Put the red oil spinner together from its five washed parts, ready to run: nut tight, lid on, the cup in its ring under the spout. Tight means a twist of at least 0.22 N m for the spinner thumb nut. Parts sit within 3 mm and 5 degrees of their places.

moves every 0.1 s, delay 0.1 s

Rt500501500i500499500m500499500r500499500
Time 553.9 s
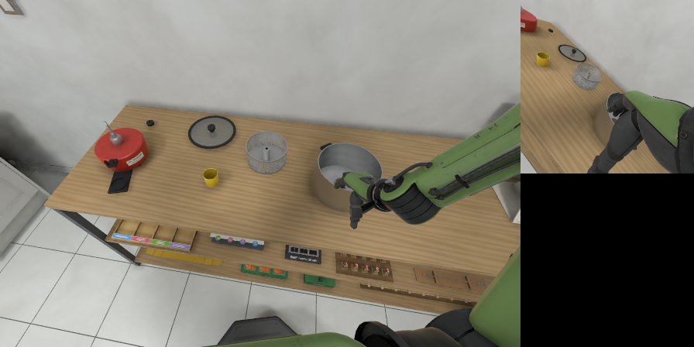C553 R556637328500600500489500599096t515488623i521606624m504606625r487607622e596526300

R505502501500501501500t500509501i500491501m500491500r500491500
R514505504501503502500t500512501i500487501m500488500r500488500
R527509507502506504500t500515501i500486501m500488500r500488500
R539513510504508505500t500513500i500488500m500488500r500488500
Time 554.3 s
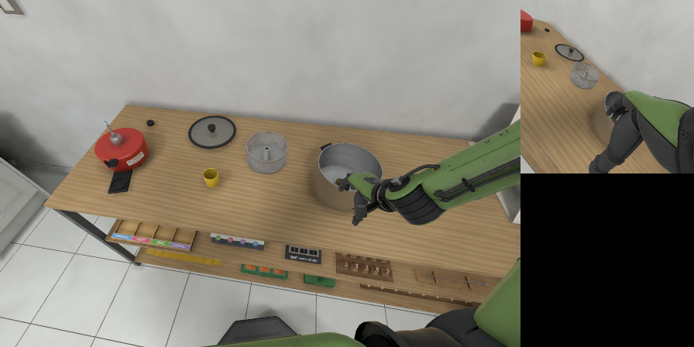C553 R560639330498600501492499600082t515498624i521594625m504596625r488596622e601528297

R547516511506509506500t500512500i500489500m500488500r500488500
R550517510507510505500t500505500i500491500m500488500r500488500
R550517509508511505500t500505500i500495500m500495500r500495500
R549517509509511504500t500501500i500500499m500500499r500497500
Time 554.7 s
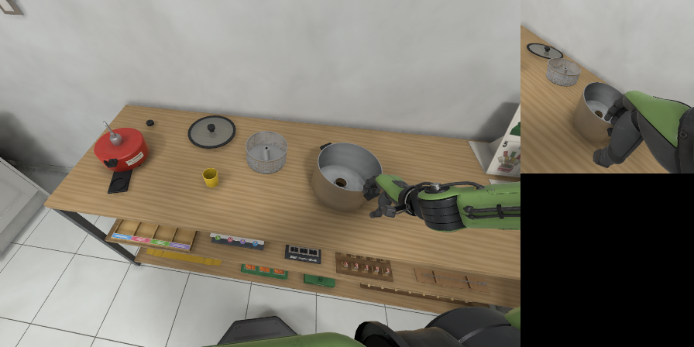C553 R579645335491599510506490599056t515510624i521581626m504582625r488582622e619546274

R548519509510510503500t500512499i500495499m500498499
R548521509510510501500t500503500i500499500m500498500
R547523511510511500500t500509499i500494500m500496500r500499500
R544525512510511498500t500497500i500501500m500499500
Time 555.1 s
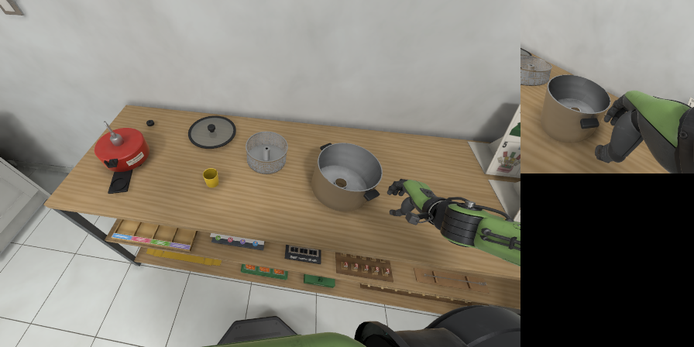C553 R600654339489596525522478595047t515517624i521578625m504580625r488580622e625570250

R540526513508511497500i500502500
R537526514507510496500m500501501
R530523514505508496500
R522517512503506497500
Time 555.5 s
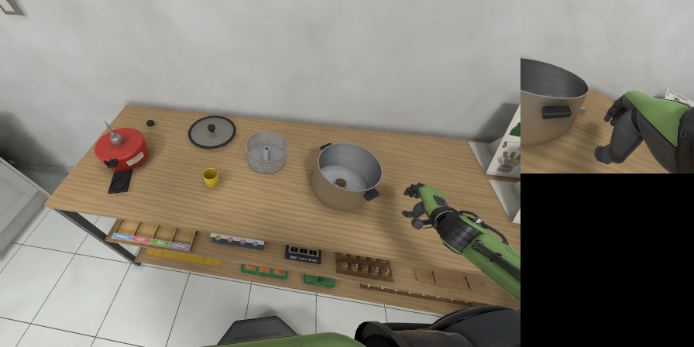C553 R617664345497593536534467588049t515515624i521579625m504580625r488580622e617594239

R513510508501504498500
hold
R502500502500501499500
hold
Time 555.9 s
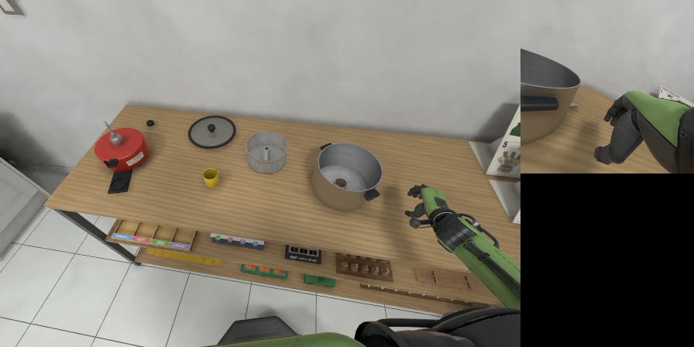C553 R621668347501592538537464586050t515515624i521579625m504580626r488580622e612603240

hold
R499497500
R499491500e500491500
R500482500e500482500
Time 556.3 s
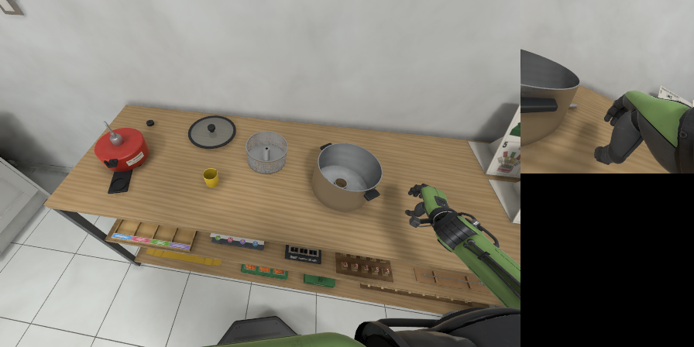C553 R621668347502592538537464586050t515515624i521579625m504580626r488580622e612603240

R500475500e502475500
R499475499e503474500
R500476499e502475500
R500477500e501476500
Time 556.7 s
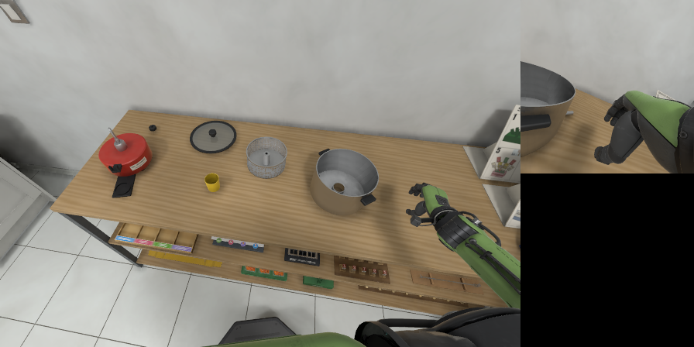C553 R621666347502592538537464586050t515515624i521579625m504580626r488580622e613603241

R500479500e500479500
R499484500e497484500
R499491500e495491500
R500497500
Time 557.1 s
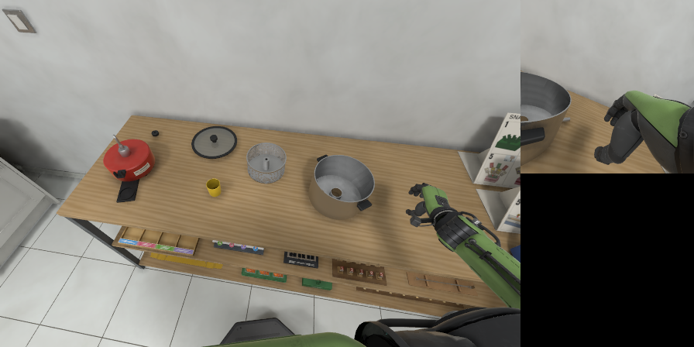C553 R621667347502592538537464586050t515515624i521579625m504580626r488580622e613603240

hold
hold
hold
hold
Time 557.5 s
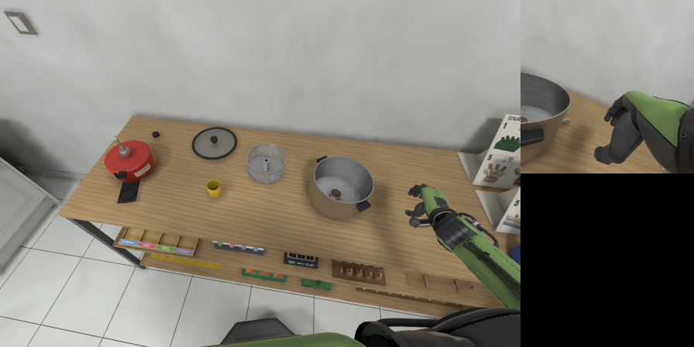C553 R621668347502592538537464586050t515515624i521579625m504580626r488580622e612603240

B500500503
B500500511
B500500523
R499500501 B500500534
B500500543
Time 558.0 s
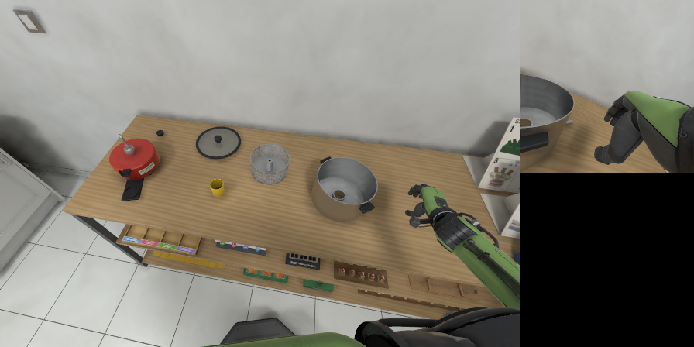C553 R621668348502592538537464586050t515515624i521579625m504580626r488580622e612603241

R498500501 B500500551
B500500560
B500500567
R499499500 B500500573
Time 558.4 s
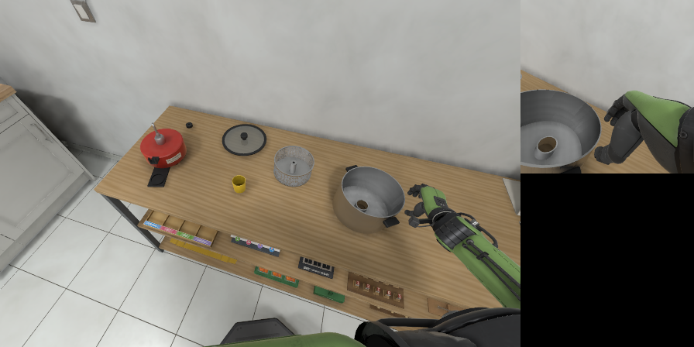C553 R621668348502592538537464586050t515515624i521579625m504580626r488580622e612603241

B500500577
R499500501 B500500580
B500500582
B500500583
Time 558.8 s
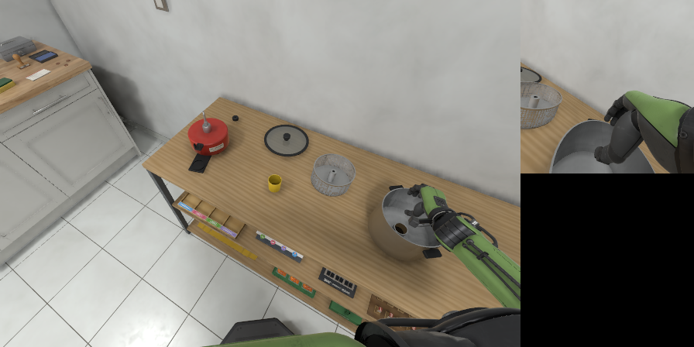C553 R621668348502592538537464586050t515515624i521579625m504580626r488580622e612603240

B500500582
B500500579
B500500575
B500500570
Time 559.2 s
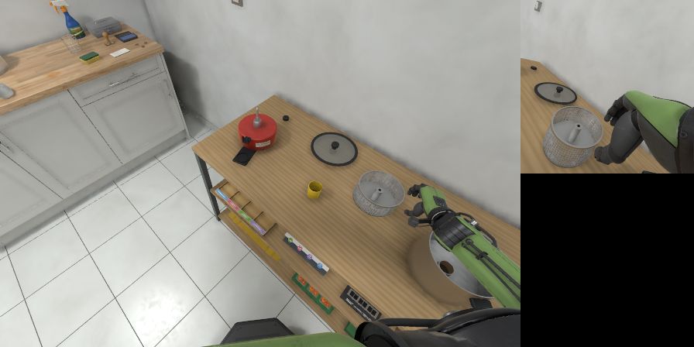C553 R621668348502592538537464586050t515515624i521579625m504580626r488580622e612603240

R500499499 B500500563
B500500555
B500500547
B500500537
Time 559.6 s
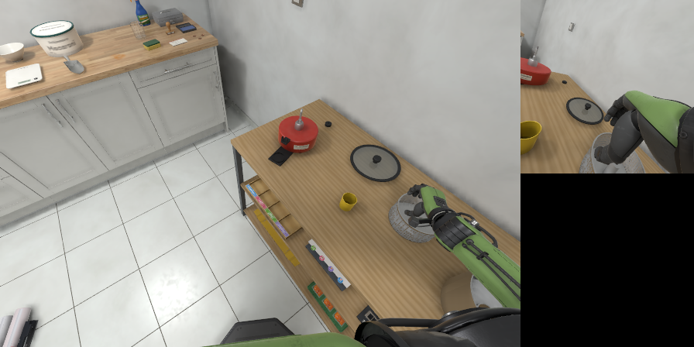C553 R621668347502592538537464586050t515515624i521579625m504580626r488580622e612603240

R501500500 B500500527
B500500516
R501500499 B499500507
B490500501
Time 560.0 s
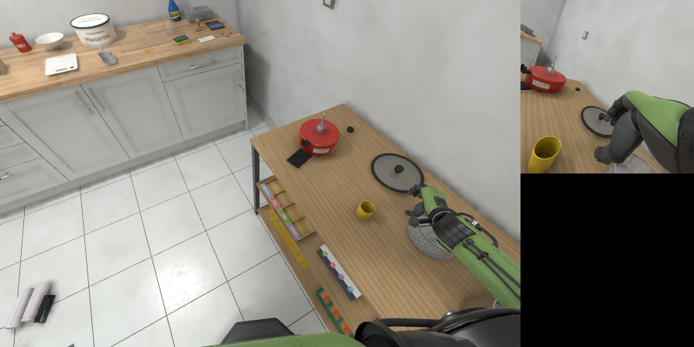C553 R621668347502592538537464586050t515515624i521579625m504580626r488580622e612603240

B475500499
B460500500
B450500500
B444500500
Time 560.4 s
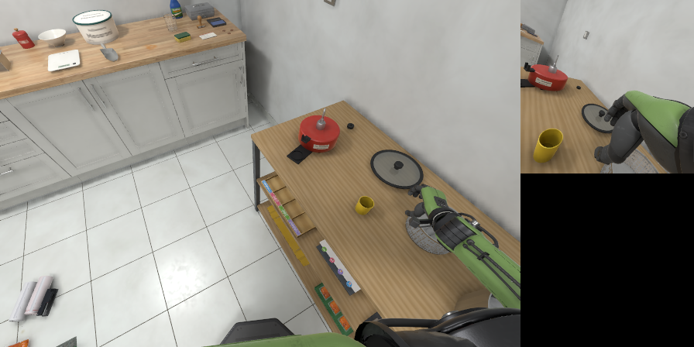C553 R621669346502593538537465586050t515515624i521579625m504580626r488580622e612603238

B444500500
B451500500
B462500500
B478500500
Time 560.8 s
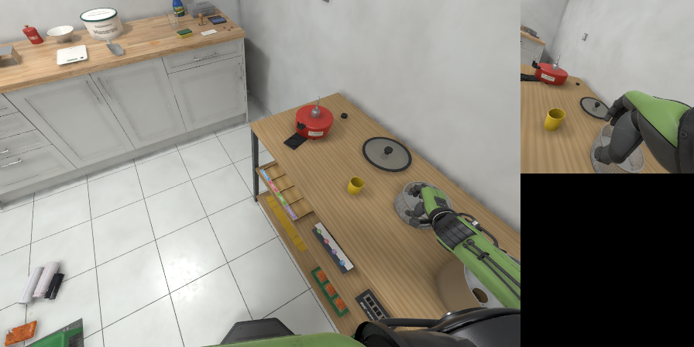C553 R621668348502592538537464586050t515515624i521579625m504580626r488580622e612603242

B489500497
B486500485
B472501468
R502498495 B457502453
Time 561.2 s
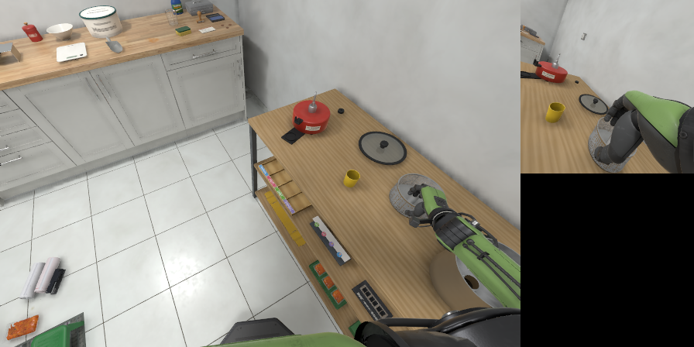C553 R622668347502593538537464586050t515515624i521579625m504580626r488580622e613603239

B447503444
R502496492 B445503443
B450502448
B460502460
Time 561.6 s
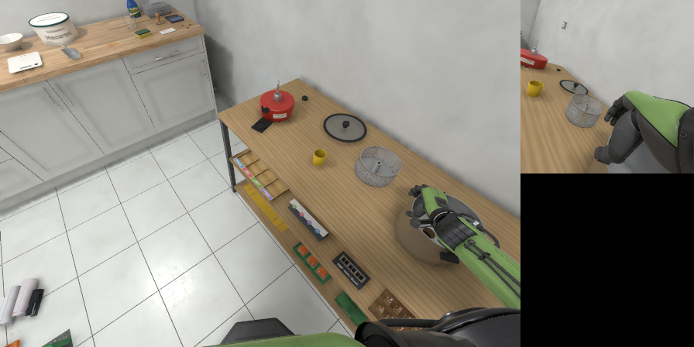C553 R621668348501592538537464586050t515515624i521579625m504580626r488580622e611603242

B475501475
R498502504
R498501504
hold
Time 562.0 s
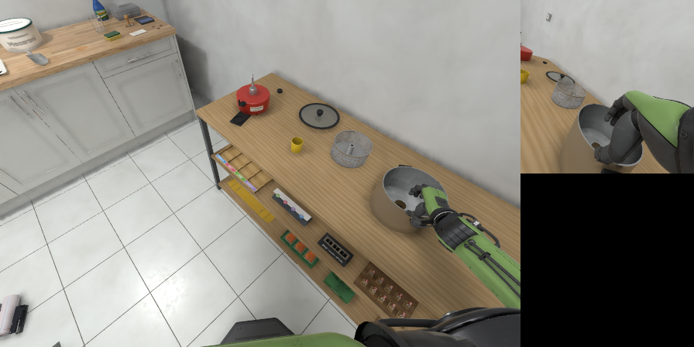C553 R622668348501592539537464585050t515515624i521579625m504580626r488580622e612603242

hold
hold
hold
hold
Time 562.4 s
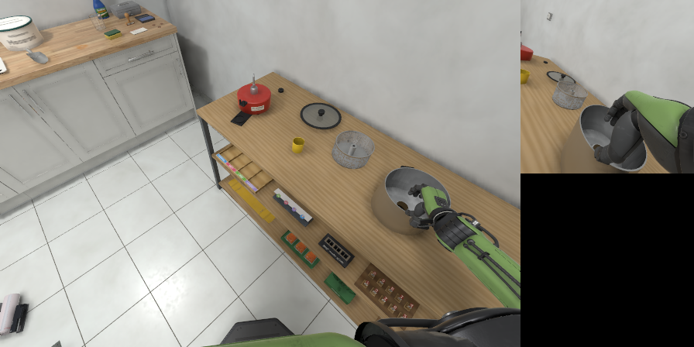C553 R622668347502592538537464586050t515515624i521579625m504580626r488580622e612603240

hold
hold
hold
hold
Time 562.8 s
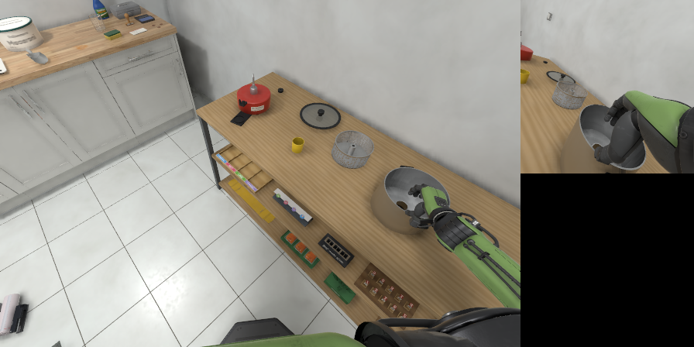C553 R622668347502592538537464586050t515515624i521579625m504580626r488580622e612603240

hold
hold
hold
R500508498t500505500i500495500m500494499r500495500
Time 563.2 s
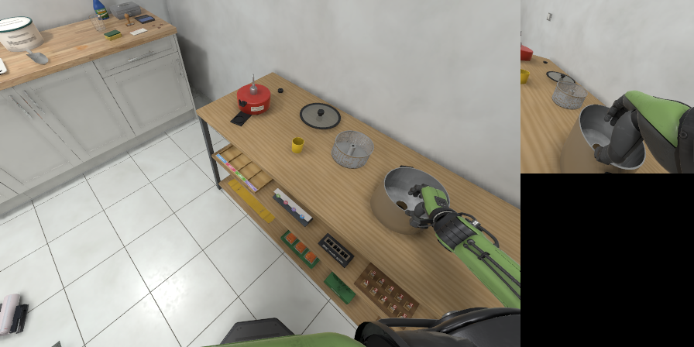C553 R621668347502592538537464586050t515515624i521579625m504580626r488580622e612603241

R501517496
R501524496i500495500m500495500r500495500
R501527497t500504500i500495500m500496500r500495500
R500527499m500496500r500495500
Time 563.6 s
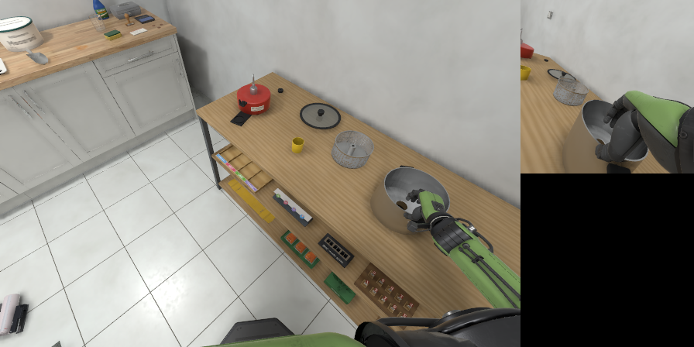C553 R622674346501592538537464586040t515519624i521575625m504574625r488575622e609608240

R500526500t500503500i500496500m500495500r500495500
R500525500t500503500i500496500m500495500r500495500
R500524500501500500500t500503500i500496500m500495500r500495500
R500521500t500504500i500496500m500495500r500495500
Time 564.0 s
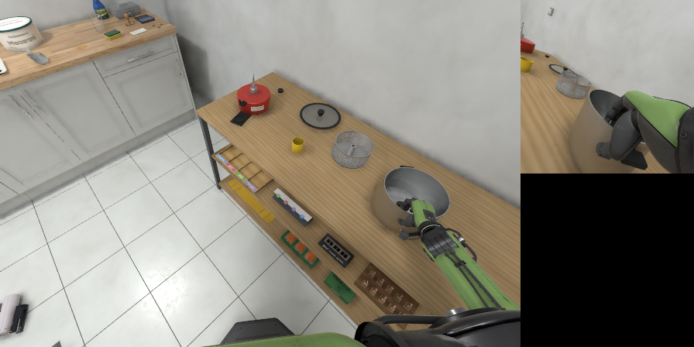C553 R622685346502592538537464586031t515523624i521569625m504569625r488569622e602616242

R499518500t500504500i500496500m500495500r500495500
R499510501t500504500i500496500m500495500r500495500
Rt500504500i500496500m500495500r500495500
R501499500t500504500i500496500m500495500r500494500
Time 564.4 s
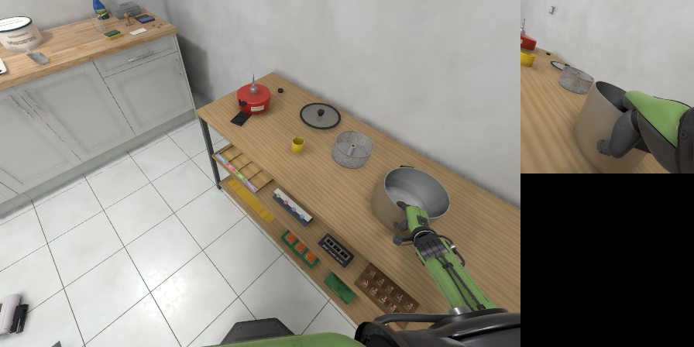C553 R622693346502592539537463585021t515527624i521564625m504562625r488562622e597621245

R501500499t500504500i500496500m500495500r500494500
Rt499504500i500495500m500495500r500494500
Rt499504500i500501500m500495500r500494500
Rt500504500m500495500
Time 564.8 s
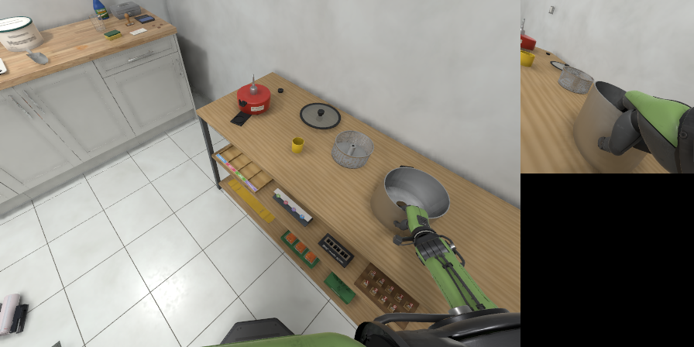C553 R622693346502592539537463585011t515532624i521560625m504556625r488555622e597620245

Rt500505500m500496500
Rt500505500
Rt500505500m500499500
Rt500502500
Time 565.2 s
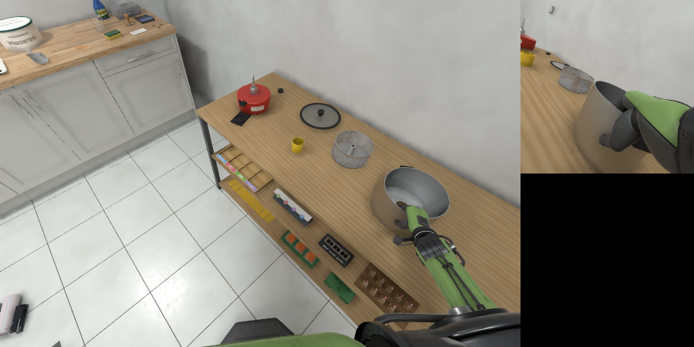C553 R622693346502592539537463585005t515537624i521562625m504552626r488551622e597620245

Rt501514494i500491497m500495497
Rt504529486i499483494m501490495
R500499501t505538478i499479491m501487493
R500492501t505536479i499482492m501487492
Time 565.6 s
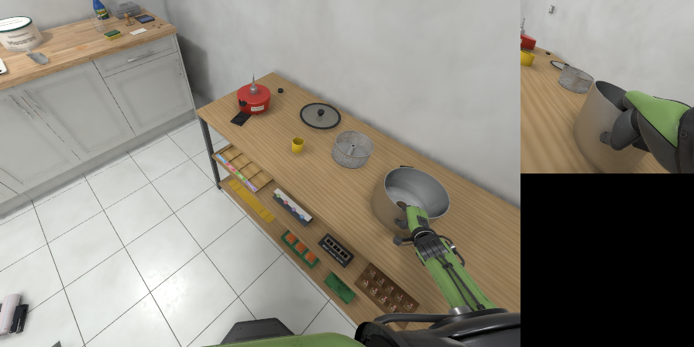C553 R622693345502592539537463585000t516541623i521557624m505551625r488551622e597620245

R501484501m500486491
R502476502m500486492
R506472503i500484493
R518467507501503499500
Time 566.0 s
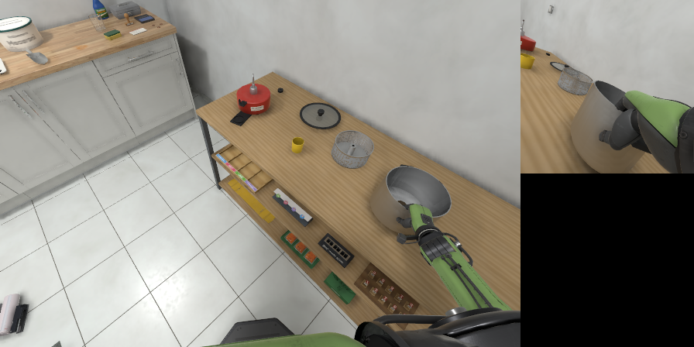C553 R621687344501593538538465586000t517540624i520556623m505550625r488551622e600617241

R531466511501509499500
R541467513500514499500t502537478i499486494
R546469511500517498500r501493497
R545470509501519498500
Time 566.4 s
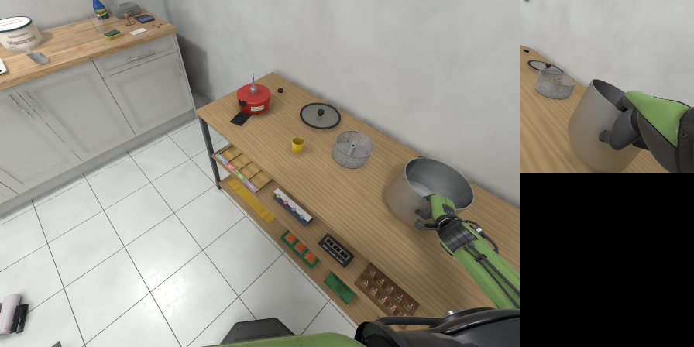C553 R634674345506593535550467580000t517540624i520555623m504551626r487552622e609607241

R542472506501520498500
R538475503501521498500t501536478r500499499
R535477500501521498500i501485494r500502501
R531479498501520498500
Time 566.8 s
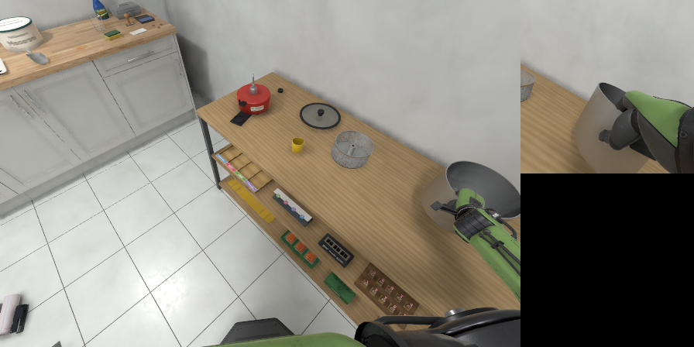C553 R650666344516593532571467562000t518541623i519556623m504549625r488547620e613601245

R530479495501520498500t500536479r500499499
R528479491500520497500
R526478487500520497500i498487494
R524478484500521497500i498488495r501495497
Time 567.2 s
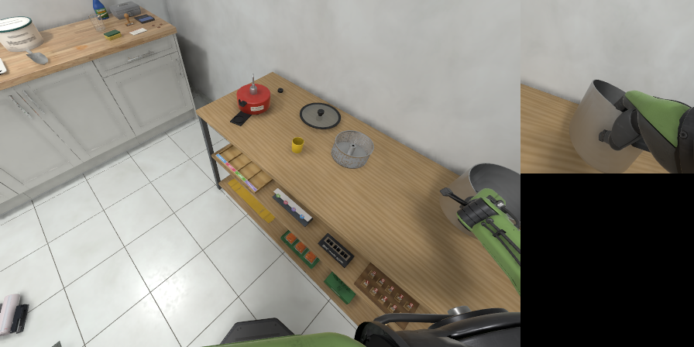C553 R661663341525593526586467539000t518540624i522555623m504550625r487550621e612601249

R522478481501521497500
R520479479500520497500
R519480477500520497500t499536479i500486494r501498499
R516481476500520497500
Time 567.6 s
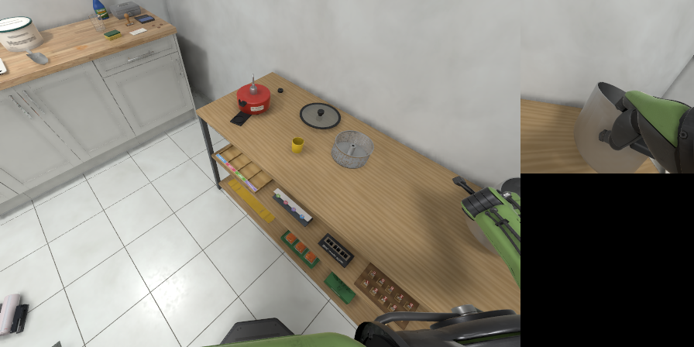C553 R670658335532593518593466511000t518540623i520556624m504549625r488547619e612601253

R514482475499520497500
R513483474499520497500
R511484473499521497500t498536479i498487495r500498499
R509483472499521497500
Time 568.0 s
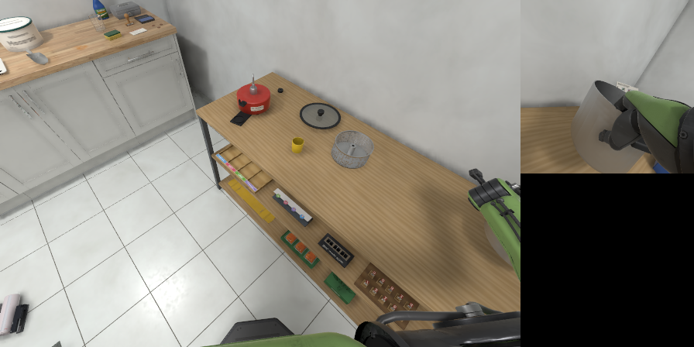C553 R676654326537593508592465483000t518540624i522556623m504549625r488549620e612601257

R508483472498520497500
R506484473498518497500
R504484475498516497500
R503486478497513497500t497536479i500486494m501487492
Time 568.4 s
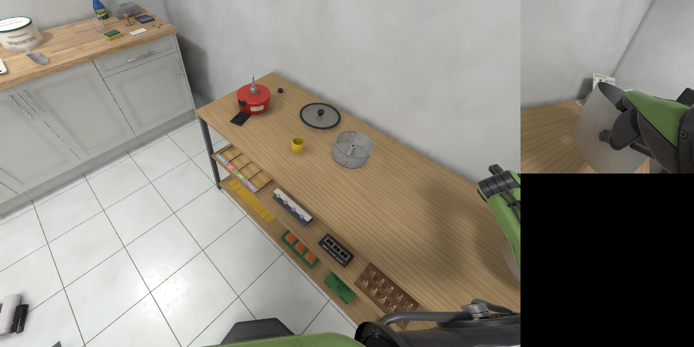C553 R680650317538592496583464458000t518540623i520556624m504549625r488548620e611600261

R502488481497510497500
R499491487
R498492492498502498500
hold
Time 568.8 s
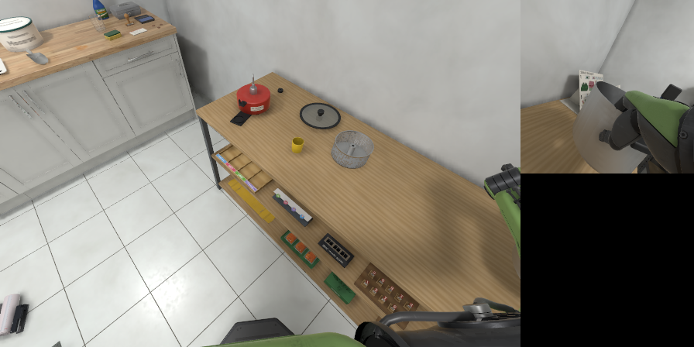C553 R682647312539592491577462449000t518540623i522556624m504549625r488548620e611599263

R498495496498500498500
R497495496497499498500
R497490495t496536479i498487495m502487491e502493496
R498481495497500497500e501485496
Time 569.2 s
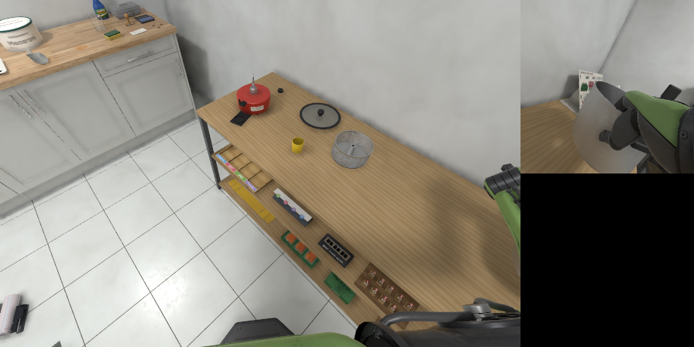C553 R682647312539592490577462449000t517540624i522556624m504549625r488548620e612599263

R498473495e503480497
R497473495e502479497
R496476495e501480498
R497478496e501481498
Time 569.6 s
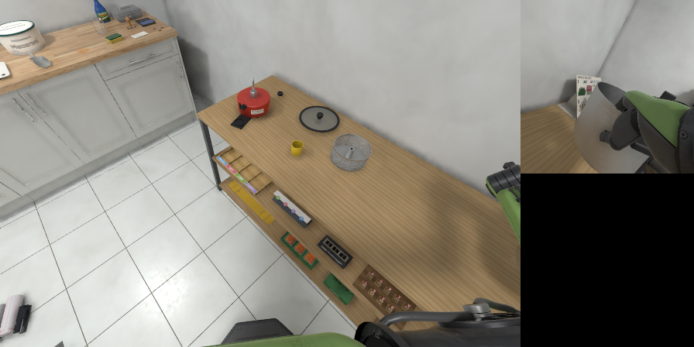C553 R682645312540591490577461449000t516540623i520556624m503549625r488548620e612599262

R498481496t496536478i500486494e500481497
R498487495e499484497
R497493495e499492497
Re500497498
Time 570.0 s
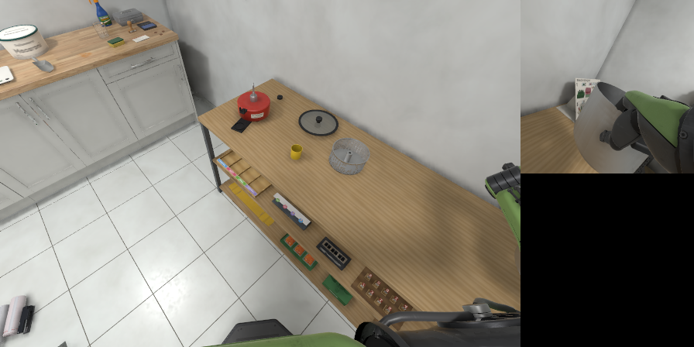C553 R682646311539591490577461449000t516540623i519556623m503549625r488548620e612598262

hold
hold
R498495497
Rt495536479m503486491e501499498 B505500505
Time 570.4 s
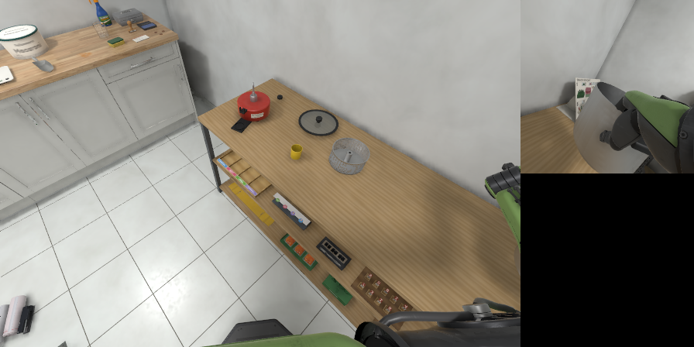C553 R682646312539591490577461449000t516540623i519556623m503549625r488548620e612598262

R497495496497500498500e501496498 B513500514
R497493498497500498500e499492498 B524500523
R495496501e499494497 B534501530
Re499497498 B544501538
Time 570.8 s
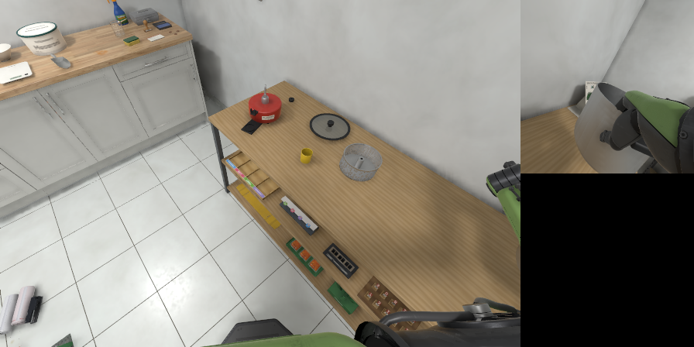C553 R682645312539591490577461449000t516540623i519556623m503549625r488548620e612598261

R495496501e499495498 B552501546
Re499495498 B559502554
Re500495497 B563503562
R496494498497500498500e499495497 B566503567
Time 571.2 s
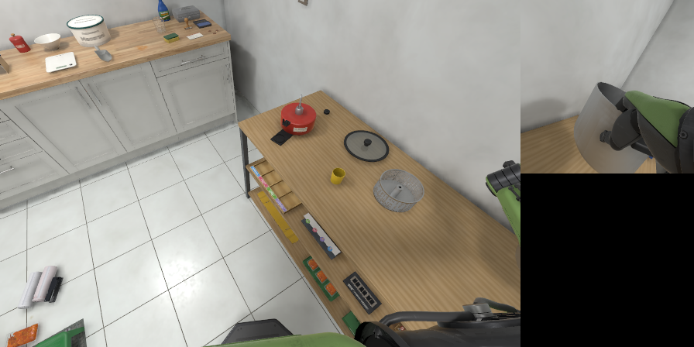C553 R681645312539591490577461449000t516540623i519556623m503549625r488548620e613598257

Re500495497 B568503568
Re500495497 B569503570
Re500495497 B568504570
Rt495536478i501487495e500495497 B564503568
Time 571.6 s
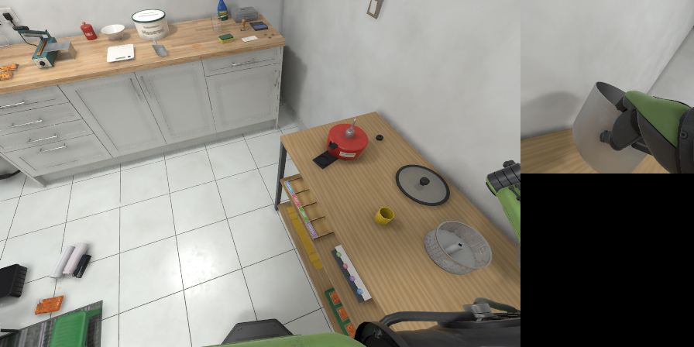C553 R681645312539591490577461449000t516540623i519556623m503549625r488548620e613597256

Re500495497 B559503561
Re500495497 B552502555
Ri500488496m502485490e500495497 B544502547
Re500495497 B536501538
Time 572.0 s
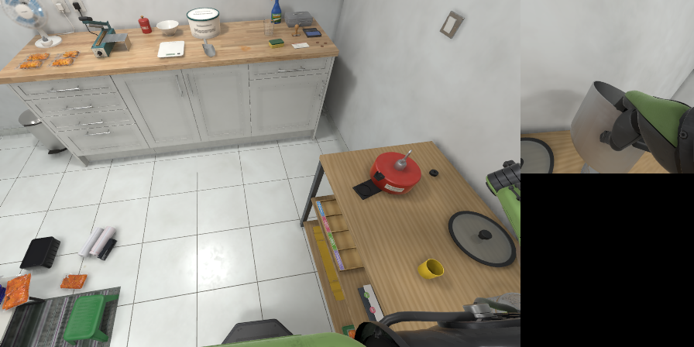C553 R682645312539591489577461450000t515540623i521555623m503549625r488550621e613597257

R498494492i500490496e500495497 B526501527
Re500495497 B516500516
R499495491498501498500e499494497
Re499495497 B506500503
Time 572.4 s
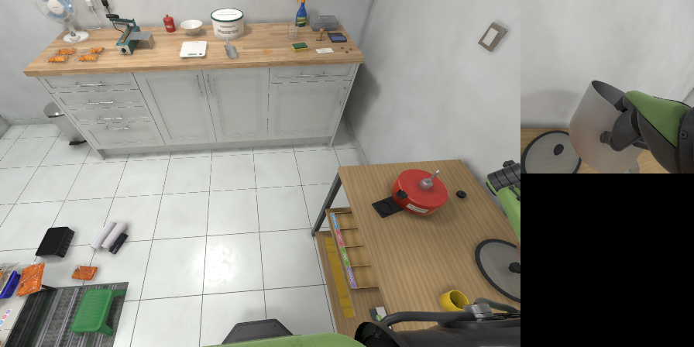C553 R682645312539591489577461450000t515539624i521555623m504550625r488550621e613597261

B512500503
Re500496496 B521500502
Re500493496 B529500501
Re499491496 B537500500
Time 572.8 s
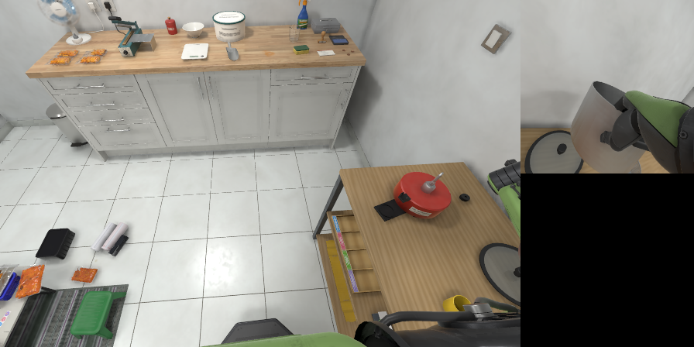C553 R682643312539591489577461449000t515539623i521556624m504550625r488549621e612597263

Re499491496 B544500499
Re499492496 B550500499
Re499492496 B556500499
R497495497498500497500e499492496 B561500499
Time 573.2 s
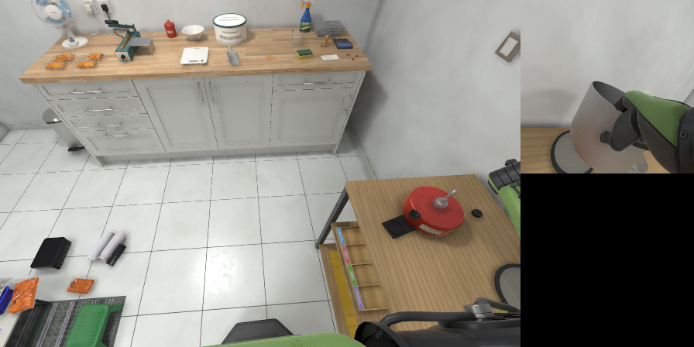C553 R682643312539591489577461449000t515539623i521556624m504550625r488550621e613597261

Re499492496 B565500500
Ri499491497m501485490r501496498e499492496 B569500500
R498495496498500498500e499492497 B572500500
Re499492497 B573500500
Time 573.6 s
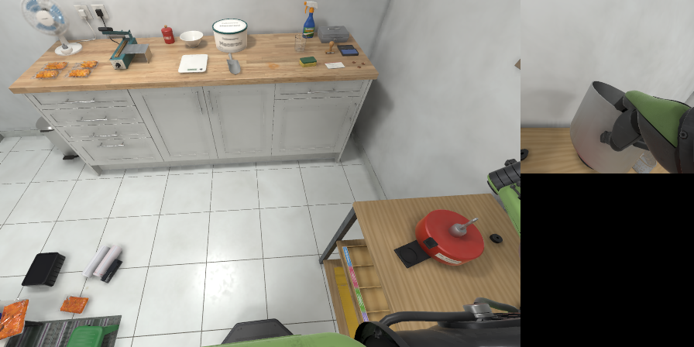C553 R682643312540591489576461449000t515540623i521556624m504550625r488550621e613597259

R497495495e499492497 B573500501
Ri500489496e499492496 B573500501
Re499492497 B572500501
Re499492497 B570500500
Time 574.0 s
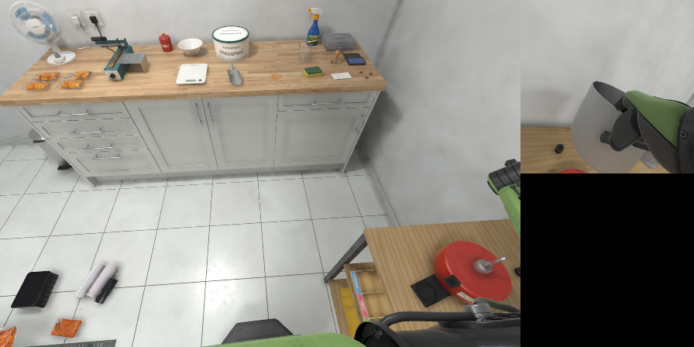C553 R682643312540591489576460449000t515540623i521556624m504550625r489549621e613597259

Re499492497 B567500500
Rt497537478i499491496r500496498e499492497 B562500500
Re499492497 B557500500
Re499492497 B552500500
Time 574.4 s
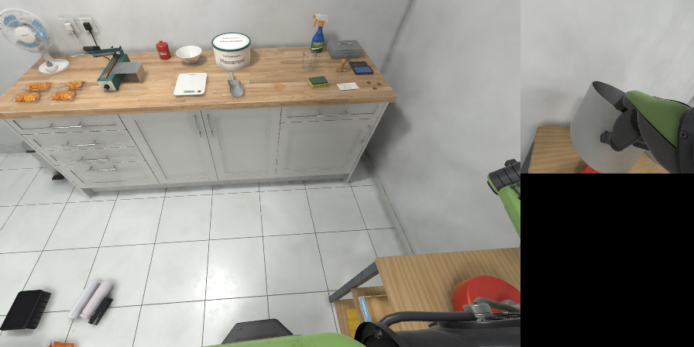C553 R682643312540591489576460449000t515539623i521556624m504550625r488550621e613597259

Re499492497 B546500501
Re499492497 B539500501
Re499492497 B531500500
Re499492497 B523500500
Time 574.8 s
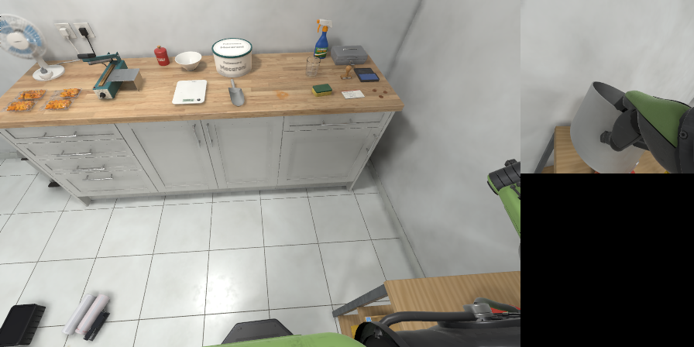C553 R682643312540591489576460449000t515540623i521556623m504550625r488549621e613597260

Re499492497 B515500500
Re499492497 B508500500
Re499492497 B509500493
Re499492497 B520500479
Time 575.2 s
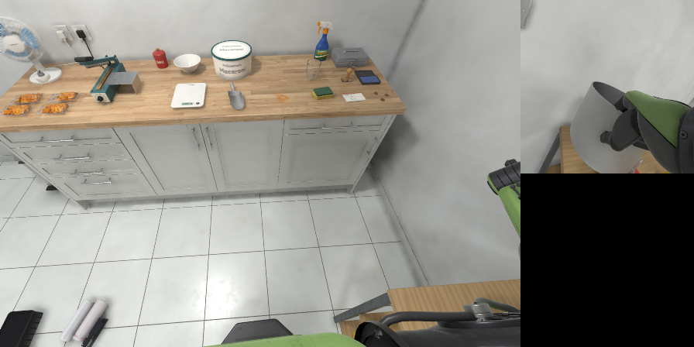C553 R682643312540591489576460449000t515540623i521556623m504550625r488549621e612597262

R498496496e499492497 B536499462
R498497499e498493497 B548498449
Re499491497 B552497445
Re499493497 B548498449
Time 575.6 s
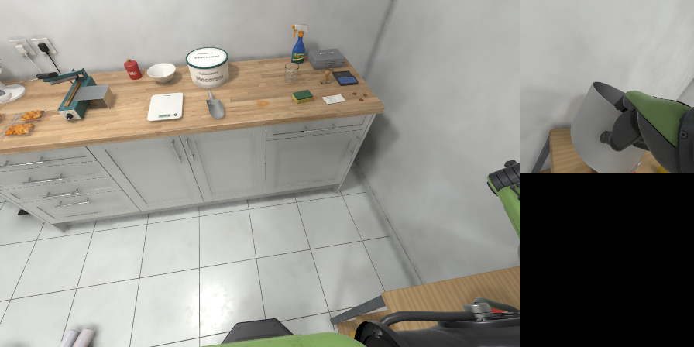C553 R682644312539591489577461449000t515540623i521556623m504550625r488549620e612598262

R499496493e499495497 B537499461
Rt498537478i499491497m501484489r501495498e500495497 B520499478
R497493492
Re500496497
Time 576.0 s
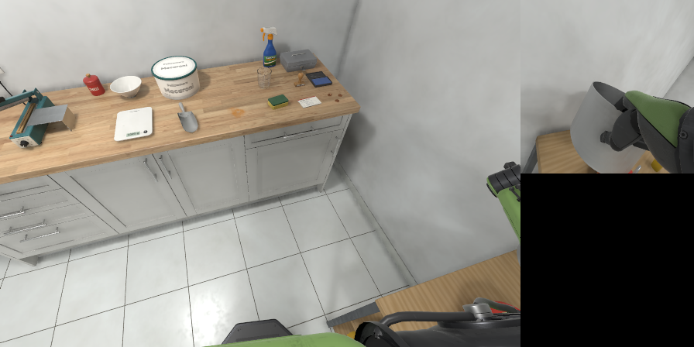C553 R682645311539591489577461449000t515540623i521556624m504550625r488549621e612597261

Re499493497
R497493497e499490497
Ri500489496e498491497
Re498491497
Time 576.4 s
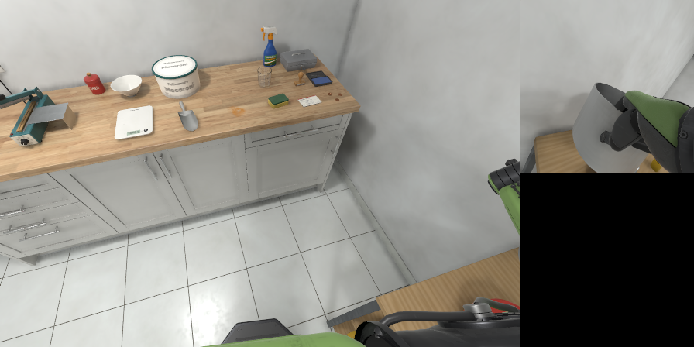C553 R682643312540591489576460449000t515540623i520557624m505549625r488548620e613597263

Re499491497
Re499491497
Re499491497
Re499491497
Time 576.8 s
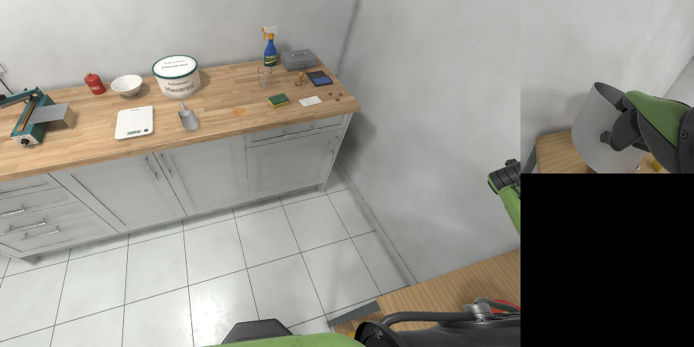C553 R682643312540591489576461449000t515540623i521556624m505549625r488548620e612597263

R498497500
R498497500e500500500
R498496497498501499500e499497500
R497495490497504499500e498493501
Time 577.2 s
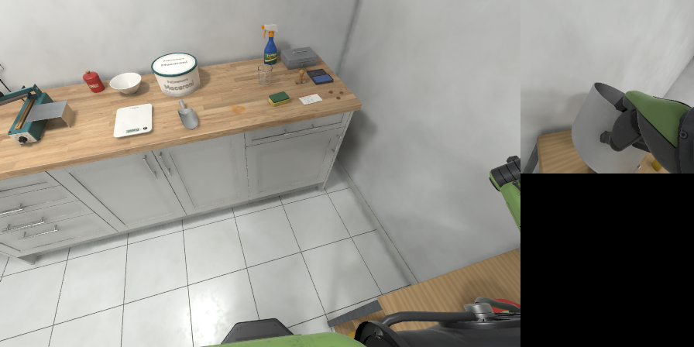C553 R682641313539591489577461449000t515540623i521556624m505549625r488548620e613596263

R493499484496508500500e497496502
R493500478496515500500e496498506
R494498474497519500500e496496508
R493499472497521499500e496496508
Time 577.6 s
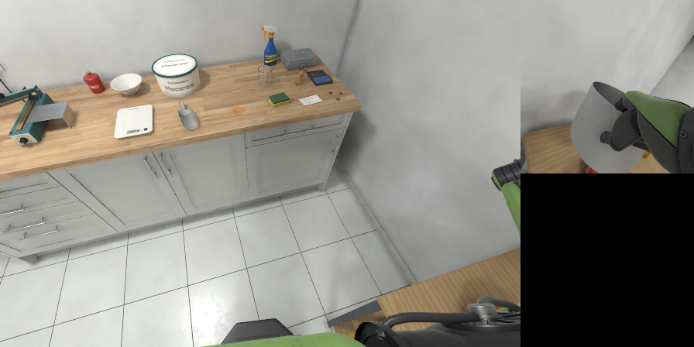C553 R681643307534592482569463438000t515540623i521556624m505550625r488549621e612597266

R491499471497522498500e496496507
R490499469495521497500e497497505
R490497469493518497500e498496502
R491498472491513497500e499497498
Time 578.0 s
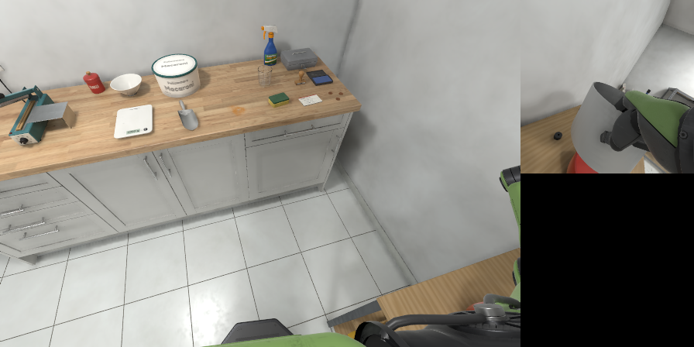C553 R678645296528592472548462421000t515540623i521556624m505550625r488549621e610597269

R492498476491507498500e499499495
R494498485493503499500e499498496
Re499497498
hold
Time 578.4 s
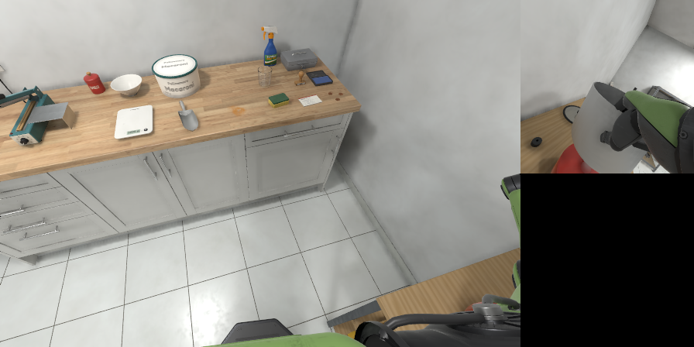C553 R677646289525590464540457419000t515540623i521556624m505549625r488548620e610597269

R497496497496500500500e500498499
Re499495499
R497494496e498491499
Re497493499
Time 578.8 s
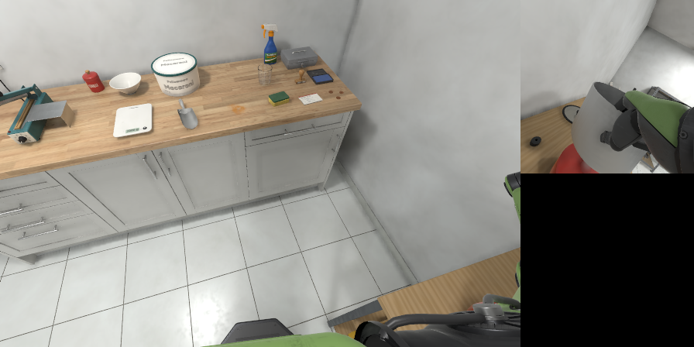C553 R677643289525590463540456419000t515540623i521556624m505549625r488548621e611597269

Re497493499
Rt499537478i500490497r500495497e497493499
R496496497497500500500e497493499
Re497493499
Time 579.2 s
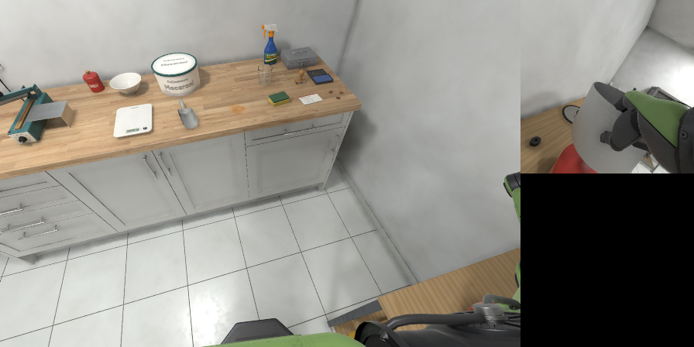C553 R677643289525590463540456419000t515539623i521556624m505549625r488548620e611597269

Re498493498
Re498493498
Re498493498
Re498493498
R497496496e498493498
R497497495497501499500e497493499
R497499494498502499500e497492501
R497501494499504497500e496495502
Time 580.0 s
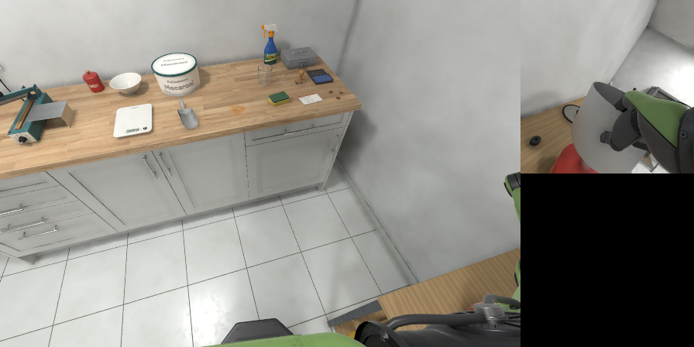C553 R677644289524590463540457419000t515539623i522556624m505549625r487548620e610597269

R495503494499505496500e497500501
R495503494499505495500e497501500
R495502495498504495500e497500500
R495503495498503497500e497500500
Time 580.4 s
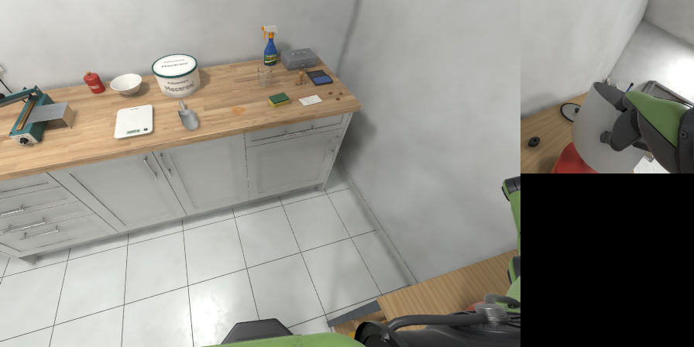C553 R677648288525590465533458415000t515539623i522556624m505549625r487548620e609598270

R495505495498502498500e496500500
R496506495e496500500
R496507496498500499500e496501499
R497504496e497500499
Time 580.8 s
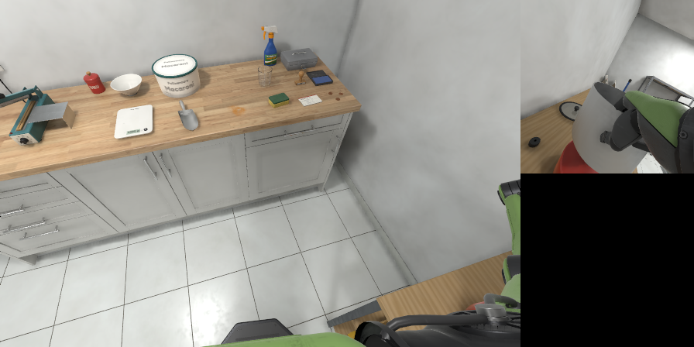C553 R676651287527590466529459414000t515539623i522556624m505549625r487548620e608599271

Re498498499
hold
Re499497499
R496496497e498495499
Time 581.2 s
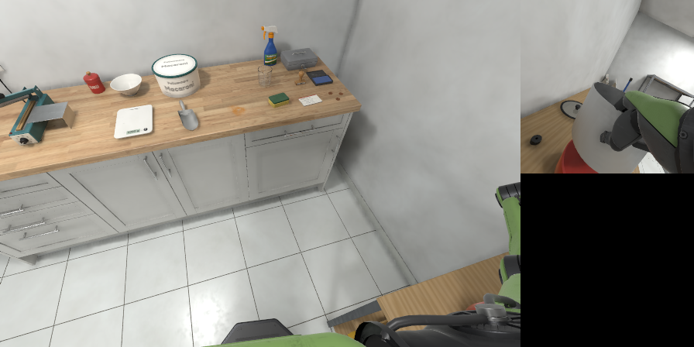C553 R676653287527590467529460413000t515539623i522556624m505549625r487548620e608599271

Re497491500
Re497492500
Re497492500
Re497492500
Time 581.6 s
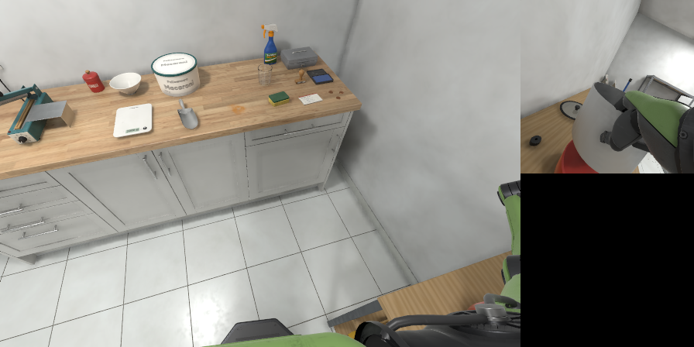C553 R676652287527590467529459413000t515539623i522556624m505549625r487548620e608599271

Re497492500
Re497492500
R496499497e497494500
R496506497e496501500
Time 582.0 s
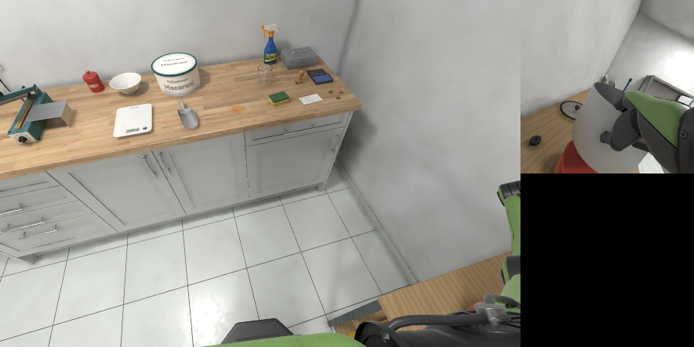C553 R676652287527590467529459413000t515539623i522556624m505549625r487548620e608599271

R496514497497500500500e498512499
R496521497e500523498
R498522498e500524498
R498520498e500523498
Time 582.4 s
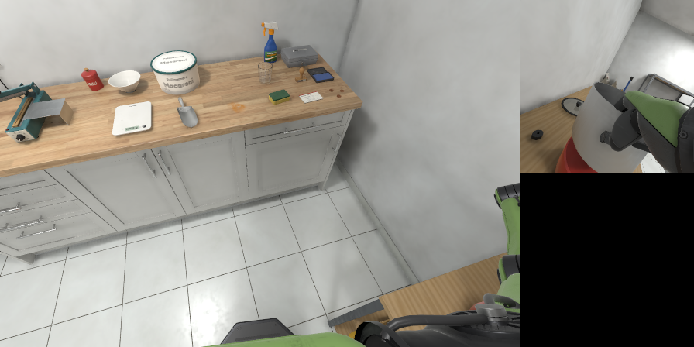C553 R676654286527591467530460413000t515540623i522556624m505549625r487548620e608600271

R497514498t500538478r502495497e500518498
R497506498e499510498
Re500502498
Rr500497498
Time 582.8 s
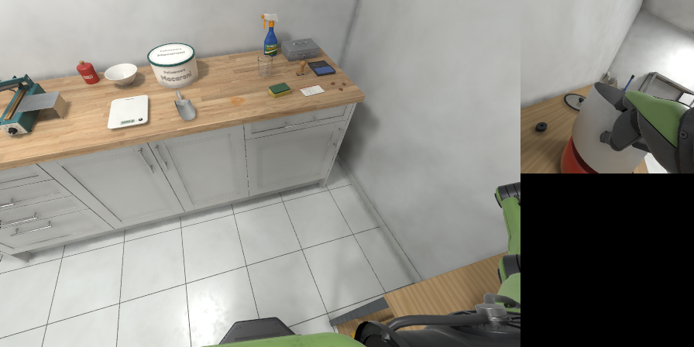C553 R676654287527591467530460413000t515539623i522556624m505549625r489548620e608600271

R496496496e499498498
Re498495498
R499497500
Re500501500
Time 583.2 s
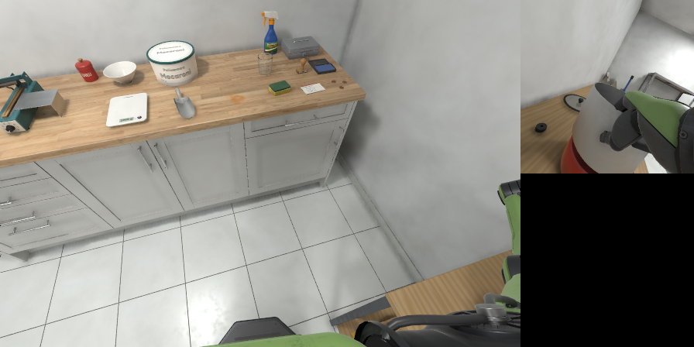C553 R676651287527590467529459413000t515540623i522556624m505549625r488548620e608599271

Re499498500
R497496497497499500500e497493499
R496500497497498500500e496495498
R496502497496498500500e497498497
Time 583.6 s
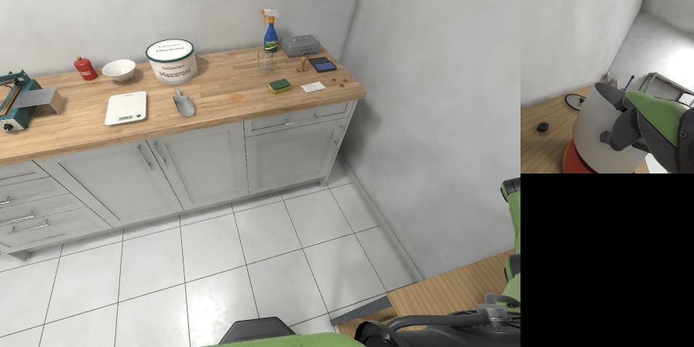C553 R677650288527591467530460414000t515540623i522557624m505549625r488548620e609598271

R495504498496498500500e497502497
R496504498e497501498
R496505497497499500500e496499499
R497506496498500500500e496499500
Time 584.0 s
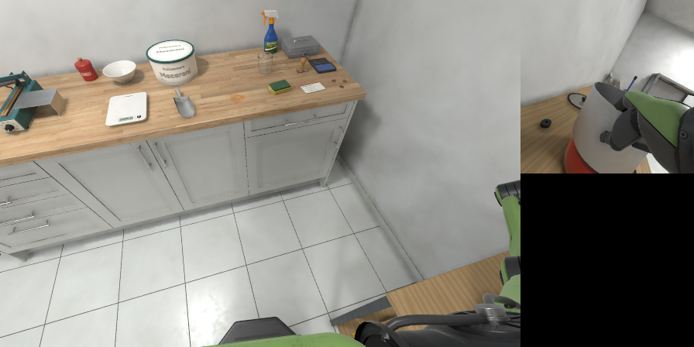C553 R676653288527591468533460414000t515540623i522557624m505549625r488548620e608600271

R497506497499500499500e496499500
R497506497e496500500
R497506497498500499500e496500500
R498506498498499500500e496500500
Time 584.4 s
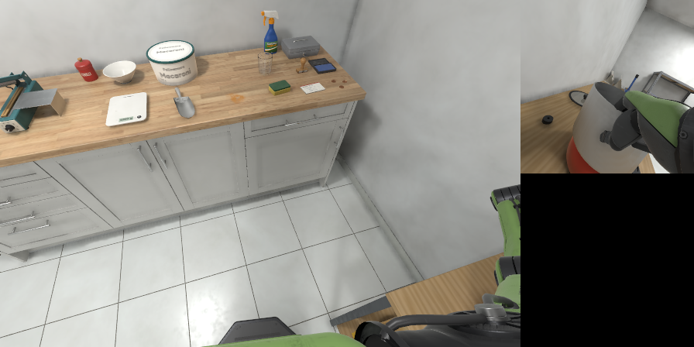C553 R676658287527591470533461414000t515540623i522557624m505549625r488548620e607601271

R499504499499499500500e497498501
R499501499498499500500e497497501
Re499498500
R499499499e499498500
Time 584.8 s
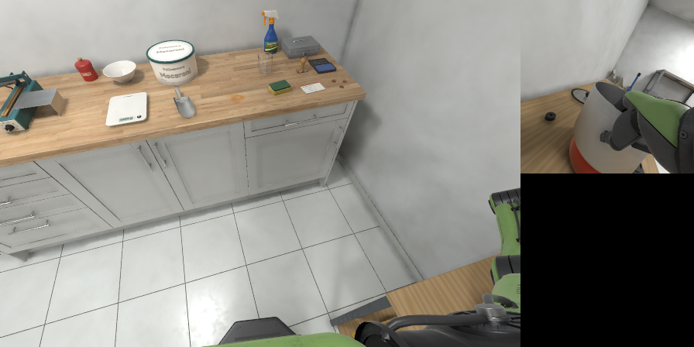C553 R677660287527592472534463414000t515540623i522557624m505550625r488548620e607602272

Re499497500
R499499499498500500500e498496500
Re498496500
Re498496500
Re498496500
R500500500497500500500
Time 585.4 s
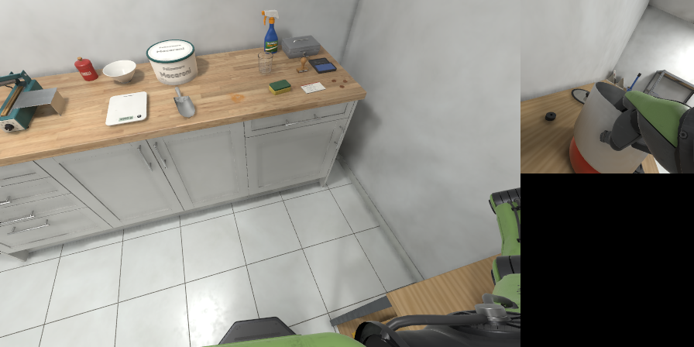C553 R677660287527592471535463414000t515540623i522557624m505550625r488548620e607602272

Re500500500
Rt500536479i499489496m501485490e499497501
R500501499501500500500t499519492i499495498m500492495r500499499e497492501
R500500499t500499500i501500500m501500500r500501500
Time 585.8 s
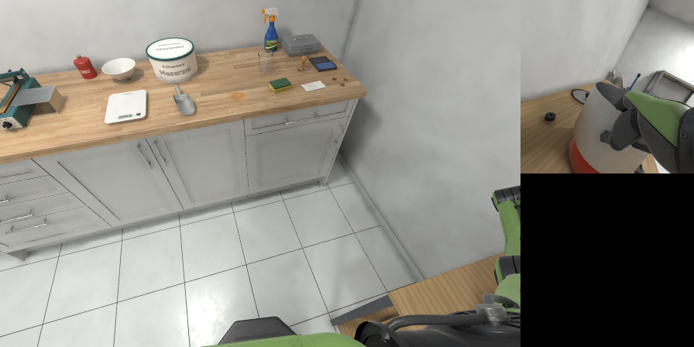C553 R677658288528592471534462414000t515540623i521557624m504550625r488548619e608601272

Rt500498500i501501500m501501500r500501500
R500500499498500501500t500497500i501503500m501502500r500502500
R500494500498500501500t500497500i500503500m500503500r500504500
R499485500497501500500t500491500i500509500m500509499r500509500
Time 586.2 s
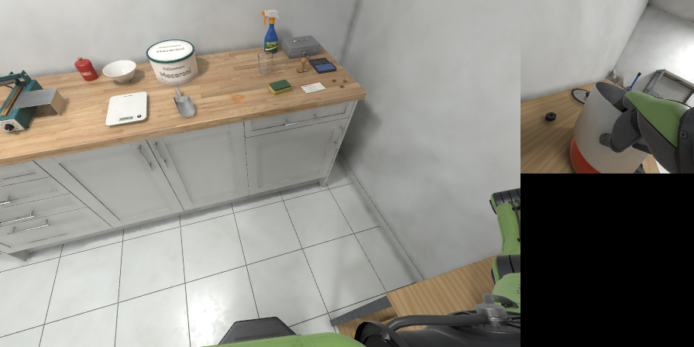C553 R677660287527592472534463414004t515537624i522560625m505552625r488550620e607601272

R500474500496502500500t500483500i500520500m500516499r500519502
R504465500496502500500t500485501i499516501
R511461501498501500500i499507501m499514501r500512501
R517464502500500500500i499497500r500508500
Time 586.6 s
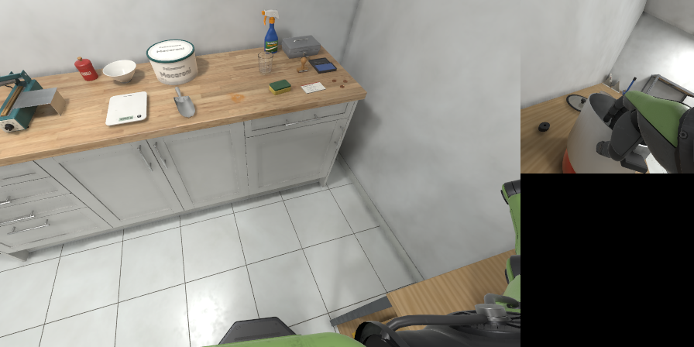C553 R678648287527590467532459415037t515521624i522578625m505568624r488568621e610598271

R518471502502499500500
R515479501502499500500
R510487500502499500500
hold
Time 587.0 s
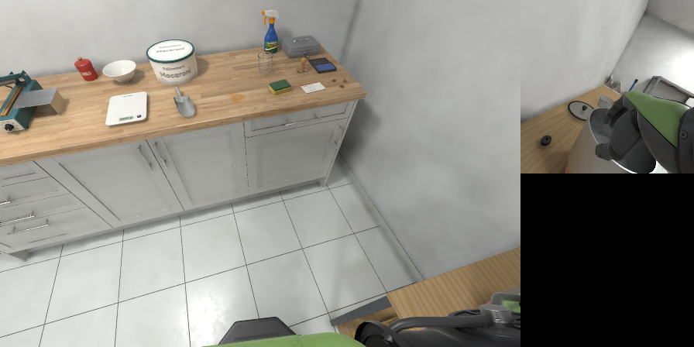C553 R685637288527591469533461414040t515519625i521574625m504574625r488575621e613591271

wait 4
R499499500
hold
hold
R500499500500500500500
Rt500499500i500502501m500499499
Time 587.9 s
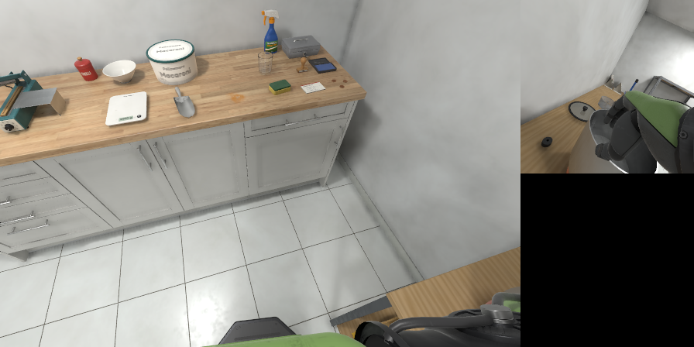C553 R686636288527591470534462414040t515519625i521574625m504574625r488575621e614590271

Rt500492501i499511502m500488493r500493498
R499500500t500480501i497521501m501475477r501475484
Rt500473499i495524499m502472459r502466463
Rt500477497i495520496m502483462r502476456
Ri497511497m501494478r501491467
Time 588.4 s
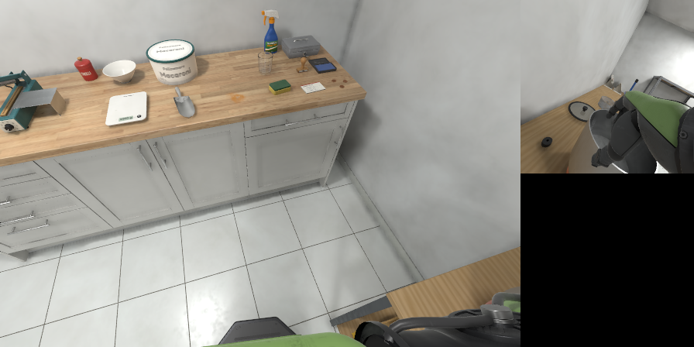C553 R686636288527591470534462414056t515501626i518595627m505549601r489549603e614590271

Rm500500490r501499481
Rm500500495r500500492
Rt500502501i500499501r500500496
R500496503t500514502i500491502
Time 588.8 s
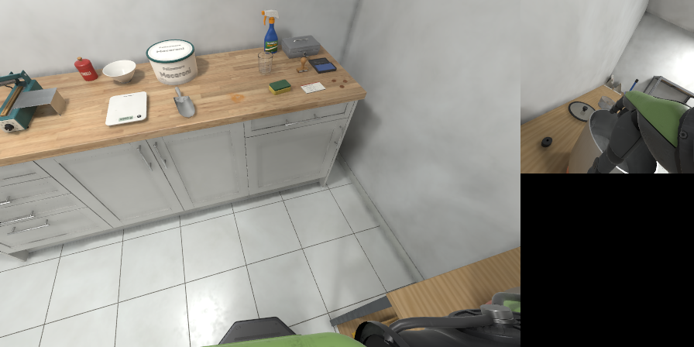C553 R686636288527591470534462414072t515488623i515606624m506544576r490540568e614590271

R500490508502499500500t500517501i500488501
R496491516502495503500i500488500
R489499524501490507500t500509499i500493499
R486505525500489508500t500507500i500490500
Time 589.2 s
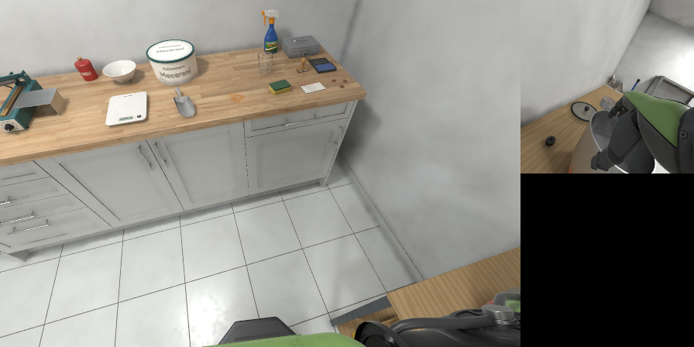C553 R685633292527592472537464414049t515504624i515592626m506543575r490540567e614589272

R488505520499491507500i500498500
R493503512499494504500t501514499i501488500m500500498r500500498
Rt500503500i500497500m500500499r500500499
Ri500496500
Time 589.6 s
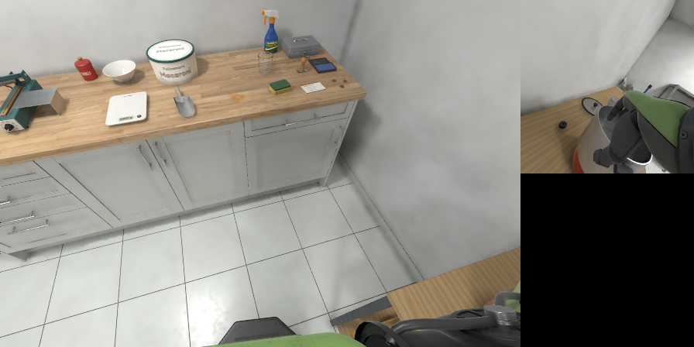C553 R680635300521594475551467421036t515513624i515584626m506543574r490540566e612591273

R500500500500500500500m500500501r500500501
hold
B496500504
B487500514
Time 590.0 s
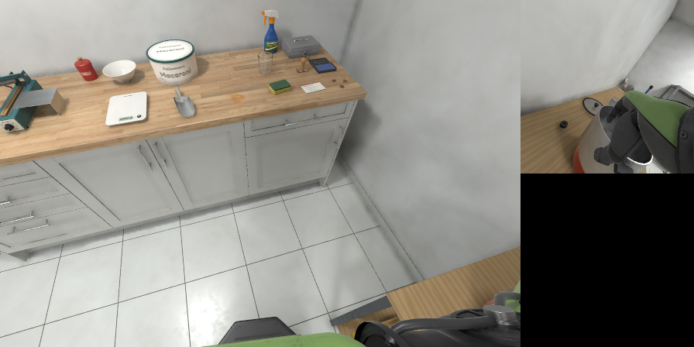C553 R680635300521594475552467421034t515513624i515581626m506543574r490540566e612591273

B474499525
R499498498 B462499534
R499498497 B451499541
B443498551
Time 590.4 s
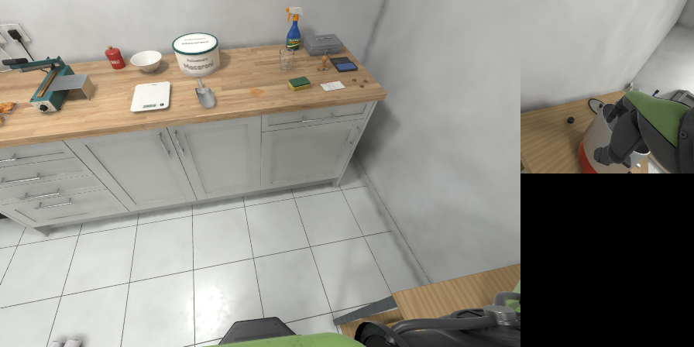C553 R680635300521594475552467421034t515513624i515581626m506543574r490540566e613591273

R500500499 B438498559
B436498563
R500500502500500500500 B436498564
R500500501 B439498563
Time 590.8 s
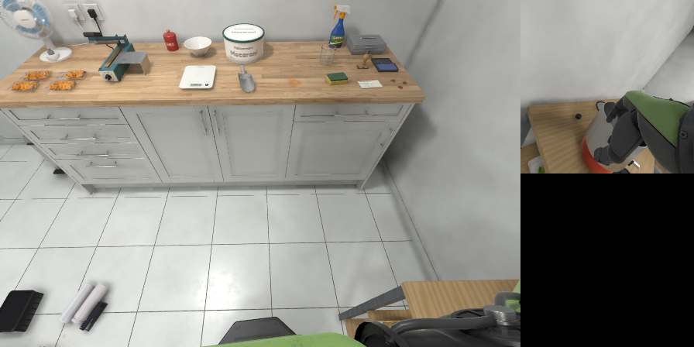C553 R680635301521594475552467421034t515513624i515581626m506543574r490540566e613592274

B446498557
B455499548
R501501502 B466499536
R501501502 B478500524
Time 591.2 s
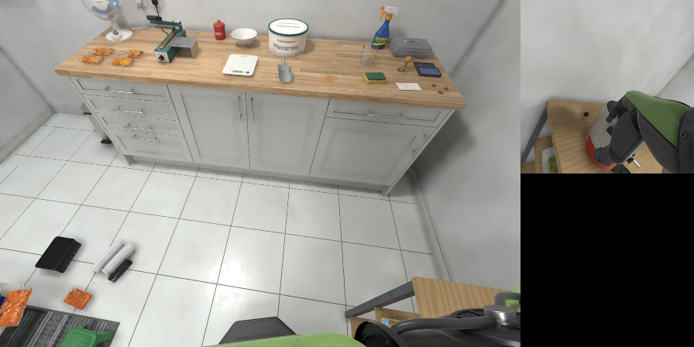C553 R680635301521595475552468421034t515513624i515581626m506543574r490540566e613592275

B490500511
R501500501 B491500503
B480500502
B464500502
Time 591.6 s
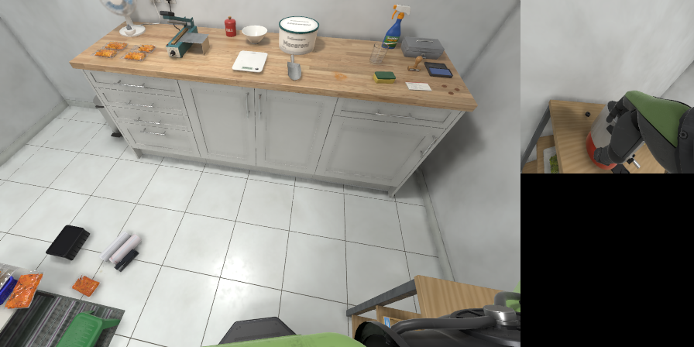C553 R680635300521594475552467421034t515513624i515581626m506543574r490540566e612591273

B451500499
B443501498
B441501499
B444500501
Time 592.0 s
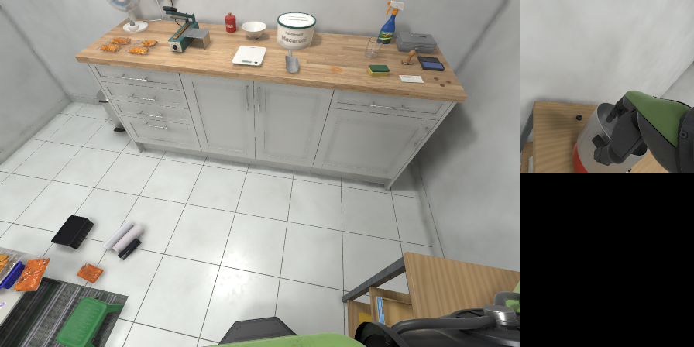C553 R680635301521594475552467421034t515513624i515581626m506543574r490540566e612591277

B452500502
B463500500
B478500499
B492500499
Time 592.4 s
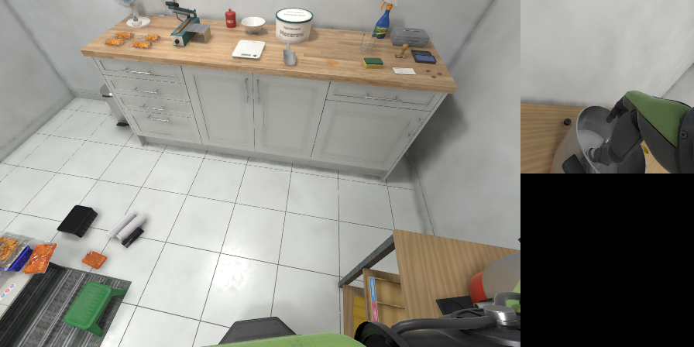C553 R680635301521595475552468421034t515513624i515581626m506543574r490540566e612591276

B499500495
R499501504 B501500487
B501500478
R501499496 B500500469
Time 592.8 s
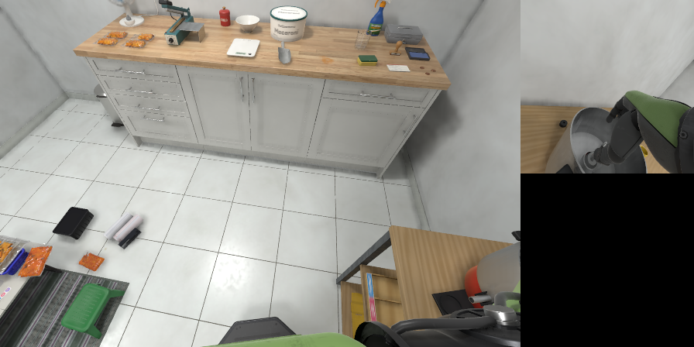C553 R680635300521594475552467421034t515513624i515581626m506543574r490540566e612591273

R501499496 B500500460
B500500452
R500500500 B500500445
B500500439
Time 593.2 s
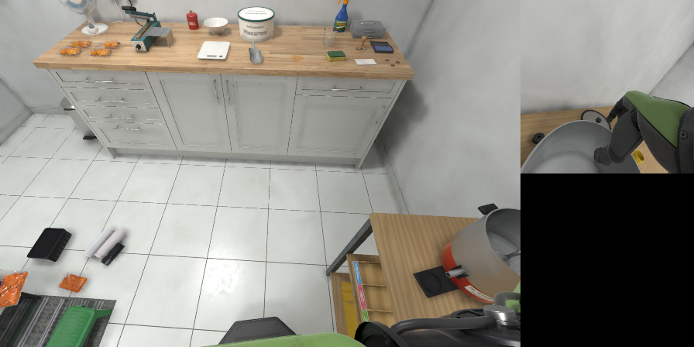C553 R680635300521594475552467421034t515513624i515581626m506543574r490540566e611591275

B500500433
B500500428
R500500499 B500500424
R500500499500500500500 B500500420
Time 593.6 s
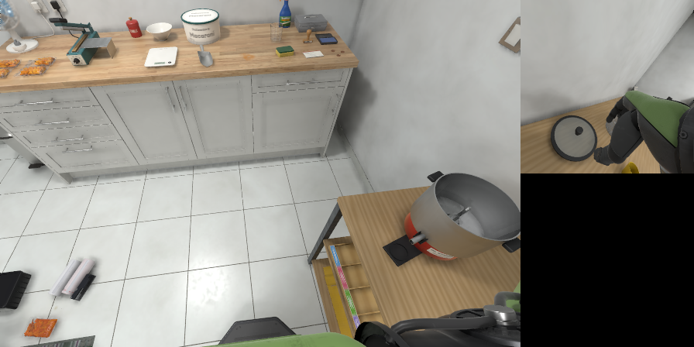C553 R681635300521594475552467421034t515513624i515581626m506543574r490540566e611591276

B500500418
B500500415
B499500415
B499500415
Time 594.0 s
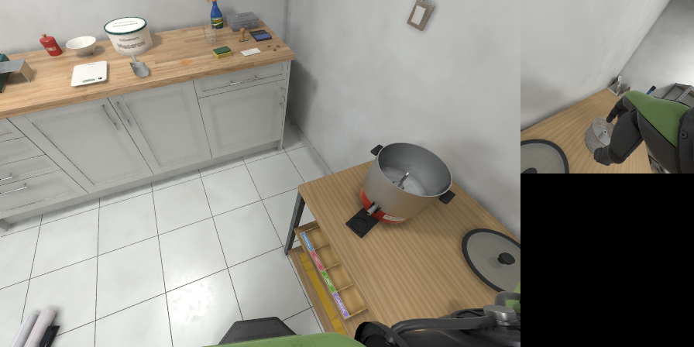C553 R681635300521594475551467421034t515513624i515581626m506543574r490540566e610591277

B500500416
B500500417
B500500420
B500500424
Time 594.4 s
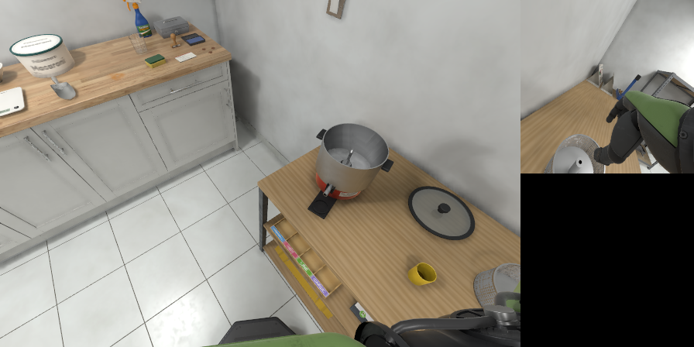C553 R681635300521594475551467421034t515513624i515581626m506543574r490540566e611591276

B500500429
B500500435
B500500441
B500500447
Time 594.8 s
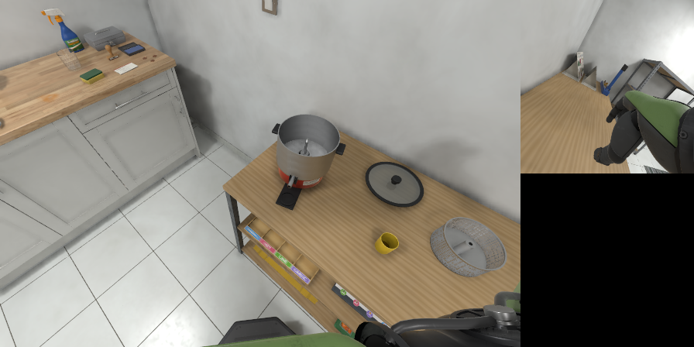C553 R681635300521594475552467421034t515513624i515581626m506543574r490540566e611591276

R499499501 B500500454
B500500462
R498499501 B499500470
B499500478
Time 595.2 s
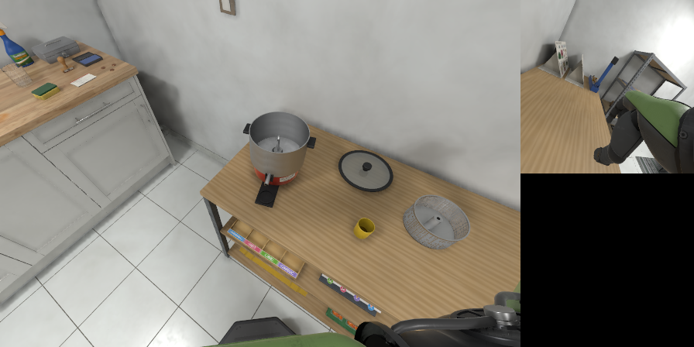C553 R681635300521594475552467421034t515513624i515581626m506543574r490540566e612591275

B500500487
R499500501
hold
hold
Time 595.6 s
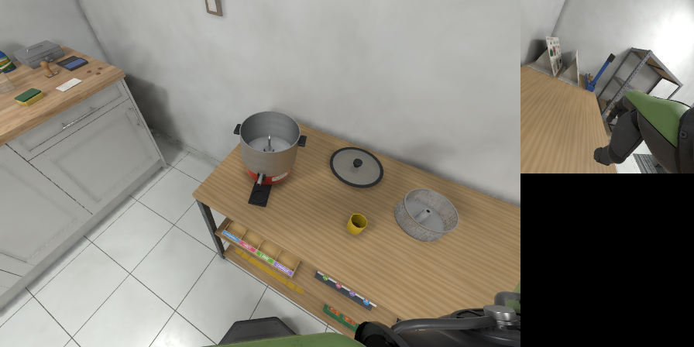C553 R680635300521594475552467421034t515513624i515581626m506543574r490540566e612591273

hold
hold
R496503507501497502500
R490507517502494504500
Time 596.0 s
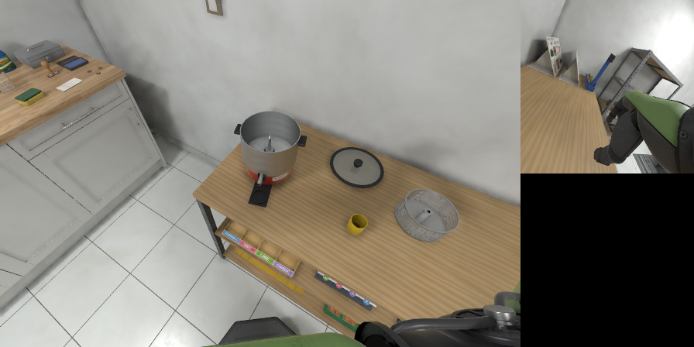C553 R680635301521595475552468421034t515513624i515581626m506543574r490540566e612591273

R483512528502489507500
R478516536503486508500
R475517540504484509500
R474517541504483509500
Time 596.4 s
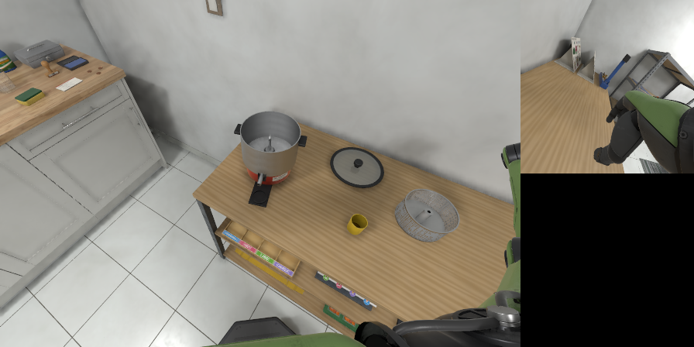C553 R672641313515597482567476430034t515513624i515581626m506543574r490540566e609595276

R474517540504482508500
R473516541504482507500
R472516541505482507500
R472515540505482506500
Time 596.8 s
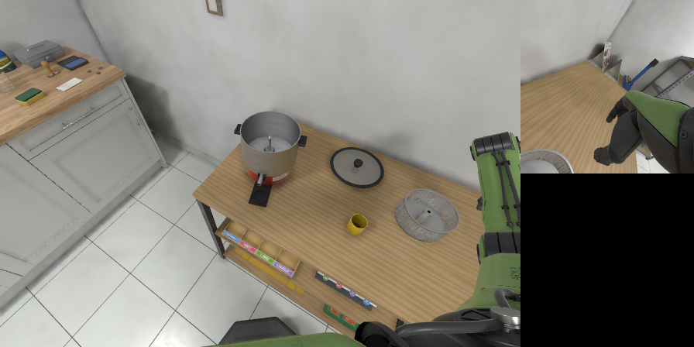C553 R661648330507599490585489449034t515513624i515581626m506543574r490540566e604600280

R472514538505483505500
R474512534505484504500
R480510527504488503500
R486507519503491502500
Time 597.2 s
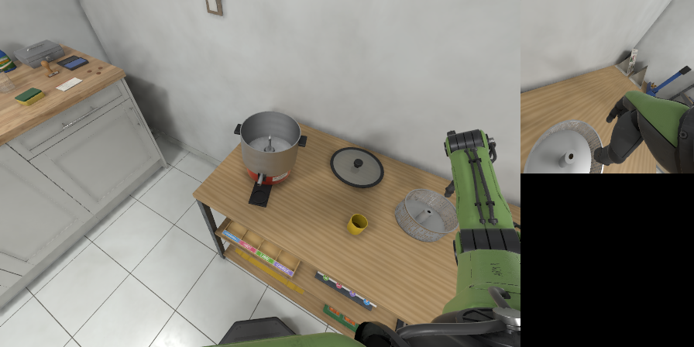C553 R649654345502600497596498471034t515513624i515581626m506543574r490540566e598604284

R493504510
R497501503
hold
R500500500500500500500
hold
R500504501e500504501
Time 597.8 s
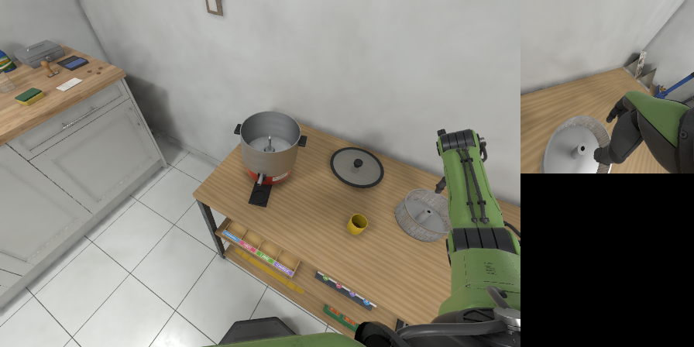C553 R646655349500600499597499476034t515513624i515581626m506543574r490540566e596605285

R500512500e500512501
R500520500e500519500
R500526500e499522500
R500528500e499523500
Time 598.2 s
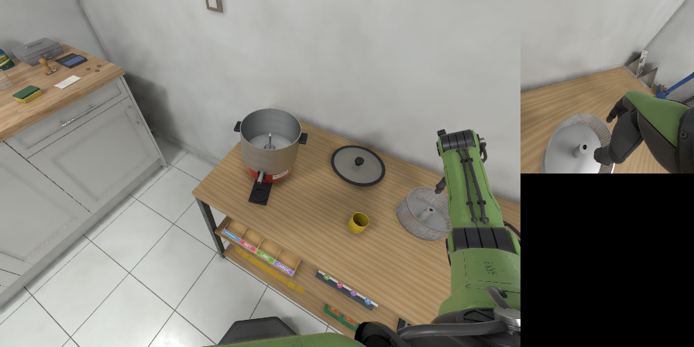C553 R647655349500600500597500476034t515513624i515581626m506543574r490540566e596605285

R500524500e499522500
R499521500e500522500
R499520501e500521500
R500516500e501520501
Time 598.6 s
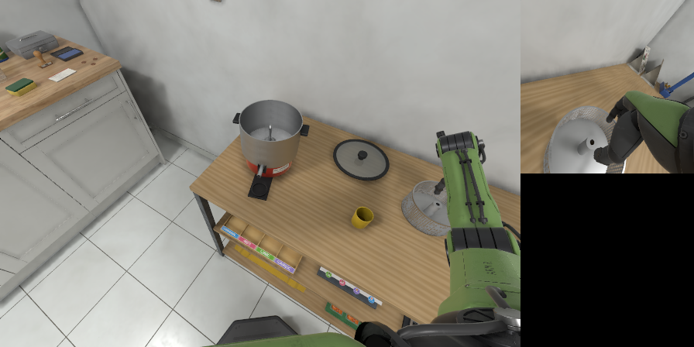C553 R647656349500600500597500476034t515513624i515581626m506543574r490540566e596606285

R500508500e501512501
hold
hold
hold
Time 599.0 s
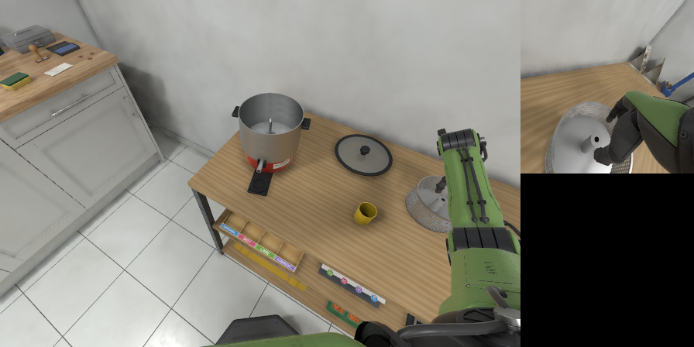C553 R646655349500600499597500476034t515513624i515581626m506543574r490540566e596605285

R500501500
hold
hold
hold
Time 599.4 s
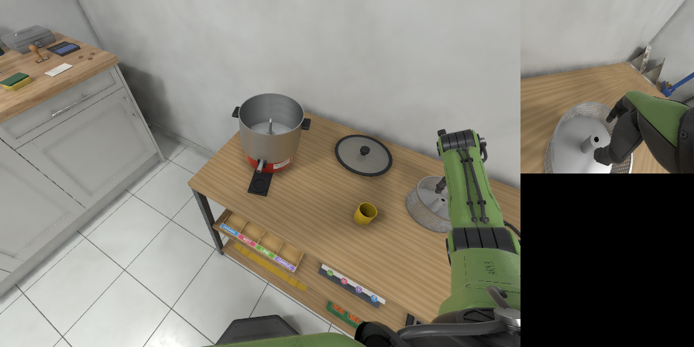C553 R647655349500600499597500476034t515513624i515581626m506543574r490540566e596605285

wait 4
R501500500
hold
hold
hold
R500508500500499500500t500505500i500495500
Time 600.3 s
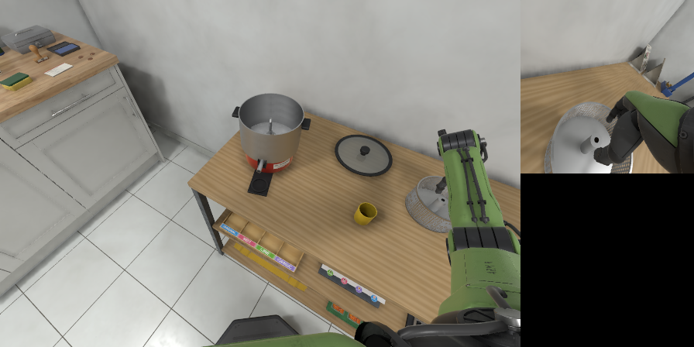C553 R647655349500600500597500476034t515513624i515581626m506543574r490540566e596605285

R500516499500497500500
R499521499500495500500t500505500i500495500
R499522500500494500500t500504500i500495500
R499520500500494500500t500504500i500494500
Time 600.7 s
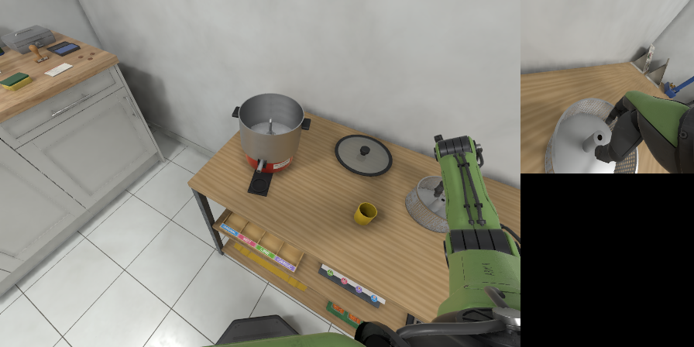C553 R647661349500600500598500480027t515518624i515576626m506543574r490540566e595607284

R500517500500495500500t500504500i500494500
R500510500500497500500t500504500i500494500
Rt500504500i500494500
Rt500504500i500494500
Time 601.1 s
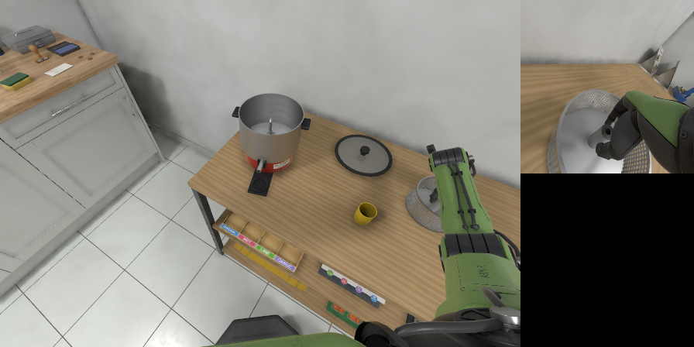C553 R647668349500600500599500487019t515522624i516569626m506543574r490540566e594609283

Rt500504500i500494500
Rt499505500i499499499
Rt500501500i500496499
Rt500507498i501490497m500500499r500500499
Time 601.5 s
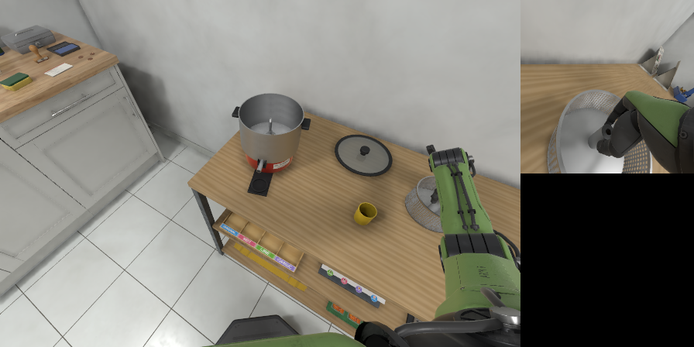C553 R647668349500600500599500487014t515526625i515566626m506543574r490540566e594609283

Rt501512497i502484496m500500497r500500497
Rt501515496i502483495
Rt502512497i502487496m500500497r500500497
Rt501508498i501492498m500500497r500500497
R500498500m500500497
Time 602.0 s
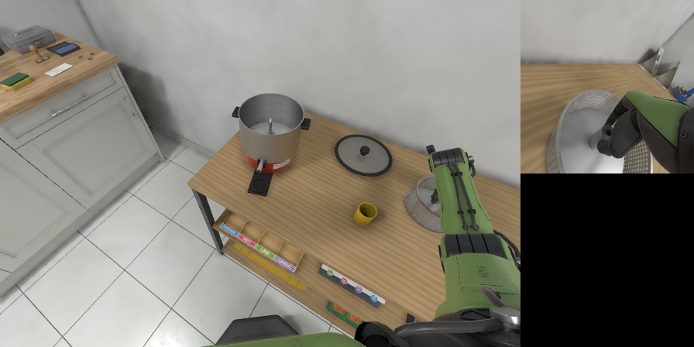C553 R647668349500600500599500487012t515526624i515563626m506544571r490540563e594609283

R500489500500502499500m500500497r500500497
R499478501500504499500m500500497r500501497
R495467508499499499500t502510498i502490497m500500497
R490461516499493500500t501512497i502488496m500500497r500501498
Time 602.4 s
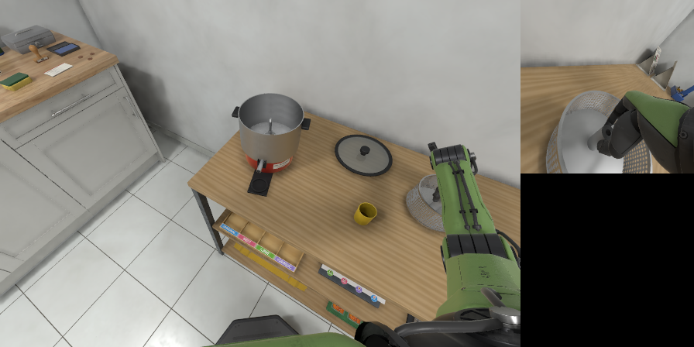C553 R647664349501600499599499485012t515526624i515563626m506544568r490540559e595608283

R479462525499485500500t501513497i502487496m500500497r500501498
R469466532500480501500t500515496i502486495
R462471534500478502500t501517496i503484495m500501498r500501499
R460472534501478502500t501517495i503483494r500501499
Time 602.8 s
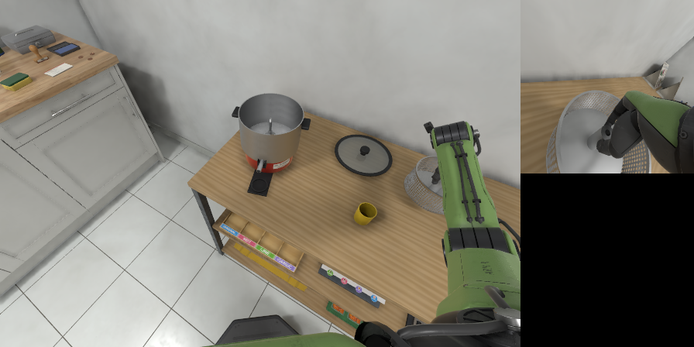C553 R639649358501600498600499504012t516526624i515563625m506544564r490542557e594606286

R459473533501478501500r500501499
R458472532501478501500
R457471530501479501500
R457470529501479501500
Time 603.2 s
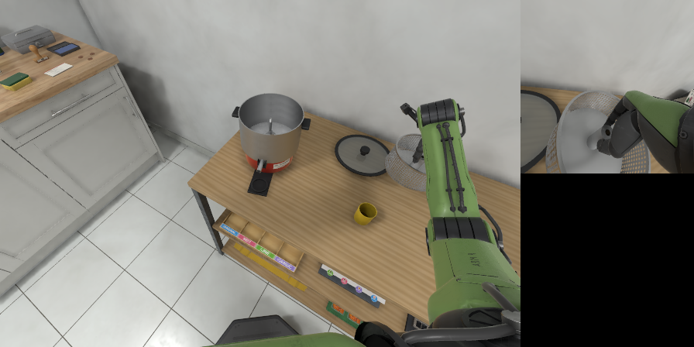C553 R622638372500600499594501535012t516527624i516563625m506545563r490543556e588607291

R456470528500479500500
R455470527500479500500
R454470526500479500500
R454470524500480500500
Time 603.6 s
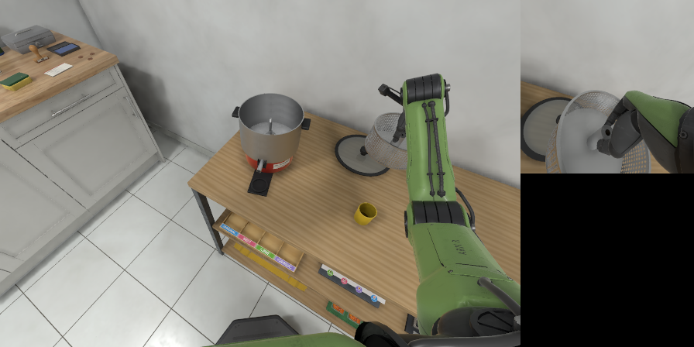C553 R604625383500600499578501562012t516527624i516563625m506545563r490543556e580605299

R453471523501480500500
R451473523501480500500
R450476522500481500500
R448478520500481501500
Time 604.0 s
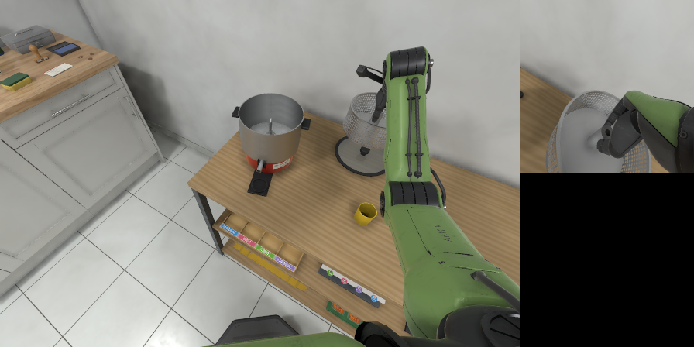C553 R584614393500600500557500582012t516527624i516563625m506545563r490543556e569602308

R447481519500482501500
R445483518501482500500
R444486516501482500500
R443489515500482500500
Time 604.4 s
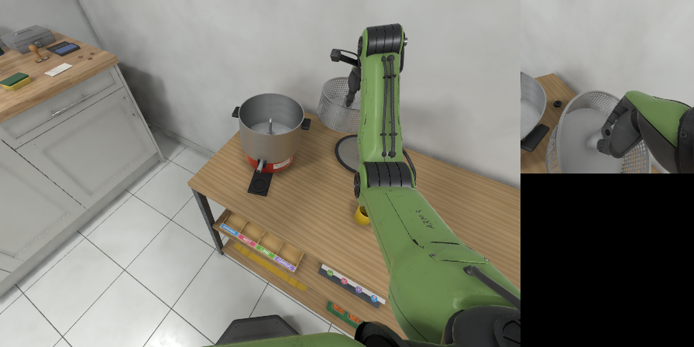C553 R563606401500600500532500595012t516527624i516563625m506545563r490543556e557596315

R443493513500483500500
R442496512500483500500
R441499510501484500500
R441501508501484500500
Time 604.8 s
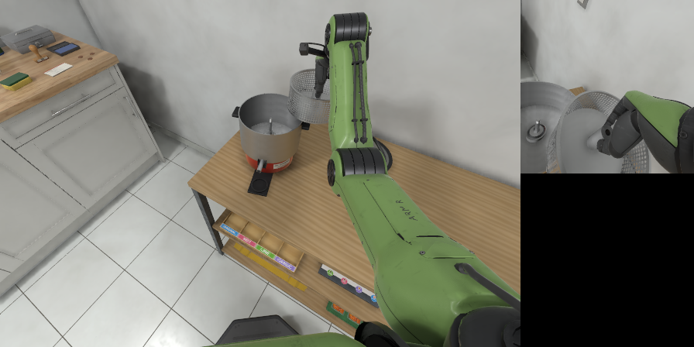C553 R539603407500600499507501600012t516527624i516563625m506545563r490543556e543591319

R445504505500486500500
R451506503500488500500
R460506501501490500500
R469505500501492500500
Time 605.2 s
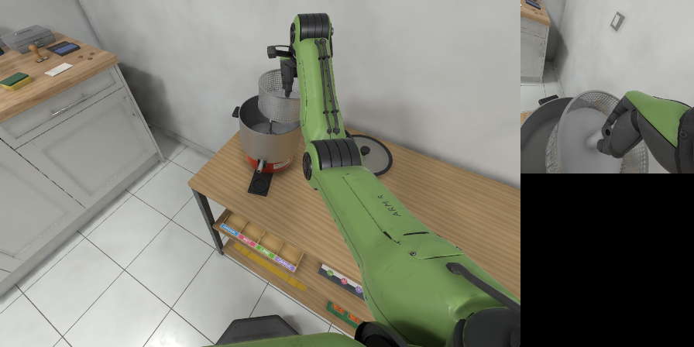C553 R516605409501600500486500599012t516527624i516563625m506545563r490543556e531587320

R482503499
hold
hold
hold
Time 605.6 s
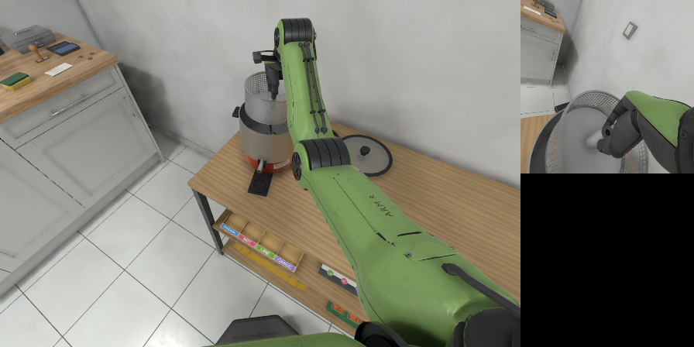C553 R508607410501600500479500598012t516527624i516563625m506545563r490543556e527587320

hold
hold
hold
R500508500
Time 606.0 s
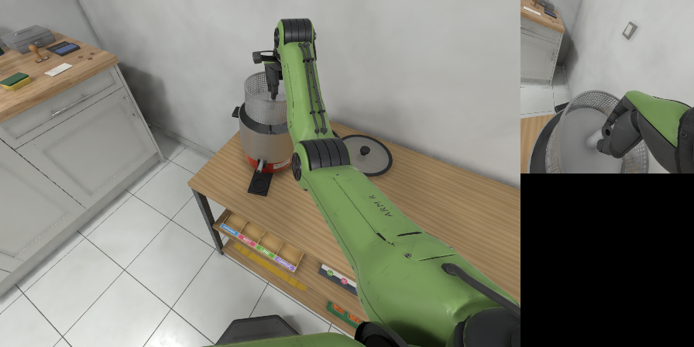C553 R508607410500600500479500598012t516527624i516563625m506545563r490543556e527587320

R499517501
R499522501
R500518501500500500500
R500511500
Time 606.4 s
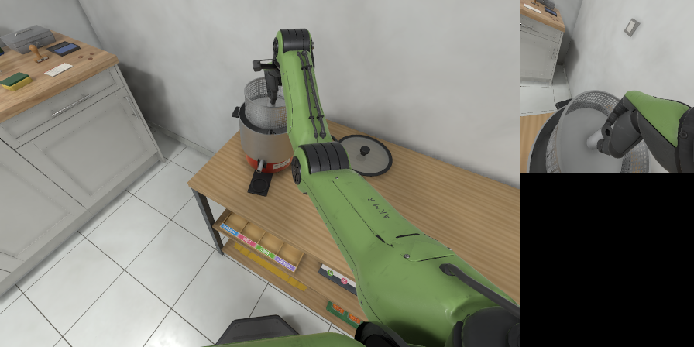C553 R508613410500600500479500598012t516527624i516563625m506545563r490543556e527589319

hold
hold
hold
hold
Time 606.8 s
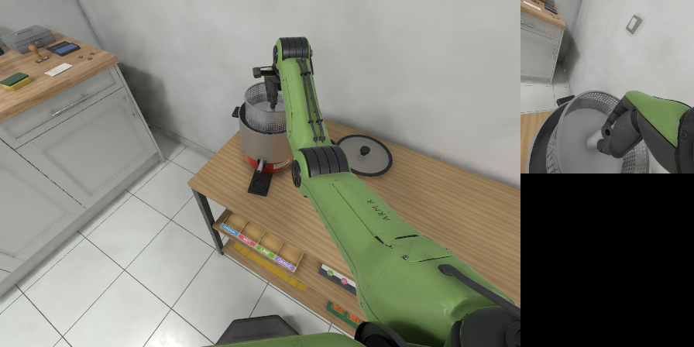C553 R508616410500600500479500598012t516527624i516563625m506545563r490543556e527591319

hold
hold
hold
hold
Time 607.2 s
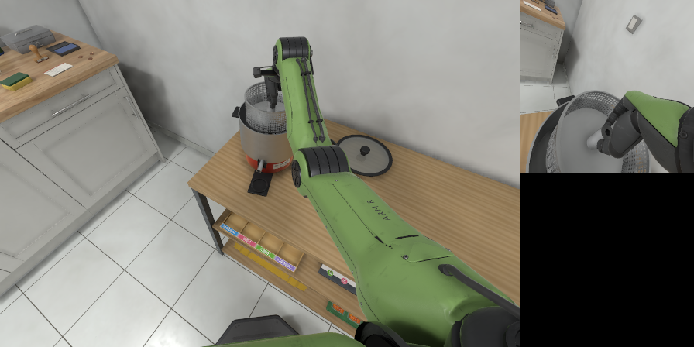C553 R508616410500600500479500598012t516527624i516563625m506545563r490543556e527591318

hold
hold
R501500499
R502502499
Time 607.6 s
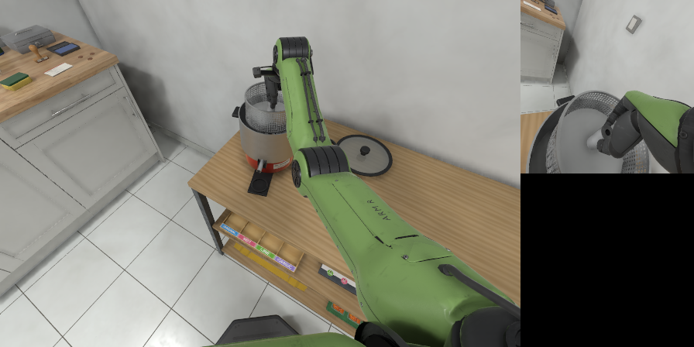C553 R508616410500600500479500598012t516527624i516563625m506545563r490543556e527591318

R501504500
R500505500
R500506499
R500507499
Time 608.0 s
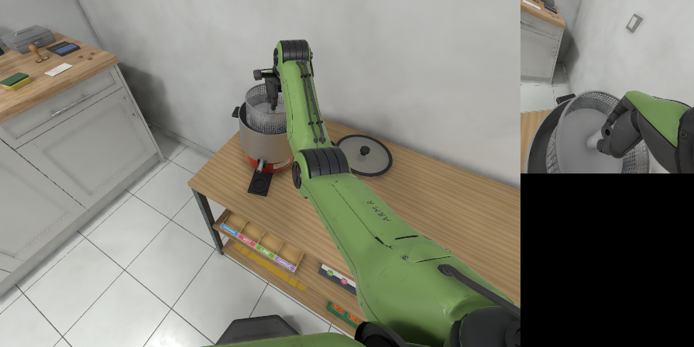C553 R508618410500600500479500598012t516527624i516563625m506545563r490543556e528591318

R500507499
R499507499
R499508499
R499508499
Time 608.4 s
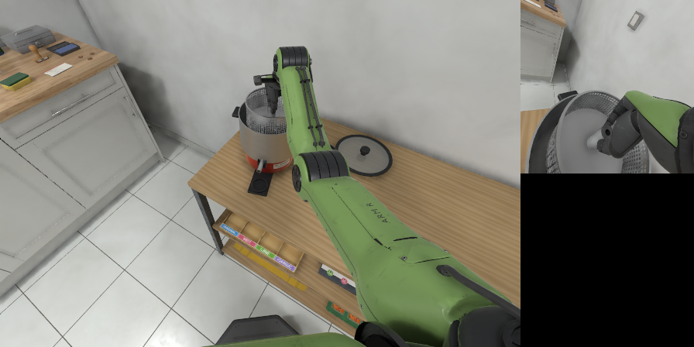C553 R508622410500600500479500598012t516527624i516563625m506545563r490543556e528593317

R500508499
R500506499
R500504499
hold
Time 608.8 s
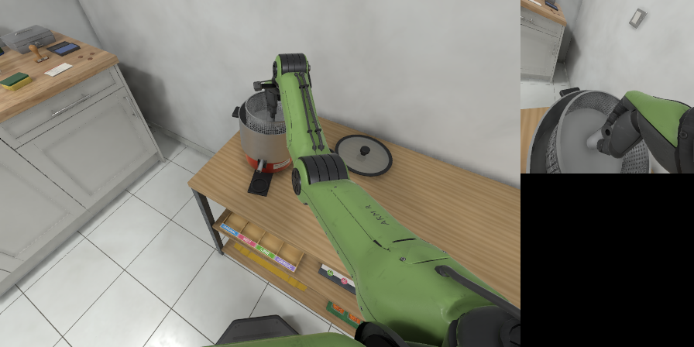C553 R508625410500600500479500598012t516527624i516563625m506545563r490543556e528595317

hold
hold
R500503500
R500507500
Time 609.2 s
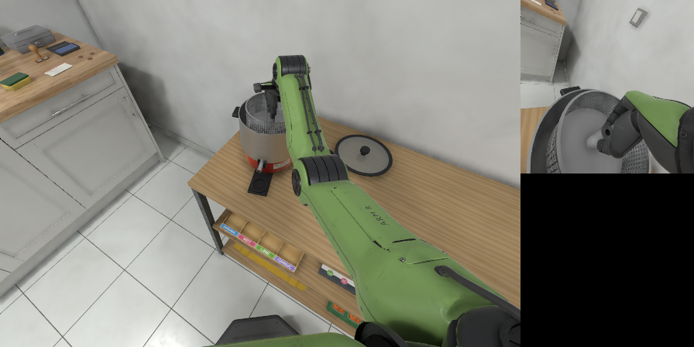C553 R508626410500600500479500598012t516527624i516563625m506545563r490543556e528595316

R500511499
R500512499
R500512499
R500510500
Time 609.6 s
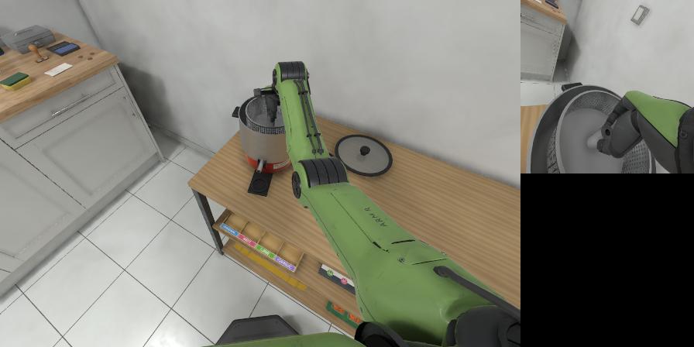C553 R508631410500600500479500598012t516527624i516563625m506545563r490543556e528596316

R500505500
R500501499
hold
hold
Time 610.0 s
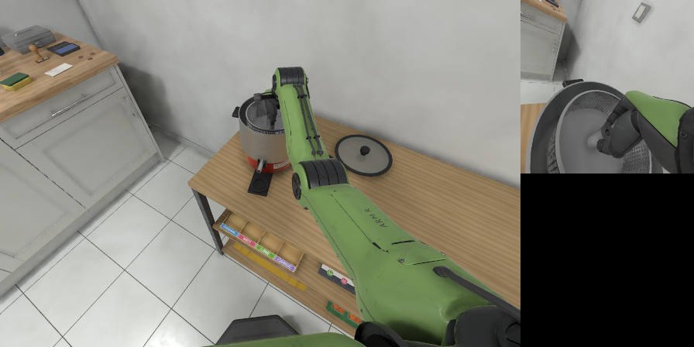C553 R508633410500600500479500598012t516527624i516563625m506545563r490543556e528597316

R500501500499502502500
R501501500499506504500
R502501500499509506500t500517495i502484495
R502501499499512508500
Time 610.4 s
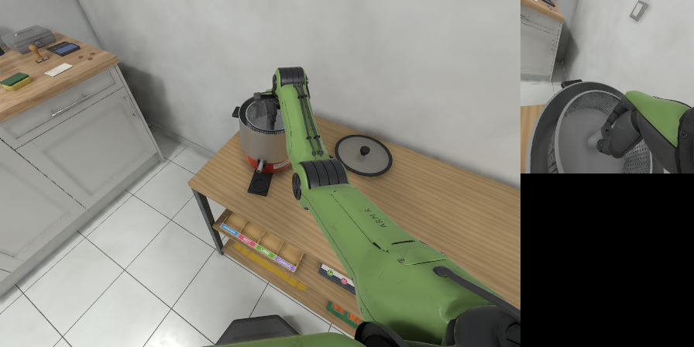C553 R508633410498600500483500599012t516527624i516562625m506545563r490543556e528597316

R502501499499514510500
R502499500500514510500
R502498499500513510500
R502498499501512509500
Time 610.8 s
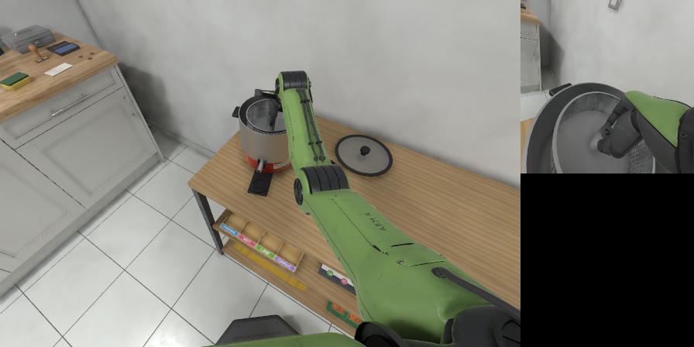C553 R508634410484599500502500600012t515527624i515563626m506545563r490543556e529600314

R502499499501509507500
R502499499501506505500
R501499499500504503500
R501499500
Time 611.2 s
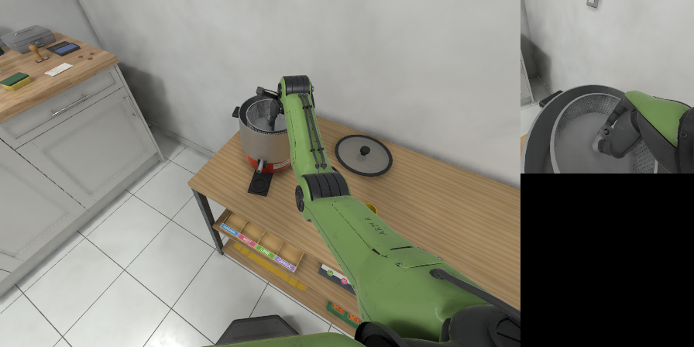C553 R509634410475597504515500599012t514527624i515563626m506545563r490543556e530603312

R501499500500500500500
hold
Rt504517495
R501500500500498499500
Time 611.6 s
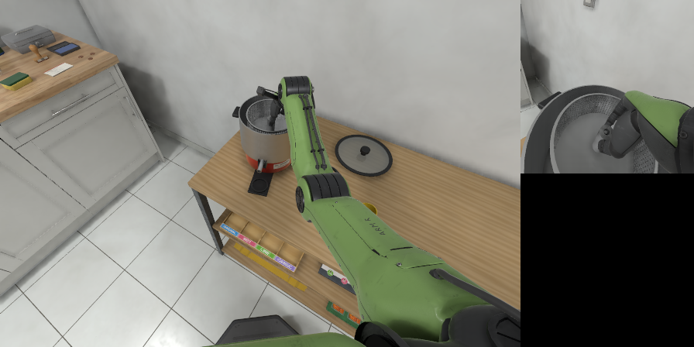C553 R509634410474596505517500599012t514527624i515563626m506545563r490543556e530603312

R501502500499497497500
R500505500499496496500
R500507500499495496500
R500508499499495496500
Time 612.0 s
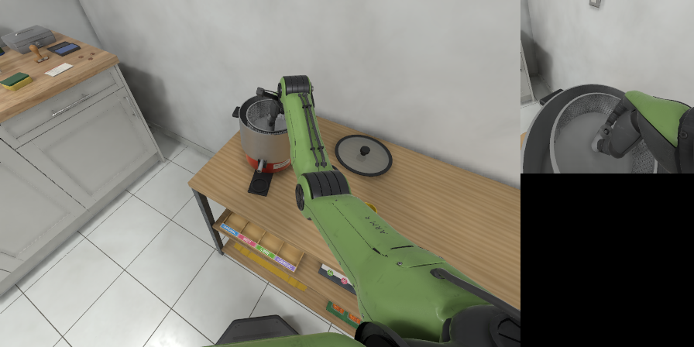C553 R509635410477597503512499599011t516527624i515563626m506545563r490543556e530602313

R500507500499496497500
R499505500
hold
R500501499
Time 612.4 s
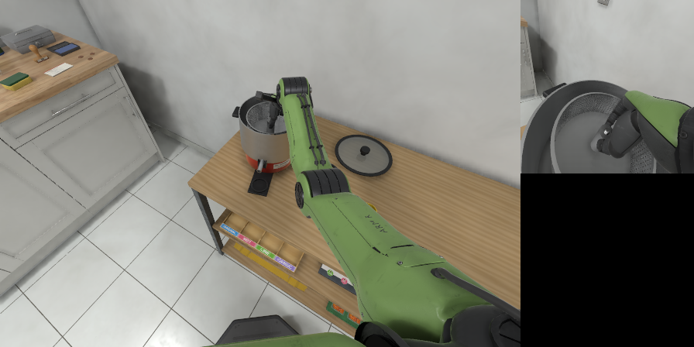C553 R509637410481598501507500600011t516527624i515563626m506545563r490543556e530601313

Rt501517495
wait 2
Rt500508498i501491498
R500499500t501500500i500499500
Rt500498500i500501500
R500497500500499499500t500497500i500502500
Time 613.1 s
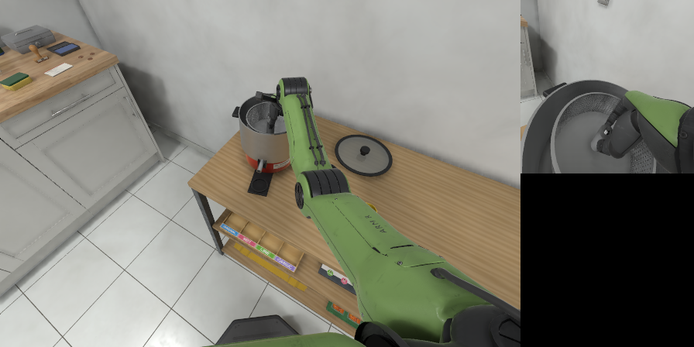C553 R509637410481598501507500600013t516526624i515564626m506545563r490543556e530601313

R500489500500495496500t500497500i500504500
R499477500500491493500t500493500i500510499m500500502r500499502
R497466500500486490500t500485500i500516499m500497504r500498506
R498460500500485489500t500488500i500515499m500498508r500497507
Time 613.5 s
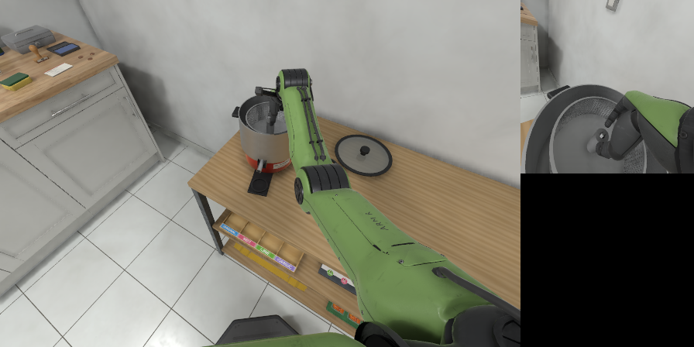C553 R509631410487599500498500600022t516521624i515572626m506545564r490542557e529599315

R508460498496492492500t499492500i500509500m500499507r500498506
R521464495490501496500m500501506r500500504
R538476492486510498500m500501504r500500503
R550488490485515499500
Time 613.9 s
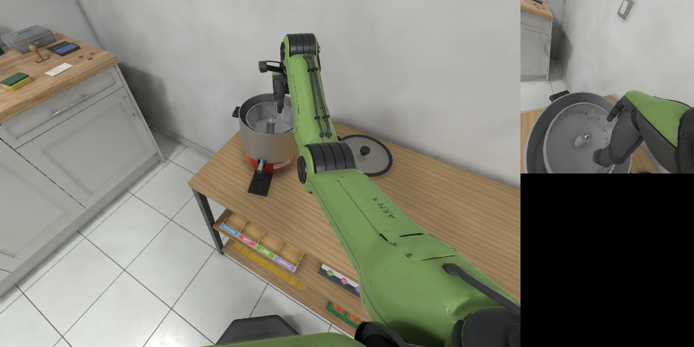C553 R515615408497599490491509599038t515510624i515584625m506543572r490540564e530589320

R556497488485518500500
R557498486485518500500
R557499483486518499500
R557500481486518500500
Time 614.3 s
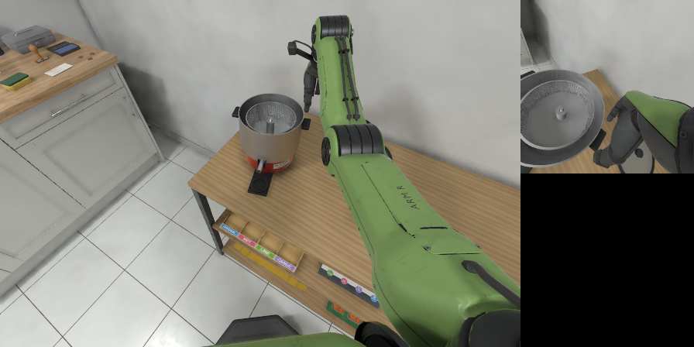C553 R538613402493595470516531594039t515510624i515584625m506543574r490540566e540582323

R556500480487519500500
R556499479488520500500
R556499477489521500500
R556499475489521500500
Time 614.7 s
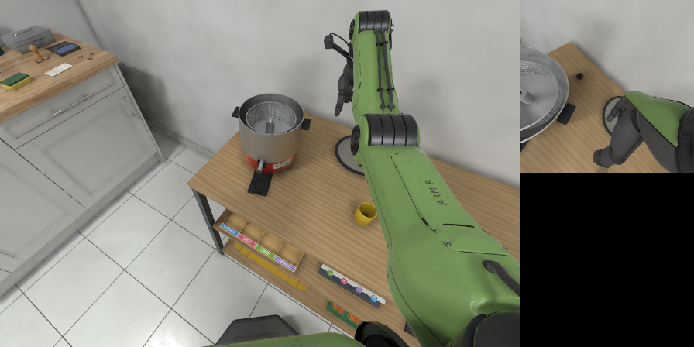C553 R561613394482588457541547578039t515510624i515584625m506543574r490540566e553576324

R555499475490521500500
R554499474491522500500
R553499473492522500500
R553499472493522499500
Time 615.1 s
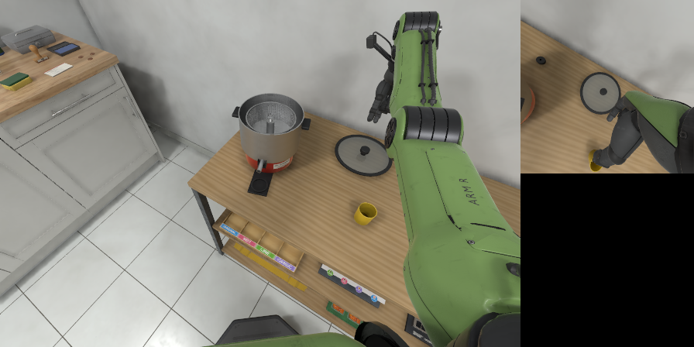C553 R583612383466582453562557554039t515510624i515584625m506543574r490540566e566571322

R553498472495522499500
R552499471495522498500
R551498470496521498500
R550498468496521498500
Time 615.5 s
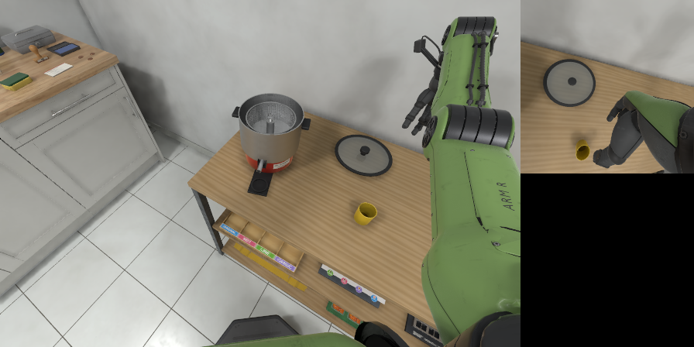C553 R605611372453579460576559527039t515510624i515584625m506543574r490540566e579568318

R550496468497522498500
R549495467498522497500
R548495466498522496500
R547495465499523496500
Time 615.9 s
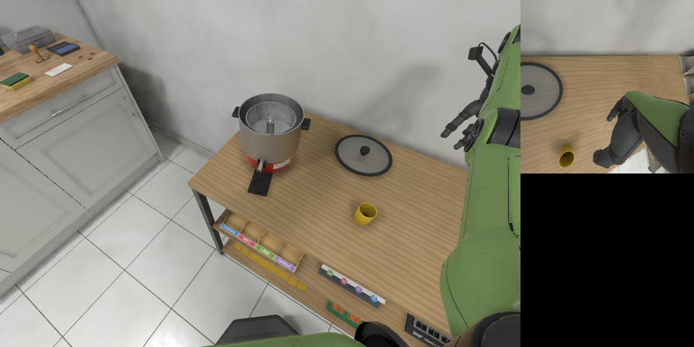C553 R626610359445579474582557499039t515510624i515584625m506543574r490540566e591565311

R546493464500523496500
R545492464500522496500
R541493465500521495500
R536493467500519495500
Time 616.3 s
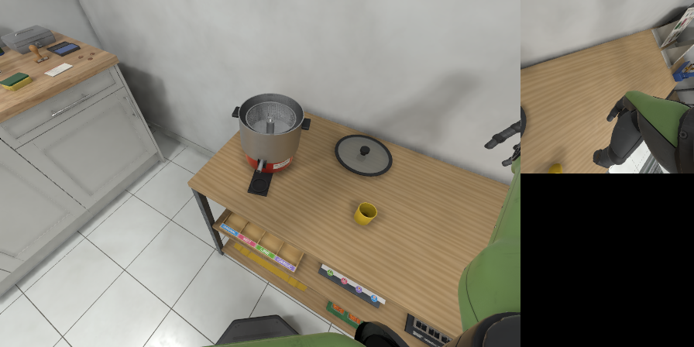C553 R646607344443582492580552471039t515510624i515584625m506543574r490540566e601561302

R528494473500516496500
R521496479500512497500
R511498488500506498500
R503499496
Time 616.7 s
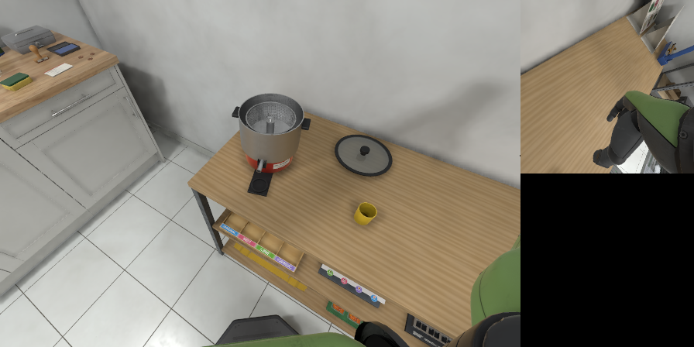C553 R657605334447585505574549454039t515510624i515584625m506543574r490540566e608559296

hold
R499500500500500500500
hold
hold
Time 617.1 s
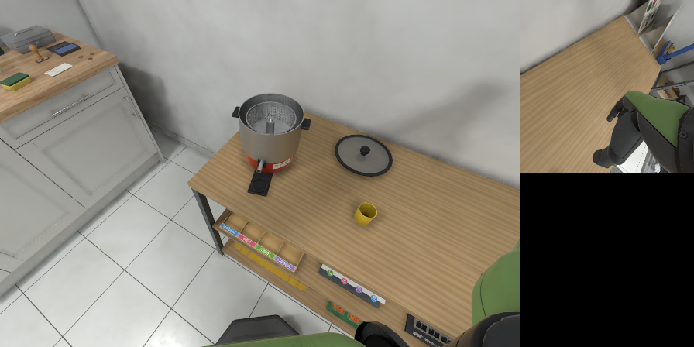C553 R658605334447585505574549454039t515510624i515584625m506543574r490540566e608559295

hold
B500500504
B500500511
B500500521
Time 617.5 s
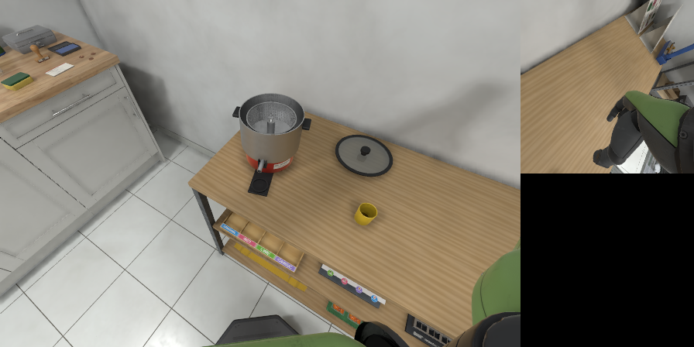C553 R658605334447585505574549454039t515510624i515584625m506543574r490540566e608559295

R498500502 B500500531
B500500539
B500500546
R499499501 B500500553
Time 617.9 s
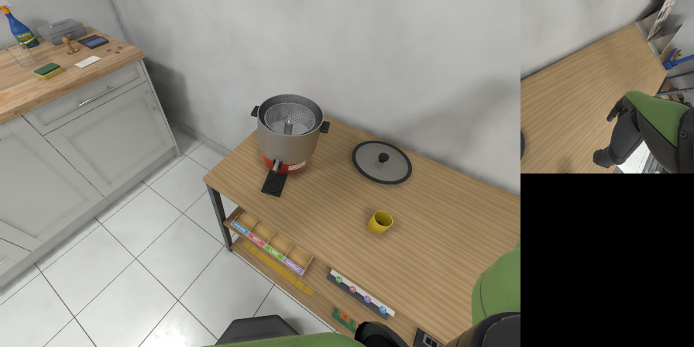C553 R657605334447585505574549454039t515510624i515584625m506543574r490540566e609559293

B500500561
B500500567
B500500572
R498500501 B500500575
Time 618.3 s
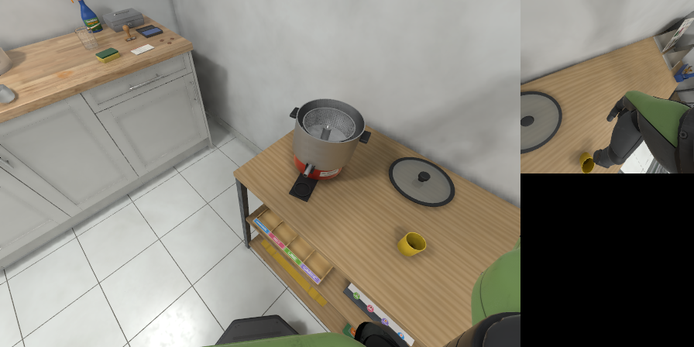C553 R657605335447585505574549454039t515510624i515584625m506543574r490540566e610559292

B500500579
B500500582
B500500584
B500500585
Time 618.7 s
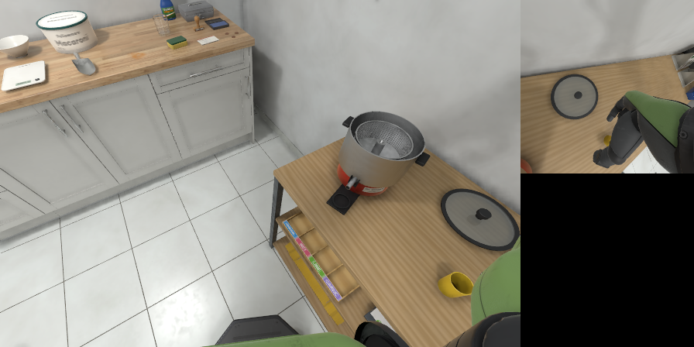C553 R657605335447585505574549454039t515510624i515584625m506543574r490540566e610560292

B500500585
B500500584
B500500582
B500500579
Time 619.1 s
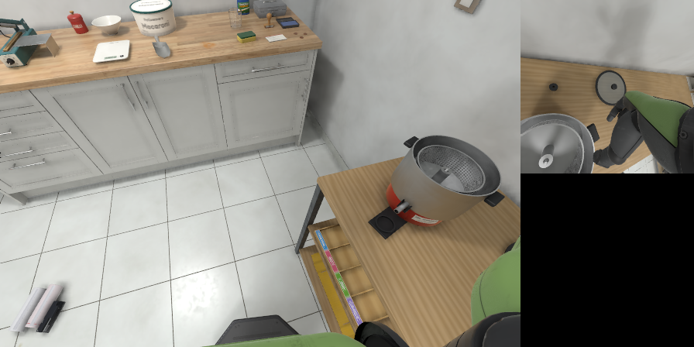C553 R657605335447585504574549454039t515510624i515584625m506543574r490540566e610560292

B500500575
B500500570
B500500565
B500500559
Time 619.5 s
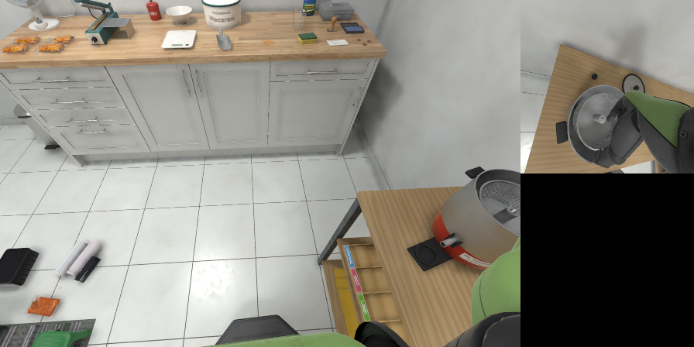C553 R657605335447585504574548454039t515510624i515584625m506543574r490540566e610560292

R501499499 B500500551
B500500544
B500500536
R500500499 B500500528
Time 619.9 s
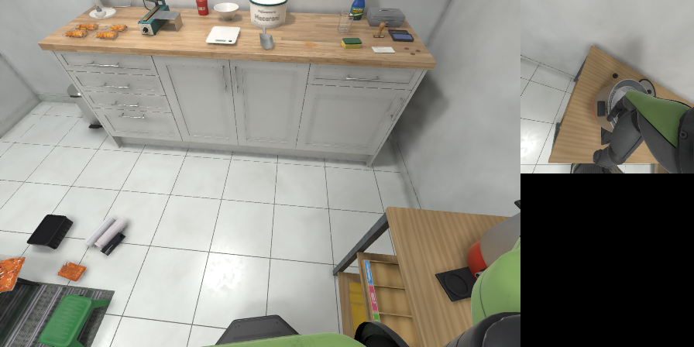C553 R657605335448585505575548454039t515510624i515584625m506543574r490540566e609560293

R500500499 B500500519
R501500498 B500500510
B503500503
B512500500
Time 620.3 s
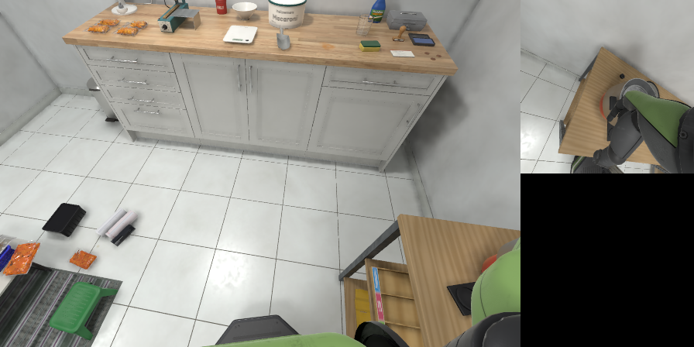C553 R658605334448585504574548454039t515510624i515584625m506543574r490540566e608559295

B526500499
B540500499
B550500499
B558500500
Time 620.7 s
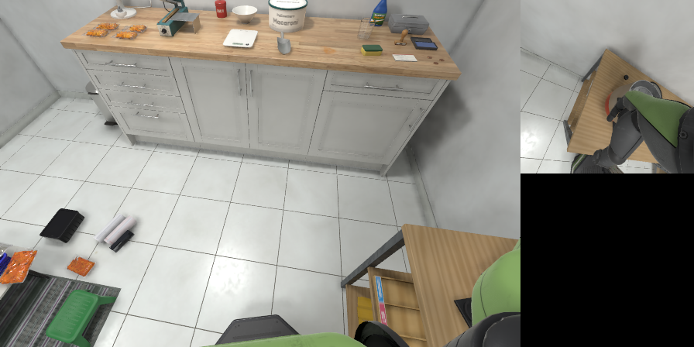C553 R658605334447585505574549454039t515510624i515584625m506543574r490540566e608559293

B563500500
B564500500
B562500499
B557500499
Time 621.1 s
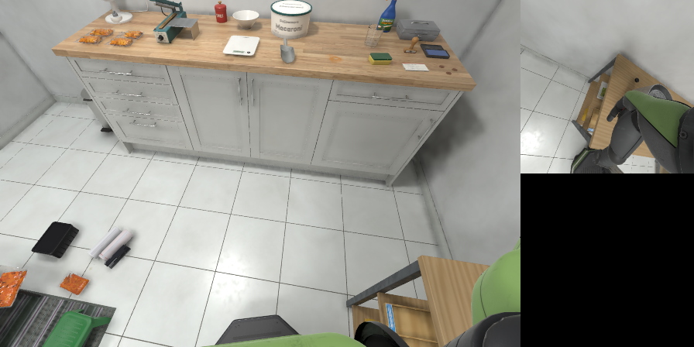C553 R658605334447585505574549454039t515510624i515584625m506543574r490540566e609559292

B549500500
B538500500
B525500500
B512500500
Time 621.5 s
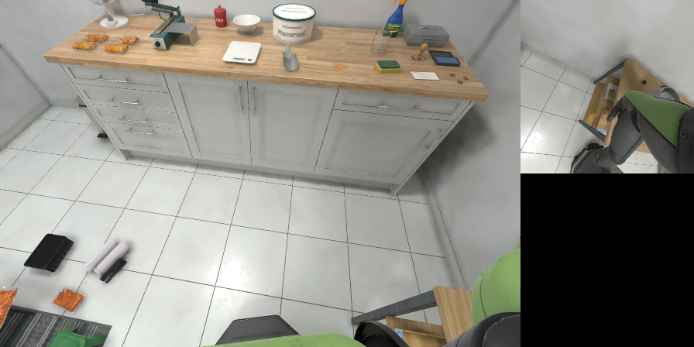C553 R658605334447585504574548454039t515510624i515584625m506543574r490540566e608559292

B505500498
B506500493
B512500486
B518500480
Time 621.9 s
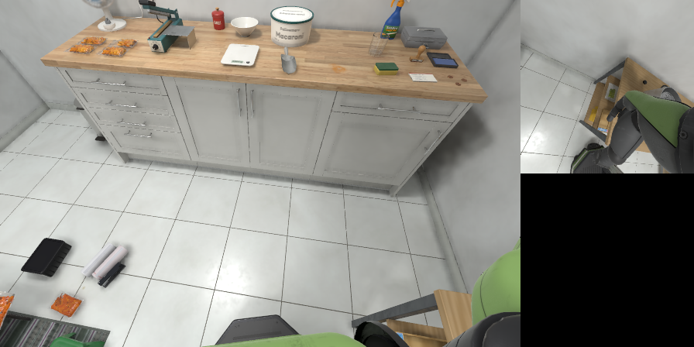C553 R658605334447585505574549454039t515510624i515584625m506543574r490540566e608560296

B524499475
R500500500 B530499469
R501499498 B535499464
B540498459
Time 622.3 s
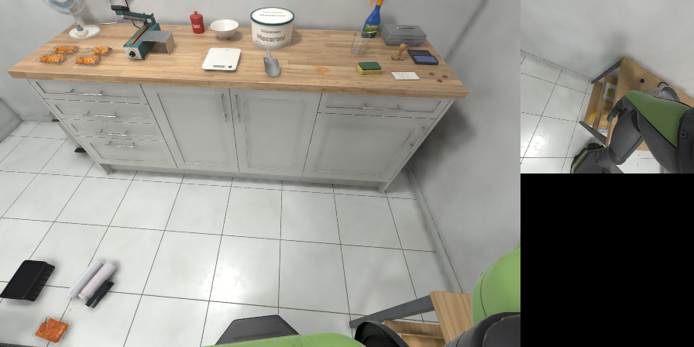C553 R658605334447585505574549454039t515510624i515584625m506543574r490540566e608559295

R500501501 B544498453
B549498450
B553497446
R500500500 B558497440
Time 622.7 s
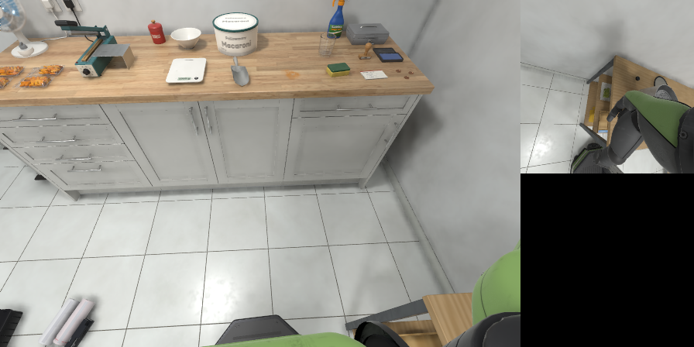C553 R658605334447585505574549454039t515510624i515584625m506543574r490540566e607559294

B561496437
B564496434
R501500500 B567496431
B570495429
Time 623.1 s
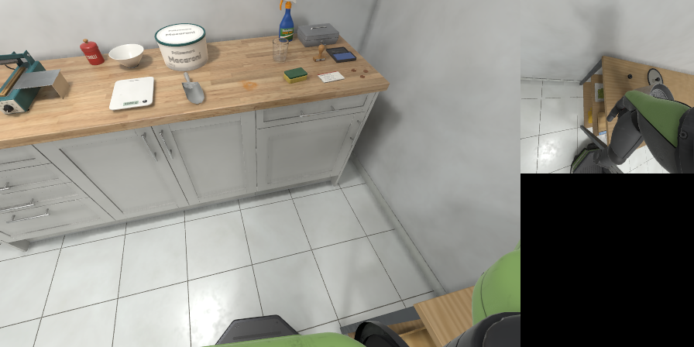C553 R658605334447585505574549454039t515510624i515584625m506543574r490540566e607559294

B571495425
B573495424
B575494424
B576494421
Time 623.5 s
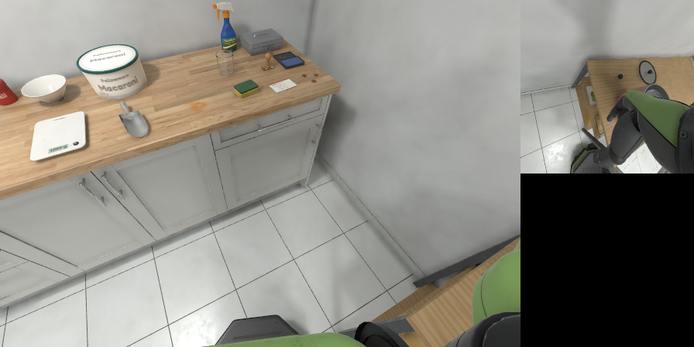C553 R658605334447585505574549454039t515510624i515584625m506543574r490540566e607559294

B576494422
B576494423
B576494423
B575494424
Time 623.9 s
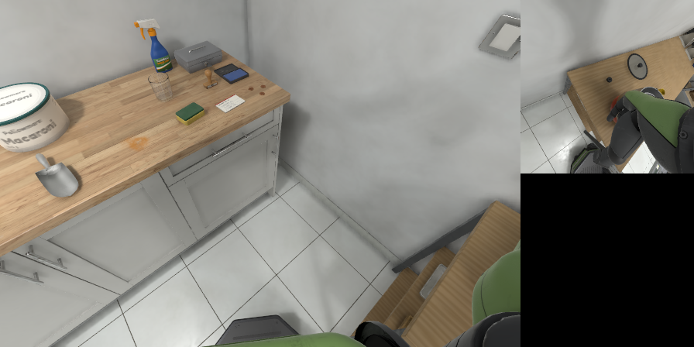C553 R658605334448585505574548454039t515510624i515584625m506543574r490540566e607559294

B574494424
B572494426
B571495429
B568495432
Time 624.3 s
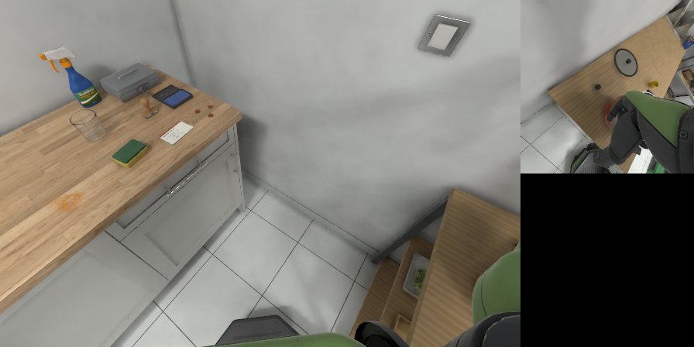C553 R658605334447585505574549454039t515510624i515584625m506543574r490540566e607559293

B565495433
B561496437
B558496442
B554496445
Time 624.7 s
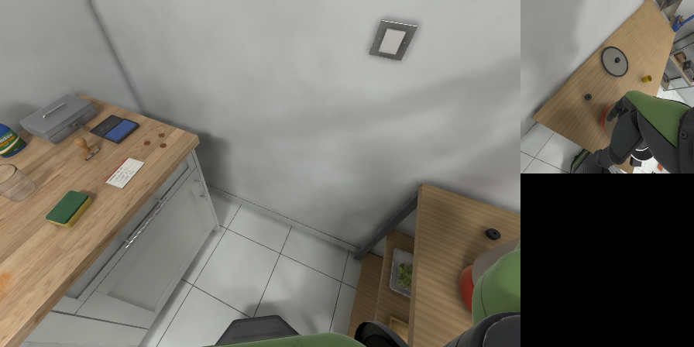C553 R658605334447585505574549454039t515510624i515584625m506543574r490540566e607559294

B550497450
B546497457
R499500500 B541498461
B536498466
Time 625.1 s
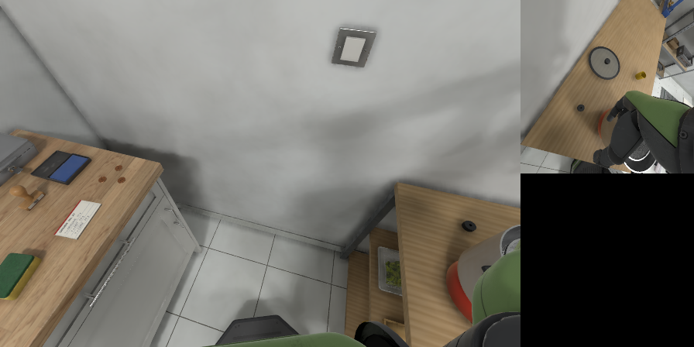C553 R658605334447585505574549454039t515510624i515584625m506543574r490540566e607559294

B531499473
B526499478
R499499500 B520499484
R498499501 B515499488
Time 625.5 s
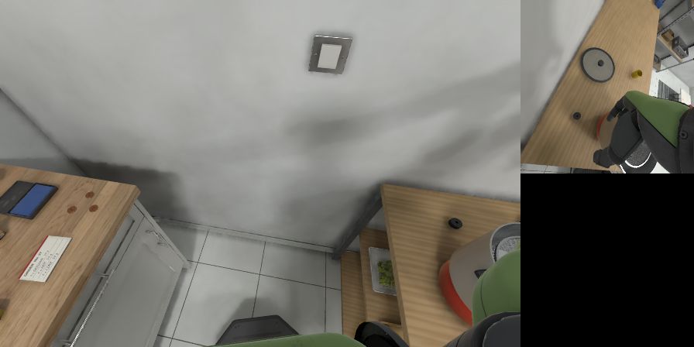C553 R658605334447585505574549454039t515510624i515584625m506543574r490540566e608559294

B509500493
hold
hold
hold
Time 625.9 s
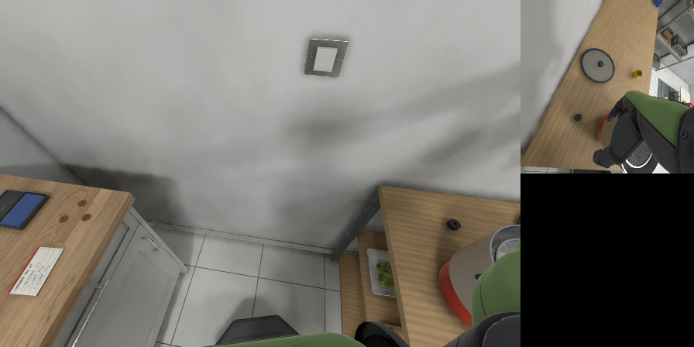C553 R658605334447585505574549454039t515510624i515584625m506543574r490540566e608559294

hold
hold
hold
hold
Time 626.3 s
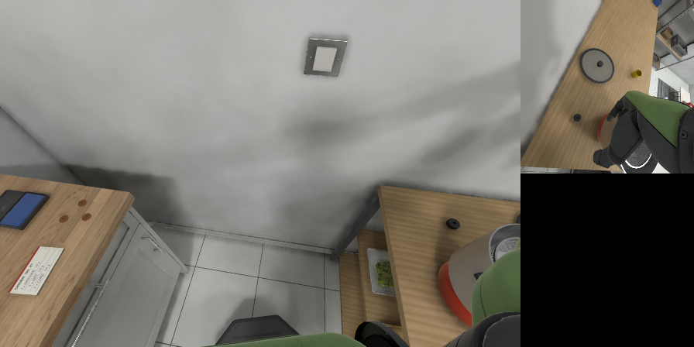C553 R658605334447585505574549454039t515510624i515584625m506543574r490540566e608559295

hold
hold
hold
R500500500
R502505498499501498500
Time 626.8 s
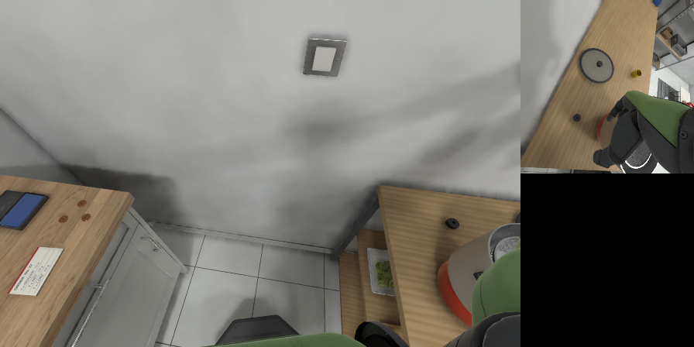C553 R658605334447585505574549454039t515510624i515584625m506543574r490540566e608559295

R506514495496502496500
R510527492494503492500
R514540491492503487500
R516549491491503484500
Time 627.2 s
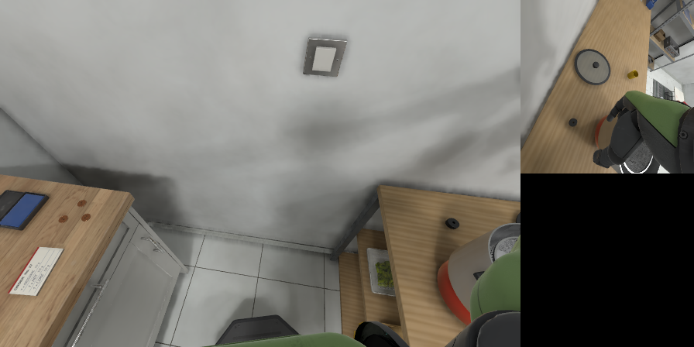C553 R660611332453588502576542450039t515510624i515584625m506543574r490540566e608563295

R515553492491501482500
R512554495493498482500
R507555499496495482500
R500556505499493483500
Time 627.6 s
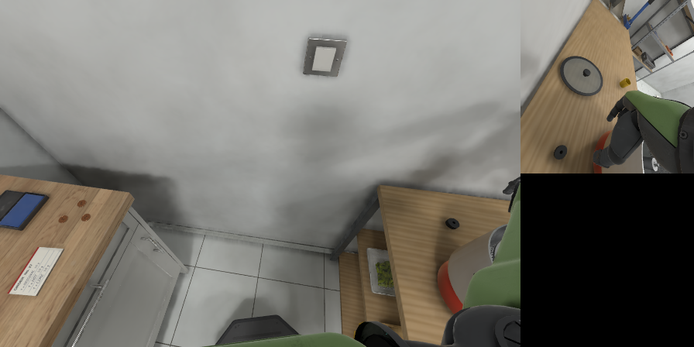C553 R667633328476597491582516445039t515510624i515584625m506543574r490540566e606579292

R494556510503493484500
R486551513506496487500
R477545514509501492500
R473534511507505496500
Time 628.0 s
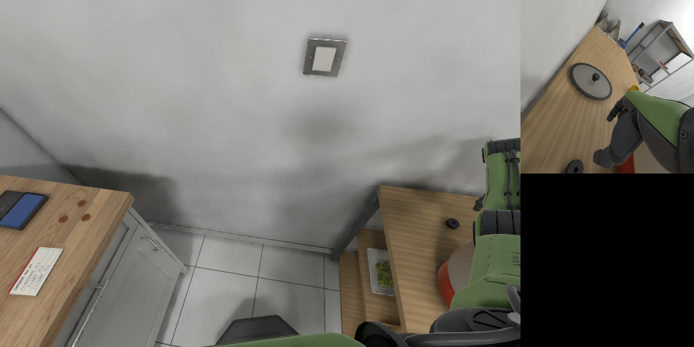C553 R666656332499600492588498453039t515510624i515584625m506543574r490540566e601597287

R475522505504507500500
R483511501501506502500
R493504500
R498501500500501501500
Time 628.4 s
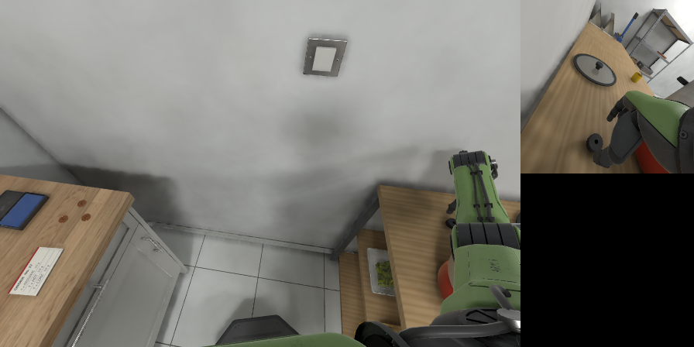C553 R656667335501600499584499446039t515510624i515584625m506543574r490540566e597603286

hold
hold
R500499500
hold
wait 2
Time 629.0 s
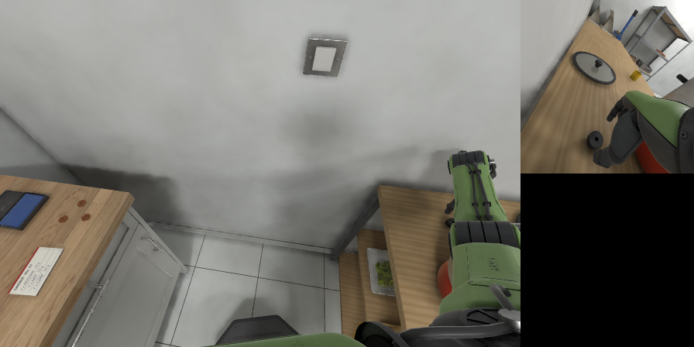C553 R656667335500600499583500445039t515510624i515584625m506543574r490540566e596603287

hold
hold
R499500500
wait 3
R499507500500497500500t500505500i500495500
R499514500500494500500
R500518499500492500500t500505500i500495500
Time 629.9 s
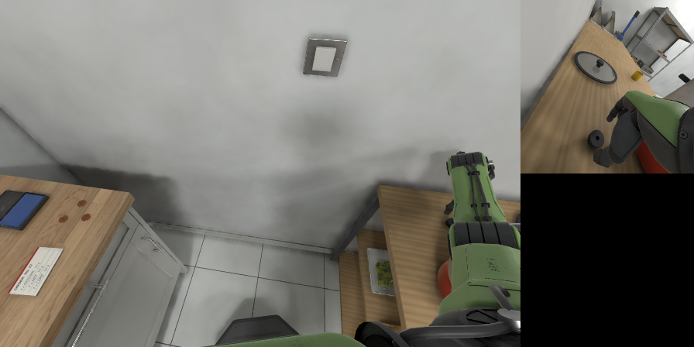C553 R656669335500600499585500447035t515512624i515581625m506543574r490540566e596604286

R501518499501492500500t500504500i500495500
R500517500501492500500t500503500i500495500
R499514500500493500500t500503500i500495500
R499509500500495500500t500504500i500495500
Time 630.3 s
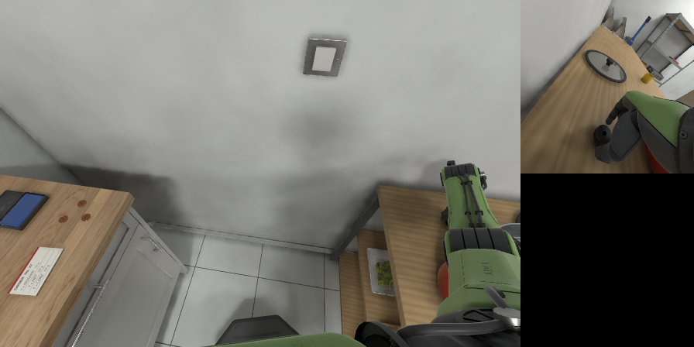C553 R656677335500600500590500457027t515517624i515575625m506543574r490540566e595606285

Rt500504500i500495500
Rt500504500i500495500
Rt500504500i500495500
Rt500504500i500495500
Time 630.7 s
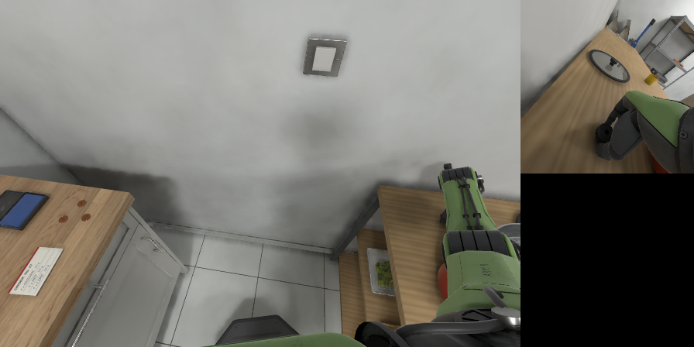C553 R656678335500600499592500460020t515521624i515569626m506543574r490540566e595607284

Rt500501500i500497500
Rt501506499i501494498m500500499
Rt501512497i501487496m500500497r500500498
Rt501518496i502483495r500500497
R500498500500501500500m500500497
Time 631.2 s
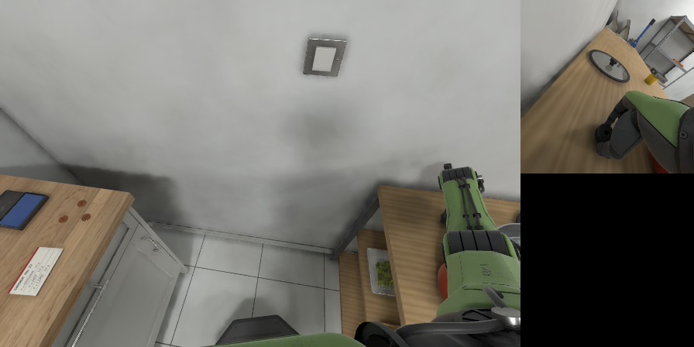C553 R656678335500600500592500460017t515523624i515567625m506543573r490540565e595607284

R500489500500504500500m500500497r500500497
R500478501499507499500t502517496m500500497r500500497
R499468503499505498500m500500497
R495465505498500497500m500500497r500501497
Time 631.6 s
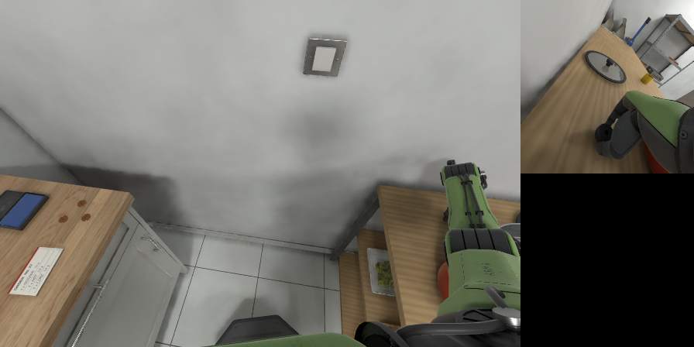C553 R656674335500600499589499455017t515523624i515566625m507544569r490540561e596606284

R477476508498495497500
R458489511499490499500m500500497r500501497
R449490515500487501500
R452480518501486502500
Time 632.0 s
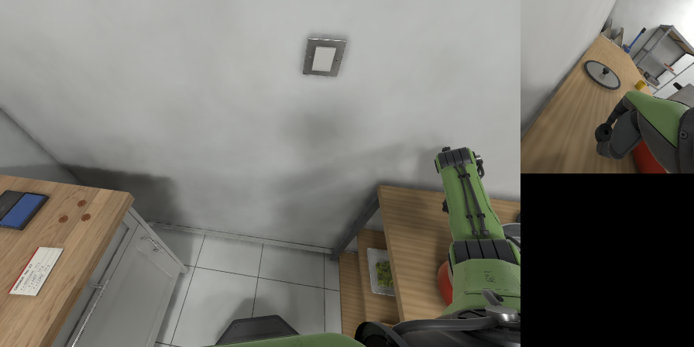C553 R647664338504600497592495461017t515523624i515566625m507544566r490541558e596609279

R457470520501486502500m500501498r500501499
R463462520501486502500
R473455518500486501500
R482450516498486500500
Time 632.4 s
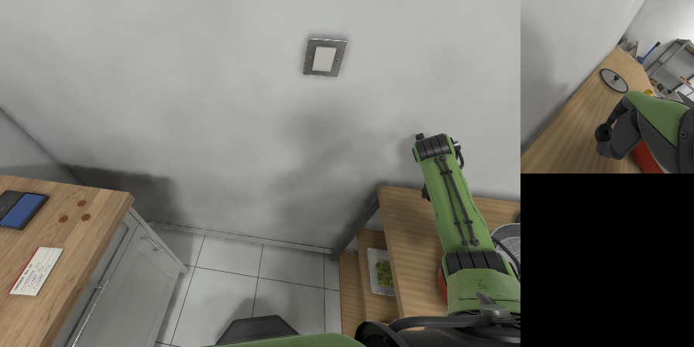C553 R629652345503600499598497480017t515523624i515566625m507545563r490542556e595613277

R495447513498486498500
R507446511498487496500
R516449509499490495500
R521455507500493495500
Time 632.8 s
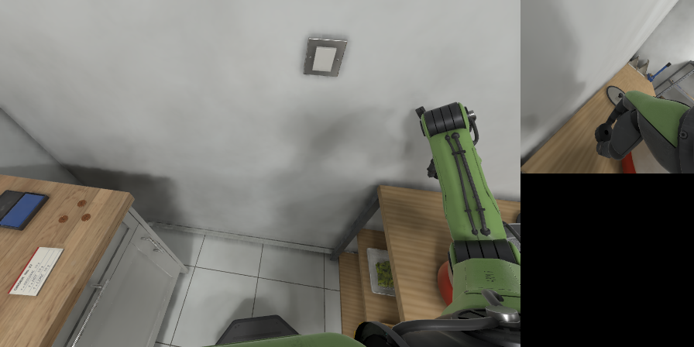C553 R626630351506600498600494500017t515523624i515566625m507545563r490542556e598607281

R520466505500496496500
R517478503
R509489502
R503497500
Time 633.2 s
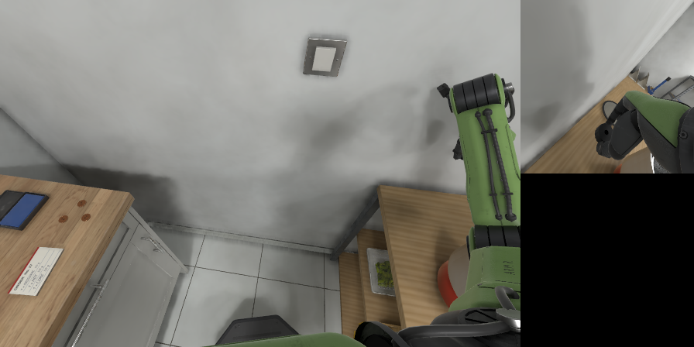C553 R634615353512599498599489507017t515523624i515566625m507545563r490542556e601599284

hold
hold
B499500499
B491500490
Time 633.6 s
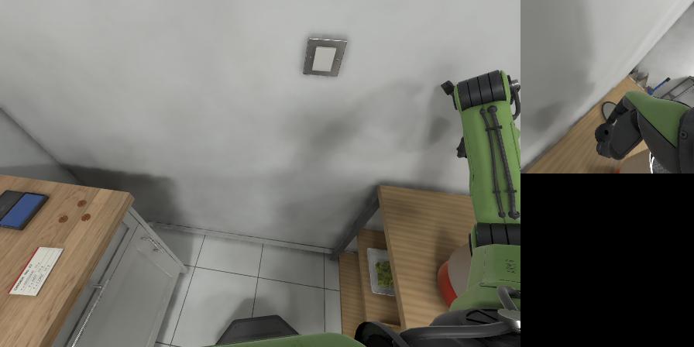C553 R635614353512599498599488507017t515523624i515566625m507545563r490542556e602599284

B476501474
R502498496t501517495r500501499 B460502457
B450502448
B449502448
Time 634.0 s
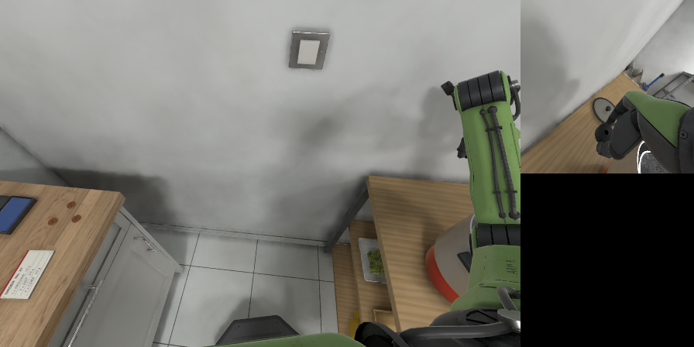C553 R636615352512599497599488506017t515524624i515566625m507545563r490542556e602599282

B456502454
R497501504500500500500 B469501467
R497502505 B485500486
R498502505 B488500498
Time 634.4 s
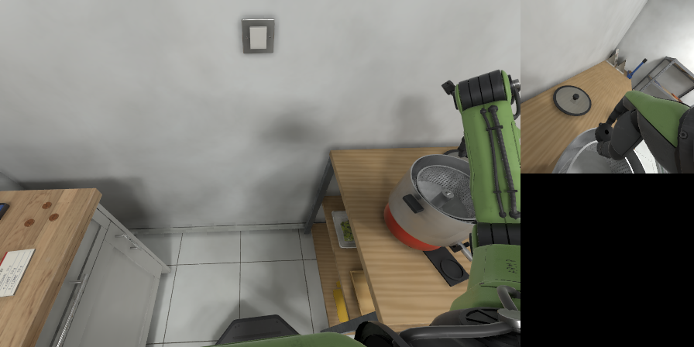C553 R635614354512599499599488506017t515524624i515567625m507545563r490543555e602599286

B478500502
B467500501
B467500500
B479500499
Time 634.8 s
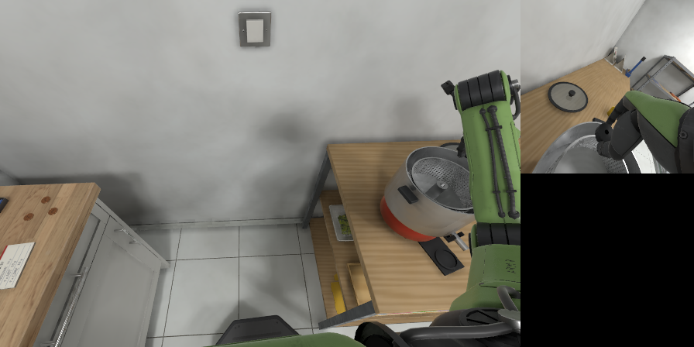C553 R635615353512599498599488506017t515524624i515567625m507545563r490543555e602599282

R499501503 B488500494
B483501482
B468501465
R503496491 B454502453
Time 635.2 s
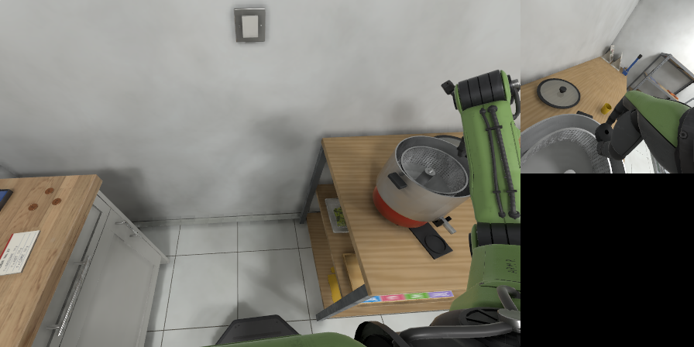C553 R635615353512599498599488506017t515524624i515567625m507545563r490543555e602599281

B449503447
R500496491501500500500 B451502449
R497500502 B462502462
B479501479
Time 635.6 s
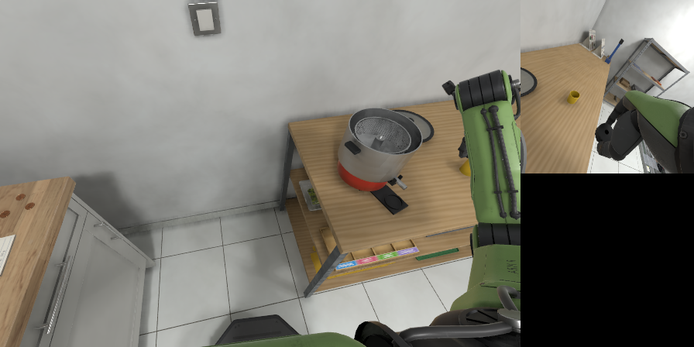C552 R635613354512599499599488506017t515524624i515567625m507545563r490543555e601599287

hold
R499502504
R499501502
hold
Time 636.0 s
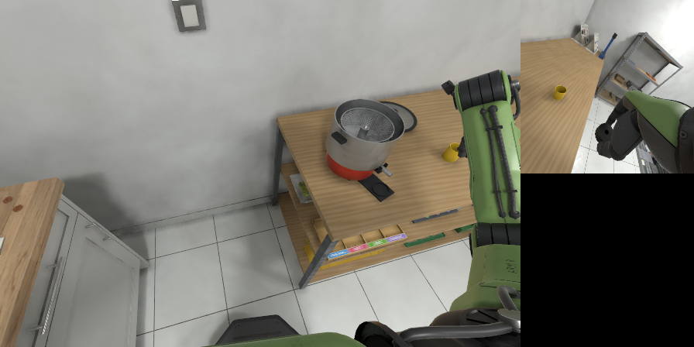C553 R635614353512599498599488506017t515524624i515567625m507545563r490543555e602599284

hold
hold
hold
hold
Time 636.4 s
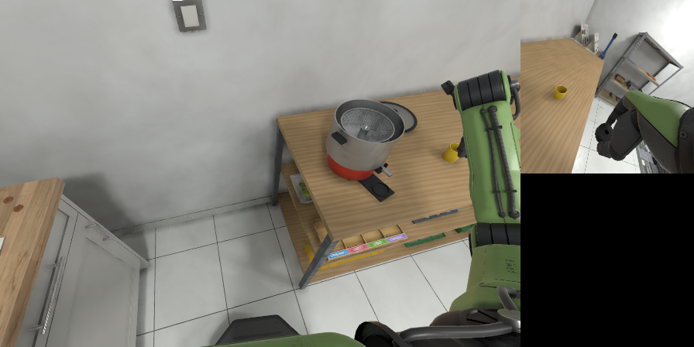C553 R635614354512599498599488506017t515524624i515567625m507545563r490543555e602599284

hold
hold
R492501508500498503500t501516496i503483495
R484502518500496507500
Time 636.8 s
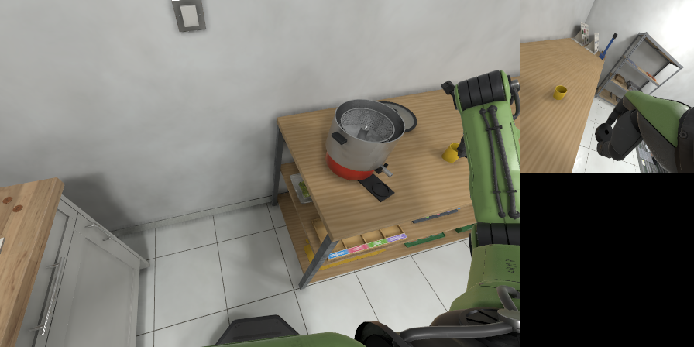C553 R635614353512599498599488506017t515524624i515567625m507545563r490543555e602599284

R475502529500490508500
R468501537500483507500
R465499541500477505500
R465498542501474502500
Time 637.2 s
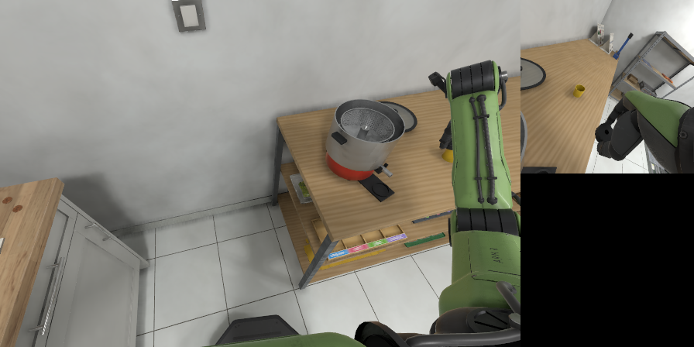C553 R625615364502600499598499521017t514524624i516567625m507545563r490543555e594599292

R464499541501473500500
R461501541501473500500
R459501541500475500500
R458500540500476500500
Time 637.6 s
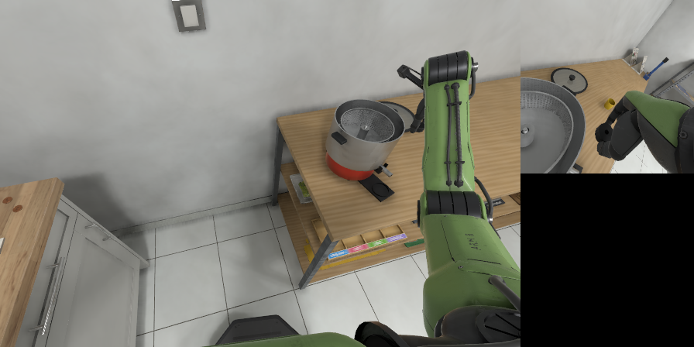C553 R610615381500600499583500556017t514524624i516567625m507545563r490543555e584600302

R459501537501478500500
R462502534502481500500
R470505525501486500500
R479508515500491500500
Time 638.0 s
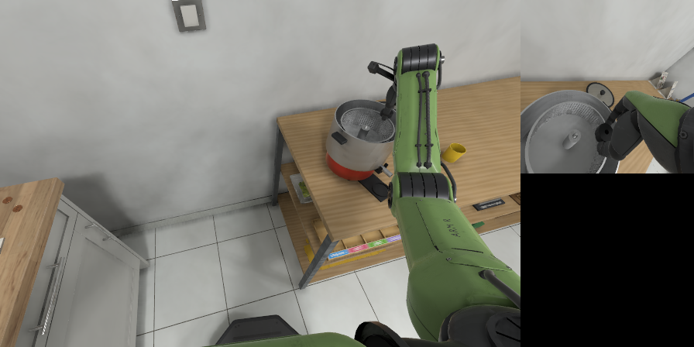C553 R594615397500600500561500579017t514524624i516567625m507545563r490543555e572597310

R489507507
hold
R499500500501500500500
hold
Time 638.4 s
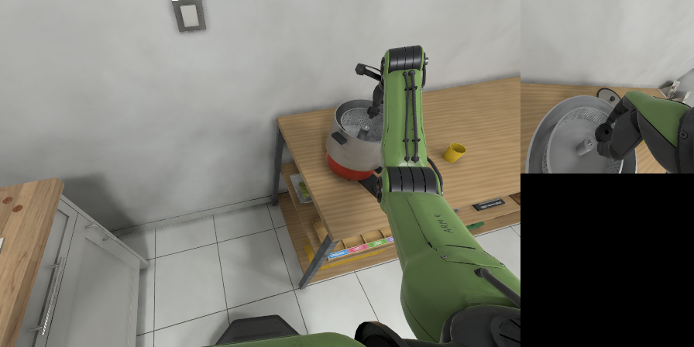C553 R588618401500600500554500584017t514524624i516567625m507545563r490543555e569597312

hold
hold
hold
R500506501
R501512501
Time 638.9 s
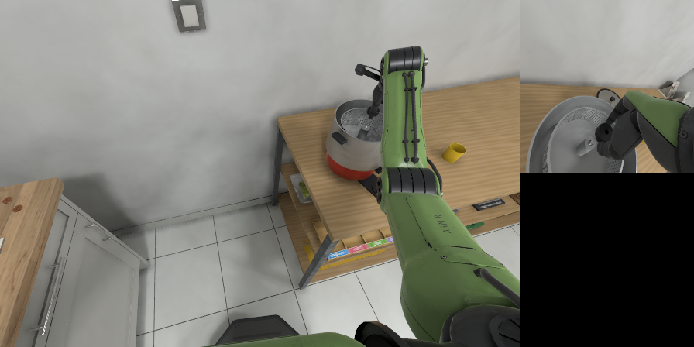C553 R588618401500600500554500584017t514524624i516567625m507545563r490543555e569597311

R500516501
R500516501t503516497
R500515500
R500513500
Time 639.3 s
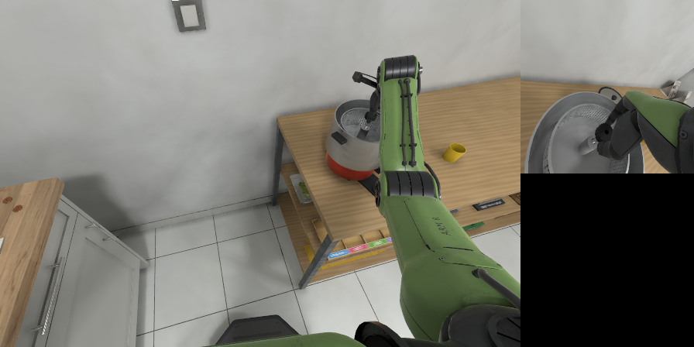C553 R588624401500600500554500584017t514524624i516567625m507545563r490543555e568599310

R499510500
R499507500
R500505500
R500504500
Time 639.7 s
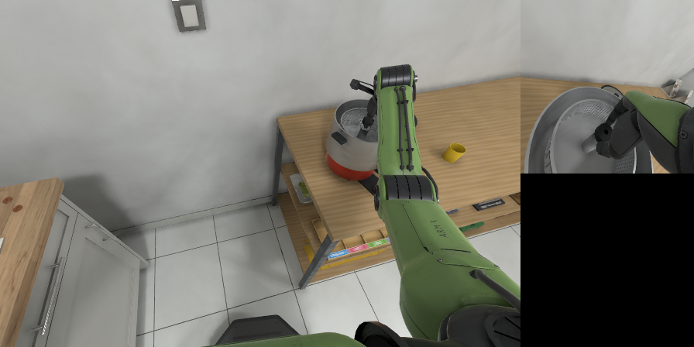C553 R588628401500600500554500584017t515524624i516566625m507545563r490543555e568601309

R500503500
R499503500
R499504500
R500504500
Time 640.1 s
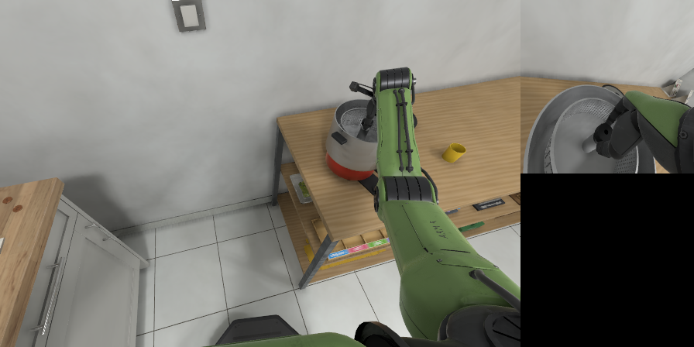C553 R588630401500600500554500584017t515524624i516566625m507545563r490543555e568601309

R500503500
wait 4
R499499500t501509498i501491498
Rt500499500i500499500
R499499500t500498500i500501500
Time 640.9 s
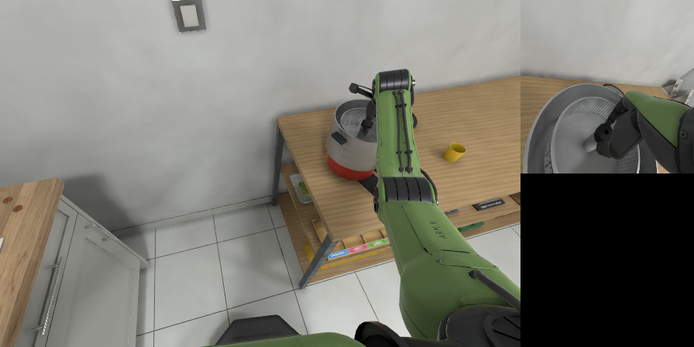C553 R588631401500600500554500584018t515523624i515567626m507545563r490543555e568601309

R499498500t500497500i500503500
R499491500t500497500i500503500
R500482500t500493500i500509500m500499503r500499503
R500479500t500488500i500514500m500499506r500498506
R500481500t500491500r500498508
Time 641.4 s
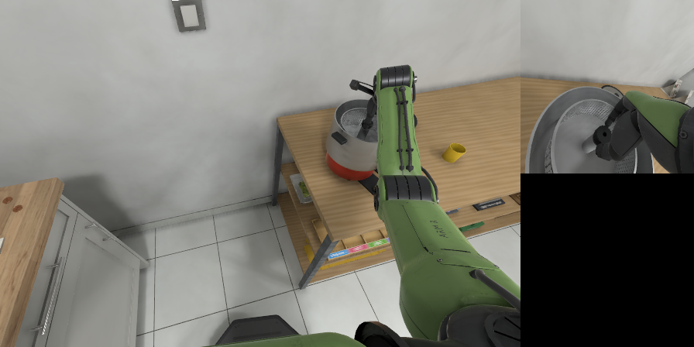C553 R588627401500600500554500584025t515519624i515572626m507544563r490543556e568600310

R500489500m500500506r500498506
Rm500500506r500499504
Rr500500503
hold
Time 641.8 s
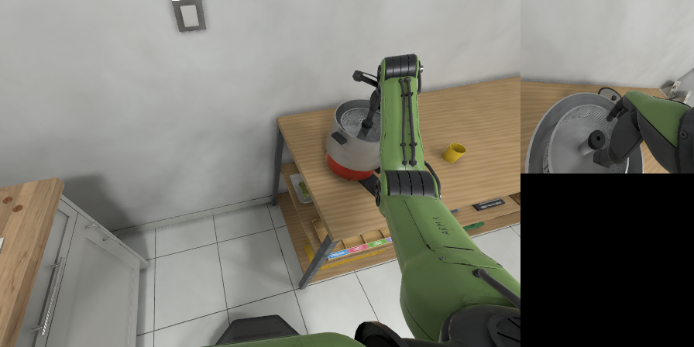C553 R588622401500600500554500584039t515510624i515584626m507543571r490540564e568598311

Rt501500500i500501500
Rt516506501i500510499m499500506r500500501
Rt543530494i503529493m498510532r500499516
Rt553554478i507543484m497553551r497525548
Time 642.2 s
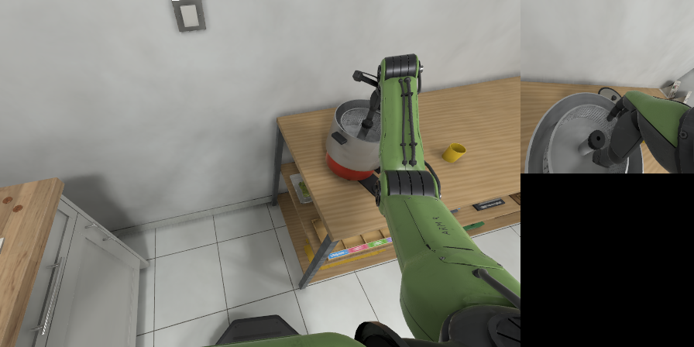C553 R588622401500600500554500584040t519510625i515586625m506543575r490540566e568598311

Rt536570460i509541480m498597529r493577547
Rt502567454i508529480m500597494r493598516
Rt485543470r496574487
Rt489518487i502504496m501511492r499530483
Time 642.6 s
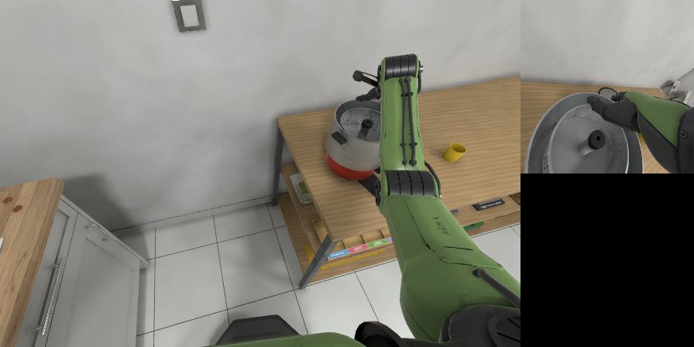C553 R588622401500600500554500584037t573582588i524636605m503634619r484609620e568598311

Rt494504499i501496504m500490507r500509492
Rt495493509i502488511m500444521r501478513
Rt487486516i502477517m501404493r505423511
Rt479480516i503480513m501409453r507400473
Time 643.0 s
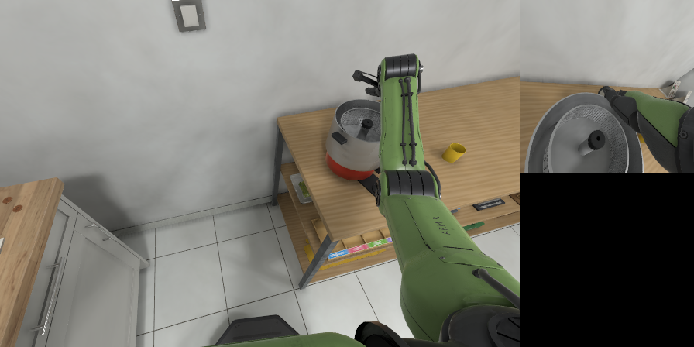C553 R588622401500600500554500584018t558600578i527635605m504630620r483635606e568598311

Rt479485509m498450439r506429444
Ri500491504r502476446
Rt495497500i499494503m501500487
Rt499497501m501501496
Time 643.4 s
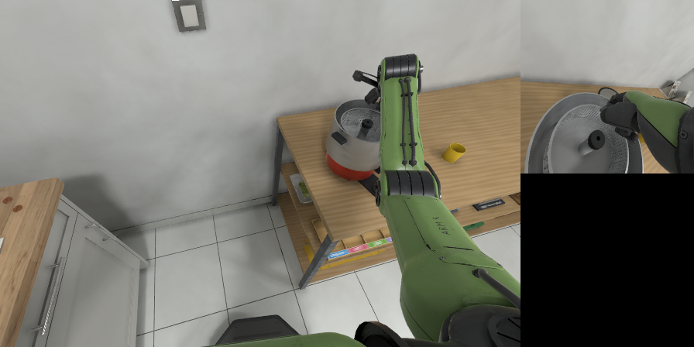C553 R588622401500600500554500584000t534581594i529614619m505540568r490537566e568598311

R500500499499500500500i500498501
R497502492498502501500t500498501m500500499
R495505485496505502500
R494511482494506504500t499500500
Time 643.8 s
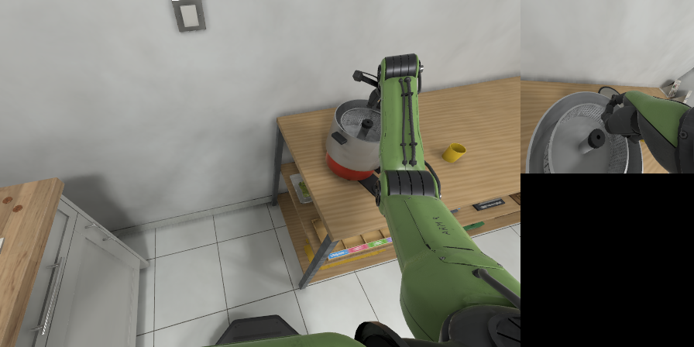C553 R588622400500600499555501584000t533578595i529610621m506541564r490538558e568599310

R494515484493507505500
R495516489494506504500
R498514493495504503500
R501508494497503501500
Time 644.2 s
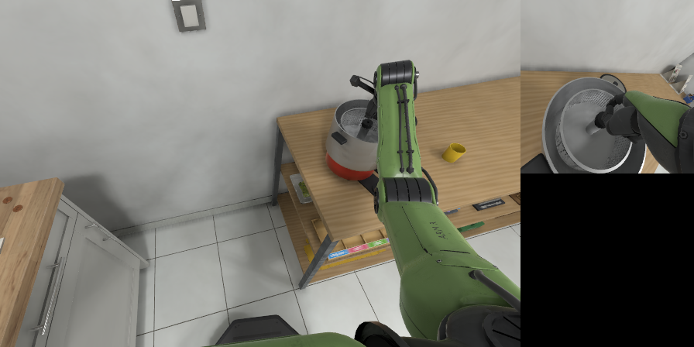C553 R585628393494599491562511578000t533578595i529610621m505540564r490538558e568602309

R502502492499503500500
R501500491500503500500
R499499491500503500500
R498500491
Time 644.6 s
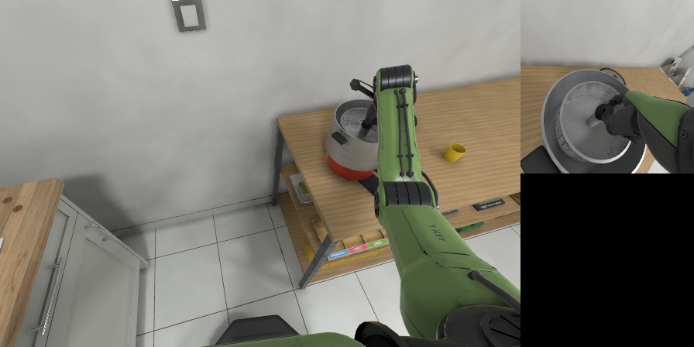C553 R585630390492599489565514574000t533578595i529610621m505540564r490538558e569603307

R496500492500501500500
R495500492
R494500492
R493499492500500500500
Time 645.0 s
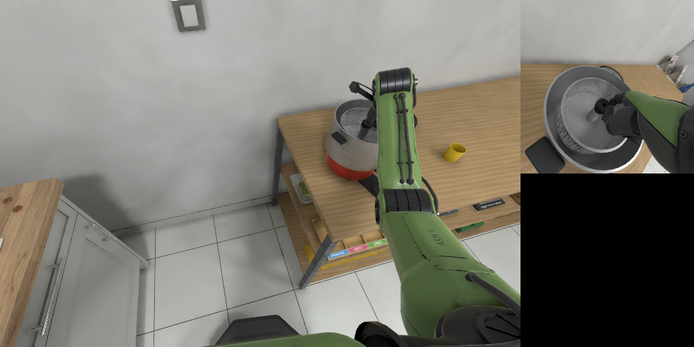C553 R584630387492599489567514573000t533578595i529614619m505540564r490538558e569606305

R492499493
R490499495500499500500i502495502
R489499497500498500500i503494503
R488500499500497500500i503493503
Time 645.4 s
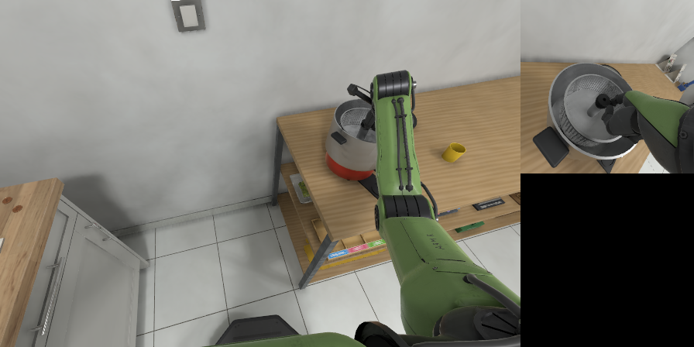C553 R582630384492599489568514572000t533578595i526614620m505540564r490538558e569608303

R488500502500496500500i504493503
R487500506500495500500i504494502
R487501510500494501500i507496501
R489502513500494501500i506501499
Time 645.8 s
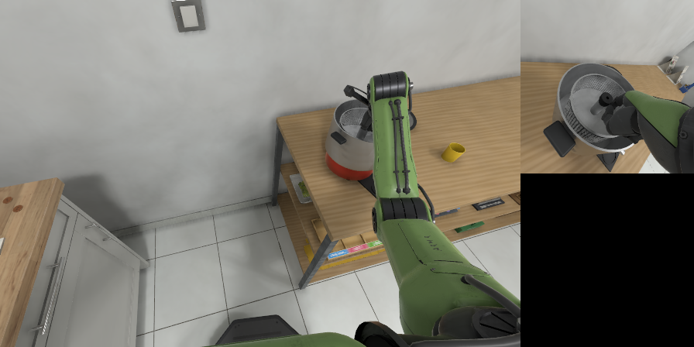C553 R579630383492599489565513574000t533578595i524605623m505540564r490538558e568610303

R495501513i506505498
R500501512500497500500
R503500511i503509497
R504500510i502509497
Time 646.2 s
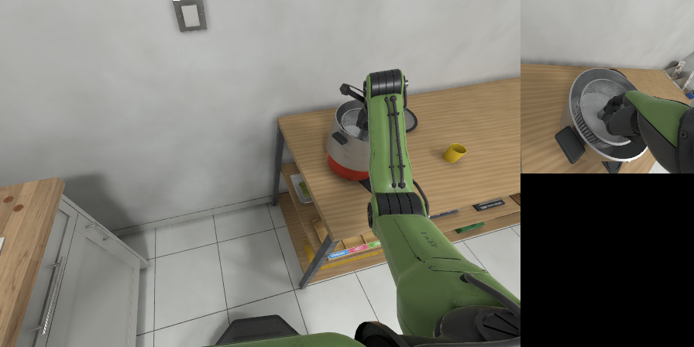C553 R578630387492599489561514578000t533578595i531600624m505540564r490538558e566608305

R507500509i499510497
R509500507500501500500i498508498
R511499504i497508497
R511499501500502500500i496506498
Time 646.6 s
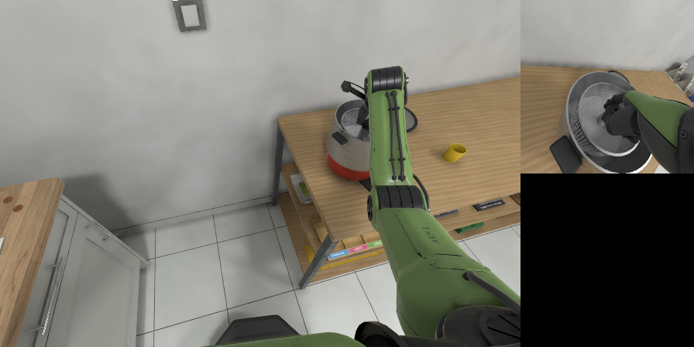C553 R579630390492599488560514579000t533578595i534608622m505540564r490538558e566605307

R511499499500503500500i495505498
R510500495500504500500i494501500
R509500493500504500500i496500500
R505500491500504500500i496499501
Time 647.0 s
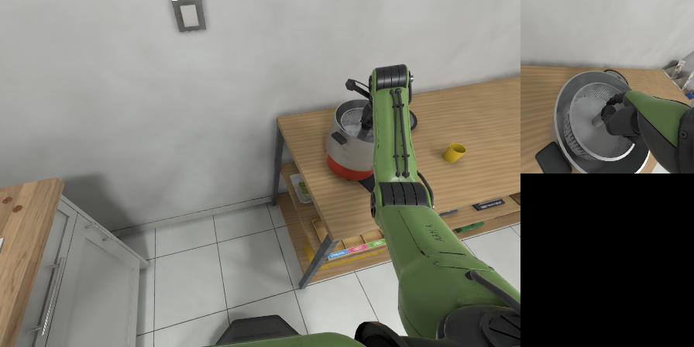C553 R583630390492599488563514577000t533578595i531616619m505540564r490538558e567604307

R502500490500504500500i497498501
R500499490i498497501
R497500491500501500500i499493503
R495500493
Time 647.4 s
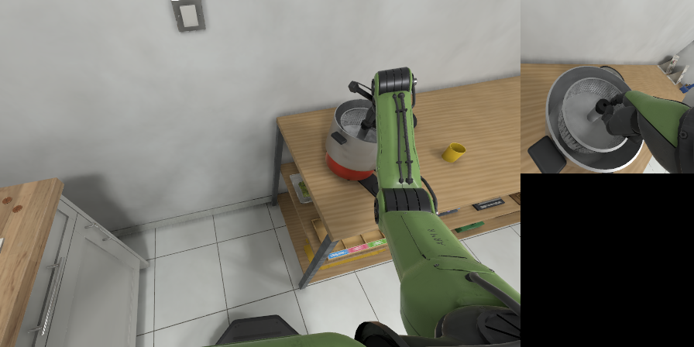C553 R584630387492599489567514573000t533578595i527616619m505540564r490538558e569606305

R493500493500500500500
R491500494i501493503
R490499496500498500500i501492503
R489500499500497500500i502491503
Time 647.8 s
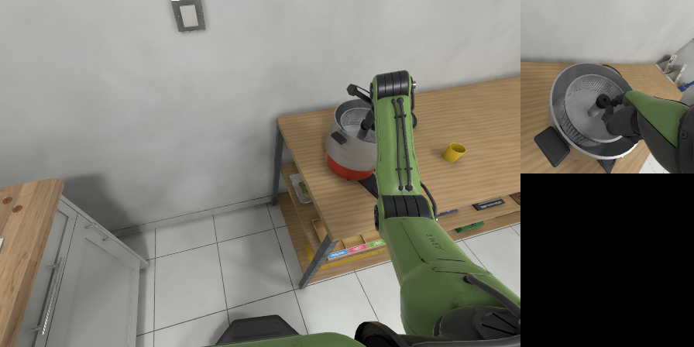C553 R582630384492599489567513573000t533578595i525614620m505540564r490538558e569609303

R489500502500496500500i505493502
R489500506500496501500
R490500509500495501500i506499500
R493500511i505500500
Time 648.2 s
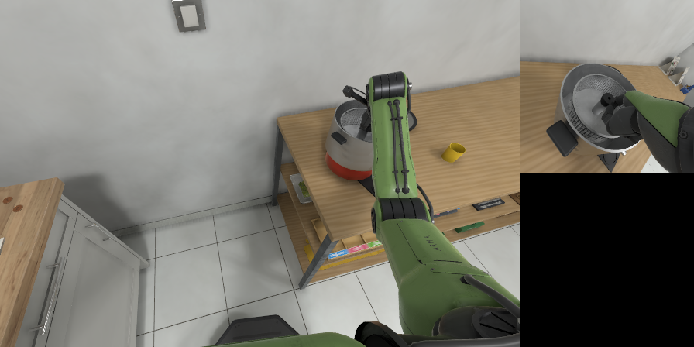C553 R579630384492599489565514575000t533578595i526602623m505540564r490538558e568609303

R496500511500496500500
R499500511500497500500i503506498
R502500511500498500500i502508498
R504500510i502509497
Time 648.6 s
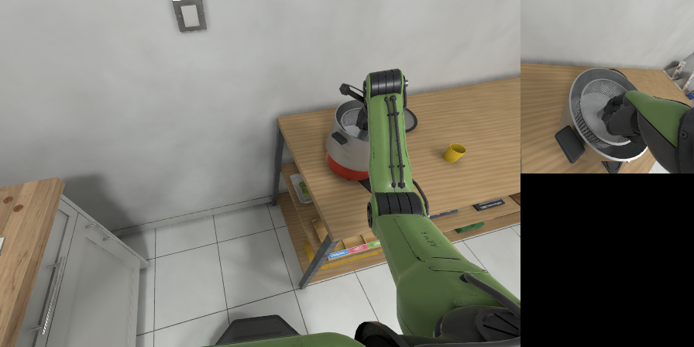C553 R577630387492599488561514578000t533578595i530599624m505540564r490538558e566608305

R507500509i502510497
R509500507i498509497
R510500504500502500500i497510497
R511499502i495509497
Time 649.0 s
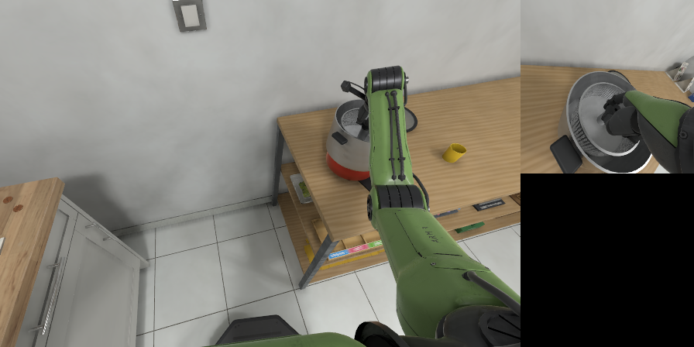C553 R579630390492599488560514579000t533578595i534606622m505540564r490538558e566605307

R512499499500503500500i495507498
R511499495501504500500i496503499
R508500493501504500500i497501500
R505500492500504500500i498500500
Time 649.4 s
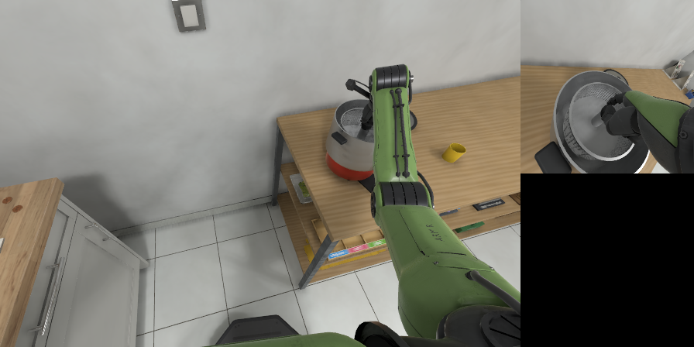C553 R583630390492599488563514576000t533578595i530617618m505540564r490538558e567604307

R502500491500503500500
R499499491500502500500i499498501
R497500491i500495502
R496500492500501500500
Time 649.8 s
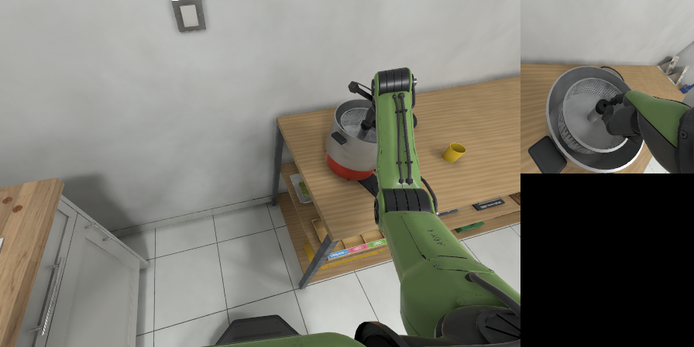C553 R584630387492599489567514573000t533578595i528619618m505540564r490538558e569606305

R495500493i501493503
R495500496i502493503
Ri502492503
Ri503491503
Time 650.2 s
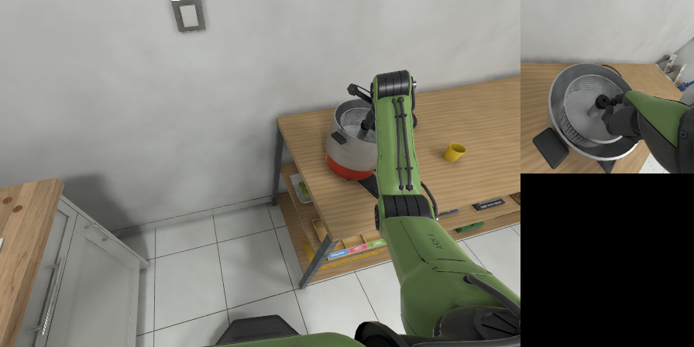C553 R583630384492599489568513572000t533578595i527616619m505540564r490538558e569608303

Ri503491503
hold
Ri504492503
hold
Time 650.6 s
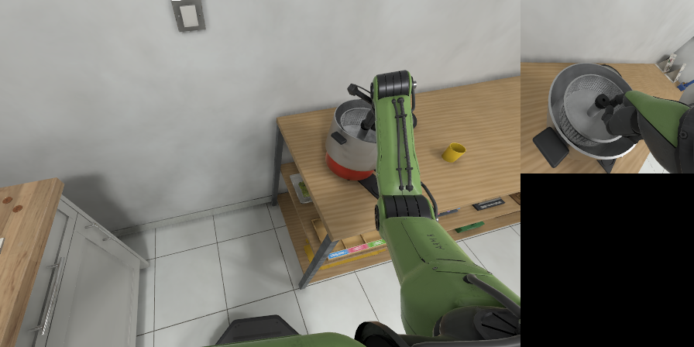C553 R583630384492599489568513572000t533578595i527610621m505540564r490538558e569608303

hold
Ri504497501
Ri504499500
R495500502
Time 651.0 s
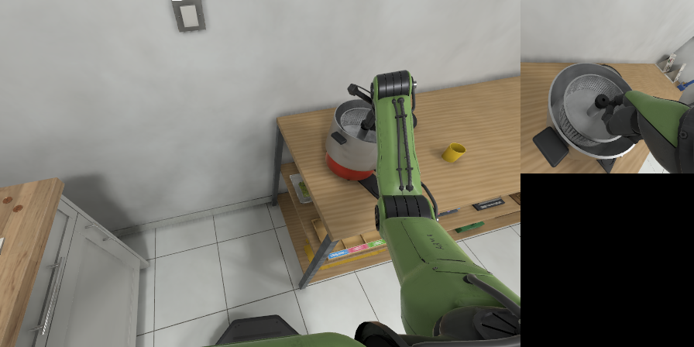C553 R583630384492599489568513572000t533578595i528606623m505540564r490538558e569608303

R492500501499497500500i504500500
R489500501i505500500
R487500502500496500500i505500500
R486500505500495500500i506500500
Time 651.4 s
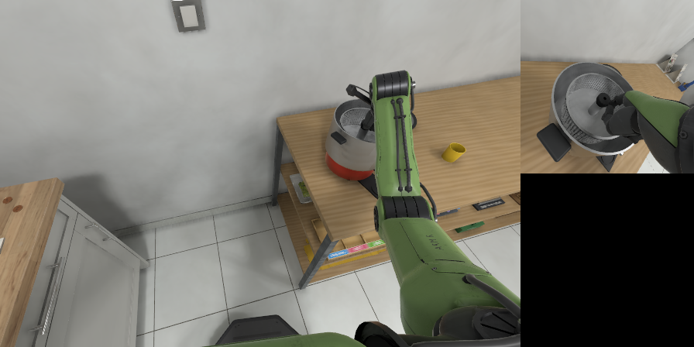C553 R581630383492599489567514573000t533578595i527608622m505540564r490538558e569609303

R486500508500494500500i507501499
R488501512500494500500i508502499
R492501514500495500500i507507497
R497501513i505509497
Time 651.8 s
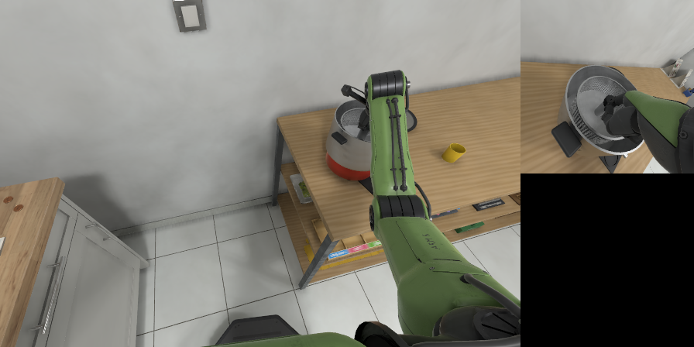C553 R578630385492599488562514577000t533578595i531601624m505540564r490538558e568609304

R501500512501498500500i502510496
R503500511501498500500i500509497
R506499509i498509497
R508499508i497509497
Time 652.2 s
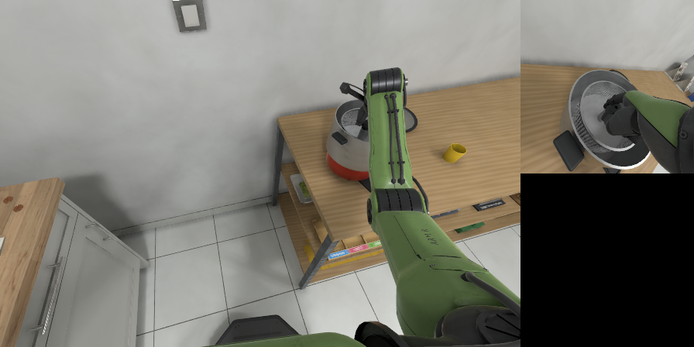C553 R578630389493599488560514579000t533578595i535607622m505540564r490538558e566607306

R509500505500501500500
R508500503500502500500i496504499
R509499501500503500500i498501500
R509499498500503500500i497500500
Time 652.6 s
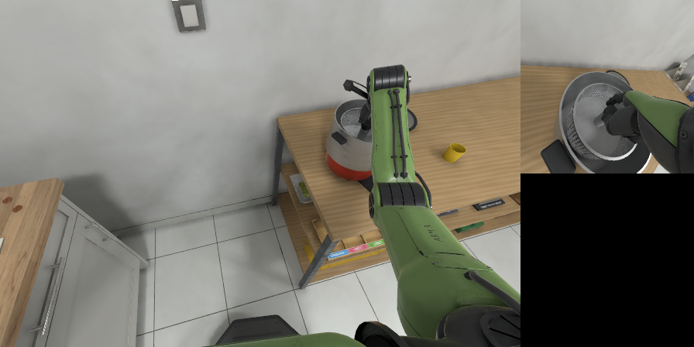C553 R581630391492599488561514578000t533578595i532616619m505540564r490538558e566604308

R508500496500503500500i497499501
R506500494500503500500i497498501
R503500492500503500500
R501500491500503500500i498496501
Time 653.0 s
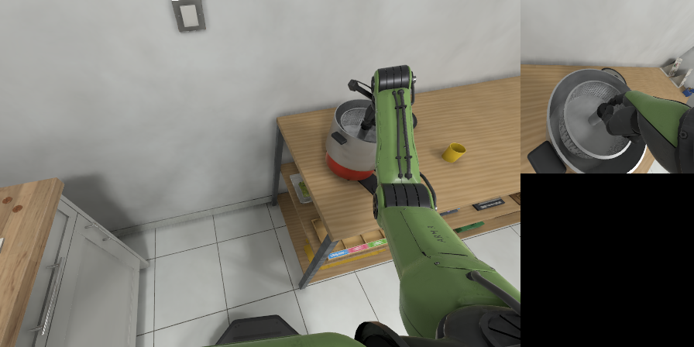C553 R584630389492599488565514575000t533578595i529616619m505540564r490538558e568604307

R499500490500502500500
R496500491500502500500i499494502
R494499492i501494502
R493499493
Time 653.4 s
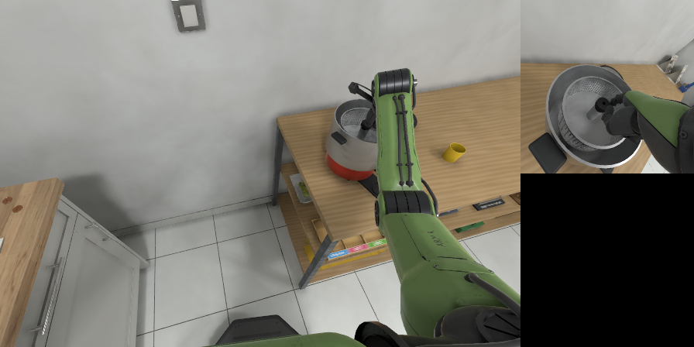C553 R584630386492599489567514573000t533578595i527615619m505540564r490538558e569607305

R491500495500498500500i502493503
R489499497500497500500
R488499500500497500500i503494503
R487500503500496500500i503494502
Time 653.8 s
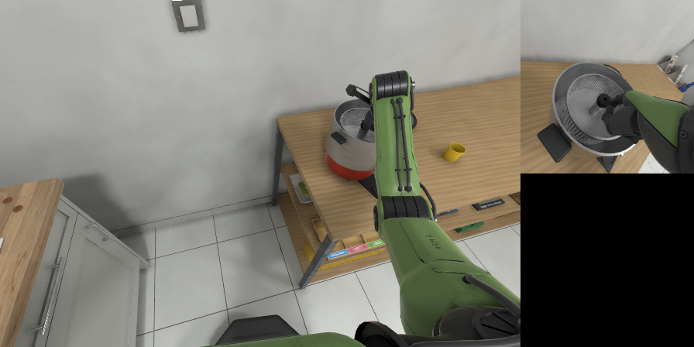C553 R581630383492599489567514573000t533578595i525610621m505540564r490538558e569609303

R487500507500495500500
R488501510500495500500i506497501
R490502513500495500500i507500500
R495501513500496500500i506503500
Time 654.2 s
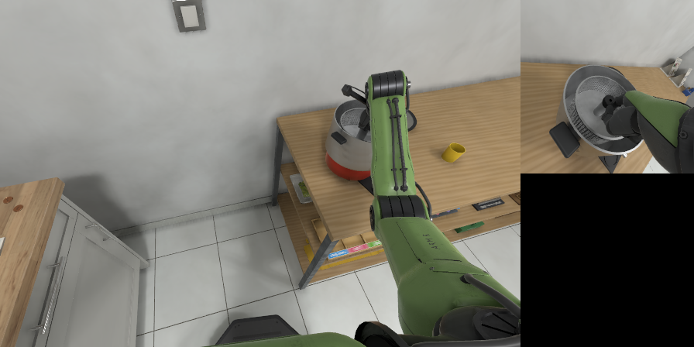C553 R578630385492599489563514576000t533578595i525600624m505540564r490538558e567609304

R499501513500497500500i506504499
R502500512500498500500i505507498
R504500510i504510497
R506499509i502511497
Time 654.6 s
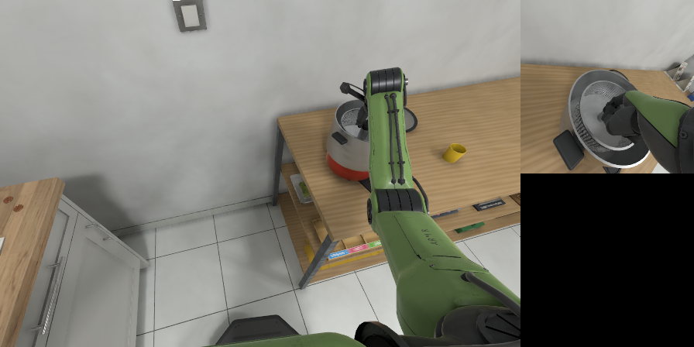C553 R578630389492599488560514579000t533578595i532599625m505540564r490538558e566607306

R509500507500501500500i500510497
R510500504i499509496
R511499501500503500500i497509496
R511499498500503500500i496507497
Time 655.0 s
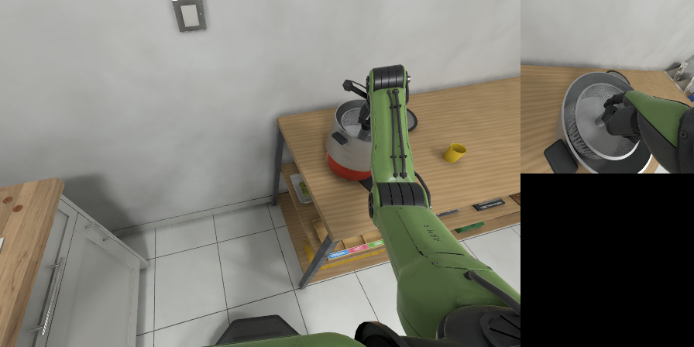C553 R581630391492599488561514578000t533578595i535610621m505540564r490538558e566604308

R510499496500504500500i496504499
R507500494500504500500i496500500
R504500492501503499500i496499501
R501500491501502499500i498496502
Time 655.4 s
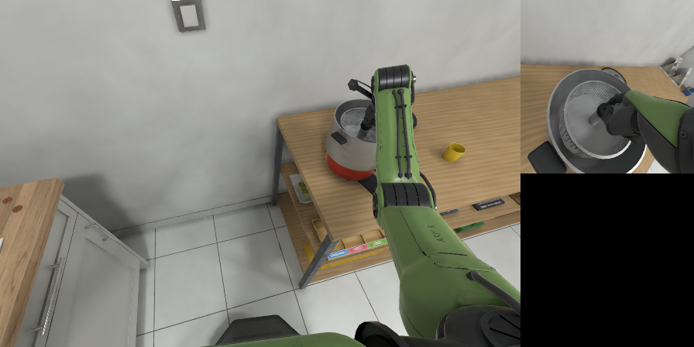C553 R584630389492599488565514575000t533578595i530616619m505540564r490538558e568604307

R499500491500502500500i499497501
R497500491499502500500i500496502
R495499492i500495502
R493499493
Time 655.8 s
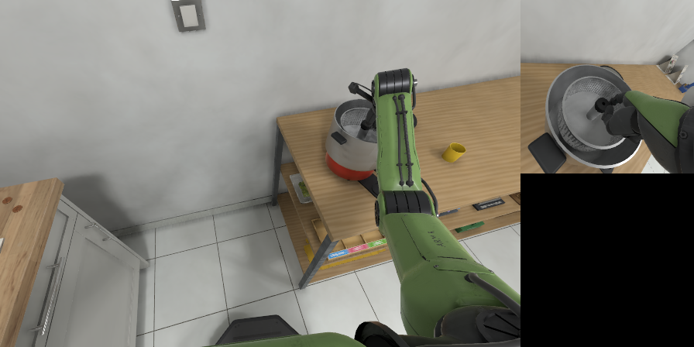C553 R584630386492599489567514573000t533578595i528617618m505540564r490538558e569607305

R491500494500499500500i501493503
R489500497500498500500i502492503
R488500500500497500500i502492503
R487500503500496500500i503491503
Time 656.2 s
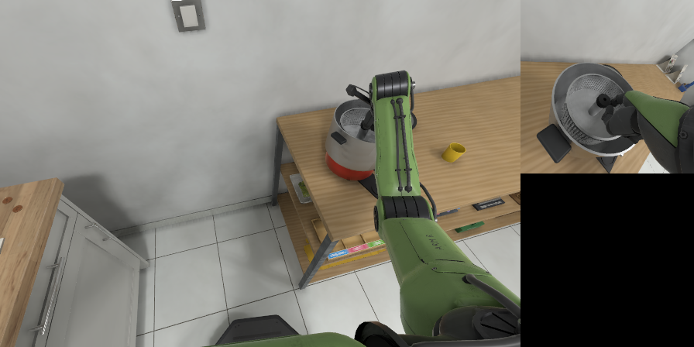C553 R581630384492599489567514573000t533578595i525612620m505540564r490538558e569609303

R487500506500495500500i505493503
R487501510500494501500i508494502
R489501513
R494501513500496500500i507503499
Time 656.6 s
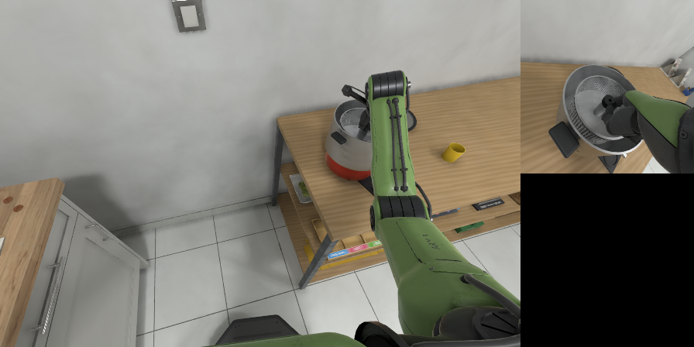C553 R578630385492599489563514576000t533578595i527600624m505540564r490538558e567609304

R499501512500496500500i504505498
R502500511i503507498
R504500510i503509497
R507500509i500510497
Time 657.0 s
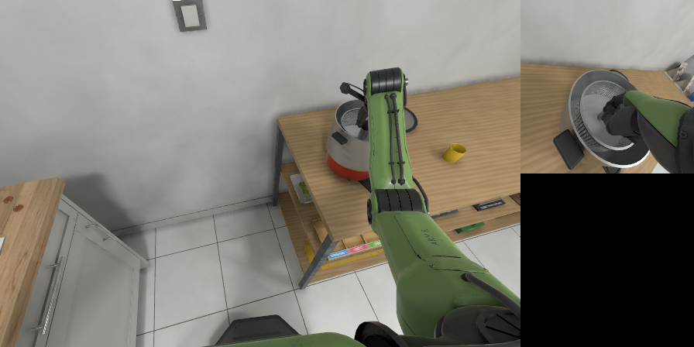C553 R578630389492599488560514579000t533578595i532599624m505540564r490538558e566607306

R509500507500501500500i498508498
R510499504500502500500i497509497
R511499501500503500500i496509497
R511499498500503500500i495508498
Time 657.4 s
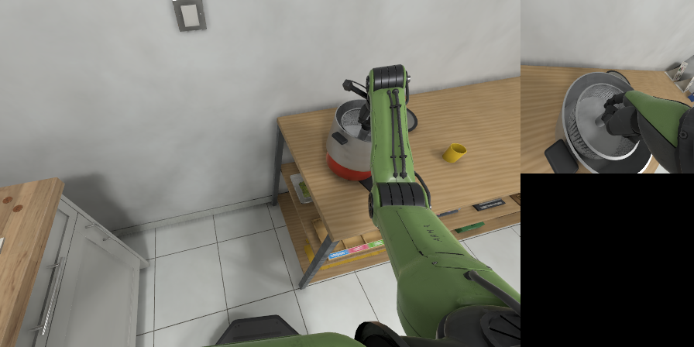C553 R580630391492599488561514578000t533578595i534609621m505540564r490538558e566604308

R510499496501504500500i495505499
R508500495i496502500
R504500497500502500500i497500500
Ri499496502
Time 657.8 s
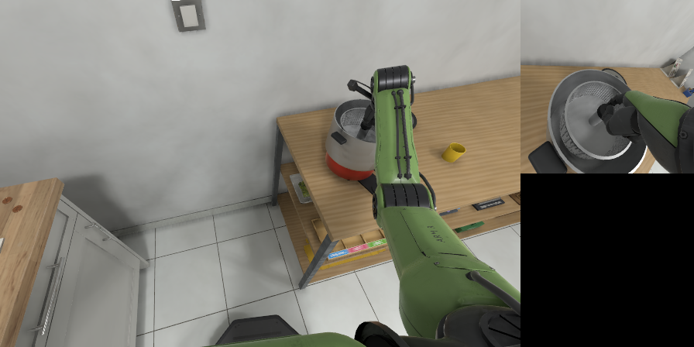C553 R584630390492599489564514576000t533578595i529617619m505540564r490538558e568604307

R499500500500500500500i501494502
R499500500
R499500498i501495501
R500500495500501500500i501495502
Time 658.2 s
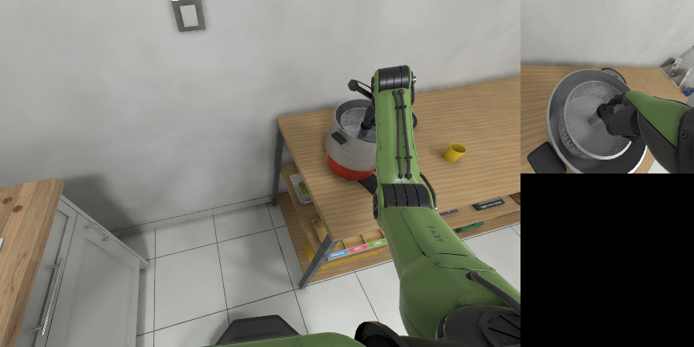C553 R584630390492599489564514575000t533578595i529614620m505540564r490538558e568604307

R499500493500502500500
R498499491500502500500
R497499490500502500500i499493503
R496500490
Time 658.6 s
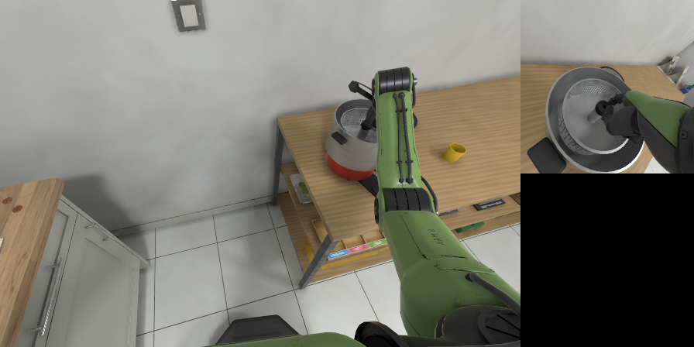C553 R584630387492599489567514573000t533578595i529616619m505540564r490538558e569606305

R493500491i500491504
R491499493i500490504
R489499495i501490504
R488500498500497500500i503492502
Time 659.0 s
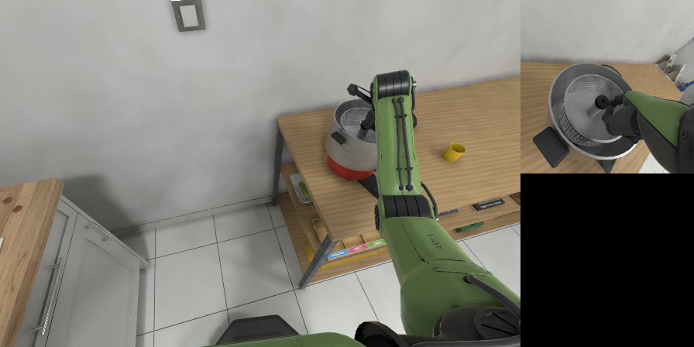C553 R582630384492599489568513572000t533578595i526610622m505540564r490538558e569608303

R488501501500496500500i503494501
R488501504500496500500i504496501
R489500507500496501500i505499500
R491500509500495500500i505501500
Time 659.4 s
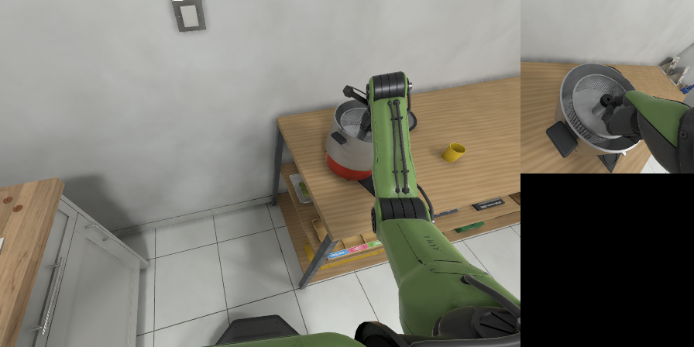C553 R579630384492599489565513575000t533578595i527601624m505540564r490538558e568610303

R494500509500496500500i503505498
R498500509500497500500i502507498
R501499510500498500500i502508497
R503500509500499500500i501507498
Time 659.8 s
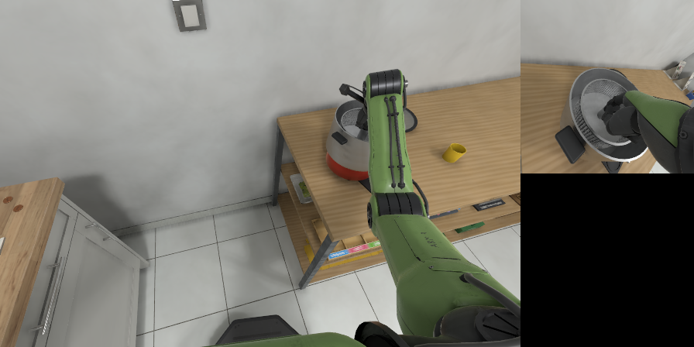C553 R577630387492599488561514578000t533578595i531600624m505540564r490538558e566608305

R505500509i501508498
R506500508500500500500i500508497
R507500507i499509497
R507500506i498507498
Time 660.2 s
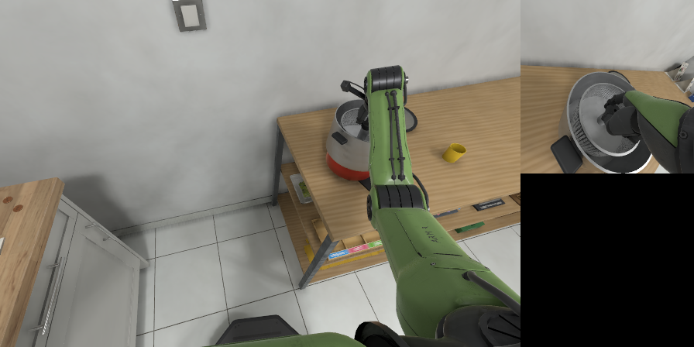C553 R579630390492599488560514579000t533578595i533608621m505540564r490538558e566605307

R507500505i497504499
R506500505i496500500
R506499505i497497501
R506495504501500499500i499497501
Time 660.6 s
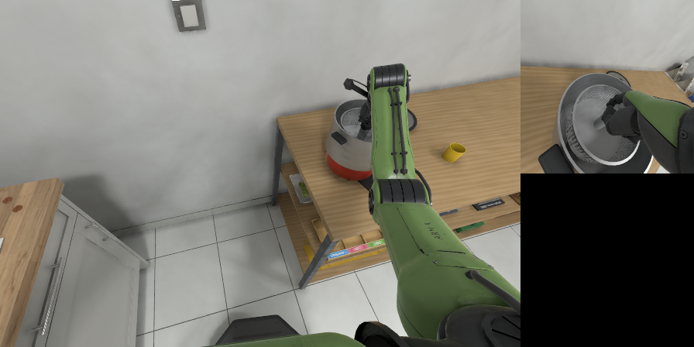C553 R581630393492599488560514579000t533578595i529612620m505540564r490538558e566603309

R506491502503499498500
R504481502506497496500
R503477503507495495500
R503481505507496496500
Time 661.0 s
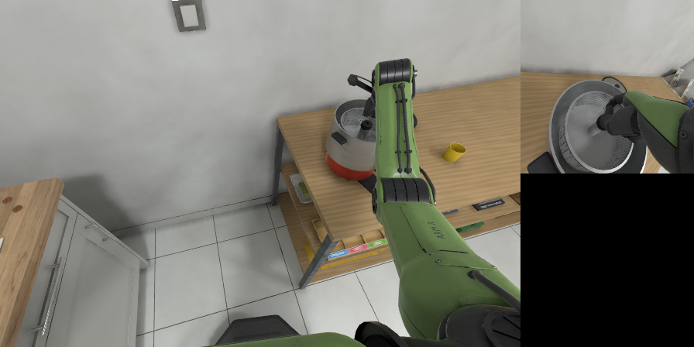C553 R583624394496600494558507581000t533578595i529610621m505540564r490538558e567602309

R503489506505497497500
R502495504503498498500
hold
hold
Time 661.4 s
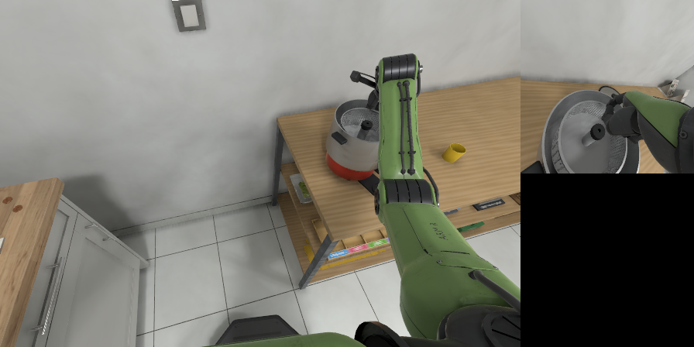C553 R585620396500600500555500584000t533578595i529610621m505540564r490538558e568602308

hold
Rt500499500
Rt499489512i499499501m500499508
Rt495460529i497498502m500504532r500500502
Rt489433530i495496503m500531555r500501505
Rt487431517m500564550r501501505
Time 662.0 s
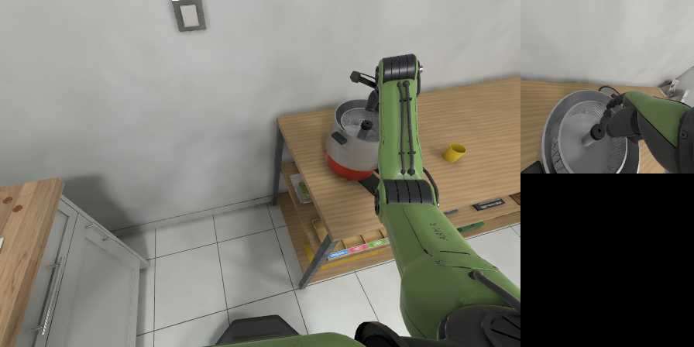C553 R585620396500600500555500584000t532565608i528610622m506538576r490538559e569602308

Rt487446501m501561527r501501504
Rr500502503
Rm501513499
hold
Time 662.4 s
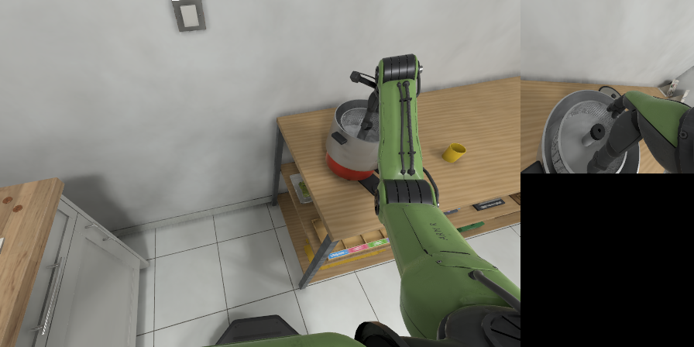C553 R585620396500600500555500584096t516492624i524606624m506602626r490539565e569602308

R500500501500499499500t499509501i500494501m500492500r500500501
R501501503499495497500t500515501i500488501m500488500
R502502505498490494500t500514501i500487501m500488500
R502505507497484490500t500511500i500488500m500488500
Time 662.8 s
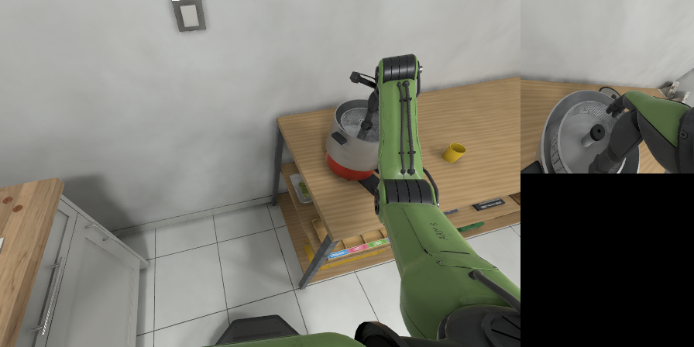C553 R585620397502600500552499585086t515497625i524599626m506598625r490540566e568602309

R502508507496481488500t500511500i500489500m500488500
R501512507496480487500t500512500i500489500m500488500
R500515506496479487500t500511500i500489500m500488500
R500519503496480487500t500510500i500488500m500488500
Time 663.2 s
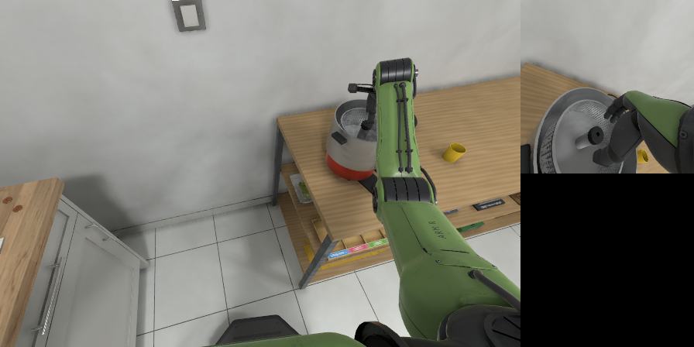C553 R587623400519598497529497596057t515512625i524584626m506583625r490540566e567602309

R500519502497483488500t500509500i500488500m500488500
R499515501498487491500t500510500i500487500m500488500
R499510500499492494500t500510500i500494500m500495500
R499505500t500501500i500499500m500500499
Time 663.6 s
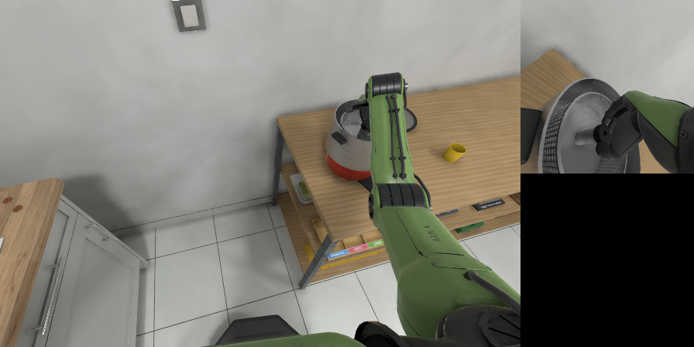C553 R587631401536593499504500600030t515524625i524569626m506569626r490540566e566605307

R499504499499499500500t501511497i499494498m500495498r500500499
R499503500499500500500t502524491i498486495m500487495r500500497
Rt504535485i497480493m499481493
Rm499483493r500500497
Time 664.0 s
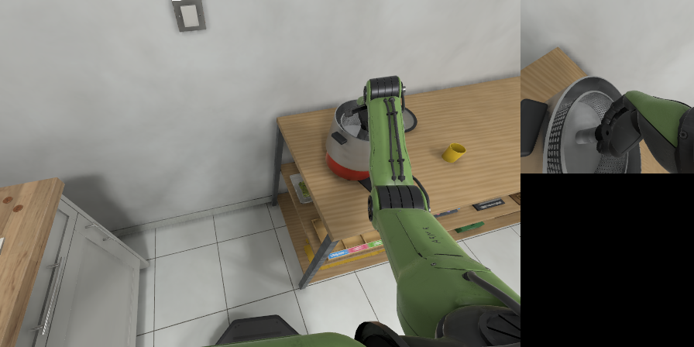C553 R587631401538592500500500600027t515526624i524567625m506567625r490540565e566605307

Rr500500497
hold
R500501500500502501500r500500497
R501501500500506504500
R501501500500511508500r500501497
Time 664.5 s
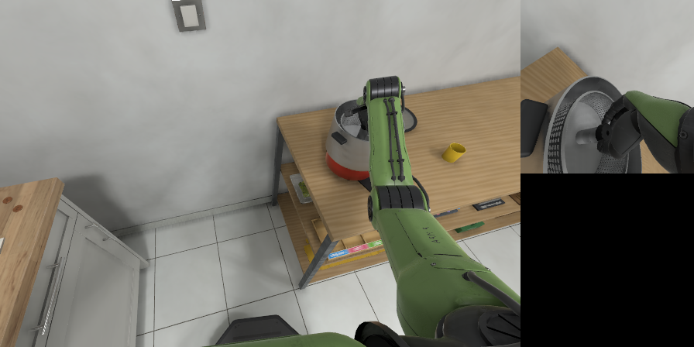C553 R587632401537593500501500600025t515526624i523567625m505566625r490540561e566605307

R502501500501516511500
R503500500502520513500
R503500500503522514500r500501498
R503500500504522514500
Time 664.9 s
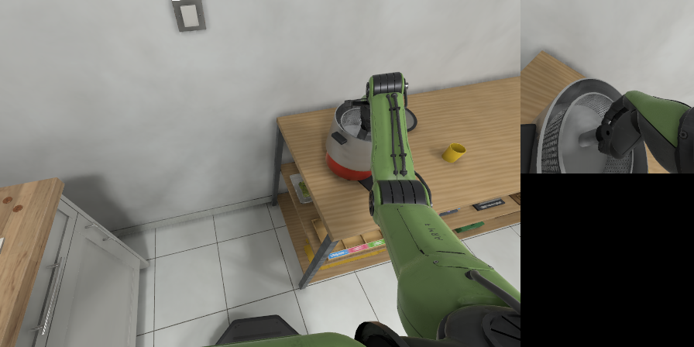C553 R587632401523597495521500598025t513527624i523567625m505566624r490541558e566603309

R503501499506522513500
R503501498507523513500
R503501498508523513500t509534486r500501500
R503501498509522512500
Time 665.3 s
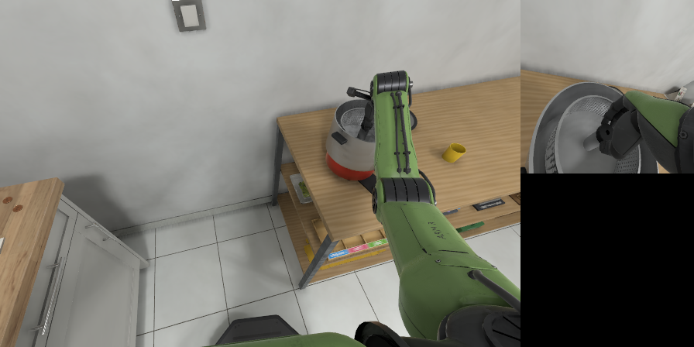C553 R588632401502600500551499586024t511527624i524566625m505566624r490542556e568602309

R503501497510521512500
R502501497511521511500t512533487
R502502497512520511500
R502502496512517510500
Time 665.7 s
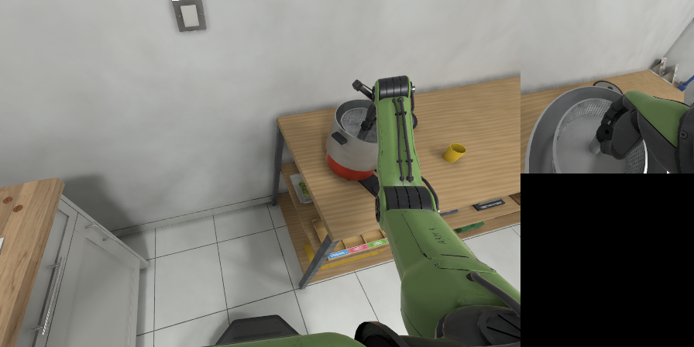C553 R588632401487598515575500566024t509527623i524566625m505567624r490543556e570605305

R502502497510512507500
R501501498507508505500t514533486i497481493
hold
hold
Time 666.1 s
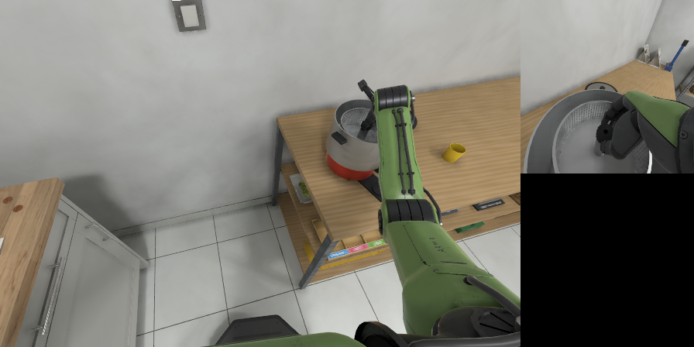C553 R588632401481593532586500551024t510528623i524567625m506567624r490543556e571610301

hold
Rt510521494i497488497m500489497
R501500499t502503500i499498500m500498500
Rt500499500i500501500m500501500
R500500500t500498500i500502500m500502500
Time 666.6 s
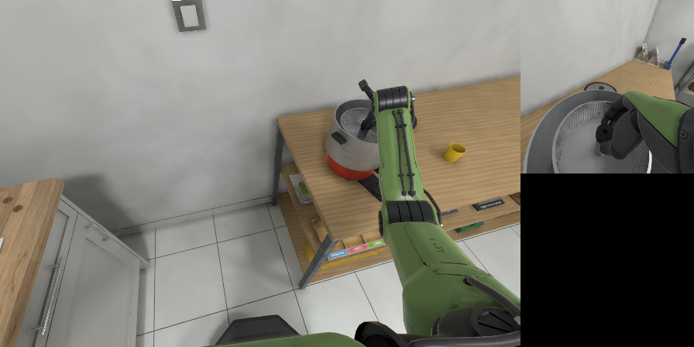C553 R588631401481593533586500551026t509526624i525568626m506568625r490543556e571610301

Rt500497499i500503499m500503499
Rt501493500i500506500m500506500r500499501
Rt504490500i500509499m500510500r500499505
Rt504493501i499506500m500506501r500499505
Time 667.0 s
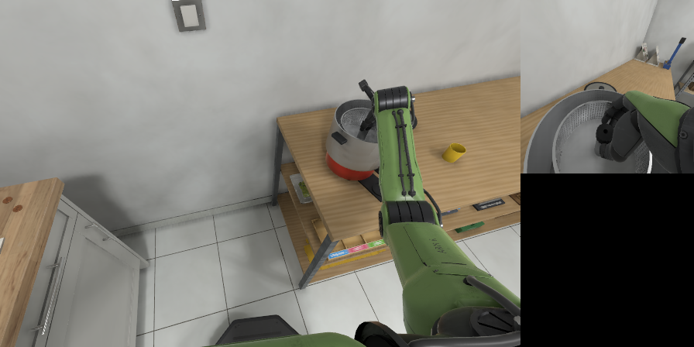C553 R588632401481593533586500550037t510521623i525573626m506573625r490542557e571610301

Rt504497501r500499505
Rr500499505
Rr500499504
R500500501497497498500r500499503
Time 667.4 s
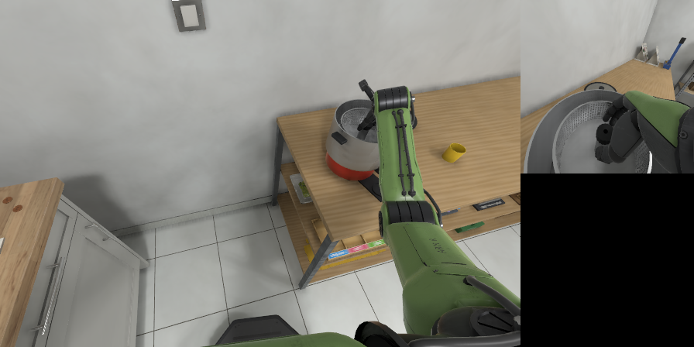C553 R588631401481593533586500550046t514516624i524577625m506578625r490541564e571610301

R500501501493492495500
R499500502489486492500
R498499503487482490500
R498499503487479489500
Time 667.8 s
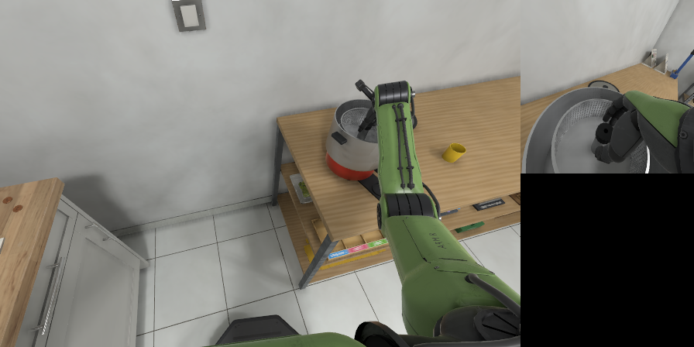C553 R588632401485597519578500562046t514516624i524577625m506577625r490540566e570607304

R498499502488478488500
R498499502490477487500
R498500502491477487500
R497500501493478487500
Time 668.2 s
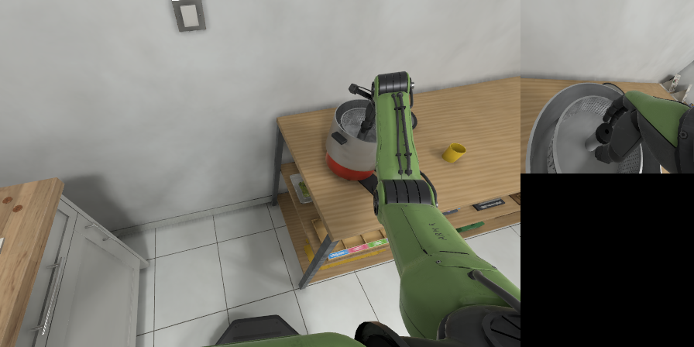C553 R588632401500600500554500584046t514516624i524577625m506577625r490540566e568602308

R497500501494479488500
R498501500496483490500
R499500500498489493500
R499500500499494496500
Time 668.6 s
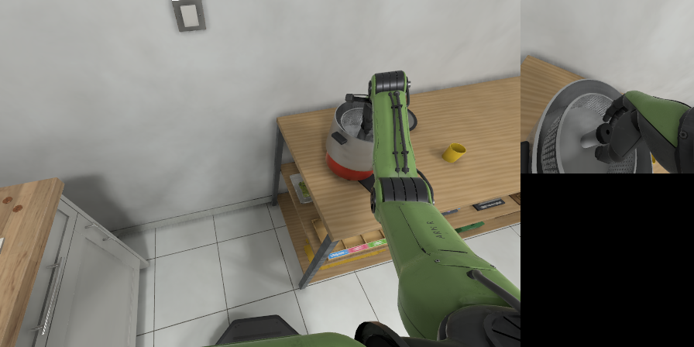C553 R588632401517598495529500596046t514516624i524577625m506577625r490540566e567602309

hold
hold
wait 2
Rt501509500i500492500m500492500
Rt501512500i500488500m500488500
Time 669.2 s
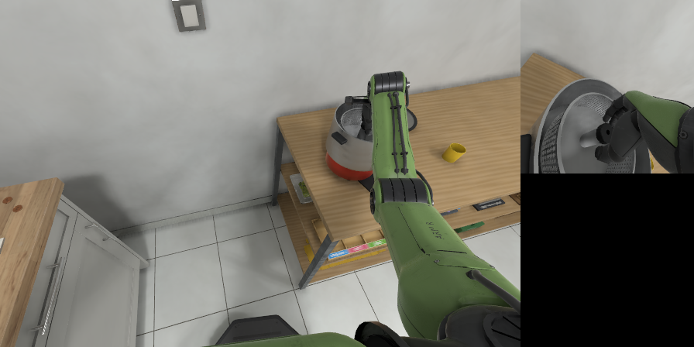C553 R587632401519598495526500597046t514516624i524577625m506577625r490540566e567602309

Rt500512500i500488500m500488500
Rt500502499i500498499m500498499
Rt501512496i499494498m500495497r500500498
Rt502524492i498489496m500490495r500500497
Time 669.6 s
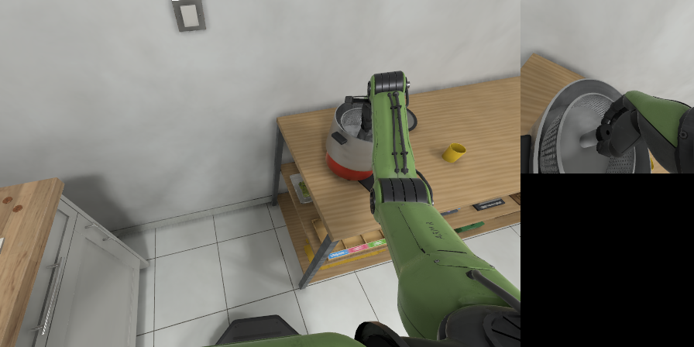C553 R587632401519598495526500597028t515524625i524568626m506568626r490540566e567602309

Rt503531489i498485496m499486495
Ri498485495m499487495r500500497
R500499500500502501500t504531488i498483495m500485494r500500497
R501499500501506504500t504532488i497483495m500485494
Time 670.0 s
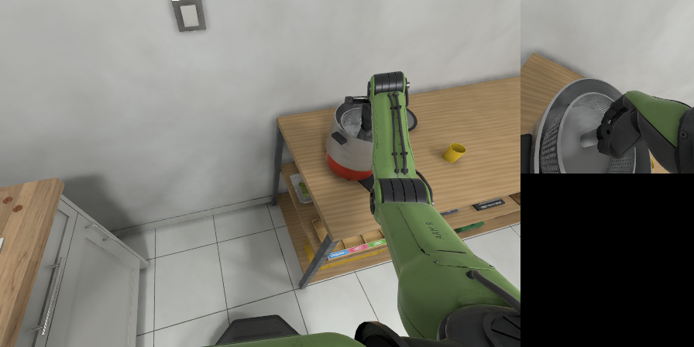C553 R587632401519598495526500597025t515527624i524567625m505567625r490540562e567602309

R502499500502511506500t504533487m500484494r500500497
R502499499504515509500t505534486i497482494
R503499499505518510500r500501497
R503499498506520511500t508534486i497483494
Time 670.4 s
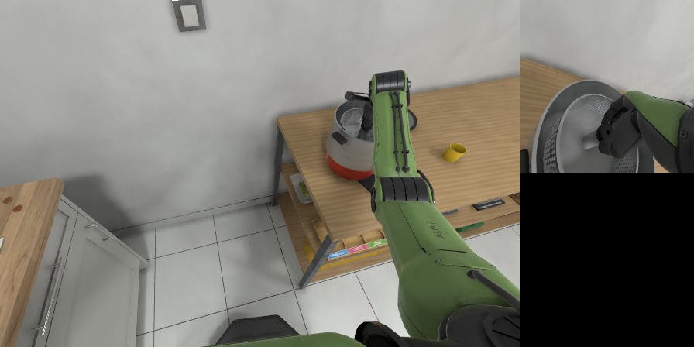C553 R587632401510599496539500592025t512527624i524566625m506567625r490540559e567602309

R503499498507520511500t510535486i497484495
R504499497508520511500t513535486m499483493r500501499
R503499496509520511500
R503500496510520511500t517534486r500501499
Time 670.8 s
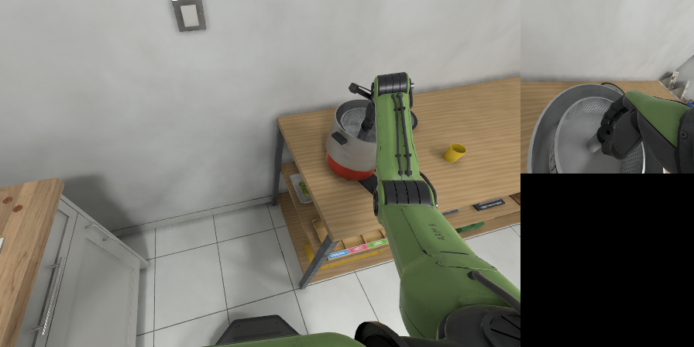C553 R588632401494600505563500578024t507527623i524565625m507568625r490541557e568603308

R503500496511519510500
R502501496511517509500t519533487r500501499
R501501497510514508500
R501501498508510506500t520531488i496484494
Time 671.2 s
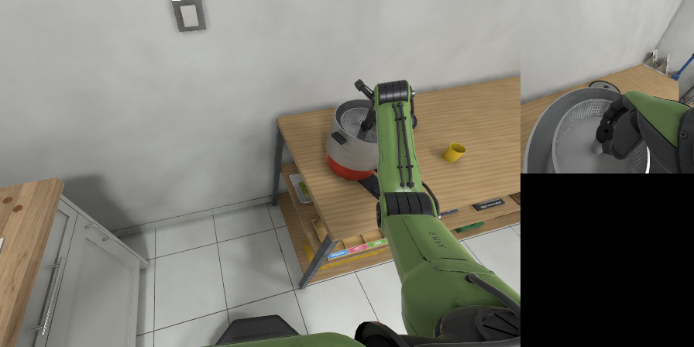C553 R588632401483596523581500559023t506529623i525566626m507568625r490542556e570608304

R501501498505507504500t521530488m498483494
R501500499
Rt522530488
Rt523529488i495483493m499485494
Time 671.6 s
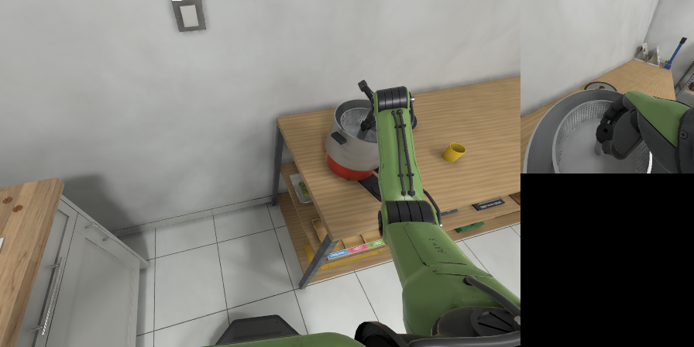C553 R588632401481593532586500551023t507529623i525566626m506567625r490543555e571610301

R501500500501501500500
hold
Rt518532486i497481493m500484494
Rt505518495i499491498m500492498
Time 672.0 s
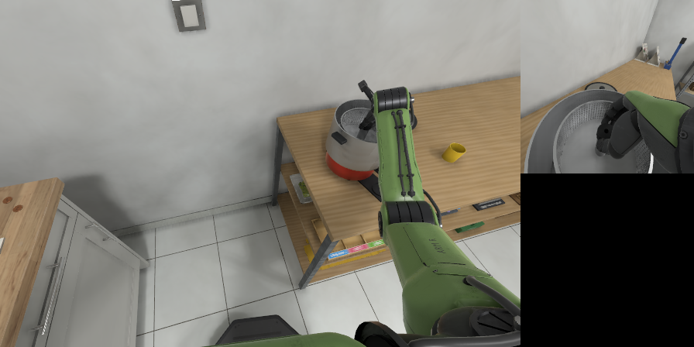C553 R588632401481592533586500551025t517527624i523567625m505567624r490543555e571610301

R501499499t495501499i500501500m500500501
Rt495499499i500502500m500502500
R501499499t497498500i500503500m500503500
Rt499498500i500504500m500504500
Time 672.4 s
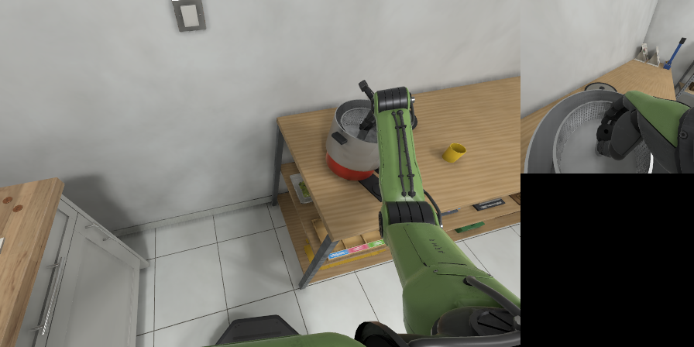C553 R588632401481592533586500550029t514524624i524569625m505569625r490543555e571610300

Rt500492500i500508500m500508500r500499503
R500500500t501492500m501507500r500498506
Rm501504500r500498508
hold
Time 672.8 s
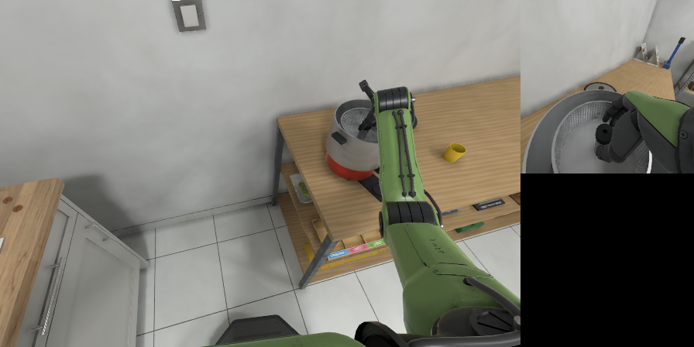C553 R588632401481592533587500550044t514517624i524576626m505577625r490541560e571610301

Rt501500501r500499504
Rr500500503
Rr500500502
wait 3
R499494501496496498500t500493500i499507500m501507500
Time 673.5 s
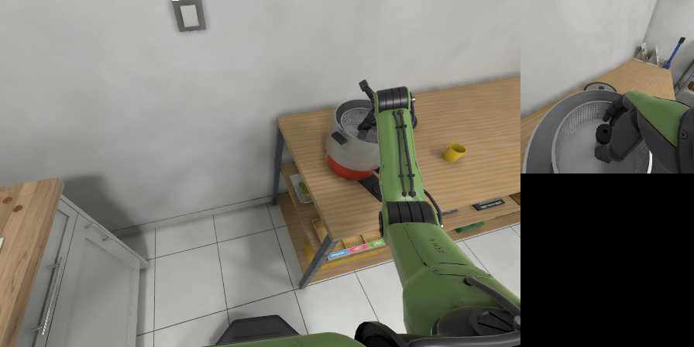C553 R588632401481592533587500550046t515517625i524577625m506577625r490540566e571610301

R499488502491492495500
R499482503488486492500
R499480503486481489500i500502500m500502500
R499479502486478488500
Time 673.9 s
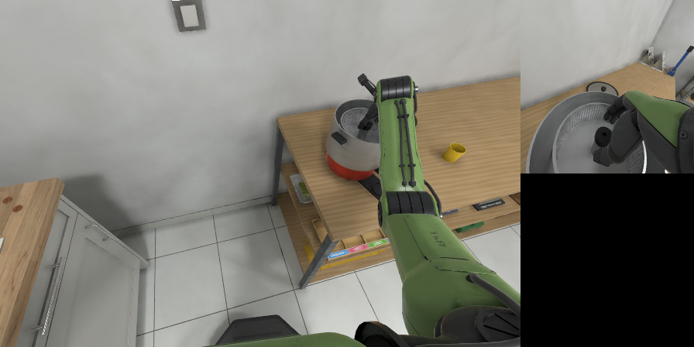C553 R588628401484596521580500559058t515510625i523584626m507583625r490540566e570605305

R500479501488478489500
R509478497492488492500
R518478493495499497500
R524485491498505499500
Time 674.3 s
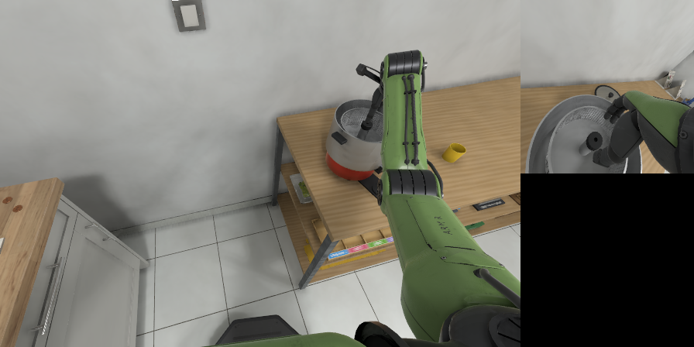C553 R589619400496600502562501579059t515510625i523584626m506584625r490540566e570597311

R522494492499507500500
R514500495
R505500498
hold
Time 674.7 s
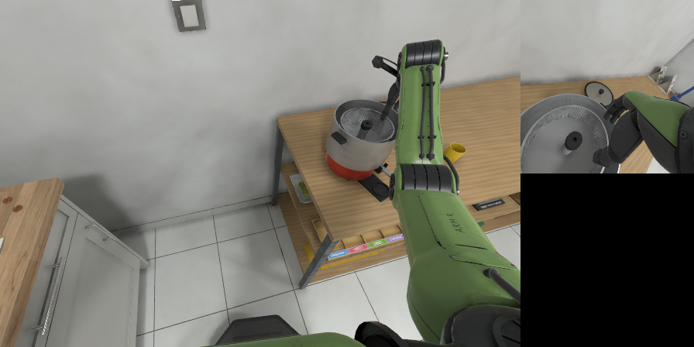C553 R597615397496600500567503574059t515510625i523584626m506584625r490540566e573594311

hold
hold
B498500506
B494500515
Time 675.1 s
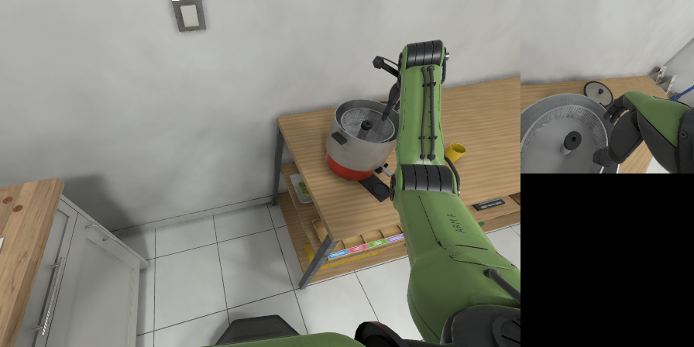C553 R598615397497600500567503574059t515510625i523584626m506584625r490540566e574594311

B489500528
R498499499 B485499540
B481499552
R498499500 B478499561
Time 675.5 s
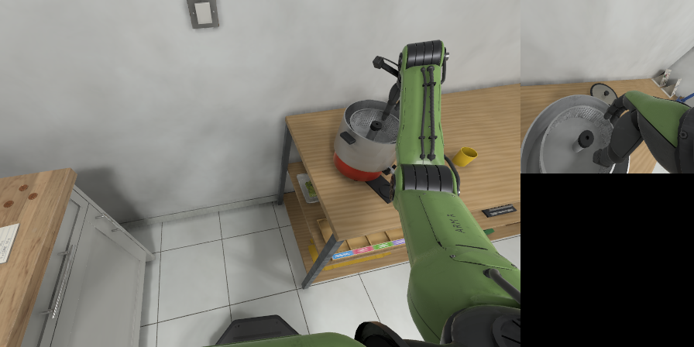C553 R598615397496600500567503574059t515510625i523584626m506584625r490540566e573594311

R499499500 B475498570
R499499500 B472497579
B470497584
B468497587
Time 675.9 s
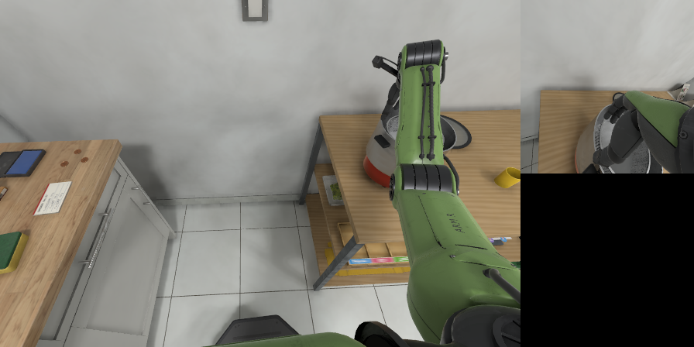C553 R597615397496600500567503574059t515510625i523584626m506584625r490540566e573594311

R499500499 B467496588
B466496589
B467496587
R500500500500500500500 B468496583
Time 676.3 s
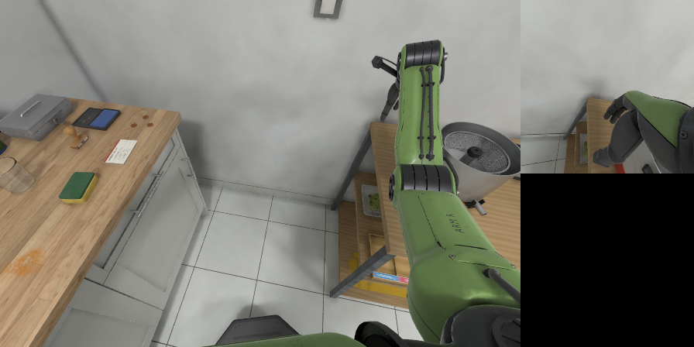C553 R597615397496600500567503574059t515510625i523584626m506584625r490540566e573594311

R500500501 B470496578
R501500501 B472497570
B474497562
B477497554
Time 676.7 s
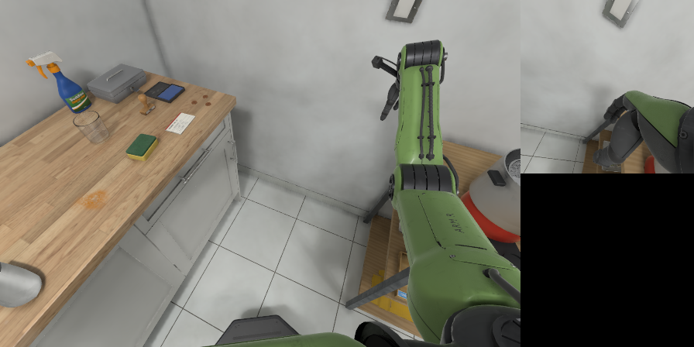C553 R597615397496600500567503574059t515510625i523584626m506584625r490540566e574594311

R500500500 B481498546
R501500500 B486498534
B490498524
B494498514
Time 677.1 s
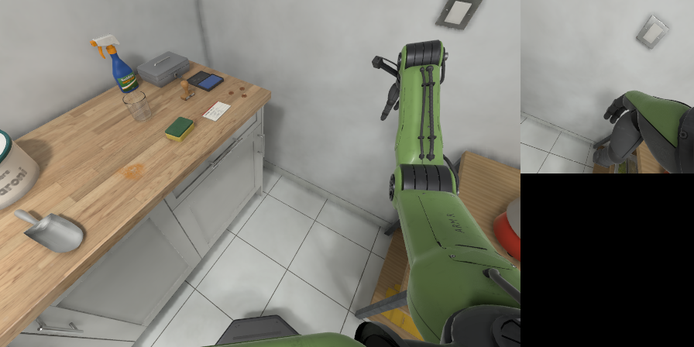C553 R598615397496600500567503574059t515510625i523584626m506584625r490540566e574594311

R501500500 B497498506
B495498506
R500500500500500500500 B488498513
B480498520
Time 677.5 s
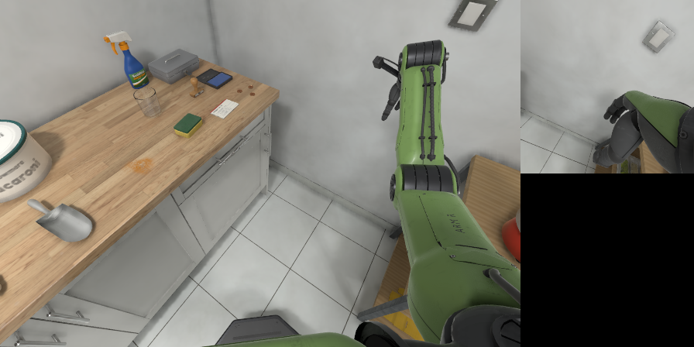C553 R598615397497600499567503574059t515510625i523584626m506584625r490540566e574594311

B473498524
R499498498 B467498528
R500499499 B460498534
B454497541
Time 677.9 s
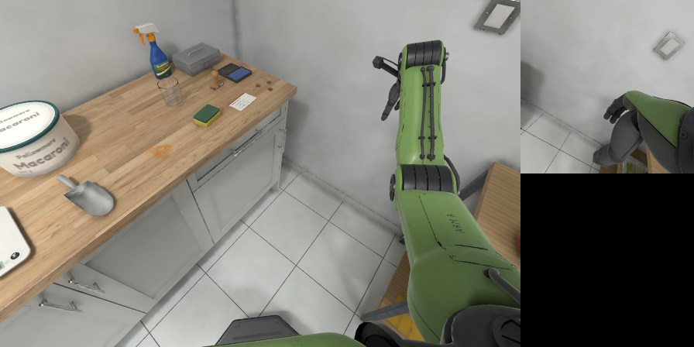C553 R598615397497600499567503574059t515510625i523584626m506584625r490540566e574594311

R499499499 B448497548
B443497552
B439497557
R500499499 B435496562
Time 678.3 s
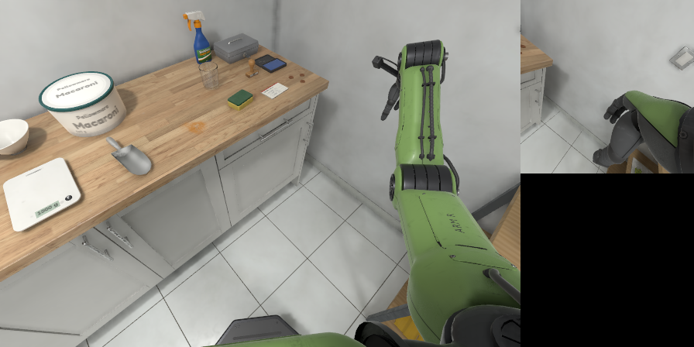C553 R598615397496600499567503574059t515510625i523584626m506584625r490540566e574594311

B432496567
B429496569
B428496571
B427496573
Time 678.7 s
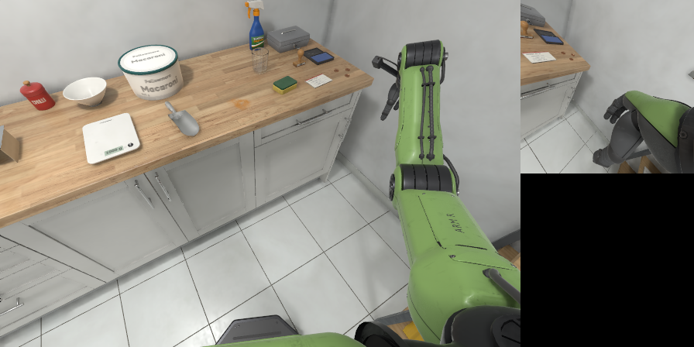C553 R597615397496600499567503574059t515510625i523584626m506584625r490540566e574594311

B426496575
B426495576
B428495575
B430496572
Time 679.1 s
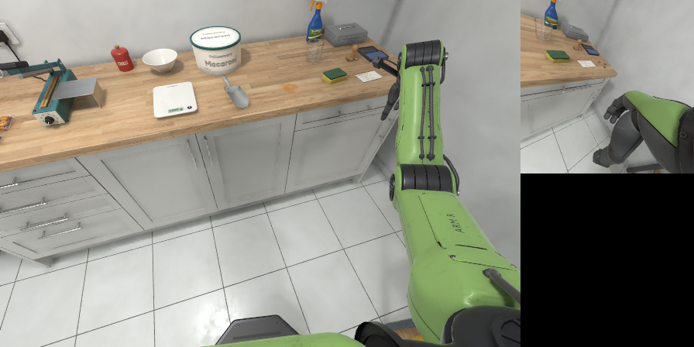C553 R597615397496600500567503574059t515510625i523584626m506584625r490540566e574594311

R500500501500500500500 B432496569
R501501501 B435496568
B440496564
B444497558
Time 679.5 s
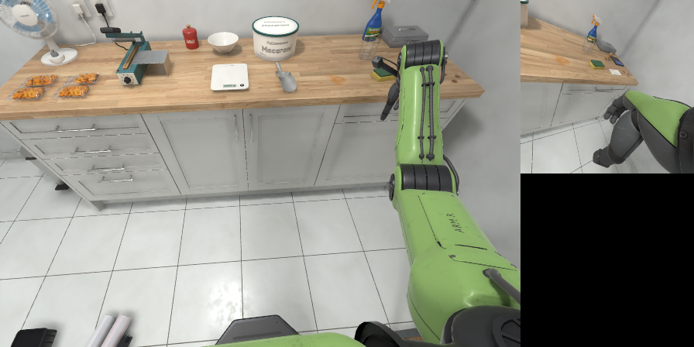C553 R597615397496600500567503574059t515510625i523584626m506584625r490540566e573594311

B449497552
B454498546
R501500501 B460498540
B467499533
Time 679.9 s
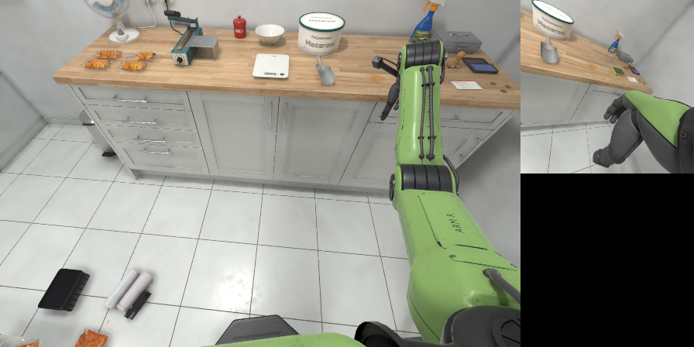C553 R597615397496600500567503574059t515510625i523584626m506584625r490540566e574594311

B474499526
R501501501 B481499518
B488500511
R501501500
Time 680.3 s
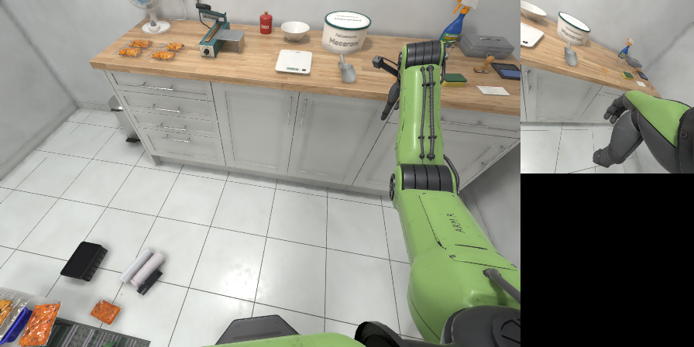C553 R598615397497600500567503574059t515510625i523584626m506584625r490540566e574594311

B496500502
R500501502 B492500502
B485500502
B479500500
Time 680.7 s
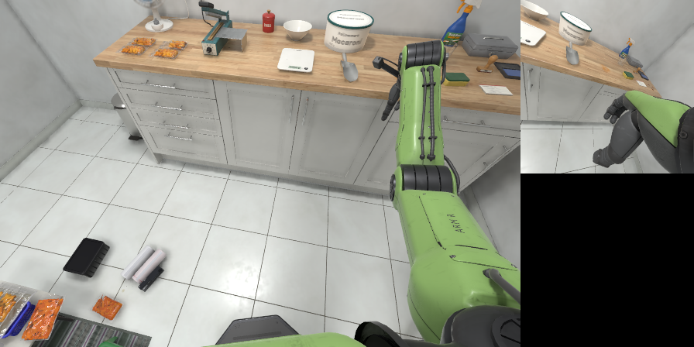C553 R598616397497600499567503574059t515510625i523584626m506584625r490540566e574594310

B472500499
B466500497
B461500497
B456500497
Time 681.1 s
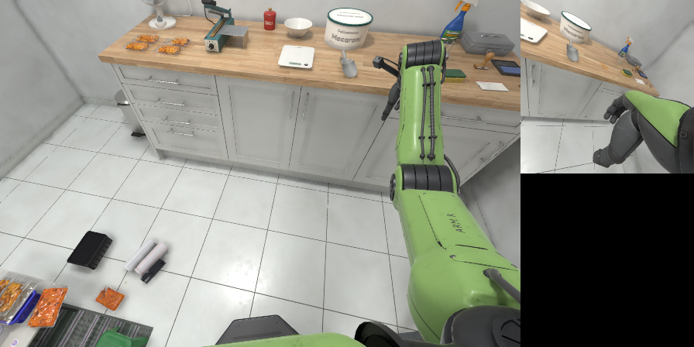C553 R598615397497600499567503574059t515510625i523584626m506584625r490540566e574594311

B450500497
B445500497
B441500497
B438500497
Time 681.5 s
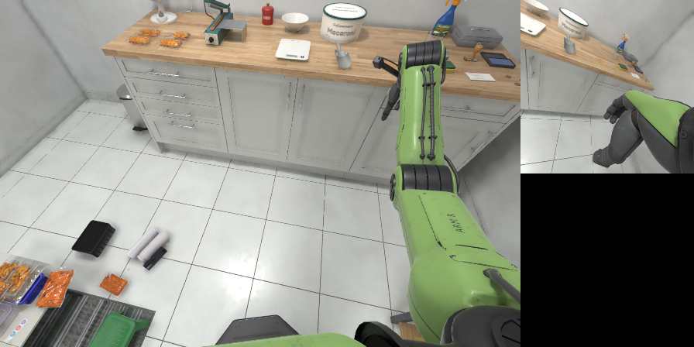C553 R598615397497600499567503574059t515510625i523584626m506584625r490540566e574594311

B434501498
B431501498
B428501499
B427500500
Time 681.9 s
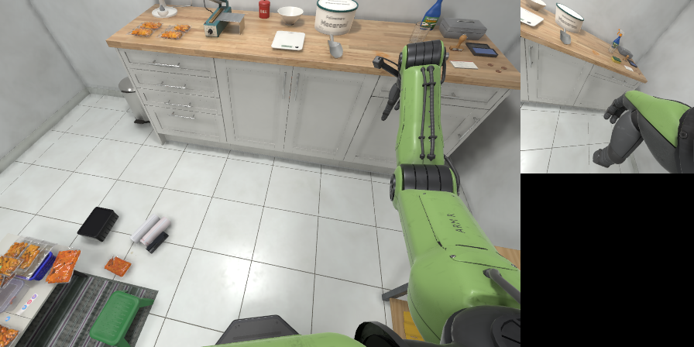C553 R598615397497600499567503574059t515510625i523584626m506584625r490540566e574594311

B426500500
B425500500
B424501499
B424501500
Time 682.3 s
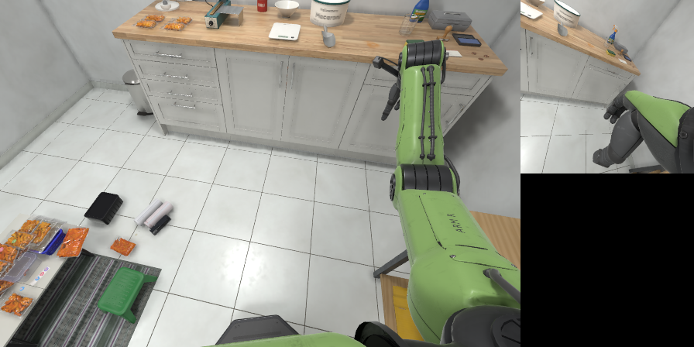C553 R598615397497600499567503574059t515510625i523584626m506584625r490540566e574594311

B426500501
B427500502
B429500500
B431500500
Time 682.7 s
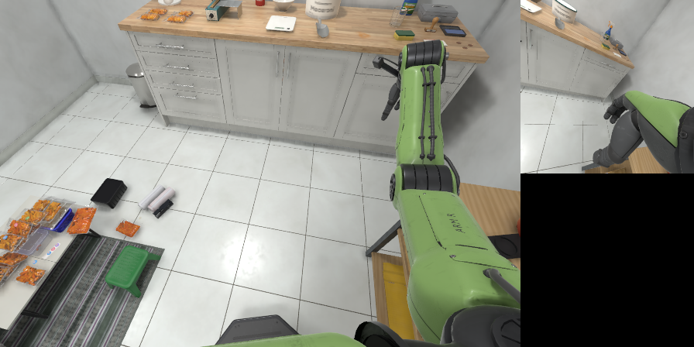C553 R598615397497600500567503574059t515510625i523584626m506584625r490540566e574594311

B434500500
B437500500
B442500500
B446500500
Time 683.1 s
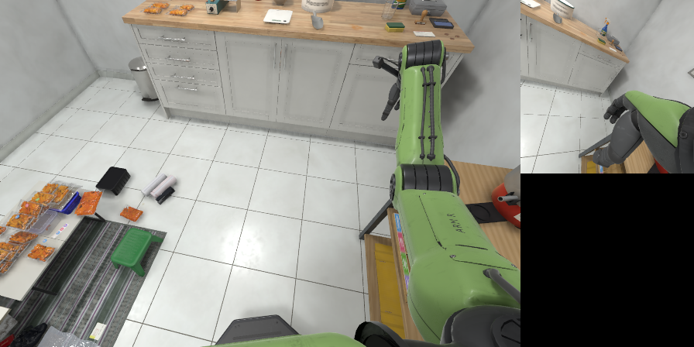C553 R598615397497600500567503574059t515510625i523584626m506584625r490540566e574594311

B451500500
B455500500
B461500500
B467500500
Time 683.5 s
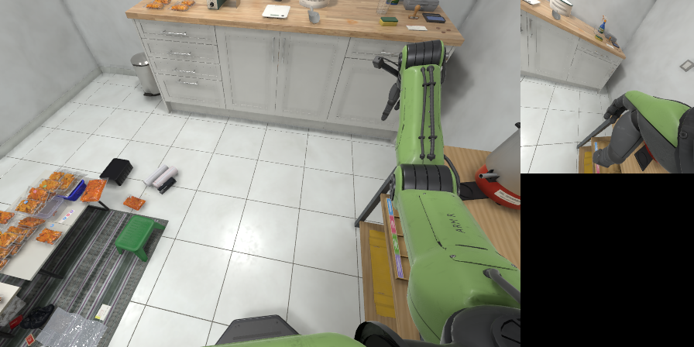C553 R598615397497600500567503574059t515510625i523584626m506584625r490540566e574594311

B473500500
B478500500
B485500500
B492500500
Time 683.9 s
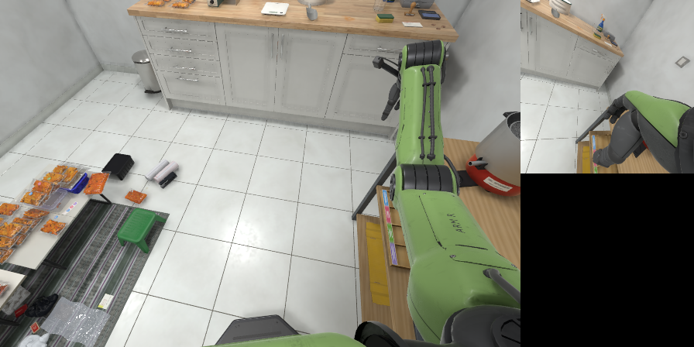C553 R598615397497600500567503574059t515510625i523584626m506584625r490540566e574594311

B498500499
B505500495
B513500487
B521500479
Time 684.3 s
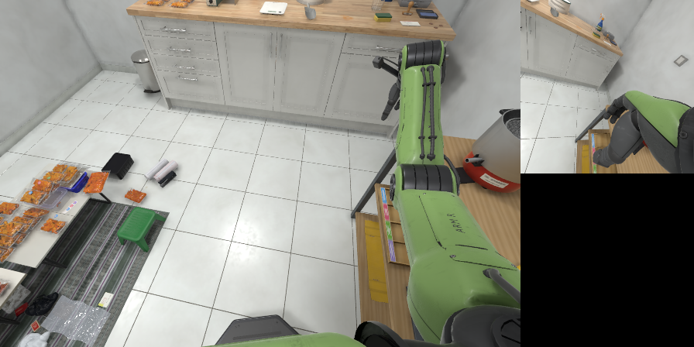C553 R598615397497600500567503574059t515510625i523584626m506584625r490540566e574594311

R501501501 B529500471
R501501501 B536499464
R501501501500501500500 B543499455
B549498449
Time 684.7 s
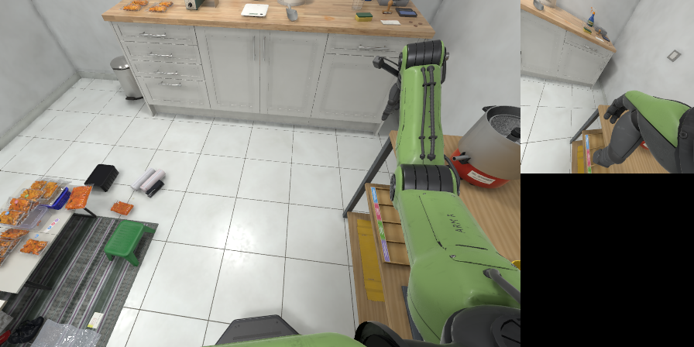C553 R598615397497600500567502574059t515510625i523584626m506584625r490540566e574594311

B555498443
R501501501 B559497438
B564496434
B568496430
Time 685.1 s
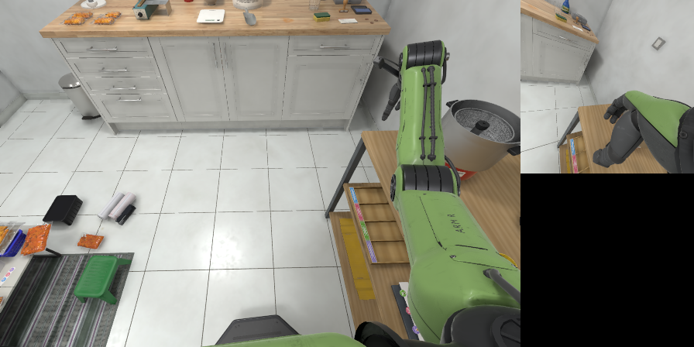C553 R598615397497600500568502573059t515510625i523584626m506584625r490540566e574594311

R501501500 B570496429
B572495426
B573495424
B574495425
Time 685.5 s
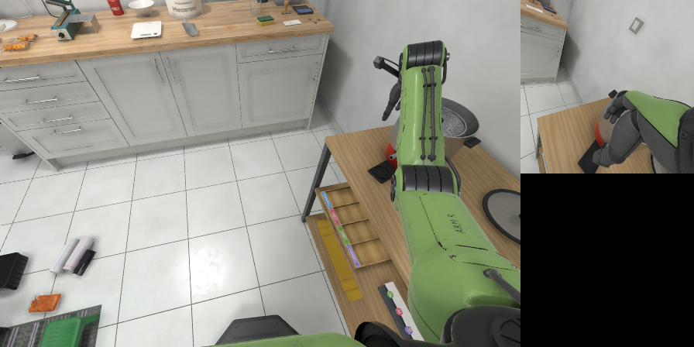C553 R599615397497600500568502573059t515510625i523584626m506584625r490540566e574594311

R501500500 B573495425
B571495426
B569495429
B567495433
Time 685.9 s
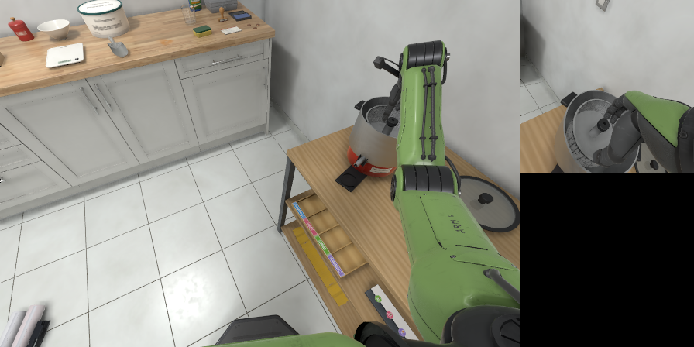C553 R599615397497600500568503573059t515510625i523584626m506584625r490540566e574594310

B562496437
B557496443
B552497448
R500499498 B547497454
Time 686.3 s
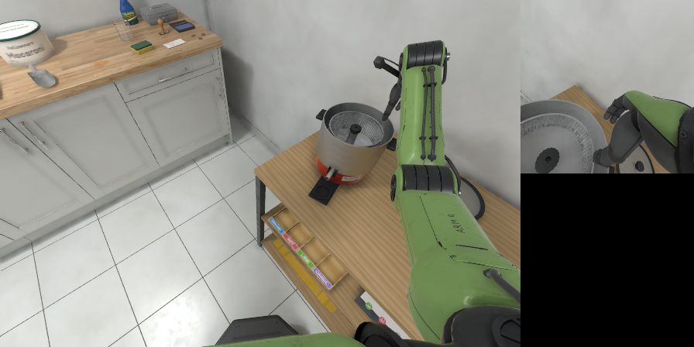C553 R598615397497600500568503573059t515510625i523584626m506584625r490540566e574594310

R499499499 B540498461
B532498468
B525499476
B518499483
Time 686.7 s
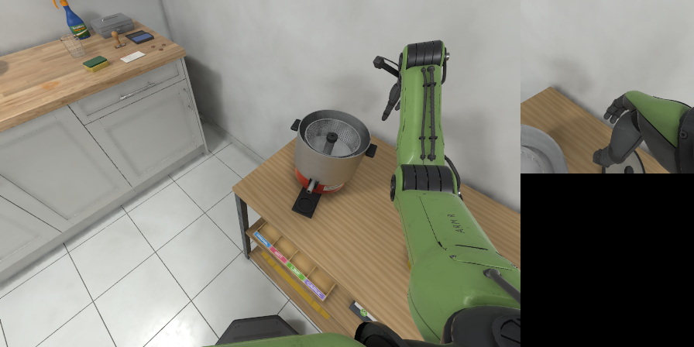C553 R598615397496600500568503573059t515510625i523584626m506584625r490540566e574594310

R498499499500499500500 B510499490
hold
hold
hold
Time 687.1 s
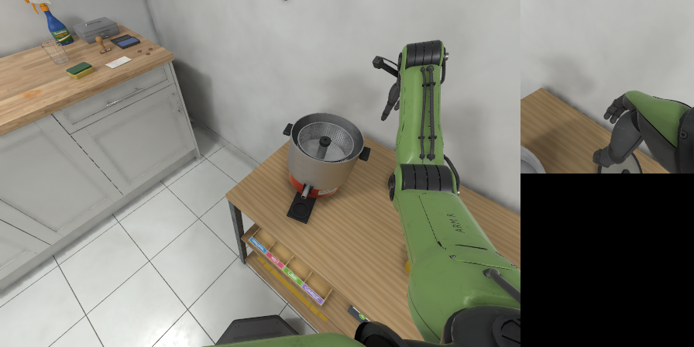C553 R598615397496600499567503574059t515510625i523584626m506584625r490540566e574594310

hold
hold
hold
hold
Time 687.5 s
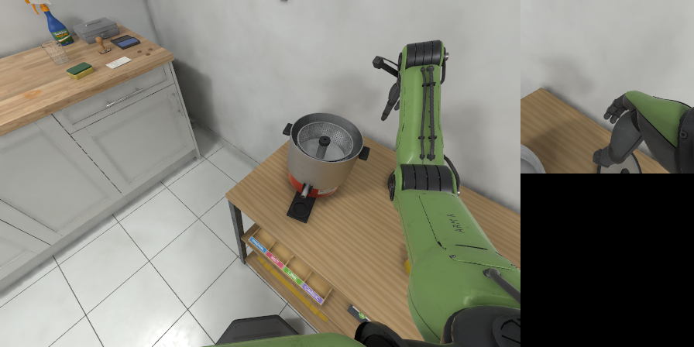C553 R598615397496600499567503574059t515510625i523584626m506584625r490540566e574594311

R500499499
hold
hold
R508508496499503500500
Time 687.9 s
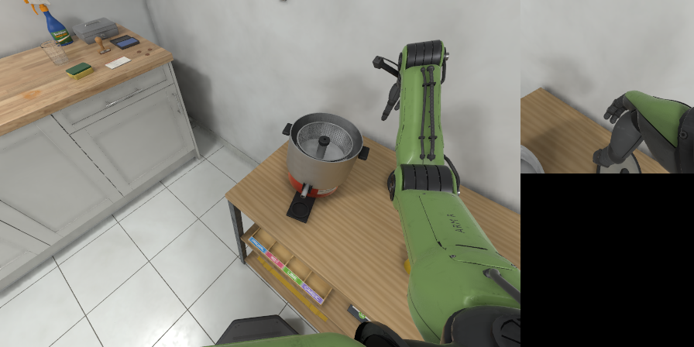C553 R598615397497600499567503574059t515510625i523584626m506584625r490540566e574594311

R517518492498506500500
R527528486498510500500
R533535482498512500500
R537539479498514500500
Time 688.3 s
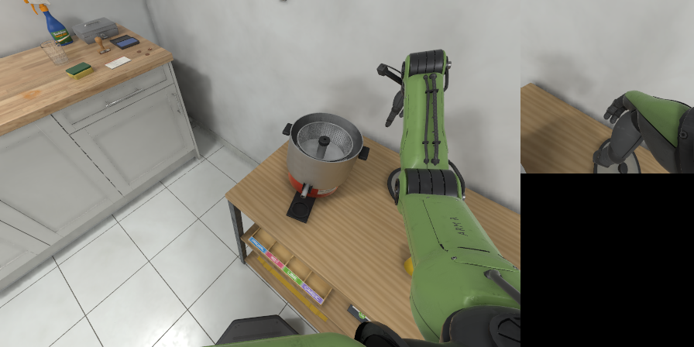C553 R604622394496600498573504568059t515510625i523584626m506584625r490540566e577596309

R537540477498514500500
R537539476499513499500
R537538475499512498500
R537537474500512498500
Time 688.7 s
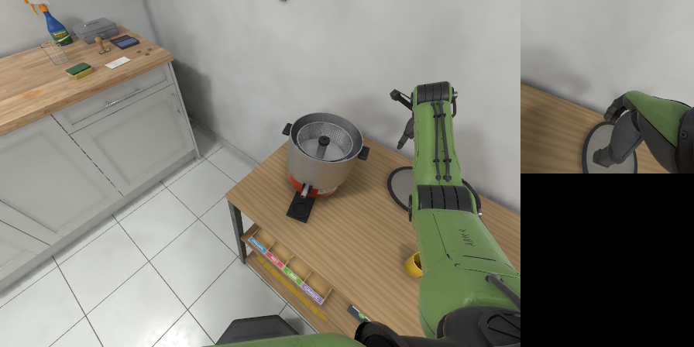C553 R620638385496600496585506552059t515510625i523584626m506584625r490540566e583600302

R537537473501512498500
R535536472502511497500
R532532472502510497500
R524525478502508498500
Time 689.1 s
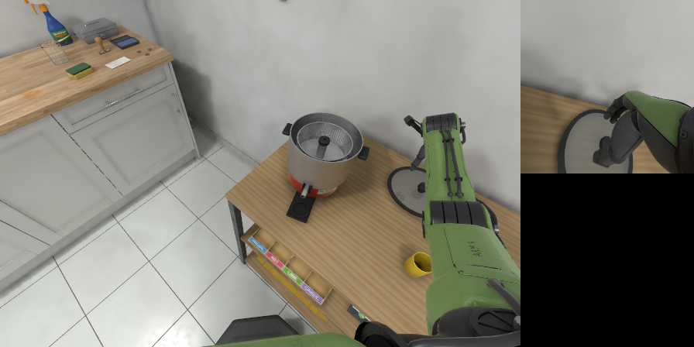C553 R636654374498600497593503537059t515510625i523584626m506584625r490540566e588603295

R517517484502505498500
R508509491
R502503497500501500500
R500499500
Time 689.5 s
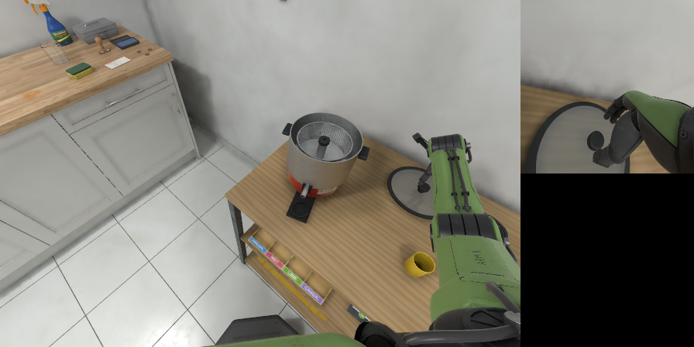C553 R643663367501600500596500529059t515510625i523584626m506584625r490540566e591605291

R499499500500500500500
hold
hold
hold
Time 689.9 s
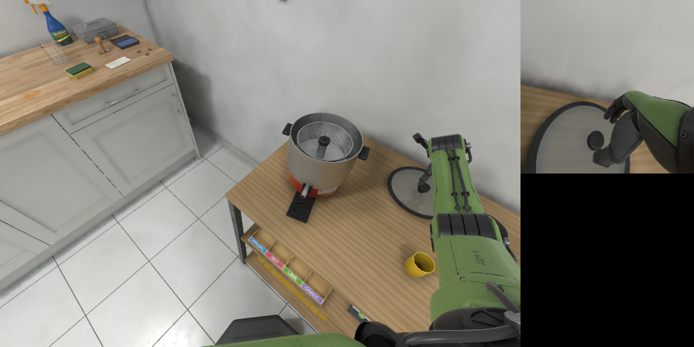C553 R643662367500600499596500529059t515510625i523584626m506584625r490540566e591605291

R500506500500499500500t500504500i500496500m500495500
R500513499500498500500
R500518499500496500500t500505500i500495500m500495500
R500519500500496500500t500504500i500495500m500495500
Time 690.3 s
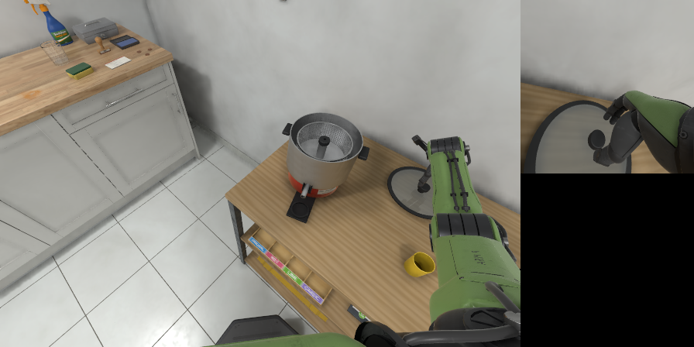C553 R644665367500600499595500530054t515512625i523581626m506580625r490540566e590605291

R499517500500496500500t500504500i500495500m500495500
R499513500500496500500t500504500i500495500m500495500
R500508500t500504500i500495500m500495500
Rt500505500i500494500m500495500
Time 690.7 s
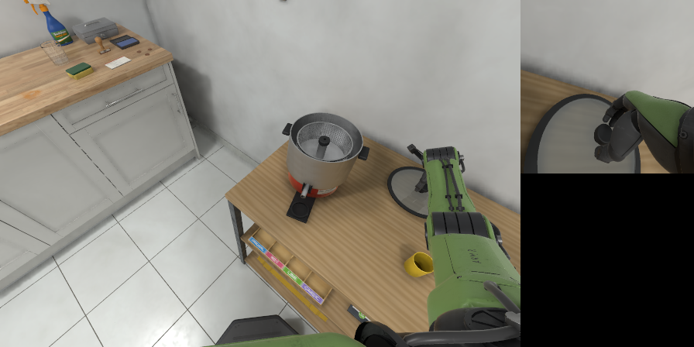C553 R643672367500600499593500536043t515517625i523575626m506574625r490540566e589606292

Rt500505500i500494500m500495500
Rt500505500i500494500m500495500
Rt500506500i500494500m500495500
Rt500502500i500499500m500501500
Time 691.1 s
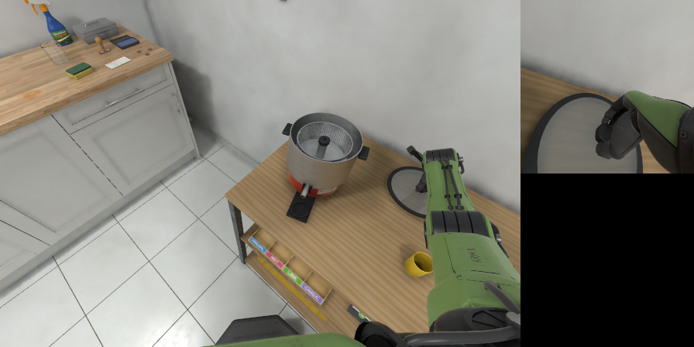C553 R644673367500600500593500537032t515522625i524569626m506569625r490540566e589605293

Rt500510497i499495498m500496498r500500499
Rt501519495i499490497m499491497r500500497
Rt502526491i498486495m499487495
Rt502525492i498486496r500500497
Rt502525492i498486496m500488495r500500497
R500498500
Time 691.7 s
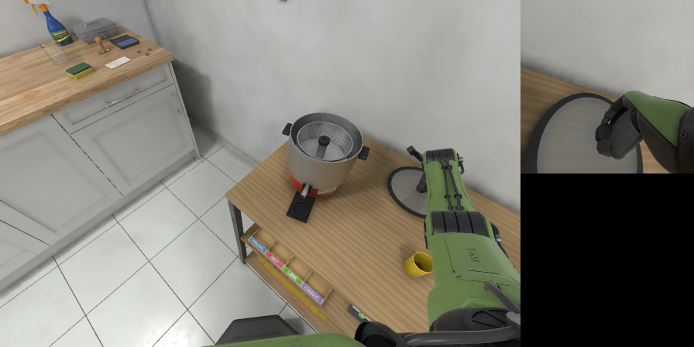C553 R644673367500600500593500537027t515525624i523567625m506567625r490540562e589605293

R500489500500503500500r500500497
R500478501500505499500
R498466504500505499500r500501497
R494458507
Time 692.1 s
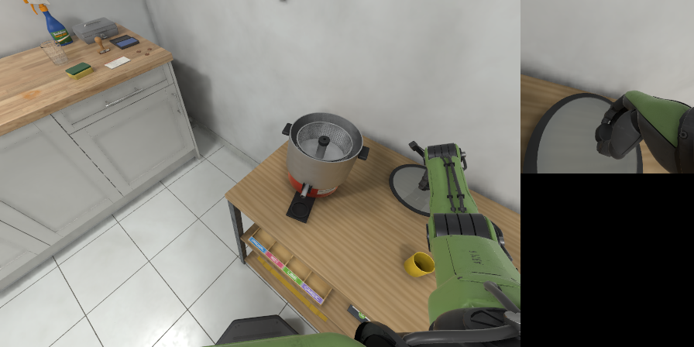C553 R643667367500600499595500532027t515525624i524567625m506567625r490541559e589606291

R487452513
R480450517500499501500r500501498
R477449518500497501500
R477449516500496501500
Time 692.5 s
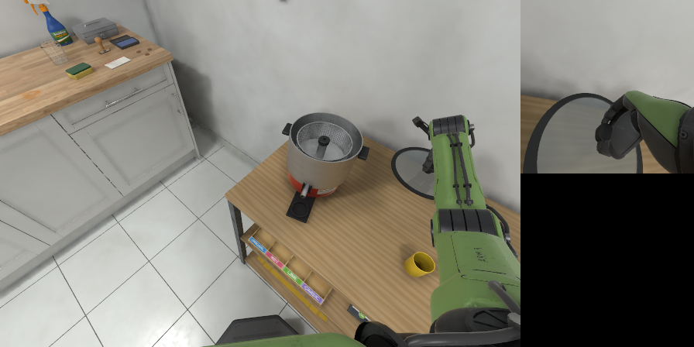C553 R637648372500600499595500532027t515525624i524567625m506567625r490542556e590603293

R478448514500495501500
R478448512501494500500
R474449511501493500500
R470452509500491500500
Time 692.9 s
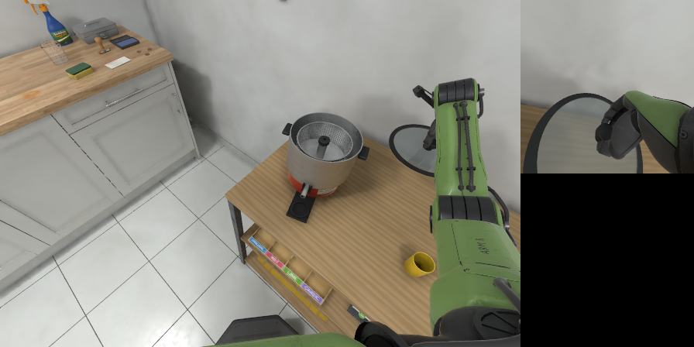C553 R628627378500600500592500539027t515525624i524567625m506567625r490542556e589599297

R462458509500488500500
R455466509500486500500
R449477509499484500500
R446486508499483500500
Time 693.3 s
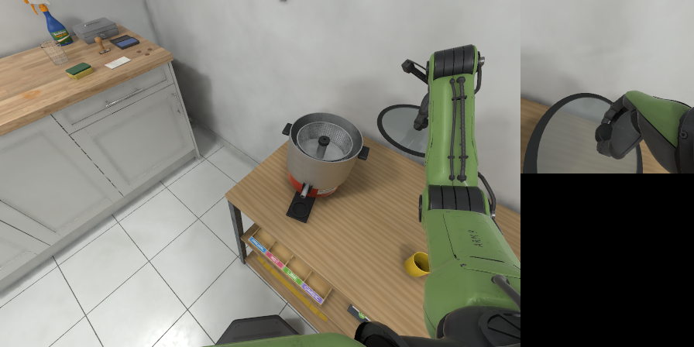C553 R612611381500600500584500555027t515525624i524567625m506567625r490542556e585598302

R443493507499482500500
R443497505499481500500
R442499504500481500500
R442499503500481501500
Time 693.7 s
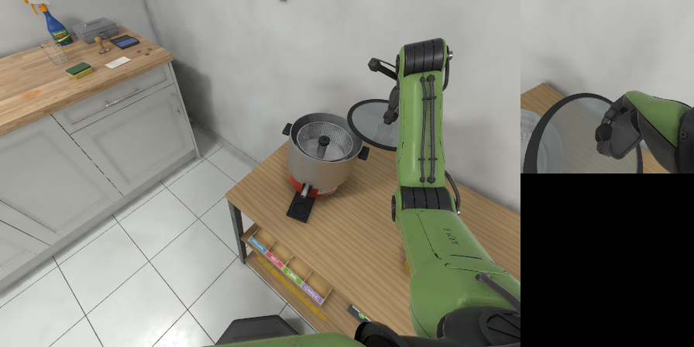C553 R588609383501600499566500575027t515525624i524567625m506567625r490542556e576602305

R441500501500481501500
R442501500500481501500
R445503498500481500500
R451504497500482500500
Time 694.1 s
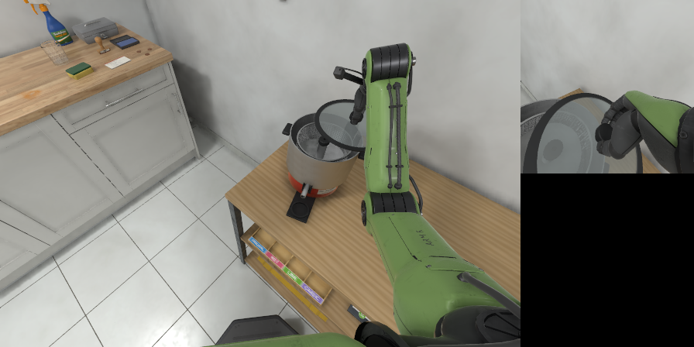C553 R565609384500600500542500591027t515525624i524567625m506567625r490542556e563608306

R460506496500486500500
R471506497500490501500
R484504498
hold
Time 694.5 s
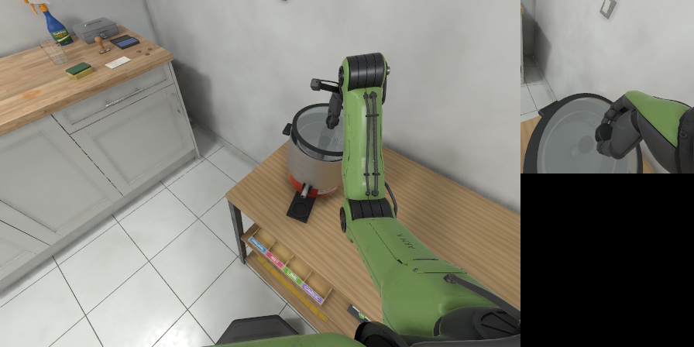C553 R550612382500600500525500597027t515525624i524567625m506567625r490542556e554612305

hold
hold
hold
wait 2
R500503500500499499500
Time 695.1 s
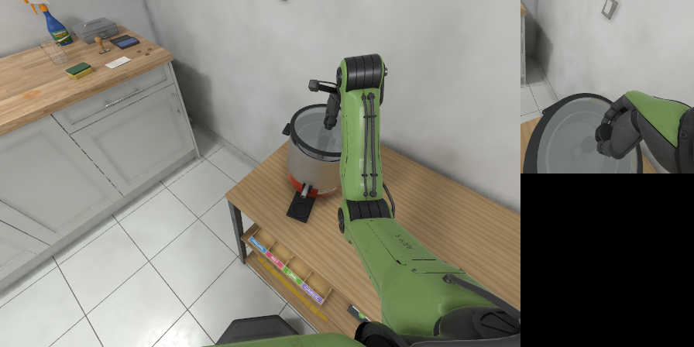C553 R549612382500600500524500597027t515525624i524567625m506567625r490542556e553613304

R499508501500498499500
R499511500
R499509500
R500507500
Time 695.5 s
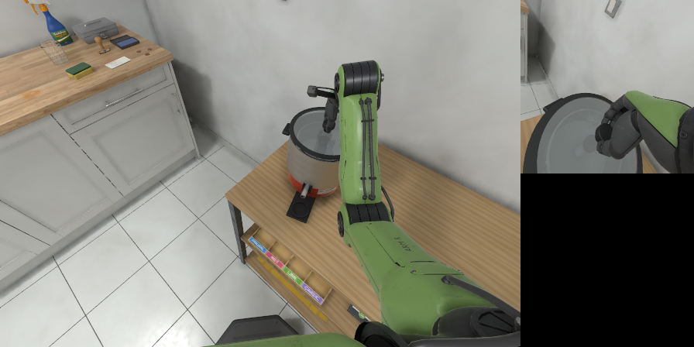C553 R549616382501600500523500597027t515525624i524567625m506567625r490542556e552614303

R500506499
R500506499
R500505500
hold
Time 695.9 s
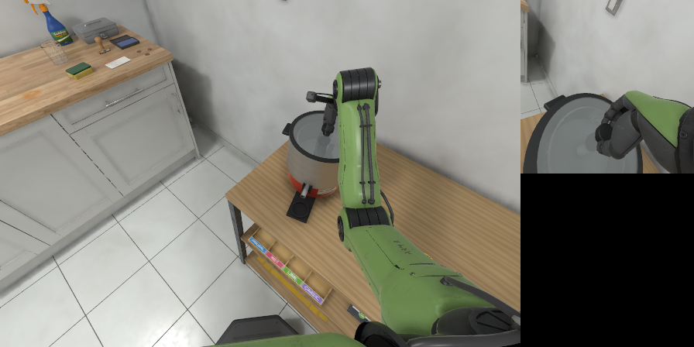C553 R549619382501600500523500597027t515525624i524567625m506567625r490542556e552616302

Rt503526492i498486496r500501500
hold
R500500499
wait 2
Rt502513497i499493498m500494498
Rt499500500i500499500m500499500
Rt500499500i500502500m500501500
R500498500t500498500i500503500m500503500
R500490500t500497500i500504500m500504500
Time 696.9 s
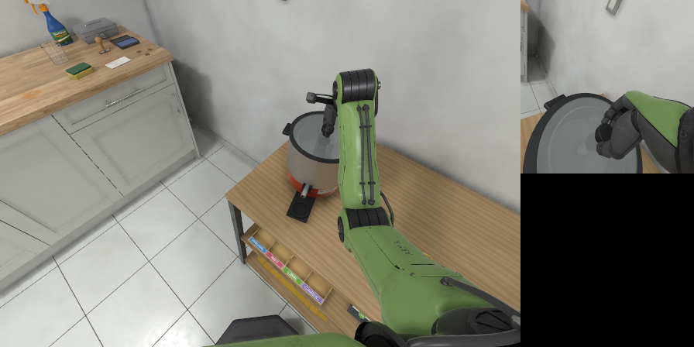C553 R549620382501600500523500597031t515523625i524569626m506569625r490543556e553616301

R501480500501502501500t500493500i500507500m500508500r500499502
R507472500502507503500t500485500i500514500m500515500r500498506
R516470500503513505500t500479500i500521500m500521500r500497507
R531478499504519505500t500476500i500525500m500525500r500498506
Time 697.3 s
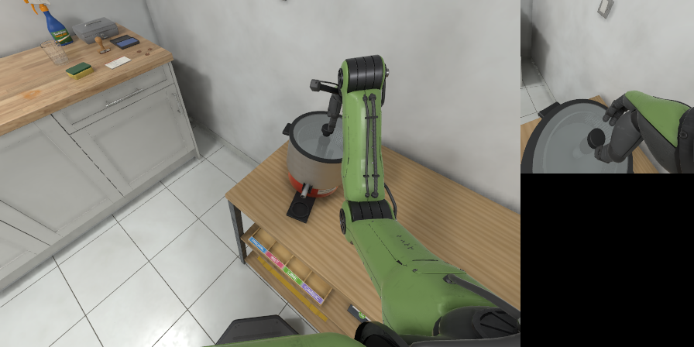C553 R551611383498600502530499596054t515512625i524581626m506581625r490541560e554613304

R545489498503523504500t500479498i500520499m500521500r500499504
R553497498503524503500r500500503
R554499498504525503500i500504499
R553500497505525503500
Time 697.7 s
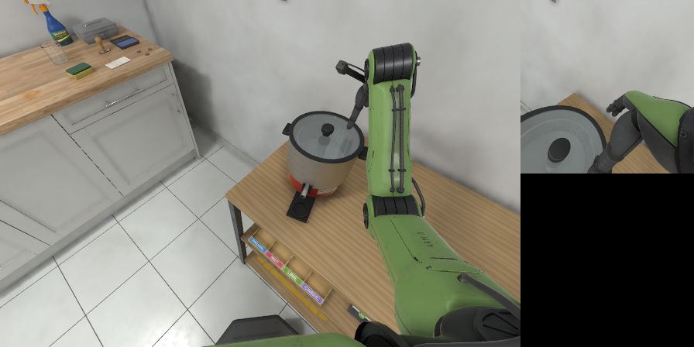C553 R569606383494599508559497581096t515489623i524604625m506605626r490540565e564609305

R553499497506525503500
R554498496507524502500
R554498495508523502500
R553499494508523501500
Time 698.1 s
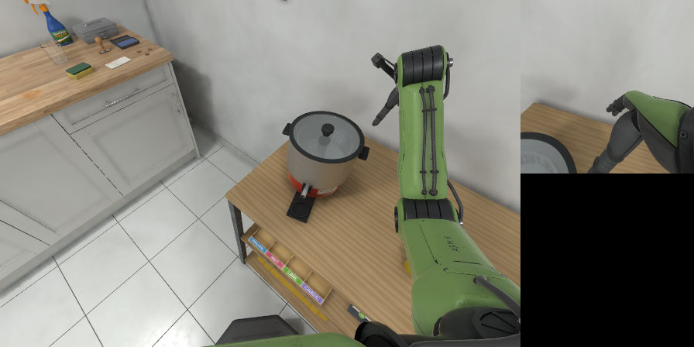C553 R592606382494598520584494554096t515488623i524605625m506606625r490540566e578606301

R552498493509522501500
R550498492509521501500
R545498493509519501500
R535498494508515501500
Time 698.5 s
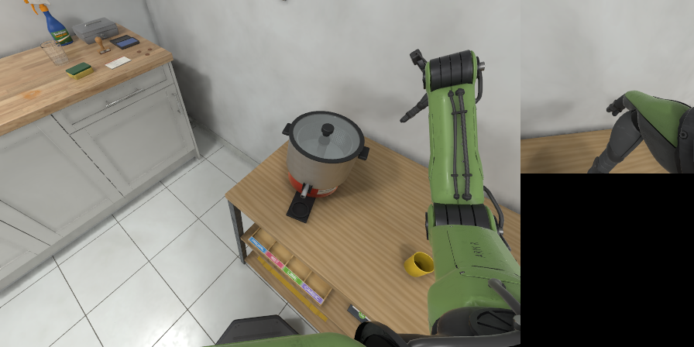C553 R613605380500594533597492524096t515488623i524605625m506606625r490540566e589602296

R524498495506510500500
R513499496503505500500
R504500498501502500500
R500500499
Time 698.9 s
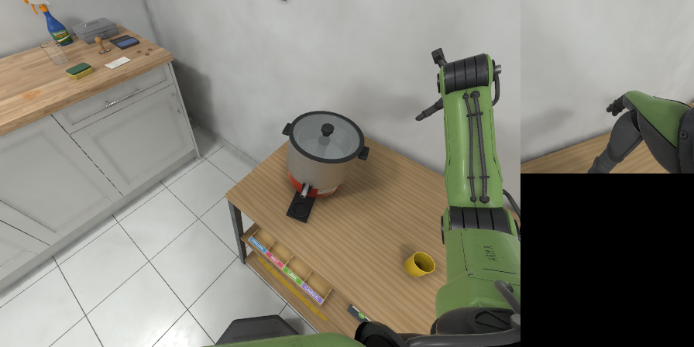C553 R622604379504592539599491511096t515488623i524605625m506606625r490540566e594600293

hold
hold
B500500506
B500500516
B500500528
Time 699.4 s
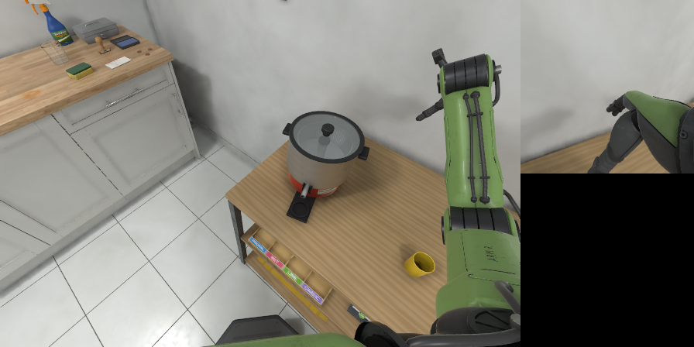C553 R622604379504592539599491510096t515488623i524605625m506606625r490540566e594600293

R498500501 B501500538
B501500548
R499500501 B501500558
B500500566
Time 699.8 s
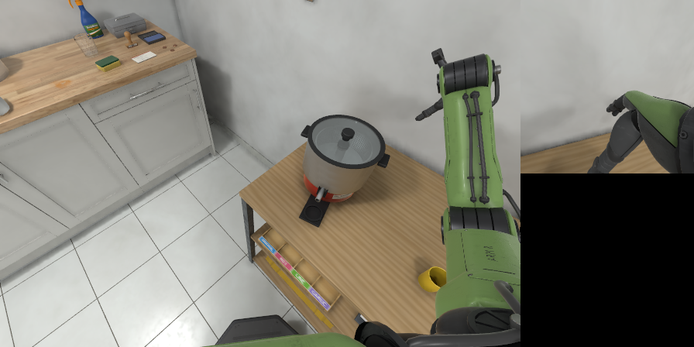C553 R622604379504592539599491511096t515488623i524605625m506606625r490540566e594600293

R498499500 B500500572
B501500576
B501500579
B501500581
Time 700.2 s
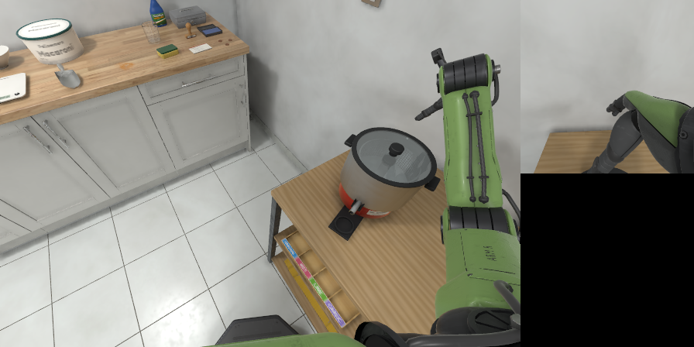C553 R622604379504592539599491511096t515488623i524605625m506606625r490540566e593600293

B501500581
B501500579
B501500575
B501500570
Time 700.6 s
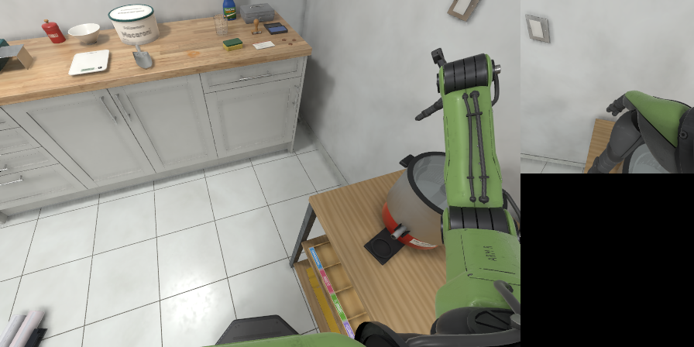C553 R622604379504592539599491511096t515488623i524605625m506606625r490540566e593600293

B502499563
B501499556
R500500500 B501499546
B501499536
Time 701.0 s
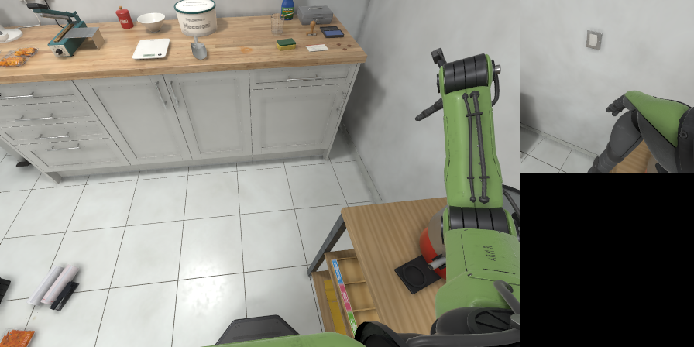C553 R622604379504592539599491511096t515488623i524605625m506606625r490540566e594600292

R501499499 B501499524
B501499514
R501500499 B503499504
B508499500
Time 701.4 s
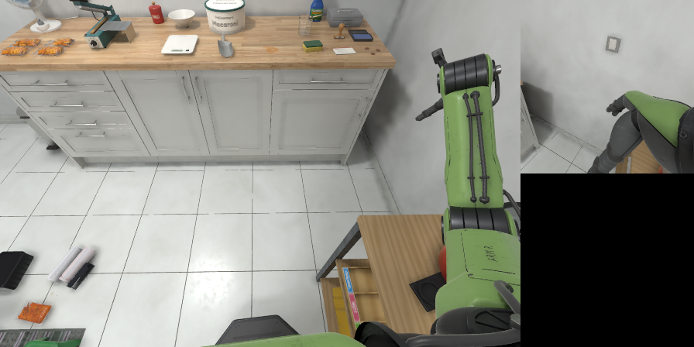C553 R622604379504592539599491511096t515488623i524605625m506606625r490540566e594600292

B516499500
B525499504
B534500508
B541500512
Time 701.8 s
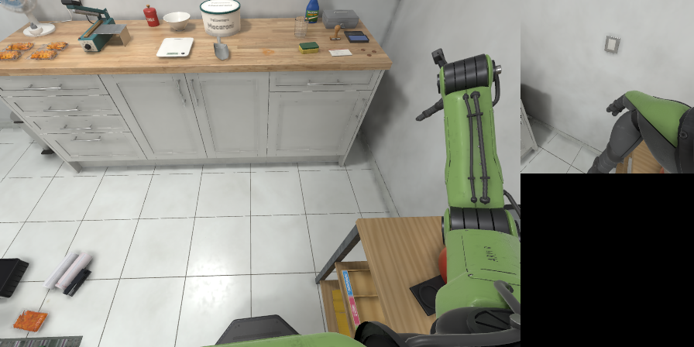C553 R622604379504592540599491510096t515488623i524605625m506606625r490540566e594600293

B548501511
R500500501 B554501510
B560501509
B564502508
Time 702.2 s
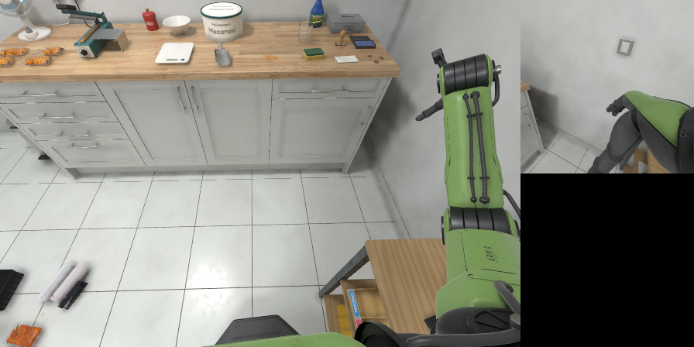C553 R622604379504592539599491511096t515488623i524605625m506606625r490540566e594600293

B568502508
B571502505
B573502503
B573502503
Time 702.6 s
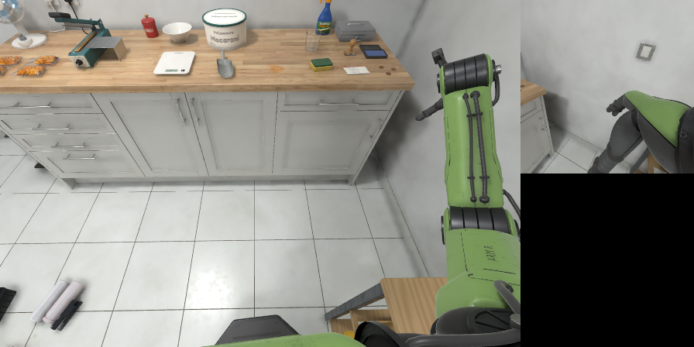C553 R622604379504592539599491511096t515488623i524605625m506606625r490540566e594600293

B572502501
B570502499
B568502499
B565502498
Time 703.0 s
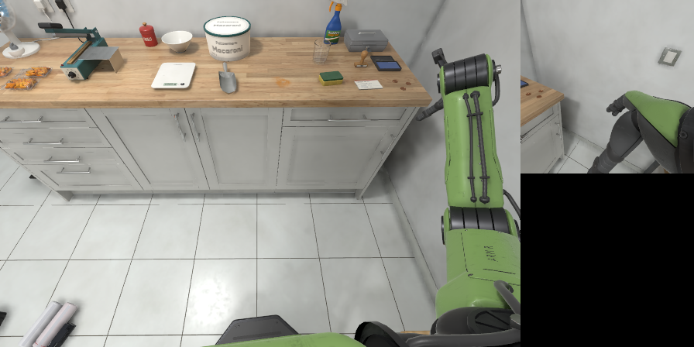C553 R622604379504592539599491511096t515488623i524605625m506606625r490540566e594600292

B560501497
B554501496
B547501497
B540501498
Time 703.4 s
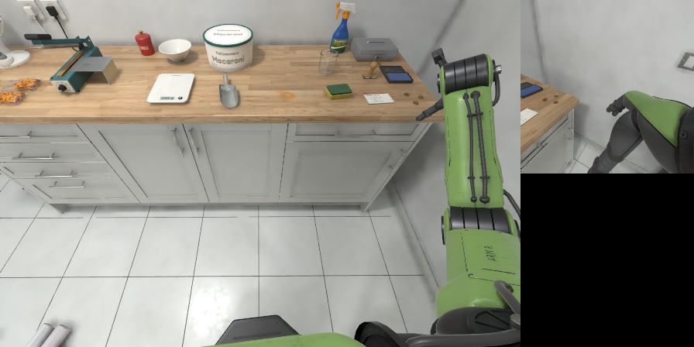C553 R622605379504592539599491511096t515488623i524605625m506606625r490540566e594600292

B533501497
B525501497
B517501498
hold
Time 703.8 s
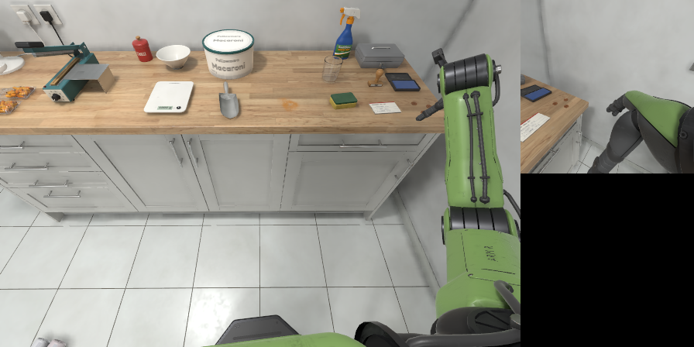C553 R622605379504592539599491511096t515488623i524605625m506606625r490540566e594600292

B502501497
B499501494
B500501488
B500501481
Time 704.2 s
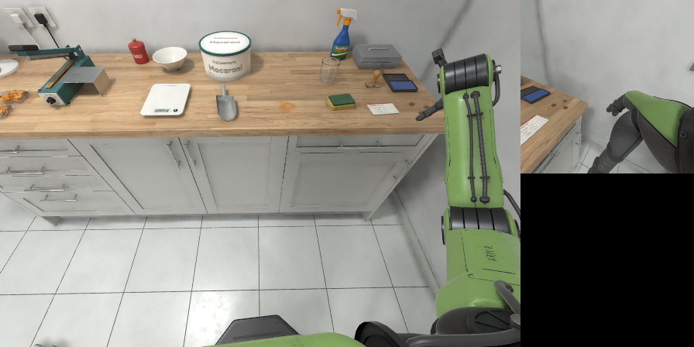C553 R622604379504592539599491511096t515488623i524605625m506606625r490540566e594600293

R501501500 B500501473
R501500499 B500501466
R501499498500500500500 B500501460
B500501453
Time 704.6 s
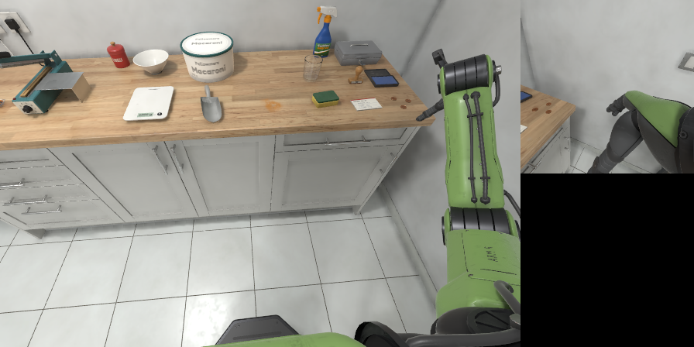C553 R623605379504592539599491510096t515488623i524605625m506606625r490540566e594600292

R500500500 B500501447
B500501442
B500501438
B500501434
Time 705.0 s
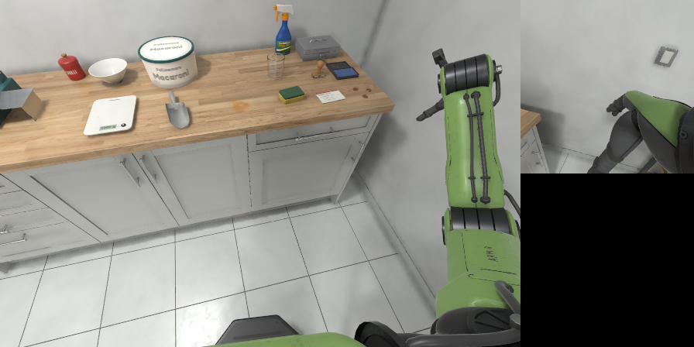C553 R623604379504592539599491510096t515488623i524605625m506606625r490540566e594600292

R500499499 B501501429
B501501425
B501501421
R501500499 B501501419
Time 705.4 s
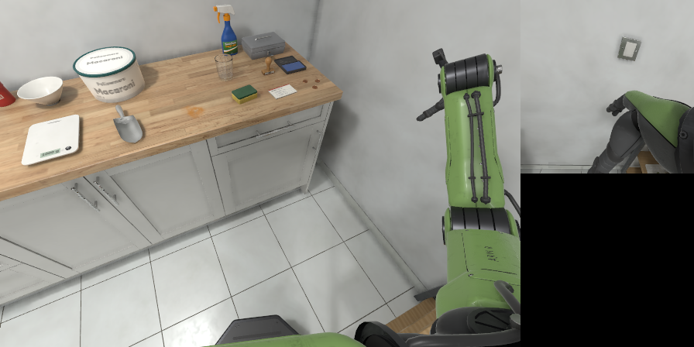C553 R623604379505592539599491510096t515488623i524605625m506606625r490540566e594600292

B501501417
B500501415
R499500499500500500500 B500501413
B501501413
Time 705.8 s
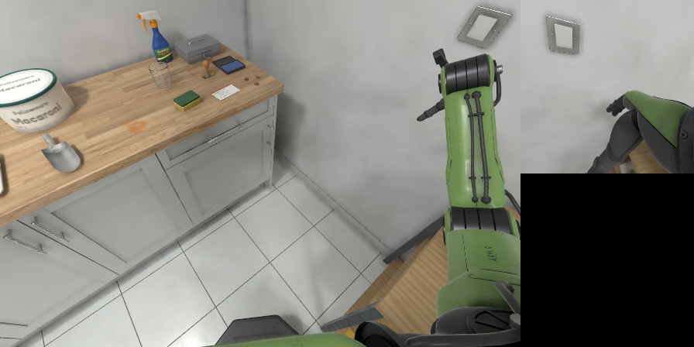C553 R623604378505592539599491510096t515488623i524605625m506606625r490540566e594600292

B502501413
B501501413
B501501413
R500499499 B501502415
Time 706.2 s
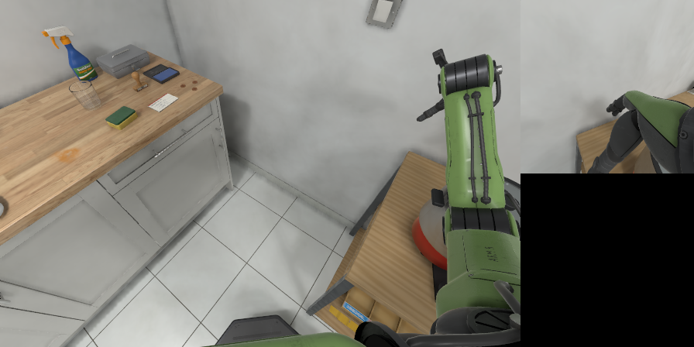C553 R623605378505592539599491510096t515488623i524605625m506606625r490540566e594600292

B501502417
B501502419
B502502423
B502502426
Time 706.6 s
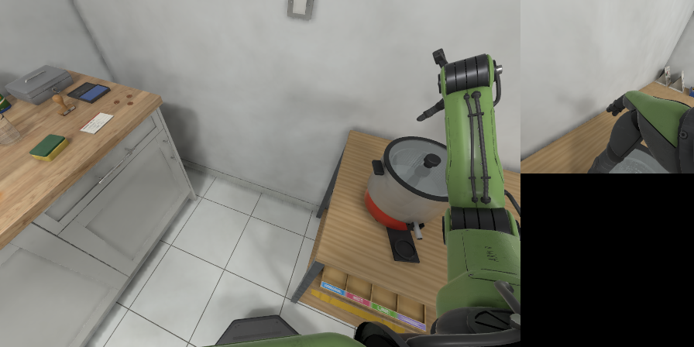C553 R623604379505592539599491510096t515488623i524605625m506606625r490540566e594600292

B501502429
B501502434
R500499499 B502502440
B502502444
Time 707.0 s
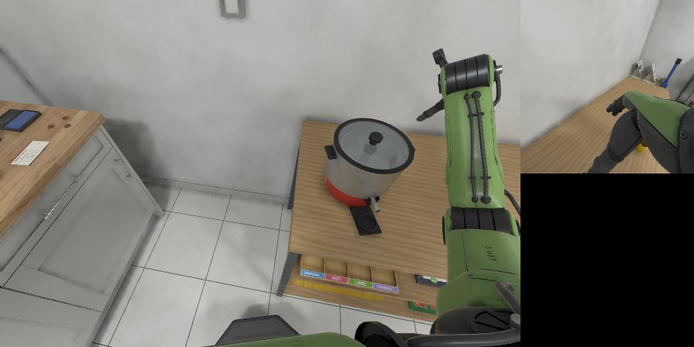C553 R623604379504592539599491510096t515488623i524605625m506606625r490540566e594600292

B502502448
R499500500 B502502454
B502502461
R499500500 B501503467
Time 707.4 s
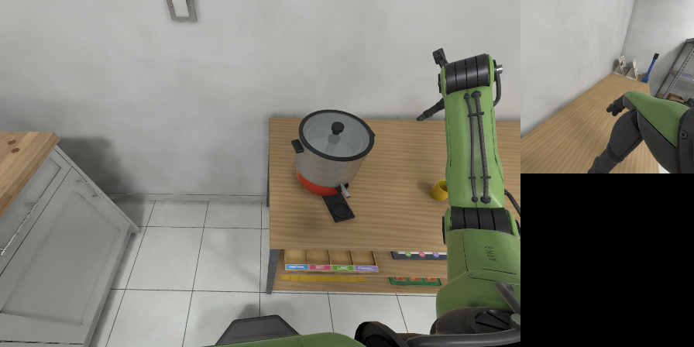C553 R623604379504592539599491510096t515488623i524605625m506606625r490540566e594600292

B501503473
B501503480
R499500500500500500500 B501503487
R499500501 B501503494
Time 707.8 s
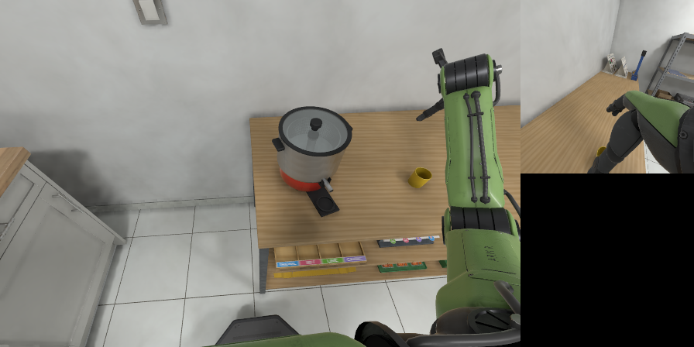C553 R623604379504592539599491510096t515488623i524605625m506606625r490540566e594600293

hold
hold
hold
hold
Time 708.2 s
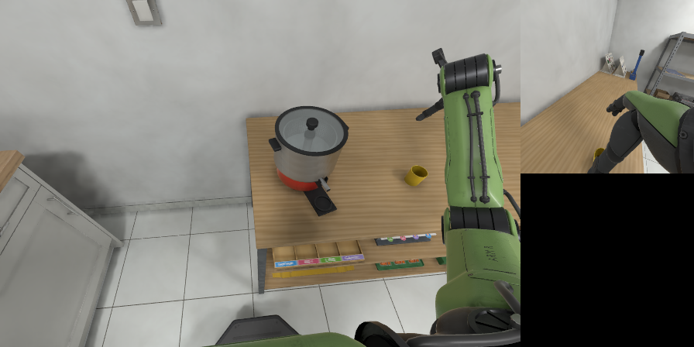C553 R623604379504592539599491510096t515488623i524605625m506606625r490540566e594600292

R504511499500501500500 B500500500
R509524499501503500500
R515539498502504500500
R519548496503505500500
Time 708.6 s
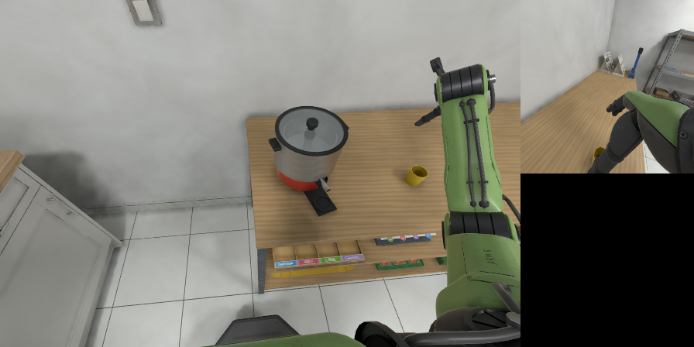C553 R625611379505592540599491508096t515488623i524605625m506606625r490540566e594602291

R520554494503505501500
R520554493504505501500
R519554491506504502500
R518554490507504502500
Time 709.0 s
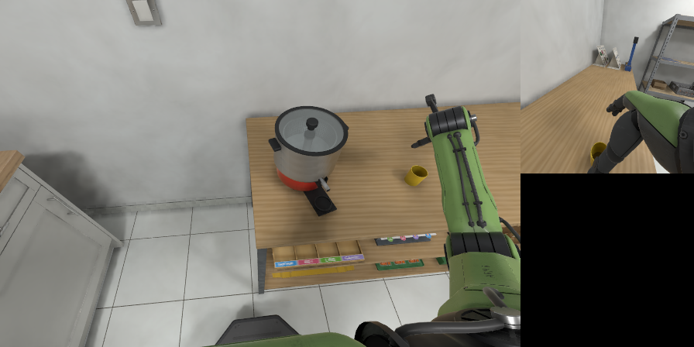C553 R634634376506590544600493501096t515488623i524605625m506606625r490540566e596607283

R518553488508503503500
R516549488508503503500
R510540490506502504500
R503528494504502503500
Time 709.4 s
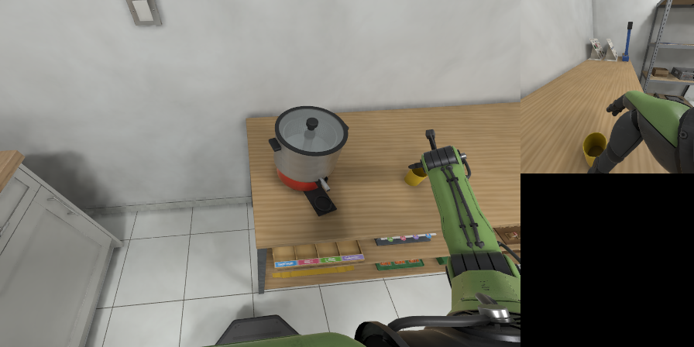C553 R641655372505585553600497496096t515488623i524605625m506606625r490540566e596612276

R500514497502501502500
hold
hold
hold
hold
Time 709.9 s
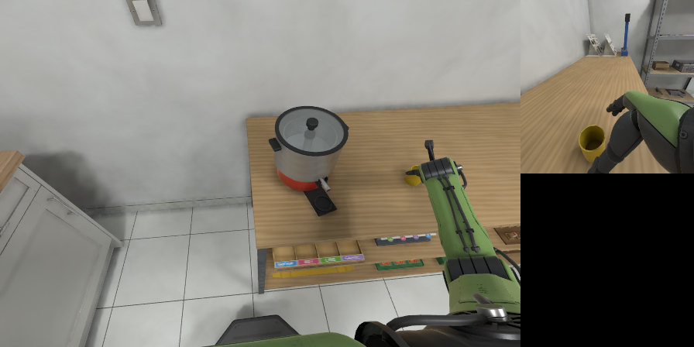C553 R641660371503583555600500494096t515488623i524605625m506606625r490540566e595614274

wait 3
R500505503501498500500t500509502i500495501m500496500
R501510507501496500500t500517502i500488501m500488500
R501514510500494500500t500515501
R500515511500494500500t500510500i500494499m500488500
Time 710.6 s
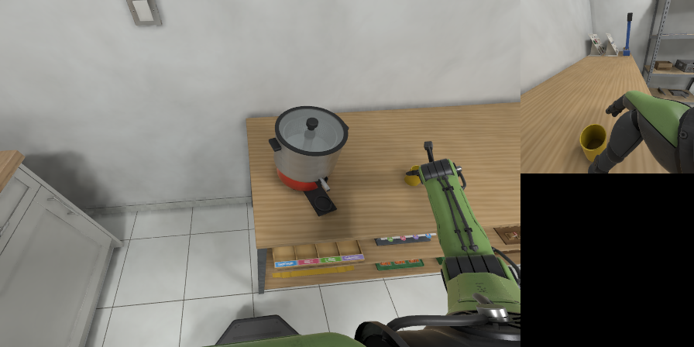C553 R641662373501583556600500497088t515496625i524598627m506601625r490540566e594614276

R500515510500494500500t500509499i500493499m500488500
R501513509500495500500t500511500i500490500m500488500
R501511508500496500500t500505500i500490500m500489500
R501508506500497500500t500504500i500495500m500495500
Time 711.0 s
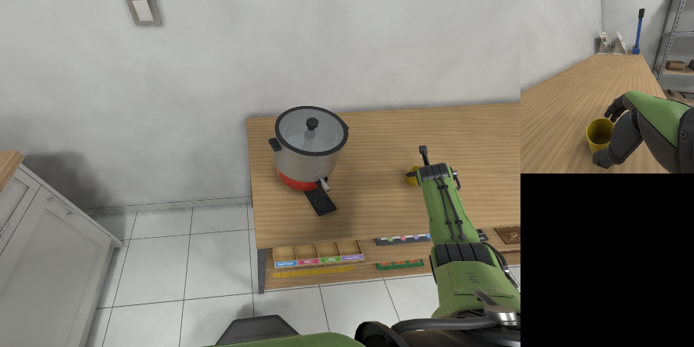C553 R641669377497583556600500506060t515510624i524586626m506585626r490540566e591613281

R501504503t500503500i500496500m500496500
Ri500496500
Rt500501500i500498500
R500500499t501506499i500497499m500496499r500500498
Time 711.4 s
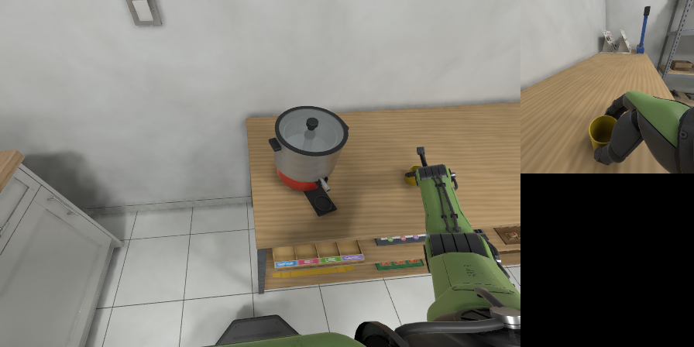C553 R641671379495583556600500508050t515514625i524579626m506579626r490540566e589612285

Rt501511498i499496499m500494498r500500497
hold
Rt500511499i499494500m500493499r500500497
R500498500t500510499r500500497
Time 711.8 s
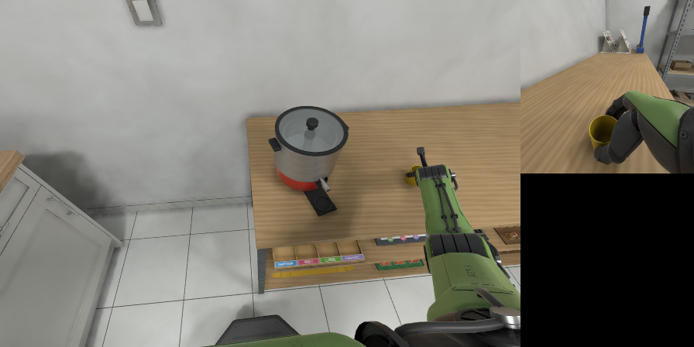C553 R642671379495583556600500508048t515515624i523579625m506578625r490540563e589612285

R499490500500502500500t500509499
R498481500500503500500t500508499i500496499m500495499r500500497
R491477499500502499500t500506499i500497499m500496499
R481479497501500499500t500505500i500499500m500497500r500501498
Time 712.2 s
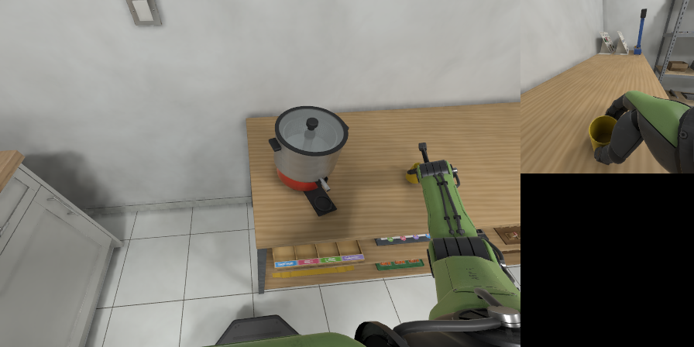C553 R641666379497583556600500505048t515514624i523578625m506577625r490540559e590612283

R465490495500496500500t500504500r500502500
R452501492500493501500t500505500r500501501
R445506490500490501500t500506500i500498500
R444504488500488500500t500505500m500497499
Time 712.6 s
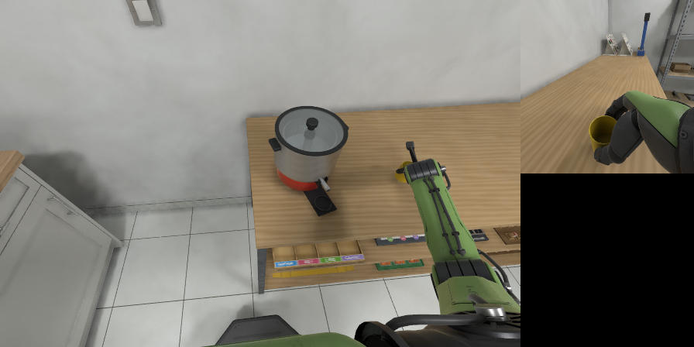C553 R625663376494583556599500512049t515514624i524579626m506578626r490542559e591617274

R444502485499487500500r500500501
R445502483500486500500t500504500
R446501480500486500500r500500501
R446502478500486500500t500506499
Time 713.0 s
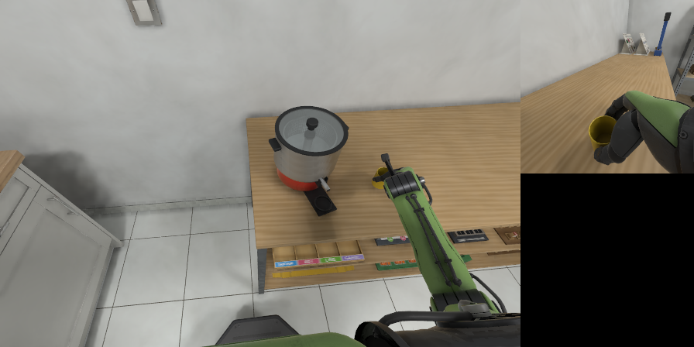C553 R603663369484583553595499530049t515514625i524578626m506577626r490542560e590623262

R447502476500486501500
R448502474500486501500
R449502473500485501500
R450502472500485500500t500505500
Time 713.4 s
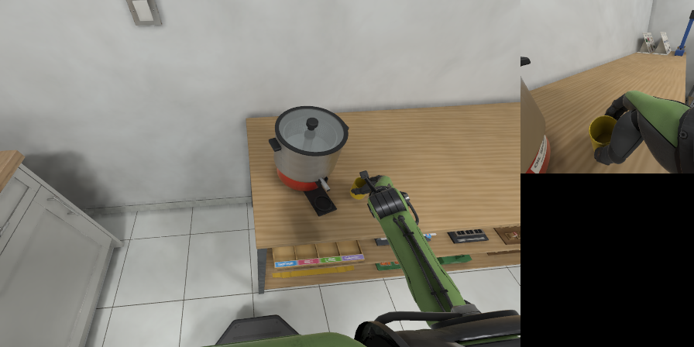C553 R581663358473583549587500549049t515514624i524578626m506578626r490541560e587627250

R452502472500485500500
R455501473500487500500
R465501478500490500500
R475501484500493500500
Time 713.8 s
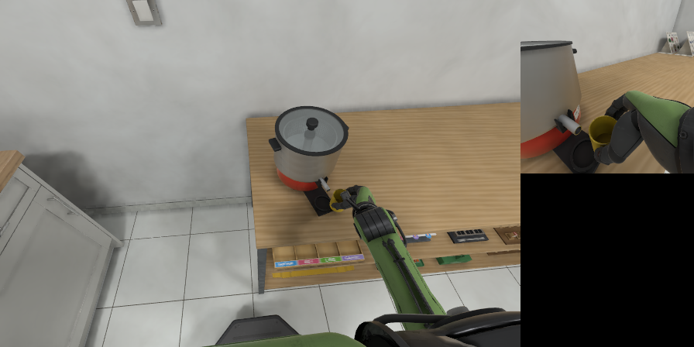C553 R562663346464583542576500565049t515514624i524578626m506578626r490541560e581631239

R486502491
R494501497500499501500
hold
hold
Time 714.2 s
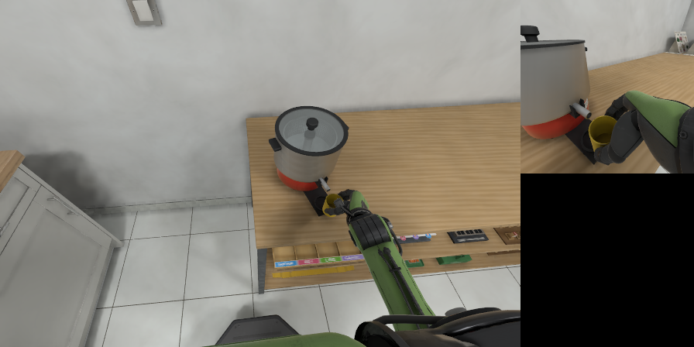C553 R558663343462583541573500568049t515514624i524578626m506578626r490541560e578632235

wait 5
R500500500
hold
hold
R501502503499499498500
R501503507497499497500
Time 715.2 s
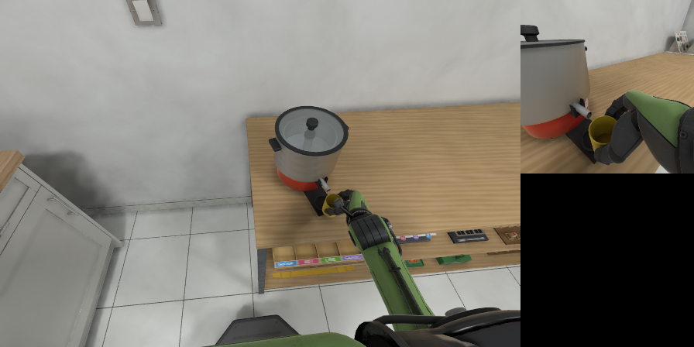C553 R558663343462583541573500568049t515514624i524578626m506578626r490541560e578632235

R500503510496499496500
R500502512495498495500
R498502513495497495500
R497502512495497495500
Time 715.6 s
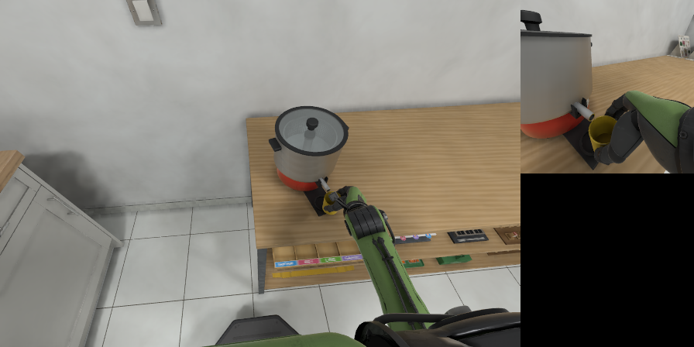C553 R558665347467588535571499570049t515514624i524578626m506578626r490541560e574634240

R496501510495496495500
R496500508496496496500
R496500506497497498500
R496501505498498499500
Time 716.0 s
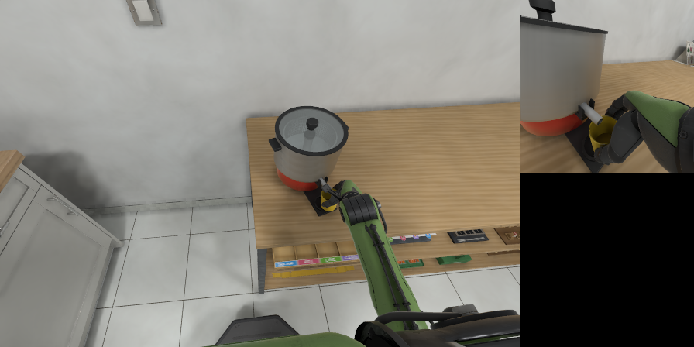C553 R556666351471592527568500574049t515514624i524578626m506578626r490541560e570636247

R496502504
R496503504500499500500
R496503505501498500500
R496503505
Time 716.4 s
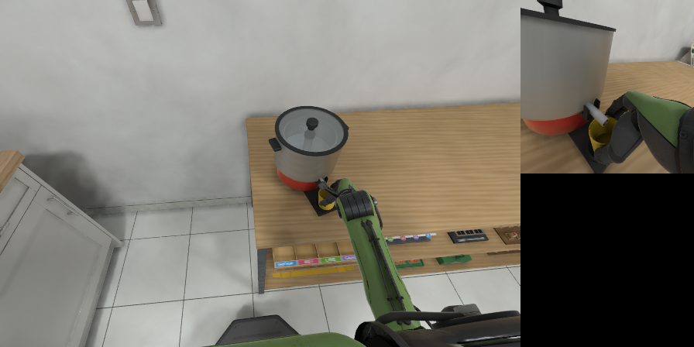C553 R555667353471592526566500575049t515514624i524578626m506578626r490541560e567637249

R496503505500499500500
R496502504
R498502502501500501500
R500502499503502502500t501506499
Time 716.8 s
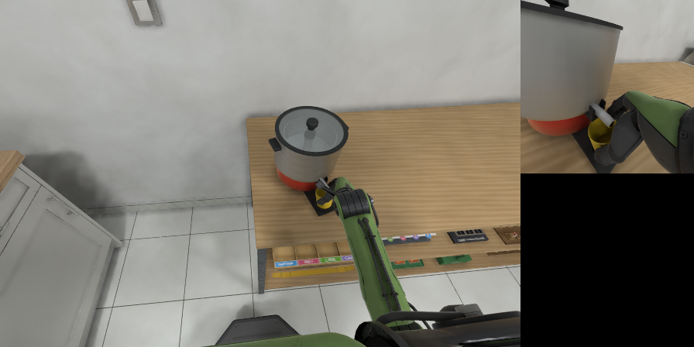C553 R553668355470592525565500576049t515514624i524578626m506577625r490541560e565637251

R502503497504503504500
R503504496505504505500
R503504496505504505500t501507500i500498500r500500499
R503503496505503505500t501506500m500496499
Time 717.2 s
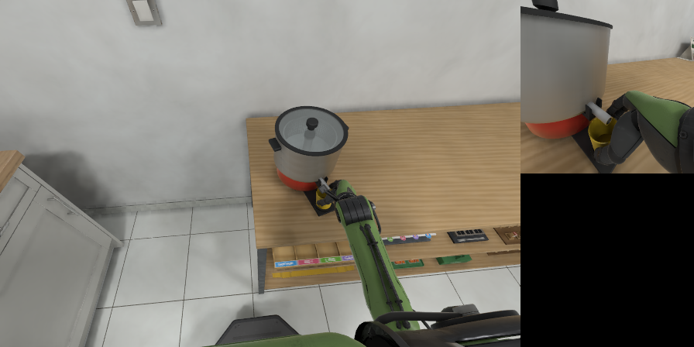C553 R554669354466588532568499573049t515514624i524578626m506577625r490541560e567637248

R502503496504502504500
R502503497503502503500t499506499
R502502498502501502500
Rt498505500m500497500
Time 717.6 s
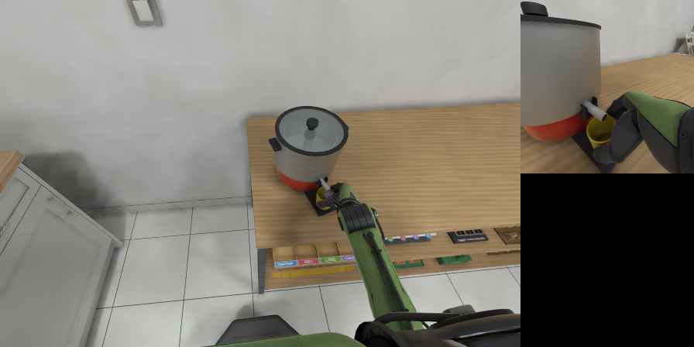C553 R554669353462584538570499571048t517514624i524579626m506577625r490541559e569636244

Rt498504500m500498500
R500501500r500500501
Rt499503500i500499500
R500500500t500501500m500499500r499500500
R500499500t500499500i500501500m500501500r500500499
Rt500498500i500502500m500502500
R501498499t500497500i500504500m500504500
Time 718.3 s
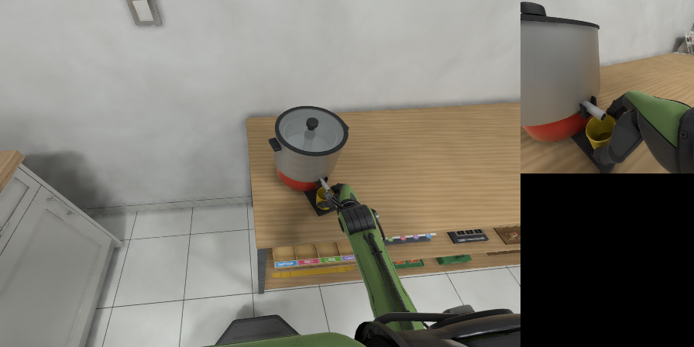C553 R555669352462584539570499571050t516513624i524579626m507577625r490541560e569636243

R507493493501501499500t500496500i500505500m500505500
R514487485501502498500t500489500i500511500m500513500r500499503
R520479478502502498500t500487500i500513500m500515500r500499505
R523471474503502498500m500511500r500499505
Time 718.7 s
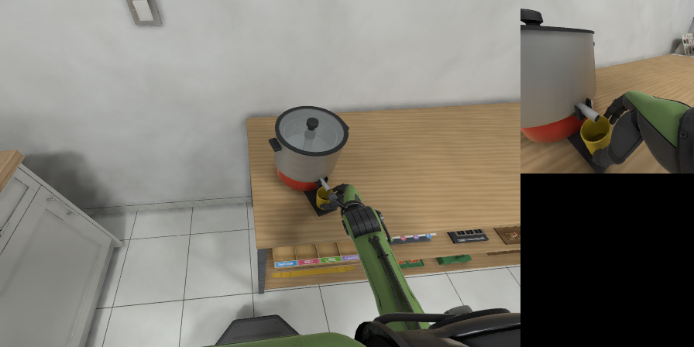C553 R558666349464584540571498570062t516508625i524586626m507584625r490541560e574634240

R523465475504502498500t499495500r500500504
R520463479504501498500
R516463483504500500500
R512466487504499501500
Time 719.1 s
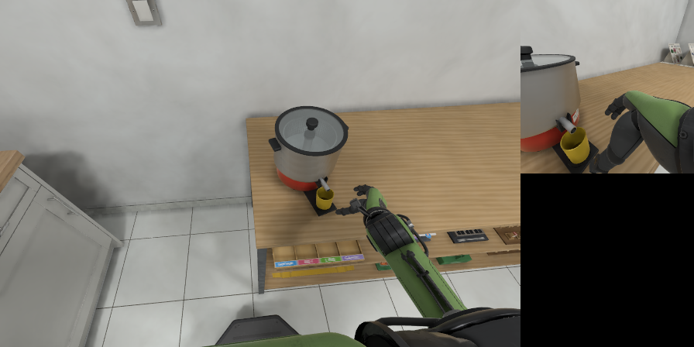C553 R567653340467583545573492568082t515498625i524595626m507595625r490540565e595621233

R508475491503498502500
R504484495502497502500
hold
R500498500
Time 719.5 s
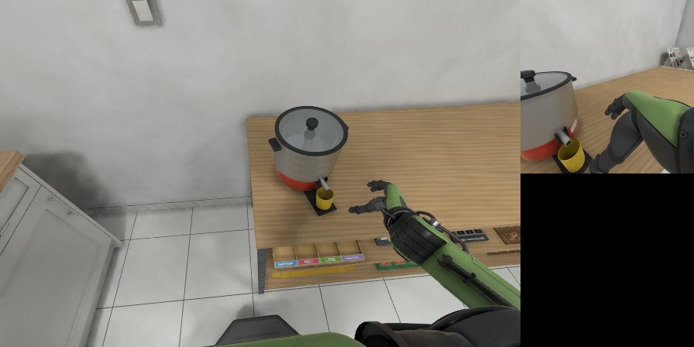C553 R571641336464580548571491570083t515498625i524595626m507595625r490540566e614600235

hold
hold
hold
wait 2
R501509504500501500500
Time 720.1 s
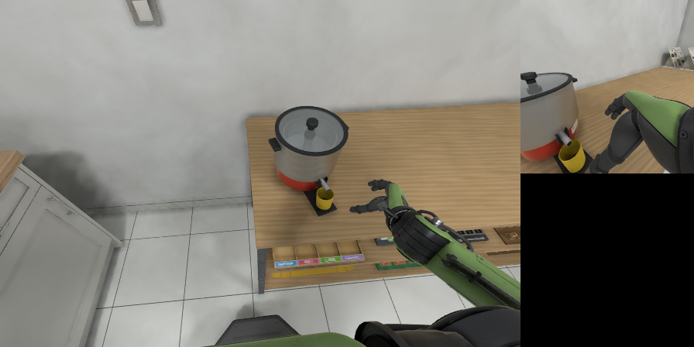C553 R571641336464580548571491570083t515498625i524595626m507595625r490540566e615599235

R503518509500502500500
R504526514500503500500
R504530518500503500500
R504533519499503500500
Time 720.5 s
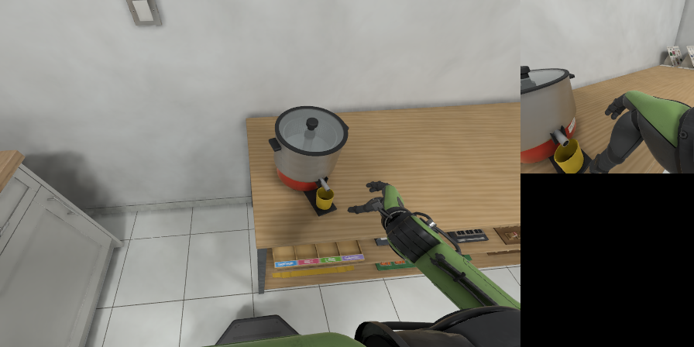C553 R572648339465580549573491568083t515498625i524595626m507595625r490540566e607609233

R503533519498503500500
R503533519497503501500
R502532519497504501500
R500530518496504502500
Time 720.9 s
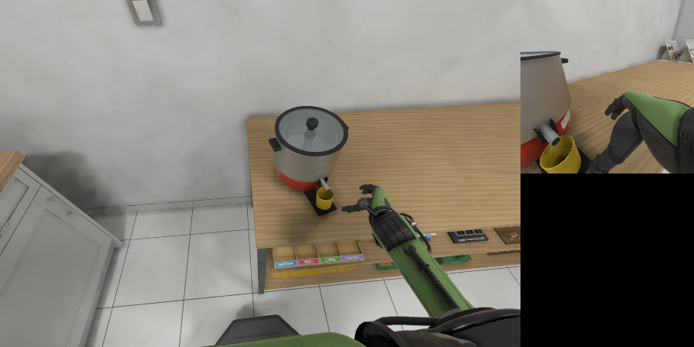C553 R574662347466581548576493565083t515498625i524595626m507595625r490540566e592624236

R497527517496504502500
R496518512497503502500
R496508507498501501500
R497503503
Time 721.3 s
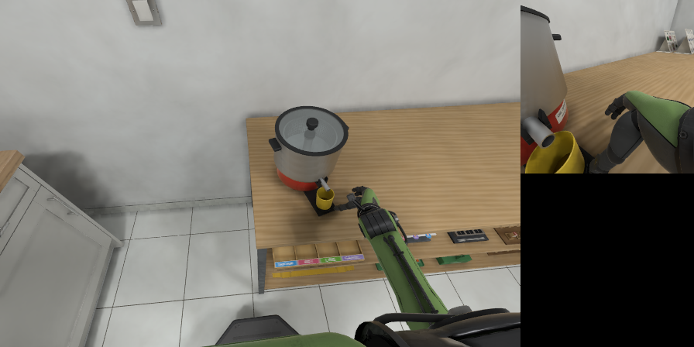C553 R572673353466583545579499561083t515498625i524595626m507595625r490540566e581631242

R497501503
R497500503
R497500503
R497501502499500500500
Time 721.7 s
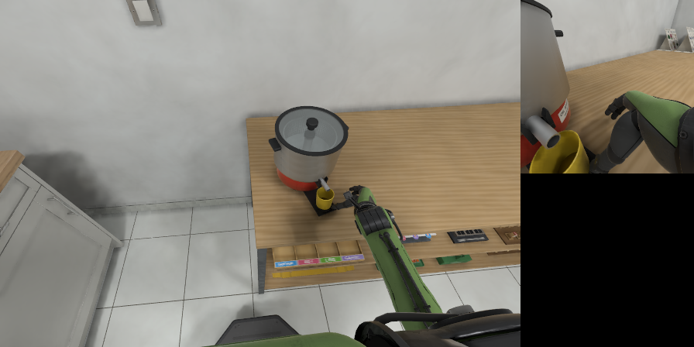C553 R571674355466583544579499562083t515498625i524595626m507595625r490540566e579632244

R497501502
hold
hold
Rt501501500
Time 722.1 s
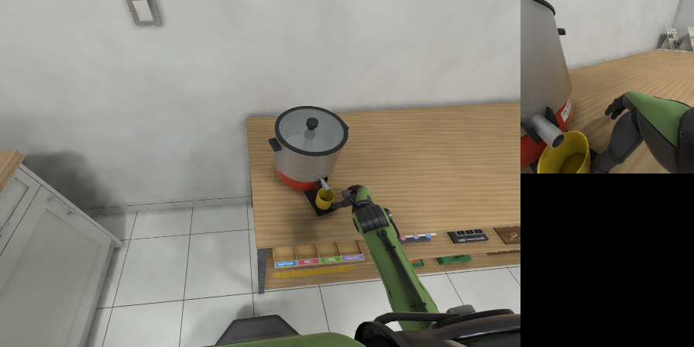C553 R570674356466583544579500562082t514498625i524595626m507595625r490540566e578633245

hold
Rt502501500
hold
R501499500
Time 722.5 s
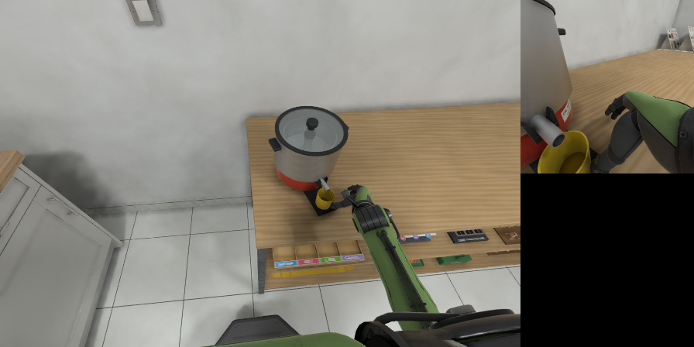C553 R570674355466583544579500562082t514499624i524595626m507595625r490540566e578633245

R506496495501501500500t502500500
R514491489501501499500
R520483484502502498500t500499500
R522475483503502498500
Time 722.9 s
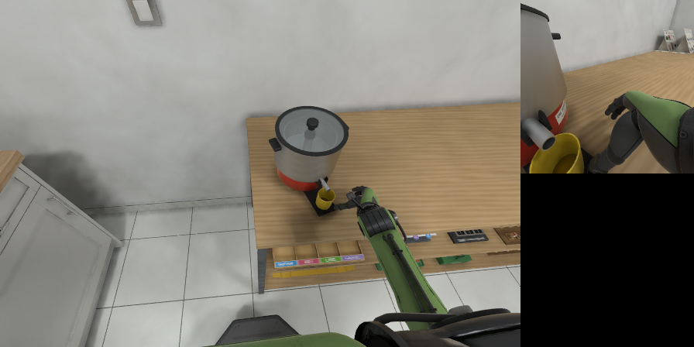C553 R574672352467583545579498561081t516499624i524595626m507595625r490540566e581631243

R519468484503502498500
R516465486503502498500t499500500
R513463488504501499500
R512463490504500499500
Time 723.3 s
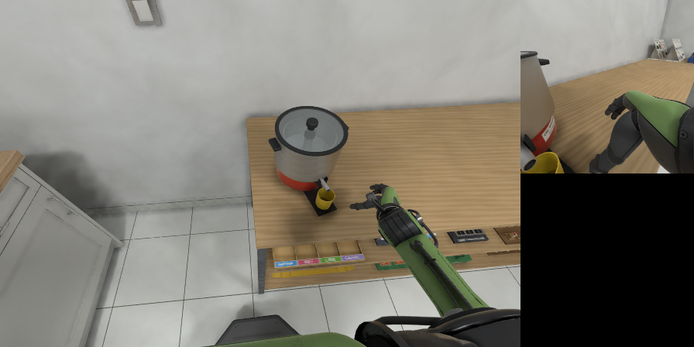C553 R582658346471582550581493558082t515498624i524595626m507595625r490540566e597620237

R509466492504499500500
R507471494503498501500
R504479497502498502500
R502487499501498502500
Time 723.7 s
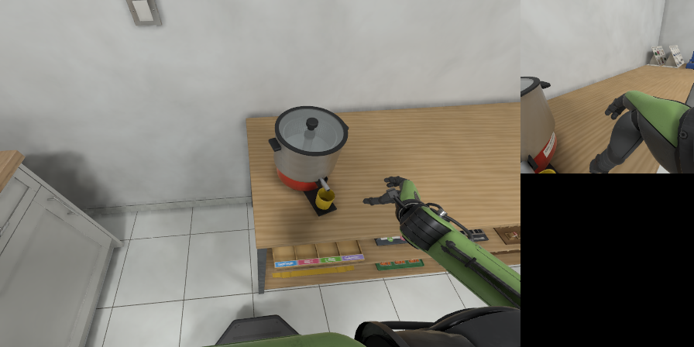C553 R586644343470579554580491559082t515498624i524595626m507595625r490540566e614600238

hold
R500498500
hold
hold
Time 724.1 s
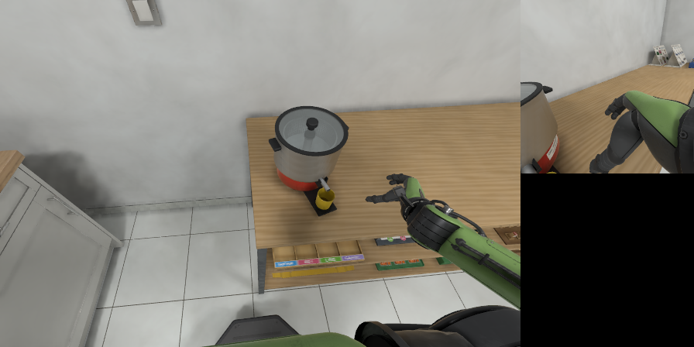C553 R586642343468578554579491560082t515498624i524595626m507595625r490540566e619592240

hold
hold
hold
R500500500
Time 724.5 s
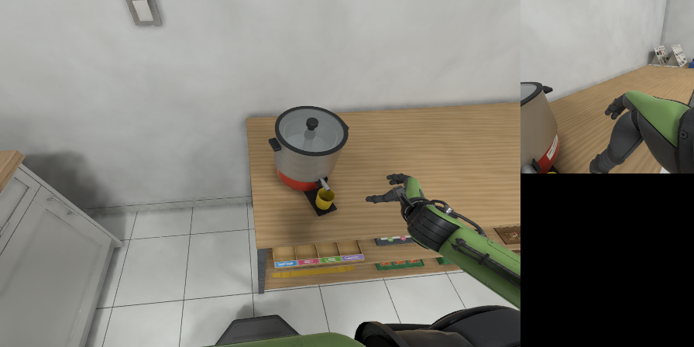C553 R586642343468578554579491560082t515498624i524595626m507595625r490540566e619591240

hold
hold
hold
hold
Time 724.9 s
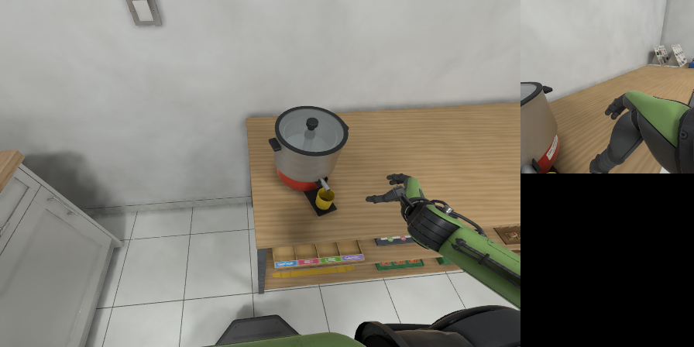C553 R586642343468578554579491560082t515498624i524595626m507595625r490540566e619591240

done
